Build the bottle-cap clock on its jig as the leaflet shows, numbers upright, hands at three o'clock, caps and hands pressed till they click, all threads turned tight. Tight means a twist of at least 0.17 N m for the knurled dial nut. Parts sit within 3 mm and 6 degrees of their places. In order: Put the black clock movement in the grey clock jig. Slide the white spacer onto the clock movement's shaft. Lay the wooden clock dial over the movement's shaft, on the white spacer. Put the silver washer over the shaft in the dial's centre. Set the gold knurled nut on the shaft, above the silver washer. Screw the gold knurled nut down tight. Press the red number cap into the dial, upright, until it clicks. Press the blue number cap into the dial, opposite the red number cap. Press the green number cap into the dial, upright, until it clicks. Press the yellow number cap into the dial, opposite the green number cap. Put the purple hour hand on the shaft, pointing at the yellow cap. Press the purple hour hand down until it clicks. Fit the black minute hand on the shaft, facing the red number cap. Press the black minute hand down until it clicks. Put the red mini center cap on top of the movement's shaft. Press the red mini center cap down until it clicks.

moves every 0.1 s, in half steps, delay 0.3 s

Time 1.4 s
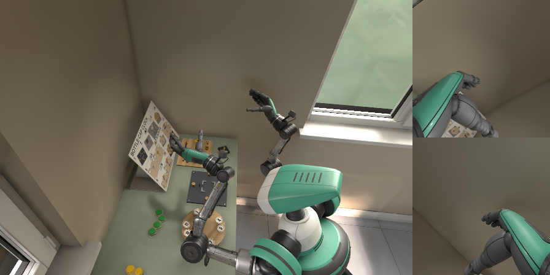C544 R560669493403483519523474594096t515488623i521606624m504606625r487607622l472604602e601769475 L486671432473484595596502527096t515512623i521394624m504394625r487393622l472396602e499751356

hold
R502496498 L502494498
R504486496e493490489 L504486496e511500515
R506474495e490482477 L506474495e522498524
R508464495502500502500e493474473 L506464495502500502500e526488520
R506460495e499470470 L506458495e527480513
R502454498e501460468 L502454498e531472513
R502446498e501450468 L504444498e535462513
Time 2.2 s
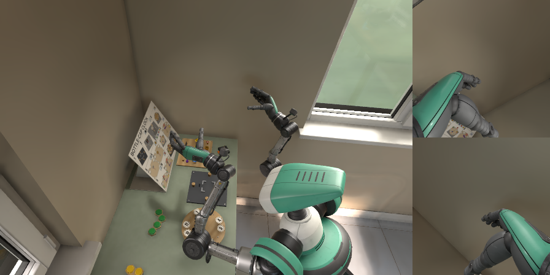C544 R560665493403483519523474594096t515488623i521606624m504606625r487607622l472604602e599766473 L487666431474483595596502527096t515512623i521394624m504394625r487393622l472396602e501750359

R502446498500500500500e501450470 L502446498e533460513
R502452498e505456471 L500452500e531464507
R500460500e509462473 L500458500e528466499
R500460500e511462473 L500458500e526464496
R500458500e509460473 L502458500e526464496
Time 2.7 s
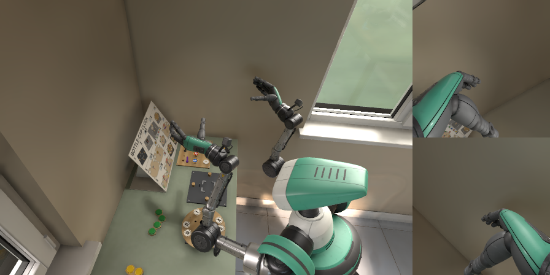C544 R561651492403482519523473594096t515488623i521606624m504606625r487607622l472604602e599754465 L488653430474483595596503527096t515512623i521394624m504394625r487393622l472396602e509741363

R500456500e507458473 L500458500e526462498
R500456500e508456475 L500456500e526462499
R500458500e510458477 L500458500e526462498
R500458500e510458477 L500458500e526462498
R500460498e510458475 L500460500e526462498
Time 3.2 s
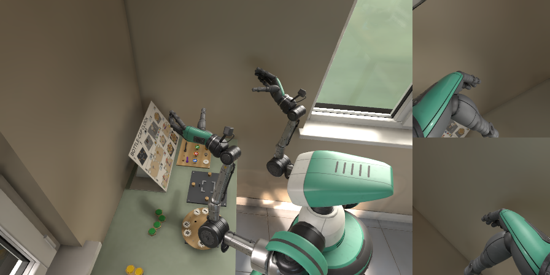C544 R561640492403482519523473594096t515488623i521606624m504606625r487607622l472604602e601743457 L488641430474483595596502527096t515512623i521394624m504394625r487393622l472396602e516731363

R500458498e508456475 L500458500e526460498
R500456500e508454477 L498456500e524458500
R500458502e508456479 L500458500e524460500
R500460502e506456479 L498460500e524460500
R498462502e506458479 L498462500e522462498
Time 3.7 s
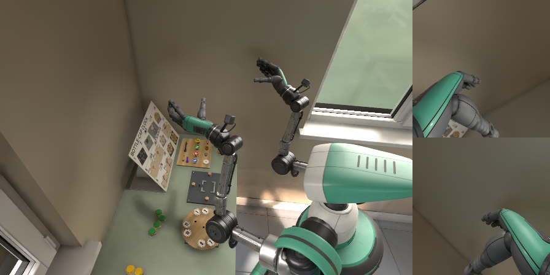C544 R561629492403482519523474594096t515488623i521606624m504606625r487607622l472604602e604731451 L488630430474483595596502527096t515512623i521394624m504394625r487393622l472396602e523720362

R498460500e506456481 L500460502e522460500
R498460500e506456481 L500462502e522460502
R500460500e504456482 L500460500e522460502
R498464500e504458482 L498462500e522460502
R498462500e502456482 L498462500e522460504
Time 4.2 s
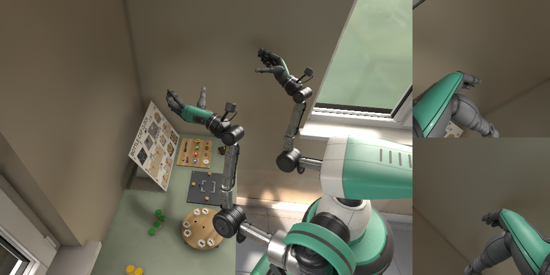C544 R561618492403482519523474594096t515488623i521606624m504606625r487607622l472604602e606719446 L487619431474483595596502527096t515512623i521394624m504394625r487393622l472396602e529709362

R500460500500500498500e502454482 L498462502e523460506
R500462502e502454482 L498460500e523458506
R498462502e502456482 L498460502e525458508
R498462500e500456480 L500464502e527460509
R498468500e502460480 L498468500500500498500e527464507
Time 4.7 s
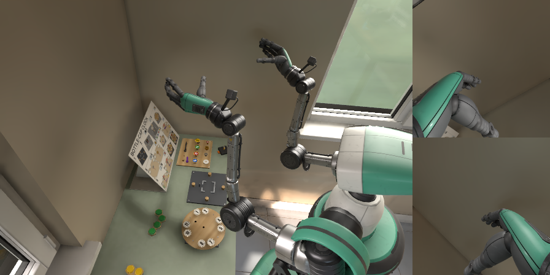C544 R561608493403483519523474594096t515488623i521606624m504606625r487607622l472604602e607708441 L487609431474483595596502527096t515512623i521394624m504394625r487393622l472396602e535698363

R498476500e504468478 L498476500e527470505
R498484502e498476480 L498484502e525480510
R498494502498500500500e495486486 L498494502e521492514
Re493496495 L498502502
hold
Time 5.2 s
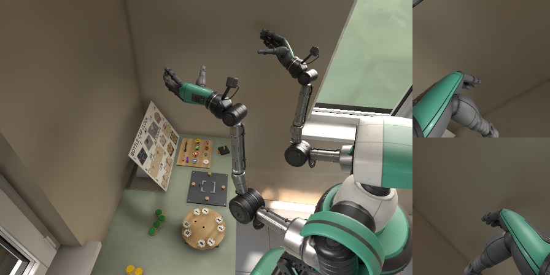C544 R560600493403483519523474594096t515488623i521606624m504606625r487607622l472604602e607697435 L487601431474483595596502527096t515512623i521394624m504394625r487393622l472396602e542688365

hold
hold
hold
B502499504
B507497515
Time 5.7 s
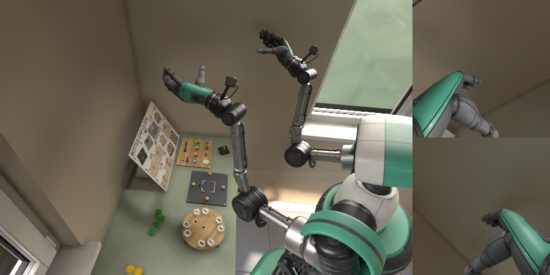C544 R559600494403483519523475594096t515488623i521606624m504606625r487607622l472604602e606696433 L486601432474483595596502527096t515512623i521394624m504394625r487393622l472396602e545688366

B513494529
B520491542
B526489552
B530488562
B533487569
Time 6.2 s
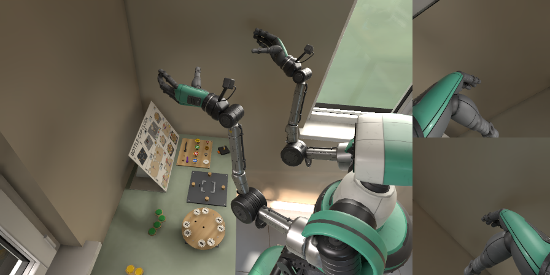C544 R550599492402483513517474595096t515488623i521606624m504606625r487607622l472604602e602696435 L481601426468483593594502533096t515512623i521394624m504394625r487393622l472396602e543688365

B535487574
B536486576
B536486576
B535486573
B532488566
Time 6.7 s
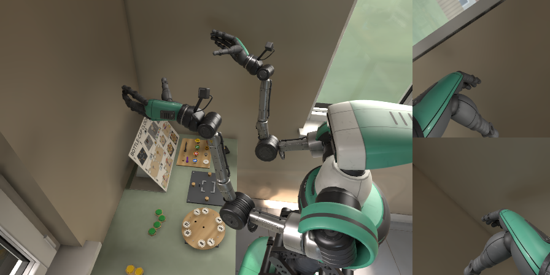C544 R509599484402483489493475596096t515488623i521606624m504606625r487607622l472604602e574696441 L457601404446483583584502555096t515512623i521394624m504394625r487393622l472396602e533688360

B528489558
L504496496 B523491548
B517493537
B510495523
B504498510
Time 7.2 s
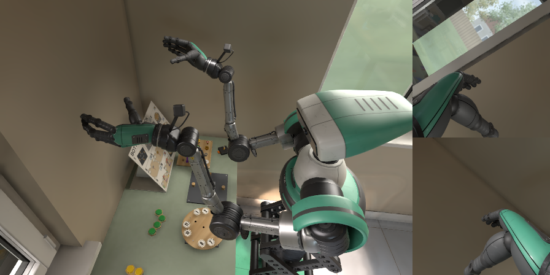C544 R469600466408483465470475592096t515488623i521606624m504606625r487607622l472604602e543696439 L439601375428483567568502573096t515512623i521394624m504394625r487393622l472396602e524688350

hold
hold
hold
hold
hold
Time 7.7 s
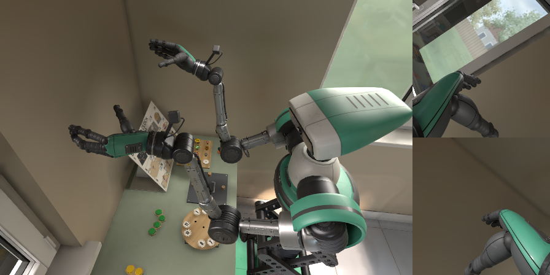C544 R462599460410483460465474590096t515488623i521606624m504606625r487607622l472604602e535696437 L437601367424483563563502577096t515512623i521394624m504394625r487393622l472396602e522688347

hold
hold
hold
Lm500501500
R500500500 Li498500500m500515500r500508501l500501501
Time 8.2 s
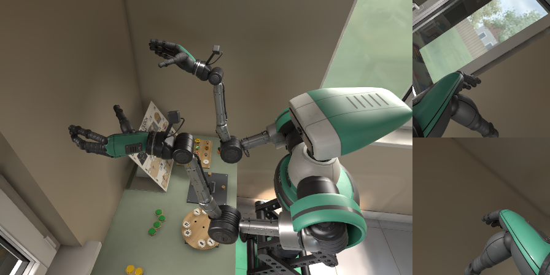C544 R462600460410483460465475590096t515488623i521606624m504606625r487607622l472604602e535696437 L437601367424483563563502577096t515512623i521394624m504394625r487393622l472396602e522688347

Li496500500m500547485r500538496l502520507
Li495500500m501556465r502563471l505552499
Li496500500m502544453r502555450l507563472
Lm502519463r502529450l505543453
Lr501507474l502516460
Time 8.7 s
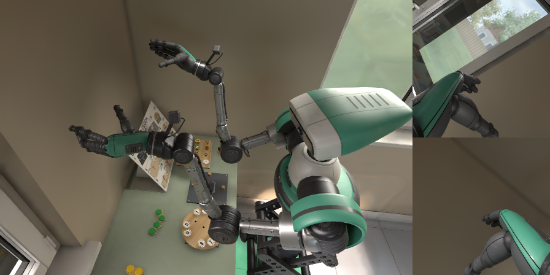C544 R462600460410483460465474590096t515488623i521606624m504606625r487607622l472604602e535696437 L437601367424483563563502577087t515512623i518395624m504425620r487417622l473406607e522688347

Lm501501493r501501494l500500480
Lr501500498l501500497
Rm500499500 Lr500499496l501500497
Ri498500500m500485500r500492501l500499501
Ri496500500m500453485r500462496l502480507 Ll500500498
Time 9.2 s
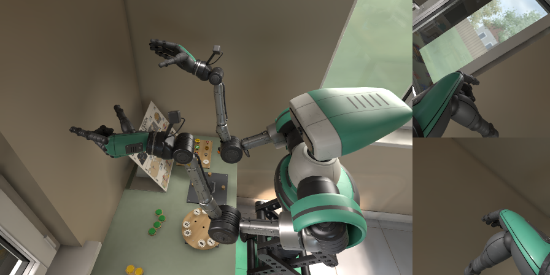C544 R462599460410483460465474590096t515488623i521606624m504606625r487607622l472604602e535696437 L437601367424483563563502577072t515512623i515395624m506456575r490461570l478461562e522688347

Ri495500500m501444465r502437471l505448499 Ll500500499
Ri496500500m502456453r502445450l507437472
Rm502481463r502471453l505457453
Rr501494474l502484460
Rm501499493l500499483
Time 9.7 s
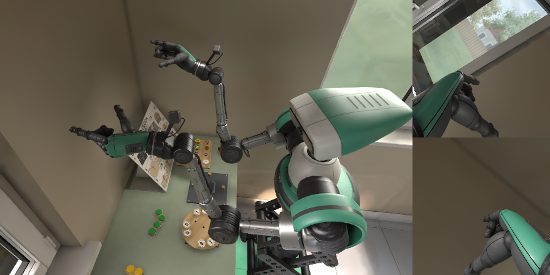C544 R462599460410483460465474590077t515488623i517605624m505554603r488555608l475568608e535696437 L437601367424483563563502577072t515512623i515395624m507456574r490460566l479461560e522688347

Rm500499498r501500498l501500497
R498514504500500498500t500505501i500490501r500500495l501501496e506510516 L502510502498502500500t500495501i500510501e501508488
R495540515501500494500t500511502i500484501e516530545 L505530506494506499500t500489501i500516500e503522468
R492568525503500488500t500511501i500484497e531548573 L507552511490512497500t500489501i500516497e504534441
R491588531502500484500t500511500i500487489e547556594 L510568515487516495500t500489500i500513489e508540415
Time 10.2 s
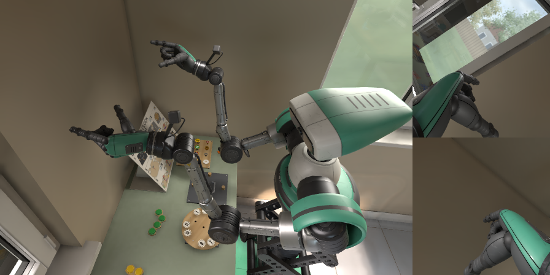C544 R462600460410483460465475590072t515488623i515605624m506544574r490540570l479538563e535696437 L437601367424483563564502577072t515512623i515395624m507456574r490460566l479461560e522688347

R491600533504500482500t500510495i501488483e560554603 L510580517485518493500t500490495i501513484e512536396
R489604535504500482500t500511488i501490486e564548584 L512586517483520494500t500488488i501511487e519534406
R491602535504498482500t501512483i501490493e559544551 L512588517483520494500t500488483i500503492e526538433
R491602535502498482500t501510486i501490498e555540527 L512586517485520493500t501490486i500502498e531542465
R495602535504500482500t501512492i501490500 L512586517485520493500t499495497i500504499e534542475
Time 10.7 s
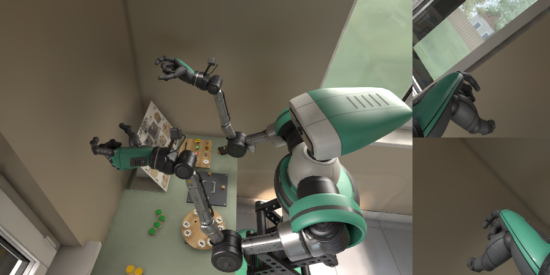C544 R460621467408496460462477590041t515505623i516579612m506543574r490540566l479540559e544707456 L440618371432493573572507569041t515495622i516421612m507456574r490460566l479461560e524696330

R499602536504500482500t500511497i500495500 L514584517483520494500t500490501i502512497m500500498r500500498l500499498
R505602536504500482500t501511499i500497500 L516584517483520494500t500498499i500500501m500501500r501500500l500499500
R511602535504500482500t500504498i501494497m500500499r500501499 L519584514483520494500t501494496i501504499m500500499r500500499l500500499
R517602532506500479500t500496500i500498500m500501500r500501500 L521584514483520496500t501503497i499493502m500500501r500500501l500500501
R521602532506498479500t500499500 L525582514483520496500i499496500
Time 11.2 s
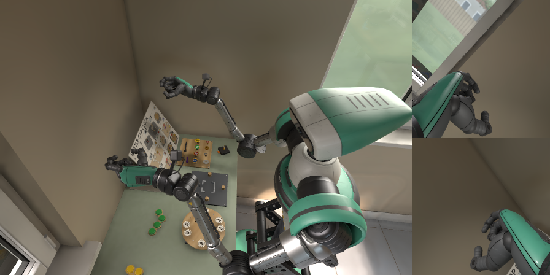C544 R459649476409512460458481589017t517523607i517567608m506543574r490540566l479540559e560718465 L444642376446508584584511553022t516480610i517431606m507456573r490460565l479461559e532707318

R527600534506498481500t500502501m500500501r500500501 L527582511485518493500e534514455
R531598533506498481500 L531580511485518493500
R537596533506498481500t500504499i500496498e572512517 L533580511485518493500
R541596532506498481500t500502500i500501500e574508517 L535580509485518493500
R545594532506498479500i500501500e574506515 L539578506485518495500
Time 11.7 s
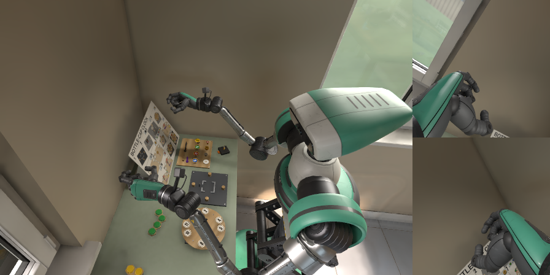C544 R464677485413530460454483587014t517526606i517565608m506544574r490540566l479540559e577726469 L451665380462523589592512536026t517481607i516425607m507456574r490460566l478460559e542713308

R551592529506498479500e574502513 L543578506485518495500t499500500
R557588529508498479500 L545576504485518493500
R561584528508496479500 L547574504485518493500
R565580528508494479500 L549572503485518495500
R571578527510494479500 L551572503485518495500
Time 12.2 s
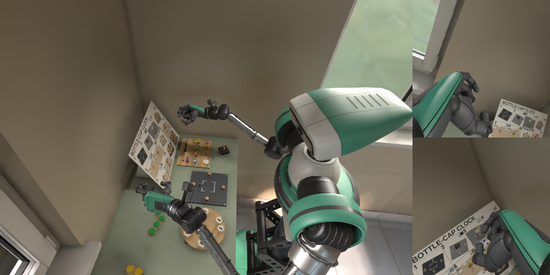C544 R476703494421547461450487586011t517529607i518566608m506543574r490540566l479540559e597728473 L462687382478537590598511519026t516482607i516424607m507456574r490460566l478460559e552715297

R575574527510494479500 L550572501485516493500
R579570525508494479500 L552572501487516493500
R583566522508492477500 L552572501487516495500
R586562522510490477500 L551572503485518495500
R590556521510488477500 L551572503485518495500
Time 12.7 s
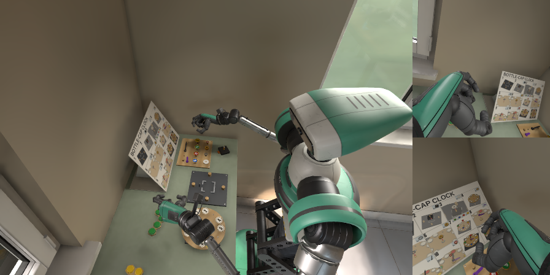C544 R495725501433564462444490582011t517529607i518566608m506543575r490540566l479540559e617724475 L476707383494549587600507503026t516482607i516424607m507456574r490460566l478460559e561714288

R592550519510488475500 L548572501487516495500
R592548517510486475500 L542574502489514495500
R588554514510486477500 L532578503492510497500
R569566511508490481500 L520574502494506499500
R543574506505494489500 L510566501496504498500
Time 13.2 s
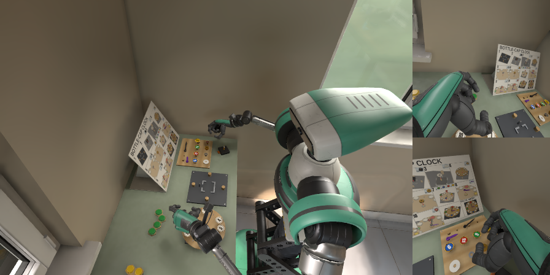C544 R520740506452580463435496576011t517529607i518566608m506543575r490540566l479540559e637715475 L490727383509559580599502487026t516482607i516424607m507456574r490460566l478460559e568712281

R520568502501496494500 L502554500
R506556499 L500542500
R500536500 L500526500
R500516500 L500512500
hold
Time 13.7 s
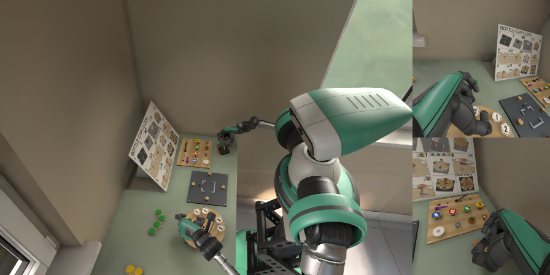C544 R533758508465586464429500570011t517529607i518566608m506543575r490540566l479540559e645709473 L494744383514562577598500482026t516482607i516424607m507456574r490460566l478460559e571713281

hold
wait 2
R511498507500508502500
R521498512500516502500
R521504510500516502500
R513510507500512502500
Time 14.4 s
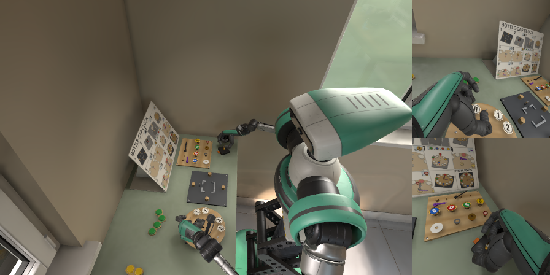C544 R533761508465586464429500571011t517529607i518566608m506543575r490540566l479540559e644710473 L494747383514562577598500483026t516482607i516424607m507456574r490460566l478460559e572714282

R506510503
hold
hold
hold
R496510504500508500500
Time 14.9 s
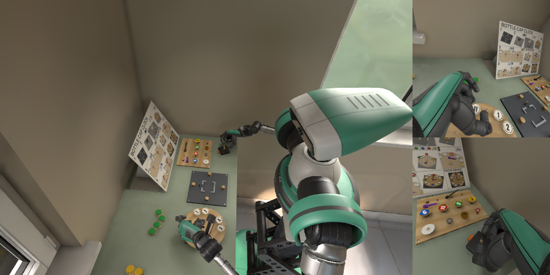C544 R537763511460586468437499578011t517529607i518566608m506543575r490540566l479540559e646712467 L494747383514562577598500483026t516482607i516424607m507456574r490460566l478460559e572714282

R493524507500514500500
R492532505500512500500
R494532503500508498500
R498528502
R500524500
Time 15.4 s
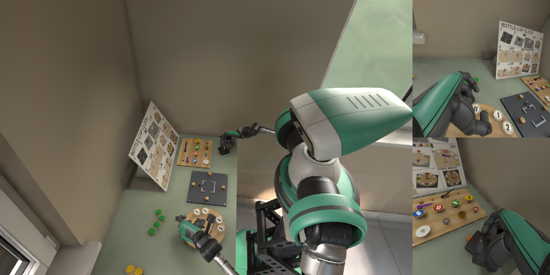C544 R536766512458586471442499582011t517529607i518566608m506543575r490540566l479540559e645714465 L494747383514562577598500483026t516482607i516424607m507456574r490460566l478460559e572714282

R500514500
R500504500
hold
hold
Rt500505500i500495500
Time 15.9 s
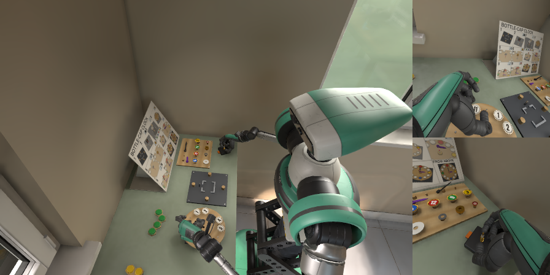C544 R535772512458586472444500583011t517529607i518566608m506543575r490540566l479540559e642717463 L494747383514562577598500483026t516482607i516424607m507456574r490460566l478460559e572714282

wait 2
Ri501495500
Ri501495500
Rt501501500i501495500
Rt500502500i500495500
Rt500503500i500495500
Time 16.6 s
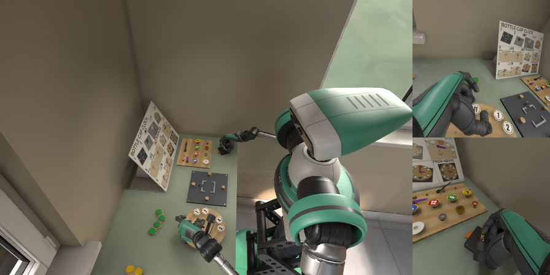C544 R535772512458586472444500583004t517534607i518561608m506543574r490540566l479540559e642717463 L494747383514562577598500483026t516482607i516424607m507456574r490460566l478460559e572714282

Rt500503500i500495500
Rt500500499i500499499
Rt501503497i501496497m500500498r500500498l500500499
Rt501506495i501494495m500500497r500500497l500500497
Rt501507496m500500497
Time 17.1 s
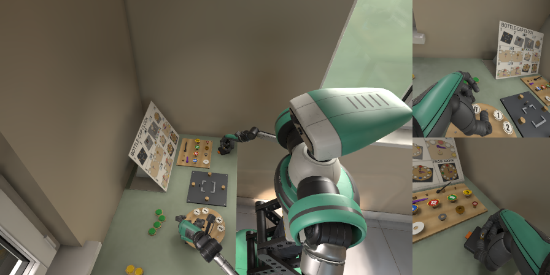C544 R535772512458586472444500583000t517535607i519555609m506543574r490540566l479540559e642717463 L494747383514562577598500483026t516482607i516424607m507456574r490460566l478460559e572714282

Rt501508497i502493496m500500497r500500497
Rm500500497r500500497l501501498
Rm500500497l501501498
Ri500492496m500500497r500500497l501501498
R500490500m500500497l500500498
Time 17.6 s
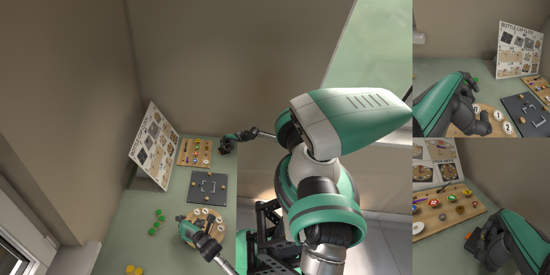C544 R535772512458586472444500583000t518536606i519554607m506543571r490540563l479540557e642717463 L494747383514562577598500483026t516482607i516424607m507456574r490460566l478460559e572714282

R500472500m500500497r500501497l500500498
R494458484500504500500
R484456455500508500500m500500497r500501498l500501498
R475466430500514500500e495520446
R469482413500518500500m500501498r500501498e495514452
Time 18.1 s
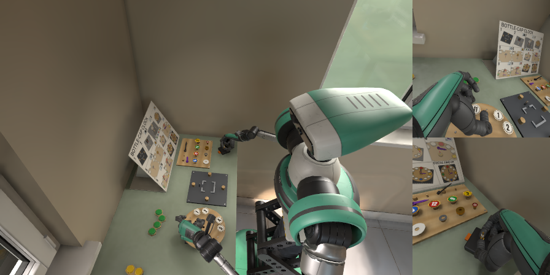C544 R535770512458586472444500583000t517536606i519554608m506543566r490540559l479541553e643717463 L494747383514562577598500483026t516482607i516424607m507456574r490460566l478460559e572714282

R465492405500518502500e494512458
R465496403500518502500e490514461
R465496403500518500500i502492495m500501499r499501499l500500499e485516467
R465496403500518500500e480516476
R465496405500518500500e474518484
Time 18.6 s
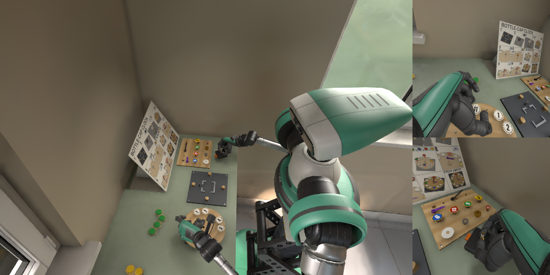C544 R529763494454586477455500589000t517536606i519554608m506544563r490542557l478542551e642721451 L494747383514562577598500483026t516482607i516424607m507456574r490460566l478460559e572714282

R465496405500520500500e467520493
R465498405500520500500e458522502
R465498405500518500500e449524511
R467498413500516500500e443524514
R473498424500514500500e441522514
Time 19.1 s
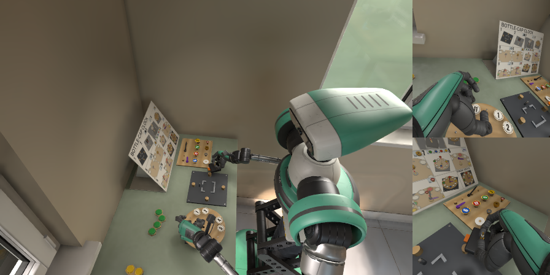C544 R519763468451586485472500596000t517536606i520554608m506545562r490542556l478542551e636726444 L494747383514562577598500483026t516482607i516424607m507456574r490460566l478460559e572714282

R480506444500510500500e451516517
R489518467e466510523
R494520484498502500500e482504522
R500512496e491500513 L500498500
hold
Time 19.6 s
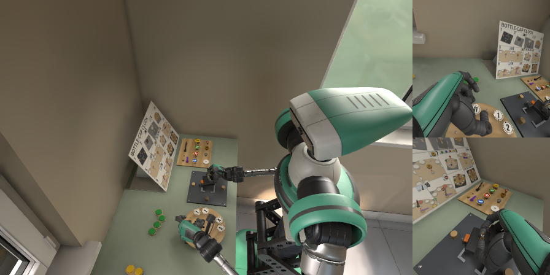C544 R512763447450586494486499599000t517536606i520554608m506545562r490542556l478542551e622731447 L494747383514562577598500483026t516482607i516424607m507456574r490460566l478460559e572714282

hold
Rt503507497r500501500
R500498500500504498500e492502499
R502498500502514498500e478506500
R504500500502522496500e468508501
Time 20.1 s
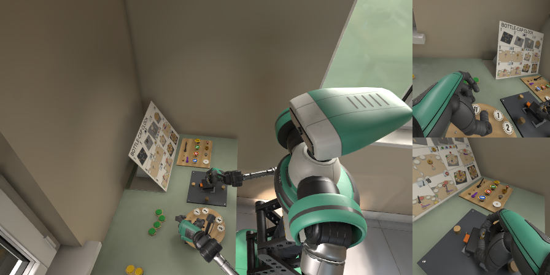C544 R511766445450586493487500599000t517536606i520554608m506545562r490542556l478542551e620732450 L494747383514562577598500483026t516482607i516424607m507456574r490460566l478460559e572714282

R504502498502526496500t502505497i500493495e464508501
R502500498502526496500t501503499i499495497e462506500
R502500500502524496500t501502499i500496497m500500501r500500501l501500501e462506502
R502500500502518498500t500503499m500500502e470504501
R502500500502510498500
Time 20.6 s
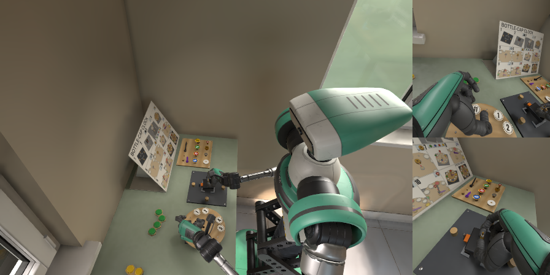C544 R512766445451587501501499600000t518536606i520554608m506545562r490543556l478542551e614733451 L494747383514562577598500483026t516482607i516424607m507456574r490460566l478460559e572714282

hold
Rt500504498
hold
R500500500500494502500
R500500502500482502500m500500499
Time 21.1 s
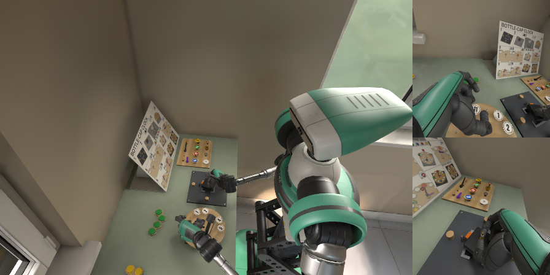C544 R512766446454588509515498599000t519535607i519554608m506545564r490543557l479542551e608734450 L494747383514562577598500483026t516482607i516424607m507456574r490460566l478460559e572714282

R500500502502474502500r500500499
R500498502502472504500t500505498
R502500502502472504500i500495497
R500500502502472504500l500500499
R500500502500478502500t501506498e514486541
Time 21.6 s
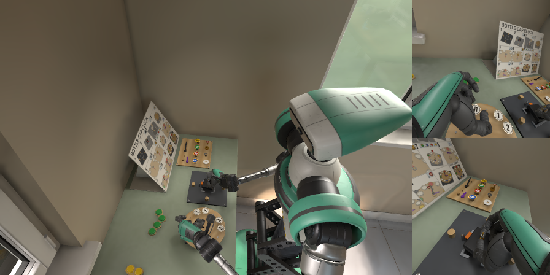C544 R512766446452588505504497600000t518535606i519554608m506545563r490543557l479542551e611733455 L494747383514562577598500483026t516482607i516424607m507456574r490460566l478460559e572714282

hold
Ri501494497
Rt501506497
hold
R500500500502498502500
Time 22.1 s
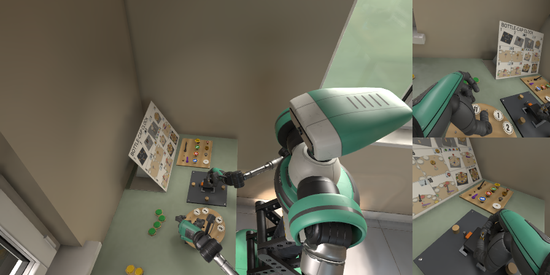C544 R512766446450587496484496599000t518536607i519554608m506545563r490543556l478542551e615730464 L494747383514562577598500483026t516482607i516424607m507456574r490460566l478460559e572714282

R500500500502494502500i501493496
R500506500502494502500
R500514500t500507497
R500516500
hold
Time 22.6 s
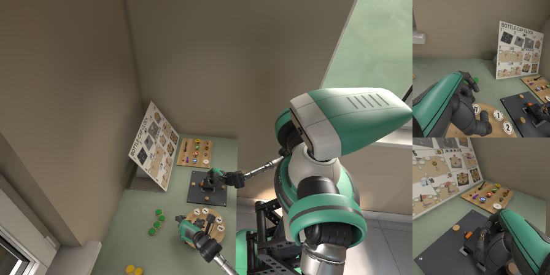C544 R512766446449586495482495598000t518536607i519554608m506545563r490543556l478542551e615729465 L494747383514562577598500483026t516482607i516424607m507456574r490460566l478460559e572714282

R502502500t500506497i501495498
Rt499503498i500498499m500500499
Rt499502499i500498500m501500500l500500501
Rm500500501r500500501
Rm500500502
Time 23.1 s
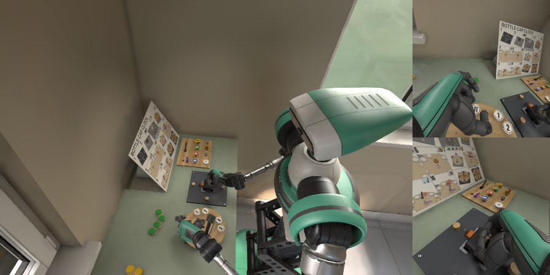C544 R512769446449586495481494598000t519539605i520550606m506545563r490543556l478542551e616729465 L494747383514562577598500483026t516482607i516424607m507456574r490460566l478460559e572714282

R500500500t500503499l501500501
R498502498i500497499r500499501
R496504498
R496504498
R496504498t500504498i501497498
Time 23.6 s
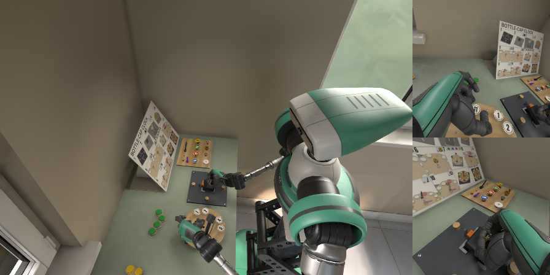C544 R512769446449586495481494598000t518539606i519550607m507545564r490543557l478542552e616729465 L494747383514562577598500483026t516482607i516424607m507456574r490460566l478460559e572714282

R496506498
R496506498m500500501
R494504499
R496502500
Ri500498498
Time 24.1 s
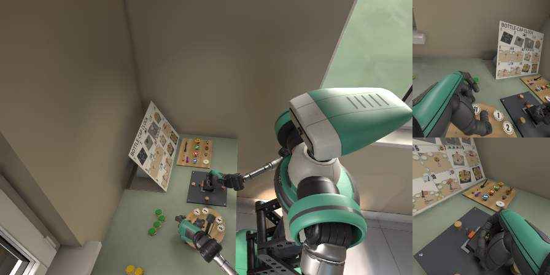C544 R510770445449586495481494598000t518539606i520550607m507545564r490542558l478541552e615730464 L494747383514562577598500483026t516482607i516424607m507456574r490460566l478460559e572714282

R500500500t501505498i500497498
Ri500496498m500500499r500501499
Rt501506497i501495497m500500498l500500499
Rt501507497
Rt501508496i501494496r500500499
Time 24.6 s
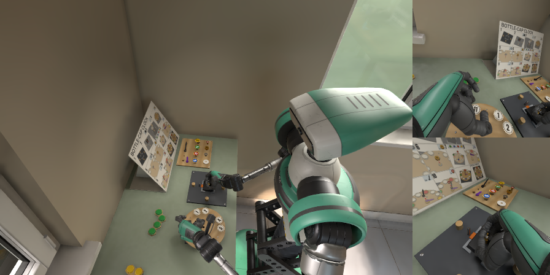C544 R510771445449586495481494598000t518539606i520550607m507545565r490542558l478542552e614730464 L494747383514562577598500483026t516482607i516424607m507456574r490460566l478460559e572714282

Rt501506497i500495497
R500498500t500498500i498503499m500499504r500499502l501498502
Rt500490500i497513501m500501507r500498507l501498506
Rt500487502i497516501m500499510r500498505l500498505
Ri498513501
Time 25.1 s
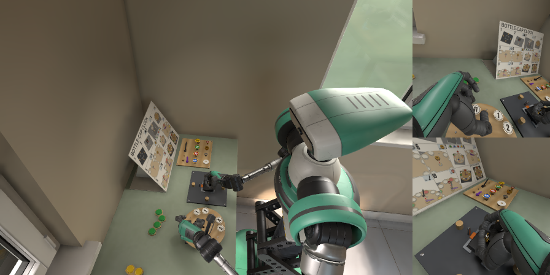C544 R510771445449586495481494598000t517540606i522550607m507545563r490543556l478541551e614730464 L494747383514562577598500483026t516482607i516424607m507456574r490460566l478460559e572714282

Rt500495500r500500502l500500502
R500490500i499502500r500500502
R500470500i499500500
R500456516501496494500r500500502l501500502
R498454542504492483500r500500502
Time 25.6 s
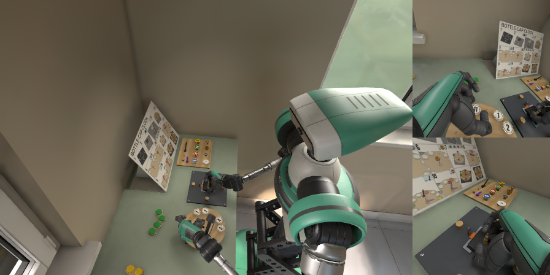C544 R510771445449586495481494598012t517528607i518566608m507544574r490541563l478539557e614730464 L494747383514562577598500483026t516482607i516424607m507456574r490460566l478460559e572714282

R496464565506488477500e484484546
R495480575507484471500l500500501e483480554
R496492581507482469500e481476554
R494496581507484469500e481476552
R496498581509484469500e479474548
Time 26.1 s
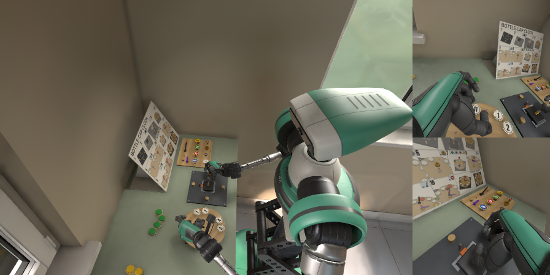C544 R510761455460592495473494596012t518528606i517566608m507544574r490541566l479539559e612728469 L494747383514562577598500483026t516482607i516424607m507456574r490460566l478460559e572714282

R496500581509482469500e478472546
R495506577507484471500e480474540
R494520567506488475500
R496530547504490482500
R498536522
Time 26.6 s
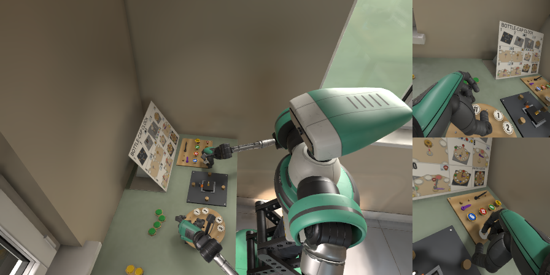C544 R509761476488599497457497590012t518528606i517566608m507544574r490541566l479539560e607721483 L494747383513562577598500483026t516482607i516424607m507456574r490460566l478460559e572714282

R501528506
R502514500
R502504498
hold
hold
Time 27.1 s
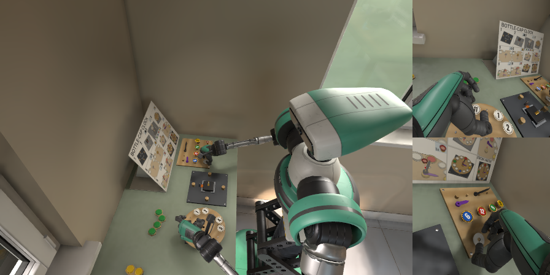C544 R509768485499600499452500588012t518528606i517566608m507544574r490541566l479539560e605719486 L494747383514562577598500483026t516482607i516424607m507456574r490460566l478460559e572714282

R500502502t499494500i499505500
R501506506t499491502i499508500
R503510508t499492501
R503510508t499496500
R503510508
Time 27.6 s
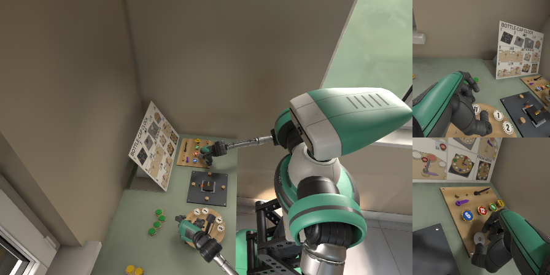C544 R509769485499600499452500588016t517525606i517568608m507544574r490541566l479539560e605719486 L494747383514562577598500483026t516482607i516424607m507456574r490460566l478460559e572714282

R503510508t500500499
R503510506
R500510504
R500508502
R500506500
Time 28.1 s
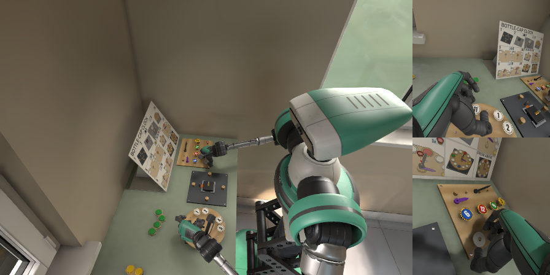C544 R510772487499600499452500588025t516519607i516574608m507544574r490541566l479539560e606719486 L494747383514562577598500483026t516482607i516424607m507456574r490460566l478460559e572714282

hold
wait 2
Rt501504500i501495500
hold
Rt500504500i500495500
Ri501495500
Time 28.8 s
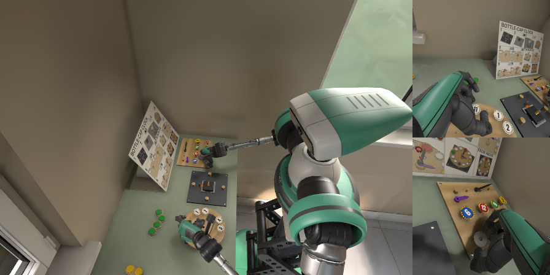C544 R510773487499600499452500588025t517519606i516574608m507544574r490541566l479539560e606719486 L494747383514562577598500483026t516482607i516424607m507456574r490460566l478460559e572714282

Rt500503500i501495500
Ri500495500
Rt500499500i500499500
Rt500501499i500497498m500500499l500500499
Rt500504498i501496497m500500497r500500497l501500497
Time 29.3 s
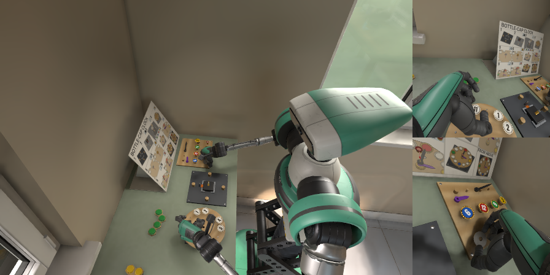C544 R510773487499600499452500588016t517524606i518566608m507544574r490541566l479539560e606719486 L494747383514562577598500483026t516482607i516424607m507456574r490460566l478460559e572714282

Rt500504499i500497499
Rt501505499i501495499m500500497
Rt500504498m500500497r500500497l500500497
Ri501494498m500500497
Rm500500497r500500497
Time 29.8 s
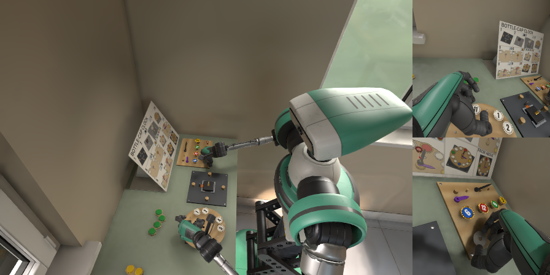C544 R510773487499600499452500588015t517525607i517566607m507544571r490541564l479539557e606719486 L494747383514562577598500483026t516482607i516424607m507456574r490460566l478460559e572714282

Rm500500497r500500497l501501498
R500492498
R500474496m500500497r500501497l500501498
R502462478500494500500
R505464445500484500500e501494506
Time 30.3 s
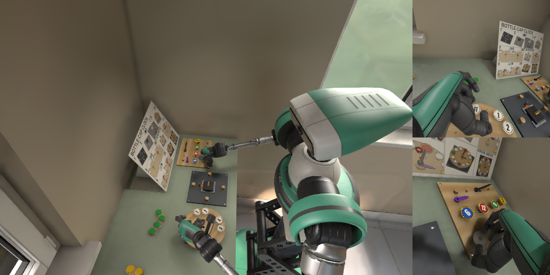C544 R510773487499600499452500588015t517525607i517566608m507544567r490540560l479539554e606719486 L494747383514562577598500483026t516482607i516424607m507456574r490460566l478460559e572714282

R506472417500474500500m500501498r499501499l500501499e498498502
R507478405500470500500e498504496
R508482401500470500500e495510490
R508482401500470500500r500501499l500501499e491512487
R507484409498472500500e489512485
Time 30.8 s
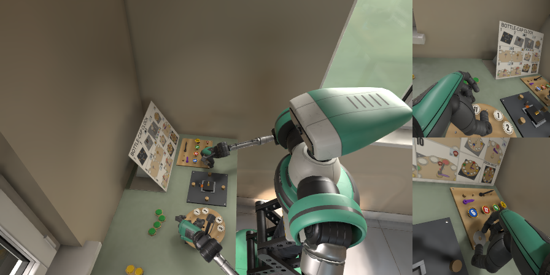C544 R511766476499600500443500582015t517526607i517566608m507544564r490541557l479540552e606718487 L494747383514562577598500483026t516482607i516424607m507456574r490460566l478460559e572714282

R506486419498476500500e489510485
R506492437498482500500
R504502457500486500500
R502508476500492500500
hold
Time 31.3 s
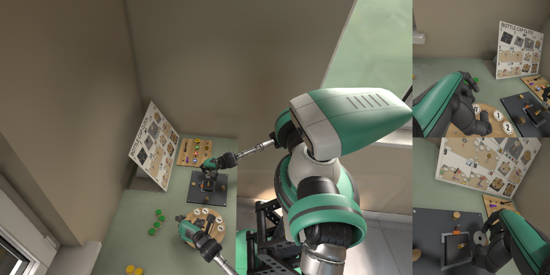C544 R513762452499600499424500565015t517526607i517566608m507545563r490543556l478542551e604721483 L494747383514562577598500483026t516482607i516424607m507456574r490460566l478460559e572714282

R500500500498500500500
R500500502
hold
R500500500502500500500
R500500500506500499500
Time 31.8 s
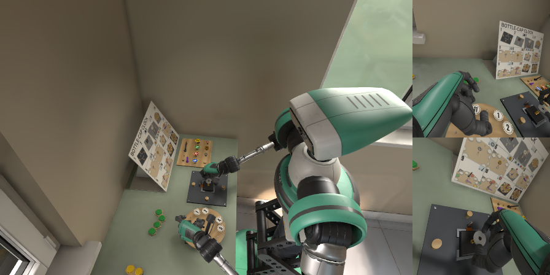C544 R513762446499600499420500559015t517526607i517566608m507545563r490543556l478542551e603722482 L494747383514562577598500483026t516482607i516424607m507456574r490460566l478460559e572714282

R498506500508500499500
R498514502
R500518502
R502518500
R500514500
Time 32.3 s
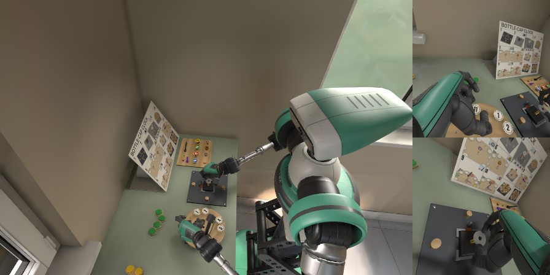C544 R513763446499600502420498559015t517526607i517566608m507545563r490543556l478542551e602723481 L494747383514562577598500483026t516482607i516424607m507456574r490460566l478460559e572714282

hold
hold
hold
hold
R502502500
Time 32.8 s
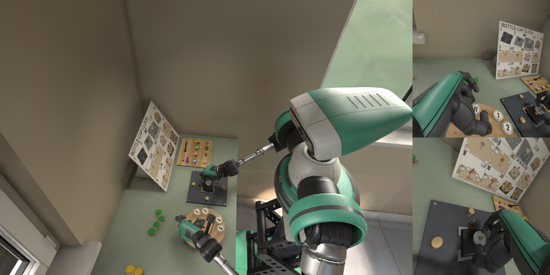C544 R513767446499600503420498559015t517526607i517566608m507545563r490543556l478542551e603723480 L494747383514562577598500483026t516482607i516424607m507456574r490460566l478460559e572714282

R500506498
R500508498
R500510500
R502510500
R500510500
R500510500
R500510500
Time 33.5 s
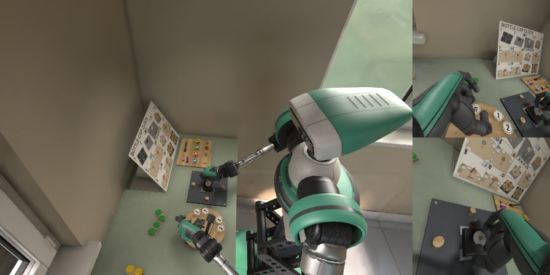C544 R513768446499600503420498559015t517526607i517566608m507545563r490543556l478542551e603723480 L494747383514562577598500483026t516482607i516424607m507456574r490460566l478460559e572714282

R500510500
R500508500
hold
hold
hold
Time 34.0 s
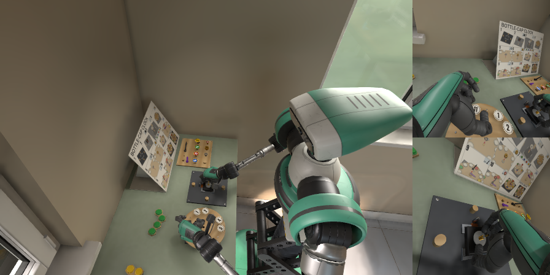C544 R513771446499600503420498560015t517526607i517566608m507545563r490543556l478542551e604724480 L494747383514562577598500483026t516482607i516424607m507456574r490460566l478460559e572714282

Rt500502499i501497499 L509512489498510500500
Rt500499500i500499500 L520524476494522503500
Ri500501500 L523534466492528503500
R500496500t500498500i500502500 L525540463492530503500
R500482498t499496500i499506500m500499502r500499502l500499501 L526542461492532503500
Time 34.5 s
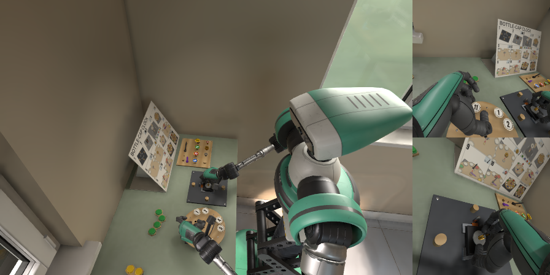C544 R513772446499600503420498560015t517526607i518566608m507545563r490543556l478542551e604724480 L496748382517563576597500478026t516482607i516424607m507456574r490460566l478460559e571713281

R499468492498502502500t500495500i499507500m500499506r500499504l500498504 L529540463494534503500
R498468476491508511500m500499508l501497504 L527538465494532503500
R498476458484514518500m500499507r500499506l501498505e508512481 L525538469494530503500
R499486446480516520500i500501499m500500506l500500503 L518534476494522503500
R497494444478518522500r500499505l500500503 L511528485496514502500
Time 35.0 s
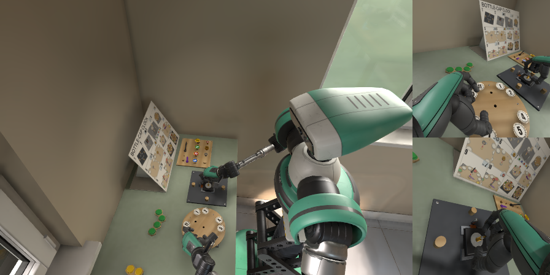C544 R513767445498600502420497561022t516521607i517572608m507544566r490542559l478540553e603724479 L503759371535568564587500451026t516482607i516424607m507456574r490460566l478460559e569707276

R497498444478518522500t500501500r500499503l500500503 L505516493
R499498446478516522500r500500502l501500502
R499498446480516522500r500500501
R497498446480516522500
R497498444480516522500l500500501e514510462
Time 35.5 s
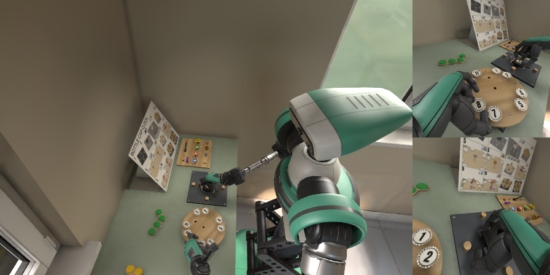C544 R511765430478596485432495573024t517520607i517574607m507543574r490540565l478539558e607728471 L507766366543571556580500439026t516482607i516424607m507456574r490460566l478460559e569708277

R497500444478516522500e512510463
R497500446478518522500e514510460
R499502448480516522500
R498504456484512518500
R499510470489508511500
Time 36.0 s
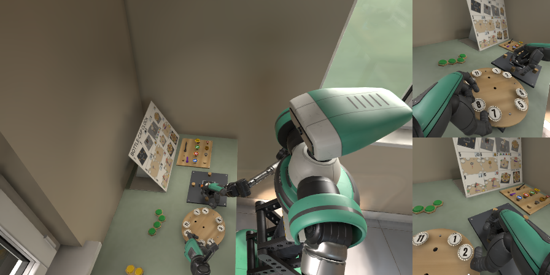C544 R509765415456585473444498583023t517521607i517574607m507543574r490540566l479539560e612731461 L507766367543571556580500440026t516482607i516424607m507456574r490460566l478460559e569708277

R501508486494504505500
R500504496 L500500500
hold
hold
R498506502t500498500i500502500 L498506502
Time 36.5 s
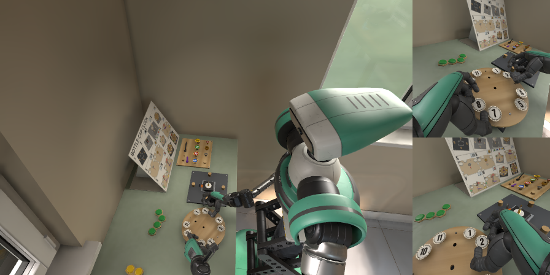C544 R509766406444577469452501588023t517521607i517574607m507543574r490540566l479539560e614733453 L507766366543571556580500440026t516482607i516424607m507456574r490460566l478460559e569708277

R496512504 L499512506500500498500
R494516505 L499516506
R496518504 L496518504
R498518502 L498520504498500500500
R500516500 L500518502
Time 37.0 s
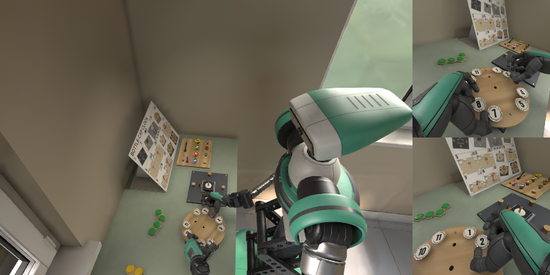C544 R508768407444577468452501588025t517519607i517575607m507543574r490540566l479539560e614733453 L507768367543570556580499440026t516482607i516424607m507456574r490460566l478460559e569709278

R500514500 L500514500
R500510500 L500510500
R500506500
Rm499500501
hold
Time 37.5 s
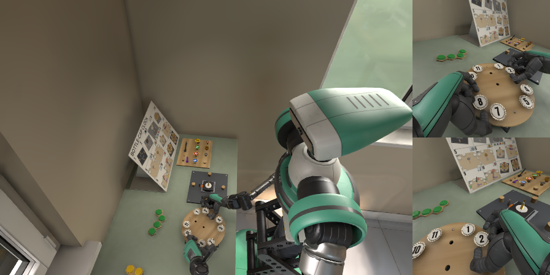C544 R508772407444577469452501588026t517519607i517575607m507543574r490540566l479539560e613733453 L506772367543571556580499440026t516482607i516424607m507456574r490460566l478460559e569711281

Lm499500501
Rt500502500i500497500 Lt500497500i500503500
Rt500505500i500495500 Lt501495500i501505500m500500501
L500502502
Ri501495500 Li501505500
Ri501495500 Li500505500
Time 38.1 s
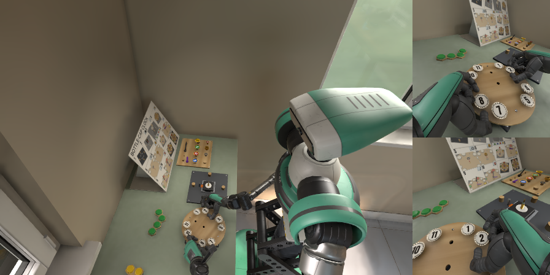C544 R508772408444577469452501588025t517519607i517575607m506544574r490540566l479539560e613733453 L506773368543571556580499440026t516481607i516425607m506456574r490460566l478460559e569712281

Ri501495500 Li500505500
Rt500502500i499501500 Lt499504500i500502500
Rt500499499i500499499 Lt500499499m500500499
Rt500502499i500497499m501500500r500500499l500500499 Lt500496499i501503499m500500497r500499498l501500498
Rt500504498i501493498m501500497r500500497l501500497 Lt500493499i501505498r500500497
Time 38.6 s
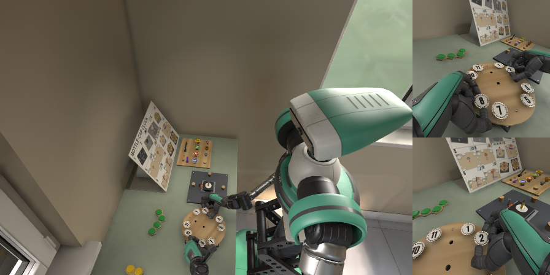C544 R508772408444577469452501588018t517524607i517569608m506543573r490540566l479539560e613733453 L506773368543571556580499440018t517477607i517433608m506456574r490460566l478460559e569712281

Rt500505499i501493498 Lt500495499m500500497l501500497
Rt500505499i501493498m500500497r500500497 Lt501493498i501506498m500500497r500500497
Rm500500497r500500497l501500498 Li501506498m500500497r500500497l500500498
Rt501505499m500500497l500500498 Lm500500497r500500497l500500498
Rm500500497r500500497l500500498 Lm500500497r500500497l500500498
R500496498m500500497r500500497l500500498 L500496502t500495498m500500497r500500497l500499498
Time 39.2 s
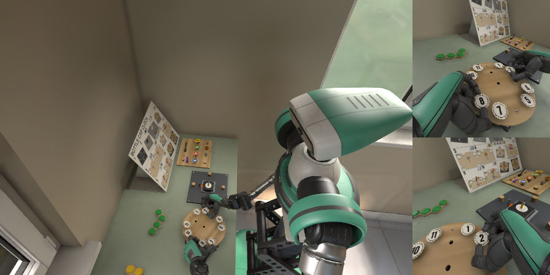C544 R508773408444577469452501588016t517525606i517568607m507544571r490540563l479539557e613733453 L506773368543571556580498440016t517476606i518433607m506456570r490460563l479460557e569712281

R500478498 L500476502
R500456502m500500497r500501497l500501498e497498508 L503454506500498500500m500500497r500499498l500499498
R498442524500494500500 L509440527500492500500
R495442551500486500500 L515442551500486500500
R493464573500480500500m500501498r499501499l500501498 L521464574500482500500m500499498r499499499l500499498
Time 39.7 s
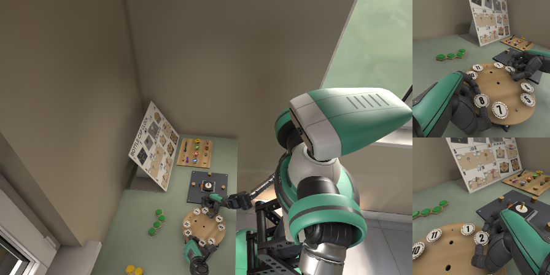C544 R508771408444577469452501588016t517525606i517568608m507544566r490540559l479539554e614733453 L506771368544571556580498440015t517475606i517433607m506456566r490460559l479460554e569711280

R492484587500478500500 L525484588500478500500
R491496591500476502500e507446610 L527494596500476500500
R493498591500476502500r500502499l500501499e503434612 L527496596500476502500r500499499
R493498589500476500500 L525496596500476502500
R493498589500476500500 L525498596500474500500
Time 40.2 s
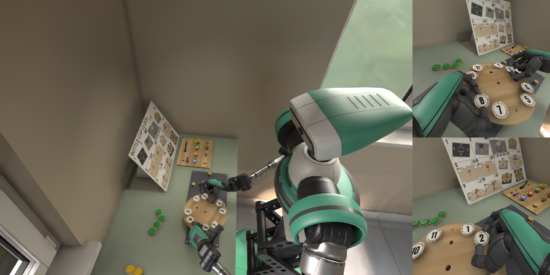C544 R507760422449577462441501581016t517525606i517568608m507544563r490541557l478541551e615727470 L510761382536571561587498451015t517475606i517433608m506455563r490458557l478458551e568710279

R492498587500476500500 L525498596500474500500
R492500587500476500500 L523498596500474502500
R494500581500478500500e482408566 L521498590500476502500
R495500571500480500500e479416550 L520500580500478500500
R497504553500486500500e483442532 L516504561500484500500
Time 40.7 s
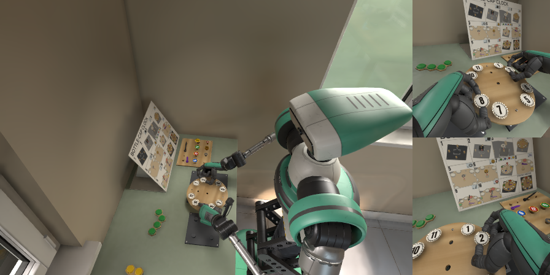C544 R504759445458576451424500565016t517526606i517568608m507545563r490543556l478542550e615707496 L517761408522571567595498470016t517475606i517433608m506455562r490458556l478458551e578727298

R497506534500490500500 L510506541498490500500
R500508516 L506506522498494500500t501496499i501506498r500499500e508504525
Le501498506
Li501507498
Lt500495498
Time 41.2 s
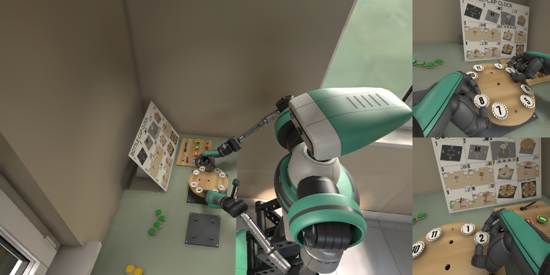C544 R503759461466576444415500552016t517526606i517568608m507545563r490543556l478542550e610688508 L521761426510571570599499486016t517475606i517433608m506455562r490458556l478458551e590735321

L500504500
R504508496504502502500 L500510498502502500500
R508514495504504502500 L500518496504504500500
R507518493 L499522494502504500500
R506520495502502500500 L500520496
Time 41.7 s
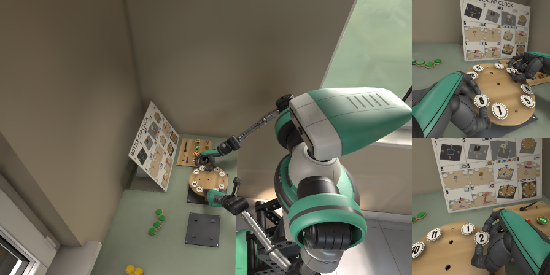C544 R503759462467576444414500552016t517526606i517568608m507545563r490543556l478542550e610688508 L522762427509571570599499488016t517475607i517433608m506455562r490457556l478458551e591735321

R502516496 L500512500
hold
hold
hold
hold
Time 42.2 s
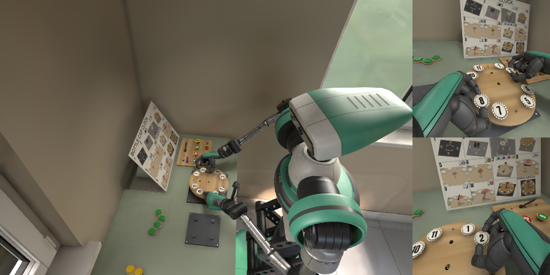C544 R504763462465577446415499553016t517526606i517568608m507545563r490543556l478542550e612692506 L522766426511570571599499486016t516475606i517433608m506455562r490457556l478458551e590734319

R502504498 L498502500
R500506498 L498504500498500500500
R500510498498500500500 L498506500
R502512496 L500510500
R502514496 L500510500
R502512496 L500510500
R502512498 L500510500
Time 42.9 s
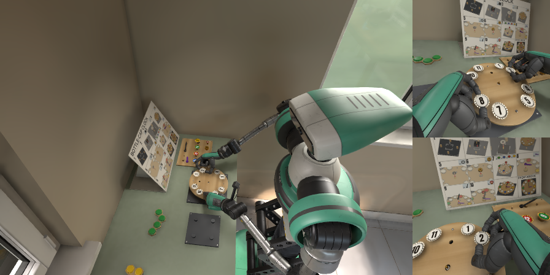C544 R503764462465576446415499553016t517526606i517568608m507545563r490543556l478542550e612693506 L521767427510570571599500486016t516475606i517433608m506455562r490457556l478458551e590734320

R502512498 L500512500
R502512498 L500510500
R502512498 L500510500
R502512498 L500510500
R502510496 L500508500
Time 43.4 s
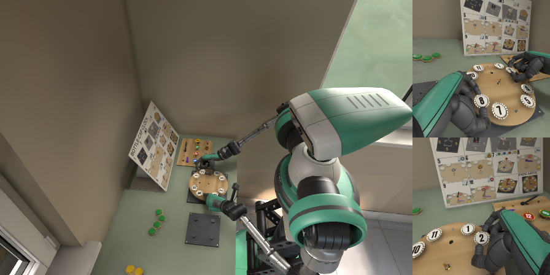C544 R503767462465576445415499553016t517526606i517568608m507545563r490543556l478542550e612695505 L522769426510570570599500486016t516475606i517433608m506455562r490457556l478458551e590734320

hold
hold
R502502498t500503499i501494498 Lt501497499i501505498
R502500500t500501500i500498500 L500498500t500499500i500502500
Rt500499500i500501500 Lt500501500i500499500
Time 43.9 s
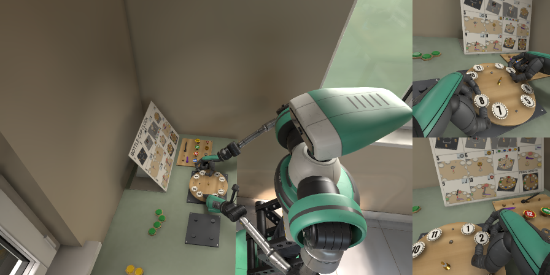C544 R503769462465576445415499553016t517526606i517568608m507545563r490543556l478542550e612697504 L522771426510570571599500486016t517475606i517433608m506455562r490457556l478458551e590734320

R502498500t500498500i500501500 L500496502t500502500i500499500
R502482502502502500500t500498500i500502500 L500482500t500502499i500498499
R501468508506502497500t500497500i500502500 L495466492t500503500i500498500
R505472528513502491500t499495500i499505500m500500502r500499501l500499501 L483458468502502500500t499505500i499494500m500500502r500501501l500501501
R507484548523502484500m500499506r500499502l501497503 L468458443504502500500m500501506r500500503
R506494558528502481500r500498506l500499504 L459462426506502497500m500502507r500502506l500501504
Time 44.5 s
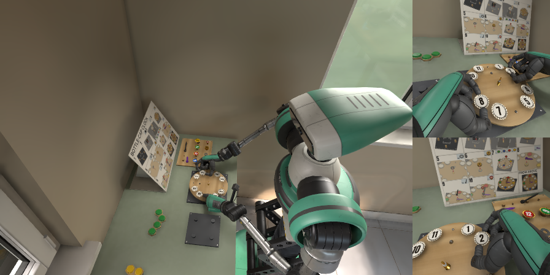C544 R504767462465576446416499554019t517524606i517570608m507545563r490543556l478542550e613696504 L522770427510570571599500486018t517477607i517431608m506455562r490457556l478458551e590734320

R506498560528504481500i500501499m500500506r500499504l501498504 L454464418506502497500m500502508r500501504l501503505
R508502560528504481500m500500506r500497504l501499505 L452464416506502499500m500500506r500503504l501502506
R508504562530504479500r500498504l500500503 L452464418508502499500r500502504l501501504e456456416
R508506562530504479500m500500504l500500503 L454466420506504499500m500499502r500501504l500499503
R508504560528502481500 L456466422506504497500r500500502l500500502
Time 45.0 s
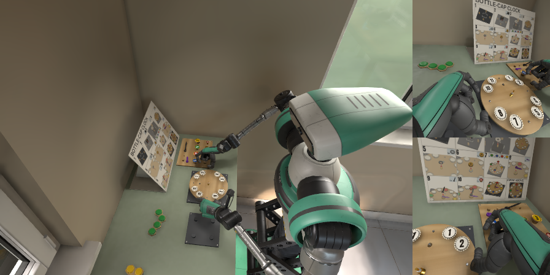C544 R506764474475589463417499556026t516519606i516575608m507544569r490541560l478540554e607682511 L513759412512568573599499485025t516481607i516425608m506457569r490459561l478460554e584730306

R508504558528502481500r500501501 L461470429506502497500m500500501r500499501
R507506556528504481500r500501501l501500501 L466478441r500500501
R506510542521504486500r500501501 L476490458504502500500
R503514528513502491500r500501501 L485500473
R501510514508500495500l500500501 L493504487
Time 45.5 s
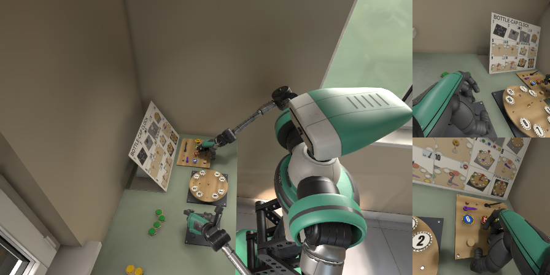C544 R508765491491599488418499558026t516519606i516575607m507544574r490539564l478539558e604679512 L501750391514563576598499483026t516482606i516425608m506456574r490460565l478461559e574717285

Rr500500501
hold
hold
hold
R500504504t500502500i500498500
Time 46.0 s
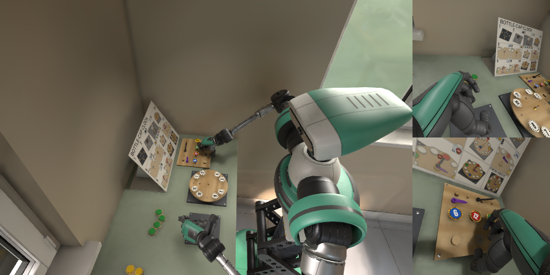C544 R510768498499600500419499559026t516519606i516575607m507544574r490540566l479539560e603683511 L497749384515562577598499482026t516482606i516425608m506457574r490460566l478461559e571712280

R499510508t501505500i501495500
R499512510
R497512510i501495500
R499514508
R499514506
R500510504500500498500t500498500
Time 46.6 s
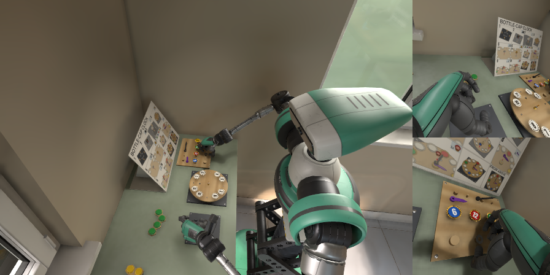C544 R509770500499600500419499559019t517523606i517571607m507544574r490540566l479539560e603684510 L497749384515562577598499482026t516482606i516425608m506457574r490460566l478461559e571712280

R500508500t500501499i500497499m500500498r500500498l500500499
Rt500502500i499500500m499500500r499500500l501500500
Rt500501500i500498500l500500499
Rt500501501i500502501m500500501r500500501l500500501
hold
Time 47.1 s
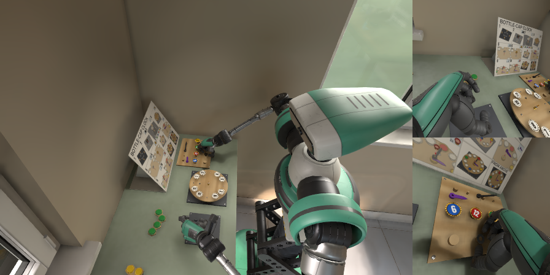C544 R509773501500600499419500559017t517524606i517567607m507544574r490540565l479539559e603687509 L497749384515562577598499482026t516482606i516425608m506457574r490460566l478461559e571712280

Rt500502500i500498500
Rt500505500i500495500
hold
Rt501504500i501495500l500500499
Ri501495500
Ri501495500
Rt500502500i500495500
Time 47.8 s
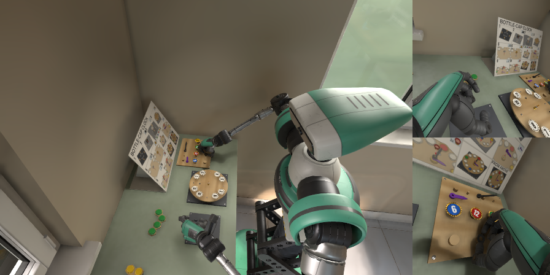C544 R509773501499600500419500559010t517529607i518564608m506544574r490540566l478539560e603687509 L497749384515562577598499482026t516482606i516425608m506457574r490460566l478461559e571712280

Rt499500500i499500500
Rt500501499i500498499m500500499r500500499
Rt500503498i501497498m500500497r500500497l501500497
hold
Rt500504498i501495498m500500497r500500497
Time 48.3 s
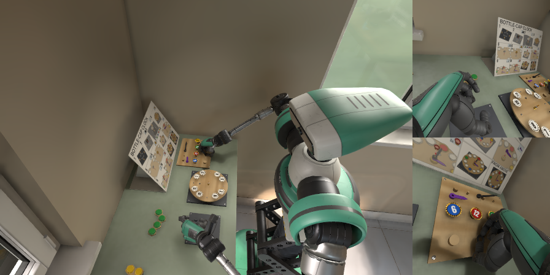C544 R509773501499600500419500559006t518531607i518560608m506544574r490540566l478539559e603687509 L497749384515562577598499482026t516482606i516425608m506457574r490460566l478461559e571712280

Rm500500497r500500497l500500498
Rm500500497r500500497l500500498
Rm500500497l500501498
R500498500
R500482498m500500497r500501498l500501498
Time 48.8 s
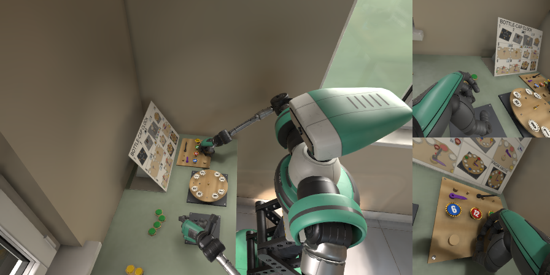C544 R509773501499600500419500559006t518532606i518560608m506544570r490540562l479539556e603687509 L497749384515562577598499482026t516482606i516425608m506457574r490460566l478461559e571712280

R501464488
R502462456500496502500
R504472421502492500500i501494497r499501499
R507480401502492500500e495534488
R506484395502492500500e492546483
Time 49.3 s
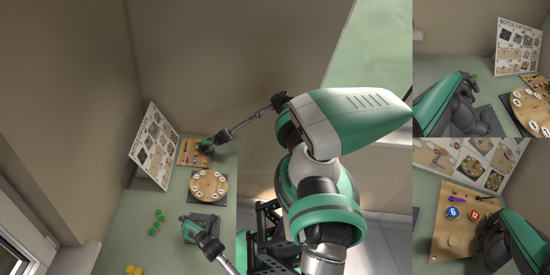C544 R509769500499600500419500559005t518532606i518560609m507544566r490540559l478540553e603684510 L497749384515562577598499482026t516482606i516425608m506457574r490460566l478461559e571712280

R506486393500490500500
R506486393500490500500
R506486395502490500500
R504486397502490502500
R505488407502492502500
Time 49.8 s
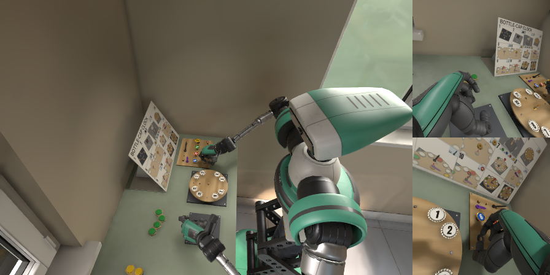C544 R511764476499600501415499553005t518532606i518560609m507544566r490541558l478541553e602693507 L497749384515562577598499482026t516482606i516425608m506457574r490460566l478461559e571712280

R504492421500494500500t499502499r500501500
R503500443500494500500
R503508464
R502508482
hold
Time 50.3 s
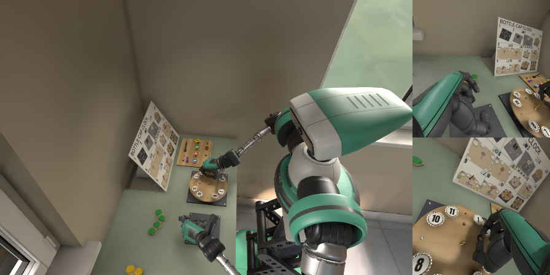C544 R512761450499600503411497546005t518532606i518560609m507544566r490541558l478541553e597709497 L497749384515562577598499482026t516482606i516425608m506457574r490460566l478461559e571712280

hold
hold
R500500502504500502500
R500502500507500505500
R500510500e498502500
R502518500502500502500e498502500
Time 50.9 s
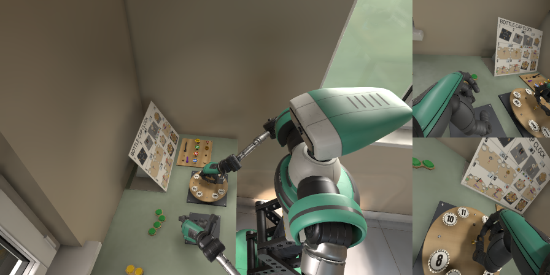C544 R512762445498600503411497545005t518532607i518560609m507544565r490542558l478541553e596712494 L497749384515562577598499482026t516482606i516425608m506457574r490460566l478461559e571712280

R500518500
R500516500
R500510500
R500504500
hold
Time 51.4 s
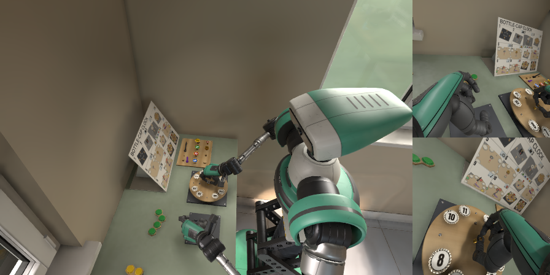C544 R512765446496600506411494545005t518532607i518560609m507544565r490542558l478541553e596713493 L497749384515562577598499482026t516482606i516425608m506457574r490460566l478461559e571712280

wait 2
R500500500
R500502500500500498500
R500506500
R500506500
R500508500
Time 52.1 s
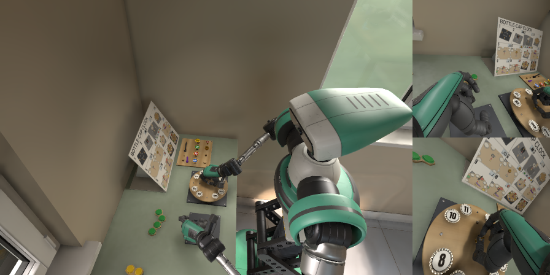C544 R512767446496600506411494545005t518532607i518560609m507544565r490542558l478541553e597713493 L497749384515562577598499482026t516482606i516425608m506457574r490460566l478461559e571712280

R500508500
R500508500
R502508500
hold
R500502500
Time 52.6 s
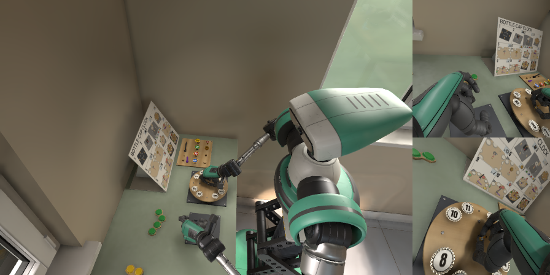C544 R512769446497600506411494545005t518532607i518560609m507544565r490542558l478541553e597714492 L497749384515562577598499482026t516482606i516425608m506457574r490460566l478461559e571712280

hold
hold
Rt499501499i501495497
Ri500498499
Rt500499500i500501500
R500496500t500498500i500502500
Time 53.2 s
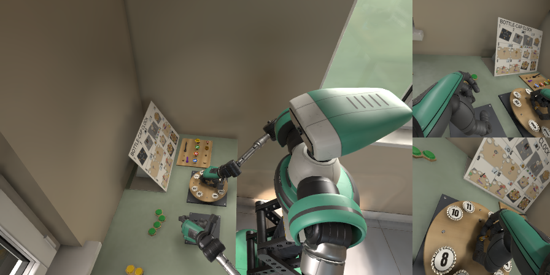C544 R512770446497600506411495545005t518532607i518560609m507544566r490542558l478541553e597714492 L497749384515562577598499482026t516482606i516425608m506457574r490460566l478461559e571712280

R500480504t500497500i500503500
R499466512500502500500t500496500i499506500m500500502r500499502l500500501
R498470542498506500500t499493500i499508499m500499505r500500502l500500503
R499484576498508498500t499495500m500500506r500500502
R499494597498510498500m500500506r500500502l500500503
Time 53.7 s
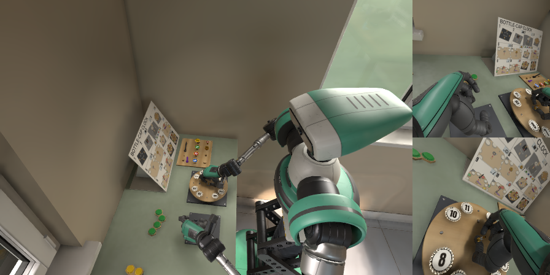C544 R512767446497600506411494545009t518530607i518562608m507544566r490542558l478541553e597714493 L497749384515562577598499482026t516482606i516425608m506457574r490460566l478461559e571712280

R498498605496512498500r500500502e517428549
R498500607496512500500r500500502e514424545
R498502605498512500500m500500501r500500502l500500502e512426539
R498502603498512498500r500500502
R496500605498512498500r500500502l501500501
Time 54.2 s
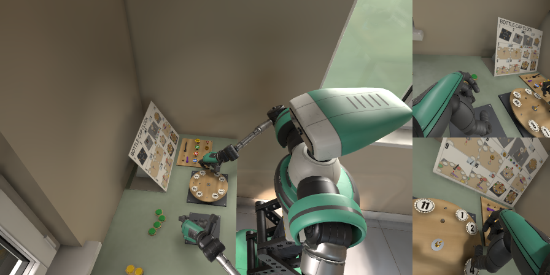C544 R512764468498600504415496553018t517524607i517570607m507544573r490542562l478540557e601701503 L497749384515562577598499482026t516482606i516425608m506457574r490460566l478461559e571712280

R498500603498512498500m500500501
R497502599496512500500r500499501l501499501
R499500591498510500500r500499501
R499502576498508500500
R499508554498506498500r500499501
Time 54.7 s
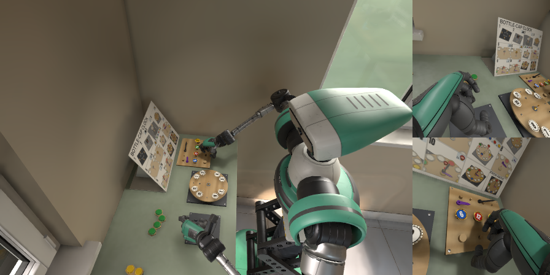C544 R511764495499600501421498562018t517524607i517570607m506543574r490542564l478540558e603682511 L497749384515562577598499482026t516482606i516425608m506457574r490460566l478461559e571712280

R499512534
R500508516502502500500
hold
hold
hold
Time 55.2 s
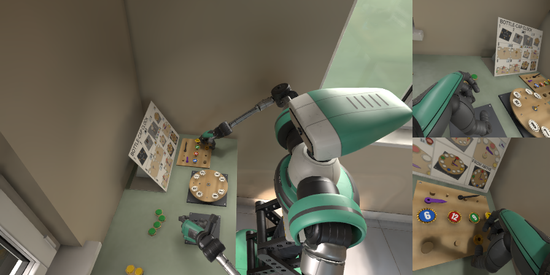C544 R510766511499600499425500566018t517524607i517570607m506544574r490540566l479539559e602675513 L497749384515562577598499482026t516482606i516425608m506457574r490460566l478461559e571712280

hold
R501510506
R501520512
R499526514
R499526510
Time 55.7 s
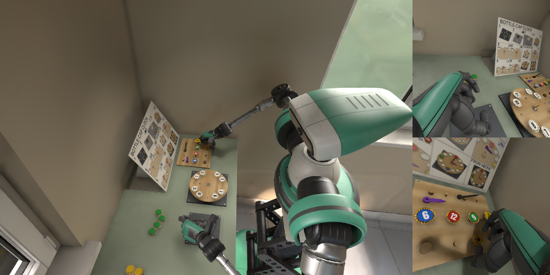C544 R510766511499600500425499566018t517524607i517570607m506544574r490540566l479539559e602676513 L497749384515562577598499482026t516482606i516425608m506457574r490460566l478461559e571712280

R501524506
R500518502
R500510500
hold
R500500500
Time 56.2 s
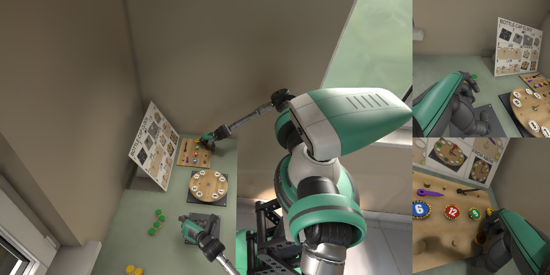C544 R511773514499600500425500566018t517524607i517570607m506544574r490540566l479539559e603682511 L497749384515562577598499482026t516482606i516425608m506457574r490460566l478461559e571712280

hold
Rt500503500i500497500
Rt500505500i500495500
hold
Rt501503500i501495500
Ri501495500
Ri500500501
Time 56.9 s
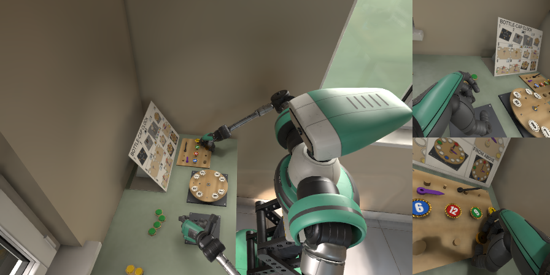C544 R510774514499600500425499566015t517526607i517567607m506544574r490540566l479539559e603683511 L497749384515562577598499482026t516482606i516425608m506457574r490460566l478461559e571712280

Rt500500499i500499499m500500499
Rt499502498i500497498m500500497r500501498l500500498
Rt500504498i501494497r500500497l501500497
Rt500504498i501495498m500500497
Rt500506498i501494498m500500497r500500497l501501497
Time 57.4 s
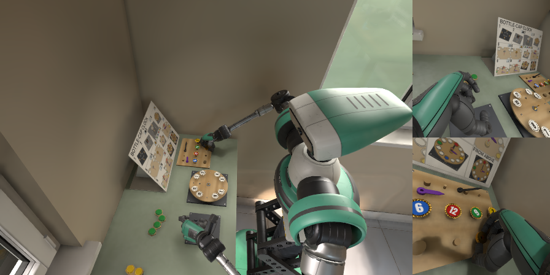C544 R510774514499600500425499566011t518528607i518564608m507544574r490540566l479539559e603683511 L497749384515562577598499482026t516482606i516425608m506457574r490460566l478461559e571712280

Ri501494498m500500497r500500497
Rm500500497l500500498
R500496500m500500497r500500497l500500498
R500480496498498500500i501493497m500500497l500500498
R499464490498494500500
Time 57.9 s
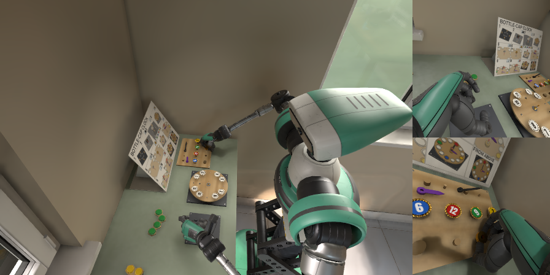C544 R510774514499600500425499566008t517530606i518563607m507544569r490540562l479540555e603683511 L497749384515562577598499482026t516482606i516425608m506457574r490460566l478461559e571712280

R501464468500482500500m500500497r500501498l500501498
R503476445500470500500
R502486434500464500500
R499490432498464500500m500501498r500501498l500501499
R502492434498462500500
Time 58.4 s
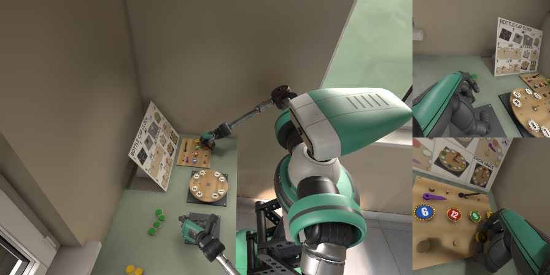C544 R510768511499600499421499561008t517530606i518563608m507544565r490540559l479540553e602677512 L497749384515562577598499482026t516482606i516425608m506457574r490460566l478461559e571712280

R502492434498462500500
R501494432498464500500t500504498r499502499
R501492432498464500500
R502492434500462500500
R500492434500462500500
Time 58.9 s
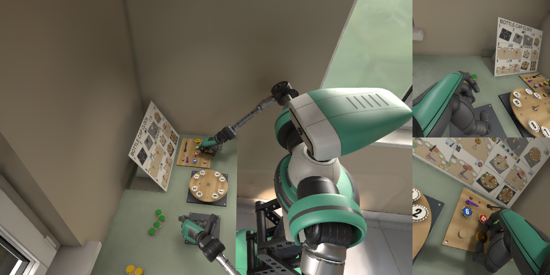C544 R511765493499600499405499532008t517531606i518563608m507545563r490542556l478542551e602673513 L497749384515562577598499482026t516482606i516425608m506457574r490460566l478461559e571712280

R500492434498464500500
R502492434498464500500
R502492434498464500500
R501492432498462500500
R501492432498462500500
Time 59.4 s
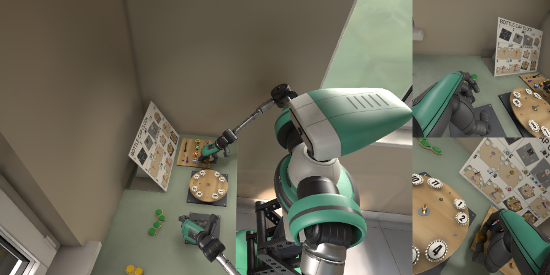C544 R511764475500600498400500498009t517530606i518563608m507545562r490543556l478542551e602676512 L497749384515562577598499482026t516482606i516425608m506457574r490460566l478461559e571712280

R502492434498464500500
R502492434498464500500
R502494438500464500500
R501500450500472502500
R501508466500480500500
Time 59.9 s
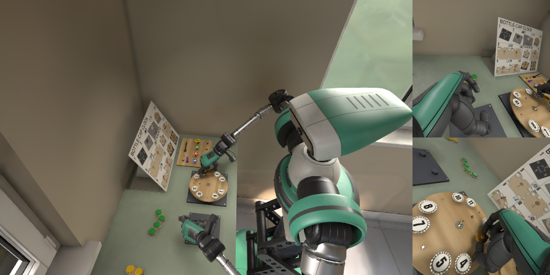C544 R511762457500600497406499465009t518530606i518563608m507545562r490543556l478542551e600684511 L497749384515562577598499482026t516482606i516425608m506457574r490460566l478461559e571712280

R502508482498490500500
hold
hold
hold
R498500502498500500500
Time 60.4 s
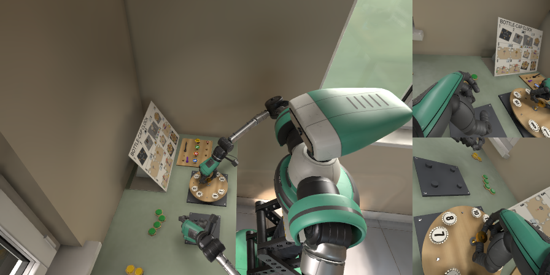C544 R512762445500600497417499445009t518530606i518563608m507545562r490543556l478542551e597691508 L497749384515562577598499482026t516482606i516425608m506457574r490460566l478461559e571712280

R498502502496500500500
R498510502
R500518500
R502522500
R500518500
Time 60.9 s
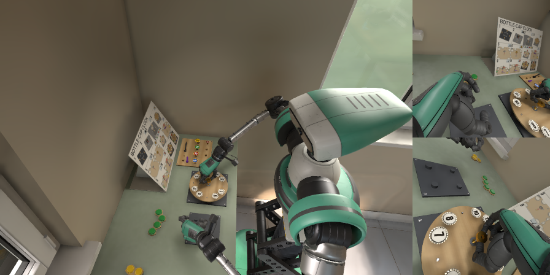C544 R511763446500600495417497445009t518530606i518563608m507545562r490543556l478542551e597690508 L497749384515562577598499482026t516482606i516425608m506457574r490460566l478461559e571712280

R500510500
hold
hold
hold
R500500500
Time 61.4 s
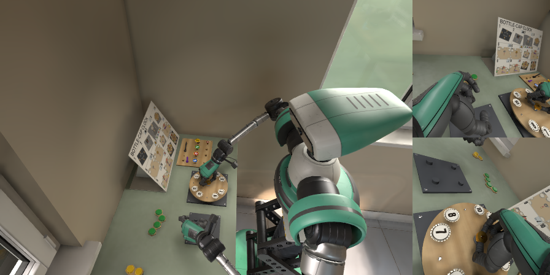C544 R511767446500600495417497445009t518530606i518563608m507545562r490543556l478542551e597693507 L497749384515562577598499482026t516482606i516425608m506457574r490460566l478461559e571712280

R500502500500500502500
R500504500
R500506500
R500506500
R500508500
hold
R500502500
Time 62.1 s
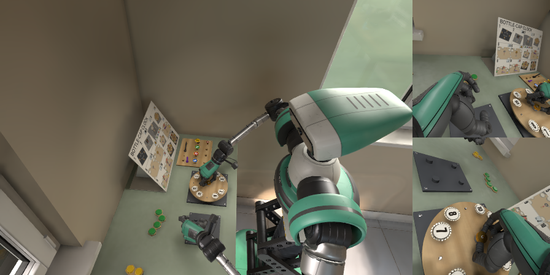C544 R511768446499600495417497445009t518530606i518563608m507545562r490543556l478542551e597693507 L497749384515562577598499482026t516482606i516425608m506457574r490460566l478461559e571712280

hold
hold
R502500498500534500500e529530485
R504502500500568500500
R504500500500590500500
R504500502500600502500
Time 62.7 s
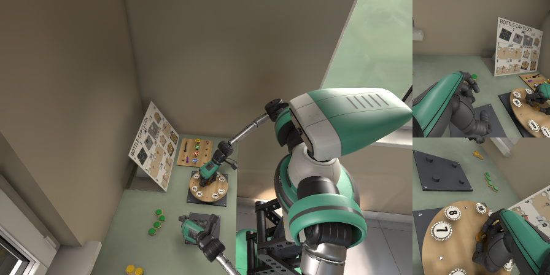C544 R511769446499600496415497447008t518530606i518563608m507545562r490543556l478542551e597694507 L497749384515562577598499482026t516482606i516425608m506457574r490460566l478461559e571712280

R504500502502604502500
R504500500502604500500
R504500498502606500500
R504500498502606500500t500503499i501492496
R504500496502604500500e462558375
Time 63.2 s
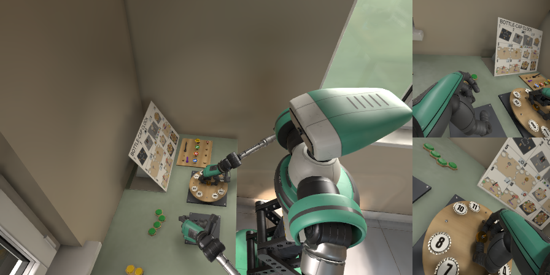C544 R513770446496600497404497528008t517531606i518563608m507545562r490543556l478542551e610715491 L497749384515562577598499482026t516482606i516425608m506457574r490460566l478461559e571712280

R504500496502604500500
R503500494502578500500
R502500496502538498500
R502500498
hold
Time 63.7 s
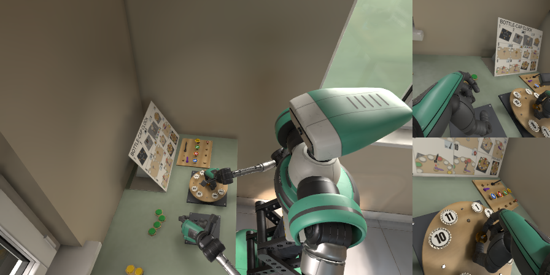C544 R514770446495600501465497594009t517530606i518563607m507545562r490543556l478542551e604733458 L497749384515562577598499482026t516482606i516425608m506457574r490460566l478461559e571712280

hold
R500500500498500498500t500502499i501496498
R498500500495498494500t500499500i500499500
R498498502495498494500i500501500
R498498502t500498500i500502500
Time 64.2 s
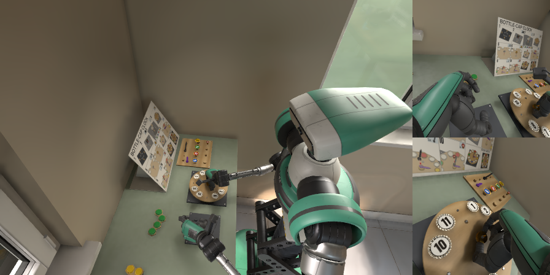C544 R514770445496600502473497596009t517530606i518563607m507545562r490543556l478542551e601734452 L497749384515562577598499482026t516482606i516425608m506457574r490460566l478461559e571712280

Rt500498500i500502500
Rt500496500i500503500
Rt499495500i499504500m500499505r500499502l500500502
Rt499497500i499504500m500498507r500498506l501498505
R500500500t500499500m500498508r500498504l500498503
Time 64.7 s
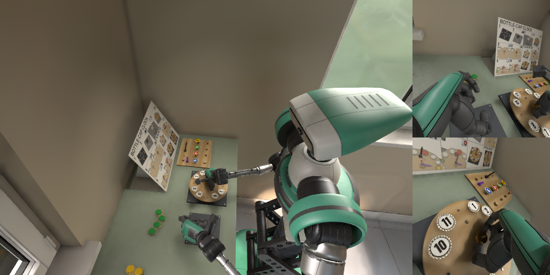C544 R514770445499600499472501596012t517528607i518565608m507545562r490543556l478542551e600734452 L497749384515562577598499482026t516482606i516425608m506457574r490460566l478461559e571712280

R500500500500492500500m500500506r500499507l501498505
R500498500500476500500m500501505r500499505l500500503
R498498502500446500500e526486560
R498498502500414500500l500500502
R498498502500394500500r500500501
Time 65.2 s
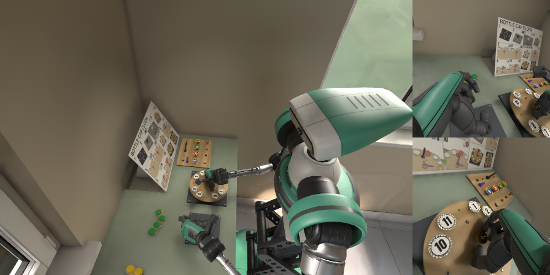C544 R513770445499600499468500595017t517524607i517569608m507543571r490541562l478540556e601734452 L497749384515562577598499482026t516482606i516425608m506457574r490460566l478461559e571712280

R496498502500388500500e531434630
R496498500500386500500l501500501
R496498498498386500500
R498498496498386500500
R498498498498390500500l500499500
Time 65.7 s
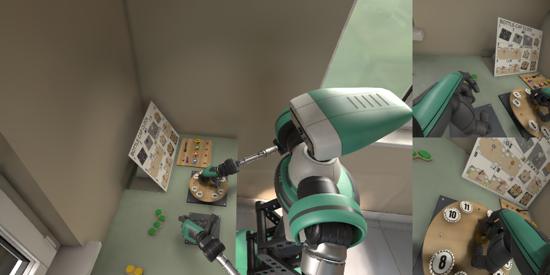C544 R512770446500600500408500539018t517524607i517570608m507544574r490540566l478540559e609725477 L497749384515562577598499482026t516482606i516425608m506457574r490460566l478461559e571712280

R498498498496398500500
R496498502496408500500
R496498502498414500500
R496498500498414500500
R498496498498408500500
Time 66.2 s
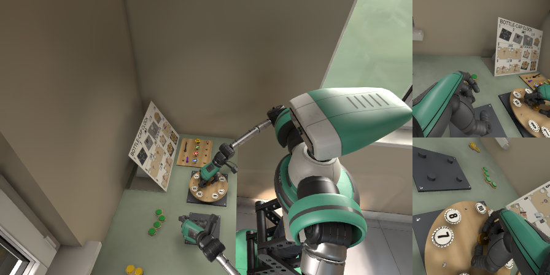C544 R512769445500600500417500445018t517524607i517570608m507544574r490540566l478539559e600701503 L497749384515562577598499482026t516482606i516425608m506457574r490460566l478461559e571712280

R500496496498402498500
R499496494498394498500
R501498494498388500500
R502498496500386500500
R504498498502386498500e411510450
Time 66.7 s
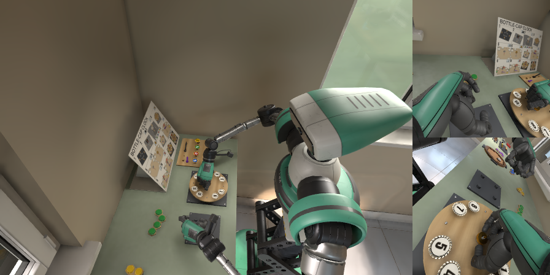C544 R511769444500600500485500401018t517524607i517570608m507544574r490540566l478539559e587699502 L497749384515562577598499482026t516482606i516425608m506457574r490460566l478461559e571712280

R502500498502386498500
R502500500502386500500
R504500500502386500500e433490456
R502500502502408498500
R500500502502452498500e470486485
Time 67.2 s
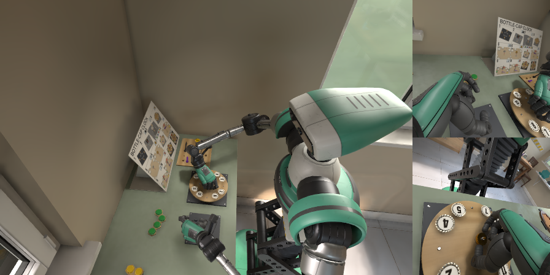C544 R512769443499600498578500437018t517524607i517570608m507544574r490540566l478539559e566704490 L497749384515562577598499482026t516482606i516425608m506457574r490460566l478461559e571712280

R500500502502486500500
hold
hold
R500498498t501505500i501495500
hold
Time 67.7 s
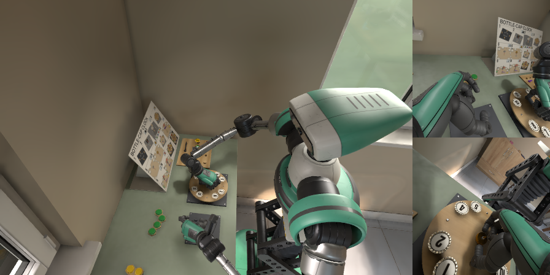C544 R513769443500600499599500485018t517524607i517570608m507544574r490540566l478539559e556702484 L497749384515562577598499482026t516482606i516425608m506457574r490460566l478461559e571712280

Ri501495500
Rt499498500i500495500
Ri500495500
Ri500495500
Rt500501499i500499499
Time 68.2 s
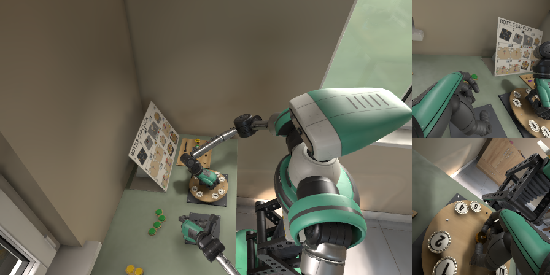C544 R513769443500600499599500485012t518528607i518564608m507544574r490540566l478539559e556702484 L497749384515562577598499482026t516482606i516425608m506457574r490460566l478461559e571712280

R500500500500508500500t501505498i501498498m500500498r500500498l501501498
R498500500500546500500t500504499i500500499m500500497r500500497
R496500500500588500500t500503499i500497499l501501497
R498500500500610500500m500500497r500500497
R498500502500614500500t501502499i501495498m500500497r500500497l500500498
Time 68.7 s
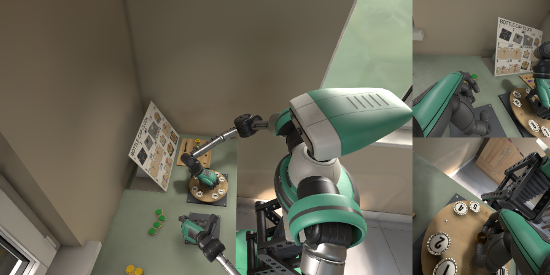C544 R513769443500600499598500479011t517527606i518562607m507544573r490540565l479539558e556702484 L497749384515562577598499482026t516482606i516425608m506457574r490460566l478461559e571712280

R498498502500614502500t501503499m500500497l500500498
R498500502500616502500t501504499i501495498m500500497r500500497l500501498e584480556
R498500504498616500500t501504498i501494498m500500497l501501498
R500500504498614500500t501504498m500500497r500501497l500501498
R502500504498606502500m500500497l500501498
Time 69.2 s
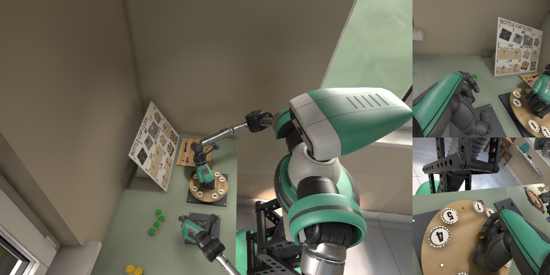C544 R511769444500600501536501407009t517529607i518561607m507544568r490540561l479540555e571703494 L497749384515562577598499482026t516482606i516425608m506457574r490460566l478461559e571712280

R502500502500598502500r500501498
R502500500500592502500e550484515
R502500498498588502500m500501498r500501499l500500499e558518496
R502500496498588502500e572560471
R502500498500598502500e579592440
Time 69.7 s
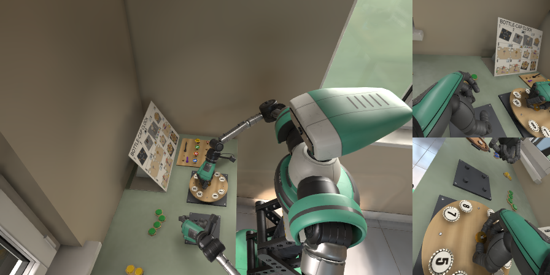C544 R511769445501600501443501418008t517530607i518562608m507544564r490541557l478542552e589695505 L497749384515562577598499482026t516482606i516425608m506457574r490460566l478461559e571712280

R502500500500610502500r500501499
R500498502502616502500
R500498502502618500500
R502498500502618500500
R504498498502616500500
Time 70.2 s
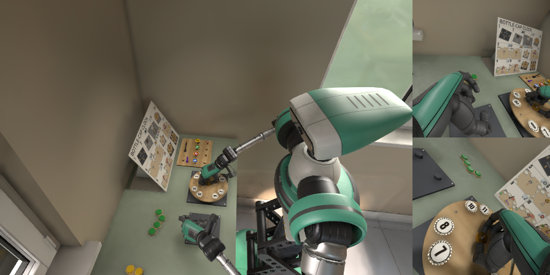C544 R512770446500600498400500491009t516530607i518561608m507545562r490542556l478541551e607710496 L497749384515562577598499482026t516482606i516425608m506457574r490460566l478461559e571712280

R504498498502616500500e461558365
R504498496504610500500e443540389
R502498496504574500500
hold
hold
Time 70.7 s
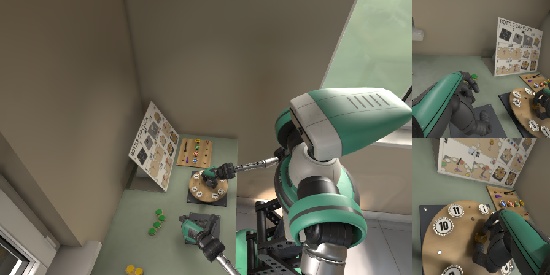C544 R513770446499600498443501582009t517530607i518562608m507545562r490543556l478541551e608732461 L497749384515562577598499482026t516482606i516425608m506457574r490460566l478461559e571712280

hold
R498498500500502500500t501502498i501496498
Rt500501500i500499500
Rt500499500i500501500
R500498500500498498500t500498500i500501500
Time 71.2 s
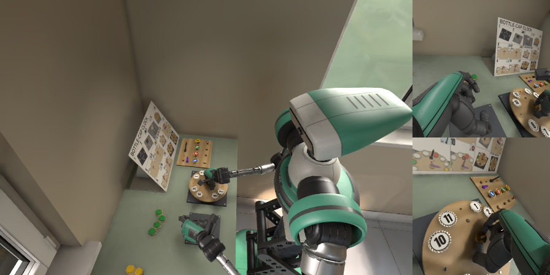C544 R514770446499600499463500593009t517530607i518562608m507545562r490543556l478541551e603734453 L497749384515562577598499482026t516482606i516425608m506457574r490460566l478461559e571712280

R500496500500484498500t500497500i500502500
R498496502500466500500t500497500i500502500e516490543
R498498502500434500500t500494501i499506499m500499504r500498502l501499502
R498500502500404500500t500497499m500498507r500498506l500499503
R498500502500388500500t500499499m500499509r500500505l501497504e535440629
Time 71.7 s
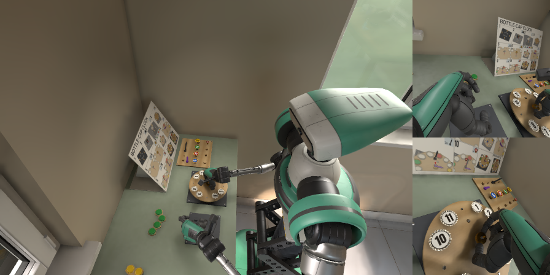C544 R513769445500600499456501590013t517527607i518564609m507545562r490543556l478541551e603734453 L497749384515562577598499482026t516482606i516425608m506457574r490460566l478461559e571712280

R498500500498386500500r500499503l500499505
R496500498498386500500m499501505r500500502
R496500496498386500500r500500502l500500503
R498498496498392500500r500500502
R498498498496398500500m500500501r500500502l501500502
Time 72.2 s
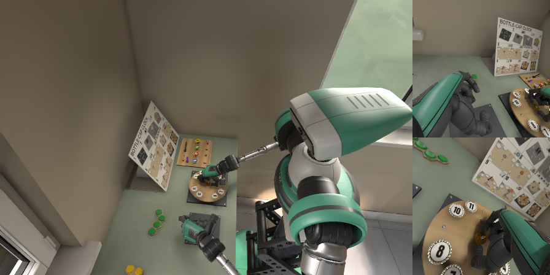C544 R512769446500600500402500521018t517524607i517570608m507543571r490541561l478539556e610722481 L497749384515562577598499482026t516482606i516425608m506457574r490460566l478461559e571712280

R498498500498406500500r500500502
R498498502498412500500r500500502
R498500500498410498500
R498498498498404498500
R499496494498396500500
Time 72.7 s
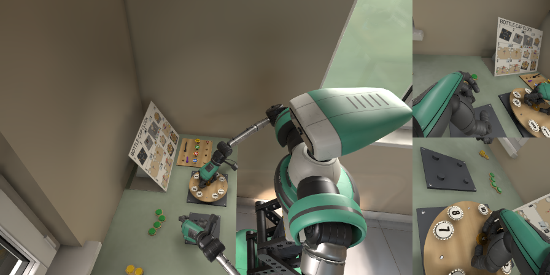C544 R511769445500600501425501434018t517524607i517570608m506544574r490541565l479539559e599700503 L497749384515562577598499482026t516482606i516425608m506457574r490460566l478461559e571712280

R499498494498390500500
R501498494498386498500
R502498496500386498500
R504498498500386498500e411506452
R504500498502386498500
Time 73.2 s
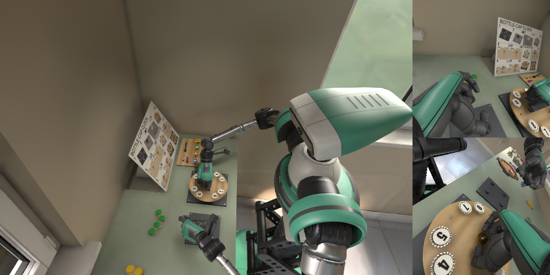C544 R511769444499600500507500400018t517524607i517570608m506544574r490541565l479539559e584702500 L497749384515562577598499482026t516482606i516425608m506457574r490460566l478461559e571712280

R504500500502386498500
R504500500502386498500e433488456
R502500500502394500500e437470470
R500500500502432500500
R500500502502474498500
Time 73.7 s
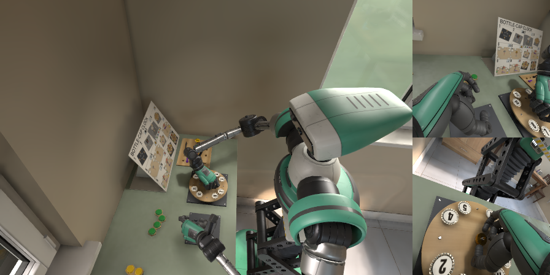C544 R513769443499600499590500456018t517524607i517570608m506544574r490541565l479539559e563705487 L497749384515562577598499482026t516482606i516425608m506457574r490460566l478461559e571712280

hold
hold
Rt500503500i500497500
R498500500502500502500t501505500i501495500
hold
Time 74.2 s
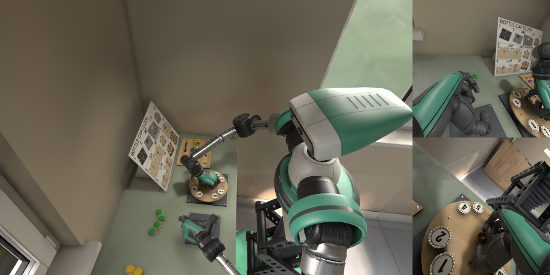C544 R513769443500600499600500495018t517524607i517570608m506544574r490541565l479539559e554701483 L497749384515562577598499482026t516482606i516425608m506457574r490460566l478461559e571712280

Ri501495500
Rt499497500i500495500
Ri500497500
Rt500500499i500498499
R500500500500508500500t501504498i501497498m500500497r500500498l500500498
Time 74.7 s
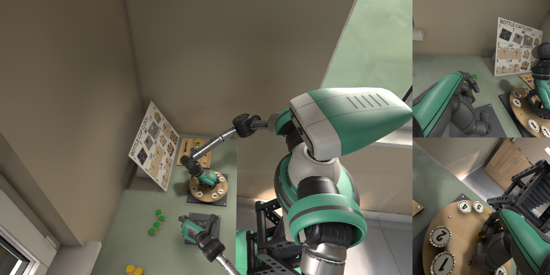C544 R512769443499600500600501495011t518528607i518565608m506544574r490541565l479539559e554701483 L497749384515562577598499482026t516482606i516425608m506457574r490460566l478461559e571712280

R498500498500544500500t501507498i501495497r500500497l500500497e513498515
R498500498498582500500m500500497l501500497
R498498500498602500500t500506499i500494498m500500497r500500497l501501497
R498498502500606500500i501494498m500500497r500500497
R498500502500606500500t501506498m500500497l500500498
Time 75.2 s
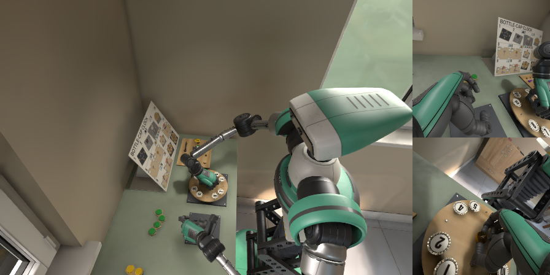C544 R512769443499600500597501474010t517528606i518562607m506544571r490541563l479539557e555701484 L497749384515562577598499482026t516482606i516425608m506457574r490460566l478461559e571712280

R498500500498608500500m500500497r500500497l500500498e573488553
R500500502498608502500m500500497l500500498
R500500502500608502500
R500500502500606500500m500500497r499501498l500501498
R502500502498606500500
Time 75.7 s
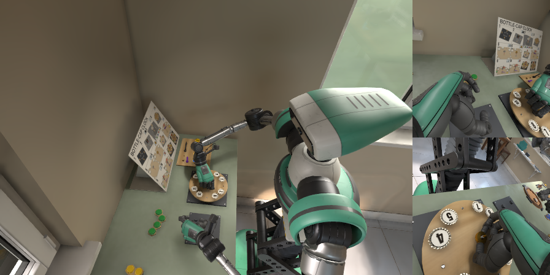C544 R511769444500600500533500406008t517530607i518562607m506544567r491541559l479540554e570701496 L497749384515562577598499482026t516482606i516425608m506457574r490460566l478461559e571712280

R502500502498598502500
R502500500500590502500m500501499r500501499l500501499e546480518
R502500498500586502500e550510501
R502500496498586502500e563546482
R502500496498586502500e569572461
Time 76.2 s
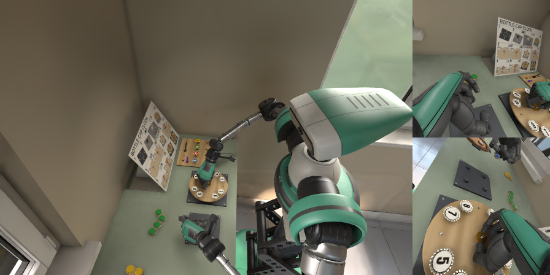C544 R511769445501600500444501417008t517530606i518562607m506544564r490541557l478541552e588693506 L497749384515562577598499482026t516482606i516425608m506457574r490460566l478461559e571712280

R502500500500594502500
R500498500502604502500
R500498500502610500500
R502498500502610500500
R502498500502608500500
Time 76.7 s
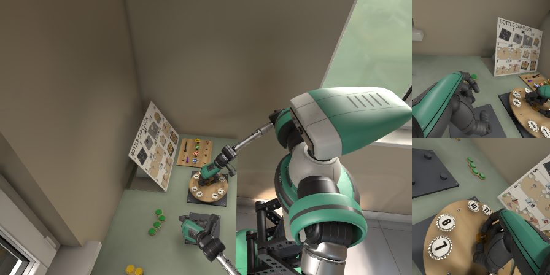C544 R512770446501600498402500483008t516530607i518562607m506545563r490542556l478542551e603704500 L497749384515562577598499482026t516482606i516425608m506457574r490460566l478461559e571712280

R502498500502608500500e478574380
R502498498504608500500
R502498498504602500500
R500498496502564500500
R500498498502524500500
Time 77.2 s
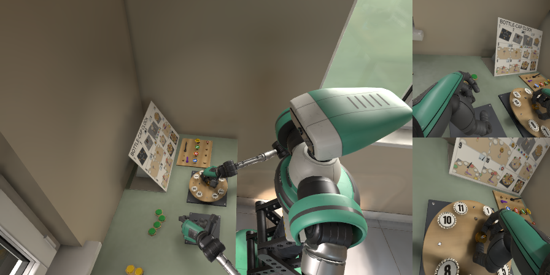C544 R513770446500600498431502572009t517530607i518562607m506545563r490542556l478542551e607727472 L497749384515562577598499482026t516482606i516425608m506457574r490460566l478461559e571712280

hold
hold
Rt502503498i500496499r500501499
R498498500500502498500t500501500i500499500r500501500
Rt500499500i500501500r500499500
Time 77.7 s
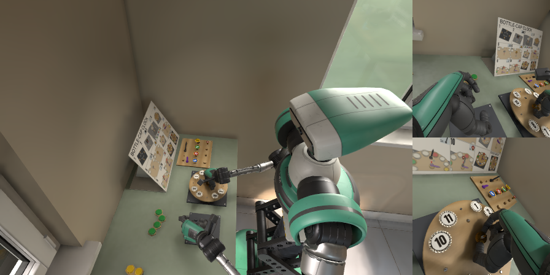C544 R513770446499600499463501593009t517530607i518562608m506545563r490542556l478542551e601733456 L497749384515562577598499482026t516482606i516425608m506457574r490460566l478461559e571712280

R500498500500498500500r500499500
R500498500500484500500t500498499i500502499
R498496500500464500500t500497500e514488543
R498498502500432500500t500494500i500505499m500500502r500500502l500499501
R498500502500404500500t500495500i499505500m500499505r500499504
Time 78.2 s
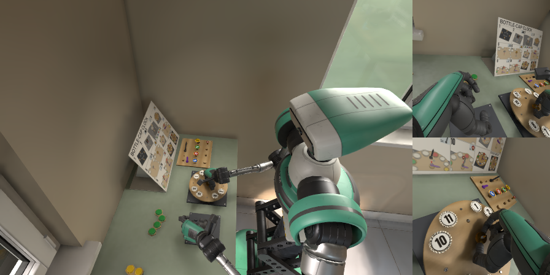C544 R513770445500600499462501592011t516529607i518564608m506545563r490542556l478542551e601733456 L497749384515562577598499482026t516482606i516425608m506457574r490460566l478461559e571712280

R498500502500390500500t500498499m500500506r500499503l501498505e530436624
R496498500498388500500m500500506r500499506l500499503
R496498498498386500500m500500506l501498504
R498498496498386500500m500499505r500500504l501498503
R498500498498392500500r500500502
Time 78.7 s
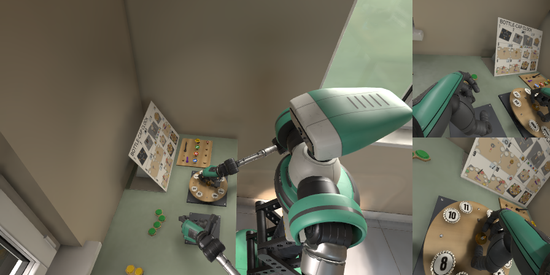C544 R512770446500600500409500541019t516523607i517570607m506544568r490541560l478540554e608725478 L497749384515562577598499482026t516482606i516425608m506457574r490460566l478461559e571712280

R498498498498398500500r500500502l500500502
R498498500498406500500e435418551
R498498502498416500500e439440530
R496500504498420498500r500500501l500501501
R498498498498414498500
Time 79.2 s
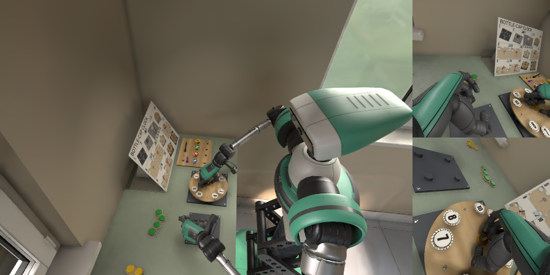C544 R512769444500600501415501447018t516524606i517570607m506543574r490540565l479538558e600701503 L497749384515562577598499482026t516482606i516425608m506457574r490460566l478461559e571712280

R499498494496404500500
R501498494498398500500
R502498496498392498500
R502498496500388498500
R502500496500386500500
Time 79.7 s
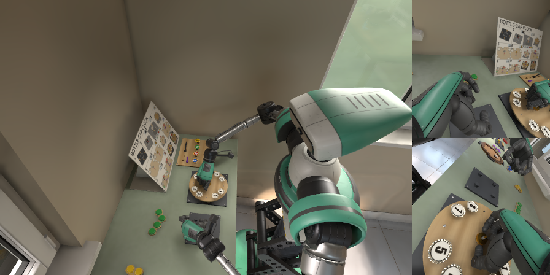C544 R511769444499600500480500402018t516524606i517570607m506543574r490540566l479539559e586696504 L497749384515562577598499482026t516482606i516425608m506457574r490460566l478461559e571712280

R502500498502386500500
R504500500502386500500e423500447
R504500500502386500500
R502502502504386500500e438484460
R502502502504414500500e451480475
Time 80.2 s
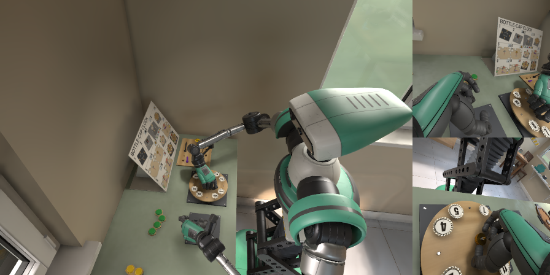C544 R512769443499600498573500432018t516524606i517570607m506543574r490540566l479539559e567703492 L497749384515562577598499482026t516482606i516425608m506457574r490460566l478461559e571712280

R500500502504460500500
R500500500502490500500
hold
hold
Rt501505500i500495500
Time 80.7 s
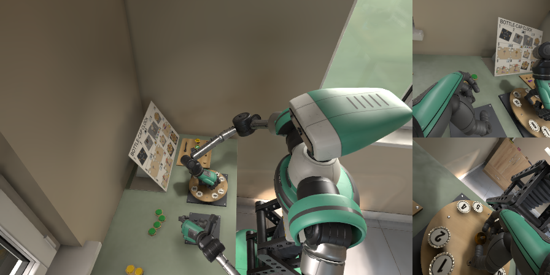C544 R513769443499600499600501495018t516524606i517570607m506543574r490540566l479539559e554700484 L497749384515562577598499482026t516482606i516425608m506457574r490460566l478461559e571712280

R498500502
hold
Rt500498500i501495500
Ri501495500
hold
Rt500501499i500499499
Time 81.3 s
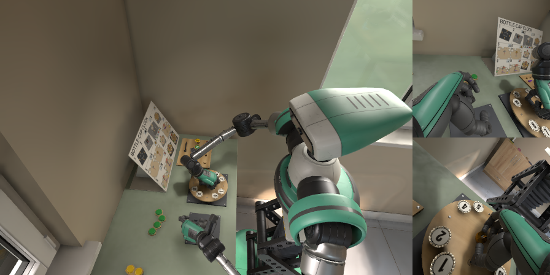C544 R513769443499600499600501495012t517528606i517566608m506543574r490540566l479539559e554700484 L497749384515562577598499482026t516482606i516425608m506457574r490460566l478461559e571712280

Rt500504499i500498498m500500498r500500497l500500498
R498500500500526500500t501506498i501496497m500500497l501500497
R498500500500568500500t500503499i500498498m500500497
R498498500500598500500t500503499i500497499m500500497r500500497l501501498
R498498500500606500500i500496499m500500497l500500498e553500545
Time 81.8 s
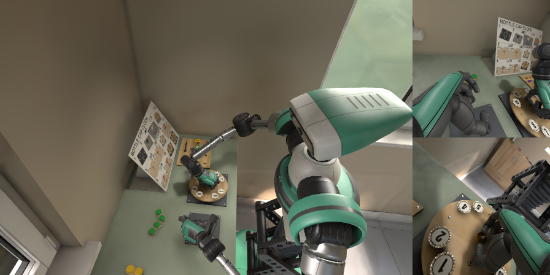C544 R513769443499600499600501493011t517527606i518562607m506543573r490540565l479539558e554700484 L497749384515562577598499482026t516482606i516425608m506457574r490460566l478461559e571712280

R498500502498608500500t501503499i501495499m500500497r500500497l500500498
R500500502498608500500t501503499m500500497r500500497l500500498
R500500502498608500500t501504499i501494498m500500497l500501498
R500500502498606500500m500500497r500501497l500501498e577474551
R502500502500606502500m500500497l500501498
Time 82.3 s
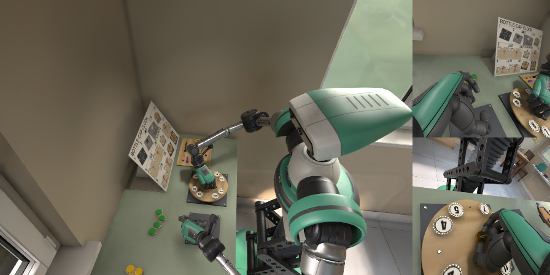C544 R511769444500600500558500418008t516530606i518562607m506543568r491540561l479540555e565701492 L497749384515562577598499482026t516482606i516425608m506457574r490460566l478461559e571712280

R502500502500608502500i501495498
R504500500498602502500t502503498m500501498r499501498l500501499
R504500500498592502500
R504500498498584500500e547498508
R504500496498582500500e555532491
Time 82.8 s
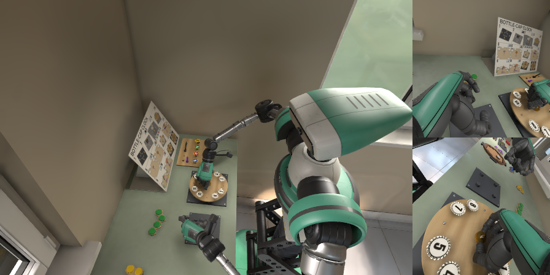C544 R511769445500600501465501406008t516530607i518562607m506544564r491541557l479541552e584694505 L497749384515562577598499482026t516482606i516425608m506457574r490460566l478461559e571712280

R503500494498584502500r500502499l500500499e566562472
R504500496500590502500e566580455
R502500498502600502500
R502500498502608502500
R502498498502610502500
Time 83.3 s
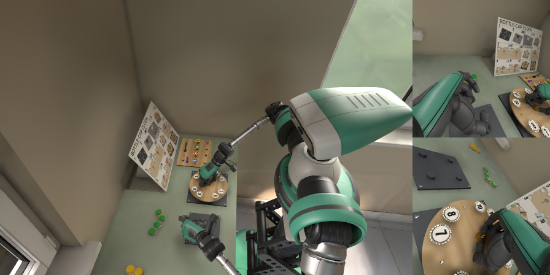C544 R511769446501600499410500457008t517530606i518562607m506544563r490542556l478542551e598697505 L497749384515562577598499482026t516482606i516425608m506457574r490460566l478461559e571712280

R502498496502608500500e507594387
R502498496502608500500
R500498496502608500500
R500498496502608500500e456556380
R500498496502584500500
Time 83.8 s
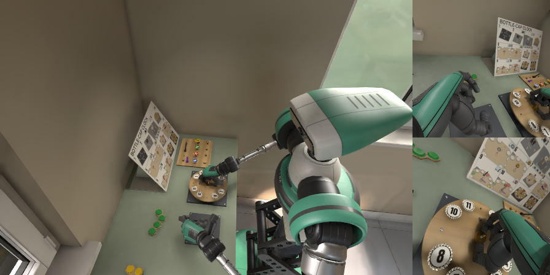C544 R513770446500600499413501549008t517530606i518562607m506544563r490543555l478542550e608721483 L497749384515562577598499482026t516482606i516425608m506457574r490460566l478461559e571712280

R498498496502542500500
hold
R496498500502502500500
hold
hold
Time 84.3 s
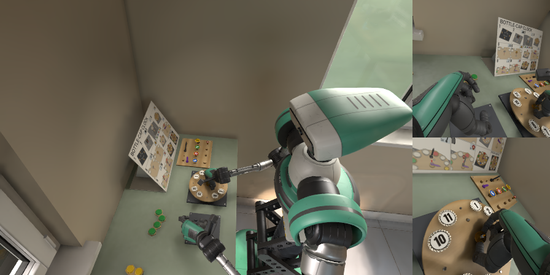C544 R514770446500600499463501593008t517530606i518562608m506544563r490543555l478542550e601733459 L497749384515562577598499482026t516482606i516425608m506457574r490460566l478461559e571712280

R500500500
hold
hold
hold
R500500500
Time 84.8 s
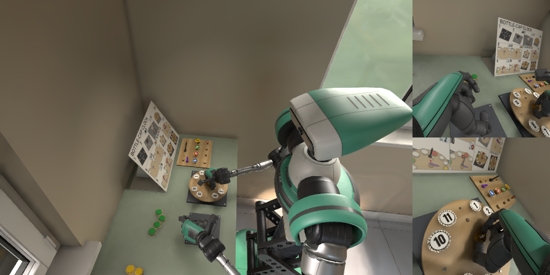C544 R514770446500600500463500593008t517530606i518562608m506544563r490543555l478542550e601733458 L497749384515562577598499482026t516482606i516425608m506457574r490460566l478461559e571712280

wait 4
R498498500t500502499i500497499
R496498500t499500500i500499500
R494498501t500499500i500501500
Rt500498500i500502500
Rt501497500
Rt501497500i500503500
Rt500495499i499505499m500499504r500498504l500499503
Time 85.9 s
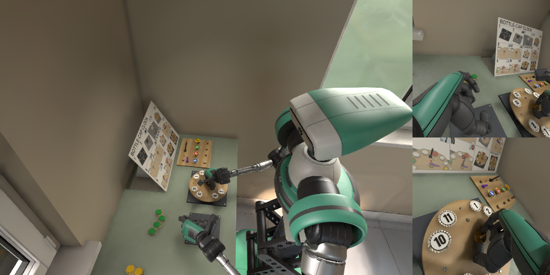C544 R514770446500600500463500593009t517530607i518563608m506544563r490543555l478542550e600733458 L497749384515562577598499482026t516482606i516425608m506457574r490460566l478461559e571712280

Rt500495499i499505500m500500506
Rt500497499m500501507r500498507l501498506
Rt500501500i500501500m500500506r500500504l501499503
Rm500499505r500500503
Rm500499504r500500502l500500502
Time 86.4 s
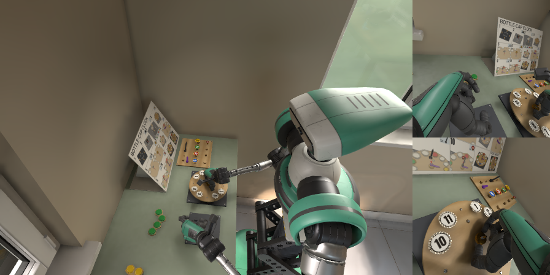C544 R513770446500600500463500593018t517524606i517568607m506544566r490542558l478541553e600733458 L497749384515562577598499482026t516482606i516425608m506457574r490460566l478461559e571712280

R500498500500492500500r500500502l500500503
R500496500500478500500r500500502l500500502
R498496500498450500500r500500502l500500502
R498500502498416500500
R498500502500394500500r500499501l501500501e536442621
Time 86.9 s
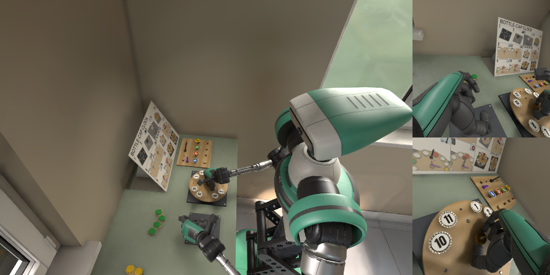C544 R513770446500600500461500592017t517524606i517569608m506543574r490541564l478540557e600733459 L497749384515562577598499482026t516482606i516425608m506457574r490460566l478461559e571712280

R498500502500388500500r500499501
R496500500498386500500
R496498496498386500500
R498498496498390500500
R500498498498396500500
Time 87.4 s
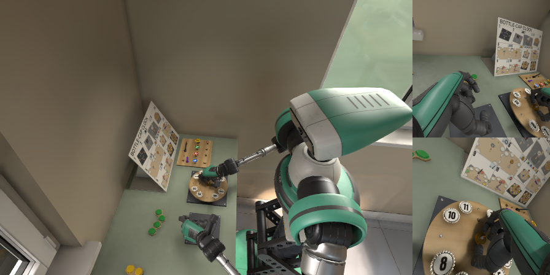C544 R512770446501600500409501541017t517525606i517569608m506544574r490540566l479540559e607722482 L497749384515562577598499482026t516482606i516425608m506457574r490460566l478461559e571712280

R498498500496402500500e441414556
R496498502498408500500
R496498502498414500500
R498500498498412500500
R500498496498406500500
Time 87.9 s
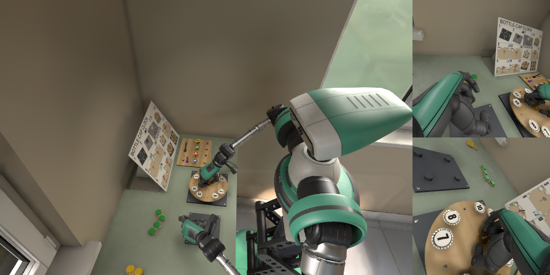C544 R512769445501600500415501447017t517525606i517569608m506544574r490540566l479540559e598698504 L497749384515562577598499482026t516482606i516425608m506457574r490460566l478461559e571712280

R499498494498398498500
R499498494498390498500
R502498496498386498500
R504498498500386500500
R504500498502386500500e415508450
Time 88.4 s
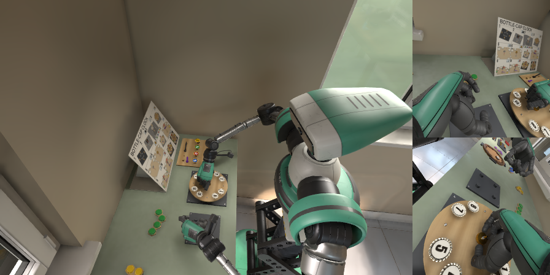C544 R511769445500600500483500401017t517525606i517569608m506544574r490540566l479540559e585699502 L497749384515562577598499482026t516482606i516425608m506457574r490460566l478461559e571712280

R504500498502386500500
R502500500502386498500
R502502500504386498500e435488456
R502500502504404500500e447474471
R502500502502446500500
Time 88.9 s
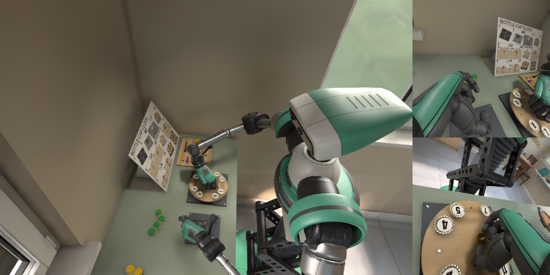C544 R512769443499600498576500435017t517525606i517569608m506544574r490540566l479540559e564703490 L497749384515562577598499482026t516482606i516425608m506457574r490460566l478461559e571712280

hold
hold
hold
R498500502t500504500i500496500
R498500500502500500500t500505500i500495500
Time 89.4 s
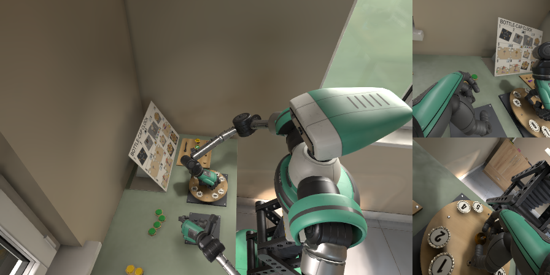C544 R513769443500600499600500495017t517525606i517569608m506544574r490540566l479540559e554700483 L497749384515562577598499482026t516482606i516425608m506457574r490460566l478461559e571712280

hold
Rt500498500i501495500
Ri501495500
Ri501495500
Rt500501499i500499499
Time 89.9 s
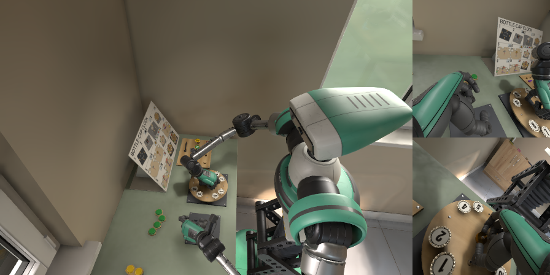C544 R513770443500600500600500495011t517528606i517565608m506544574r490540566l479540559e554700483 L497749384515562577598499482026t516482606i516425608m506457574r490460566l478461559e571712280

R500498500500508500500t500504499i500498498m500500498r500500498l500500499
R498500500500544500500t501506498i501496497m500500497r500500497l500500497
R496500500500582500500
R496500500500602500500t501506498i501494498m500500497r500500497e546502542
R498500502500606502500m500500497r500500497l501501498
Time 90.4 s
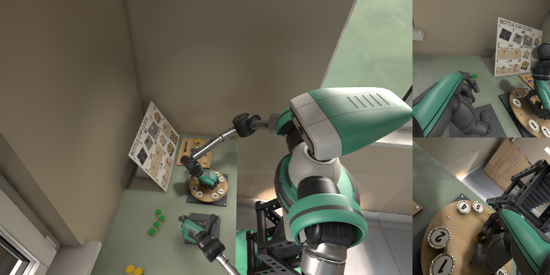C544 R513769443500600500600500493011t517527606i518562607m506544574r490540566l479540559e554700483 L497749384515562577598499482026t516482606i516425608m506457574r490460566l478461559e571712280

R498498502498606502500m500500497l501501498
R498498502498606500500m500500497r500500497l501501498
R500500502498606500500m500500497r500500497l500500498
R500500502500606502500e577470549
R500500502500606502500m500500497r500501497l500500498
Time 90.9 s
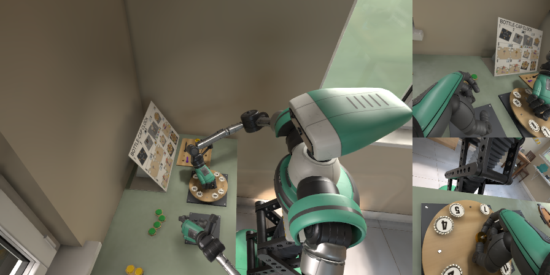C544 R511769444500600500559500419008t517530606i518562607m506544569r490540561l479540555e567701493 L497749384515562577598499482026t516482606i516425608m506457574r490460566l478461559e571712280

R500502502500606502500
R502502502498596502500
R502500500498586502500m500501498r499501499l500501499e546482518
R502500498500582500500e549510503
R502500498500584500500e559544484
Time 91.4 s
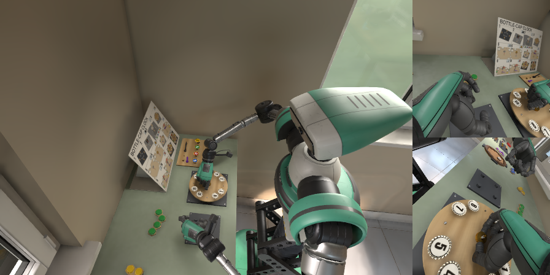C544 R511769445501600501466501406008t518530606i518562608m506544565r490541557l479541552e585694505 L497749384515562577598499482026t516482606i516425608m506457574r490460566l478461559e571712280

R502500498500586502500r500502499e567568465
R502500500500594502500
R502500502502602502500
R502500502502606502500
R502498500502608500500
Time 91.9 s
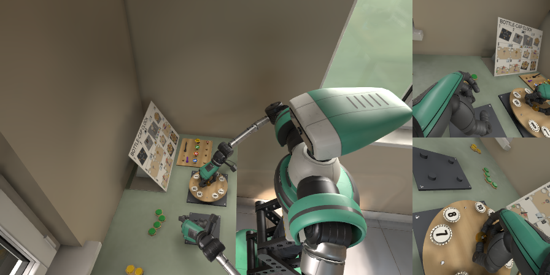C544 R511770445501600499410500456008t517530606i518562608m506545563r490542556l478542552e599699504 L497749384515562577598499482026t516482606i516425608m506457574r490460566l478461559e571712280

R502498500504608500500
R502500500504608500500
R502498500502608500500
R502498498502604498500e453546386
R502498496502568498500
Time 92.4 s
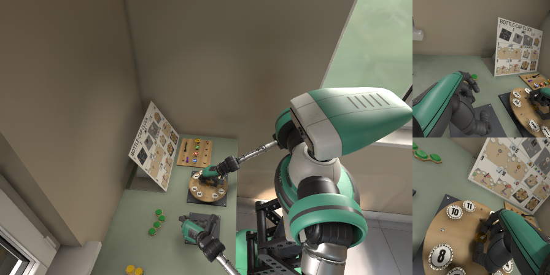C544 R513770446500600498412501548009t518530606i518562608m506545563r490543556l478542551e608723480 L497749384515562577598499482026t516482606i516425608m506457574r490460566l478461559e571712280

R500498496504528498500
hold
R500498500500500500500
hold
hold
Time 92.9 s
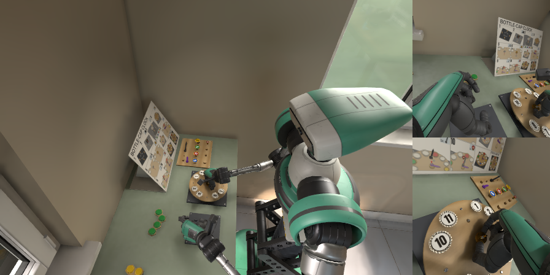C544 R513771446499600499464501593009t517530606i518562608m506545563r490543556l478542551e601733457 L497749384515562577598499482026t516482606i516425608m506457574r490460566l478461559e571712280

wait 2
Rt500502499i501496499
Rt500501500i500499500
Rt500499500i500501500
R498498500500498500500t500498499i500501499
R498498500500484498500t500497500i500502499
R498496500500464500500t500497500i500502500
R500498502500432500500t499495500i499506500m500499504r500499502l500499502
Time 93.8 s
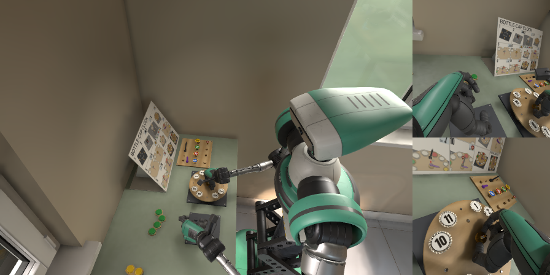C544 R513770446499600499463501593010t517529607i518564609m506545563r490543556l478542551e601733457 L497749384515562577598499482026t516482606i516425608m506457574r490460566l478461559e571712280

R498500502500404500500t500497500i499504500m500499506r500498506l500499503
R498500502500390500500r500499505l500499503e528436626
R498500500498388500500m500500506r500499503l501497504
R496500498498386500500m500500506r500500502l501498503
R496498496498386500500r500500502l501499503
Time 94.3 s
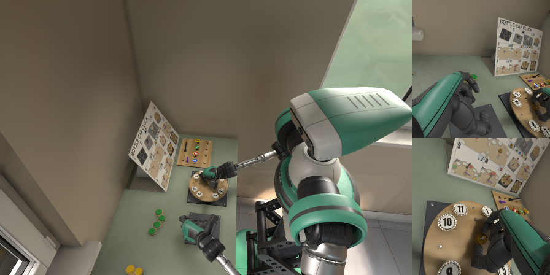C544 R512770446500600500419500559018t517524607i517569608m506544567r490541559l478541554e607728471 L497749384515562577598499482026t516482606i516425608m506457574r490460566l478461559e571712280

R498498498498392500500r500500502
R498498500498398500500m500500501r500500502l500500502
R498498502498406500500r500500502
R496498502498414500500r500500502l500500502
R498498500498416500500
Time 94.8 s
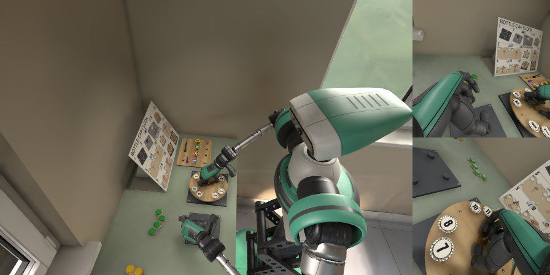C544 R512769445500600500407501462018t517524607i517569608m506544574r490541563l479539558e603705500 L497749384515562577598499482026t516482606i516425608m506457574r490460566l478461559e571712280

R498498498498408498500r500499501
R500498496498400498500r500499501
R499498494498394500500
R501498494498390500500
R502498496500386498500
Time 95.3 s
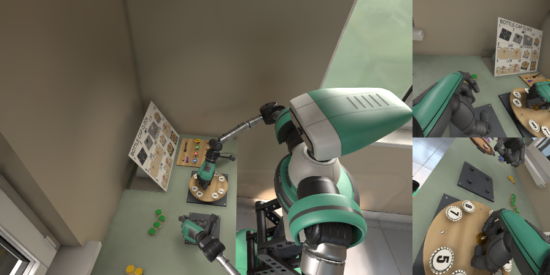C544 R511769445500600501465501406018t517524607i517569608m506543574r490541566l479539560e590697504 L497749384515562577598499482026t516482606i516425608m506457574r490460566l478461559e571712280

R504498496502386498500
R504500498502386498500e413496450
R504500500502386498500
R502500502502386500500
R502502500502390500500e440484464
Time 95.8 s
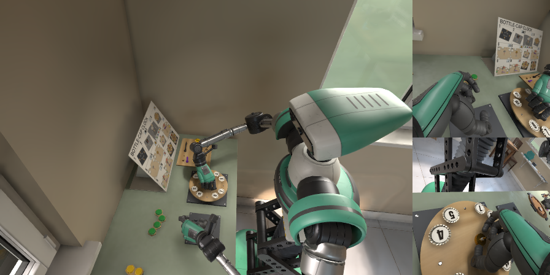C544 R512769443499600499561500421018t517524607i517569608m506543574r490540566l479539560e571704493 L497749384515562577598499482026t516482606i516425608m506457574r490460566l478461559e571712280

R500500502502424500500
R500498504504468498500
hold
R500500500500500500500
hold
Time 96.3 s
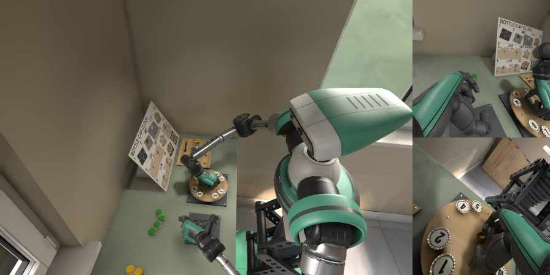C544 R513769443499600499600500494018t517524607i517569608m506543574r490540566l479539560e555701484 L497749384515562577598499482026t516482606i516425608m506457574r490460566l478461559e571712280

Rt500502500i500498500
Rt500506500i500495500
hold
Ri501495500
Rt500497499i501495500
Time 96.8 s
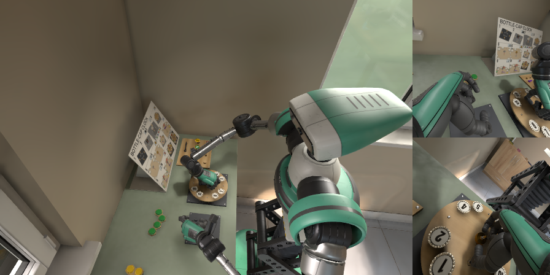C544 R513769443500600499600500495016t517525607i517568608m506543574r490540566l479539560e554701483 L497749384515562577598499482026t516482606i516425608m506457574r490460566l478461559e571712280

Ri501495500
Rt500500499i500499499
Rt500504499i500498498m500500498r500500498l500501498
R500500502500502502500t500507498i500496497m500500497r500500497l501500497
R498500500500534502500e509496511
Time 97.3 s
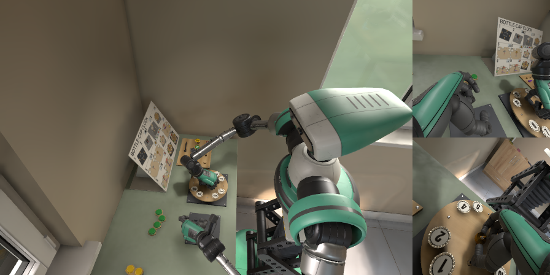C544 R513769443500600499600500495013t517525606i518562608m506543574r490540566l479539560e554701483 L497749384515562577598499482026t516482606i516425608m506457574r490460566l478461559e571712280

R498500500500576500500t500506498i501493497m500500497r500500497l501501497
R498500500500600500500m500500497r500500497l501500497
R498500500500606500500i501493498m500500497
R498500500498606500500m500500497r500500497l500500498
R498500500498606500500e571490553
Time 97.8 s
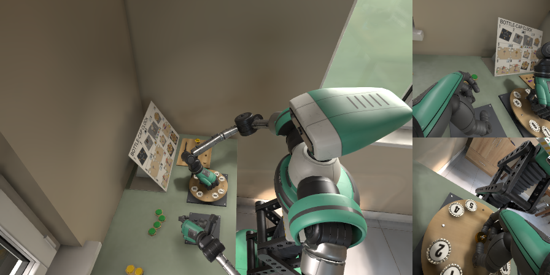C544 R512769443499600500592501460009t517529606i518562607m506544570r490540562l479540556e557701486 L497749384515562577598499482026t516482606i516425608m506457574r490460566l478461559e571712280

R500500500498608500500t501504498i501494498m500500497r500501497l500500498
R500500502498608500500
R500500502500606500500m500500497l500501498
R500502502500606502500m500501498r499501498
R502502502500600502500
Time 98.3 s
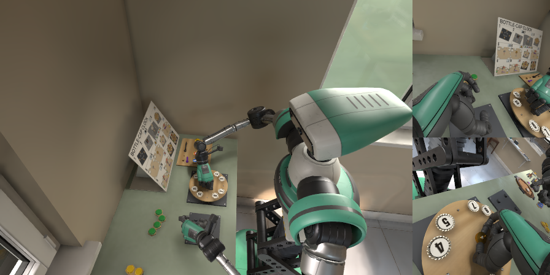C544 R511769444500600500518500402008t517530607i518562608m506544566r491540558l479540553e574700498 L497749384515562577598499482026t516482606i516425608m506457574r490460566l478461559e571712280

R502500500500592502500
R502502498498586502500m500501499r500502499l500501499e549504503
R502500496498584502500e561542484
R502500498500586500500e569570465
R502500500502594500500
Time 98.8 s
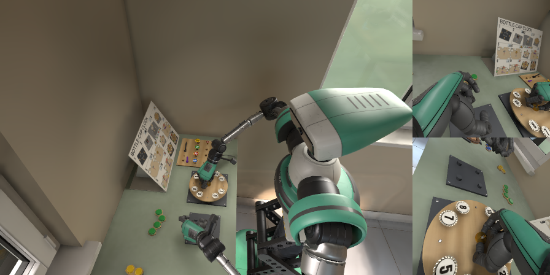C544 R511769445501600500434501425009t517530607i518562608m506545564r490541556l478541551e590692507 L497749384515562577598499482026t516482606i516425608m506457574r490460566l478461559e571712280

R502500502502602502500e557596426
R500500502502608502500
R502500502502608502500
R502500500502608500500e503588381
R502500500502608500500
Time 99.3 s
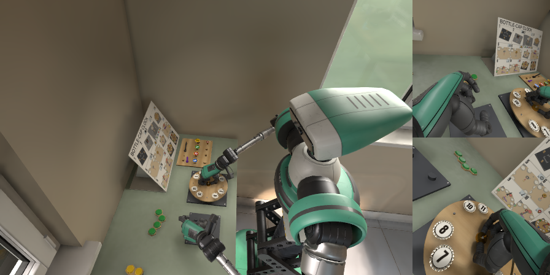C544 R512770446501600498400500499009t516530607i518562608m506545563r490543556l478542551e605708497 L497749384515562577598499482026t516482606i516425608m506457574r490460566l478461559e571712280

R502498500504608500500
R504498498504606498500e454548382
R502498496502574498500
hold
hold
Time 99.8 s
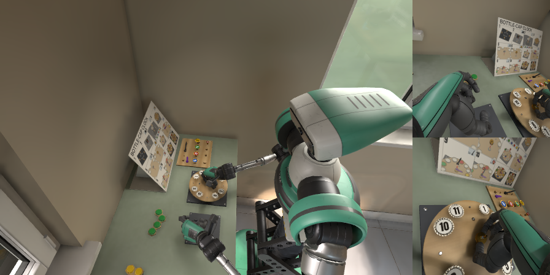C544 R513770446499600498443501582009t517530607i518562608m506545563r490543556l478542551e606730467 L497749384515562577598499482026t516482606i516425608m506457574r490460566l478461559e571712280

Ri501495498
Rt500502499i500498499
R500498500t500499500i500501500
hold
R500498502500486500500t500498500i500501500
R500496502500466500500t500497500i500502500
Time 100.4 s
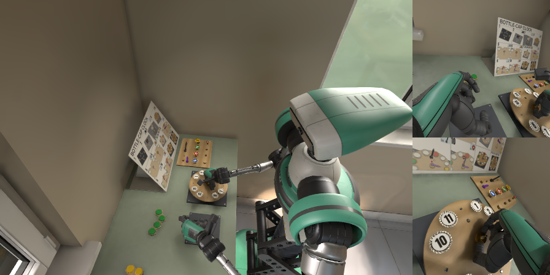C544 R513770446500600499463501593009t517530607i518562608m506545563r490543556l478542551e601733457 L497749384515562577598499482026t516482606i516425608m506457574r490460566l478461559e571712280

R498498502500432500500t499495500i499505500m500500501
R496500502500404500500t500495499i499506499m500499505r500499502l500499501
R498500502500390500500t500498499i499504499m500499506r500498506l501498505e530434628
R498498500500386500500t501500499m500500506r500498505l500498504
R498498498498386500500t501501500m500500506r500498504l501499506
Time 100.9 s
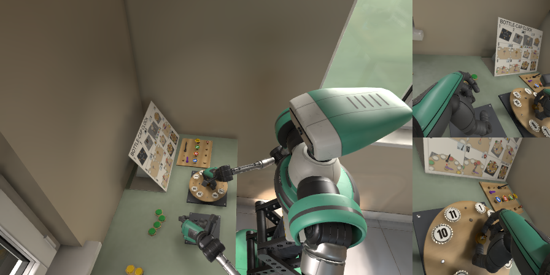C544 R513770446500600499440500580015t516526607i517566609m506545563r490543556l478542551e605731464 L497749384515562577598499482026t516482606i516425608m506457574r490460566l478461559e571712280

R498500496498388500500m500499505r500498504
R498500496498394500500m500499504l501500504
R498498498496400500500r500500502l500500502
R498498500496408500500r500500502
R496498502498414500500r500501501l500500501
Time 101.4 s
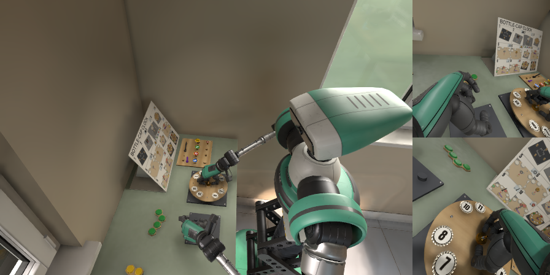C544 R512770445500600501400501490018t517524606i517570608m506544572r490540562l479539557e606710495 L497749384515562577598499482026t516482606i516425608m506457574r490460566l478461559e571712280

R496498502498416500500r500501501
R498498498498410498500r500501501
R499498494498402498500
R499498494498394500500
R502498496498388500500
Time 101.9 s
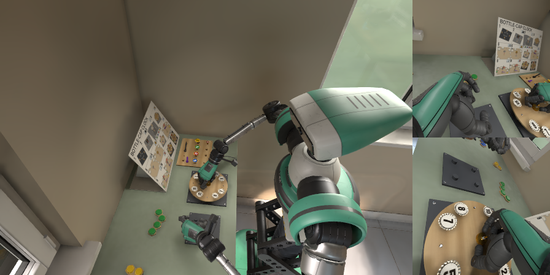C544 R511769445500600501441500420018t517524606i517570608m506544574r490540565l479539559e593696505 L497749384515562577598499482026t516482606i516425608m506457574r490460566l478461559e571712280

R502498496500386498500
R502498496502386498500
R504498498502386500500e415500452
R504500500502386500500
R502500500502386498500
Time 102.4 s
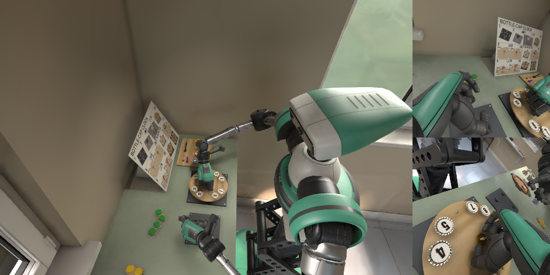C544 R512769444499600499532499405018t517524606i517570608m506544574r490540566l479539560e576703496 L497749384515562577598499482026t516482606i516425608m506457574r490460566l478461559e571712280

R504500500502388498500e438484462
R502500502502420500500e456476480
R500500502502464500500
hold
R500500500502500500500
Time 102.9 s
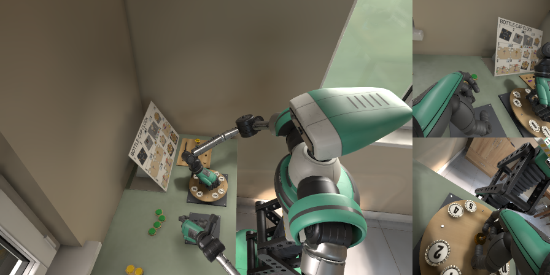C544 R513769443499600498598500480018t517524606i517570608m506544574r490540566l479539560e557702484 L497749384515562577598499482026t516482606i516425608m506457574r490460566l478461559e571712280

Rt500501500i500499500
Rt501505500i501495500
R498500502
Rt500504500i500495500
Rt499497500i500495500
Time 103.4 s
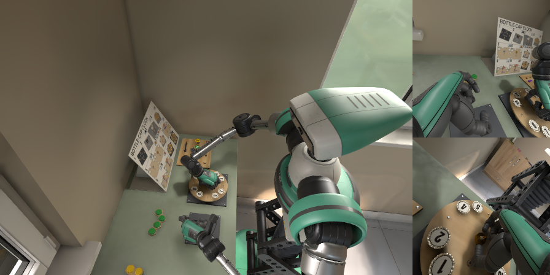C544 R513769443500600499600500495018t517524606i517570608m506544574r490540566l479539560e554700483 L497749384515562577598499482026t516482606i516425608m506457574r490460566l478461559e571712280

R502500500502500500500i500495500
Rt500499499i500499499
R500500500t500503499i500499499m500500497r500500497l500500498
R498500500500502500500
R498500500500530500500t500503499i500498499m500500497l501500497
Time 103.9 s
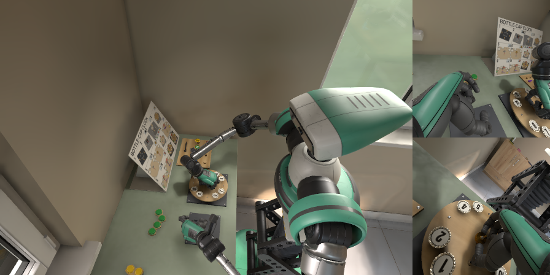C544 R513770443500600500600500495013t517526607i518563608m506544574r490540566l479539560e554700483 L497749384515562577598499482026t516482606i516425608m506457574r490460566l478461559e571712280

R498500500500572502500t501502499i501497499m500500497r500500497
R498500502500596502500t501502500m500500497l501501498
R498498502498604500500t501503500i500496499m500500497r500500497l500500498e553500545
R500498502498606500500t501503499m500500497l500500498
R500500502498606500500t501503498i500495498m500500497r500500497l500500498
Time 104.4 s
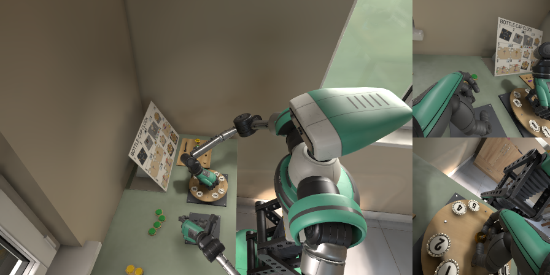C544 R512770443499600500596501471010t517528606i518563607m506544570r490540563l479539557e557701485 L497749384515562577598499482026t516482606i516425608m506457574r490460566l478461559e571712280

R500500502498604500500t501504498i501495498m500500497l500501498
R500500502500604500500t501504498i501494497m500500497r500501498l500501498
R502500502500606502500m500501498r499501498l500501498e573466547
R502500502498606502500m500501498l500501498
R504500502498598502500r499501499
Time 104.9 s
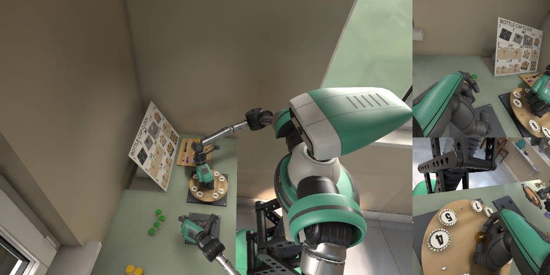C544 R511769444500600500532500405009t517530606i518562607m507544566r490540559l479540554e573700497 L497749384515562577598499482026t516482606i516425608m506457574r490460566l478461559e571712280

R504500500500590500500
R504500498500586500500e545494512
R504500496498584502500r500502499e556526495
R504500496498582502500e568560473
R504500496500590502500e570582451
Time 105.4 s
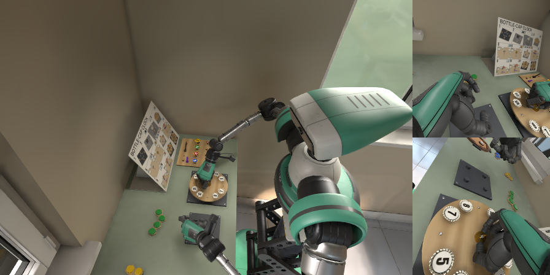C544 R511769445501600500445501417009t517530606i518562607m507545563r490542557l478541551e589692507 L497749384515562577598499482026t516482606i516425608m506457574r490460566l478461559e571712280

R502498498502600502500
R502498500502606502500
R500498500502606502500
R500498500502576500500
R500498498502536500500
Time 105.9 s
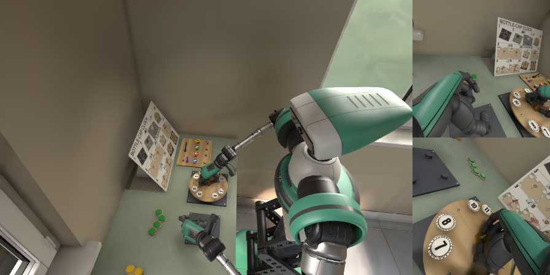C544 R512770446501600499402500481009t516530607i518562607m507545563r490543556l478541551e604706499 L497749384515562577598499482026t516482606i516425608m506457574r490460566l478461559e571712280

hold
hold
R498498500t503503498i501495498
Rt501502499i500498499
R498496498t500499500i500501500
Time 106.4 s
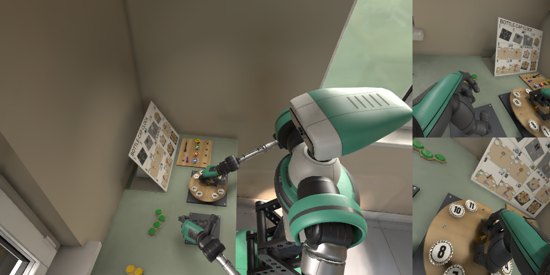C544 R513770446500600499406501534009t516530607i518562607m507545563r490543556l478541551e609721483 L497749384515562577598499482026t516482606i516425608m506457574r490460566l478461559e571712280

R496496498500498500500
R496496500500484500500t500498500i500502500
R498496500500466500500t500498500i500502500
R498498498500434500500t500496500i499504500
R496500496500406500500t500495500i499505500m500499505r500498503l500499501
R498500498498398500500t501496499m500498507r500499503l501498505
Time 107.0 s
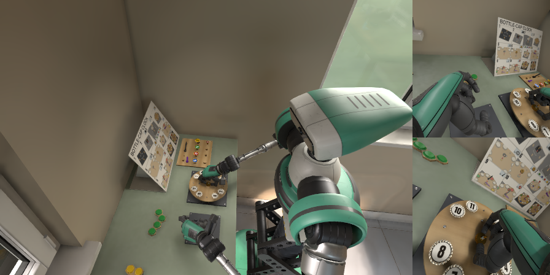C544 R512770446500600499405500530011t515528607i518564608m507545563r490543556l478541551e609720485 L497749384515562577598499482026t516482606i516425608m506457574r490460566l478461559e571712280

R498498500498402500500t502499499m500499509r500498507l500499504 L500500500
R498498500498408500500r500499504l500499503
R498498502498412500500m500501504l500500502
R500498500498414500500t500501500m500500502r500500502
R500498498498408498500m500500502l501500502
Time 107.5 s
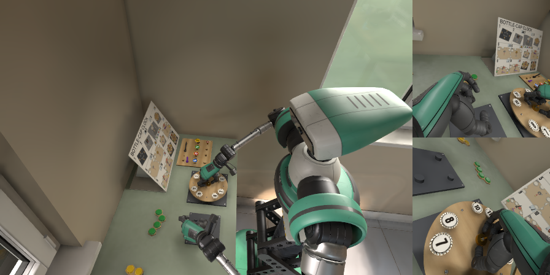C544 R511769445500600500411500455019t516523607i517569608m507543569r490542560l478540555e600701503 L497749384515562577598499482026t516482606i516425608m506457574r490460566l478461559e571712280

R500500496498402498500r500500502
R501500494498396500500r500500502l500500502
R501500494498396500500l500500502
R502500496500430498500
R502498500500472498500r500499501
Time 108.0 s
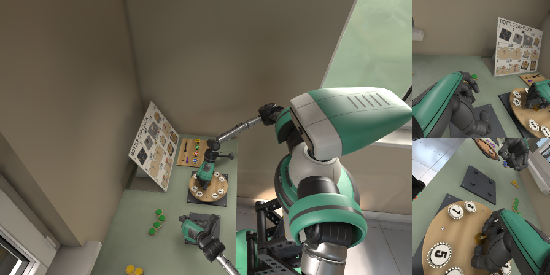C544 R511769445500600500472500404018t517524606i517569608m507543574r490541564l478540557e587699503 L497749384515562577598499482026t516482606i516425608m506457574r490460566l478461559e571712280

hold
hold
R500502502t500502500i500498500
R498502502502500500500t501505500i501495500
hold
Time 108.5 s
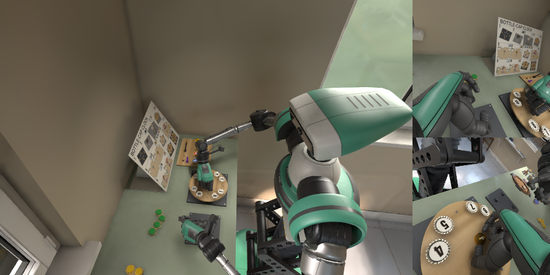C544 R511769444500600499523499403017t517524606i517569608m507543574r490540566l478540559e577703497 L497749384515562577598499482026t516482606i516425608m506457574r490460566l478461559e571712280

Ri500495500
Rt500499500i501495500
Rt499497500i500497500
R500500500500504498500t500505498i501494497m500500499r500500499l501500499
R500500500500520500500t501514494i502488492m500500497r500500497l501500498
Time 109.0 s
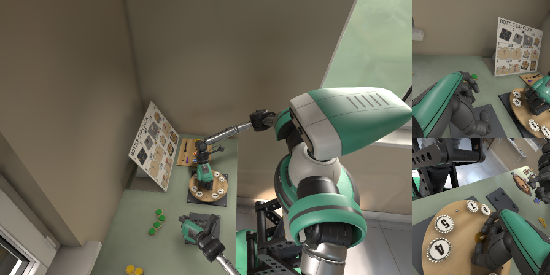C544 R511769444500600500523500403011t518528607i518565608m507543574r490540566l478540559e577703497 L497749384515562577598499482026t516482606i516425608m506457574r490460566l478461559e571712280

R500500502500538500500t502520491i504483489l501500497
R500500502500548500500m500500497r500500497
R500500502500550500500t503521490i504480489m500500497r500500497l501500498
R500500502500550500500t504522488i505479487m500500497r500500497l501500498
R500500500500550502500m500500497r500500497l500500498
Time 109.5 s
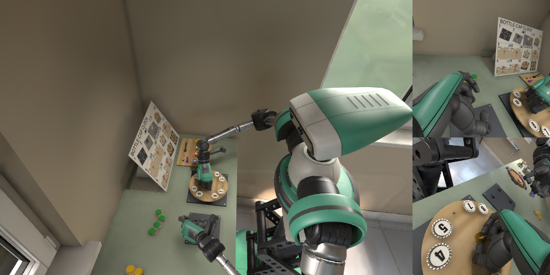C544 R511769444501600500509500400009t516529606i518562607m507543572r490540564l479540557e580703498 L497749384515562577598499482026t516482606i516425608m506457574r490460566l478461559e571712280

R500500500498550502500i505478486m500500497r500500497l500500498
R500500500498548500500m500500497l500500498
R500502500500544500500
R500502500500540500500m500500497r500501498l500501498
R500502500500538500500e513486511
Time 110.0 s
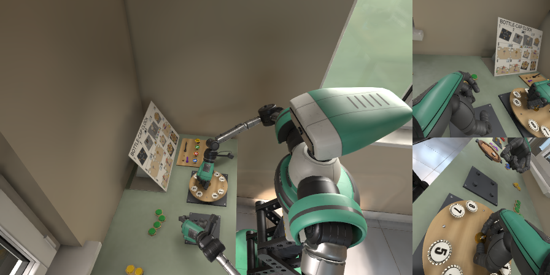C544 R511769445500600500463500407009t515529607i518562608m507544568r490540560l479540554e589698503 L497749384515562577598499482026t516482606i516425608m506457574r490460566l478461559e571712280

R498502500500536500500
R500502500500528500500t507522488m500501499r500501499l500501499
R500500498500520502500
R500500498500514502500
R500500498500514500500t508521488i505480486r499502499
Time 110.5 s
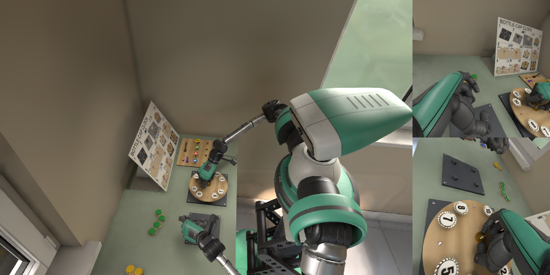C544 R511769445501600499433500426007t514530606i518562608m507544564r490540557l478541552e593695506 L497749384515562577598499482026t516482606i516425608m506457574r490460566l478461559e571712280

R500500498500514500500
R500500496500514502500
R500500500500496500500
hold
R500500498
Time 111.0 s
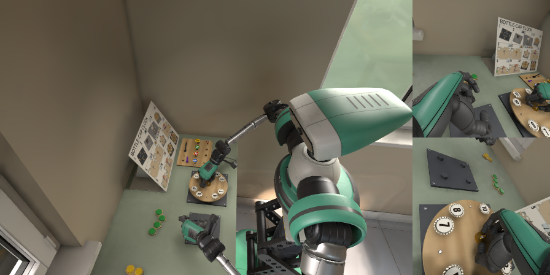C544 R511769446501600499423500437007t513531606i518562608m507544563r490542556l478541551e595695506 L497749384515562577598499482026t516482606i516425608m506457574r490460566l478461559e571712280

hold
hold
R500500500500500500500
hold
hold
hold
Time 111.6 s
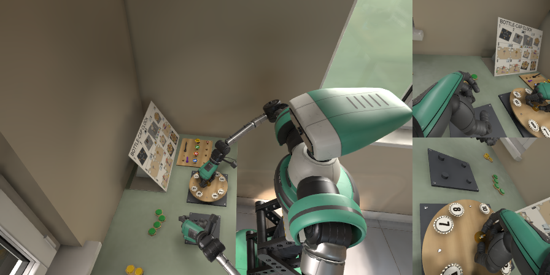C544 R511769446501600500424501435007t514531606i518562608m507544563r490543556l478542551e595695506 L497749384515562577598499482026t516482606i516425608m506457574r490460566l478461559e571712280

R500500500500500500500
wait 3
Rt506516491i503484491
Rt502506498i501494498
Rt499499500i499500500
Ri496501500
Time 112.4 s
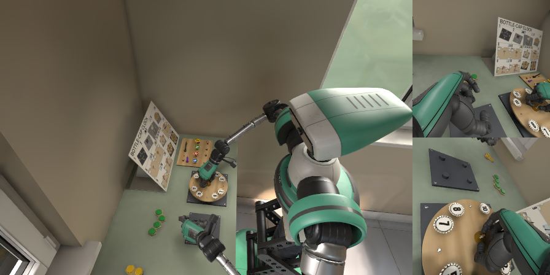C544 R511769446502600500425502434007t515531607i518562608m507544563r490543556l478542551e594695506 L497749384515562577598499482026t516482606i516425608m506457574r490460566l478461559e571712280

Rt499498500i498502500
Rt500497500i499502500
Rt501494501i499506500m500500502r500499501l500499501
Rt502493499i499508499m500499506r500497503l501498503
Rt502497499m500498507r500498506l501498505
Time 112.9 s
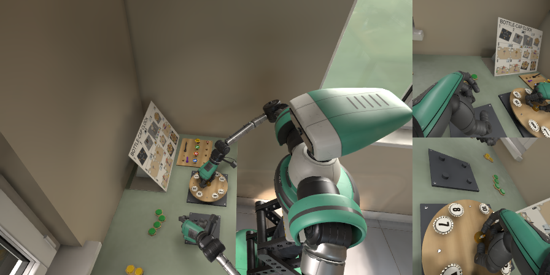C544 R511769446502600500424501435009t514530607i518563608m507544563r490543556l478542551e594695506 L497749384515562577598499482026t516482606i516425608m506457574r490460566l478461559e571712280

Rt502500499i499505499m500499507r500499504
Ri500501500m500500505r500500503
Ri500499500m500501504r500500502l500500502
Ri500498500r500500502
Rr500500502l500500502
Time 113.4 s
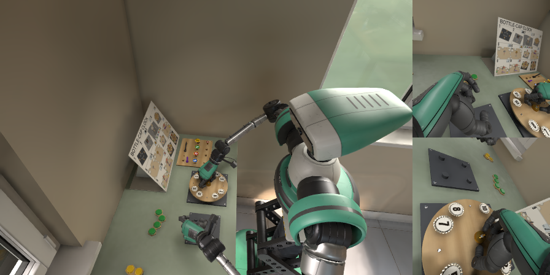C544 R511769446502600500424501435019t516524606i517571607m507543570r490540561l479539555e595695506 L497749384515562577598499482026t516482606i516425608m506457574r490460566l478461559e571712280

Rr500500502
Rr500500502l501500502
Rr500500502
Rt500502500i500498500
R502498496500500502500t501504500i501496500r500500501
R501498492498502504500t501504500
R501498492498502504500t501503500i501496501
R500500496t500497500i500496501
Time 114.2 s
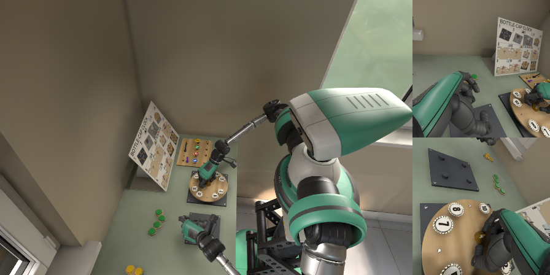C544 R511769446502600500424501435017t517525606i517570607m507544574r490540565l479539559e595695506 L497749384515562577598499482026t516482606i516425608m506457574r490460566l478461559e571712280

Ri500496501
Rt500498500i500495500
Ri500495500
Ri501494500
R500500502500510500500t500501499i500498499
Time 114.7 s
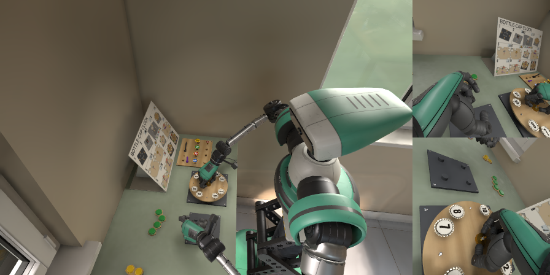C544 R511769445499600499424499435014t517525606i518563608m507544574r490540566l479539559e595695506 L497749384515562577598499482026t516482606i516425608m506457574r490460566l478461559e571712280

R500500504500522500500t501511496i502491494m500500498r500500498l500500499
R502500502500530500500t502520491i504484488m500500497r500500497l500500497
R502500502502534500500t503524489i505479485
R500500502502534500500i505478484m500500497r500500497
R498500502500534500500t504523488i506475483m500500497r500500497l501501498
R498500502500528500500t504523487m500500497l501501498
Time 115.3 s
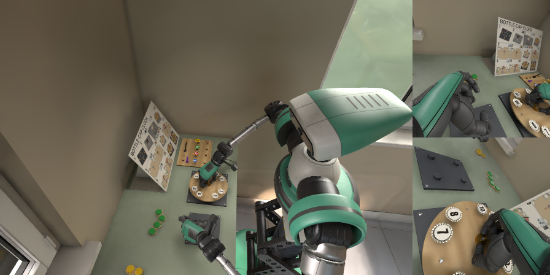C544 R511769445500600499416499446010t516528606i518561608m507544572r490540564l479539558e597696505 L497749384515562577598499482026t516482606i516425608m506457574r490460566l478461559e571712280

R500502502500518500500i505475482m500500497r500500497l501501498
R500502502500512500500m500500497l500500498
R500502502500512500500m500500497r500501497l500500498
R500502502500512500500
R500502502500512500500t505523486m500500497r500501498l500501498
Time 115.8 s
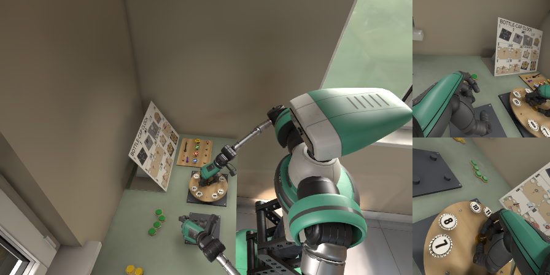C544 R511769445499600499405499469009t515529607i518561609m507544568r490540560l479540555e601701503 L497749384515562577598499482026t516482606i516425608m506457574r490460566l478461559e571712280

R500500500500500500500
hold
Rt505522486m500501499r500501499l500501499
hold
hold
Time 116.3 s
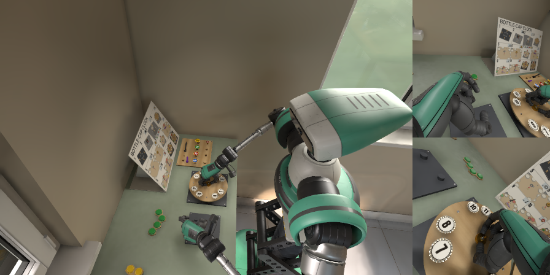C544 R512769445499600499403499475009t516529608i519561610m507544564r490541557l478541552e602703502 L497749384515562577598499482026t516482606i516425608m506457574r490460566l478461559e571712280

Rt504522487i504476482r499501499
Rt502511495i502487493r500501500
Rt500499500i500499500r500499500
Ri500501500r500499500
Rt500498500i499502500
Rt500498500i499503500
Rt500496500i499504500
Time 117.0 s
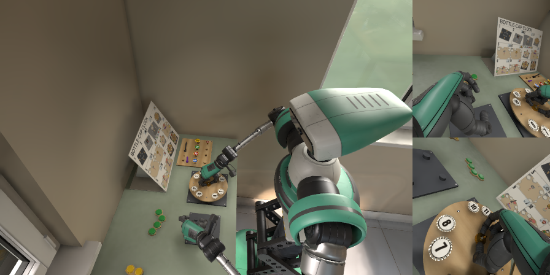C544 R511769445499600499403499474009t516529608i519561610m507545563r490542556l478542551e602702502 L497749384515562577598499482026t516482606i516425608m506457574r490460566l478461559e571712280

Rt500492500i499509499m500499505r500498502l501498502
Rt500494499i498509498m500498507r500499506l500499503
Rt501499499i499506498m500499509l501498506
Rt501503499i499500499r500500504l500499504
Ri500497500m499501504r500500502
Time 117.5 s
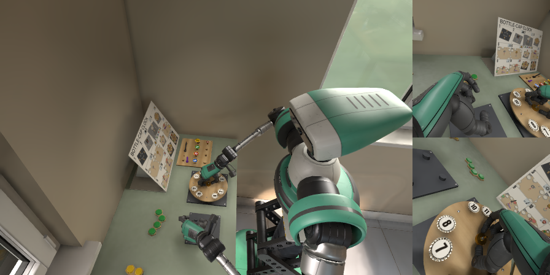C544 R511769445499600499403499474019t516522608i518569609m507544565r490540557l478541552e602702502 L497749384515562577598499482026t516482606i516425608m506457574r490460566l478461559e571712280

Rm499500503r500500502l500500502
Rr500500502
Rm500500501r500500502
Rr500500502l500500502
Rr500500502
Ri500499500
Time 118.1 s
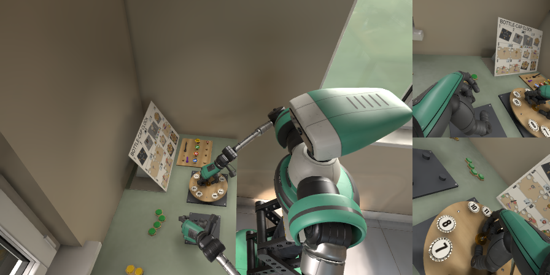C544 R511769445499600499403499475018t517524607i517570608m506543574r490540564l478540558e602702502 L497749384515562577598499482026t516482606i516425608m506457574r490460566l478461559e571712280

R500500500t501505500i501495500l501500501
R498502502500500498500
Ri501495500
R500502500500500498500t499498500i500495500
R500500500i500495500
R498500500i500495500
Rt500501499i500498499
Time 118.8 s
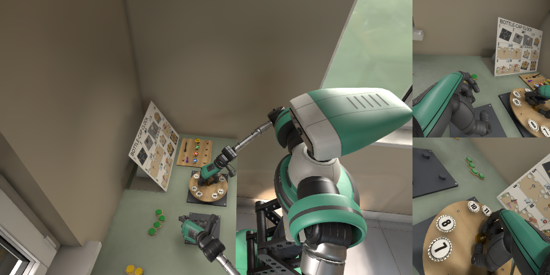C544 R511770445500600499403500475012t518527607i518565608m506544574r490540566l479539560e602702502 L497749384515562577598499482026t516482606i516425608m506457574r490460566l478461559e571712280

R500500502500508500500t501512495i502490494m500500498r500500498l500500498
R500500502500520500500t503522490i504483488m500500497r500500497
R500498502500530500500t503525488i505479485m500500497l500500497
R500498502502534500500m500500497r500500497
R498498502502534500500t505525487i506476483m500500497r500500497l501500498
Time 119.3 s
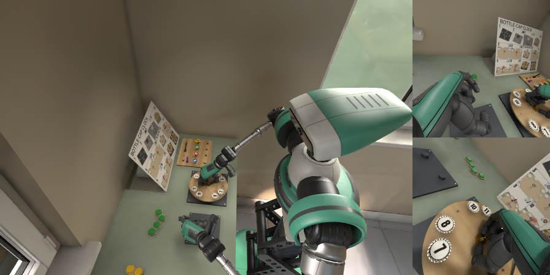C544 R511770446500600499403500476011t517527606i518561607m506543574r490540566l479539560e602703501 L497749384515562577598499482026t516482606i516425608m506457574r490460566l478461559e571712280

R498500502500534502500m500500497l501501498
R500500500500500500500i505476483m500500497r500500497l501501498
hold
Rm500500497r500501497l500500498
hold
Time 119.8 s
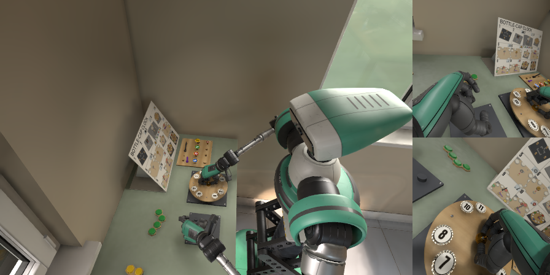C544 R512770445501600499400501504008t513530607i518561608m506544569r490540561l479540556e605710496 L497749384515562577598499482026t516482606i516425608m506457574r490460566l478461559e571712280

Rm500500497r500501498l500500498
Rt506523487i504477484m500501498
Rt503512494i502487493m500500499
Rt500499500i500499500m500500501r500500501l500500501
Ri500501500
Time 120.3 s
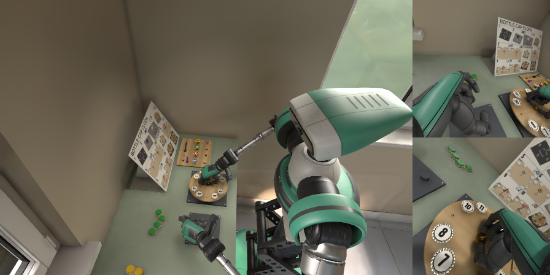C544 R512770446502600499400502498008t515530607i518561609m506544564r491541558l479540553e604709497 L497749384515562577598499482026t516482606i516425608m506457574r490460566l478461559e571712280

Rt500498500i500501500
Rt500498500i499502500m500500501
Rt500496500i499503500
Rt501493500i498509500m500499504r500500502l500500502
Rt502494499i499509499m500500506l500500503
Rt502499499i498508499m500500506l500500503
Rm500500505r499500502
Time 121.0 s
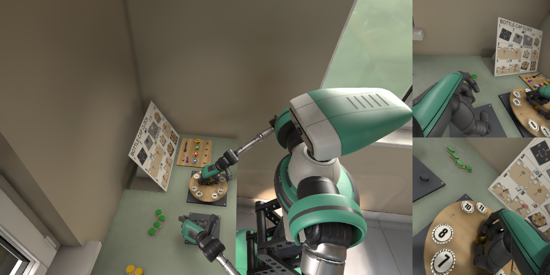C544 R512770445501600499400501498013t514526607i518564608m506544565r491541559l479540554e604709497 L497749384515562577598499482026t516482606i516425608m506457574r490460566l478461559e571712280

Rt501503500i499500500l500500502
Ri500497500m500500502r500500502
Rr500500502
Ri500497500r500500502
Rm500500501r500500502l500499501
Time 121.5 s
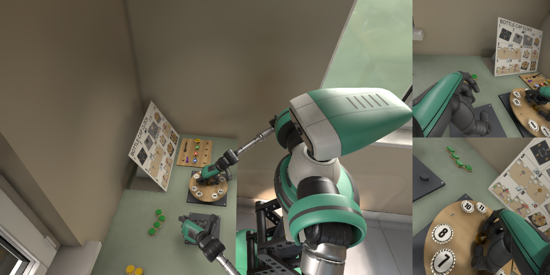C544 R512770446501600499400501498019t516524606i517573607m506543573r490541562l478540557e604709497 L497749384515562577598499482026t516482606i516425608m506457574r490460566l478461559e571712280

Rr500500502
Rt500499500r500500502l501499501
Rt501504500i501495501
R498500502500500502500
hold
R498500502500500502500t500498500i500495500
Ri500495500
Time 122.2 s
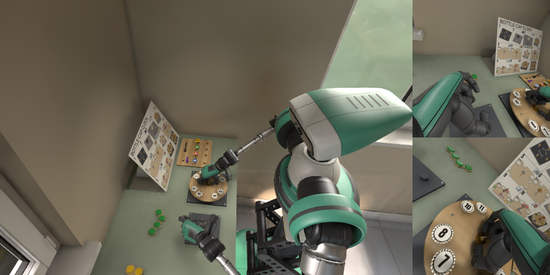C544 R512770445501600499400501498015t517526607i517567608m506543574r490541566l479539559e604709497 L497749384515562577598499482026t516482606i516425608m506457574r490460566l478461559e571712280

Ri500495500
Rt500506498i501495497m500500499
R502500500500508500500t501517493i503486491m500500497r500500498l500500498
R502500500500520500500t503526488i505479485r500500497
R502498500500530500500t503526487i505478484m500500497l501500497
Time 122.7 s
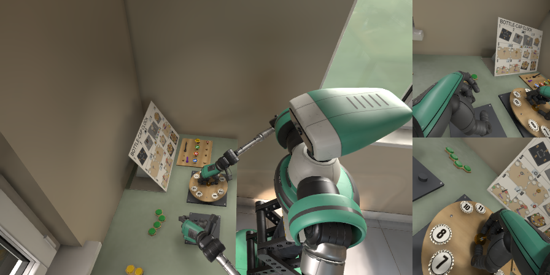C544 R511770446500600499400500498013t517525607i518561608m506543574r490541566l479539559e604709497 L497749384515562577598499482026t516482606i516425608m506457574r490460566l478461559e571712280

R502498498500534500500t504524488i505478486m500500497r500500497
R502498498500534500500t505525487i505476484m500500497r500500497l501501498
R500500498500532500500m500500497l500500498
R500500498500534498500t507524486i506476483m500500497r500500497l500500498
R500500498502534498500t508524485i505476482m500500497l500500498
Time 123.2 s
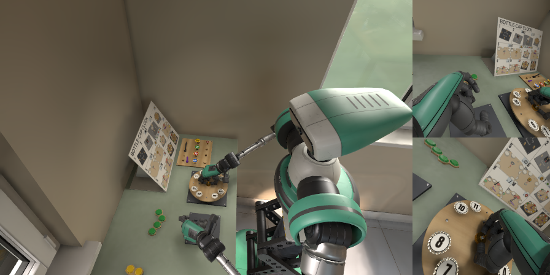C544 R512770446499600499402500520007t514530606i518560607m506543570r490540562l479539556e606714492 L497749384515562577598499482026t516482606i516425608m506457574r490460566l478461559e571712280

R500500496502526500500
Ri505477483m500500497r500501497l500501498
hold
hold
R500500500500500500500t511523485m500501499r499501499l500501499
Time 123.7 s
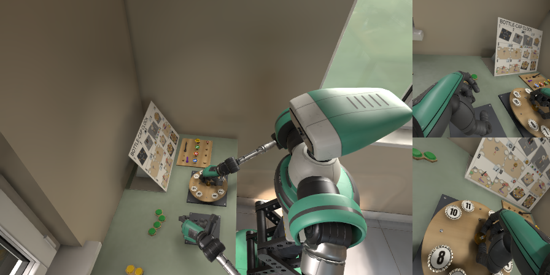C544 R512770446499600499410500544005t511532606i519560608m506543566r490540559l479540553e607721484 L497749384515562577598499482026t516482606i516425608m506457574r490460566l478461559e571712280

hold
hold
Rm500501499r500502499
Rt509520489i503480488r500501499
Rt504508496i501492496
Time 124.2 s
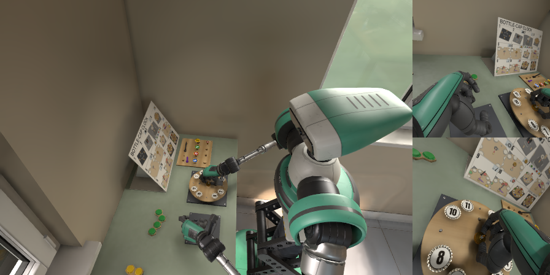C544 R513770447499600499410500544004t512533606i519560608m506544563r490542556l478541551e607721484 L497749384515562577598499482026t516482606i516425608m506457574r490460566l478461559e571712280

Rt500499500i500499500m500499501r500499500
Ri500501500m500499501
R498500496t500498500i500501500
Rt501497500i500502500
Rt501495500i499505499m500500501r500500501l500500501
Rt504491500i498509499m500499505r500499502l500499504
Rt506491500m500499507r500499506l500499503
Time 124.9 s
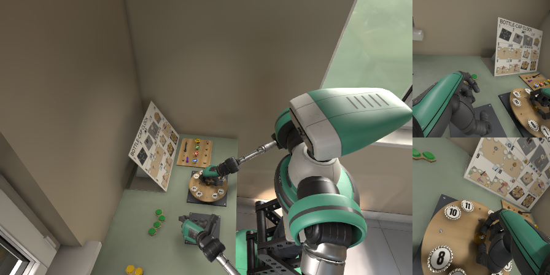C544 R513770446499600499410500544007t511531607i519562608m506544563r490542556l478541551e607721483 L497749384515562577598499482026t516482606i516425608m506457574r490460566l478461559e571712280

Rt507493499i499504500m500499507r500499504l501498505
Rt505497499m500500506r500499503l501499504
Rt501502499i500499500m500501504r500500502l500500503
Rt499504500r500500502l500500502
Rr500500502
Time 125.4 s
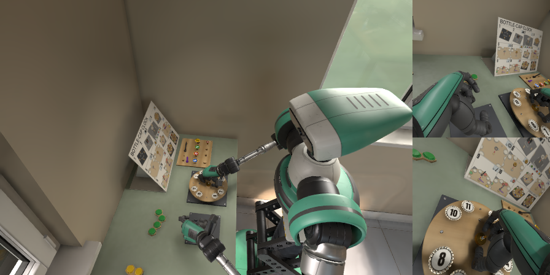C544 R512770446499600499410500544021t516521607i517571607m506543570r490541561l478540555e607721483 L497749384515562577598499482026t516482606i516425608m506457574r490460566l478461559e571712280

Rr500500502l501500501
Rt500501500r500500502l501500501
Rt500501500r500500502
Rt500501500i500498500r500500502
R500498498500500498500t500504500i500495500
R498498496t500504500
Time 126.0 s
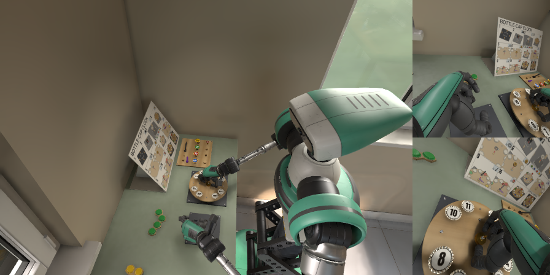C544 R512770446499600499410500545018t517524606i517570607m506544574r490540565l479540559e607721483 L497749384515562577598499482026t516482606i516425608m506457574r490460566l478461559e571712280

Rt501504500i501495500
Rt500498500i501495500
hold
R500500500i500495500
R500500500500502500500t500503499i500497499
R502500500500512498500t501514495i502488493m500500498r500500498l500500498
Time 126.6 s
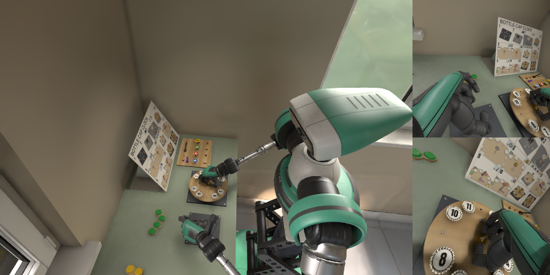C544 R512770446500600499410501544012t517527606i518563608m506544574r490540566l479539559e606722483 L497749384515562577598499482026t516482606i516425608m506457574r490460566l478461559e571712280

R502500500500524500500t502523490i504481487m500500497r500500497
R502500500500532500500t503526487i505478483m500500497l501500497
R502500500500534500500i505477483m500500497r500500497
R502500500500534500500t505526485i505474481m500500497r500500497l501501498
R502502502502534500500m500500497l500500498
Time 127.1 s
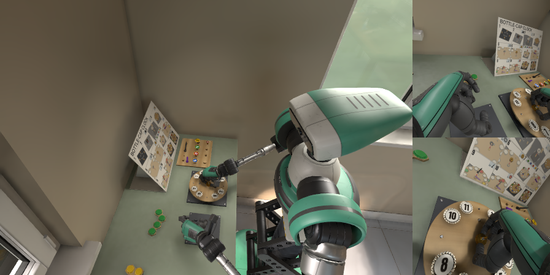C544 R512770446500600499416501555009t516528606i518561608m506544572r490540564l479540558e606724480 L497749384515562577598499482026t516482606i516425608m506457574r490460566l478461559e571712280

R502502502502526498500t508526484m500500497r500500497l500500498
R500500502500490500500
Rm500500497r500501497l500501498
hold
hold
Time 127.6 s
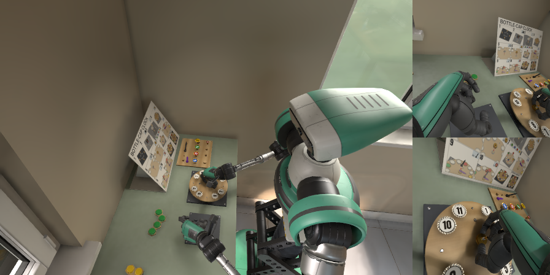C544 R512770445500600499432501573009t512530607i519562609m506544567r490540560l479540554e604729471 L497749384515562577598499482026t516482606i516425608m506457574r490460566l478461559e571712280

Ri505473479m500501498r500501498l500501498
Rt505515492i502483490m500500499r500500499l500500499
Rt500501499i500498499m500500501r500500501l500500501
Rt499499500i499501500
Rt499498500i498502500m500500501r500500501l500500501
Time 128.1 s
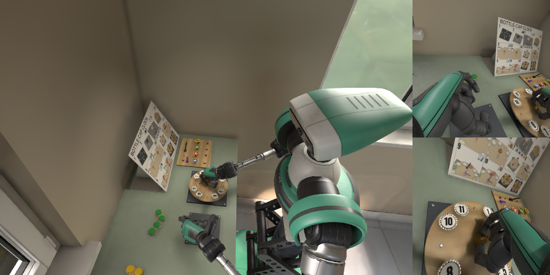C544 R513770445500600499426500567009t514530608i519562609m506544564r490541557l478541552e605727473 L497749384515562577598499482026t516482606i516425608m506457574r490460566l478461559e571712280

Rt499497500i499503500
Rt500497500i500503500
Rt501493500i499507499m500499503r500500502l501499502
Rt502495499i498505499m500499506r500498503l501499504
Rt503499499m500500506r500498503l500500503
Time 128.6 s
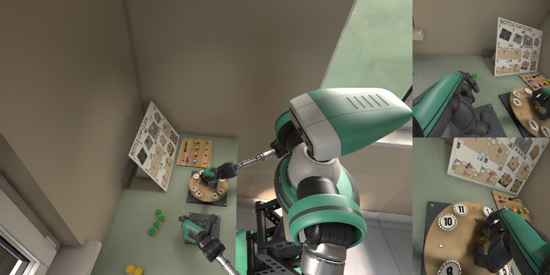C544 R512770446500600499426500568012t513527608i519564609m506544565r490541558l478541553e605727473 L497749384515562577598499482026t516482606i516425608m506457574r490460566l478461559e571712280

Ri499501499m500500505r500498503l500500503
Rm500500504r500500502
Rr500500502
Rr500500502l500500501
Rr500500502
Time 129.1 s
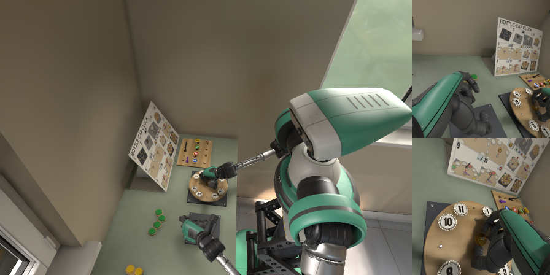C544 R512770446500600499426500568018t516523607i517570608m506543572r491539562l478540557e605727473 L497749384515562577598499482026t516482606i516425608m506457574r490460566l478461559e571712280

Rl500499501
Rr499501502l500499501
hold
Rt500498500i499501500
hold
R500490500i500501500
R498470502i500501500
R492460521500502500500
R483466556500508500500
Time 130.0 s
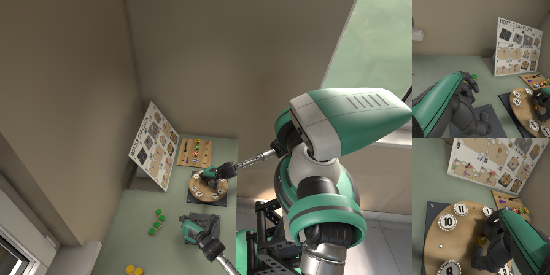C544 R512770446500600499426501568020t516523607i517571608m506543574r490540566l478539559e605727473 L497749384515562577598499482026t516482606i516425608m506457574r490460566l478461559e571712280

R474478585500512500500e489484531
R467490600500512498500
R464496604500514500500
R466498606500514500500
R468500604502514500500
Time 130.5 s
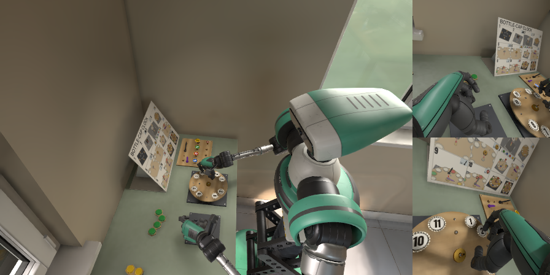C544 R508762459499600499431500572020t516522607i517572608m506543574r490540566l478539559e603726477 L497749384515562577598499482026t516482606i516425608m506457574r490460566l478461559e571712280

R466500604502514500500
R467500598500512502500e478484520
R472502587500510502500e480484520
R480510566502508500500
R490524537502506500500
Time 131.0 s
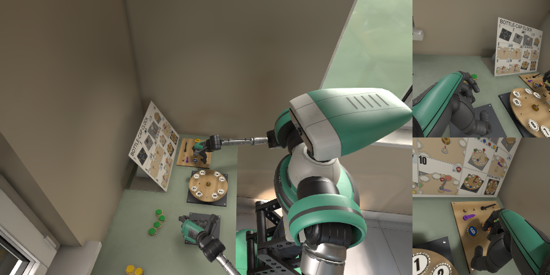C544 R499762486500600498440501580020t516522607i517572608m506543574r490540566l478539559e599722483 L497749384515562577598499482026t516482606i516425608m506457574r490460566l478461559e571712280

R495526515
R498516502
hold
hold
hold
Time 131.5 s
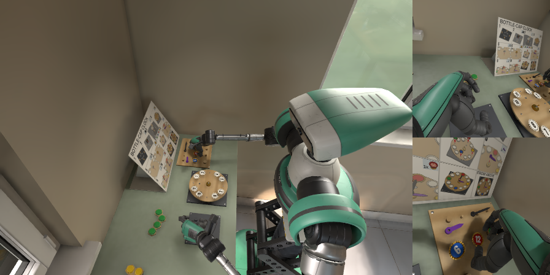C544 R495766499499600499445501583020t516522607i517572608m506543574r490540566l478539559e595720485 L497749384515562577598499482026t516482606i516425608m506457574r490460566l478461559e571712280

R502506504t500497500i500503500
R503514510
R503518512
R503518512
R503516508
R500512504
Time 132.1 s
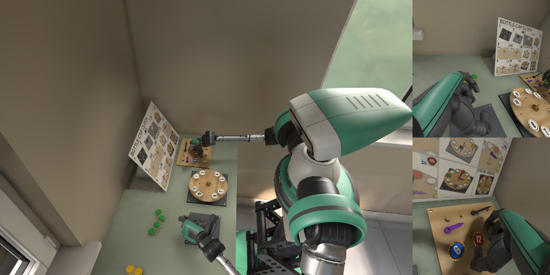C544 R496768500499600499445500583024t517520607i517574608m506543574r490540566l478539559e596720485 L497749384515562577598499482026t516482606i516425608m506457574r490460566l478461559e571712280

R500506500
hold
hold
R500500500t500504500i500495500
hold
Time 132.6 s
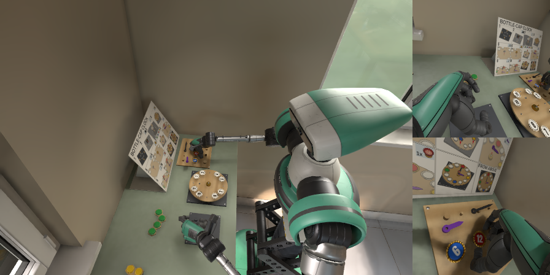C544 R496771501499600499445500583025t517519607i517575608m506543574r490540566l478539559e596721485 L497749384515562577598499482026t516482606i516425608m506457574r490460566l478461559e571712280

Ri500495500
Rt501503500i501495500
Ri501495500
Rt501502500i501495500
Rt500499499i500499499
Rt499502498i500497498m500500498r500501498l501500499
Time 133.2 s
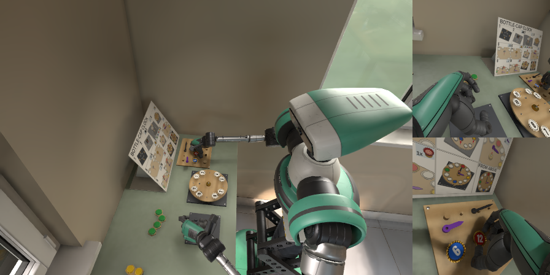C544 R496771501499600499445500583017t517524607i517568608m506543574r490540566l478539559e596721485 L497749384515562577598499482026t516482606i516425608m506457574r490460566l478461559e571712280

Rm500500497r500500497l501500497
Rt500504499i500497499m500500497
Rt500504499i500496499m500500497r500500497
Rt500505499i501495499m500500497r500500497l501500498
Ri501494498m500500497l501501498
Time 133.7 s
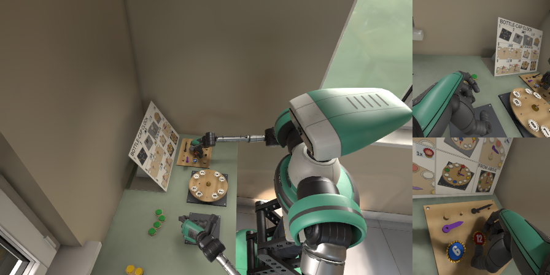C544 R496771501499600499445500583016t517524606i517567607m506543572r490540564l479539557e596721485 L497749384515562577598499482026t516482606i516425608m506457574r490460566l478461559e571712280

R500492500m500500497r500500497l501501498
R500474498m500500497l500500498
R498462478500494500500m500500497r500501497l500500498
R499464446500486500500
R498476418500480500500m500501498r500501498l500501498
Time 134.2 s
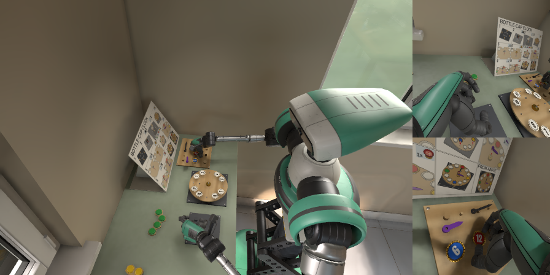C544 R496770501499600499445500583015t517525607i517567608m506543568r490540560l479540554e596721485 L497749384515562577598499482026t516482606i516425608m506457574r490460566l478461559e571712280

R497490402500478500500e499506490
R494498398500476500500
R496500398498474500500m500501498r500501499l500501499
R496500398498474500500
R496498398498476500500
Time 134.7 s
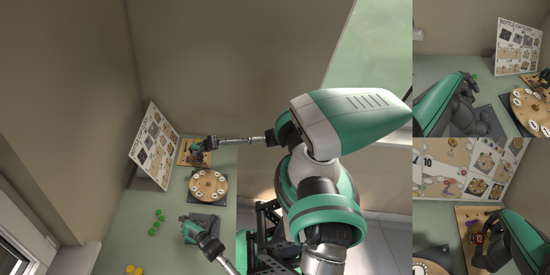C544 R495764483499600500433500574016t517525607i517567608m506544564r490541557l478541552e596721484 L497749384515562577598499482026t516482606i516425608m506457574r490460566l478461559e571712280

R495498406498478500500r500501499
R496498416498480500500
R498502436500484500500
R500510458500488500500
R500512476e496502498
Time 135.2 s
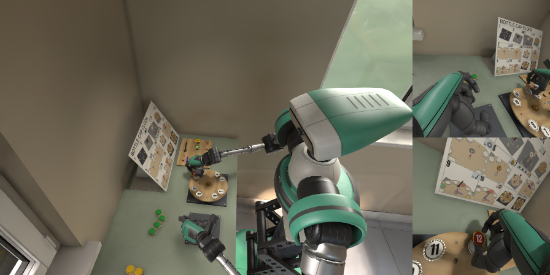C544 R494764457500600499418501557016t517525607i517567608m506545562r490542556l478542551e593725478 L497749384515562577598499482026t516482606i516425608m506457574r490460566l478461559e571712280

hold
hold
hold
hold
R500500500
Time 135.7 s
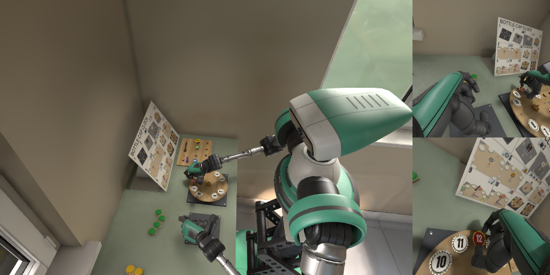C544 R494766448500600499414501551016t517525607i517567608m506545562r490542556l478542551e591726475 L497749384515562577598499482026t516482606i516425608m506457574r490460566l478461559e571712280

R500502500502500496500
R498504500
R498508500
R500510500
R502510500
R502508500
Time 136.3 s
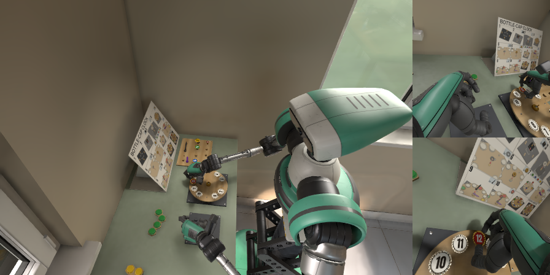C544 R493767448502600499414502551016t517525607i517567608m506545562r490542556l478542551e590726475 L497749384515562577598499482026t516482606i516425608m506457574r490460566l478461559e571712280

R500504500
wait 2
R500506500
R502512500
R504516500
R504518502
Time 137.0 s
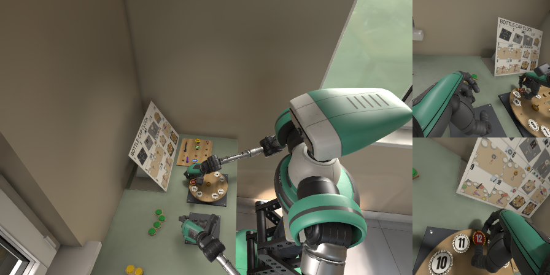C544 R493768448501600499414502552016t517525607i517567607m506545562r490542556l478542551e591727474 L497749384515562577598499482026t516482606i516425608m506457574r490460566l478461559e571712280

R504520502
R504522502
hold
R504522500
hold
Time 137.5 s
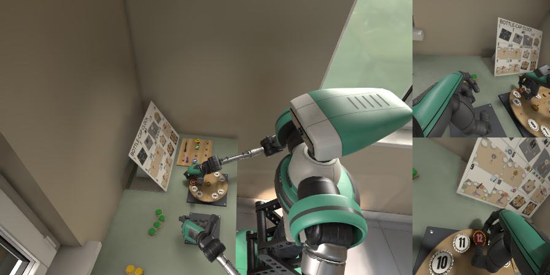C544 R494769448500600499414501552016t517525606i517567606m506545562r490542556l478542551e591727474 L497749384514562577598499482026t516482606i516425608m506457574r490460566l478461559e571712280

hold
R502512500t500502500i500496500
R500504500t500500501i500499500
R500502500t500499500i500501500
R500500500t500498500i500502500
R500488502t500497500i500503500
R501472508t499496500i499503500
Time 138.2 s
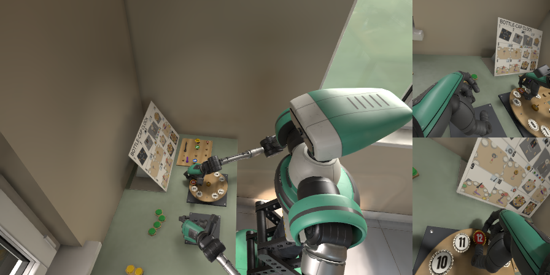C544 R494769448501600499414501552016t517525606i517567606m506545562r490542556l478542551e591727474 L497749384515562577598499482026t516482606i516425608m506457574r490460566l478461559e571712280

R501470534500494500500t499496500i499504501m500499504r500500503l500499503
R502482564500488500500i499504501m500499506r500499504
R502494584500484500500r500498508l501498506
R503500592500482500500m500500506l500499504
R503504592500480500500m500500506l500500503
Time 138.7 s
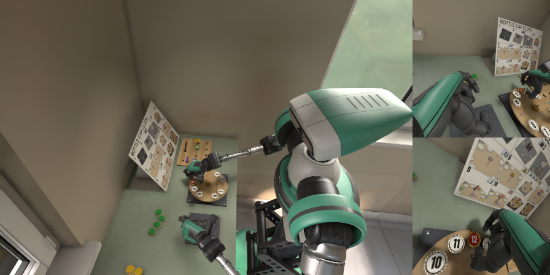C544 R494765451502600499413502550022t516521606i517571606m506545563r490542556l478541551e592726476 L497749384515562577598499482026t516482606i516425608m506457574r490460566l478461559e571712280

R502504588500482500500r500500502l500500502
R504504578500486500500m500500503r500500502
R502504564500488500500
R500508544500490500500l500500501
R501512528
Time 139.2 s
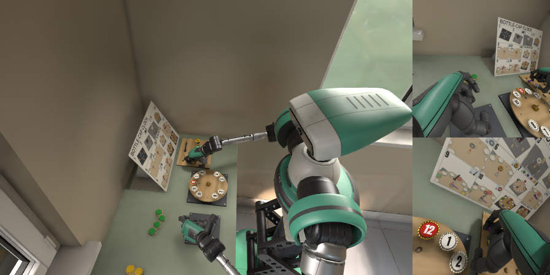C544 R494764475501600500406502535025t516519606i516574607m506544573r490540564l478540557e599716491 L497749384515562577598499482026t516482606i516425608m506457574r490460566l478461559e571712280

R501510514500498500500
Rl501499501
hold
hold
hold
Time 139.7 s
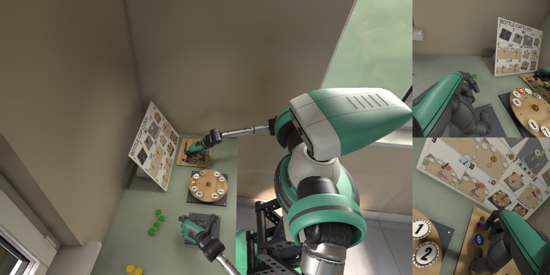C544 R495766485501600500404501529025t516519606i516574607m506544574r490540566l478540559e601711495 L497749384515562577598499482026t516482606i516425608m506457574r490460566l478461559e571712280

hold
R500500498
hold
R500500498
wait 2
R497510508
R495520515498500502500
R495522513
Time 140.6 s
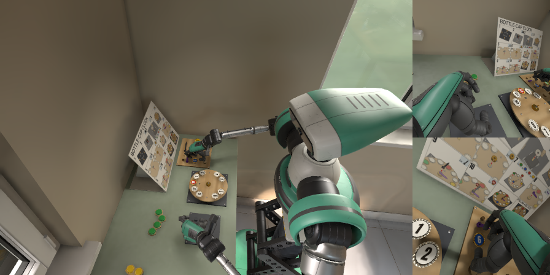C544 R494766485501600500404501529025t516519606i516574607m506544574r490540566l479539560e601711495 L497749384515562577598499482026t516482606i516425608m506457574r490460566l478461559e571712280

R499520506
R500512502500500502500
hold
hold
hold
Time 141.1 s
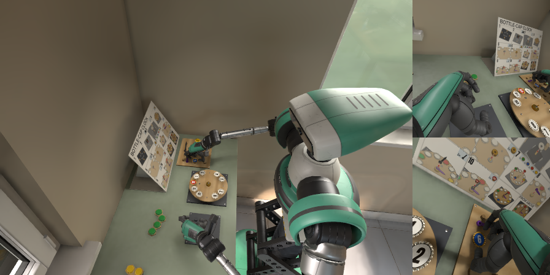C544 R494771488500600499404501529025t516519606i516574607m506544574r490540566l479539560e601712494 L497749384515562577598499482026t516482606i516425608m506457574r490460566l478461559e571712280

hold
hold
R498498502
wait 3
Rt501504500i501496501
R502500500
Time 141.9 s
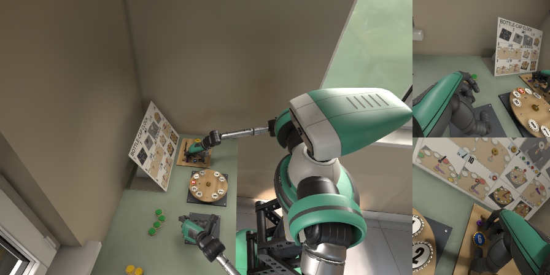C544 R493771488499600499404500529025t516519606i516574607m506544574r490540566l479539560e601712494 L497749384515562577598499482026t516482606i516425608m506457574r490460566l478461559e571712280

Ri501495500
Ri500495500
Rt500503500i500495500
Ri500495500
Rt500501500i500499500
Rt500501499i500498499r500500499l500500499
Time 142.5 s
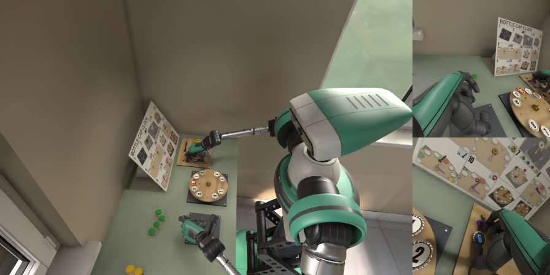C544 R493771488499600499404500529018t517523606i517568608m506544574r490540566l479539560e601712494 L497749384515562577598499482026t516482606i516425608m506457574r490460566l478461559e571712280

Rt501504499i501496498m500500497r500500497l500500498
Rt500504498i501495497l501500497
Rt500506498i501493497m500500497r500500497
Ri501493498m500500497r500500497l501501497
Rt500505498m500500497
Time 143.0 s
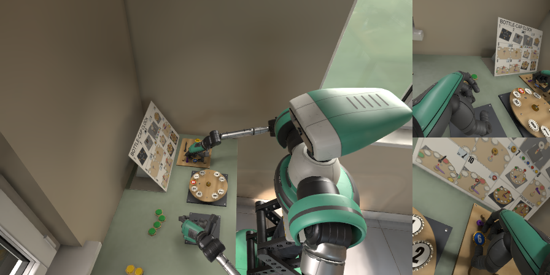C544 R493771488499600499404500529016t517524607i517567608m506544573r490540564l479539558e601712494 L497749384515562577598499482026t516482606i516425608m506457574r490460566l478461559e571712280

Rm500500497r500500497l500500498
Rm500500497r500500497l500500498
R500490498
R502470498m500500497r499501497l500501498e501484512
R516460480500504500500e513484513
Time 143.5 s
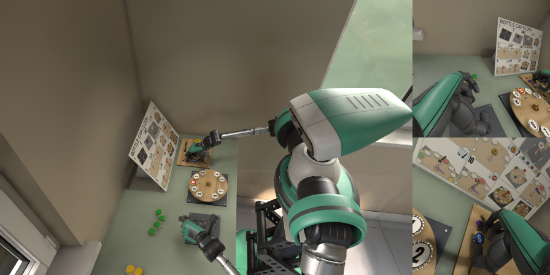C544 R493771488499600499404500529016t517525607i517567608m506544568r491540560l479539555e601712494 L497749384515562577598499482026t516482606i516425608m506457574r490460566l478461559e571712280

R542466454500512500500m500500497l500501498
R564482430500516500500
R571490421500518500500m500501498r500501499l500501499
R574498416500518498500
R574500414500520498500
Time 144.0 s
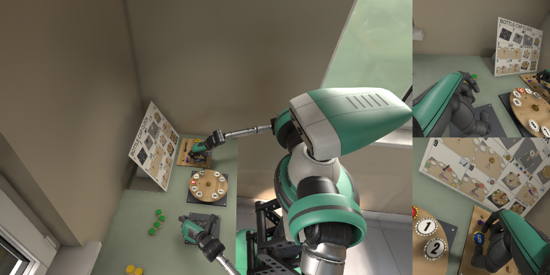C544 R499764481499600499406500534016t517525607i517567608m506544564r490541557l479541552e604710496 L497749384515562577598499482026t516482606i516425608m506457574r490460566l478461559e571712280

R574500416500520500500r500502499
R572500417498518500500
R569500421498516498500e532520461
R562500430500516498500e527518463
R549504445500512498500
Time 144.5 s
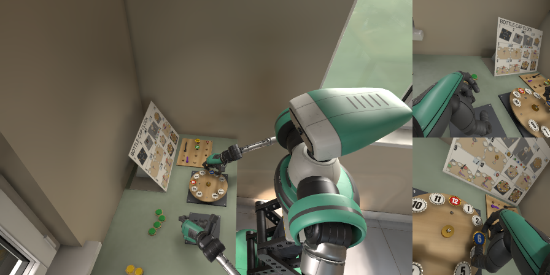C544 R519764459499600499413500549016t517525607i517567608m506545563r490542556l478541551e617716487 L497749384515562577598499482026t516482606i516425608m506457574r490460566l478461559e571712280

R533512463500508498500
R518512478500504500500
R507506491500502500500
R502502498
hold
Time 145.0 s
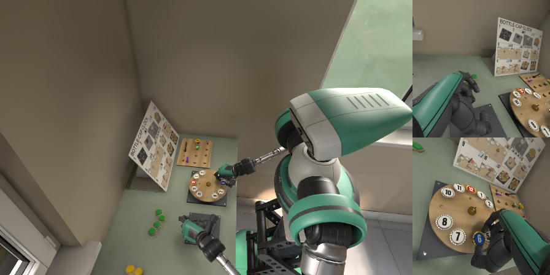C544 R532766444500600499419501559016t517525607i517567608m506545563r490543556l478541551e624720478 L497749384515562577598499482026t516482606i516425608m506457574r490460566l478461559e571712280

hold
R498502502498498504500
R498504502495498507500
R500502500
R500500500498500502500
hold
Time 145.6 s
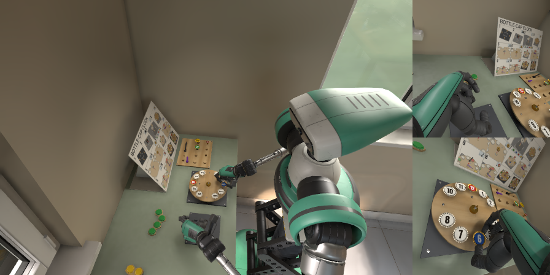C544 R532766444499600499419500558016t517525607i517567608m506545563r490543556l478541551e625720477 L497749384515562577598499482026t516482606i516425608m506457574r490460566l478461559e571712280

R500500500
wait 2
R500502500
R500506500
R500508500
R500508500
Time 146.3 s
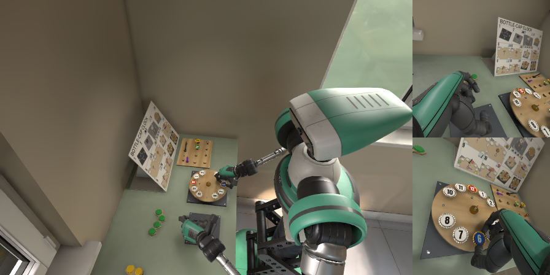C544 R532767444497600497419499558016t517525607i517567608m506545563r490543556l478541551e626719478 L497749384515562577598499482026t516482606i516425608m506457574r490460566l478461559e571712280

R500506500
R500504500
hold
hold
R502506500
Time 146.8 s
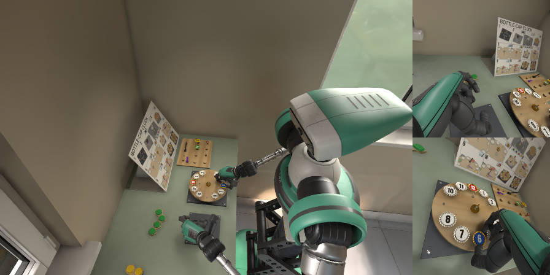C544 R532768444496600497419499558016t517525607i517567608m506545563r490543556l478541551e627719478 L497749384515562577598499482026t516482606i516425608m506457574r490460566l478461559e571712280

R502512500
R502516500
R504518500
R504518500
R504520500
hold
R504520502
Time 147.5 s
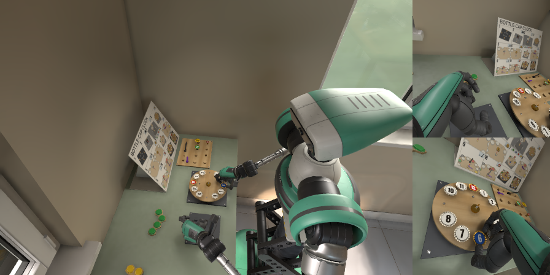C544 R532769444495600497419498558016t517525606i517568607m506545563r490543556l478541551e627719478 L497749384514562577598499482026t516482606i516425608m506457574r490460566l478461559e571712280

hold
hold
R502522500
hold
R504522500
hold
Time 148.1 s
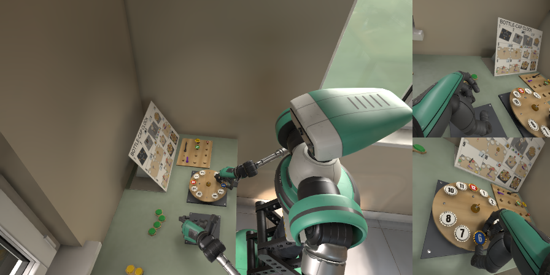C544 R532769444495600497419498558016t517525606i517568607m506545563r490543556l478541551e627719478 L497749384514562577598499482026t516482606i516425608m506457574r490460566l478461559e571712280

R504522502
R504524502
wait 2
R502510500t500502500i501496500
R502500500t500500501i500499500
R502498500498500498500t500499500i500501500
R502496500t500498500i500502500
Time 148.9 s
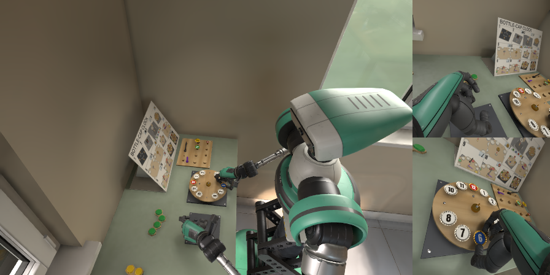C544 R532769444495600497419498558016t518525605i517568606m506545563r490543556l478541551e627719478 L498749384514562577598499482026t516482606i516425608m506457574r490460566l478461559e571712280

R500482502t500497500i500503500
R495466511t499495500i499505500m500499503r500499502l500499501
R480470538m500499507r500497503l501497503
R464484568498498500500m500498507r500498506l500498505
R454496587496496502500i500502501m500499507r500499504l500499503e485470548
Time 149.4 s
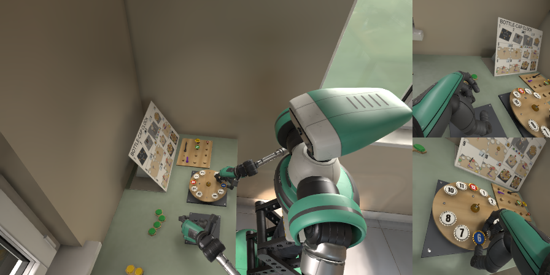C544 R533768444496600496419500558019t518523606i517570607m506545563r490543556l478541551e627719478 L497749384515562577598499482026t516482606i516425608m506457574r490460566l478461559e571712280

R453500595496496502500i500501501m500500505r500500503l500500502e483468548
R453502595m500501504r500501504l500501503e482470542
R453502593496498500500
R451502593496498502500r500500502
R451502593496496502500r500500502l501500501
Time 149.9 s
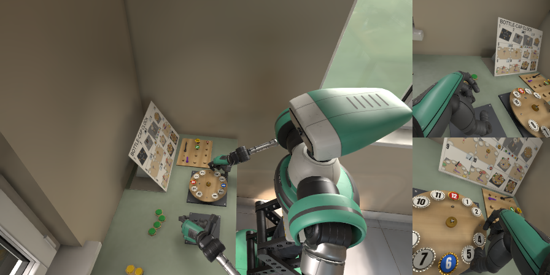C544 R523763461495600494417500556024t517519606i517574607m506543572r490540561l478539555e624713487 L497749384515562577598499482026t516482606i516425608m506457574r490460566l478461559e571712280

R453502595r500499501
R453500595498498502500
R453502593498498502500l500499501
R454502589498498502500
R461502578498498502500
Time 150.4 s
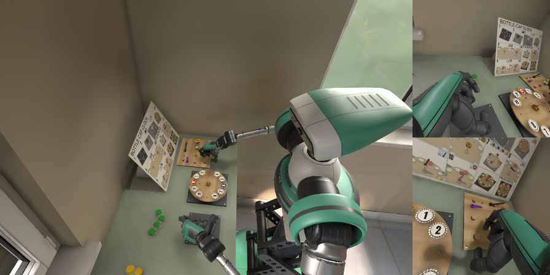C544 R510763486495599490416501554025t517519606i517574608m506544574r490541565l479540558e617707496 L497749384515562577598499482026t516482606i516425608m506457574r490460566l478461559e571712280

R466502566498498502500
R477506548498498500500
R485512530
R493510515
hold
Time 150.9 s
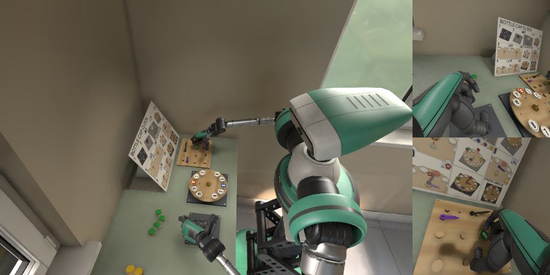C544 R499764508493599487415501552025t517519606i517574608m506544574r490540566l478539559e608703501 L497749384515562577598499482026t516482606i516425608m506457574r490460566l478461559e571712280

hold
hold
R498512504500500502500
R497522510502500504500
R497526510
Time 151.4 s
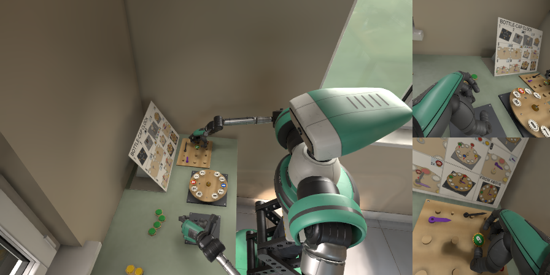C544 R497765512493599487415501552025t517519606i517574608m506544574r490540566l478539559e605703501 L497749384515562577598499482026t516482606i516425608m506457574r490460566l478461559e571712280

R498522504
R500514502500500502500
R500504500
hold
hold
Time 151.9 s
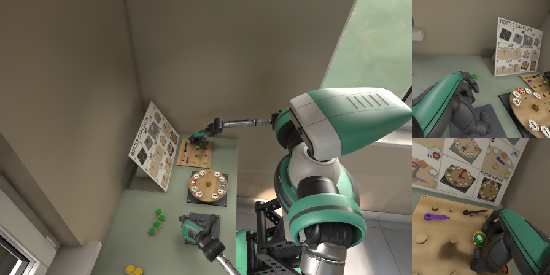C544 R496771514492599488415499552025t517519606i517574608m506544574r490540566l478539559e604706499 L497749384515562577598499482026t516482606i516425608m506457574r490460566l478461559e571712280

Rt500504500i500495500
hold
Ri500495500
Ri500495500
Rt501502500i501495500
Rt501503500i501495500
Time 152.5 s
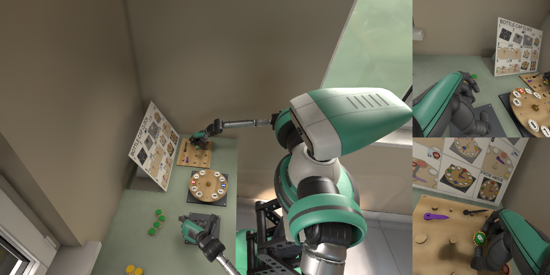C544 R496771514491599488415499552020t517523606i517570608m506544574r490540566l478539559e605706499 L497749384515562577598499482026t516482606i516425608m506457574r490460566l478461559e571712280

Rt500499500i500499499
Rt499502499i500498498m500500499r500500499l501500499
Rt499503499i500497498m500500497r500500497l501501498
Rt500504499i501496499l501500497
Rt500504499i501495499m500500497r500500497
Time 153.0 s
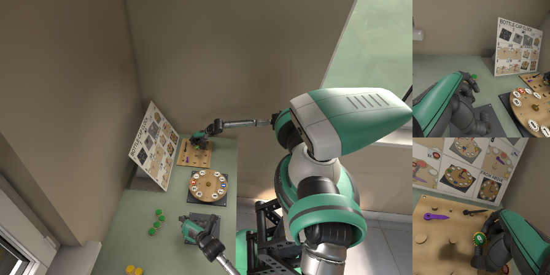C544 R496771514491599488415499552017t517523606i517566608m506544574r490540566l478539559e605706499 L497749384515562577598499482026t516482606i516425608m506457574r490460566l478461559e571712280

Rt500504498i501494498m500500497r500500497l500500498
Ri501493498m500500497r500500497l500500498
Rm500500497r500500497l501501498
hold
R500492500m500500497r500501497l500501498
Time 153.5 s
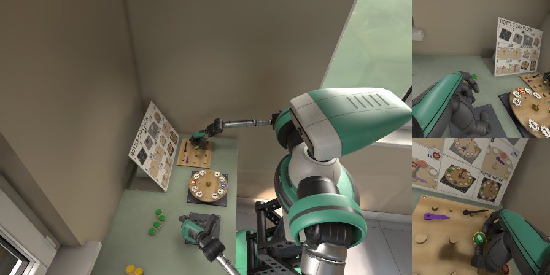C544 R496771514491599488415499552016t517525607i517567608m506544569r490540561l479539556e605706499 L497749384515562577598499482026t516482606i516425608m506457574r490460566l478461559e571712280

R500474500
R501454488500502500500e508478515
R505440467500506500500m500501497r499501498l500501498
R510448439500512498500
R514472416500516498500
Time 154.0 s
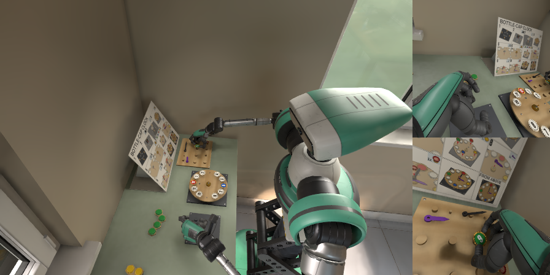C544 R496767514491599488415499552016t517525606i517567608m507544565r491541558l479540553e605705500 L497749384515562577598499482026t516482606i516425608m506457574r490460566l478461559e571712280

R515492402500520500500r500502499l500501499
R516500398498520500500
R516500398498520500500
R516500398500518500500e490542461
R516500398500518498500e484542457
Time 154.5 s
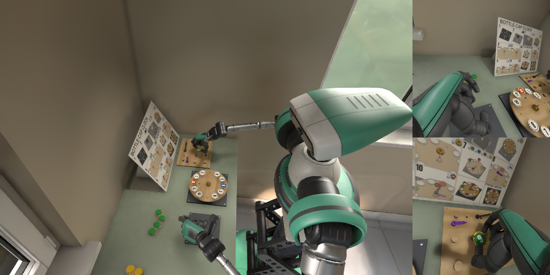C544 R500759494490599489423499563016t517525606i517567608m507545563r490542556l478542551e609707498 L497749384515562577598499482026t516482606i516425608m506457574r490460566l478461559e571712280

R516500398500520498500e479544452
R516500398498520500500
R516500398498520500500
R516500398500520498500
R516500398500518498500
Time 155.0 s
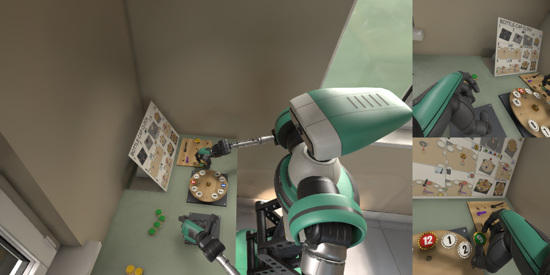C544 R504760467489599490436500576016t517525606i517567608m507545563r490543556l478542551e606719486 L497749384515562577598499482026t516482606i516425608m506457574r490460566l478461559e571712280

R516500400498518498500e469532433
R517500402498518500500e469528433
R515504410500518500500e473522432
R513512424500514498500
R509522447500510498500
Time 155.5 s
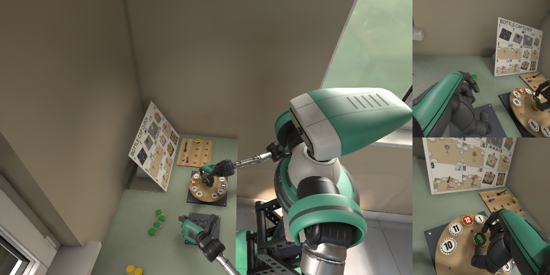C544 R509760440488599491450501587016t517525606i517567608m507545563r490543556l478542551e599730468 L497749384515562577598499482026t516482606i516425608m506457574r490460566l478461559e571712280

R505532473
R501528494
R500514500498500500500
hold
hold
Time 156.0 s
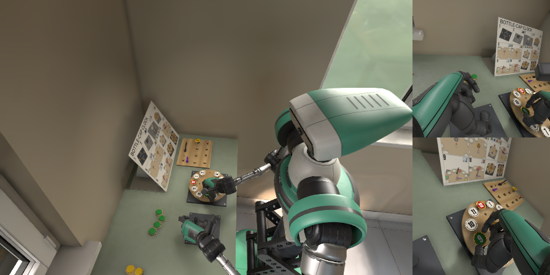C544 R511766426488599493459501591016t517525606i517567608m507545563r490543556l478542551e596734455 L497749384515562577598499482026t516482606i516425608m506457574r490460566l478461559e571712280

R500502500504500502500
R498504502508502503500
R498502502506502503500
hold
hold
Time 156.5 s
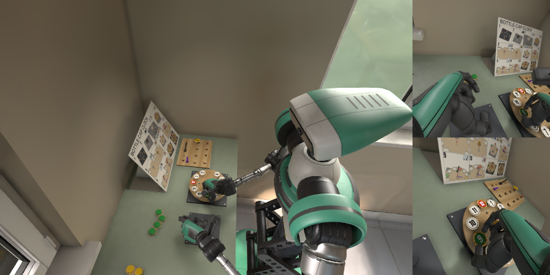C544 R511767426487599495459500591016t517525606i517567608m507545563r490543556l478542551e596734455 L497749384515562577598499482026t516482606i516425608m506457574r490460566l478461559e571712280

hold
R502500500
R502502500498498500500
R500506500
R500508500
R500508500
R500506500
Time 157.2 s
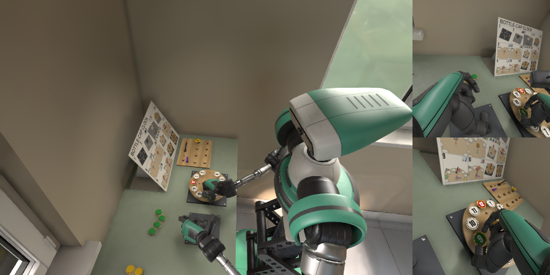C544 R511767426486599496459498591016t517525606i517567608m507545563r490543556l478542551e596734455 L497749384515562577598499482026t516482606i516425608m506457574r490460566l478461559e571712280

hold
hold
R500506500
R502512500
R502516500
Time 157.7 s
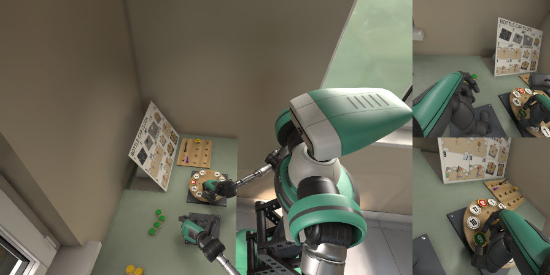C544 R511769426485599495459498591016t517525606i517567608m507545563r490543556l478542551e597734455 L497749384515562577598499482026t516482606i516425608m506457574r490460566l478461559e571712280

R502518500
R504518500
R504520502
hold
R502518500
R502518500
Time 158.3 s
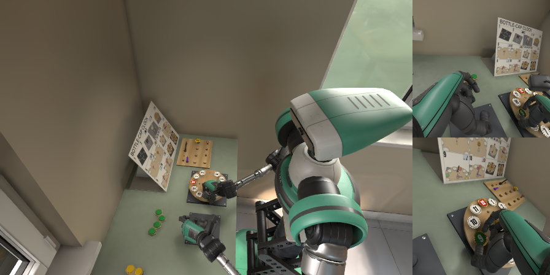C544 R511769426485599495459498591016t517525605i517568607m507545563r490543556l478542551e597734455 L497749384514562577598499482026t516482606i516425608m506457574r490460566l478461559e571712280

hold
hold
R502508500t500502500i500496500
R502502500t500500501i500499500
R502500500t500499500i500501500
R502498500t500498500i500502500
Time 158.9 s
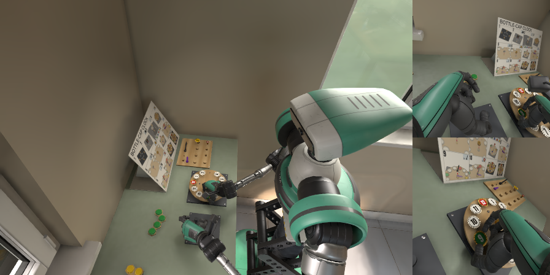C544 R511770426485599496459498591016t518525606i518568606m507545563r490543556l478542551e597734455 L497749384514562577598499482026t516482606i516425608m506457574r490460566l478461559e571712280

R502482500t500497500i500503500
R499462508t500496500i500503500m500500501
R492458539500502498500t499496500i499504500m500499505r500499502l500499501
R487466574502504496500m500498507r500498506l501498505
R485482598502506496500m500498508r500498505l500498504e501488550
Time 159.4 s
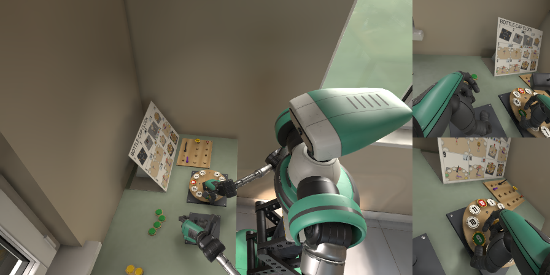C544 R511767426486599495459498591020t518523606i517570607m507545563r490543556l478542551e597734455 L497749384515562577598499482026t516482606i516425608m506457574r490460566l478461559e571712280

R484494608502506496500i500501501m500500506r500498507l501498506e505484554
R483498610502506496500m500501504e507484550
R482498608500506496500m500501503r500499504l501499504e504482546
R484500608501506494500
R485500610501506494500r500500502
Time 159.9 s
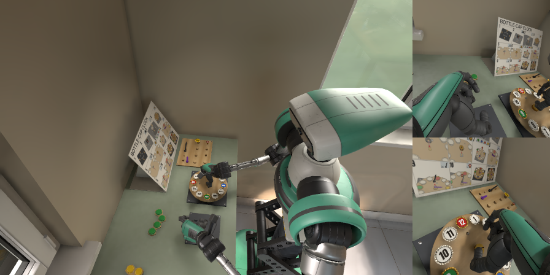C544 R508761448489599497463499593024t517520606i517574607m507543572r490540563l478539556e597732464 L497749384515562577598499482026t516482606i516425608m506457574r490460566l478461559e571712280

R483498610502506496500
R483500610502506496500
R482500608502506496500e492478537
R482498608502506496500
R482498608502506496500
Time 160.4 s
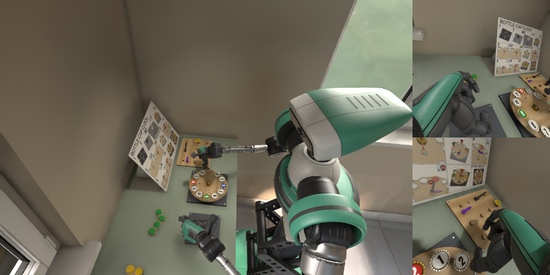C544 R503760478493600497468501595025t517520606i517574608m507544574r490540566l479539559e597727475 L497749384515562577598499482026t516482606i516425608m506457574r490460566l478461559e571712280

R484500608502504496500
R484498608502504496500
R484500606502506496500
R487506594502506496500
R489514575502504496500
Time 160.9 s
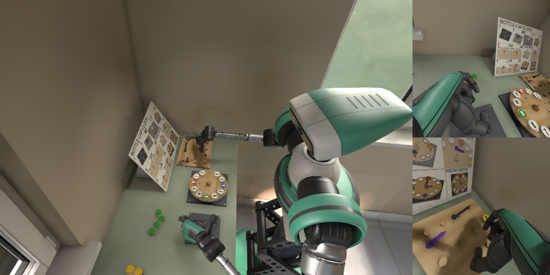C544 R499760507497600498472502596025t517520606i517574608m507544574r490540566l479539559e594722483 L497749384515562577598499482026t516482606i516425608m506457574r490460566l478461559e571712280

R492526545502502498500
R498532516e494498503
R500524502
hold
R500500498
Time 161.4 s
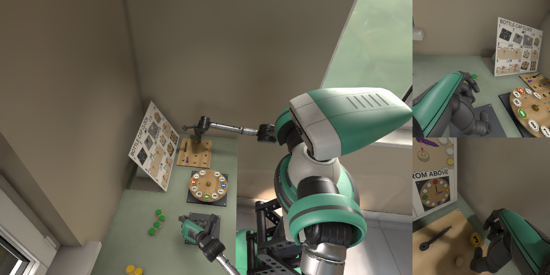C544 R496764526500600498476502597025t517520606i517574608m507544574r490540566l479539559e587718487 L497749384515562577598499482026t516482606i516425608m506457574r490460566l478461559e571712280

hold
hold
hold
R505510506502500502500
R509522513
R509526511
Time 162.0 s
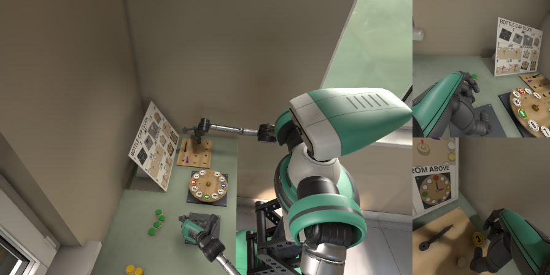C544 R496766526500600498476502597025t517520606i517574608m507544574r490540566l479539559e587718487 L497749384515562577598499482026t516482606i516425608m506457574r490460566l478461559e571712280

R505524508
hold
R500504500
hold
hold
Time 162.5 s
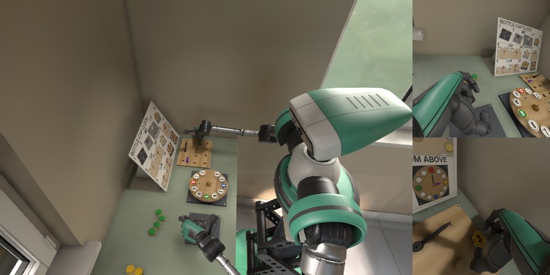C544 R498771528499600499476501597025t517520606i517574608m507544574r490540566l479539559e588718486 L497749384515562577598499482026t516482606i516425608m506457574r490460566l478461559e571712280

Rt500502500i500497500
Rt500504500i500495500
Ri500495500
Ri500495500
Rt501503500i501495500
Ri501495500
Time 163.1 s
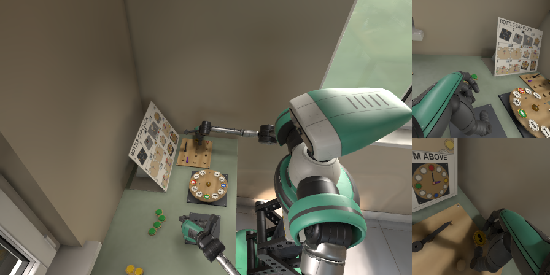C544 R497772528499600499476500597021t517522606i517571608m507544574r490540566l479539559e588718486 L497749384515562577598499482026t516482606i516425608m506457574r490460566l478461559e571712280

Rt500499500i500499499
Rt499501499i500498498m500500499r500500498l500501499
Rt499503499i500497498m500500497r500500497l500500498
Rt500504499i501496499l501500497
Rm500500497r500500497l501500497
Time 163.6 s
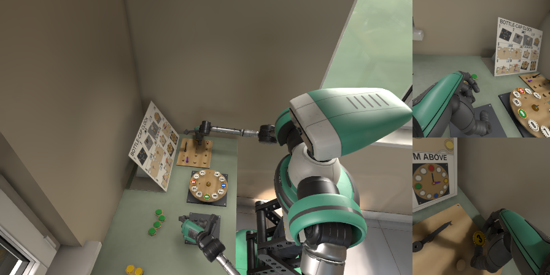C544 R497771528499600499476500597017t517523606i517567608m507544574r490540566l479539559e588718486 L497749384515562577598499482026t516482606i516425608m506457574r490460566l478461559e571712280

Ri501495499m500500497r500500497
Rt500503499m500500497r500500497l500500498
R500498500t500504499i501494498m500500497r500500497l500500498
R502484498
R503468490t500504498m500500497r500500497l500501498
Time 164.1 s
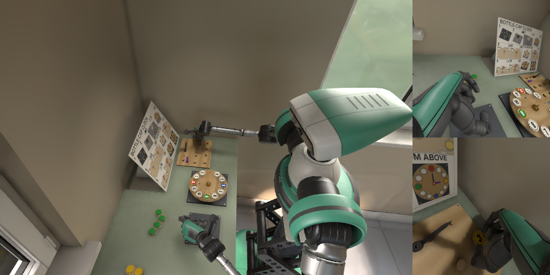C544 R497771528499600499476500597016t517525606i518567608m507544570r490540562l479539556e588718486 L497749384515562577598499482026t516482606i516425608m506457574r490460566l478461559e571712280

R512468459500496502500
R521478428500494502500
R527488407500492500500m500500497r499501499l500501498
R529494401498492500500e539512486
R530498399498490500500
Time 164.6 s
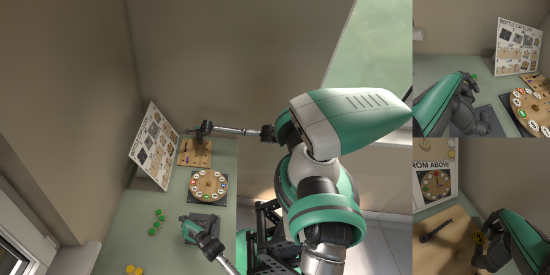C544 R499766522499600500474500597016t517525607i518567608m507544566r491540558l479540553e591718487 L497749384515562577598499482026t516482606i516425608m506457574r490460566l478461559e571712280

R530498399500490500500m500501499r500501499l500501499
R528498397500490500500
R528496397498492500500
R528496399498492500500r500502499e518512482
R527498403498490500500
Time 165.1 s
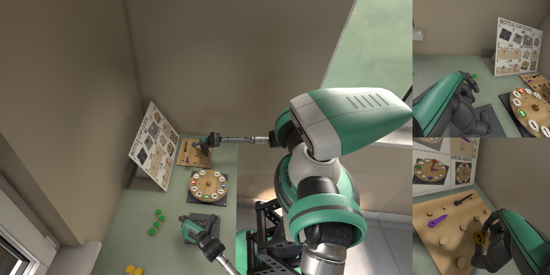C544 R507765496498600500466499594016t517525607i518567608m507544563r490541557l478541551e601722482 L497749384515562577598499482026t516482606i516425608m506457574r490460566l478461559e571712280

R524498415500492500500
R521498428500494500500
R515506448498494500500
R511512467
R504508483
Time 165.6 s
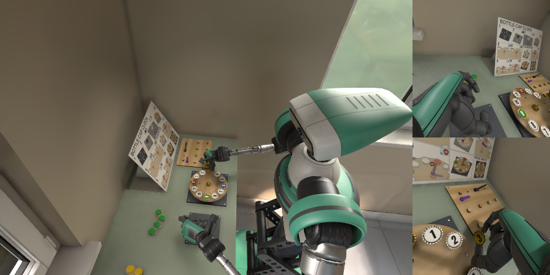C544 R514764471497600500459499591016t517525607i518567608m507545563r490543556l478542551e606726477 L497749384515562577598499482026t516482606i516425608m506457574r490460566l478461559e571712280

hold
hold
hold
R500502502502500496500
R500506502503500494500
hold
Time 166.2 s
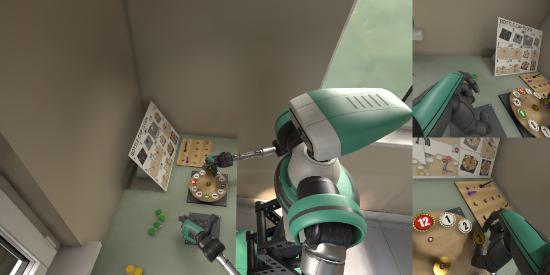C544 R516766465498600499457500591016t517525607i518567608m507545563r490543556l478542551e607727474 L497749384515562577598499482026t516482606i516425608m506457574r490460566l478461559e571712280

hold
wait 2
R500502500
hold
R500504500
R500506500
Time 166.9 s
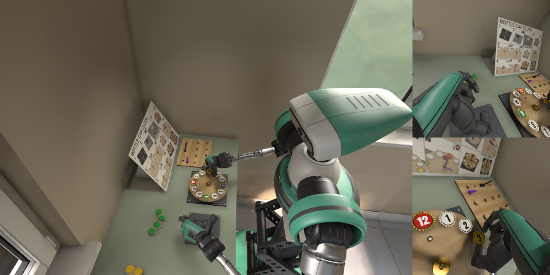C544 R516767465500600500457500590016t517525607i518567608m507545563r490543556l478542551e606727474 L497749384515562577598499482026t516482606i516425608m506457574r490460566l478461559e571712280

R500508500
R500506500
R500504500
hold
hold
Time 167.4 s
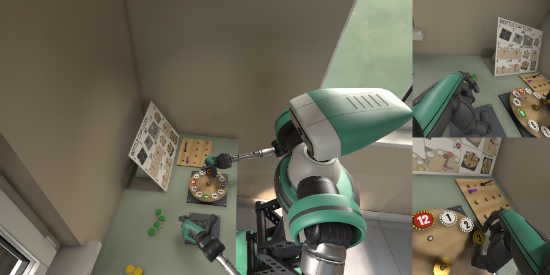C544 R516768465500600500458500591016t517525607i518567608m507545563r490543556l478542551e606727473 L497749384515562577598499482026t516482606i516425608m506457574r490460566l478461559e571712280

R502506500
R502512500
R502516500
R504518500
R504518500
R504520500
hold
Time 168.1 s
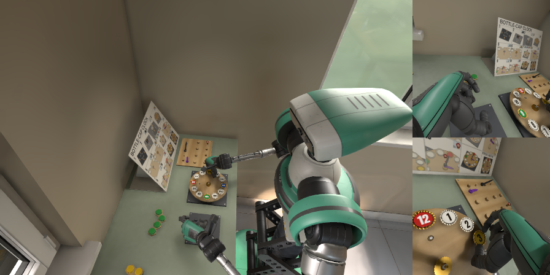C544 R516769465499600501458499591016t517525606i518568607m507545563r490543556l478542551e606727473 L497749384515562577598499482026t516482606i516425608m506457574r490460566l478461559e571712280

R504520500
hold
R502520500
hold
hold
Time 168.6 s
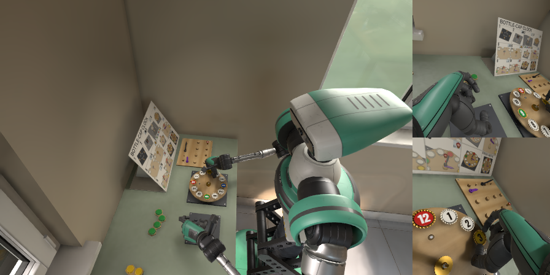C544 R516769465499600501458499591016t517526605i518568606m507545563r490543556l478542551e607727473 L497749384514562577598499482026t516482606i516425608m506457574r490460566l478461559e571712280

R502510500t500501500i500496500
R502500502t500499500i500499500
R502500502i500501500
R502496500500500500500t500498500i500502500
R500482500500502502500t500498500i500503500
R494466505500508504500t499496500i499504500m500500501r500500501l500500501
R485470510501520506500t499496500i499504500m500499505r500498504l500499504
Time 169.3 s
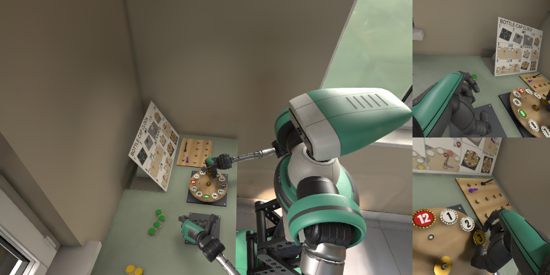C544 R516769465500600500457500591017t517525605i518568606m507545563r490543556l478542551e607728473 L497749384515562577598499482026t516482606i516425608m506457574r490460566l478461559e571712280

R477484514503528508500t499497501i499503501m500500506r500499504l501497504
R473494517503534510500t500498501m500500506r500498507l500499504
R473500517503534512500i500501501m500500506
R473502517503534512500m500499505r500500504l500500502
R475502516505534512500r500500502e466506477
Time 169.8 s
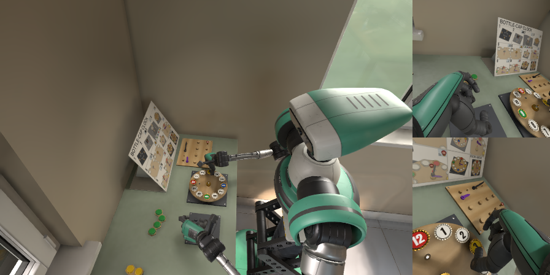C544 R512763467495600502472497596024t516520606i517574607m507544568r490541560l478540554e603729470 L497749384515562577598499482026t516482606i516425608m506457574r490460566l478461559e571712280

R473502517505534512500m500500502r500500502l501500502e464504479
R473504517503534512500
R473504517503534512500l500500502
R475502516503534512500
R475502514503534512500
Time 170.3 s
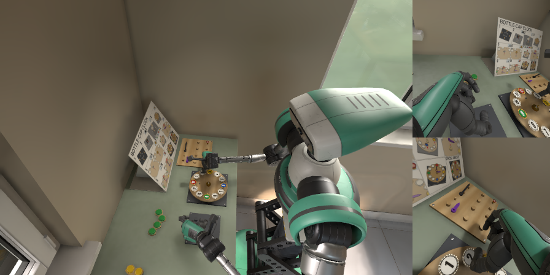C544 R505764472486599508505493600025t516519606i517574608m507544574r490540565l478540557e594731463 L497749384515562577598499482026t516482606i516425608m506457574r490460566l478461559e571712280

R473502515503534512500l501500501
R471502517503534510500
R473502517503534510500
R473502517503534512500l500499501
R473502517503534512500
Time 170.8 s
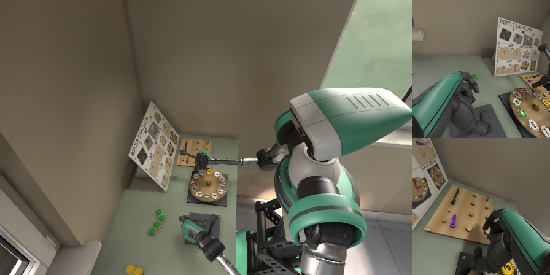C544 R498765477480597516537492593025t516519606i517574608m507544574r490540566l479540559e584732456 L497749384515562577598499482026t516482606i516425608m506457574r490460566l478461559e571712280

R473502515503534512500
R473502515503534512500
R471502517503534512500
R471502515503534512500
R471502517503534512500
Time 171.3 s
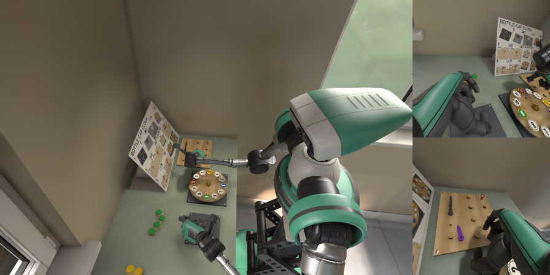C544 R491766482477594525565495576025t516519606i517574608m507544574r490540566l479539560e571729450 L497749384515562577598499482026t516482606i516425608m506457574r490460566l478461559e571712280

R473506515503532510500
R481514512503524508500
R488522505503516506500
R494516503
hold
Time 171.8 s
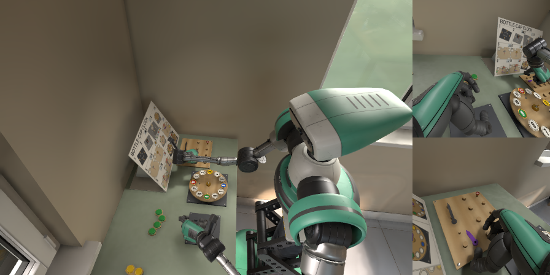C544 R483767486477591535585501553025t516519606i517574608m507544574r490540566l479539560e557722446 L497749384515562577598499482026t516482606i516425608m506457574r490460566l478461559e571712280

hold
R502504502500500500500t500502500i500497500
R504510504t500504500i500495500
R504512504
R504512504i500495500
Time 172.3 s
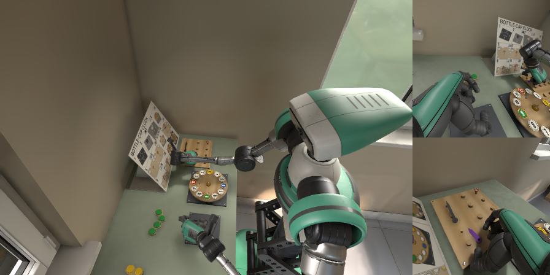C544 R482770486478590537587502548025t516519606i517574608m507544574r490540566l479539560e554719445 L497749384515562577598499482026t516482606i516425608m506457574r490460566l478461559e571712280

R506514503t500503500i500496500
R506514501
R504514502t501503500
R502512500t501503500
R500510500t500500499i500498499l500500499
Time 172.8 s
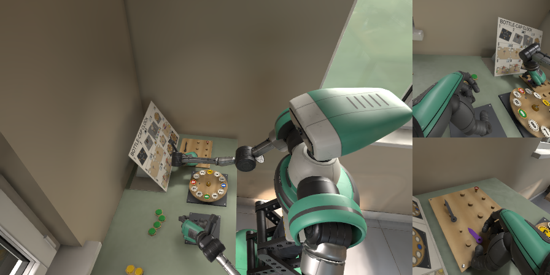C544 R484774487478590537588502548017t516524606i517567608m507544574r490540566l479539560e554720446 L497749384515562577598499482026t516482606i516425608m506457574r490460566l478461559e571712280

R500506500t500501500i500499500
R500504500i500498500
Rt500503499i500497499m500500498r500500498l500501498
Rt500501500i500501500m500499500r500500501l501500500
Rr500500501
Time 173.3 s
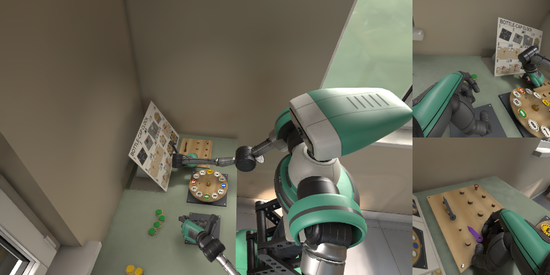C544 R484776487478590537588502548013t517527606i517565608m507544574r490540566l478539559e554720446 L497749384515562577598499482026t516482606i516425608m506457574r490460566l478461559e571712280

Rt500502501i500498501l500500501
Rt500504501i500496501
Rt500505500i500495500
Ri501495500
Ri501495500
Ri501495500
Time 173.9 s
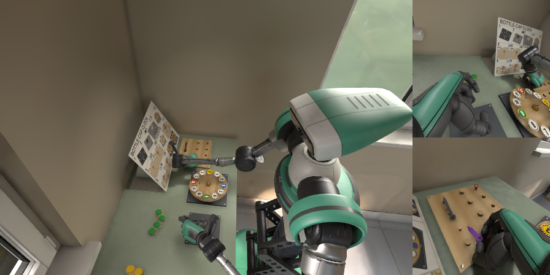C544 R484776487478590537588501548007t517531607i518563608m506543574r490540566l478539559e554719446 L497749384515562577598499482026t516482606i516425608m506457574r490460566l478461559e571712280

Rt500502500i500495500
Rt501499499i500499499
Rt501502498i500497498m500500498r500500498l501500498
Rt501503498m500500497r500500497
Rt500505498i501496498l501500497
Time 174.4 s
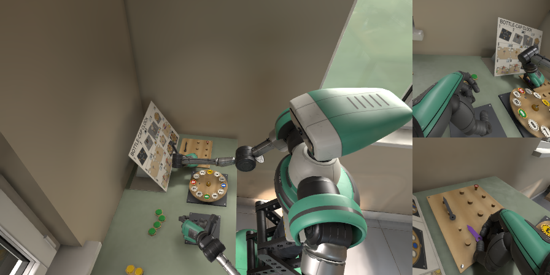C544 R484776487478590537588502548002t517533607i518557609m506543574r490540566l478539559e554719446 L497749384515562577598499482026t516482606i516425608m506457574r490460566l478461559e571712280

Rm500500497r500500497
Rm500500497r500500497l500500498
Rt500503498m500500497l500500498
Rm500500497r500500497l500500498
R500502500
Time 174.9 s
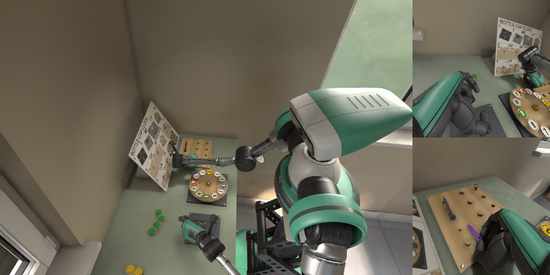C544 R484776487478590537588502548002t517533606i519557608m506544571r490540563l479539556e554719446 L497749384515562577598499482026t516482606i516425608m506457574r490460566l478461559e571712280

R500496500m500500497r500501497l500501498
R500488500
R500470500i500496498m500500497
R502454502500496498500t500502499i500497499m500500499r499501500e511508511
R511456505499478494500r499501501l500500501e530520521
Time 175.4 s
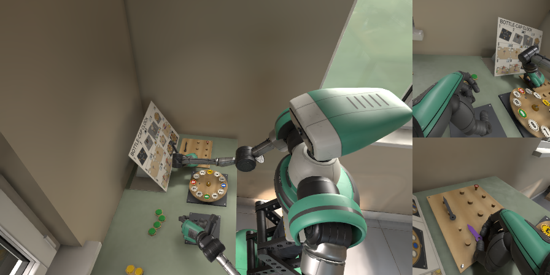C544 R484775487478590537588502548002t517533606i519557608m506544567r490541559l479540553e554720446 L497749384515562577598499482026t516482606i516425608m506457574r490460566l478461559e571712280

R517466510497462488500m500500501e551530527
R521476512496452484500m500500502r500500502l500500502
R523482512496450484500
R521484512496450484500i501496498m500500501l501500500
R521484512496450484500t501503498m500500499r500500499
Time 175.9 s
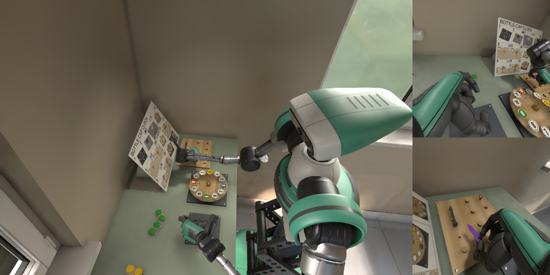C544 R486766489476592531577498564002t517533607i518557608m506544566r490542559l478540554e561724449 L497749384515562577598499482026t516482606i516425608m506457574r490460566l478461559e571712280

R521486512496450484500
R521486510497452486500t500503498
R519484512497452486500m500500501
R519484512496450484500r500500501l500500501e549494552
R519484512496450484500
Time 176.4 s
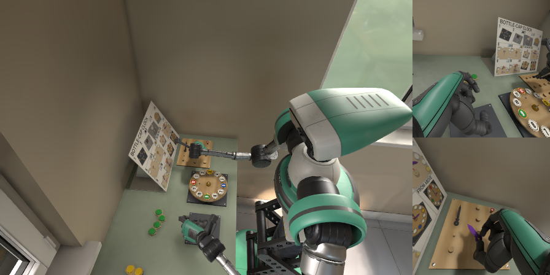C544 R492762491478596517538492592002t518533607i519557608m506544567r490542559l479540554e576729459 L497749384515562577598499482026t516482606i516425608m506457574r490460566l478461559e571712280

R519484512496452484500
R519486512496452484500
R519486510498452484500
R519486510500452482500
R519488510504452480500
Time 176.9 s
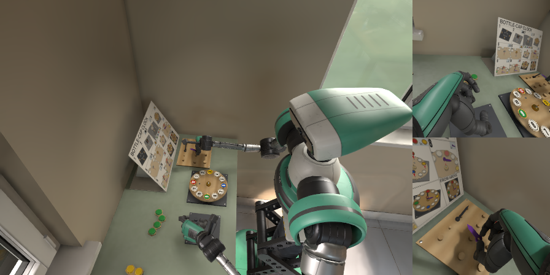C544 R497757494486599506493493599002t517534607i519557608m506544568r490542560l478540555e589728471 L497749384515562577598499482026t516482606i516425608m506457574r490460566l478461559e571712280

R519490508508454477500
R521494506510458475500e518468544
R520496504516460474500
R520498504520462474500
R520500502523464472500
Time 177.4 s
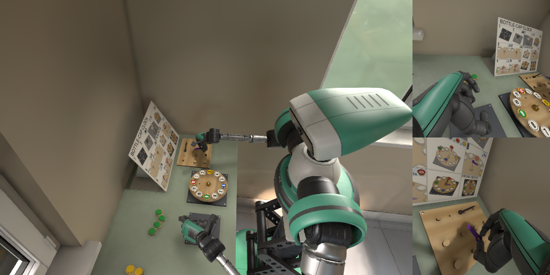C544 R503754496502600507450495586002t517534607i519557608m506544568r490542560l478540555e598722483 L497749384515562577598499482026t516482606i516425608m506457574r490460566l478461559e571712280

R520504502525466471500
R520506502530468473500
R522506500532470473500
R522506500532470473500
R522508500532470473500
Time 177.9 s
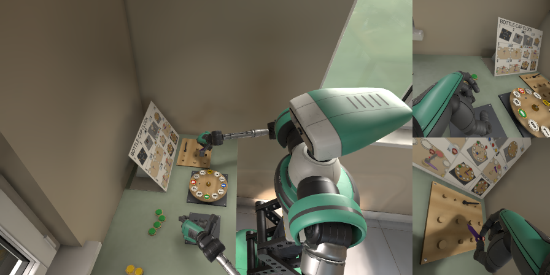C544 R509754498521593532423496564002t517534607i519557608m506544568r490542560l478540555e600714492 L497749384515562577598499482026t516482606i516425608m506457574r490460566l478461559e571712280

R522510500532470473500
R522510500532470473500
R524508502532470473500
R524510502532470473500
R524510502532470473500
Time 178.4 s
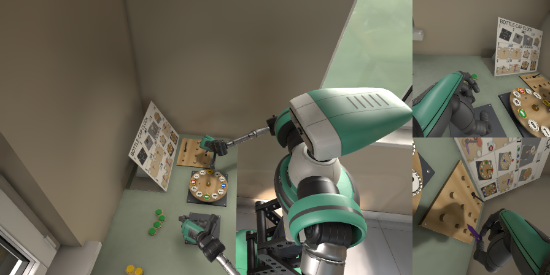C544 R515756499529572564408502539002t517534607i519557608m506544568r490542560l478540555e600710496 L497749384515562577598499482026t516482606i516425608m506457574r490460566l478461559e571712280

R526510501532470473500
R526512501532470473500
R526512501532470473500
R526510503532470473500
R528510503532470473500
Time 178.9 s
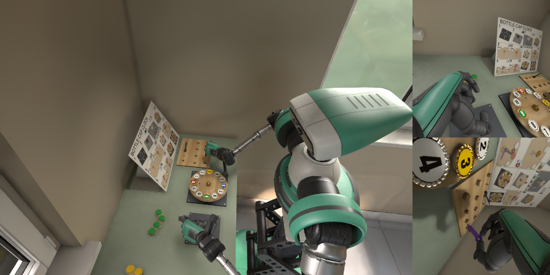C544 R522757501522542588403519515002t517534607i519557608m506544568r490542560l478540555e601706500 L497749384515562577598499482026t516482606i516425608m506457574r490460566l478461559e571712280

R528516503532470473500
R524524504528472475500
R517528504519482484500
R508528503509494493500
R502520500502498498500
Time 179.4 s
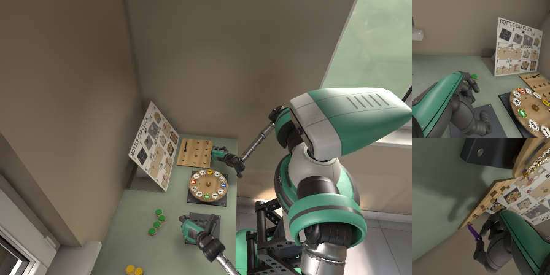C544 R528760502502511599409541497002t517534607i519557608m506544568r490542560l478540555e603701502 L497749384515562577598499482026t516482606i516425608m506457574r490460566l478461559e571712280

hold
hold
hold
R501502494
R503504488
R505506485
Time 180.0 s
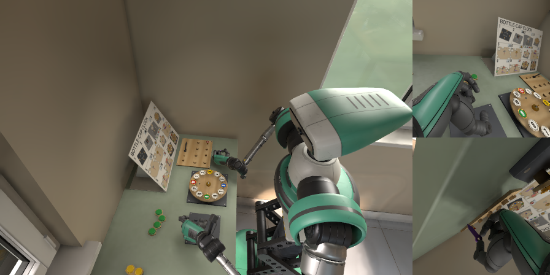C544 R529764503496505600411546495002t517534607i519557608m506544568r490542560l478540555e604703501 L497749384515562577598499482026t516482606i516425608m506457574r490460566l478461559e571712280

R505504489
R503502494
hold
hold
hold
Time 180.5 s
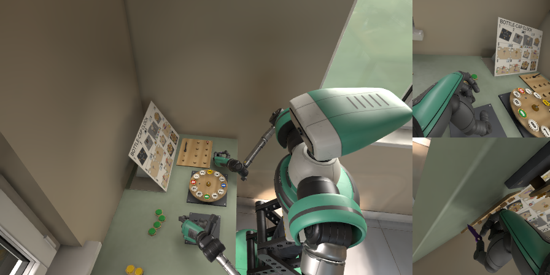C544 R530766500496505600411546495002t517534607i519557608m506544568r490542560l478540555e604704500 L497749384515562577598499482026t516482606i516425608m506457574r490460566l478461559e571712280

R500502500498500498500t500501499i500498499
Rt501500500i500499500
Rt500499500i500501500
Rt500498500i500502500
R500500500t500497500i500503500
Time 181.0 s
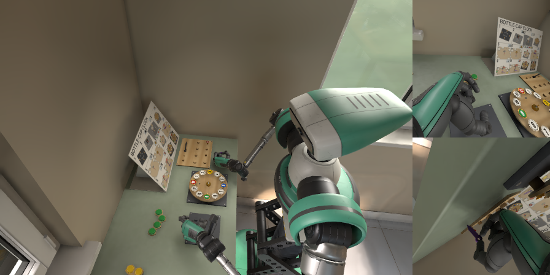C544 R530766500496505600412547494002t517534607i518557608m506544568r490542560l478540555e604704500 L497749384515562577598499482026t516482606i516425608m506457574r490460566l478461559e571712280

Rt500493501i499509499m500500503r500500502l500500502
Rt500491501i499511499m500500505r500498503l500499503
Rt500494501m500500505r500498503
Rt500498499i499504500m500500504r500499503l501499503
Rt500500499
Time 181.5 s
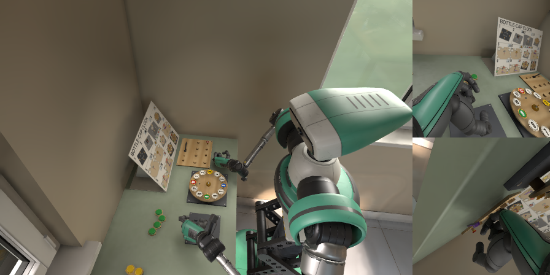C544 R530766500496506600412547494010t517528607i518563608m506544569r490541561l478540556e604704500 L497749384515562577598499482026t516482606i516425608m506457574r490460566l478461559e571712280

Rr500500502
Rr500500501
R500498500498502500500t500503500i500497500r500500501
R502496498488506503500t500502499i500498499
R501494494475510508500t500504499i500496499m500500497r500501498l500500498
R501496494467512511500t500499500i500499500m500500501r500501500l500500501
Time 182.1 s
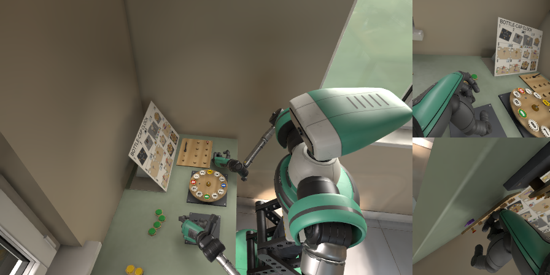C544 R530766500496506600412547494017t517524606i517569608m506544574r490540565l479539559e604704500 L497749384515562577598499482026t516482606i516425608m506457574r490460566l478461559e571712280

R502496496467514511500t500501500i500498500m500500499r500500499l500500499e500474518
R501498494467514511500t500500501i500500501m500500502r500500501l500500501
R502498496465514511500t500501500i500498500
R504498496465514511500i500500501r500500501
R504498496467514511500
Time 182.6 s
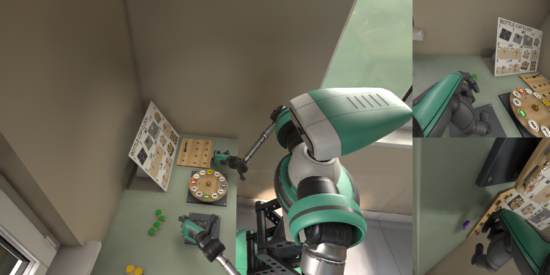C544 R531766498504527596408539493014t517526606i517566607m506544574r490541565l479539559e605700503 L497749384515562577598499482026t516482606i516425608m506457574r490460566l478461559e571712280

R504498496467514511500i500501500
R504498498465514511500
R504498496465512511500
R502500498465512511500
R504500498465514511500
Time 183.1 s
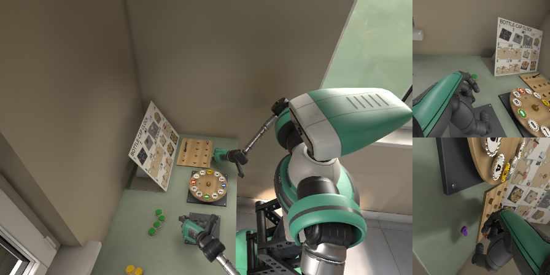C544 R532767496511556582404526494012t517528606i517566608m506544574r490540566l479539559e606692507 L497749384515562577598499482026t516482606i516425608m506457574r490460566l478461559e571712280

R504500498467514509500
R504500498467514509500
R504500498465514511500
R506500497465514511500
R506502497465514511500
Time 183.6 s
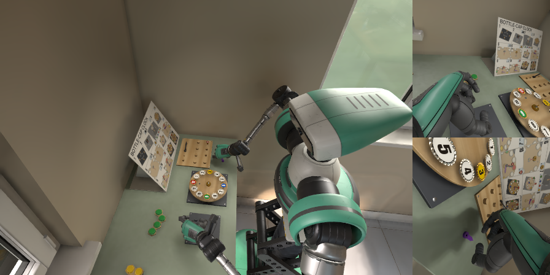C544 R532768494512580559401515499013t517528606i517566608m506544574r490540566l479539559e604676512 L497749384515562577598499482026t516482606i516425608m506457574r490460566l478461559e571712280

R506502499465514511500
R504502500465514511500
R504502500467514511500
R506504499467514511500
R506508497471512509500
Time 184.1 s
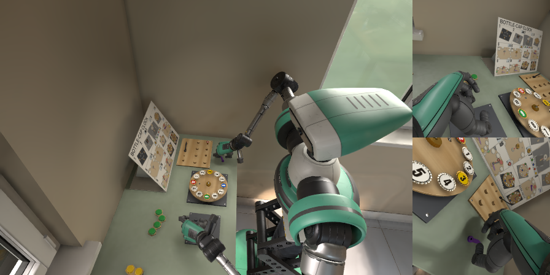C544 R533769492508595529401505509013t517528606i517566608m506544574r490540566l479539559e599659514 L497749384515562577598499482026t516482606i516425608m506457574r490460566l478461559e571712280

R504514498476508506500
R502510500486506505500
R502504500494502503500
hold
hold
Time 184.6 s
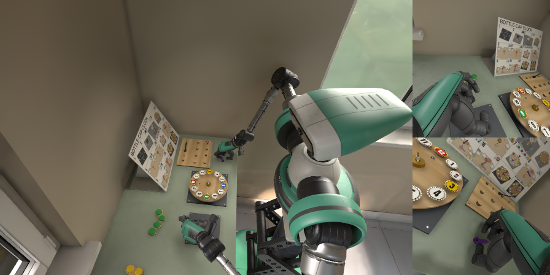C544 R534771491501600502402500519013t517528606i517566608m506544574r490540566l479539559e599654514 L497749384515562577598499482026t516482606i516425608m506457574r490460566l478461559e571712280

R495510507
R493522513
R495528511
R497524506
R498514502
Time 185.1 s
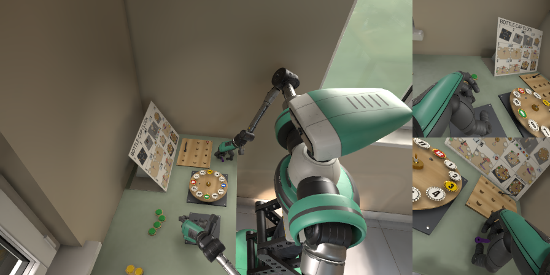C544 R534772492500600499402500520013t517528606i517566608m506544574r490540566l479539559e600655514 L497749384515562577598499482026t516482606i516425608m506457574r490460566l478461559e571712280

hold
hold
Rt500502500i500497500
Rt500505500i500495500
hold
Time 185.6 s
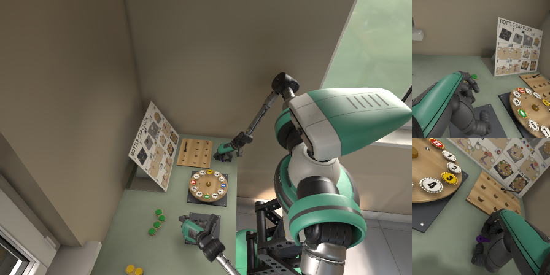C544 R533777493499600499402500520013t517528606i517566608m506544574r490540566l479539559e601661514 L497749384515562577598499482026t516482606i516425608m506457574r490460566l478461559e571712280

Ri501495500
Ri501495500
Rt501501500i501495500
Rt500502500i500495500
Rt501501500i500499500
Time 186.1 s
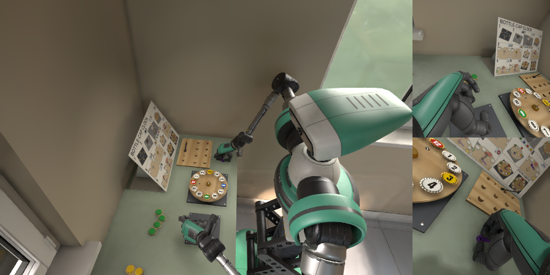C544 R533777493499600499402500520005t517532606i518561608m506544574r490540566l479539559e601661514 L497749384515562577598499482026t516482606i516425608m506457574r490460566l478461559e571712280

Rt500501499i500498498m500500499
Rt501503498i501497497m500500497r500500497l500501498
Rl501500497
Rt500504498i501495498m500500497r500500497
Rt500504498i501494498m500500497r500500497l501501498
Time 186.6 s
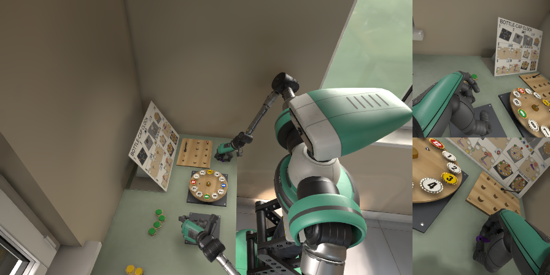C544 R533777493499600499402500520003t518533606i518557608m506544574r490540566l479539559e601661514 L497749384515562577598499482026t516482606i516425608m506457574r490460566l478461559e571712280

Rt500505498m500500497r500500497l500500498
Ri501493497m500500497l500500498
R500498500m500500497r500500497l500500498
R500482498
R495466490500502500500m500500497r500501497l500501498
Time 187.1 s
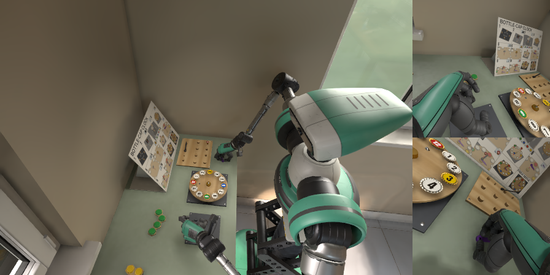C544 R533777493499600499402500520003t518533606i519558608m507544569r490540561l479540555e601661514 L497749384515562577598499482026t516482606i516425608m506457574r490460566l478461559e571712280

R482460464500508502500
R470464437498514502500m500500497l500501498
R464472417498518500500m500501498r499501499
R461476409498518500500
R461476407498518500500
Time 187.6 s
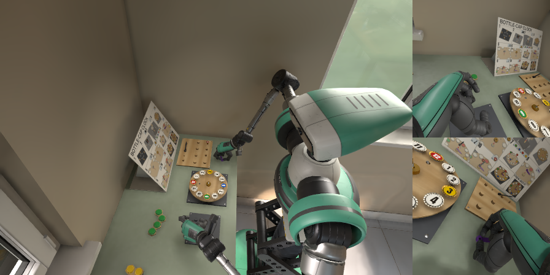C544 R530770488499600499403499523003t518533607i518557608m507544565r490541558l478540553e600657514 L497749384515562577598499482026t516482606i516425608m506457574r490460566l478461559e571712280

R459476410496520500500t500505497r500501499l500501499
R459478410496520500500
R461480411498518500500
R466482421498516500500
R472484434498514502500
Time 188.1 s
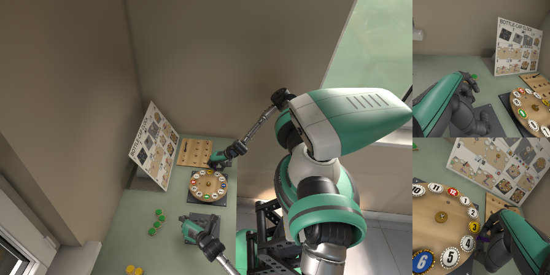C544 R521764464499600496408500540003t518533607i518557608m507545563r490542556l478542551e603681511 L497749384515562577598499482026t516482606i516425608m506457574r490460566l478461559e571712280

R479496454500510502500
R487504469500506500500
R495506486
R498502496
hold
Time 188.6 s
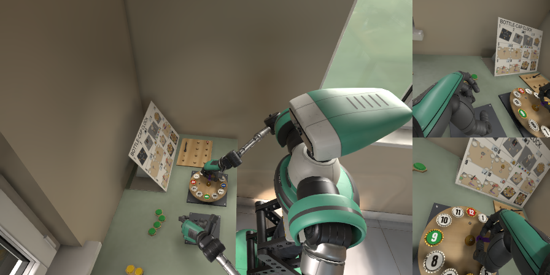C544 R513761447498600495414501551003t518533607i518557608m507545563r490542556l478542551e598708498 L497749384515562577598499482026t516482606i516425608m506457574r490460566l478461559e571712280

hold
R500500500502502502500
R500502500506504501500e492502497
R500510500
R500516502
R500514500
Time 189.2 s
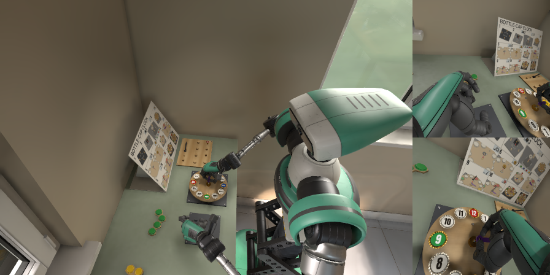C544 R513762446498600496415500552003t518533607i518557608m507545563r490542556l478542551e596711495 L497749384515562577598499482026t516482606i516425608m506457574r490460566l478461559e571712280

R500504500
hold
hold
hold
R500502500500498498500
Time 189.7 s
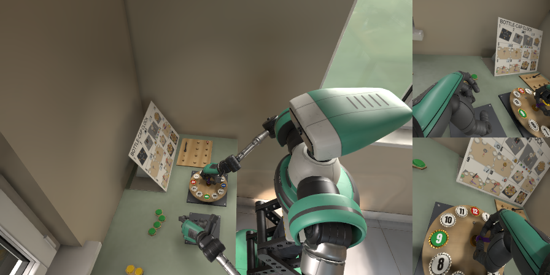C544 R513764446498600498415499553003t518533607i518557608m507545563r490542556l478542551e596711495 L497749384515562577598499482026t516482606i516425608m506457574r490460566l478461559e571712280

R500504502
R500506502
R500508500498500500500
R500508498
R500512500
R500494500
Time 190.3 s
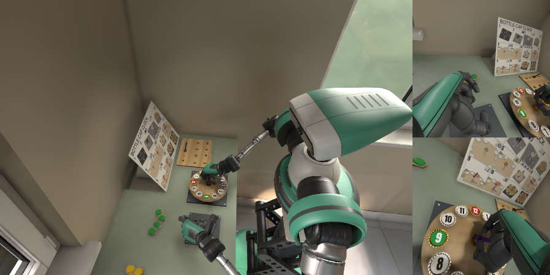C544 R512765446498600498415500552003t518533606i518557608m507545563r490542556l478542551e596711495 L497749384515562577598499482026t516482606i516425608m506457574r490460566l478461559e571712280

hold
hold
Rt499505497r500501500
hold
hold
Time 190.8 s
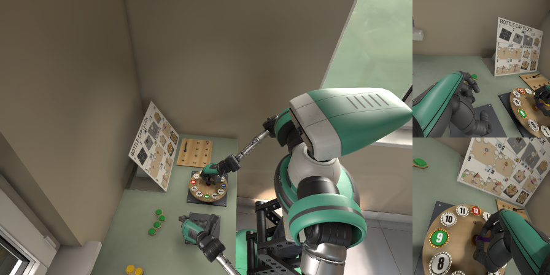C544 R513765446498600497415500552003t517533607i518557608m507545563r490542556l478542551e596711495 L497749384515562577598499482026t516482606i516425608m506457574r490460566l478461559e571712280

R500496500
R500492500
hold
hold
hold
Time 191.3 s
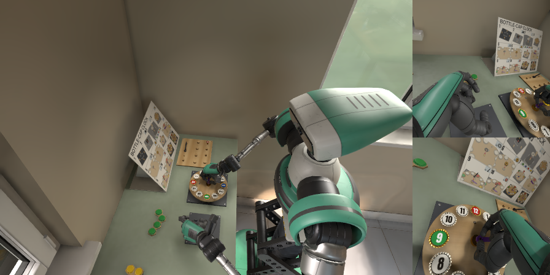C544 R512765446498600497415500552003t516534606i518557608m507545563r490543556l478542551e596711495 L497749384515562577598499482026t516482606i516425608m506457574r490460566l478461559e571712280

R500498500500506498500
R500500500497510494500
hold
hold
hold
R500500500500502502500
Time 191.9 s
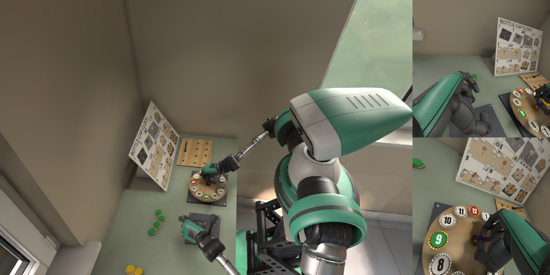C544 R513764446500600496417502555003t516534606i518557608m507545563r490543556l478542551e595712494 L497749384515562577598499482026t516482606i516425608m506457574r490460566l478461559e571712280

R500502500500502504500
R500504500500502504500
R500506500
R500508498500500502500
R500510500
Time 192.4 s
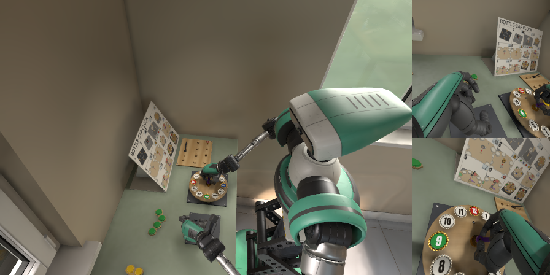C544 R512765446499600496418502557003t516534606i518557608m507545563r490543556l478542551e595713494 L497749384515562577598499482026t516482606i516425608m506457574r490460566l478461559e571712280

R500508500
hold
R500500500
hold
hold
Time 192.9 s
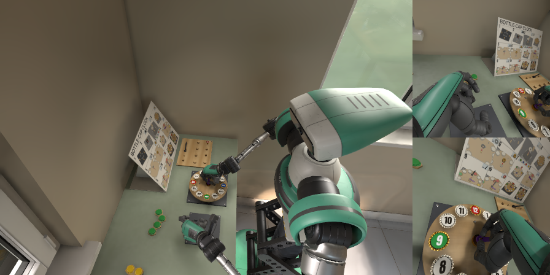C544 R512766446498600496418500557003t516534606i518557608m507545563r490543556l478542551e596713493 L497749384515562577598499482026t516482606i516425608m506457574r490460566l478461559e571712280

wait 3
Rt501503499i501497499
Rt500501500i500499500
Rt500499500i500501500
R500500500t500498500i500502500
Rt500497500i500503500
Rt500498500i499504500m500499503r500499502l500499501
Rt501500500m500499506r500500504l501497503
Rr500499505l500499504
Rm500500506r500499503l500499503
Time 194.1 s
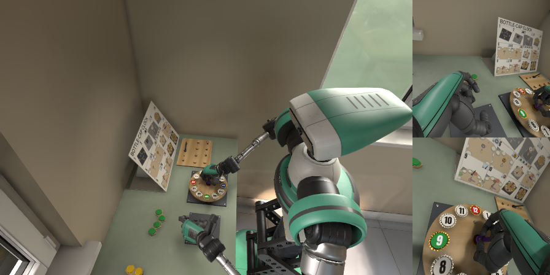C544 R512766446498600496418501557005t516532607i519559608m507545563r490543556l478542551e596713493 L497749384515562577598499482026t516482606i516425608m506457574r490460566l478461559e571712280

Rm500500505r500497504l501499506
R500496500502500498500m500500502r500498504
R502492500506500495500i500500499m500500502r500499505
R502492498508500495500m500500502r500500502
Rr500500502
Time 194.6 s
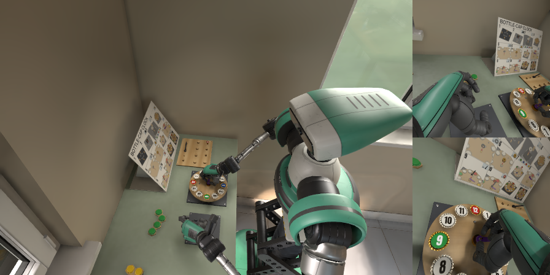C544 R512766446498600496418500557006t517532607i518562609m507544571r490541561l478540555e596713493 L497749384515562577598499482026t516482606i516425608m506457574r490460566l478461559e571712280

hold
hold
hold
Rt500503500i500497500
R500500500498500502500t500501500i500499500
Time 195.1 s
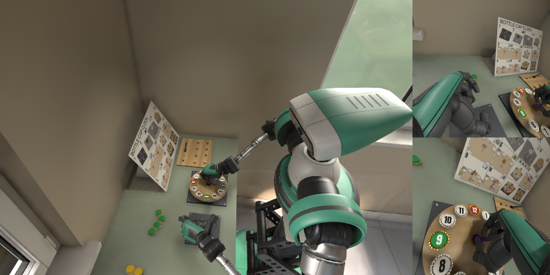C544 R513765446501600500418501557006t517532607i518562608m507543574r490540566l479539559e594714492 L497749384515562577598499482026t516482606i516425608m506457574r490460566l478461559e571712280

Rt501504498i501496498m500500499r500500498l500500499
Rt500503500i500497500m499500500r500501500l500501500
Rt500502499i500497499r500500499
Rt500499501i500500501m500500501r500500501l500500501
Rt500499500i500499500
Rt501503498i501496498m500500498r500500498l500500499
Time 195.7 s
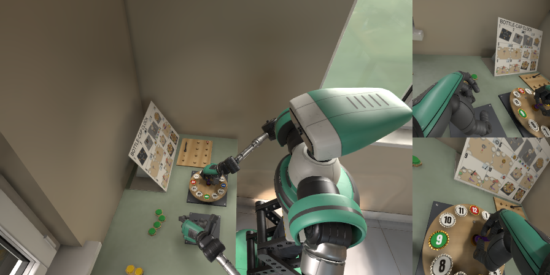C544 R513765446500600499418500557001t518535606i518559607m506543573r490540566l479539559e595714492 L497749384515562577598499482026t516482606i516425608m506457574r490460566l478461559e571712280

R500500500t500499500i500500501m500500501r499500500l501500500
R502506500t500503499i500497499m500500499r500500499l500500499
R502510500t499500501i499501501m500500501r500500501l500500501
R502512500t500502499i500498499l500500499
R504514500t500499501i500502502l500500501
R504516500
Rt500500501i500500501
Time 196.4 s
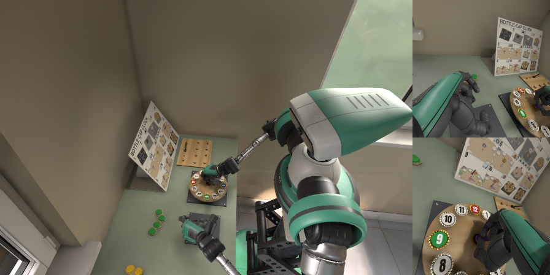C544 R513766446500600499418500557000t518537605i519556606m506543573r490540565l479539559e595714492 L497749384515562577598499482026t516482606i516425608m506457574r490460566l478461559e571712280

Rt500503500i500497500m500500498r500501498l501500498
Rt501507498i501494498m500500497r500500497
Rt501507497i501493498m500500497
Rt501506498m500500497r500500497l501500497
Rt501504499i500496500m500500497r500500497
R504518502502506498500i500497500m500500497
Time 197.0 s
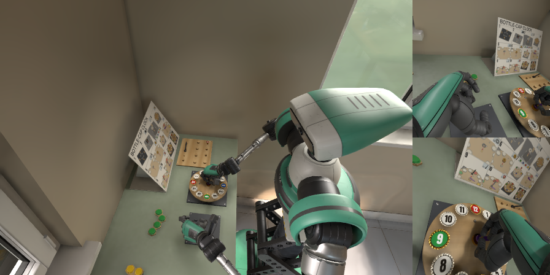C544 R513766446499600499418500557000t517539604i519555605m506543572r490541564l479539558e595714492 L497749384515562577598499482026t516482606i516425608m506457574r490460566l478461559e571712280

R506522501502510498500t501503500m500500497r500500497l500500498
R506526501500508496500t501502500i500498501m500500497l500500498
R506526501m500500497r500500497l500500498
R506526501m500500497r500501497l500501498
R506528501t501503500i500497501m500501498l500501498
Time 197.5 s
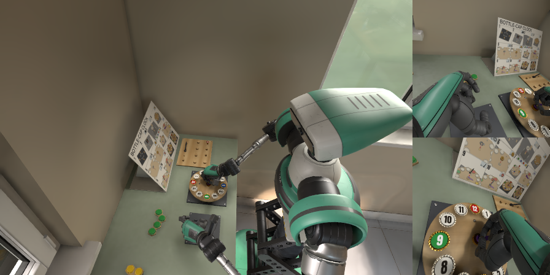C544 R513767446498600499420499560000t517540603i519554604m506543567r490540560l479539555e595715491 L497749384514562577598499482026t516482606i516425608m506457574r490460566l478461559e571712280

Rm500501498
Rt501504500r499501499l500501499
Rt501505500i500496501m500501499
Rr499502499l500501499
R506524499t501504500i500497501r500501500
R506510499t500501500i500499500
R506492499t500499500i500501500m500499500r500499500l500499501
R502474504t500498500r500499500
R493460513502498500500t500497501i500502500
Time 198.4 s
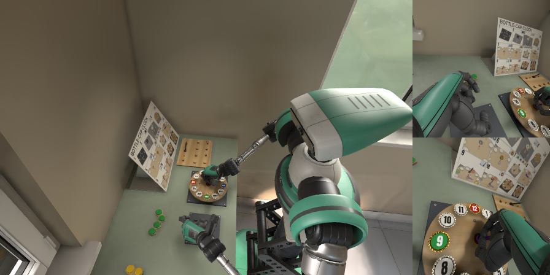C544 R513767446498600499421499561000t517539602i519554603m507545563r490542556l478541551e595715491 L498749384514562577598499482026t516482606i516425608m506457574r490460566l478461559e571712280

R476470541506496497500t500494502i499505501m500500503r500500502l501500502
R459490570507494493500t500492503i498508503m500499506r500499504l501498503
R448502587509494493500t500492502i498508503m500501507l501499505
R445506594509492493500t500495502m500500506r500499506
R445510594509492493500i499503501m500500506l500500502e480470522
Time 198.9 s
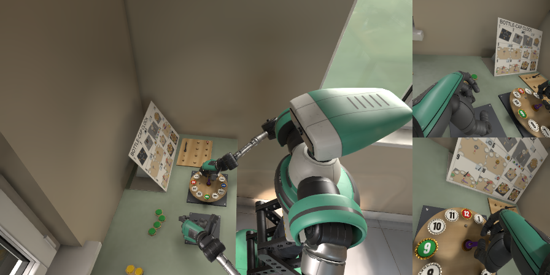C544 R510761452501600501420500559001t517535604i519558604m507544564r490541557l478540553e594713493 L497748384514562577598499482026t516482606i516425608m506457574r490460566l478461559e571712280

R445508594509492493500t500499501r500500504l500500502
R447508594509492493500i500501501r500500502
R447510592509492493500r500500502
R447510592509492493500l501500502
R448508589510492495500
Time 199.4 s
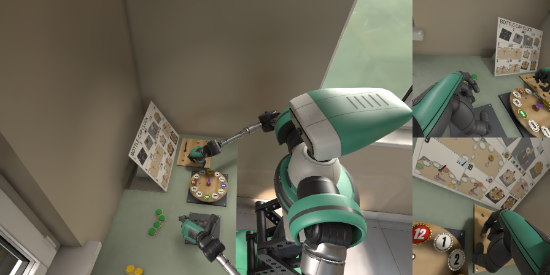C544 R496763477508599510416502554011t517529606i518565607m507543573r490540564l478539557e589706499 L497749384515562577598499482026t516482606i516425608m506457574r490460566l478461559e571712280

R454506581510492495500
R460508568508494495500
R470512547506496497500
R483516528
R491510513502498500500
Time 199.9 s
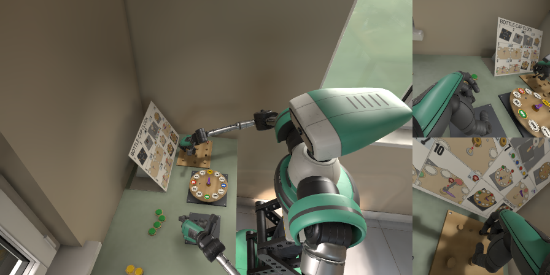C544 R483765500513597518412503548011t517528606i518566608m507544574r490540566l479539560e582704498 L497749384515562577598499482026t516482606i516425608m506457574r490460566l478461559e571712280

R498504504
hold
hold
R500490498512498499500
R500480496522494496500
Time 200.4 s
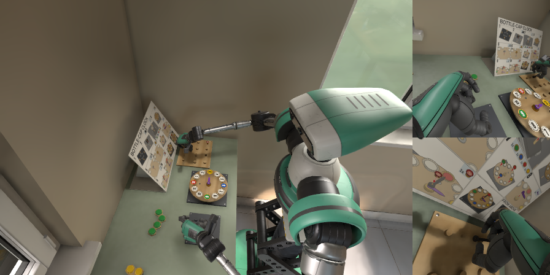C544 R479767506514597520411504546011t517528606i518566608m507544574r490540566l479539560e578704496 L497749384515562577598499482026t516482606i516425608m506457574r490460566l478461559e571712280

R499476494528492495500
R499480494528490495500
R500490496524492496500
R500500496520494496500
hold
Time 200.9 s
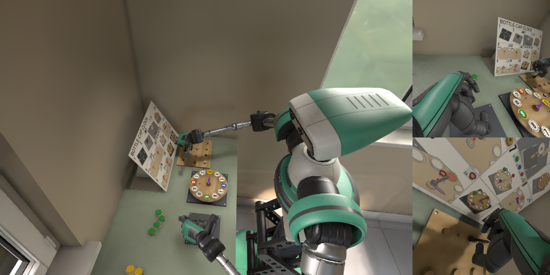C544 R479763506515592536410499543011t517528606i518566608m507544574r490540566l479539560e577704496 L497749384515562577598499482026t516482606i516425608m506457574r490460566l478461559e571712280

hold
hold
R499506512502500500500
R498512522502502498500
R498522520502502498500
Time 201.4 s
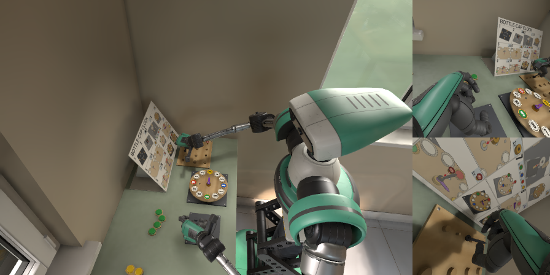C544 R479763506516587546408496539011t517528606i518566608m507544574r490540566l479539560e576705495 L497749384515562577598499482026t516482606i516425608m506457574r490460566l478461559e571712280

R499530512
R500536504
R500534502
R500530500500500500500
R502524500
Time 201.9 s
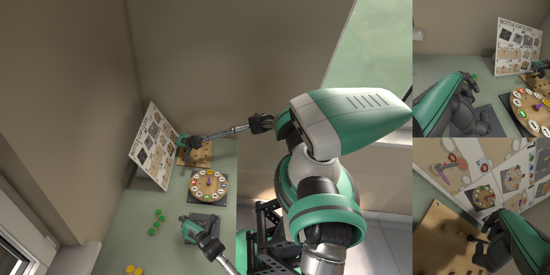C544 R479768510518586547408497540012t517528606i518566608m507544574r490540566l479539560e575706494 L497749384515562577598499482026t516482606i516425608m506457574r490460566l478461559e571712280

hold
hold
R500500500
R500500500
Rt500503500i500497500
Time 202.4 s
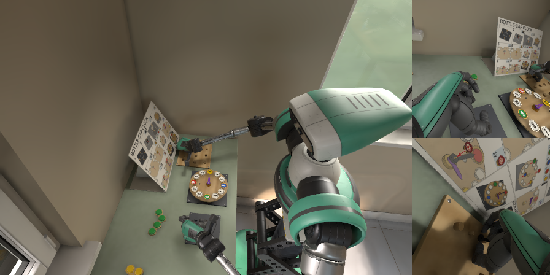C544 R479774510518586547408497540012t517528606i518566608m507544574r490540566l479539560e574708491 L497749384515562577598499482026t516482606i516425608m506457574r490460566l478461559e571712280

Rt500505500i500495500
hold
Ri501495500
Ri501495500
Ri501495500
Rt501499499i500499499
Rt501502498i500498498m500500498r500500498l500500498
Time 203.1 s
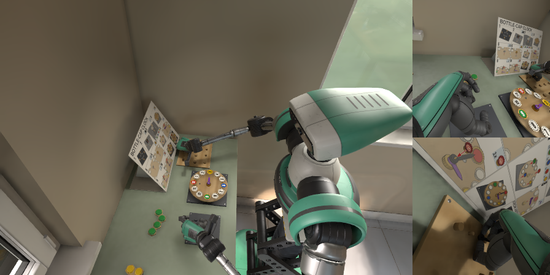C544 R479774510518586547408497540005t517533606i518561608m507544574r490540566l479539560e574708491 L497749384515562577598499482026t516482606i516425608m506457574r490460566l478461559e571712280

Rt501504497i500497497m500500497r500500497
Rt500502499i500498499m500500497l501500497
Rt500501500m500500497r500500497l501500497
Rm500500497r500500497
Rm500500497l500501498
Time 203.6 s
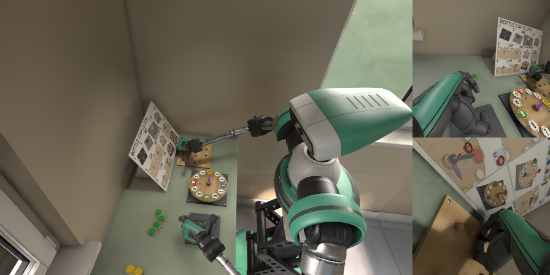C544 R479774510518586547408497540003t518533605i518559607m507544572r490540565l479539558e574708491 L497749384515562577598499482026t516482606i516425608m506457574r490460566l478461559e571712280

R500496500r500501498
R502480498500498498500e501488512
R505464491498494498500e508480521
R514466475494484497500
R524478457489472495500
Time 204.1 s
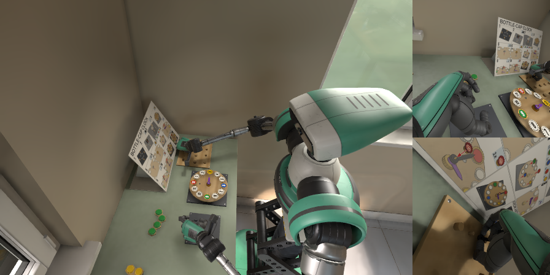C544 R479774510518586547408497540003t518533606i518559607m507544568r490540561l479540555e574708491 L497749384515562577598499482026t516482606i516425608m506457574r490460566l478461559e571712280

R527486449487466495500
R527490449487466495500t500502499i501497499r500501499
R527492449487466493500i501496499m500501499l500501499
R527492449487466493500t500503498m500501498r500501498l500501498
R529494449487466493500t500504498i500496498m500500497r499501498
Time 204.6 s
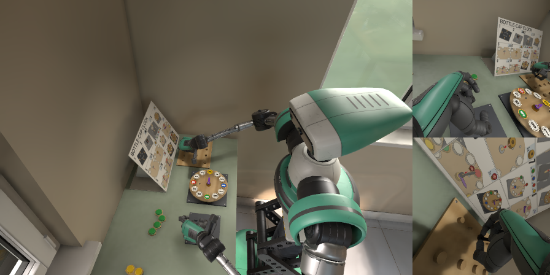C544 R483767502512589545403502523003t518533606i518559607m507544568r490541560l479540555e580703498 L497749384515562577598499482026t516482606i516425608m506457574r490460566l478461559e571712280

R529494451487466493500i500495498m500500497r499501498l500501498
R527492451487466493500r499501498
R527492449485466495500t501505498m500501498r500501498
R527494449485466495500t501506497l500500499
R527494449487466493500
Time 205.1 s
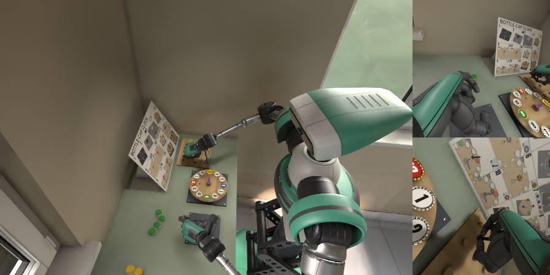C544 R490766488504592538401508491002t517534606i519557607m507544565r490542558l478541553e588696505 L497749384515562577598499482026t516482606i516425608m506457574r490460566l478461559e571712280

R527494449487468493500
R525492451487468493500
R525492451487466493500t500505497
R527492449487466493500t500506497
R527494449487466493500
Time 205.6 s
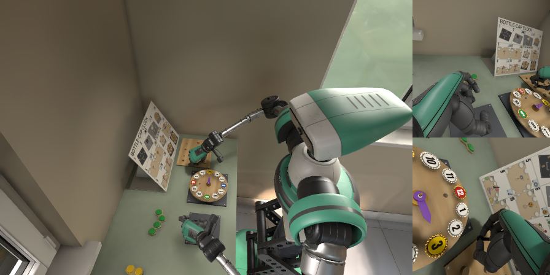C544 R497764474498596527409509459002t518534607i519557607m507545563r490543556l478542551e591689508 L497749384515562577598499482026t516482606i516425608m506457574r490460566l478461559e571712280

R525494451487466495500
R525494449487466495500t500505497
R527494449487466493500t500504497i500499500m500500501
R527492449487466493500t500503498m500499502r500499501l501499501
R525494451487468493500m500499503r500499502l501499502
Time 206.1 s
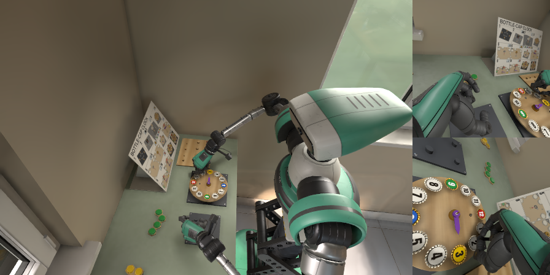C544 R504762460496599516427508432002t517534607i519557607m507545563r490543556l478542551e591687509 L497749384515562577598499482026t516482606i516425608m506457574r490460566l478461559e571712280

R520502462489474495500r500499503
R513508473492482497500m500500502l500500502
R507508485496490498500m500500502
Rr500500501
Rl501499501
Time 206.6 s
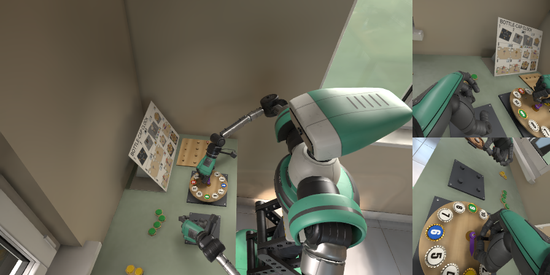C544 R510761447498600504450503413002t517534606i518557608m507544565r490542558l479541553e590689508 L497749384515562577598499482026t516482606i516425608m506457574r490460566l478461559e571712280

hold
R500500500500500498500
R500500500505504491500
R498500500508506483500
R498500500510508479500
R498500498510508479500
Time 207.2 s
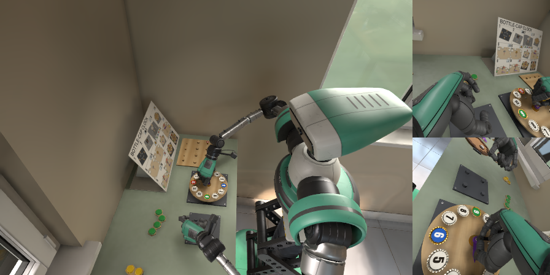C544 R511762445499600502454502411002t517534606i518557608m507544567r490542560l479540555e589690508 L497749384515562577598499482026t516482606i516425608m506457574r490460566l478461559e571712280

R498500498510508481500
R498500500510508481500
R498500498510510479500
R498500500510508481500
R500500500507504489500
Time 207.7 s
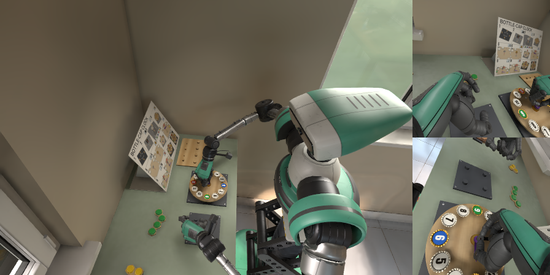C544 R511763445516598510450517415002t517534606i518557608m507544567r490542560l479540555e583694505 L497749384515562577598499482026t516482606i516425608m506457574r490460566l478461559e571712280

hold
hold
R500498498506496499500
R500496498512492501500
R500496498510494501500
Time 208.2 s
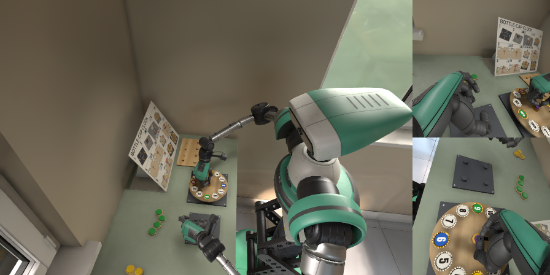C544 R512763445530594515448529420002t517534606i518557608m507544567r490542560l479540555e578696502 L497749384515562577598499482026t516482606i516425608m506457574r490460566l478461559e571712280

hold
hold
hold
R502500502
R502502500
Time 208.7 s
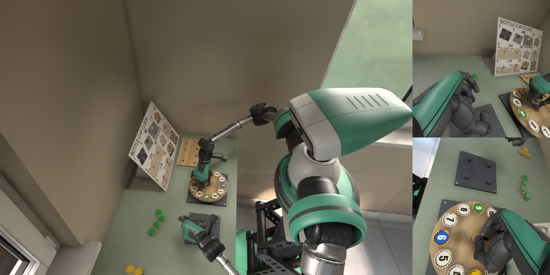C544 R512762445529593522451534420002t517534606i518557608m507544567r490542560l479540555e576697501 L497749384515562577598499482026t516482606i516425608m506457574r490460566l478461559e571712280

R500506500
R500508500
R502508500
R502508500
R500510500
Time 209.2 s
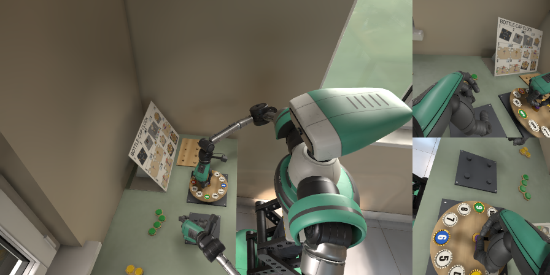C544 R512763445529593522451534420002t517534606i518557608m507544567r490542560l479540555e576697501 L497749384515562577598499482026t516482606i516425608m506457574r490460566l478461559e571712280

R500508500
R500504500
Rt501503498i500498500
Rt501504498m500500499r500500499l500501499
Ri500497500
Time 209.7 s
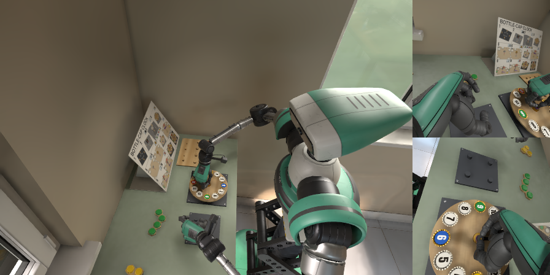C544 R512765445529593522451534420002t517534606i518557608m507544567r490542560l479540555e576698500 L497749384515562577598499482026t516482606i516425608m506457574r490460566l478461559e571712280

hold
Rt500501499i500499500l500499500
R502500502t500499500i500501500m500500501r500500501l500499501
Ri500502500
R500500502498500500500t500497500i500503500
R500498502493500509500
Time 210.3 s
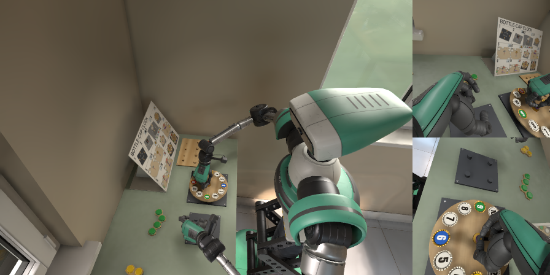C544 R512765445529593522451534420002t517534606i518557608m507544566r490542559l478540554e576698500 L497749384515562577598499482026t516482606i516425608m506457574r490460566l478461559e571712280

R502494500487500515500t500499500
R502492500486498519500i499502500m500500501
R500494502484498520500m500500503r500500502l500500502
R502496502484498520500m500500505l501499503
R502494500484498520500i500501500m500500505r500500503l501499504
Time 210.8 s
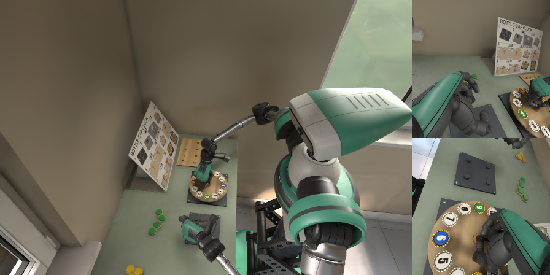C544 R512764445522596516449525418006t517531606i518560608m507544567r490542560l478540555e580696502 L497749384515562577598499482026t516482606i516425608m506457574r490460566l478461559e571712280

R502496500484498520500m500499503
R500496502486498517500m499500502r500500502
R500496502491500511500r500500502l500500501
hold
Rm500500501r500499501
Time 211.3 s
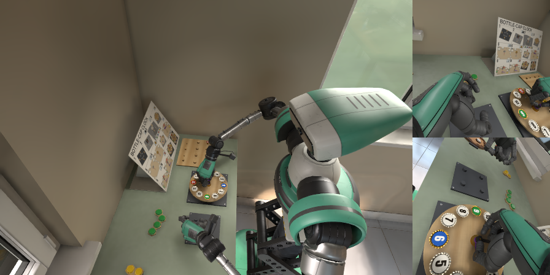C544 R511763445503600502448504415006t517532606i518562608m507543573r490541563l479539559e588691507 L497749384515562577598499482026t516482606i516425608m506457574r490460566l478461559e571712280

R500502500500500500500r500499501
hold
Rt500503500i500497500
Rt500505500i500495500
R500500498
Rt500499500i500499500
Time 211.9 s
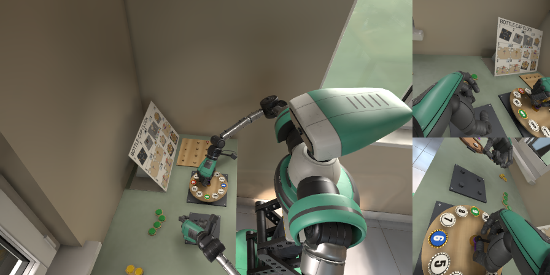C544 R511763445500600500448500415007t517532606i518562608m506543574r490540566l479539559e590690508 L497749384515562577598499482026t516482606i516425608m506457574r490460566l478461559e571712280

Rt500501499i500498499m500500499r500500499
Rt500498500i500499500m500500501r500500501
Rm500500501
Rt501503499i501495498m500500499r500500499l500501499
Rt500501500i500499499m500501500r499500500l500500501
R500502500t501504498i501496498m500500498r500500499l500500499
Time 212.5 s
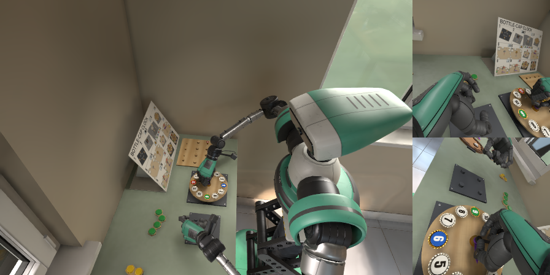C544 R511763445500600500448500415000t517535606i518558608m506543574r490540566l479539559e590690508 L497749384515562577598499482026t516482606i516425608m506457574r490460566l478461559e571712280

R502506500t500499501i500501501m500500501r500500501l500500501
R502510500t500500501i500502501
R502512500
R504514500i499503502
R504516500t499499502
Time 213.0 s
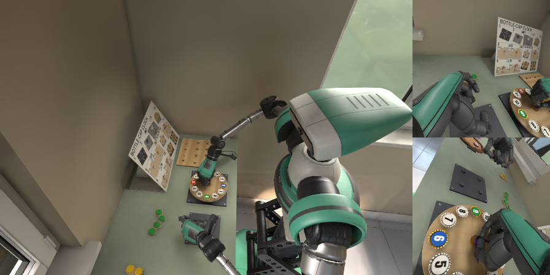C544 R511764445500600500448500415000t518537605i519555607m506543573r490540566l478539559e590690508 L497749384515562577598499482026t516482606i516425608m506457574r490460566l478461559e571712280

Rt500500501i500500501
Rt500503499i500497499m500500497r500500497l501500498
Rt501506498i501494498
Rt501507498m500500497r500500497l501500497
Rt501504499i500497500m500500497r500500497l501500497
R502510500t501502500i500499501r500500498l500500498
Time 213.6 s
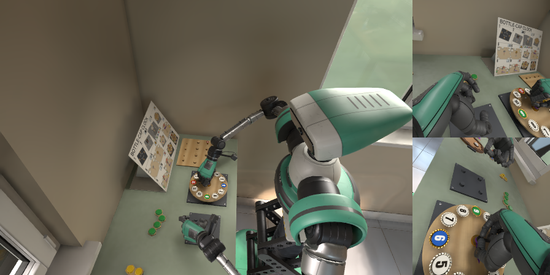C544 R511764445499600500448499415000t517537604i519555606m506543574r490540566l478539559e590691507 L497749384515562577598499482026t516482606i516425608m506457574r490460566l478461559e571712280

R502502502t500501500i500499500m500499500r500500501l500500501
R500490502t500499500i500501500m500500502
R500474504t500498500
R499462510500504500500t500497500i500502499
R501470536500516500500t500492502i499509501m500500502r500500501l500500501
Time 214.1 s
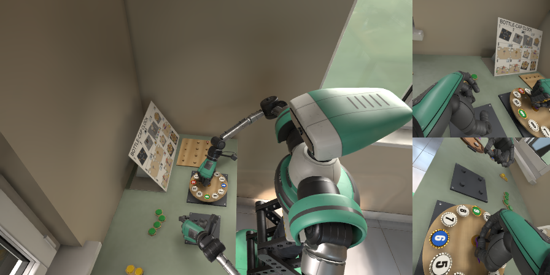C544 R512764445500600500448499415000t517538604i519553605m506543570r490540562l479539556e590691507 L497749384515562577598499482026t516482606i516425608m506457574r490460566l478461559e571712280

R500486564500528500500t500492503i498510502r500500502
R502498578498534500500t500493503i498509503m500500502l500500502
R500504580498536500500t500496501i499505502
R502506578500536500500
R502506578502536500500
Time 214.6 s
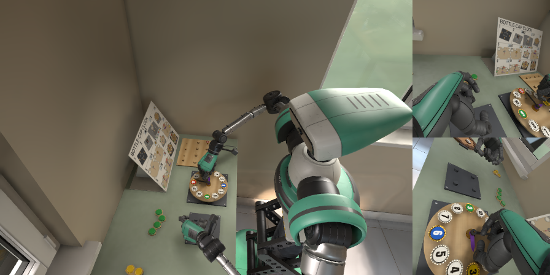C544 R512758452500600500439500421005t517532605i519561606m506543573r490540565l479539558e594683511 L497749384515562577598499482026t516482606i516425608m506457574r490460566l478461559e571712280

R502506580500536500500
R502506580500534500500
R502508580500534500500
R500508580500536500500
R502506580500536500500
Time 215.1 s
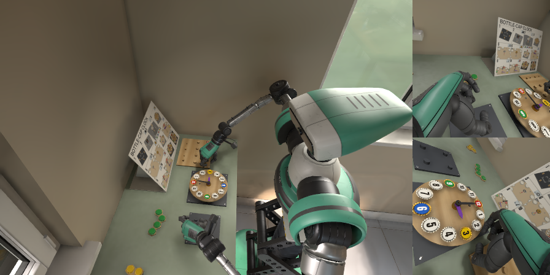C544 R512759473500600499416499445012t517528606i518566608m506543574r490540566l479539560e599670514 L497749384515562577598499482026t516482606i516425608m506457574r490460566l478461559e571712280

R502506580502536500500
R502506580502534500500
R502506578500534500500
R502506580500536500500
R502506580500536500500
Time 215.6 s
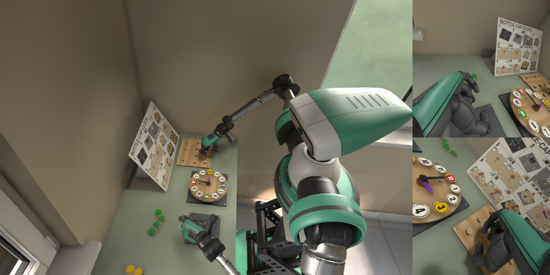C544 R512761495499600499403499475012t517528606i518566608m506543574r490540566l479539560e601663514 L497749384515562577598499482026t516482606i516425608m506457574r490460566l478461559e571712280

R501506576502534500500
R501506570502530500500
R499510552500524500500
R499514534500516500500
R500510516
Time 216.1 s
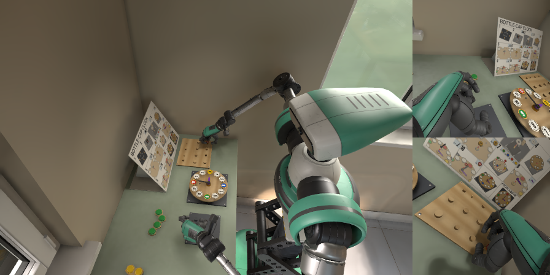C544 R512763515499600498400499507012t517528606i518566608m506543574r490540566l479539560e602662514 L497749384515562577598499482026t516482606i516425608m506457574r490460566l478461559e571712280

hold
R500500500
hold
R500502502t500498500i500502500
R495512507
R491522511
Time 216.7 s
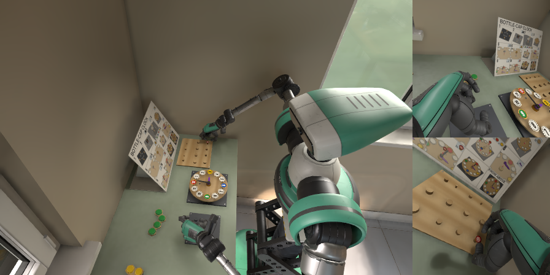C544 R512765524498600499402499519012t517528606i518566608m506543574r490540566l479539560e601664514 L497749384515562577598499482026t516482606i516425608m506457574r490460566l478461559e571712280

R493524509
R495522507502502500500
R498514504
R500504500
hold
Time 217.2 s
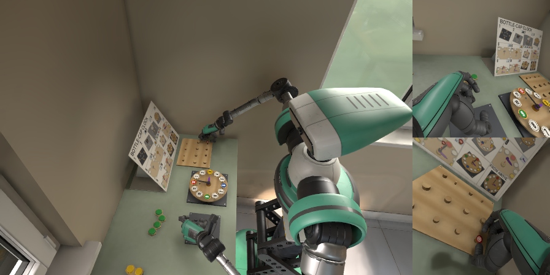C544 R511770526499600499402499520015t517526606i518568608m506543574r490540566l479539560e601669514 L497749384515562577598499482026t516482606i516425608m506457574r490460566l478461559e571712280

hold
Rt500503500i500497500
Rt500505500i500495500
hold
Ri500495500
Rt500502500i501495500
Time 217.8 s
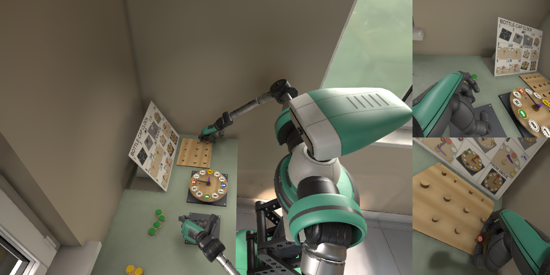C544 R511771526499600499402499520013t517527606i518566608m506543574r490540566l479539560e600670514 L497749384515562577598499482026t516482606i516425608m506457574r490460566l478461559e571712280

Ri501495500
Rt500502500i501495500
Rt500500499i500499499
Rt500502498i500497498m500500498r500500498l500500498
Rt501503498m500500497r500500497
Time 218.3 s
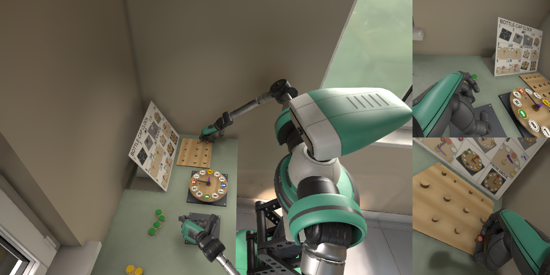C544 R511771526499600499402499520005t517531607i518560608m506543574r490540566l479539560e600670514 L497749384515562577598499482026t516482606i516425608m506457574r490460566l478461559e571712280

Rt501505498i501496498m500500497l501500497
Ri501495498m500500497r500500497
Rt500505498i501494498m500500497r500500497l501501498
Rm500500497l501500498
Rm500500497r500500497l500500498
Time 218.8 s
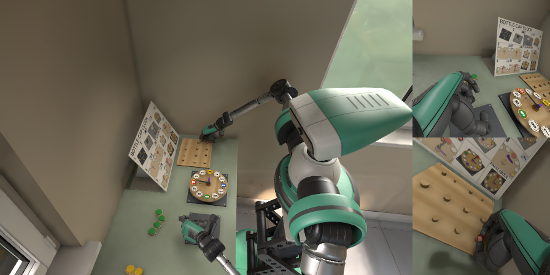C544 R511771526499600499402499520005t518532606i518560608m507543571r490540563l479539557e600670513 L497749384515562577598499482026t516482606i516425608m506457574r490460566l478461559e571712280

R500498500
R500482498i501494497m500500497r500500497l500500498
R499466488500502500500
R501466464500508500500m500500497r499501498l500501498
R502478438500514500500
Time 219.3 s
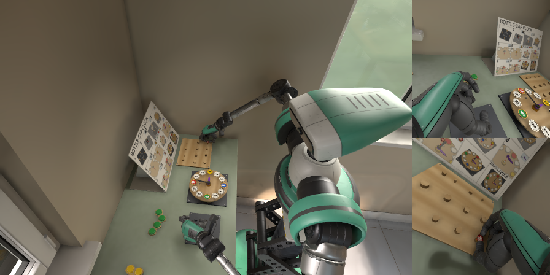C544 R511770526499600499402499520004t518532607i518559608m507543567r491540559l479540554e600670514 L497749384515562577598499482026t516482606i516425608m506457574r490460566l478461559e571712280

R502486419500518500500
R501488405498520500500m500501499r500501499l500501499
R500490396498522500500
R502490391500524500500
R502488391500524502500m500501500r500502499l500501499
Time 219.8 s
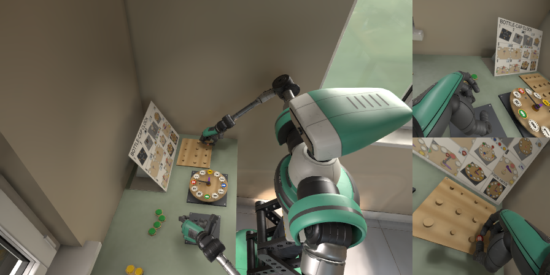C544 R511764511499600500405499530004t518532607i518559608m507544563r490541557l478541552e601664514 L497749384515562577598499482026t516482606i516425608m506457574r490460566l478461559e571712280

R502490391500524500500
R502492393500524500500
R504492393500524500500e468580481
R502490393500524500500e459586472
R502490393500522498500
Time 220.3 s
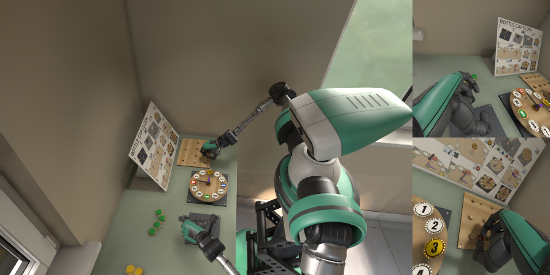C544 R512762483499600499414499550005t518532607i518559608m507545563r490543556l478542551e599674513 L497749384515562577598499482026t516482606i516425608m506457574r490460566l478461559e571712280

R502492399500522498500
R503494411500520500500
R503498429502516500500
R501506452502510498500
R499510472500506498500
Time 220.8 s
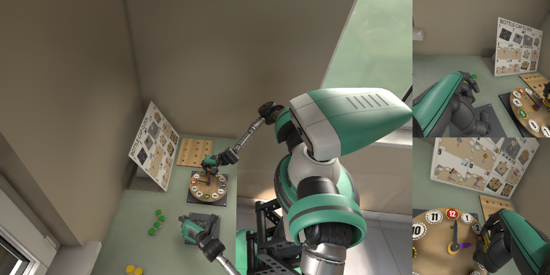C544 R513760455499600499426500567005t518532607i518559608m507545563r490543556l478542551e589697504 L497749384515562577598499482026t516482606i516425608m506457574r490460566l478461559e571712280

hold
R502502498
hold
hold
R500500500498500502500
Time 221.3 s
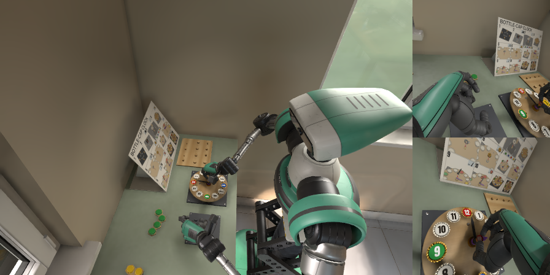C544 R513761446499600499431500572005t518532607i518559608m507545563r490543556l478542551e583708495 L497749384515562577598499482026t516482606i516425608m506457574r490460566l478461559e571712280

R500502502494500503500
R500504502492500503500
R500506502
R500508500
R500508500
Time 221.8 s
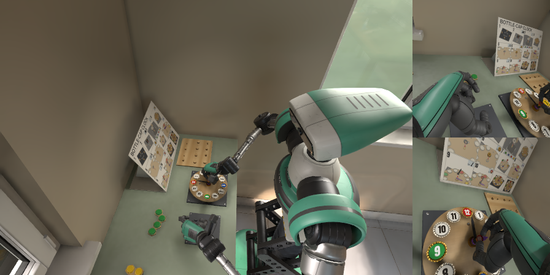C544 R513761446498600497431501572005t518532607i518559608m507545563r490543556l478542551e584708496 L497749384515562577598499482026t516482606i516425608m506457574r490460566l478461559e571712280

R500506500
R500504500
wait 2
R500502500t500503499i501497499
R500500500t500501500i500499500
Rt500499500i500501500
Rt500498500i499502500
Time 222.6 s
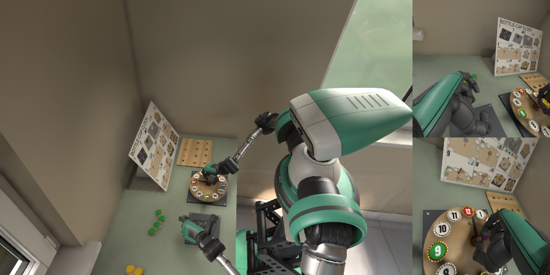C544 R513763446497600496431501572005t518532607i518559608m507545563r490543556l478542551e585707496 L497749384515562577598499482026t516482606i516425608m506457574r490460566l478461559e571712280

R502496500504500498500t500497500i499503500
R502492498508500495500
R500492498t500499500i500503500m500499504r500498504l501498503
Rt500501500m500499506l500499503
Ri500501500r500498507l500499503
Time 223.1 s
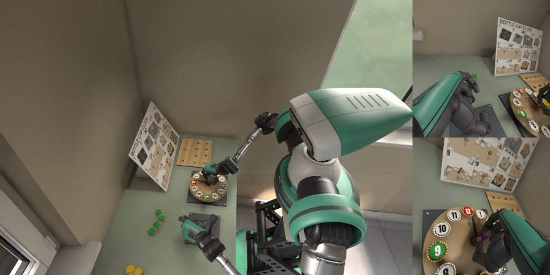C544 R513762446498600497431501572008t517530607i518561608m507545563r490543556l478542551e584708496 L497749384515562577598499482026t516482606i516425608m506457574r490460566l478461559e571712280

Rm500500506l501497503
Rt500503500i500497500m500499506r500499506l501498506
R500500500502500500500t500505500i501495500
Ri501495500
Ri501494500
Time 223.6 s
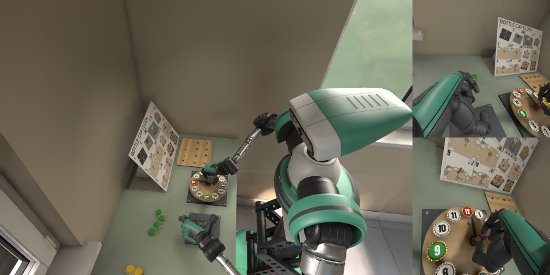C544 R513762446500600499431501572009t518530607i518564608m507544569r490541562l478540554e583708495 L497749384515562577598499482026t516482606i516425608m506457574r490460566l478461559e571712280

Ri500495500
Rt500501500i500495500
Rt500502499i500495499
Rt500503499i501496499
Rt500503500
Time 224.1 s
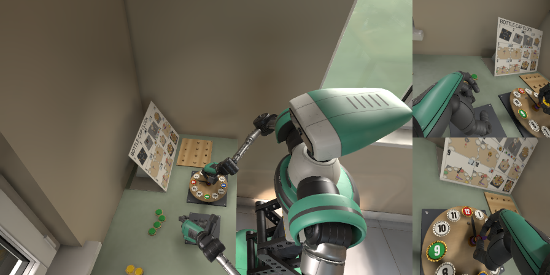C544 R513762446500600500431500572000t518535607i519557608m507543574r490540566l479539559e583708495 L497749384515562577598499482026t516482606i516425608m506457574r490460566l478461559e571712280

Rt500503500i500498500
Rt500504500
Rt500504500
R500504500t500501499i500498499
R502510500t501502498i501497498m500501498r500500498l500501498
R504514500m500500497r500500497
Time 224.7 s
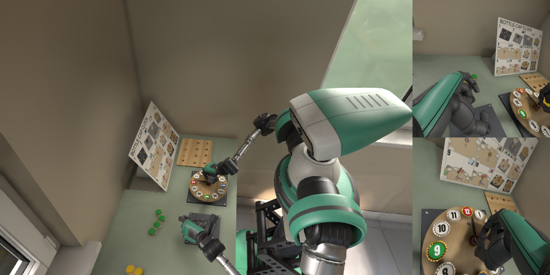C544 R513762446500600500431500572000t518539607i519552608m507543574r490540566l479539560e583708495 L497749384515562577598499482026t516482606i516425608m506457574r490460566l478461559e571712280

R504518500t501506497i501494497m500500497l501500497
R506520499t501509496i501491496m500500497r500500497l501500498
R506522499t501509496i501491496m500500497r500500497l501501498
R508524499m500500497l500500498
R506526499m500500497r500500497l500500498
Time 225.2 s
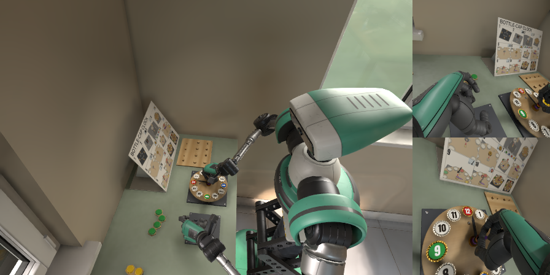C544 R513763446499600500431500573000t518540605i520551606m507543571r490540563l479540557e584709495 L497749384515562577598499482026t516482606i516425608m506457574r490460566l478461559e571712280

Rm500500497l500500498
Rm500500497r500501497l500501498
Ri500492497m500500497l500501498
Rl500501498
R506522497m500501498r500501499
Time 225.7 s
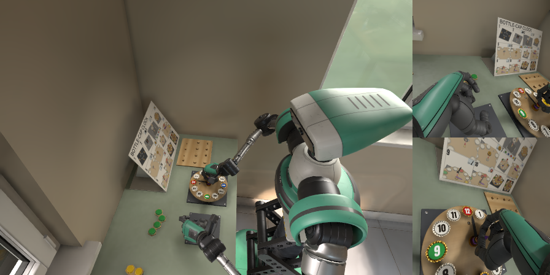C544 R513763446498600500431499573000t518541605i521550606m507544567r490540559l479540554e584709495 L498749384514562577598499482026t516482606i516425608m506457574r490460566l478461559e571712280

R506510499t501503499i500497499m500500502r500500501l500500501
R504494500t500493501i498509501m500500506r500499504
R504474504500498498500t500487502i498516502r500499508l500499504
R505454510496496502500t500486502i498516501m500500506
R519448534489490507500t500490502i498510501m499500506
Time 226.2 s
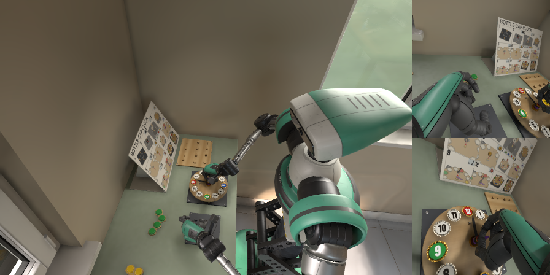C544 R513763446498600499431499573000t517541605i520551606m507544564r491541557l478541552e584709495 L497749384515562577598499482026t516482606i516425608m506457574r490460566l478461559e571712280

R531450555479484512500t500496500i499504500l500500502
R536454563475482516500r499500501
R534458561477482516500l500500502
R532460557477480516500
R530460559475480516500e538286500
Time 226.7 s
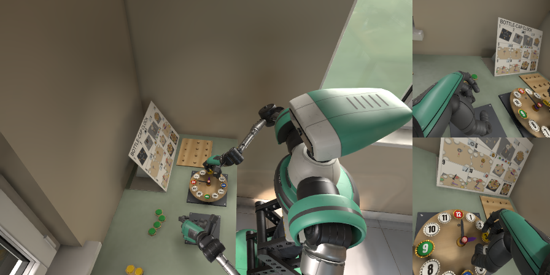C544 R517752452494599492426502567014t517526607i517567608m506543574r491540565l478540556e592695506 L497749384515562577598499482026t516482606i516425608m506457574r490460566l478461559e571712280

R534458561475480516500l501500501e546314473
R538456565475480516500e564364460
R538468559477482512500e575428465
R529484545483486508500l500499501
R519496526488492505500
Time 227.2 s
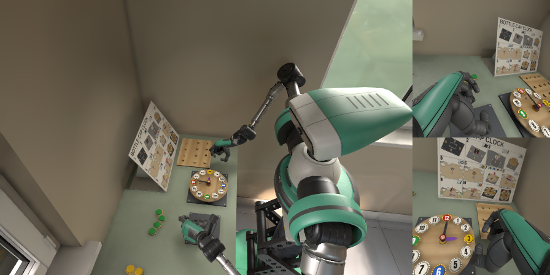C544 R524741467482593469415501553015t517526607i517568608m506543574r490540566l478540558e605644512 L497749384515562577598499482026t516482606i516425608m506457574r490460566l478461559e571712280

hold
hold
hold
hold
hold
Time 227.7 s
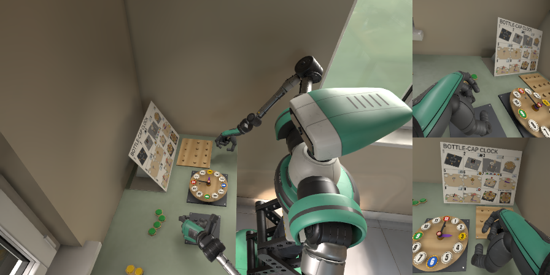C544 R531736476479587455410501544015t517526606i517568608m506543574r490540566l478539559e620636506 L497749384515562577598499482026t516482606i516425608m506457574r490460566l478461559e571712280

hold
hold
hold
R500500500
hold
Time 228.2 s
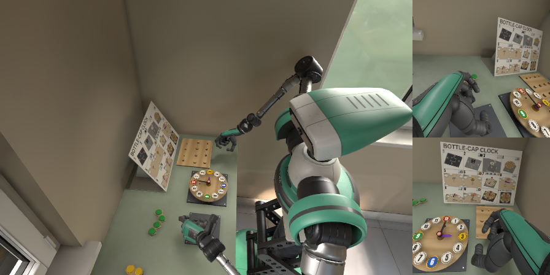C544 R531736476479587455410501544015t517526606i517568608m506543574r490540566l478539559e620636506 L497749384515562577598499482026t516482606i516425608m506457574r490460566l478461559e571712280

hold
R500500500
hold
hold
hold
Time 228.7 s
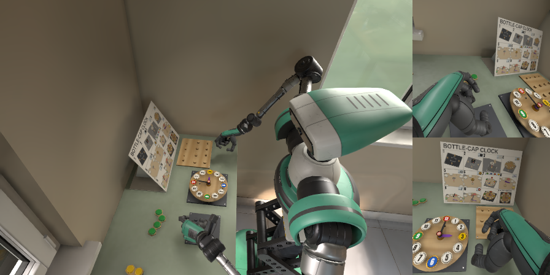C544 R531736476479587455410501544015t517526606i517568608m506543574r490540566l478539559e620636506 L497749384515562577598499482026t516482606i516425608m506457574r490460566l478461559e571712280

done
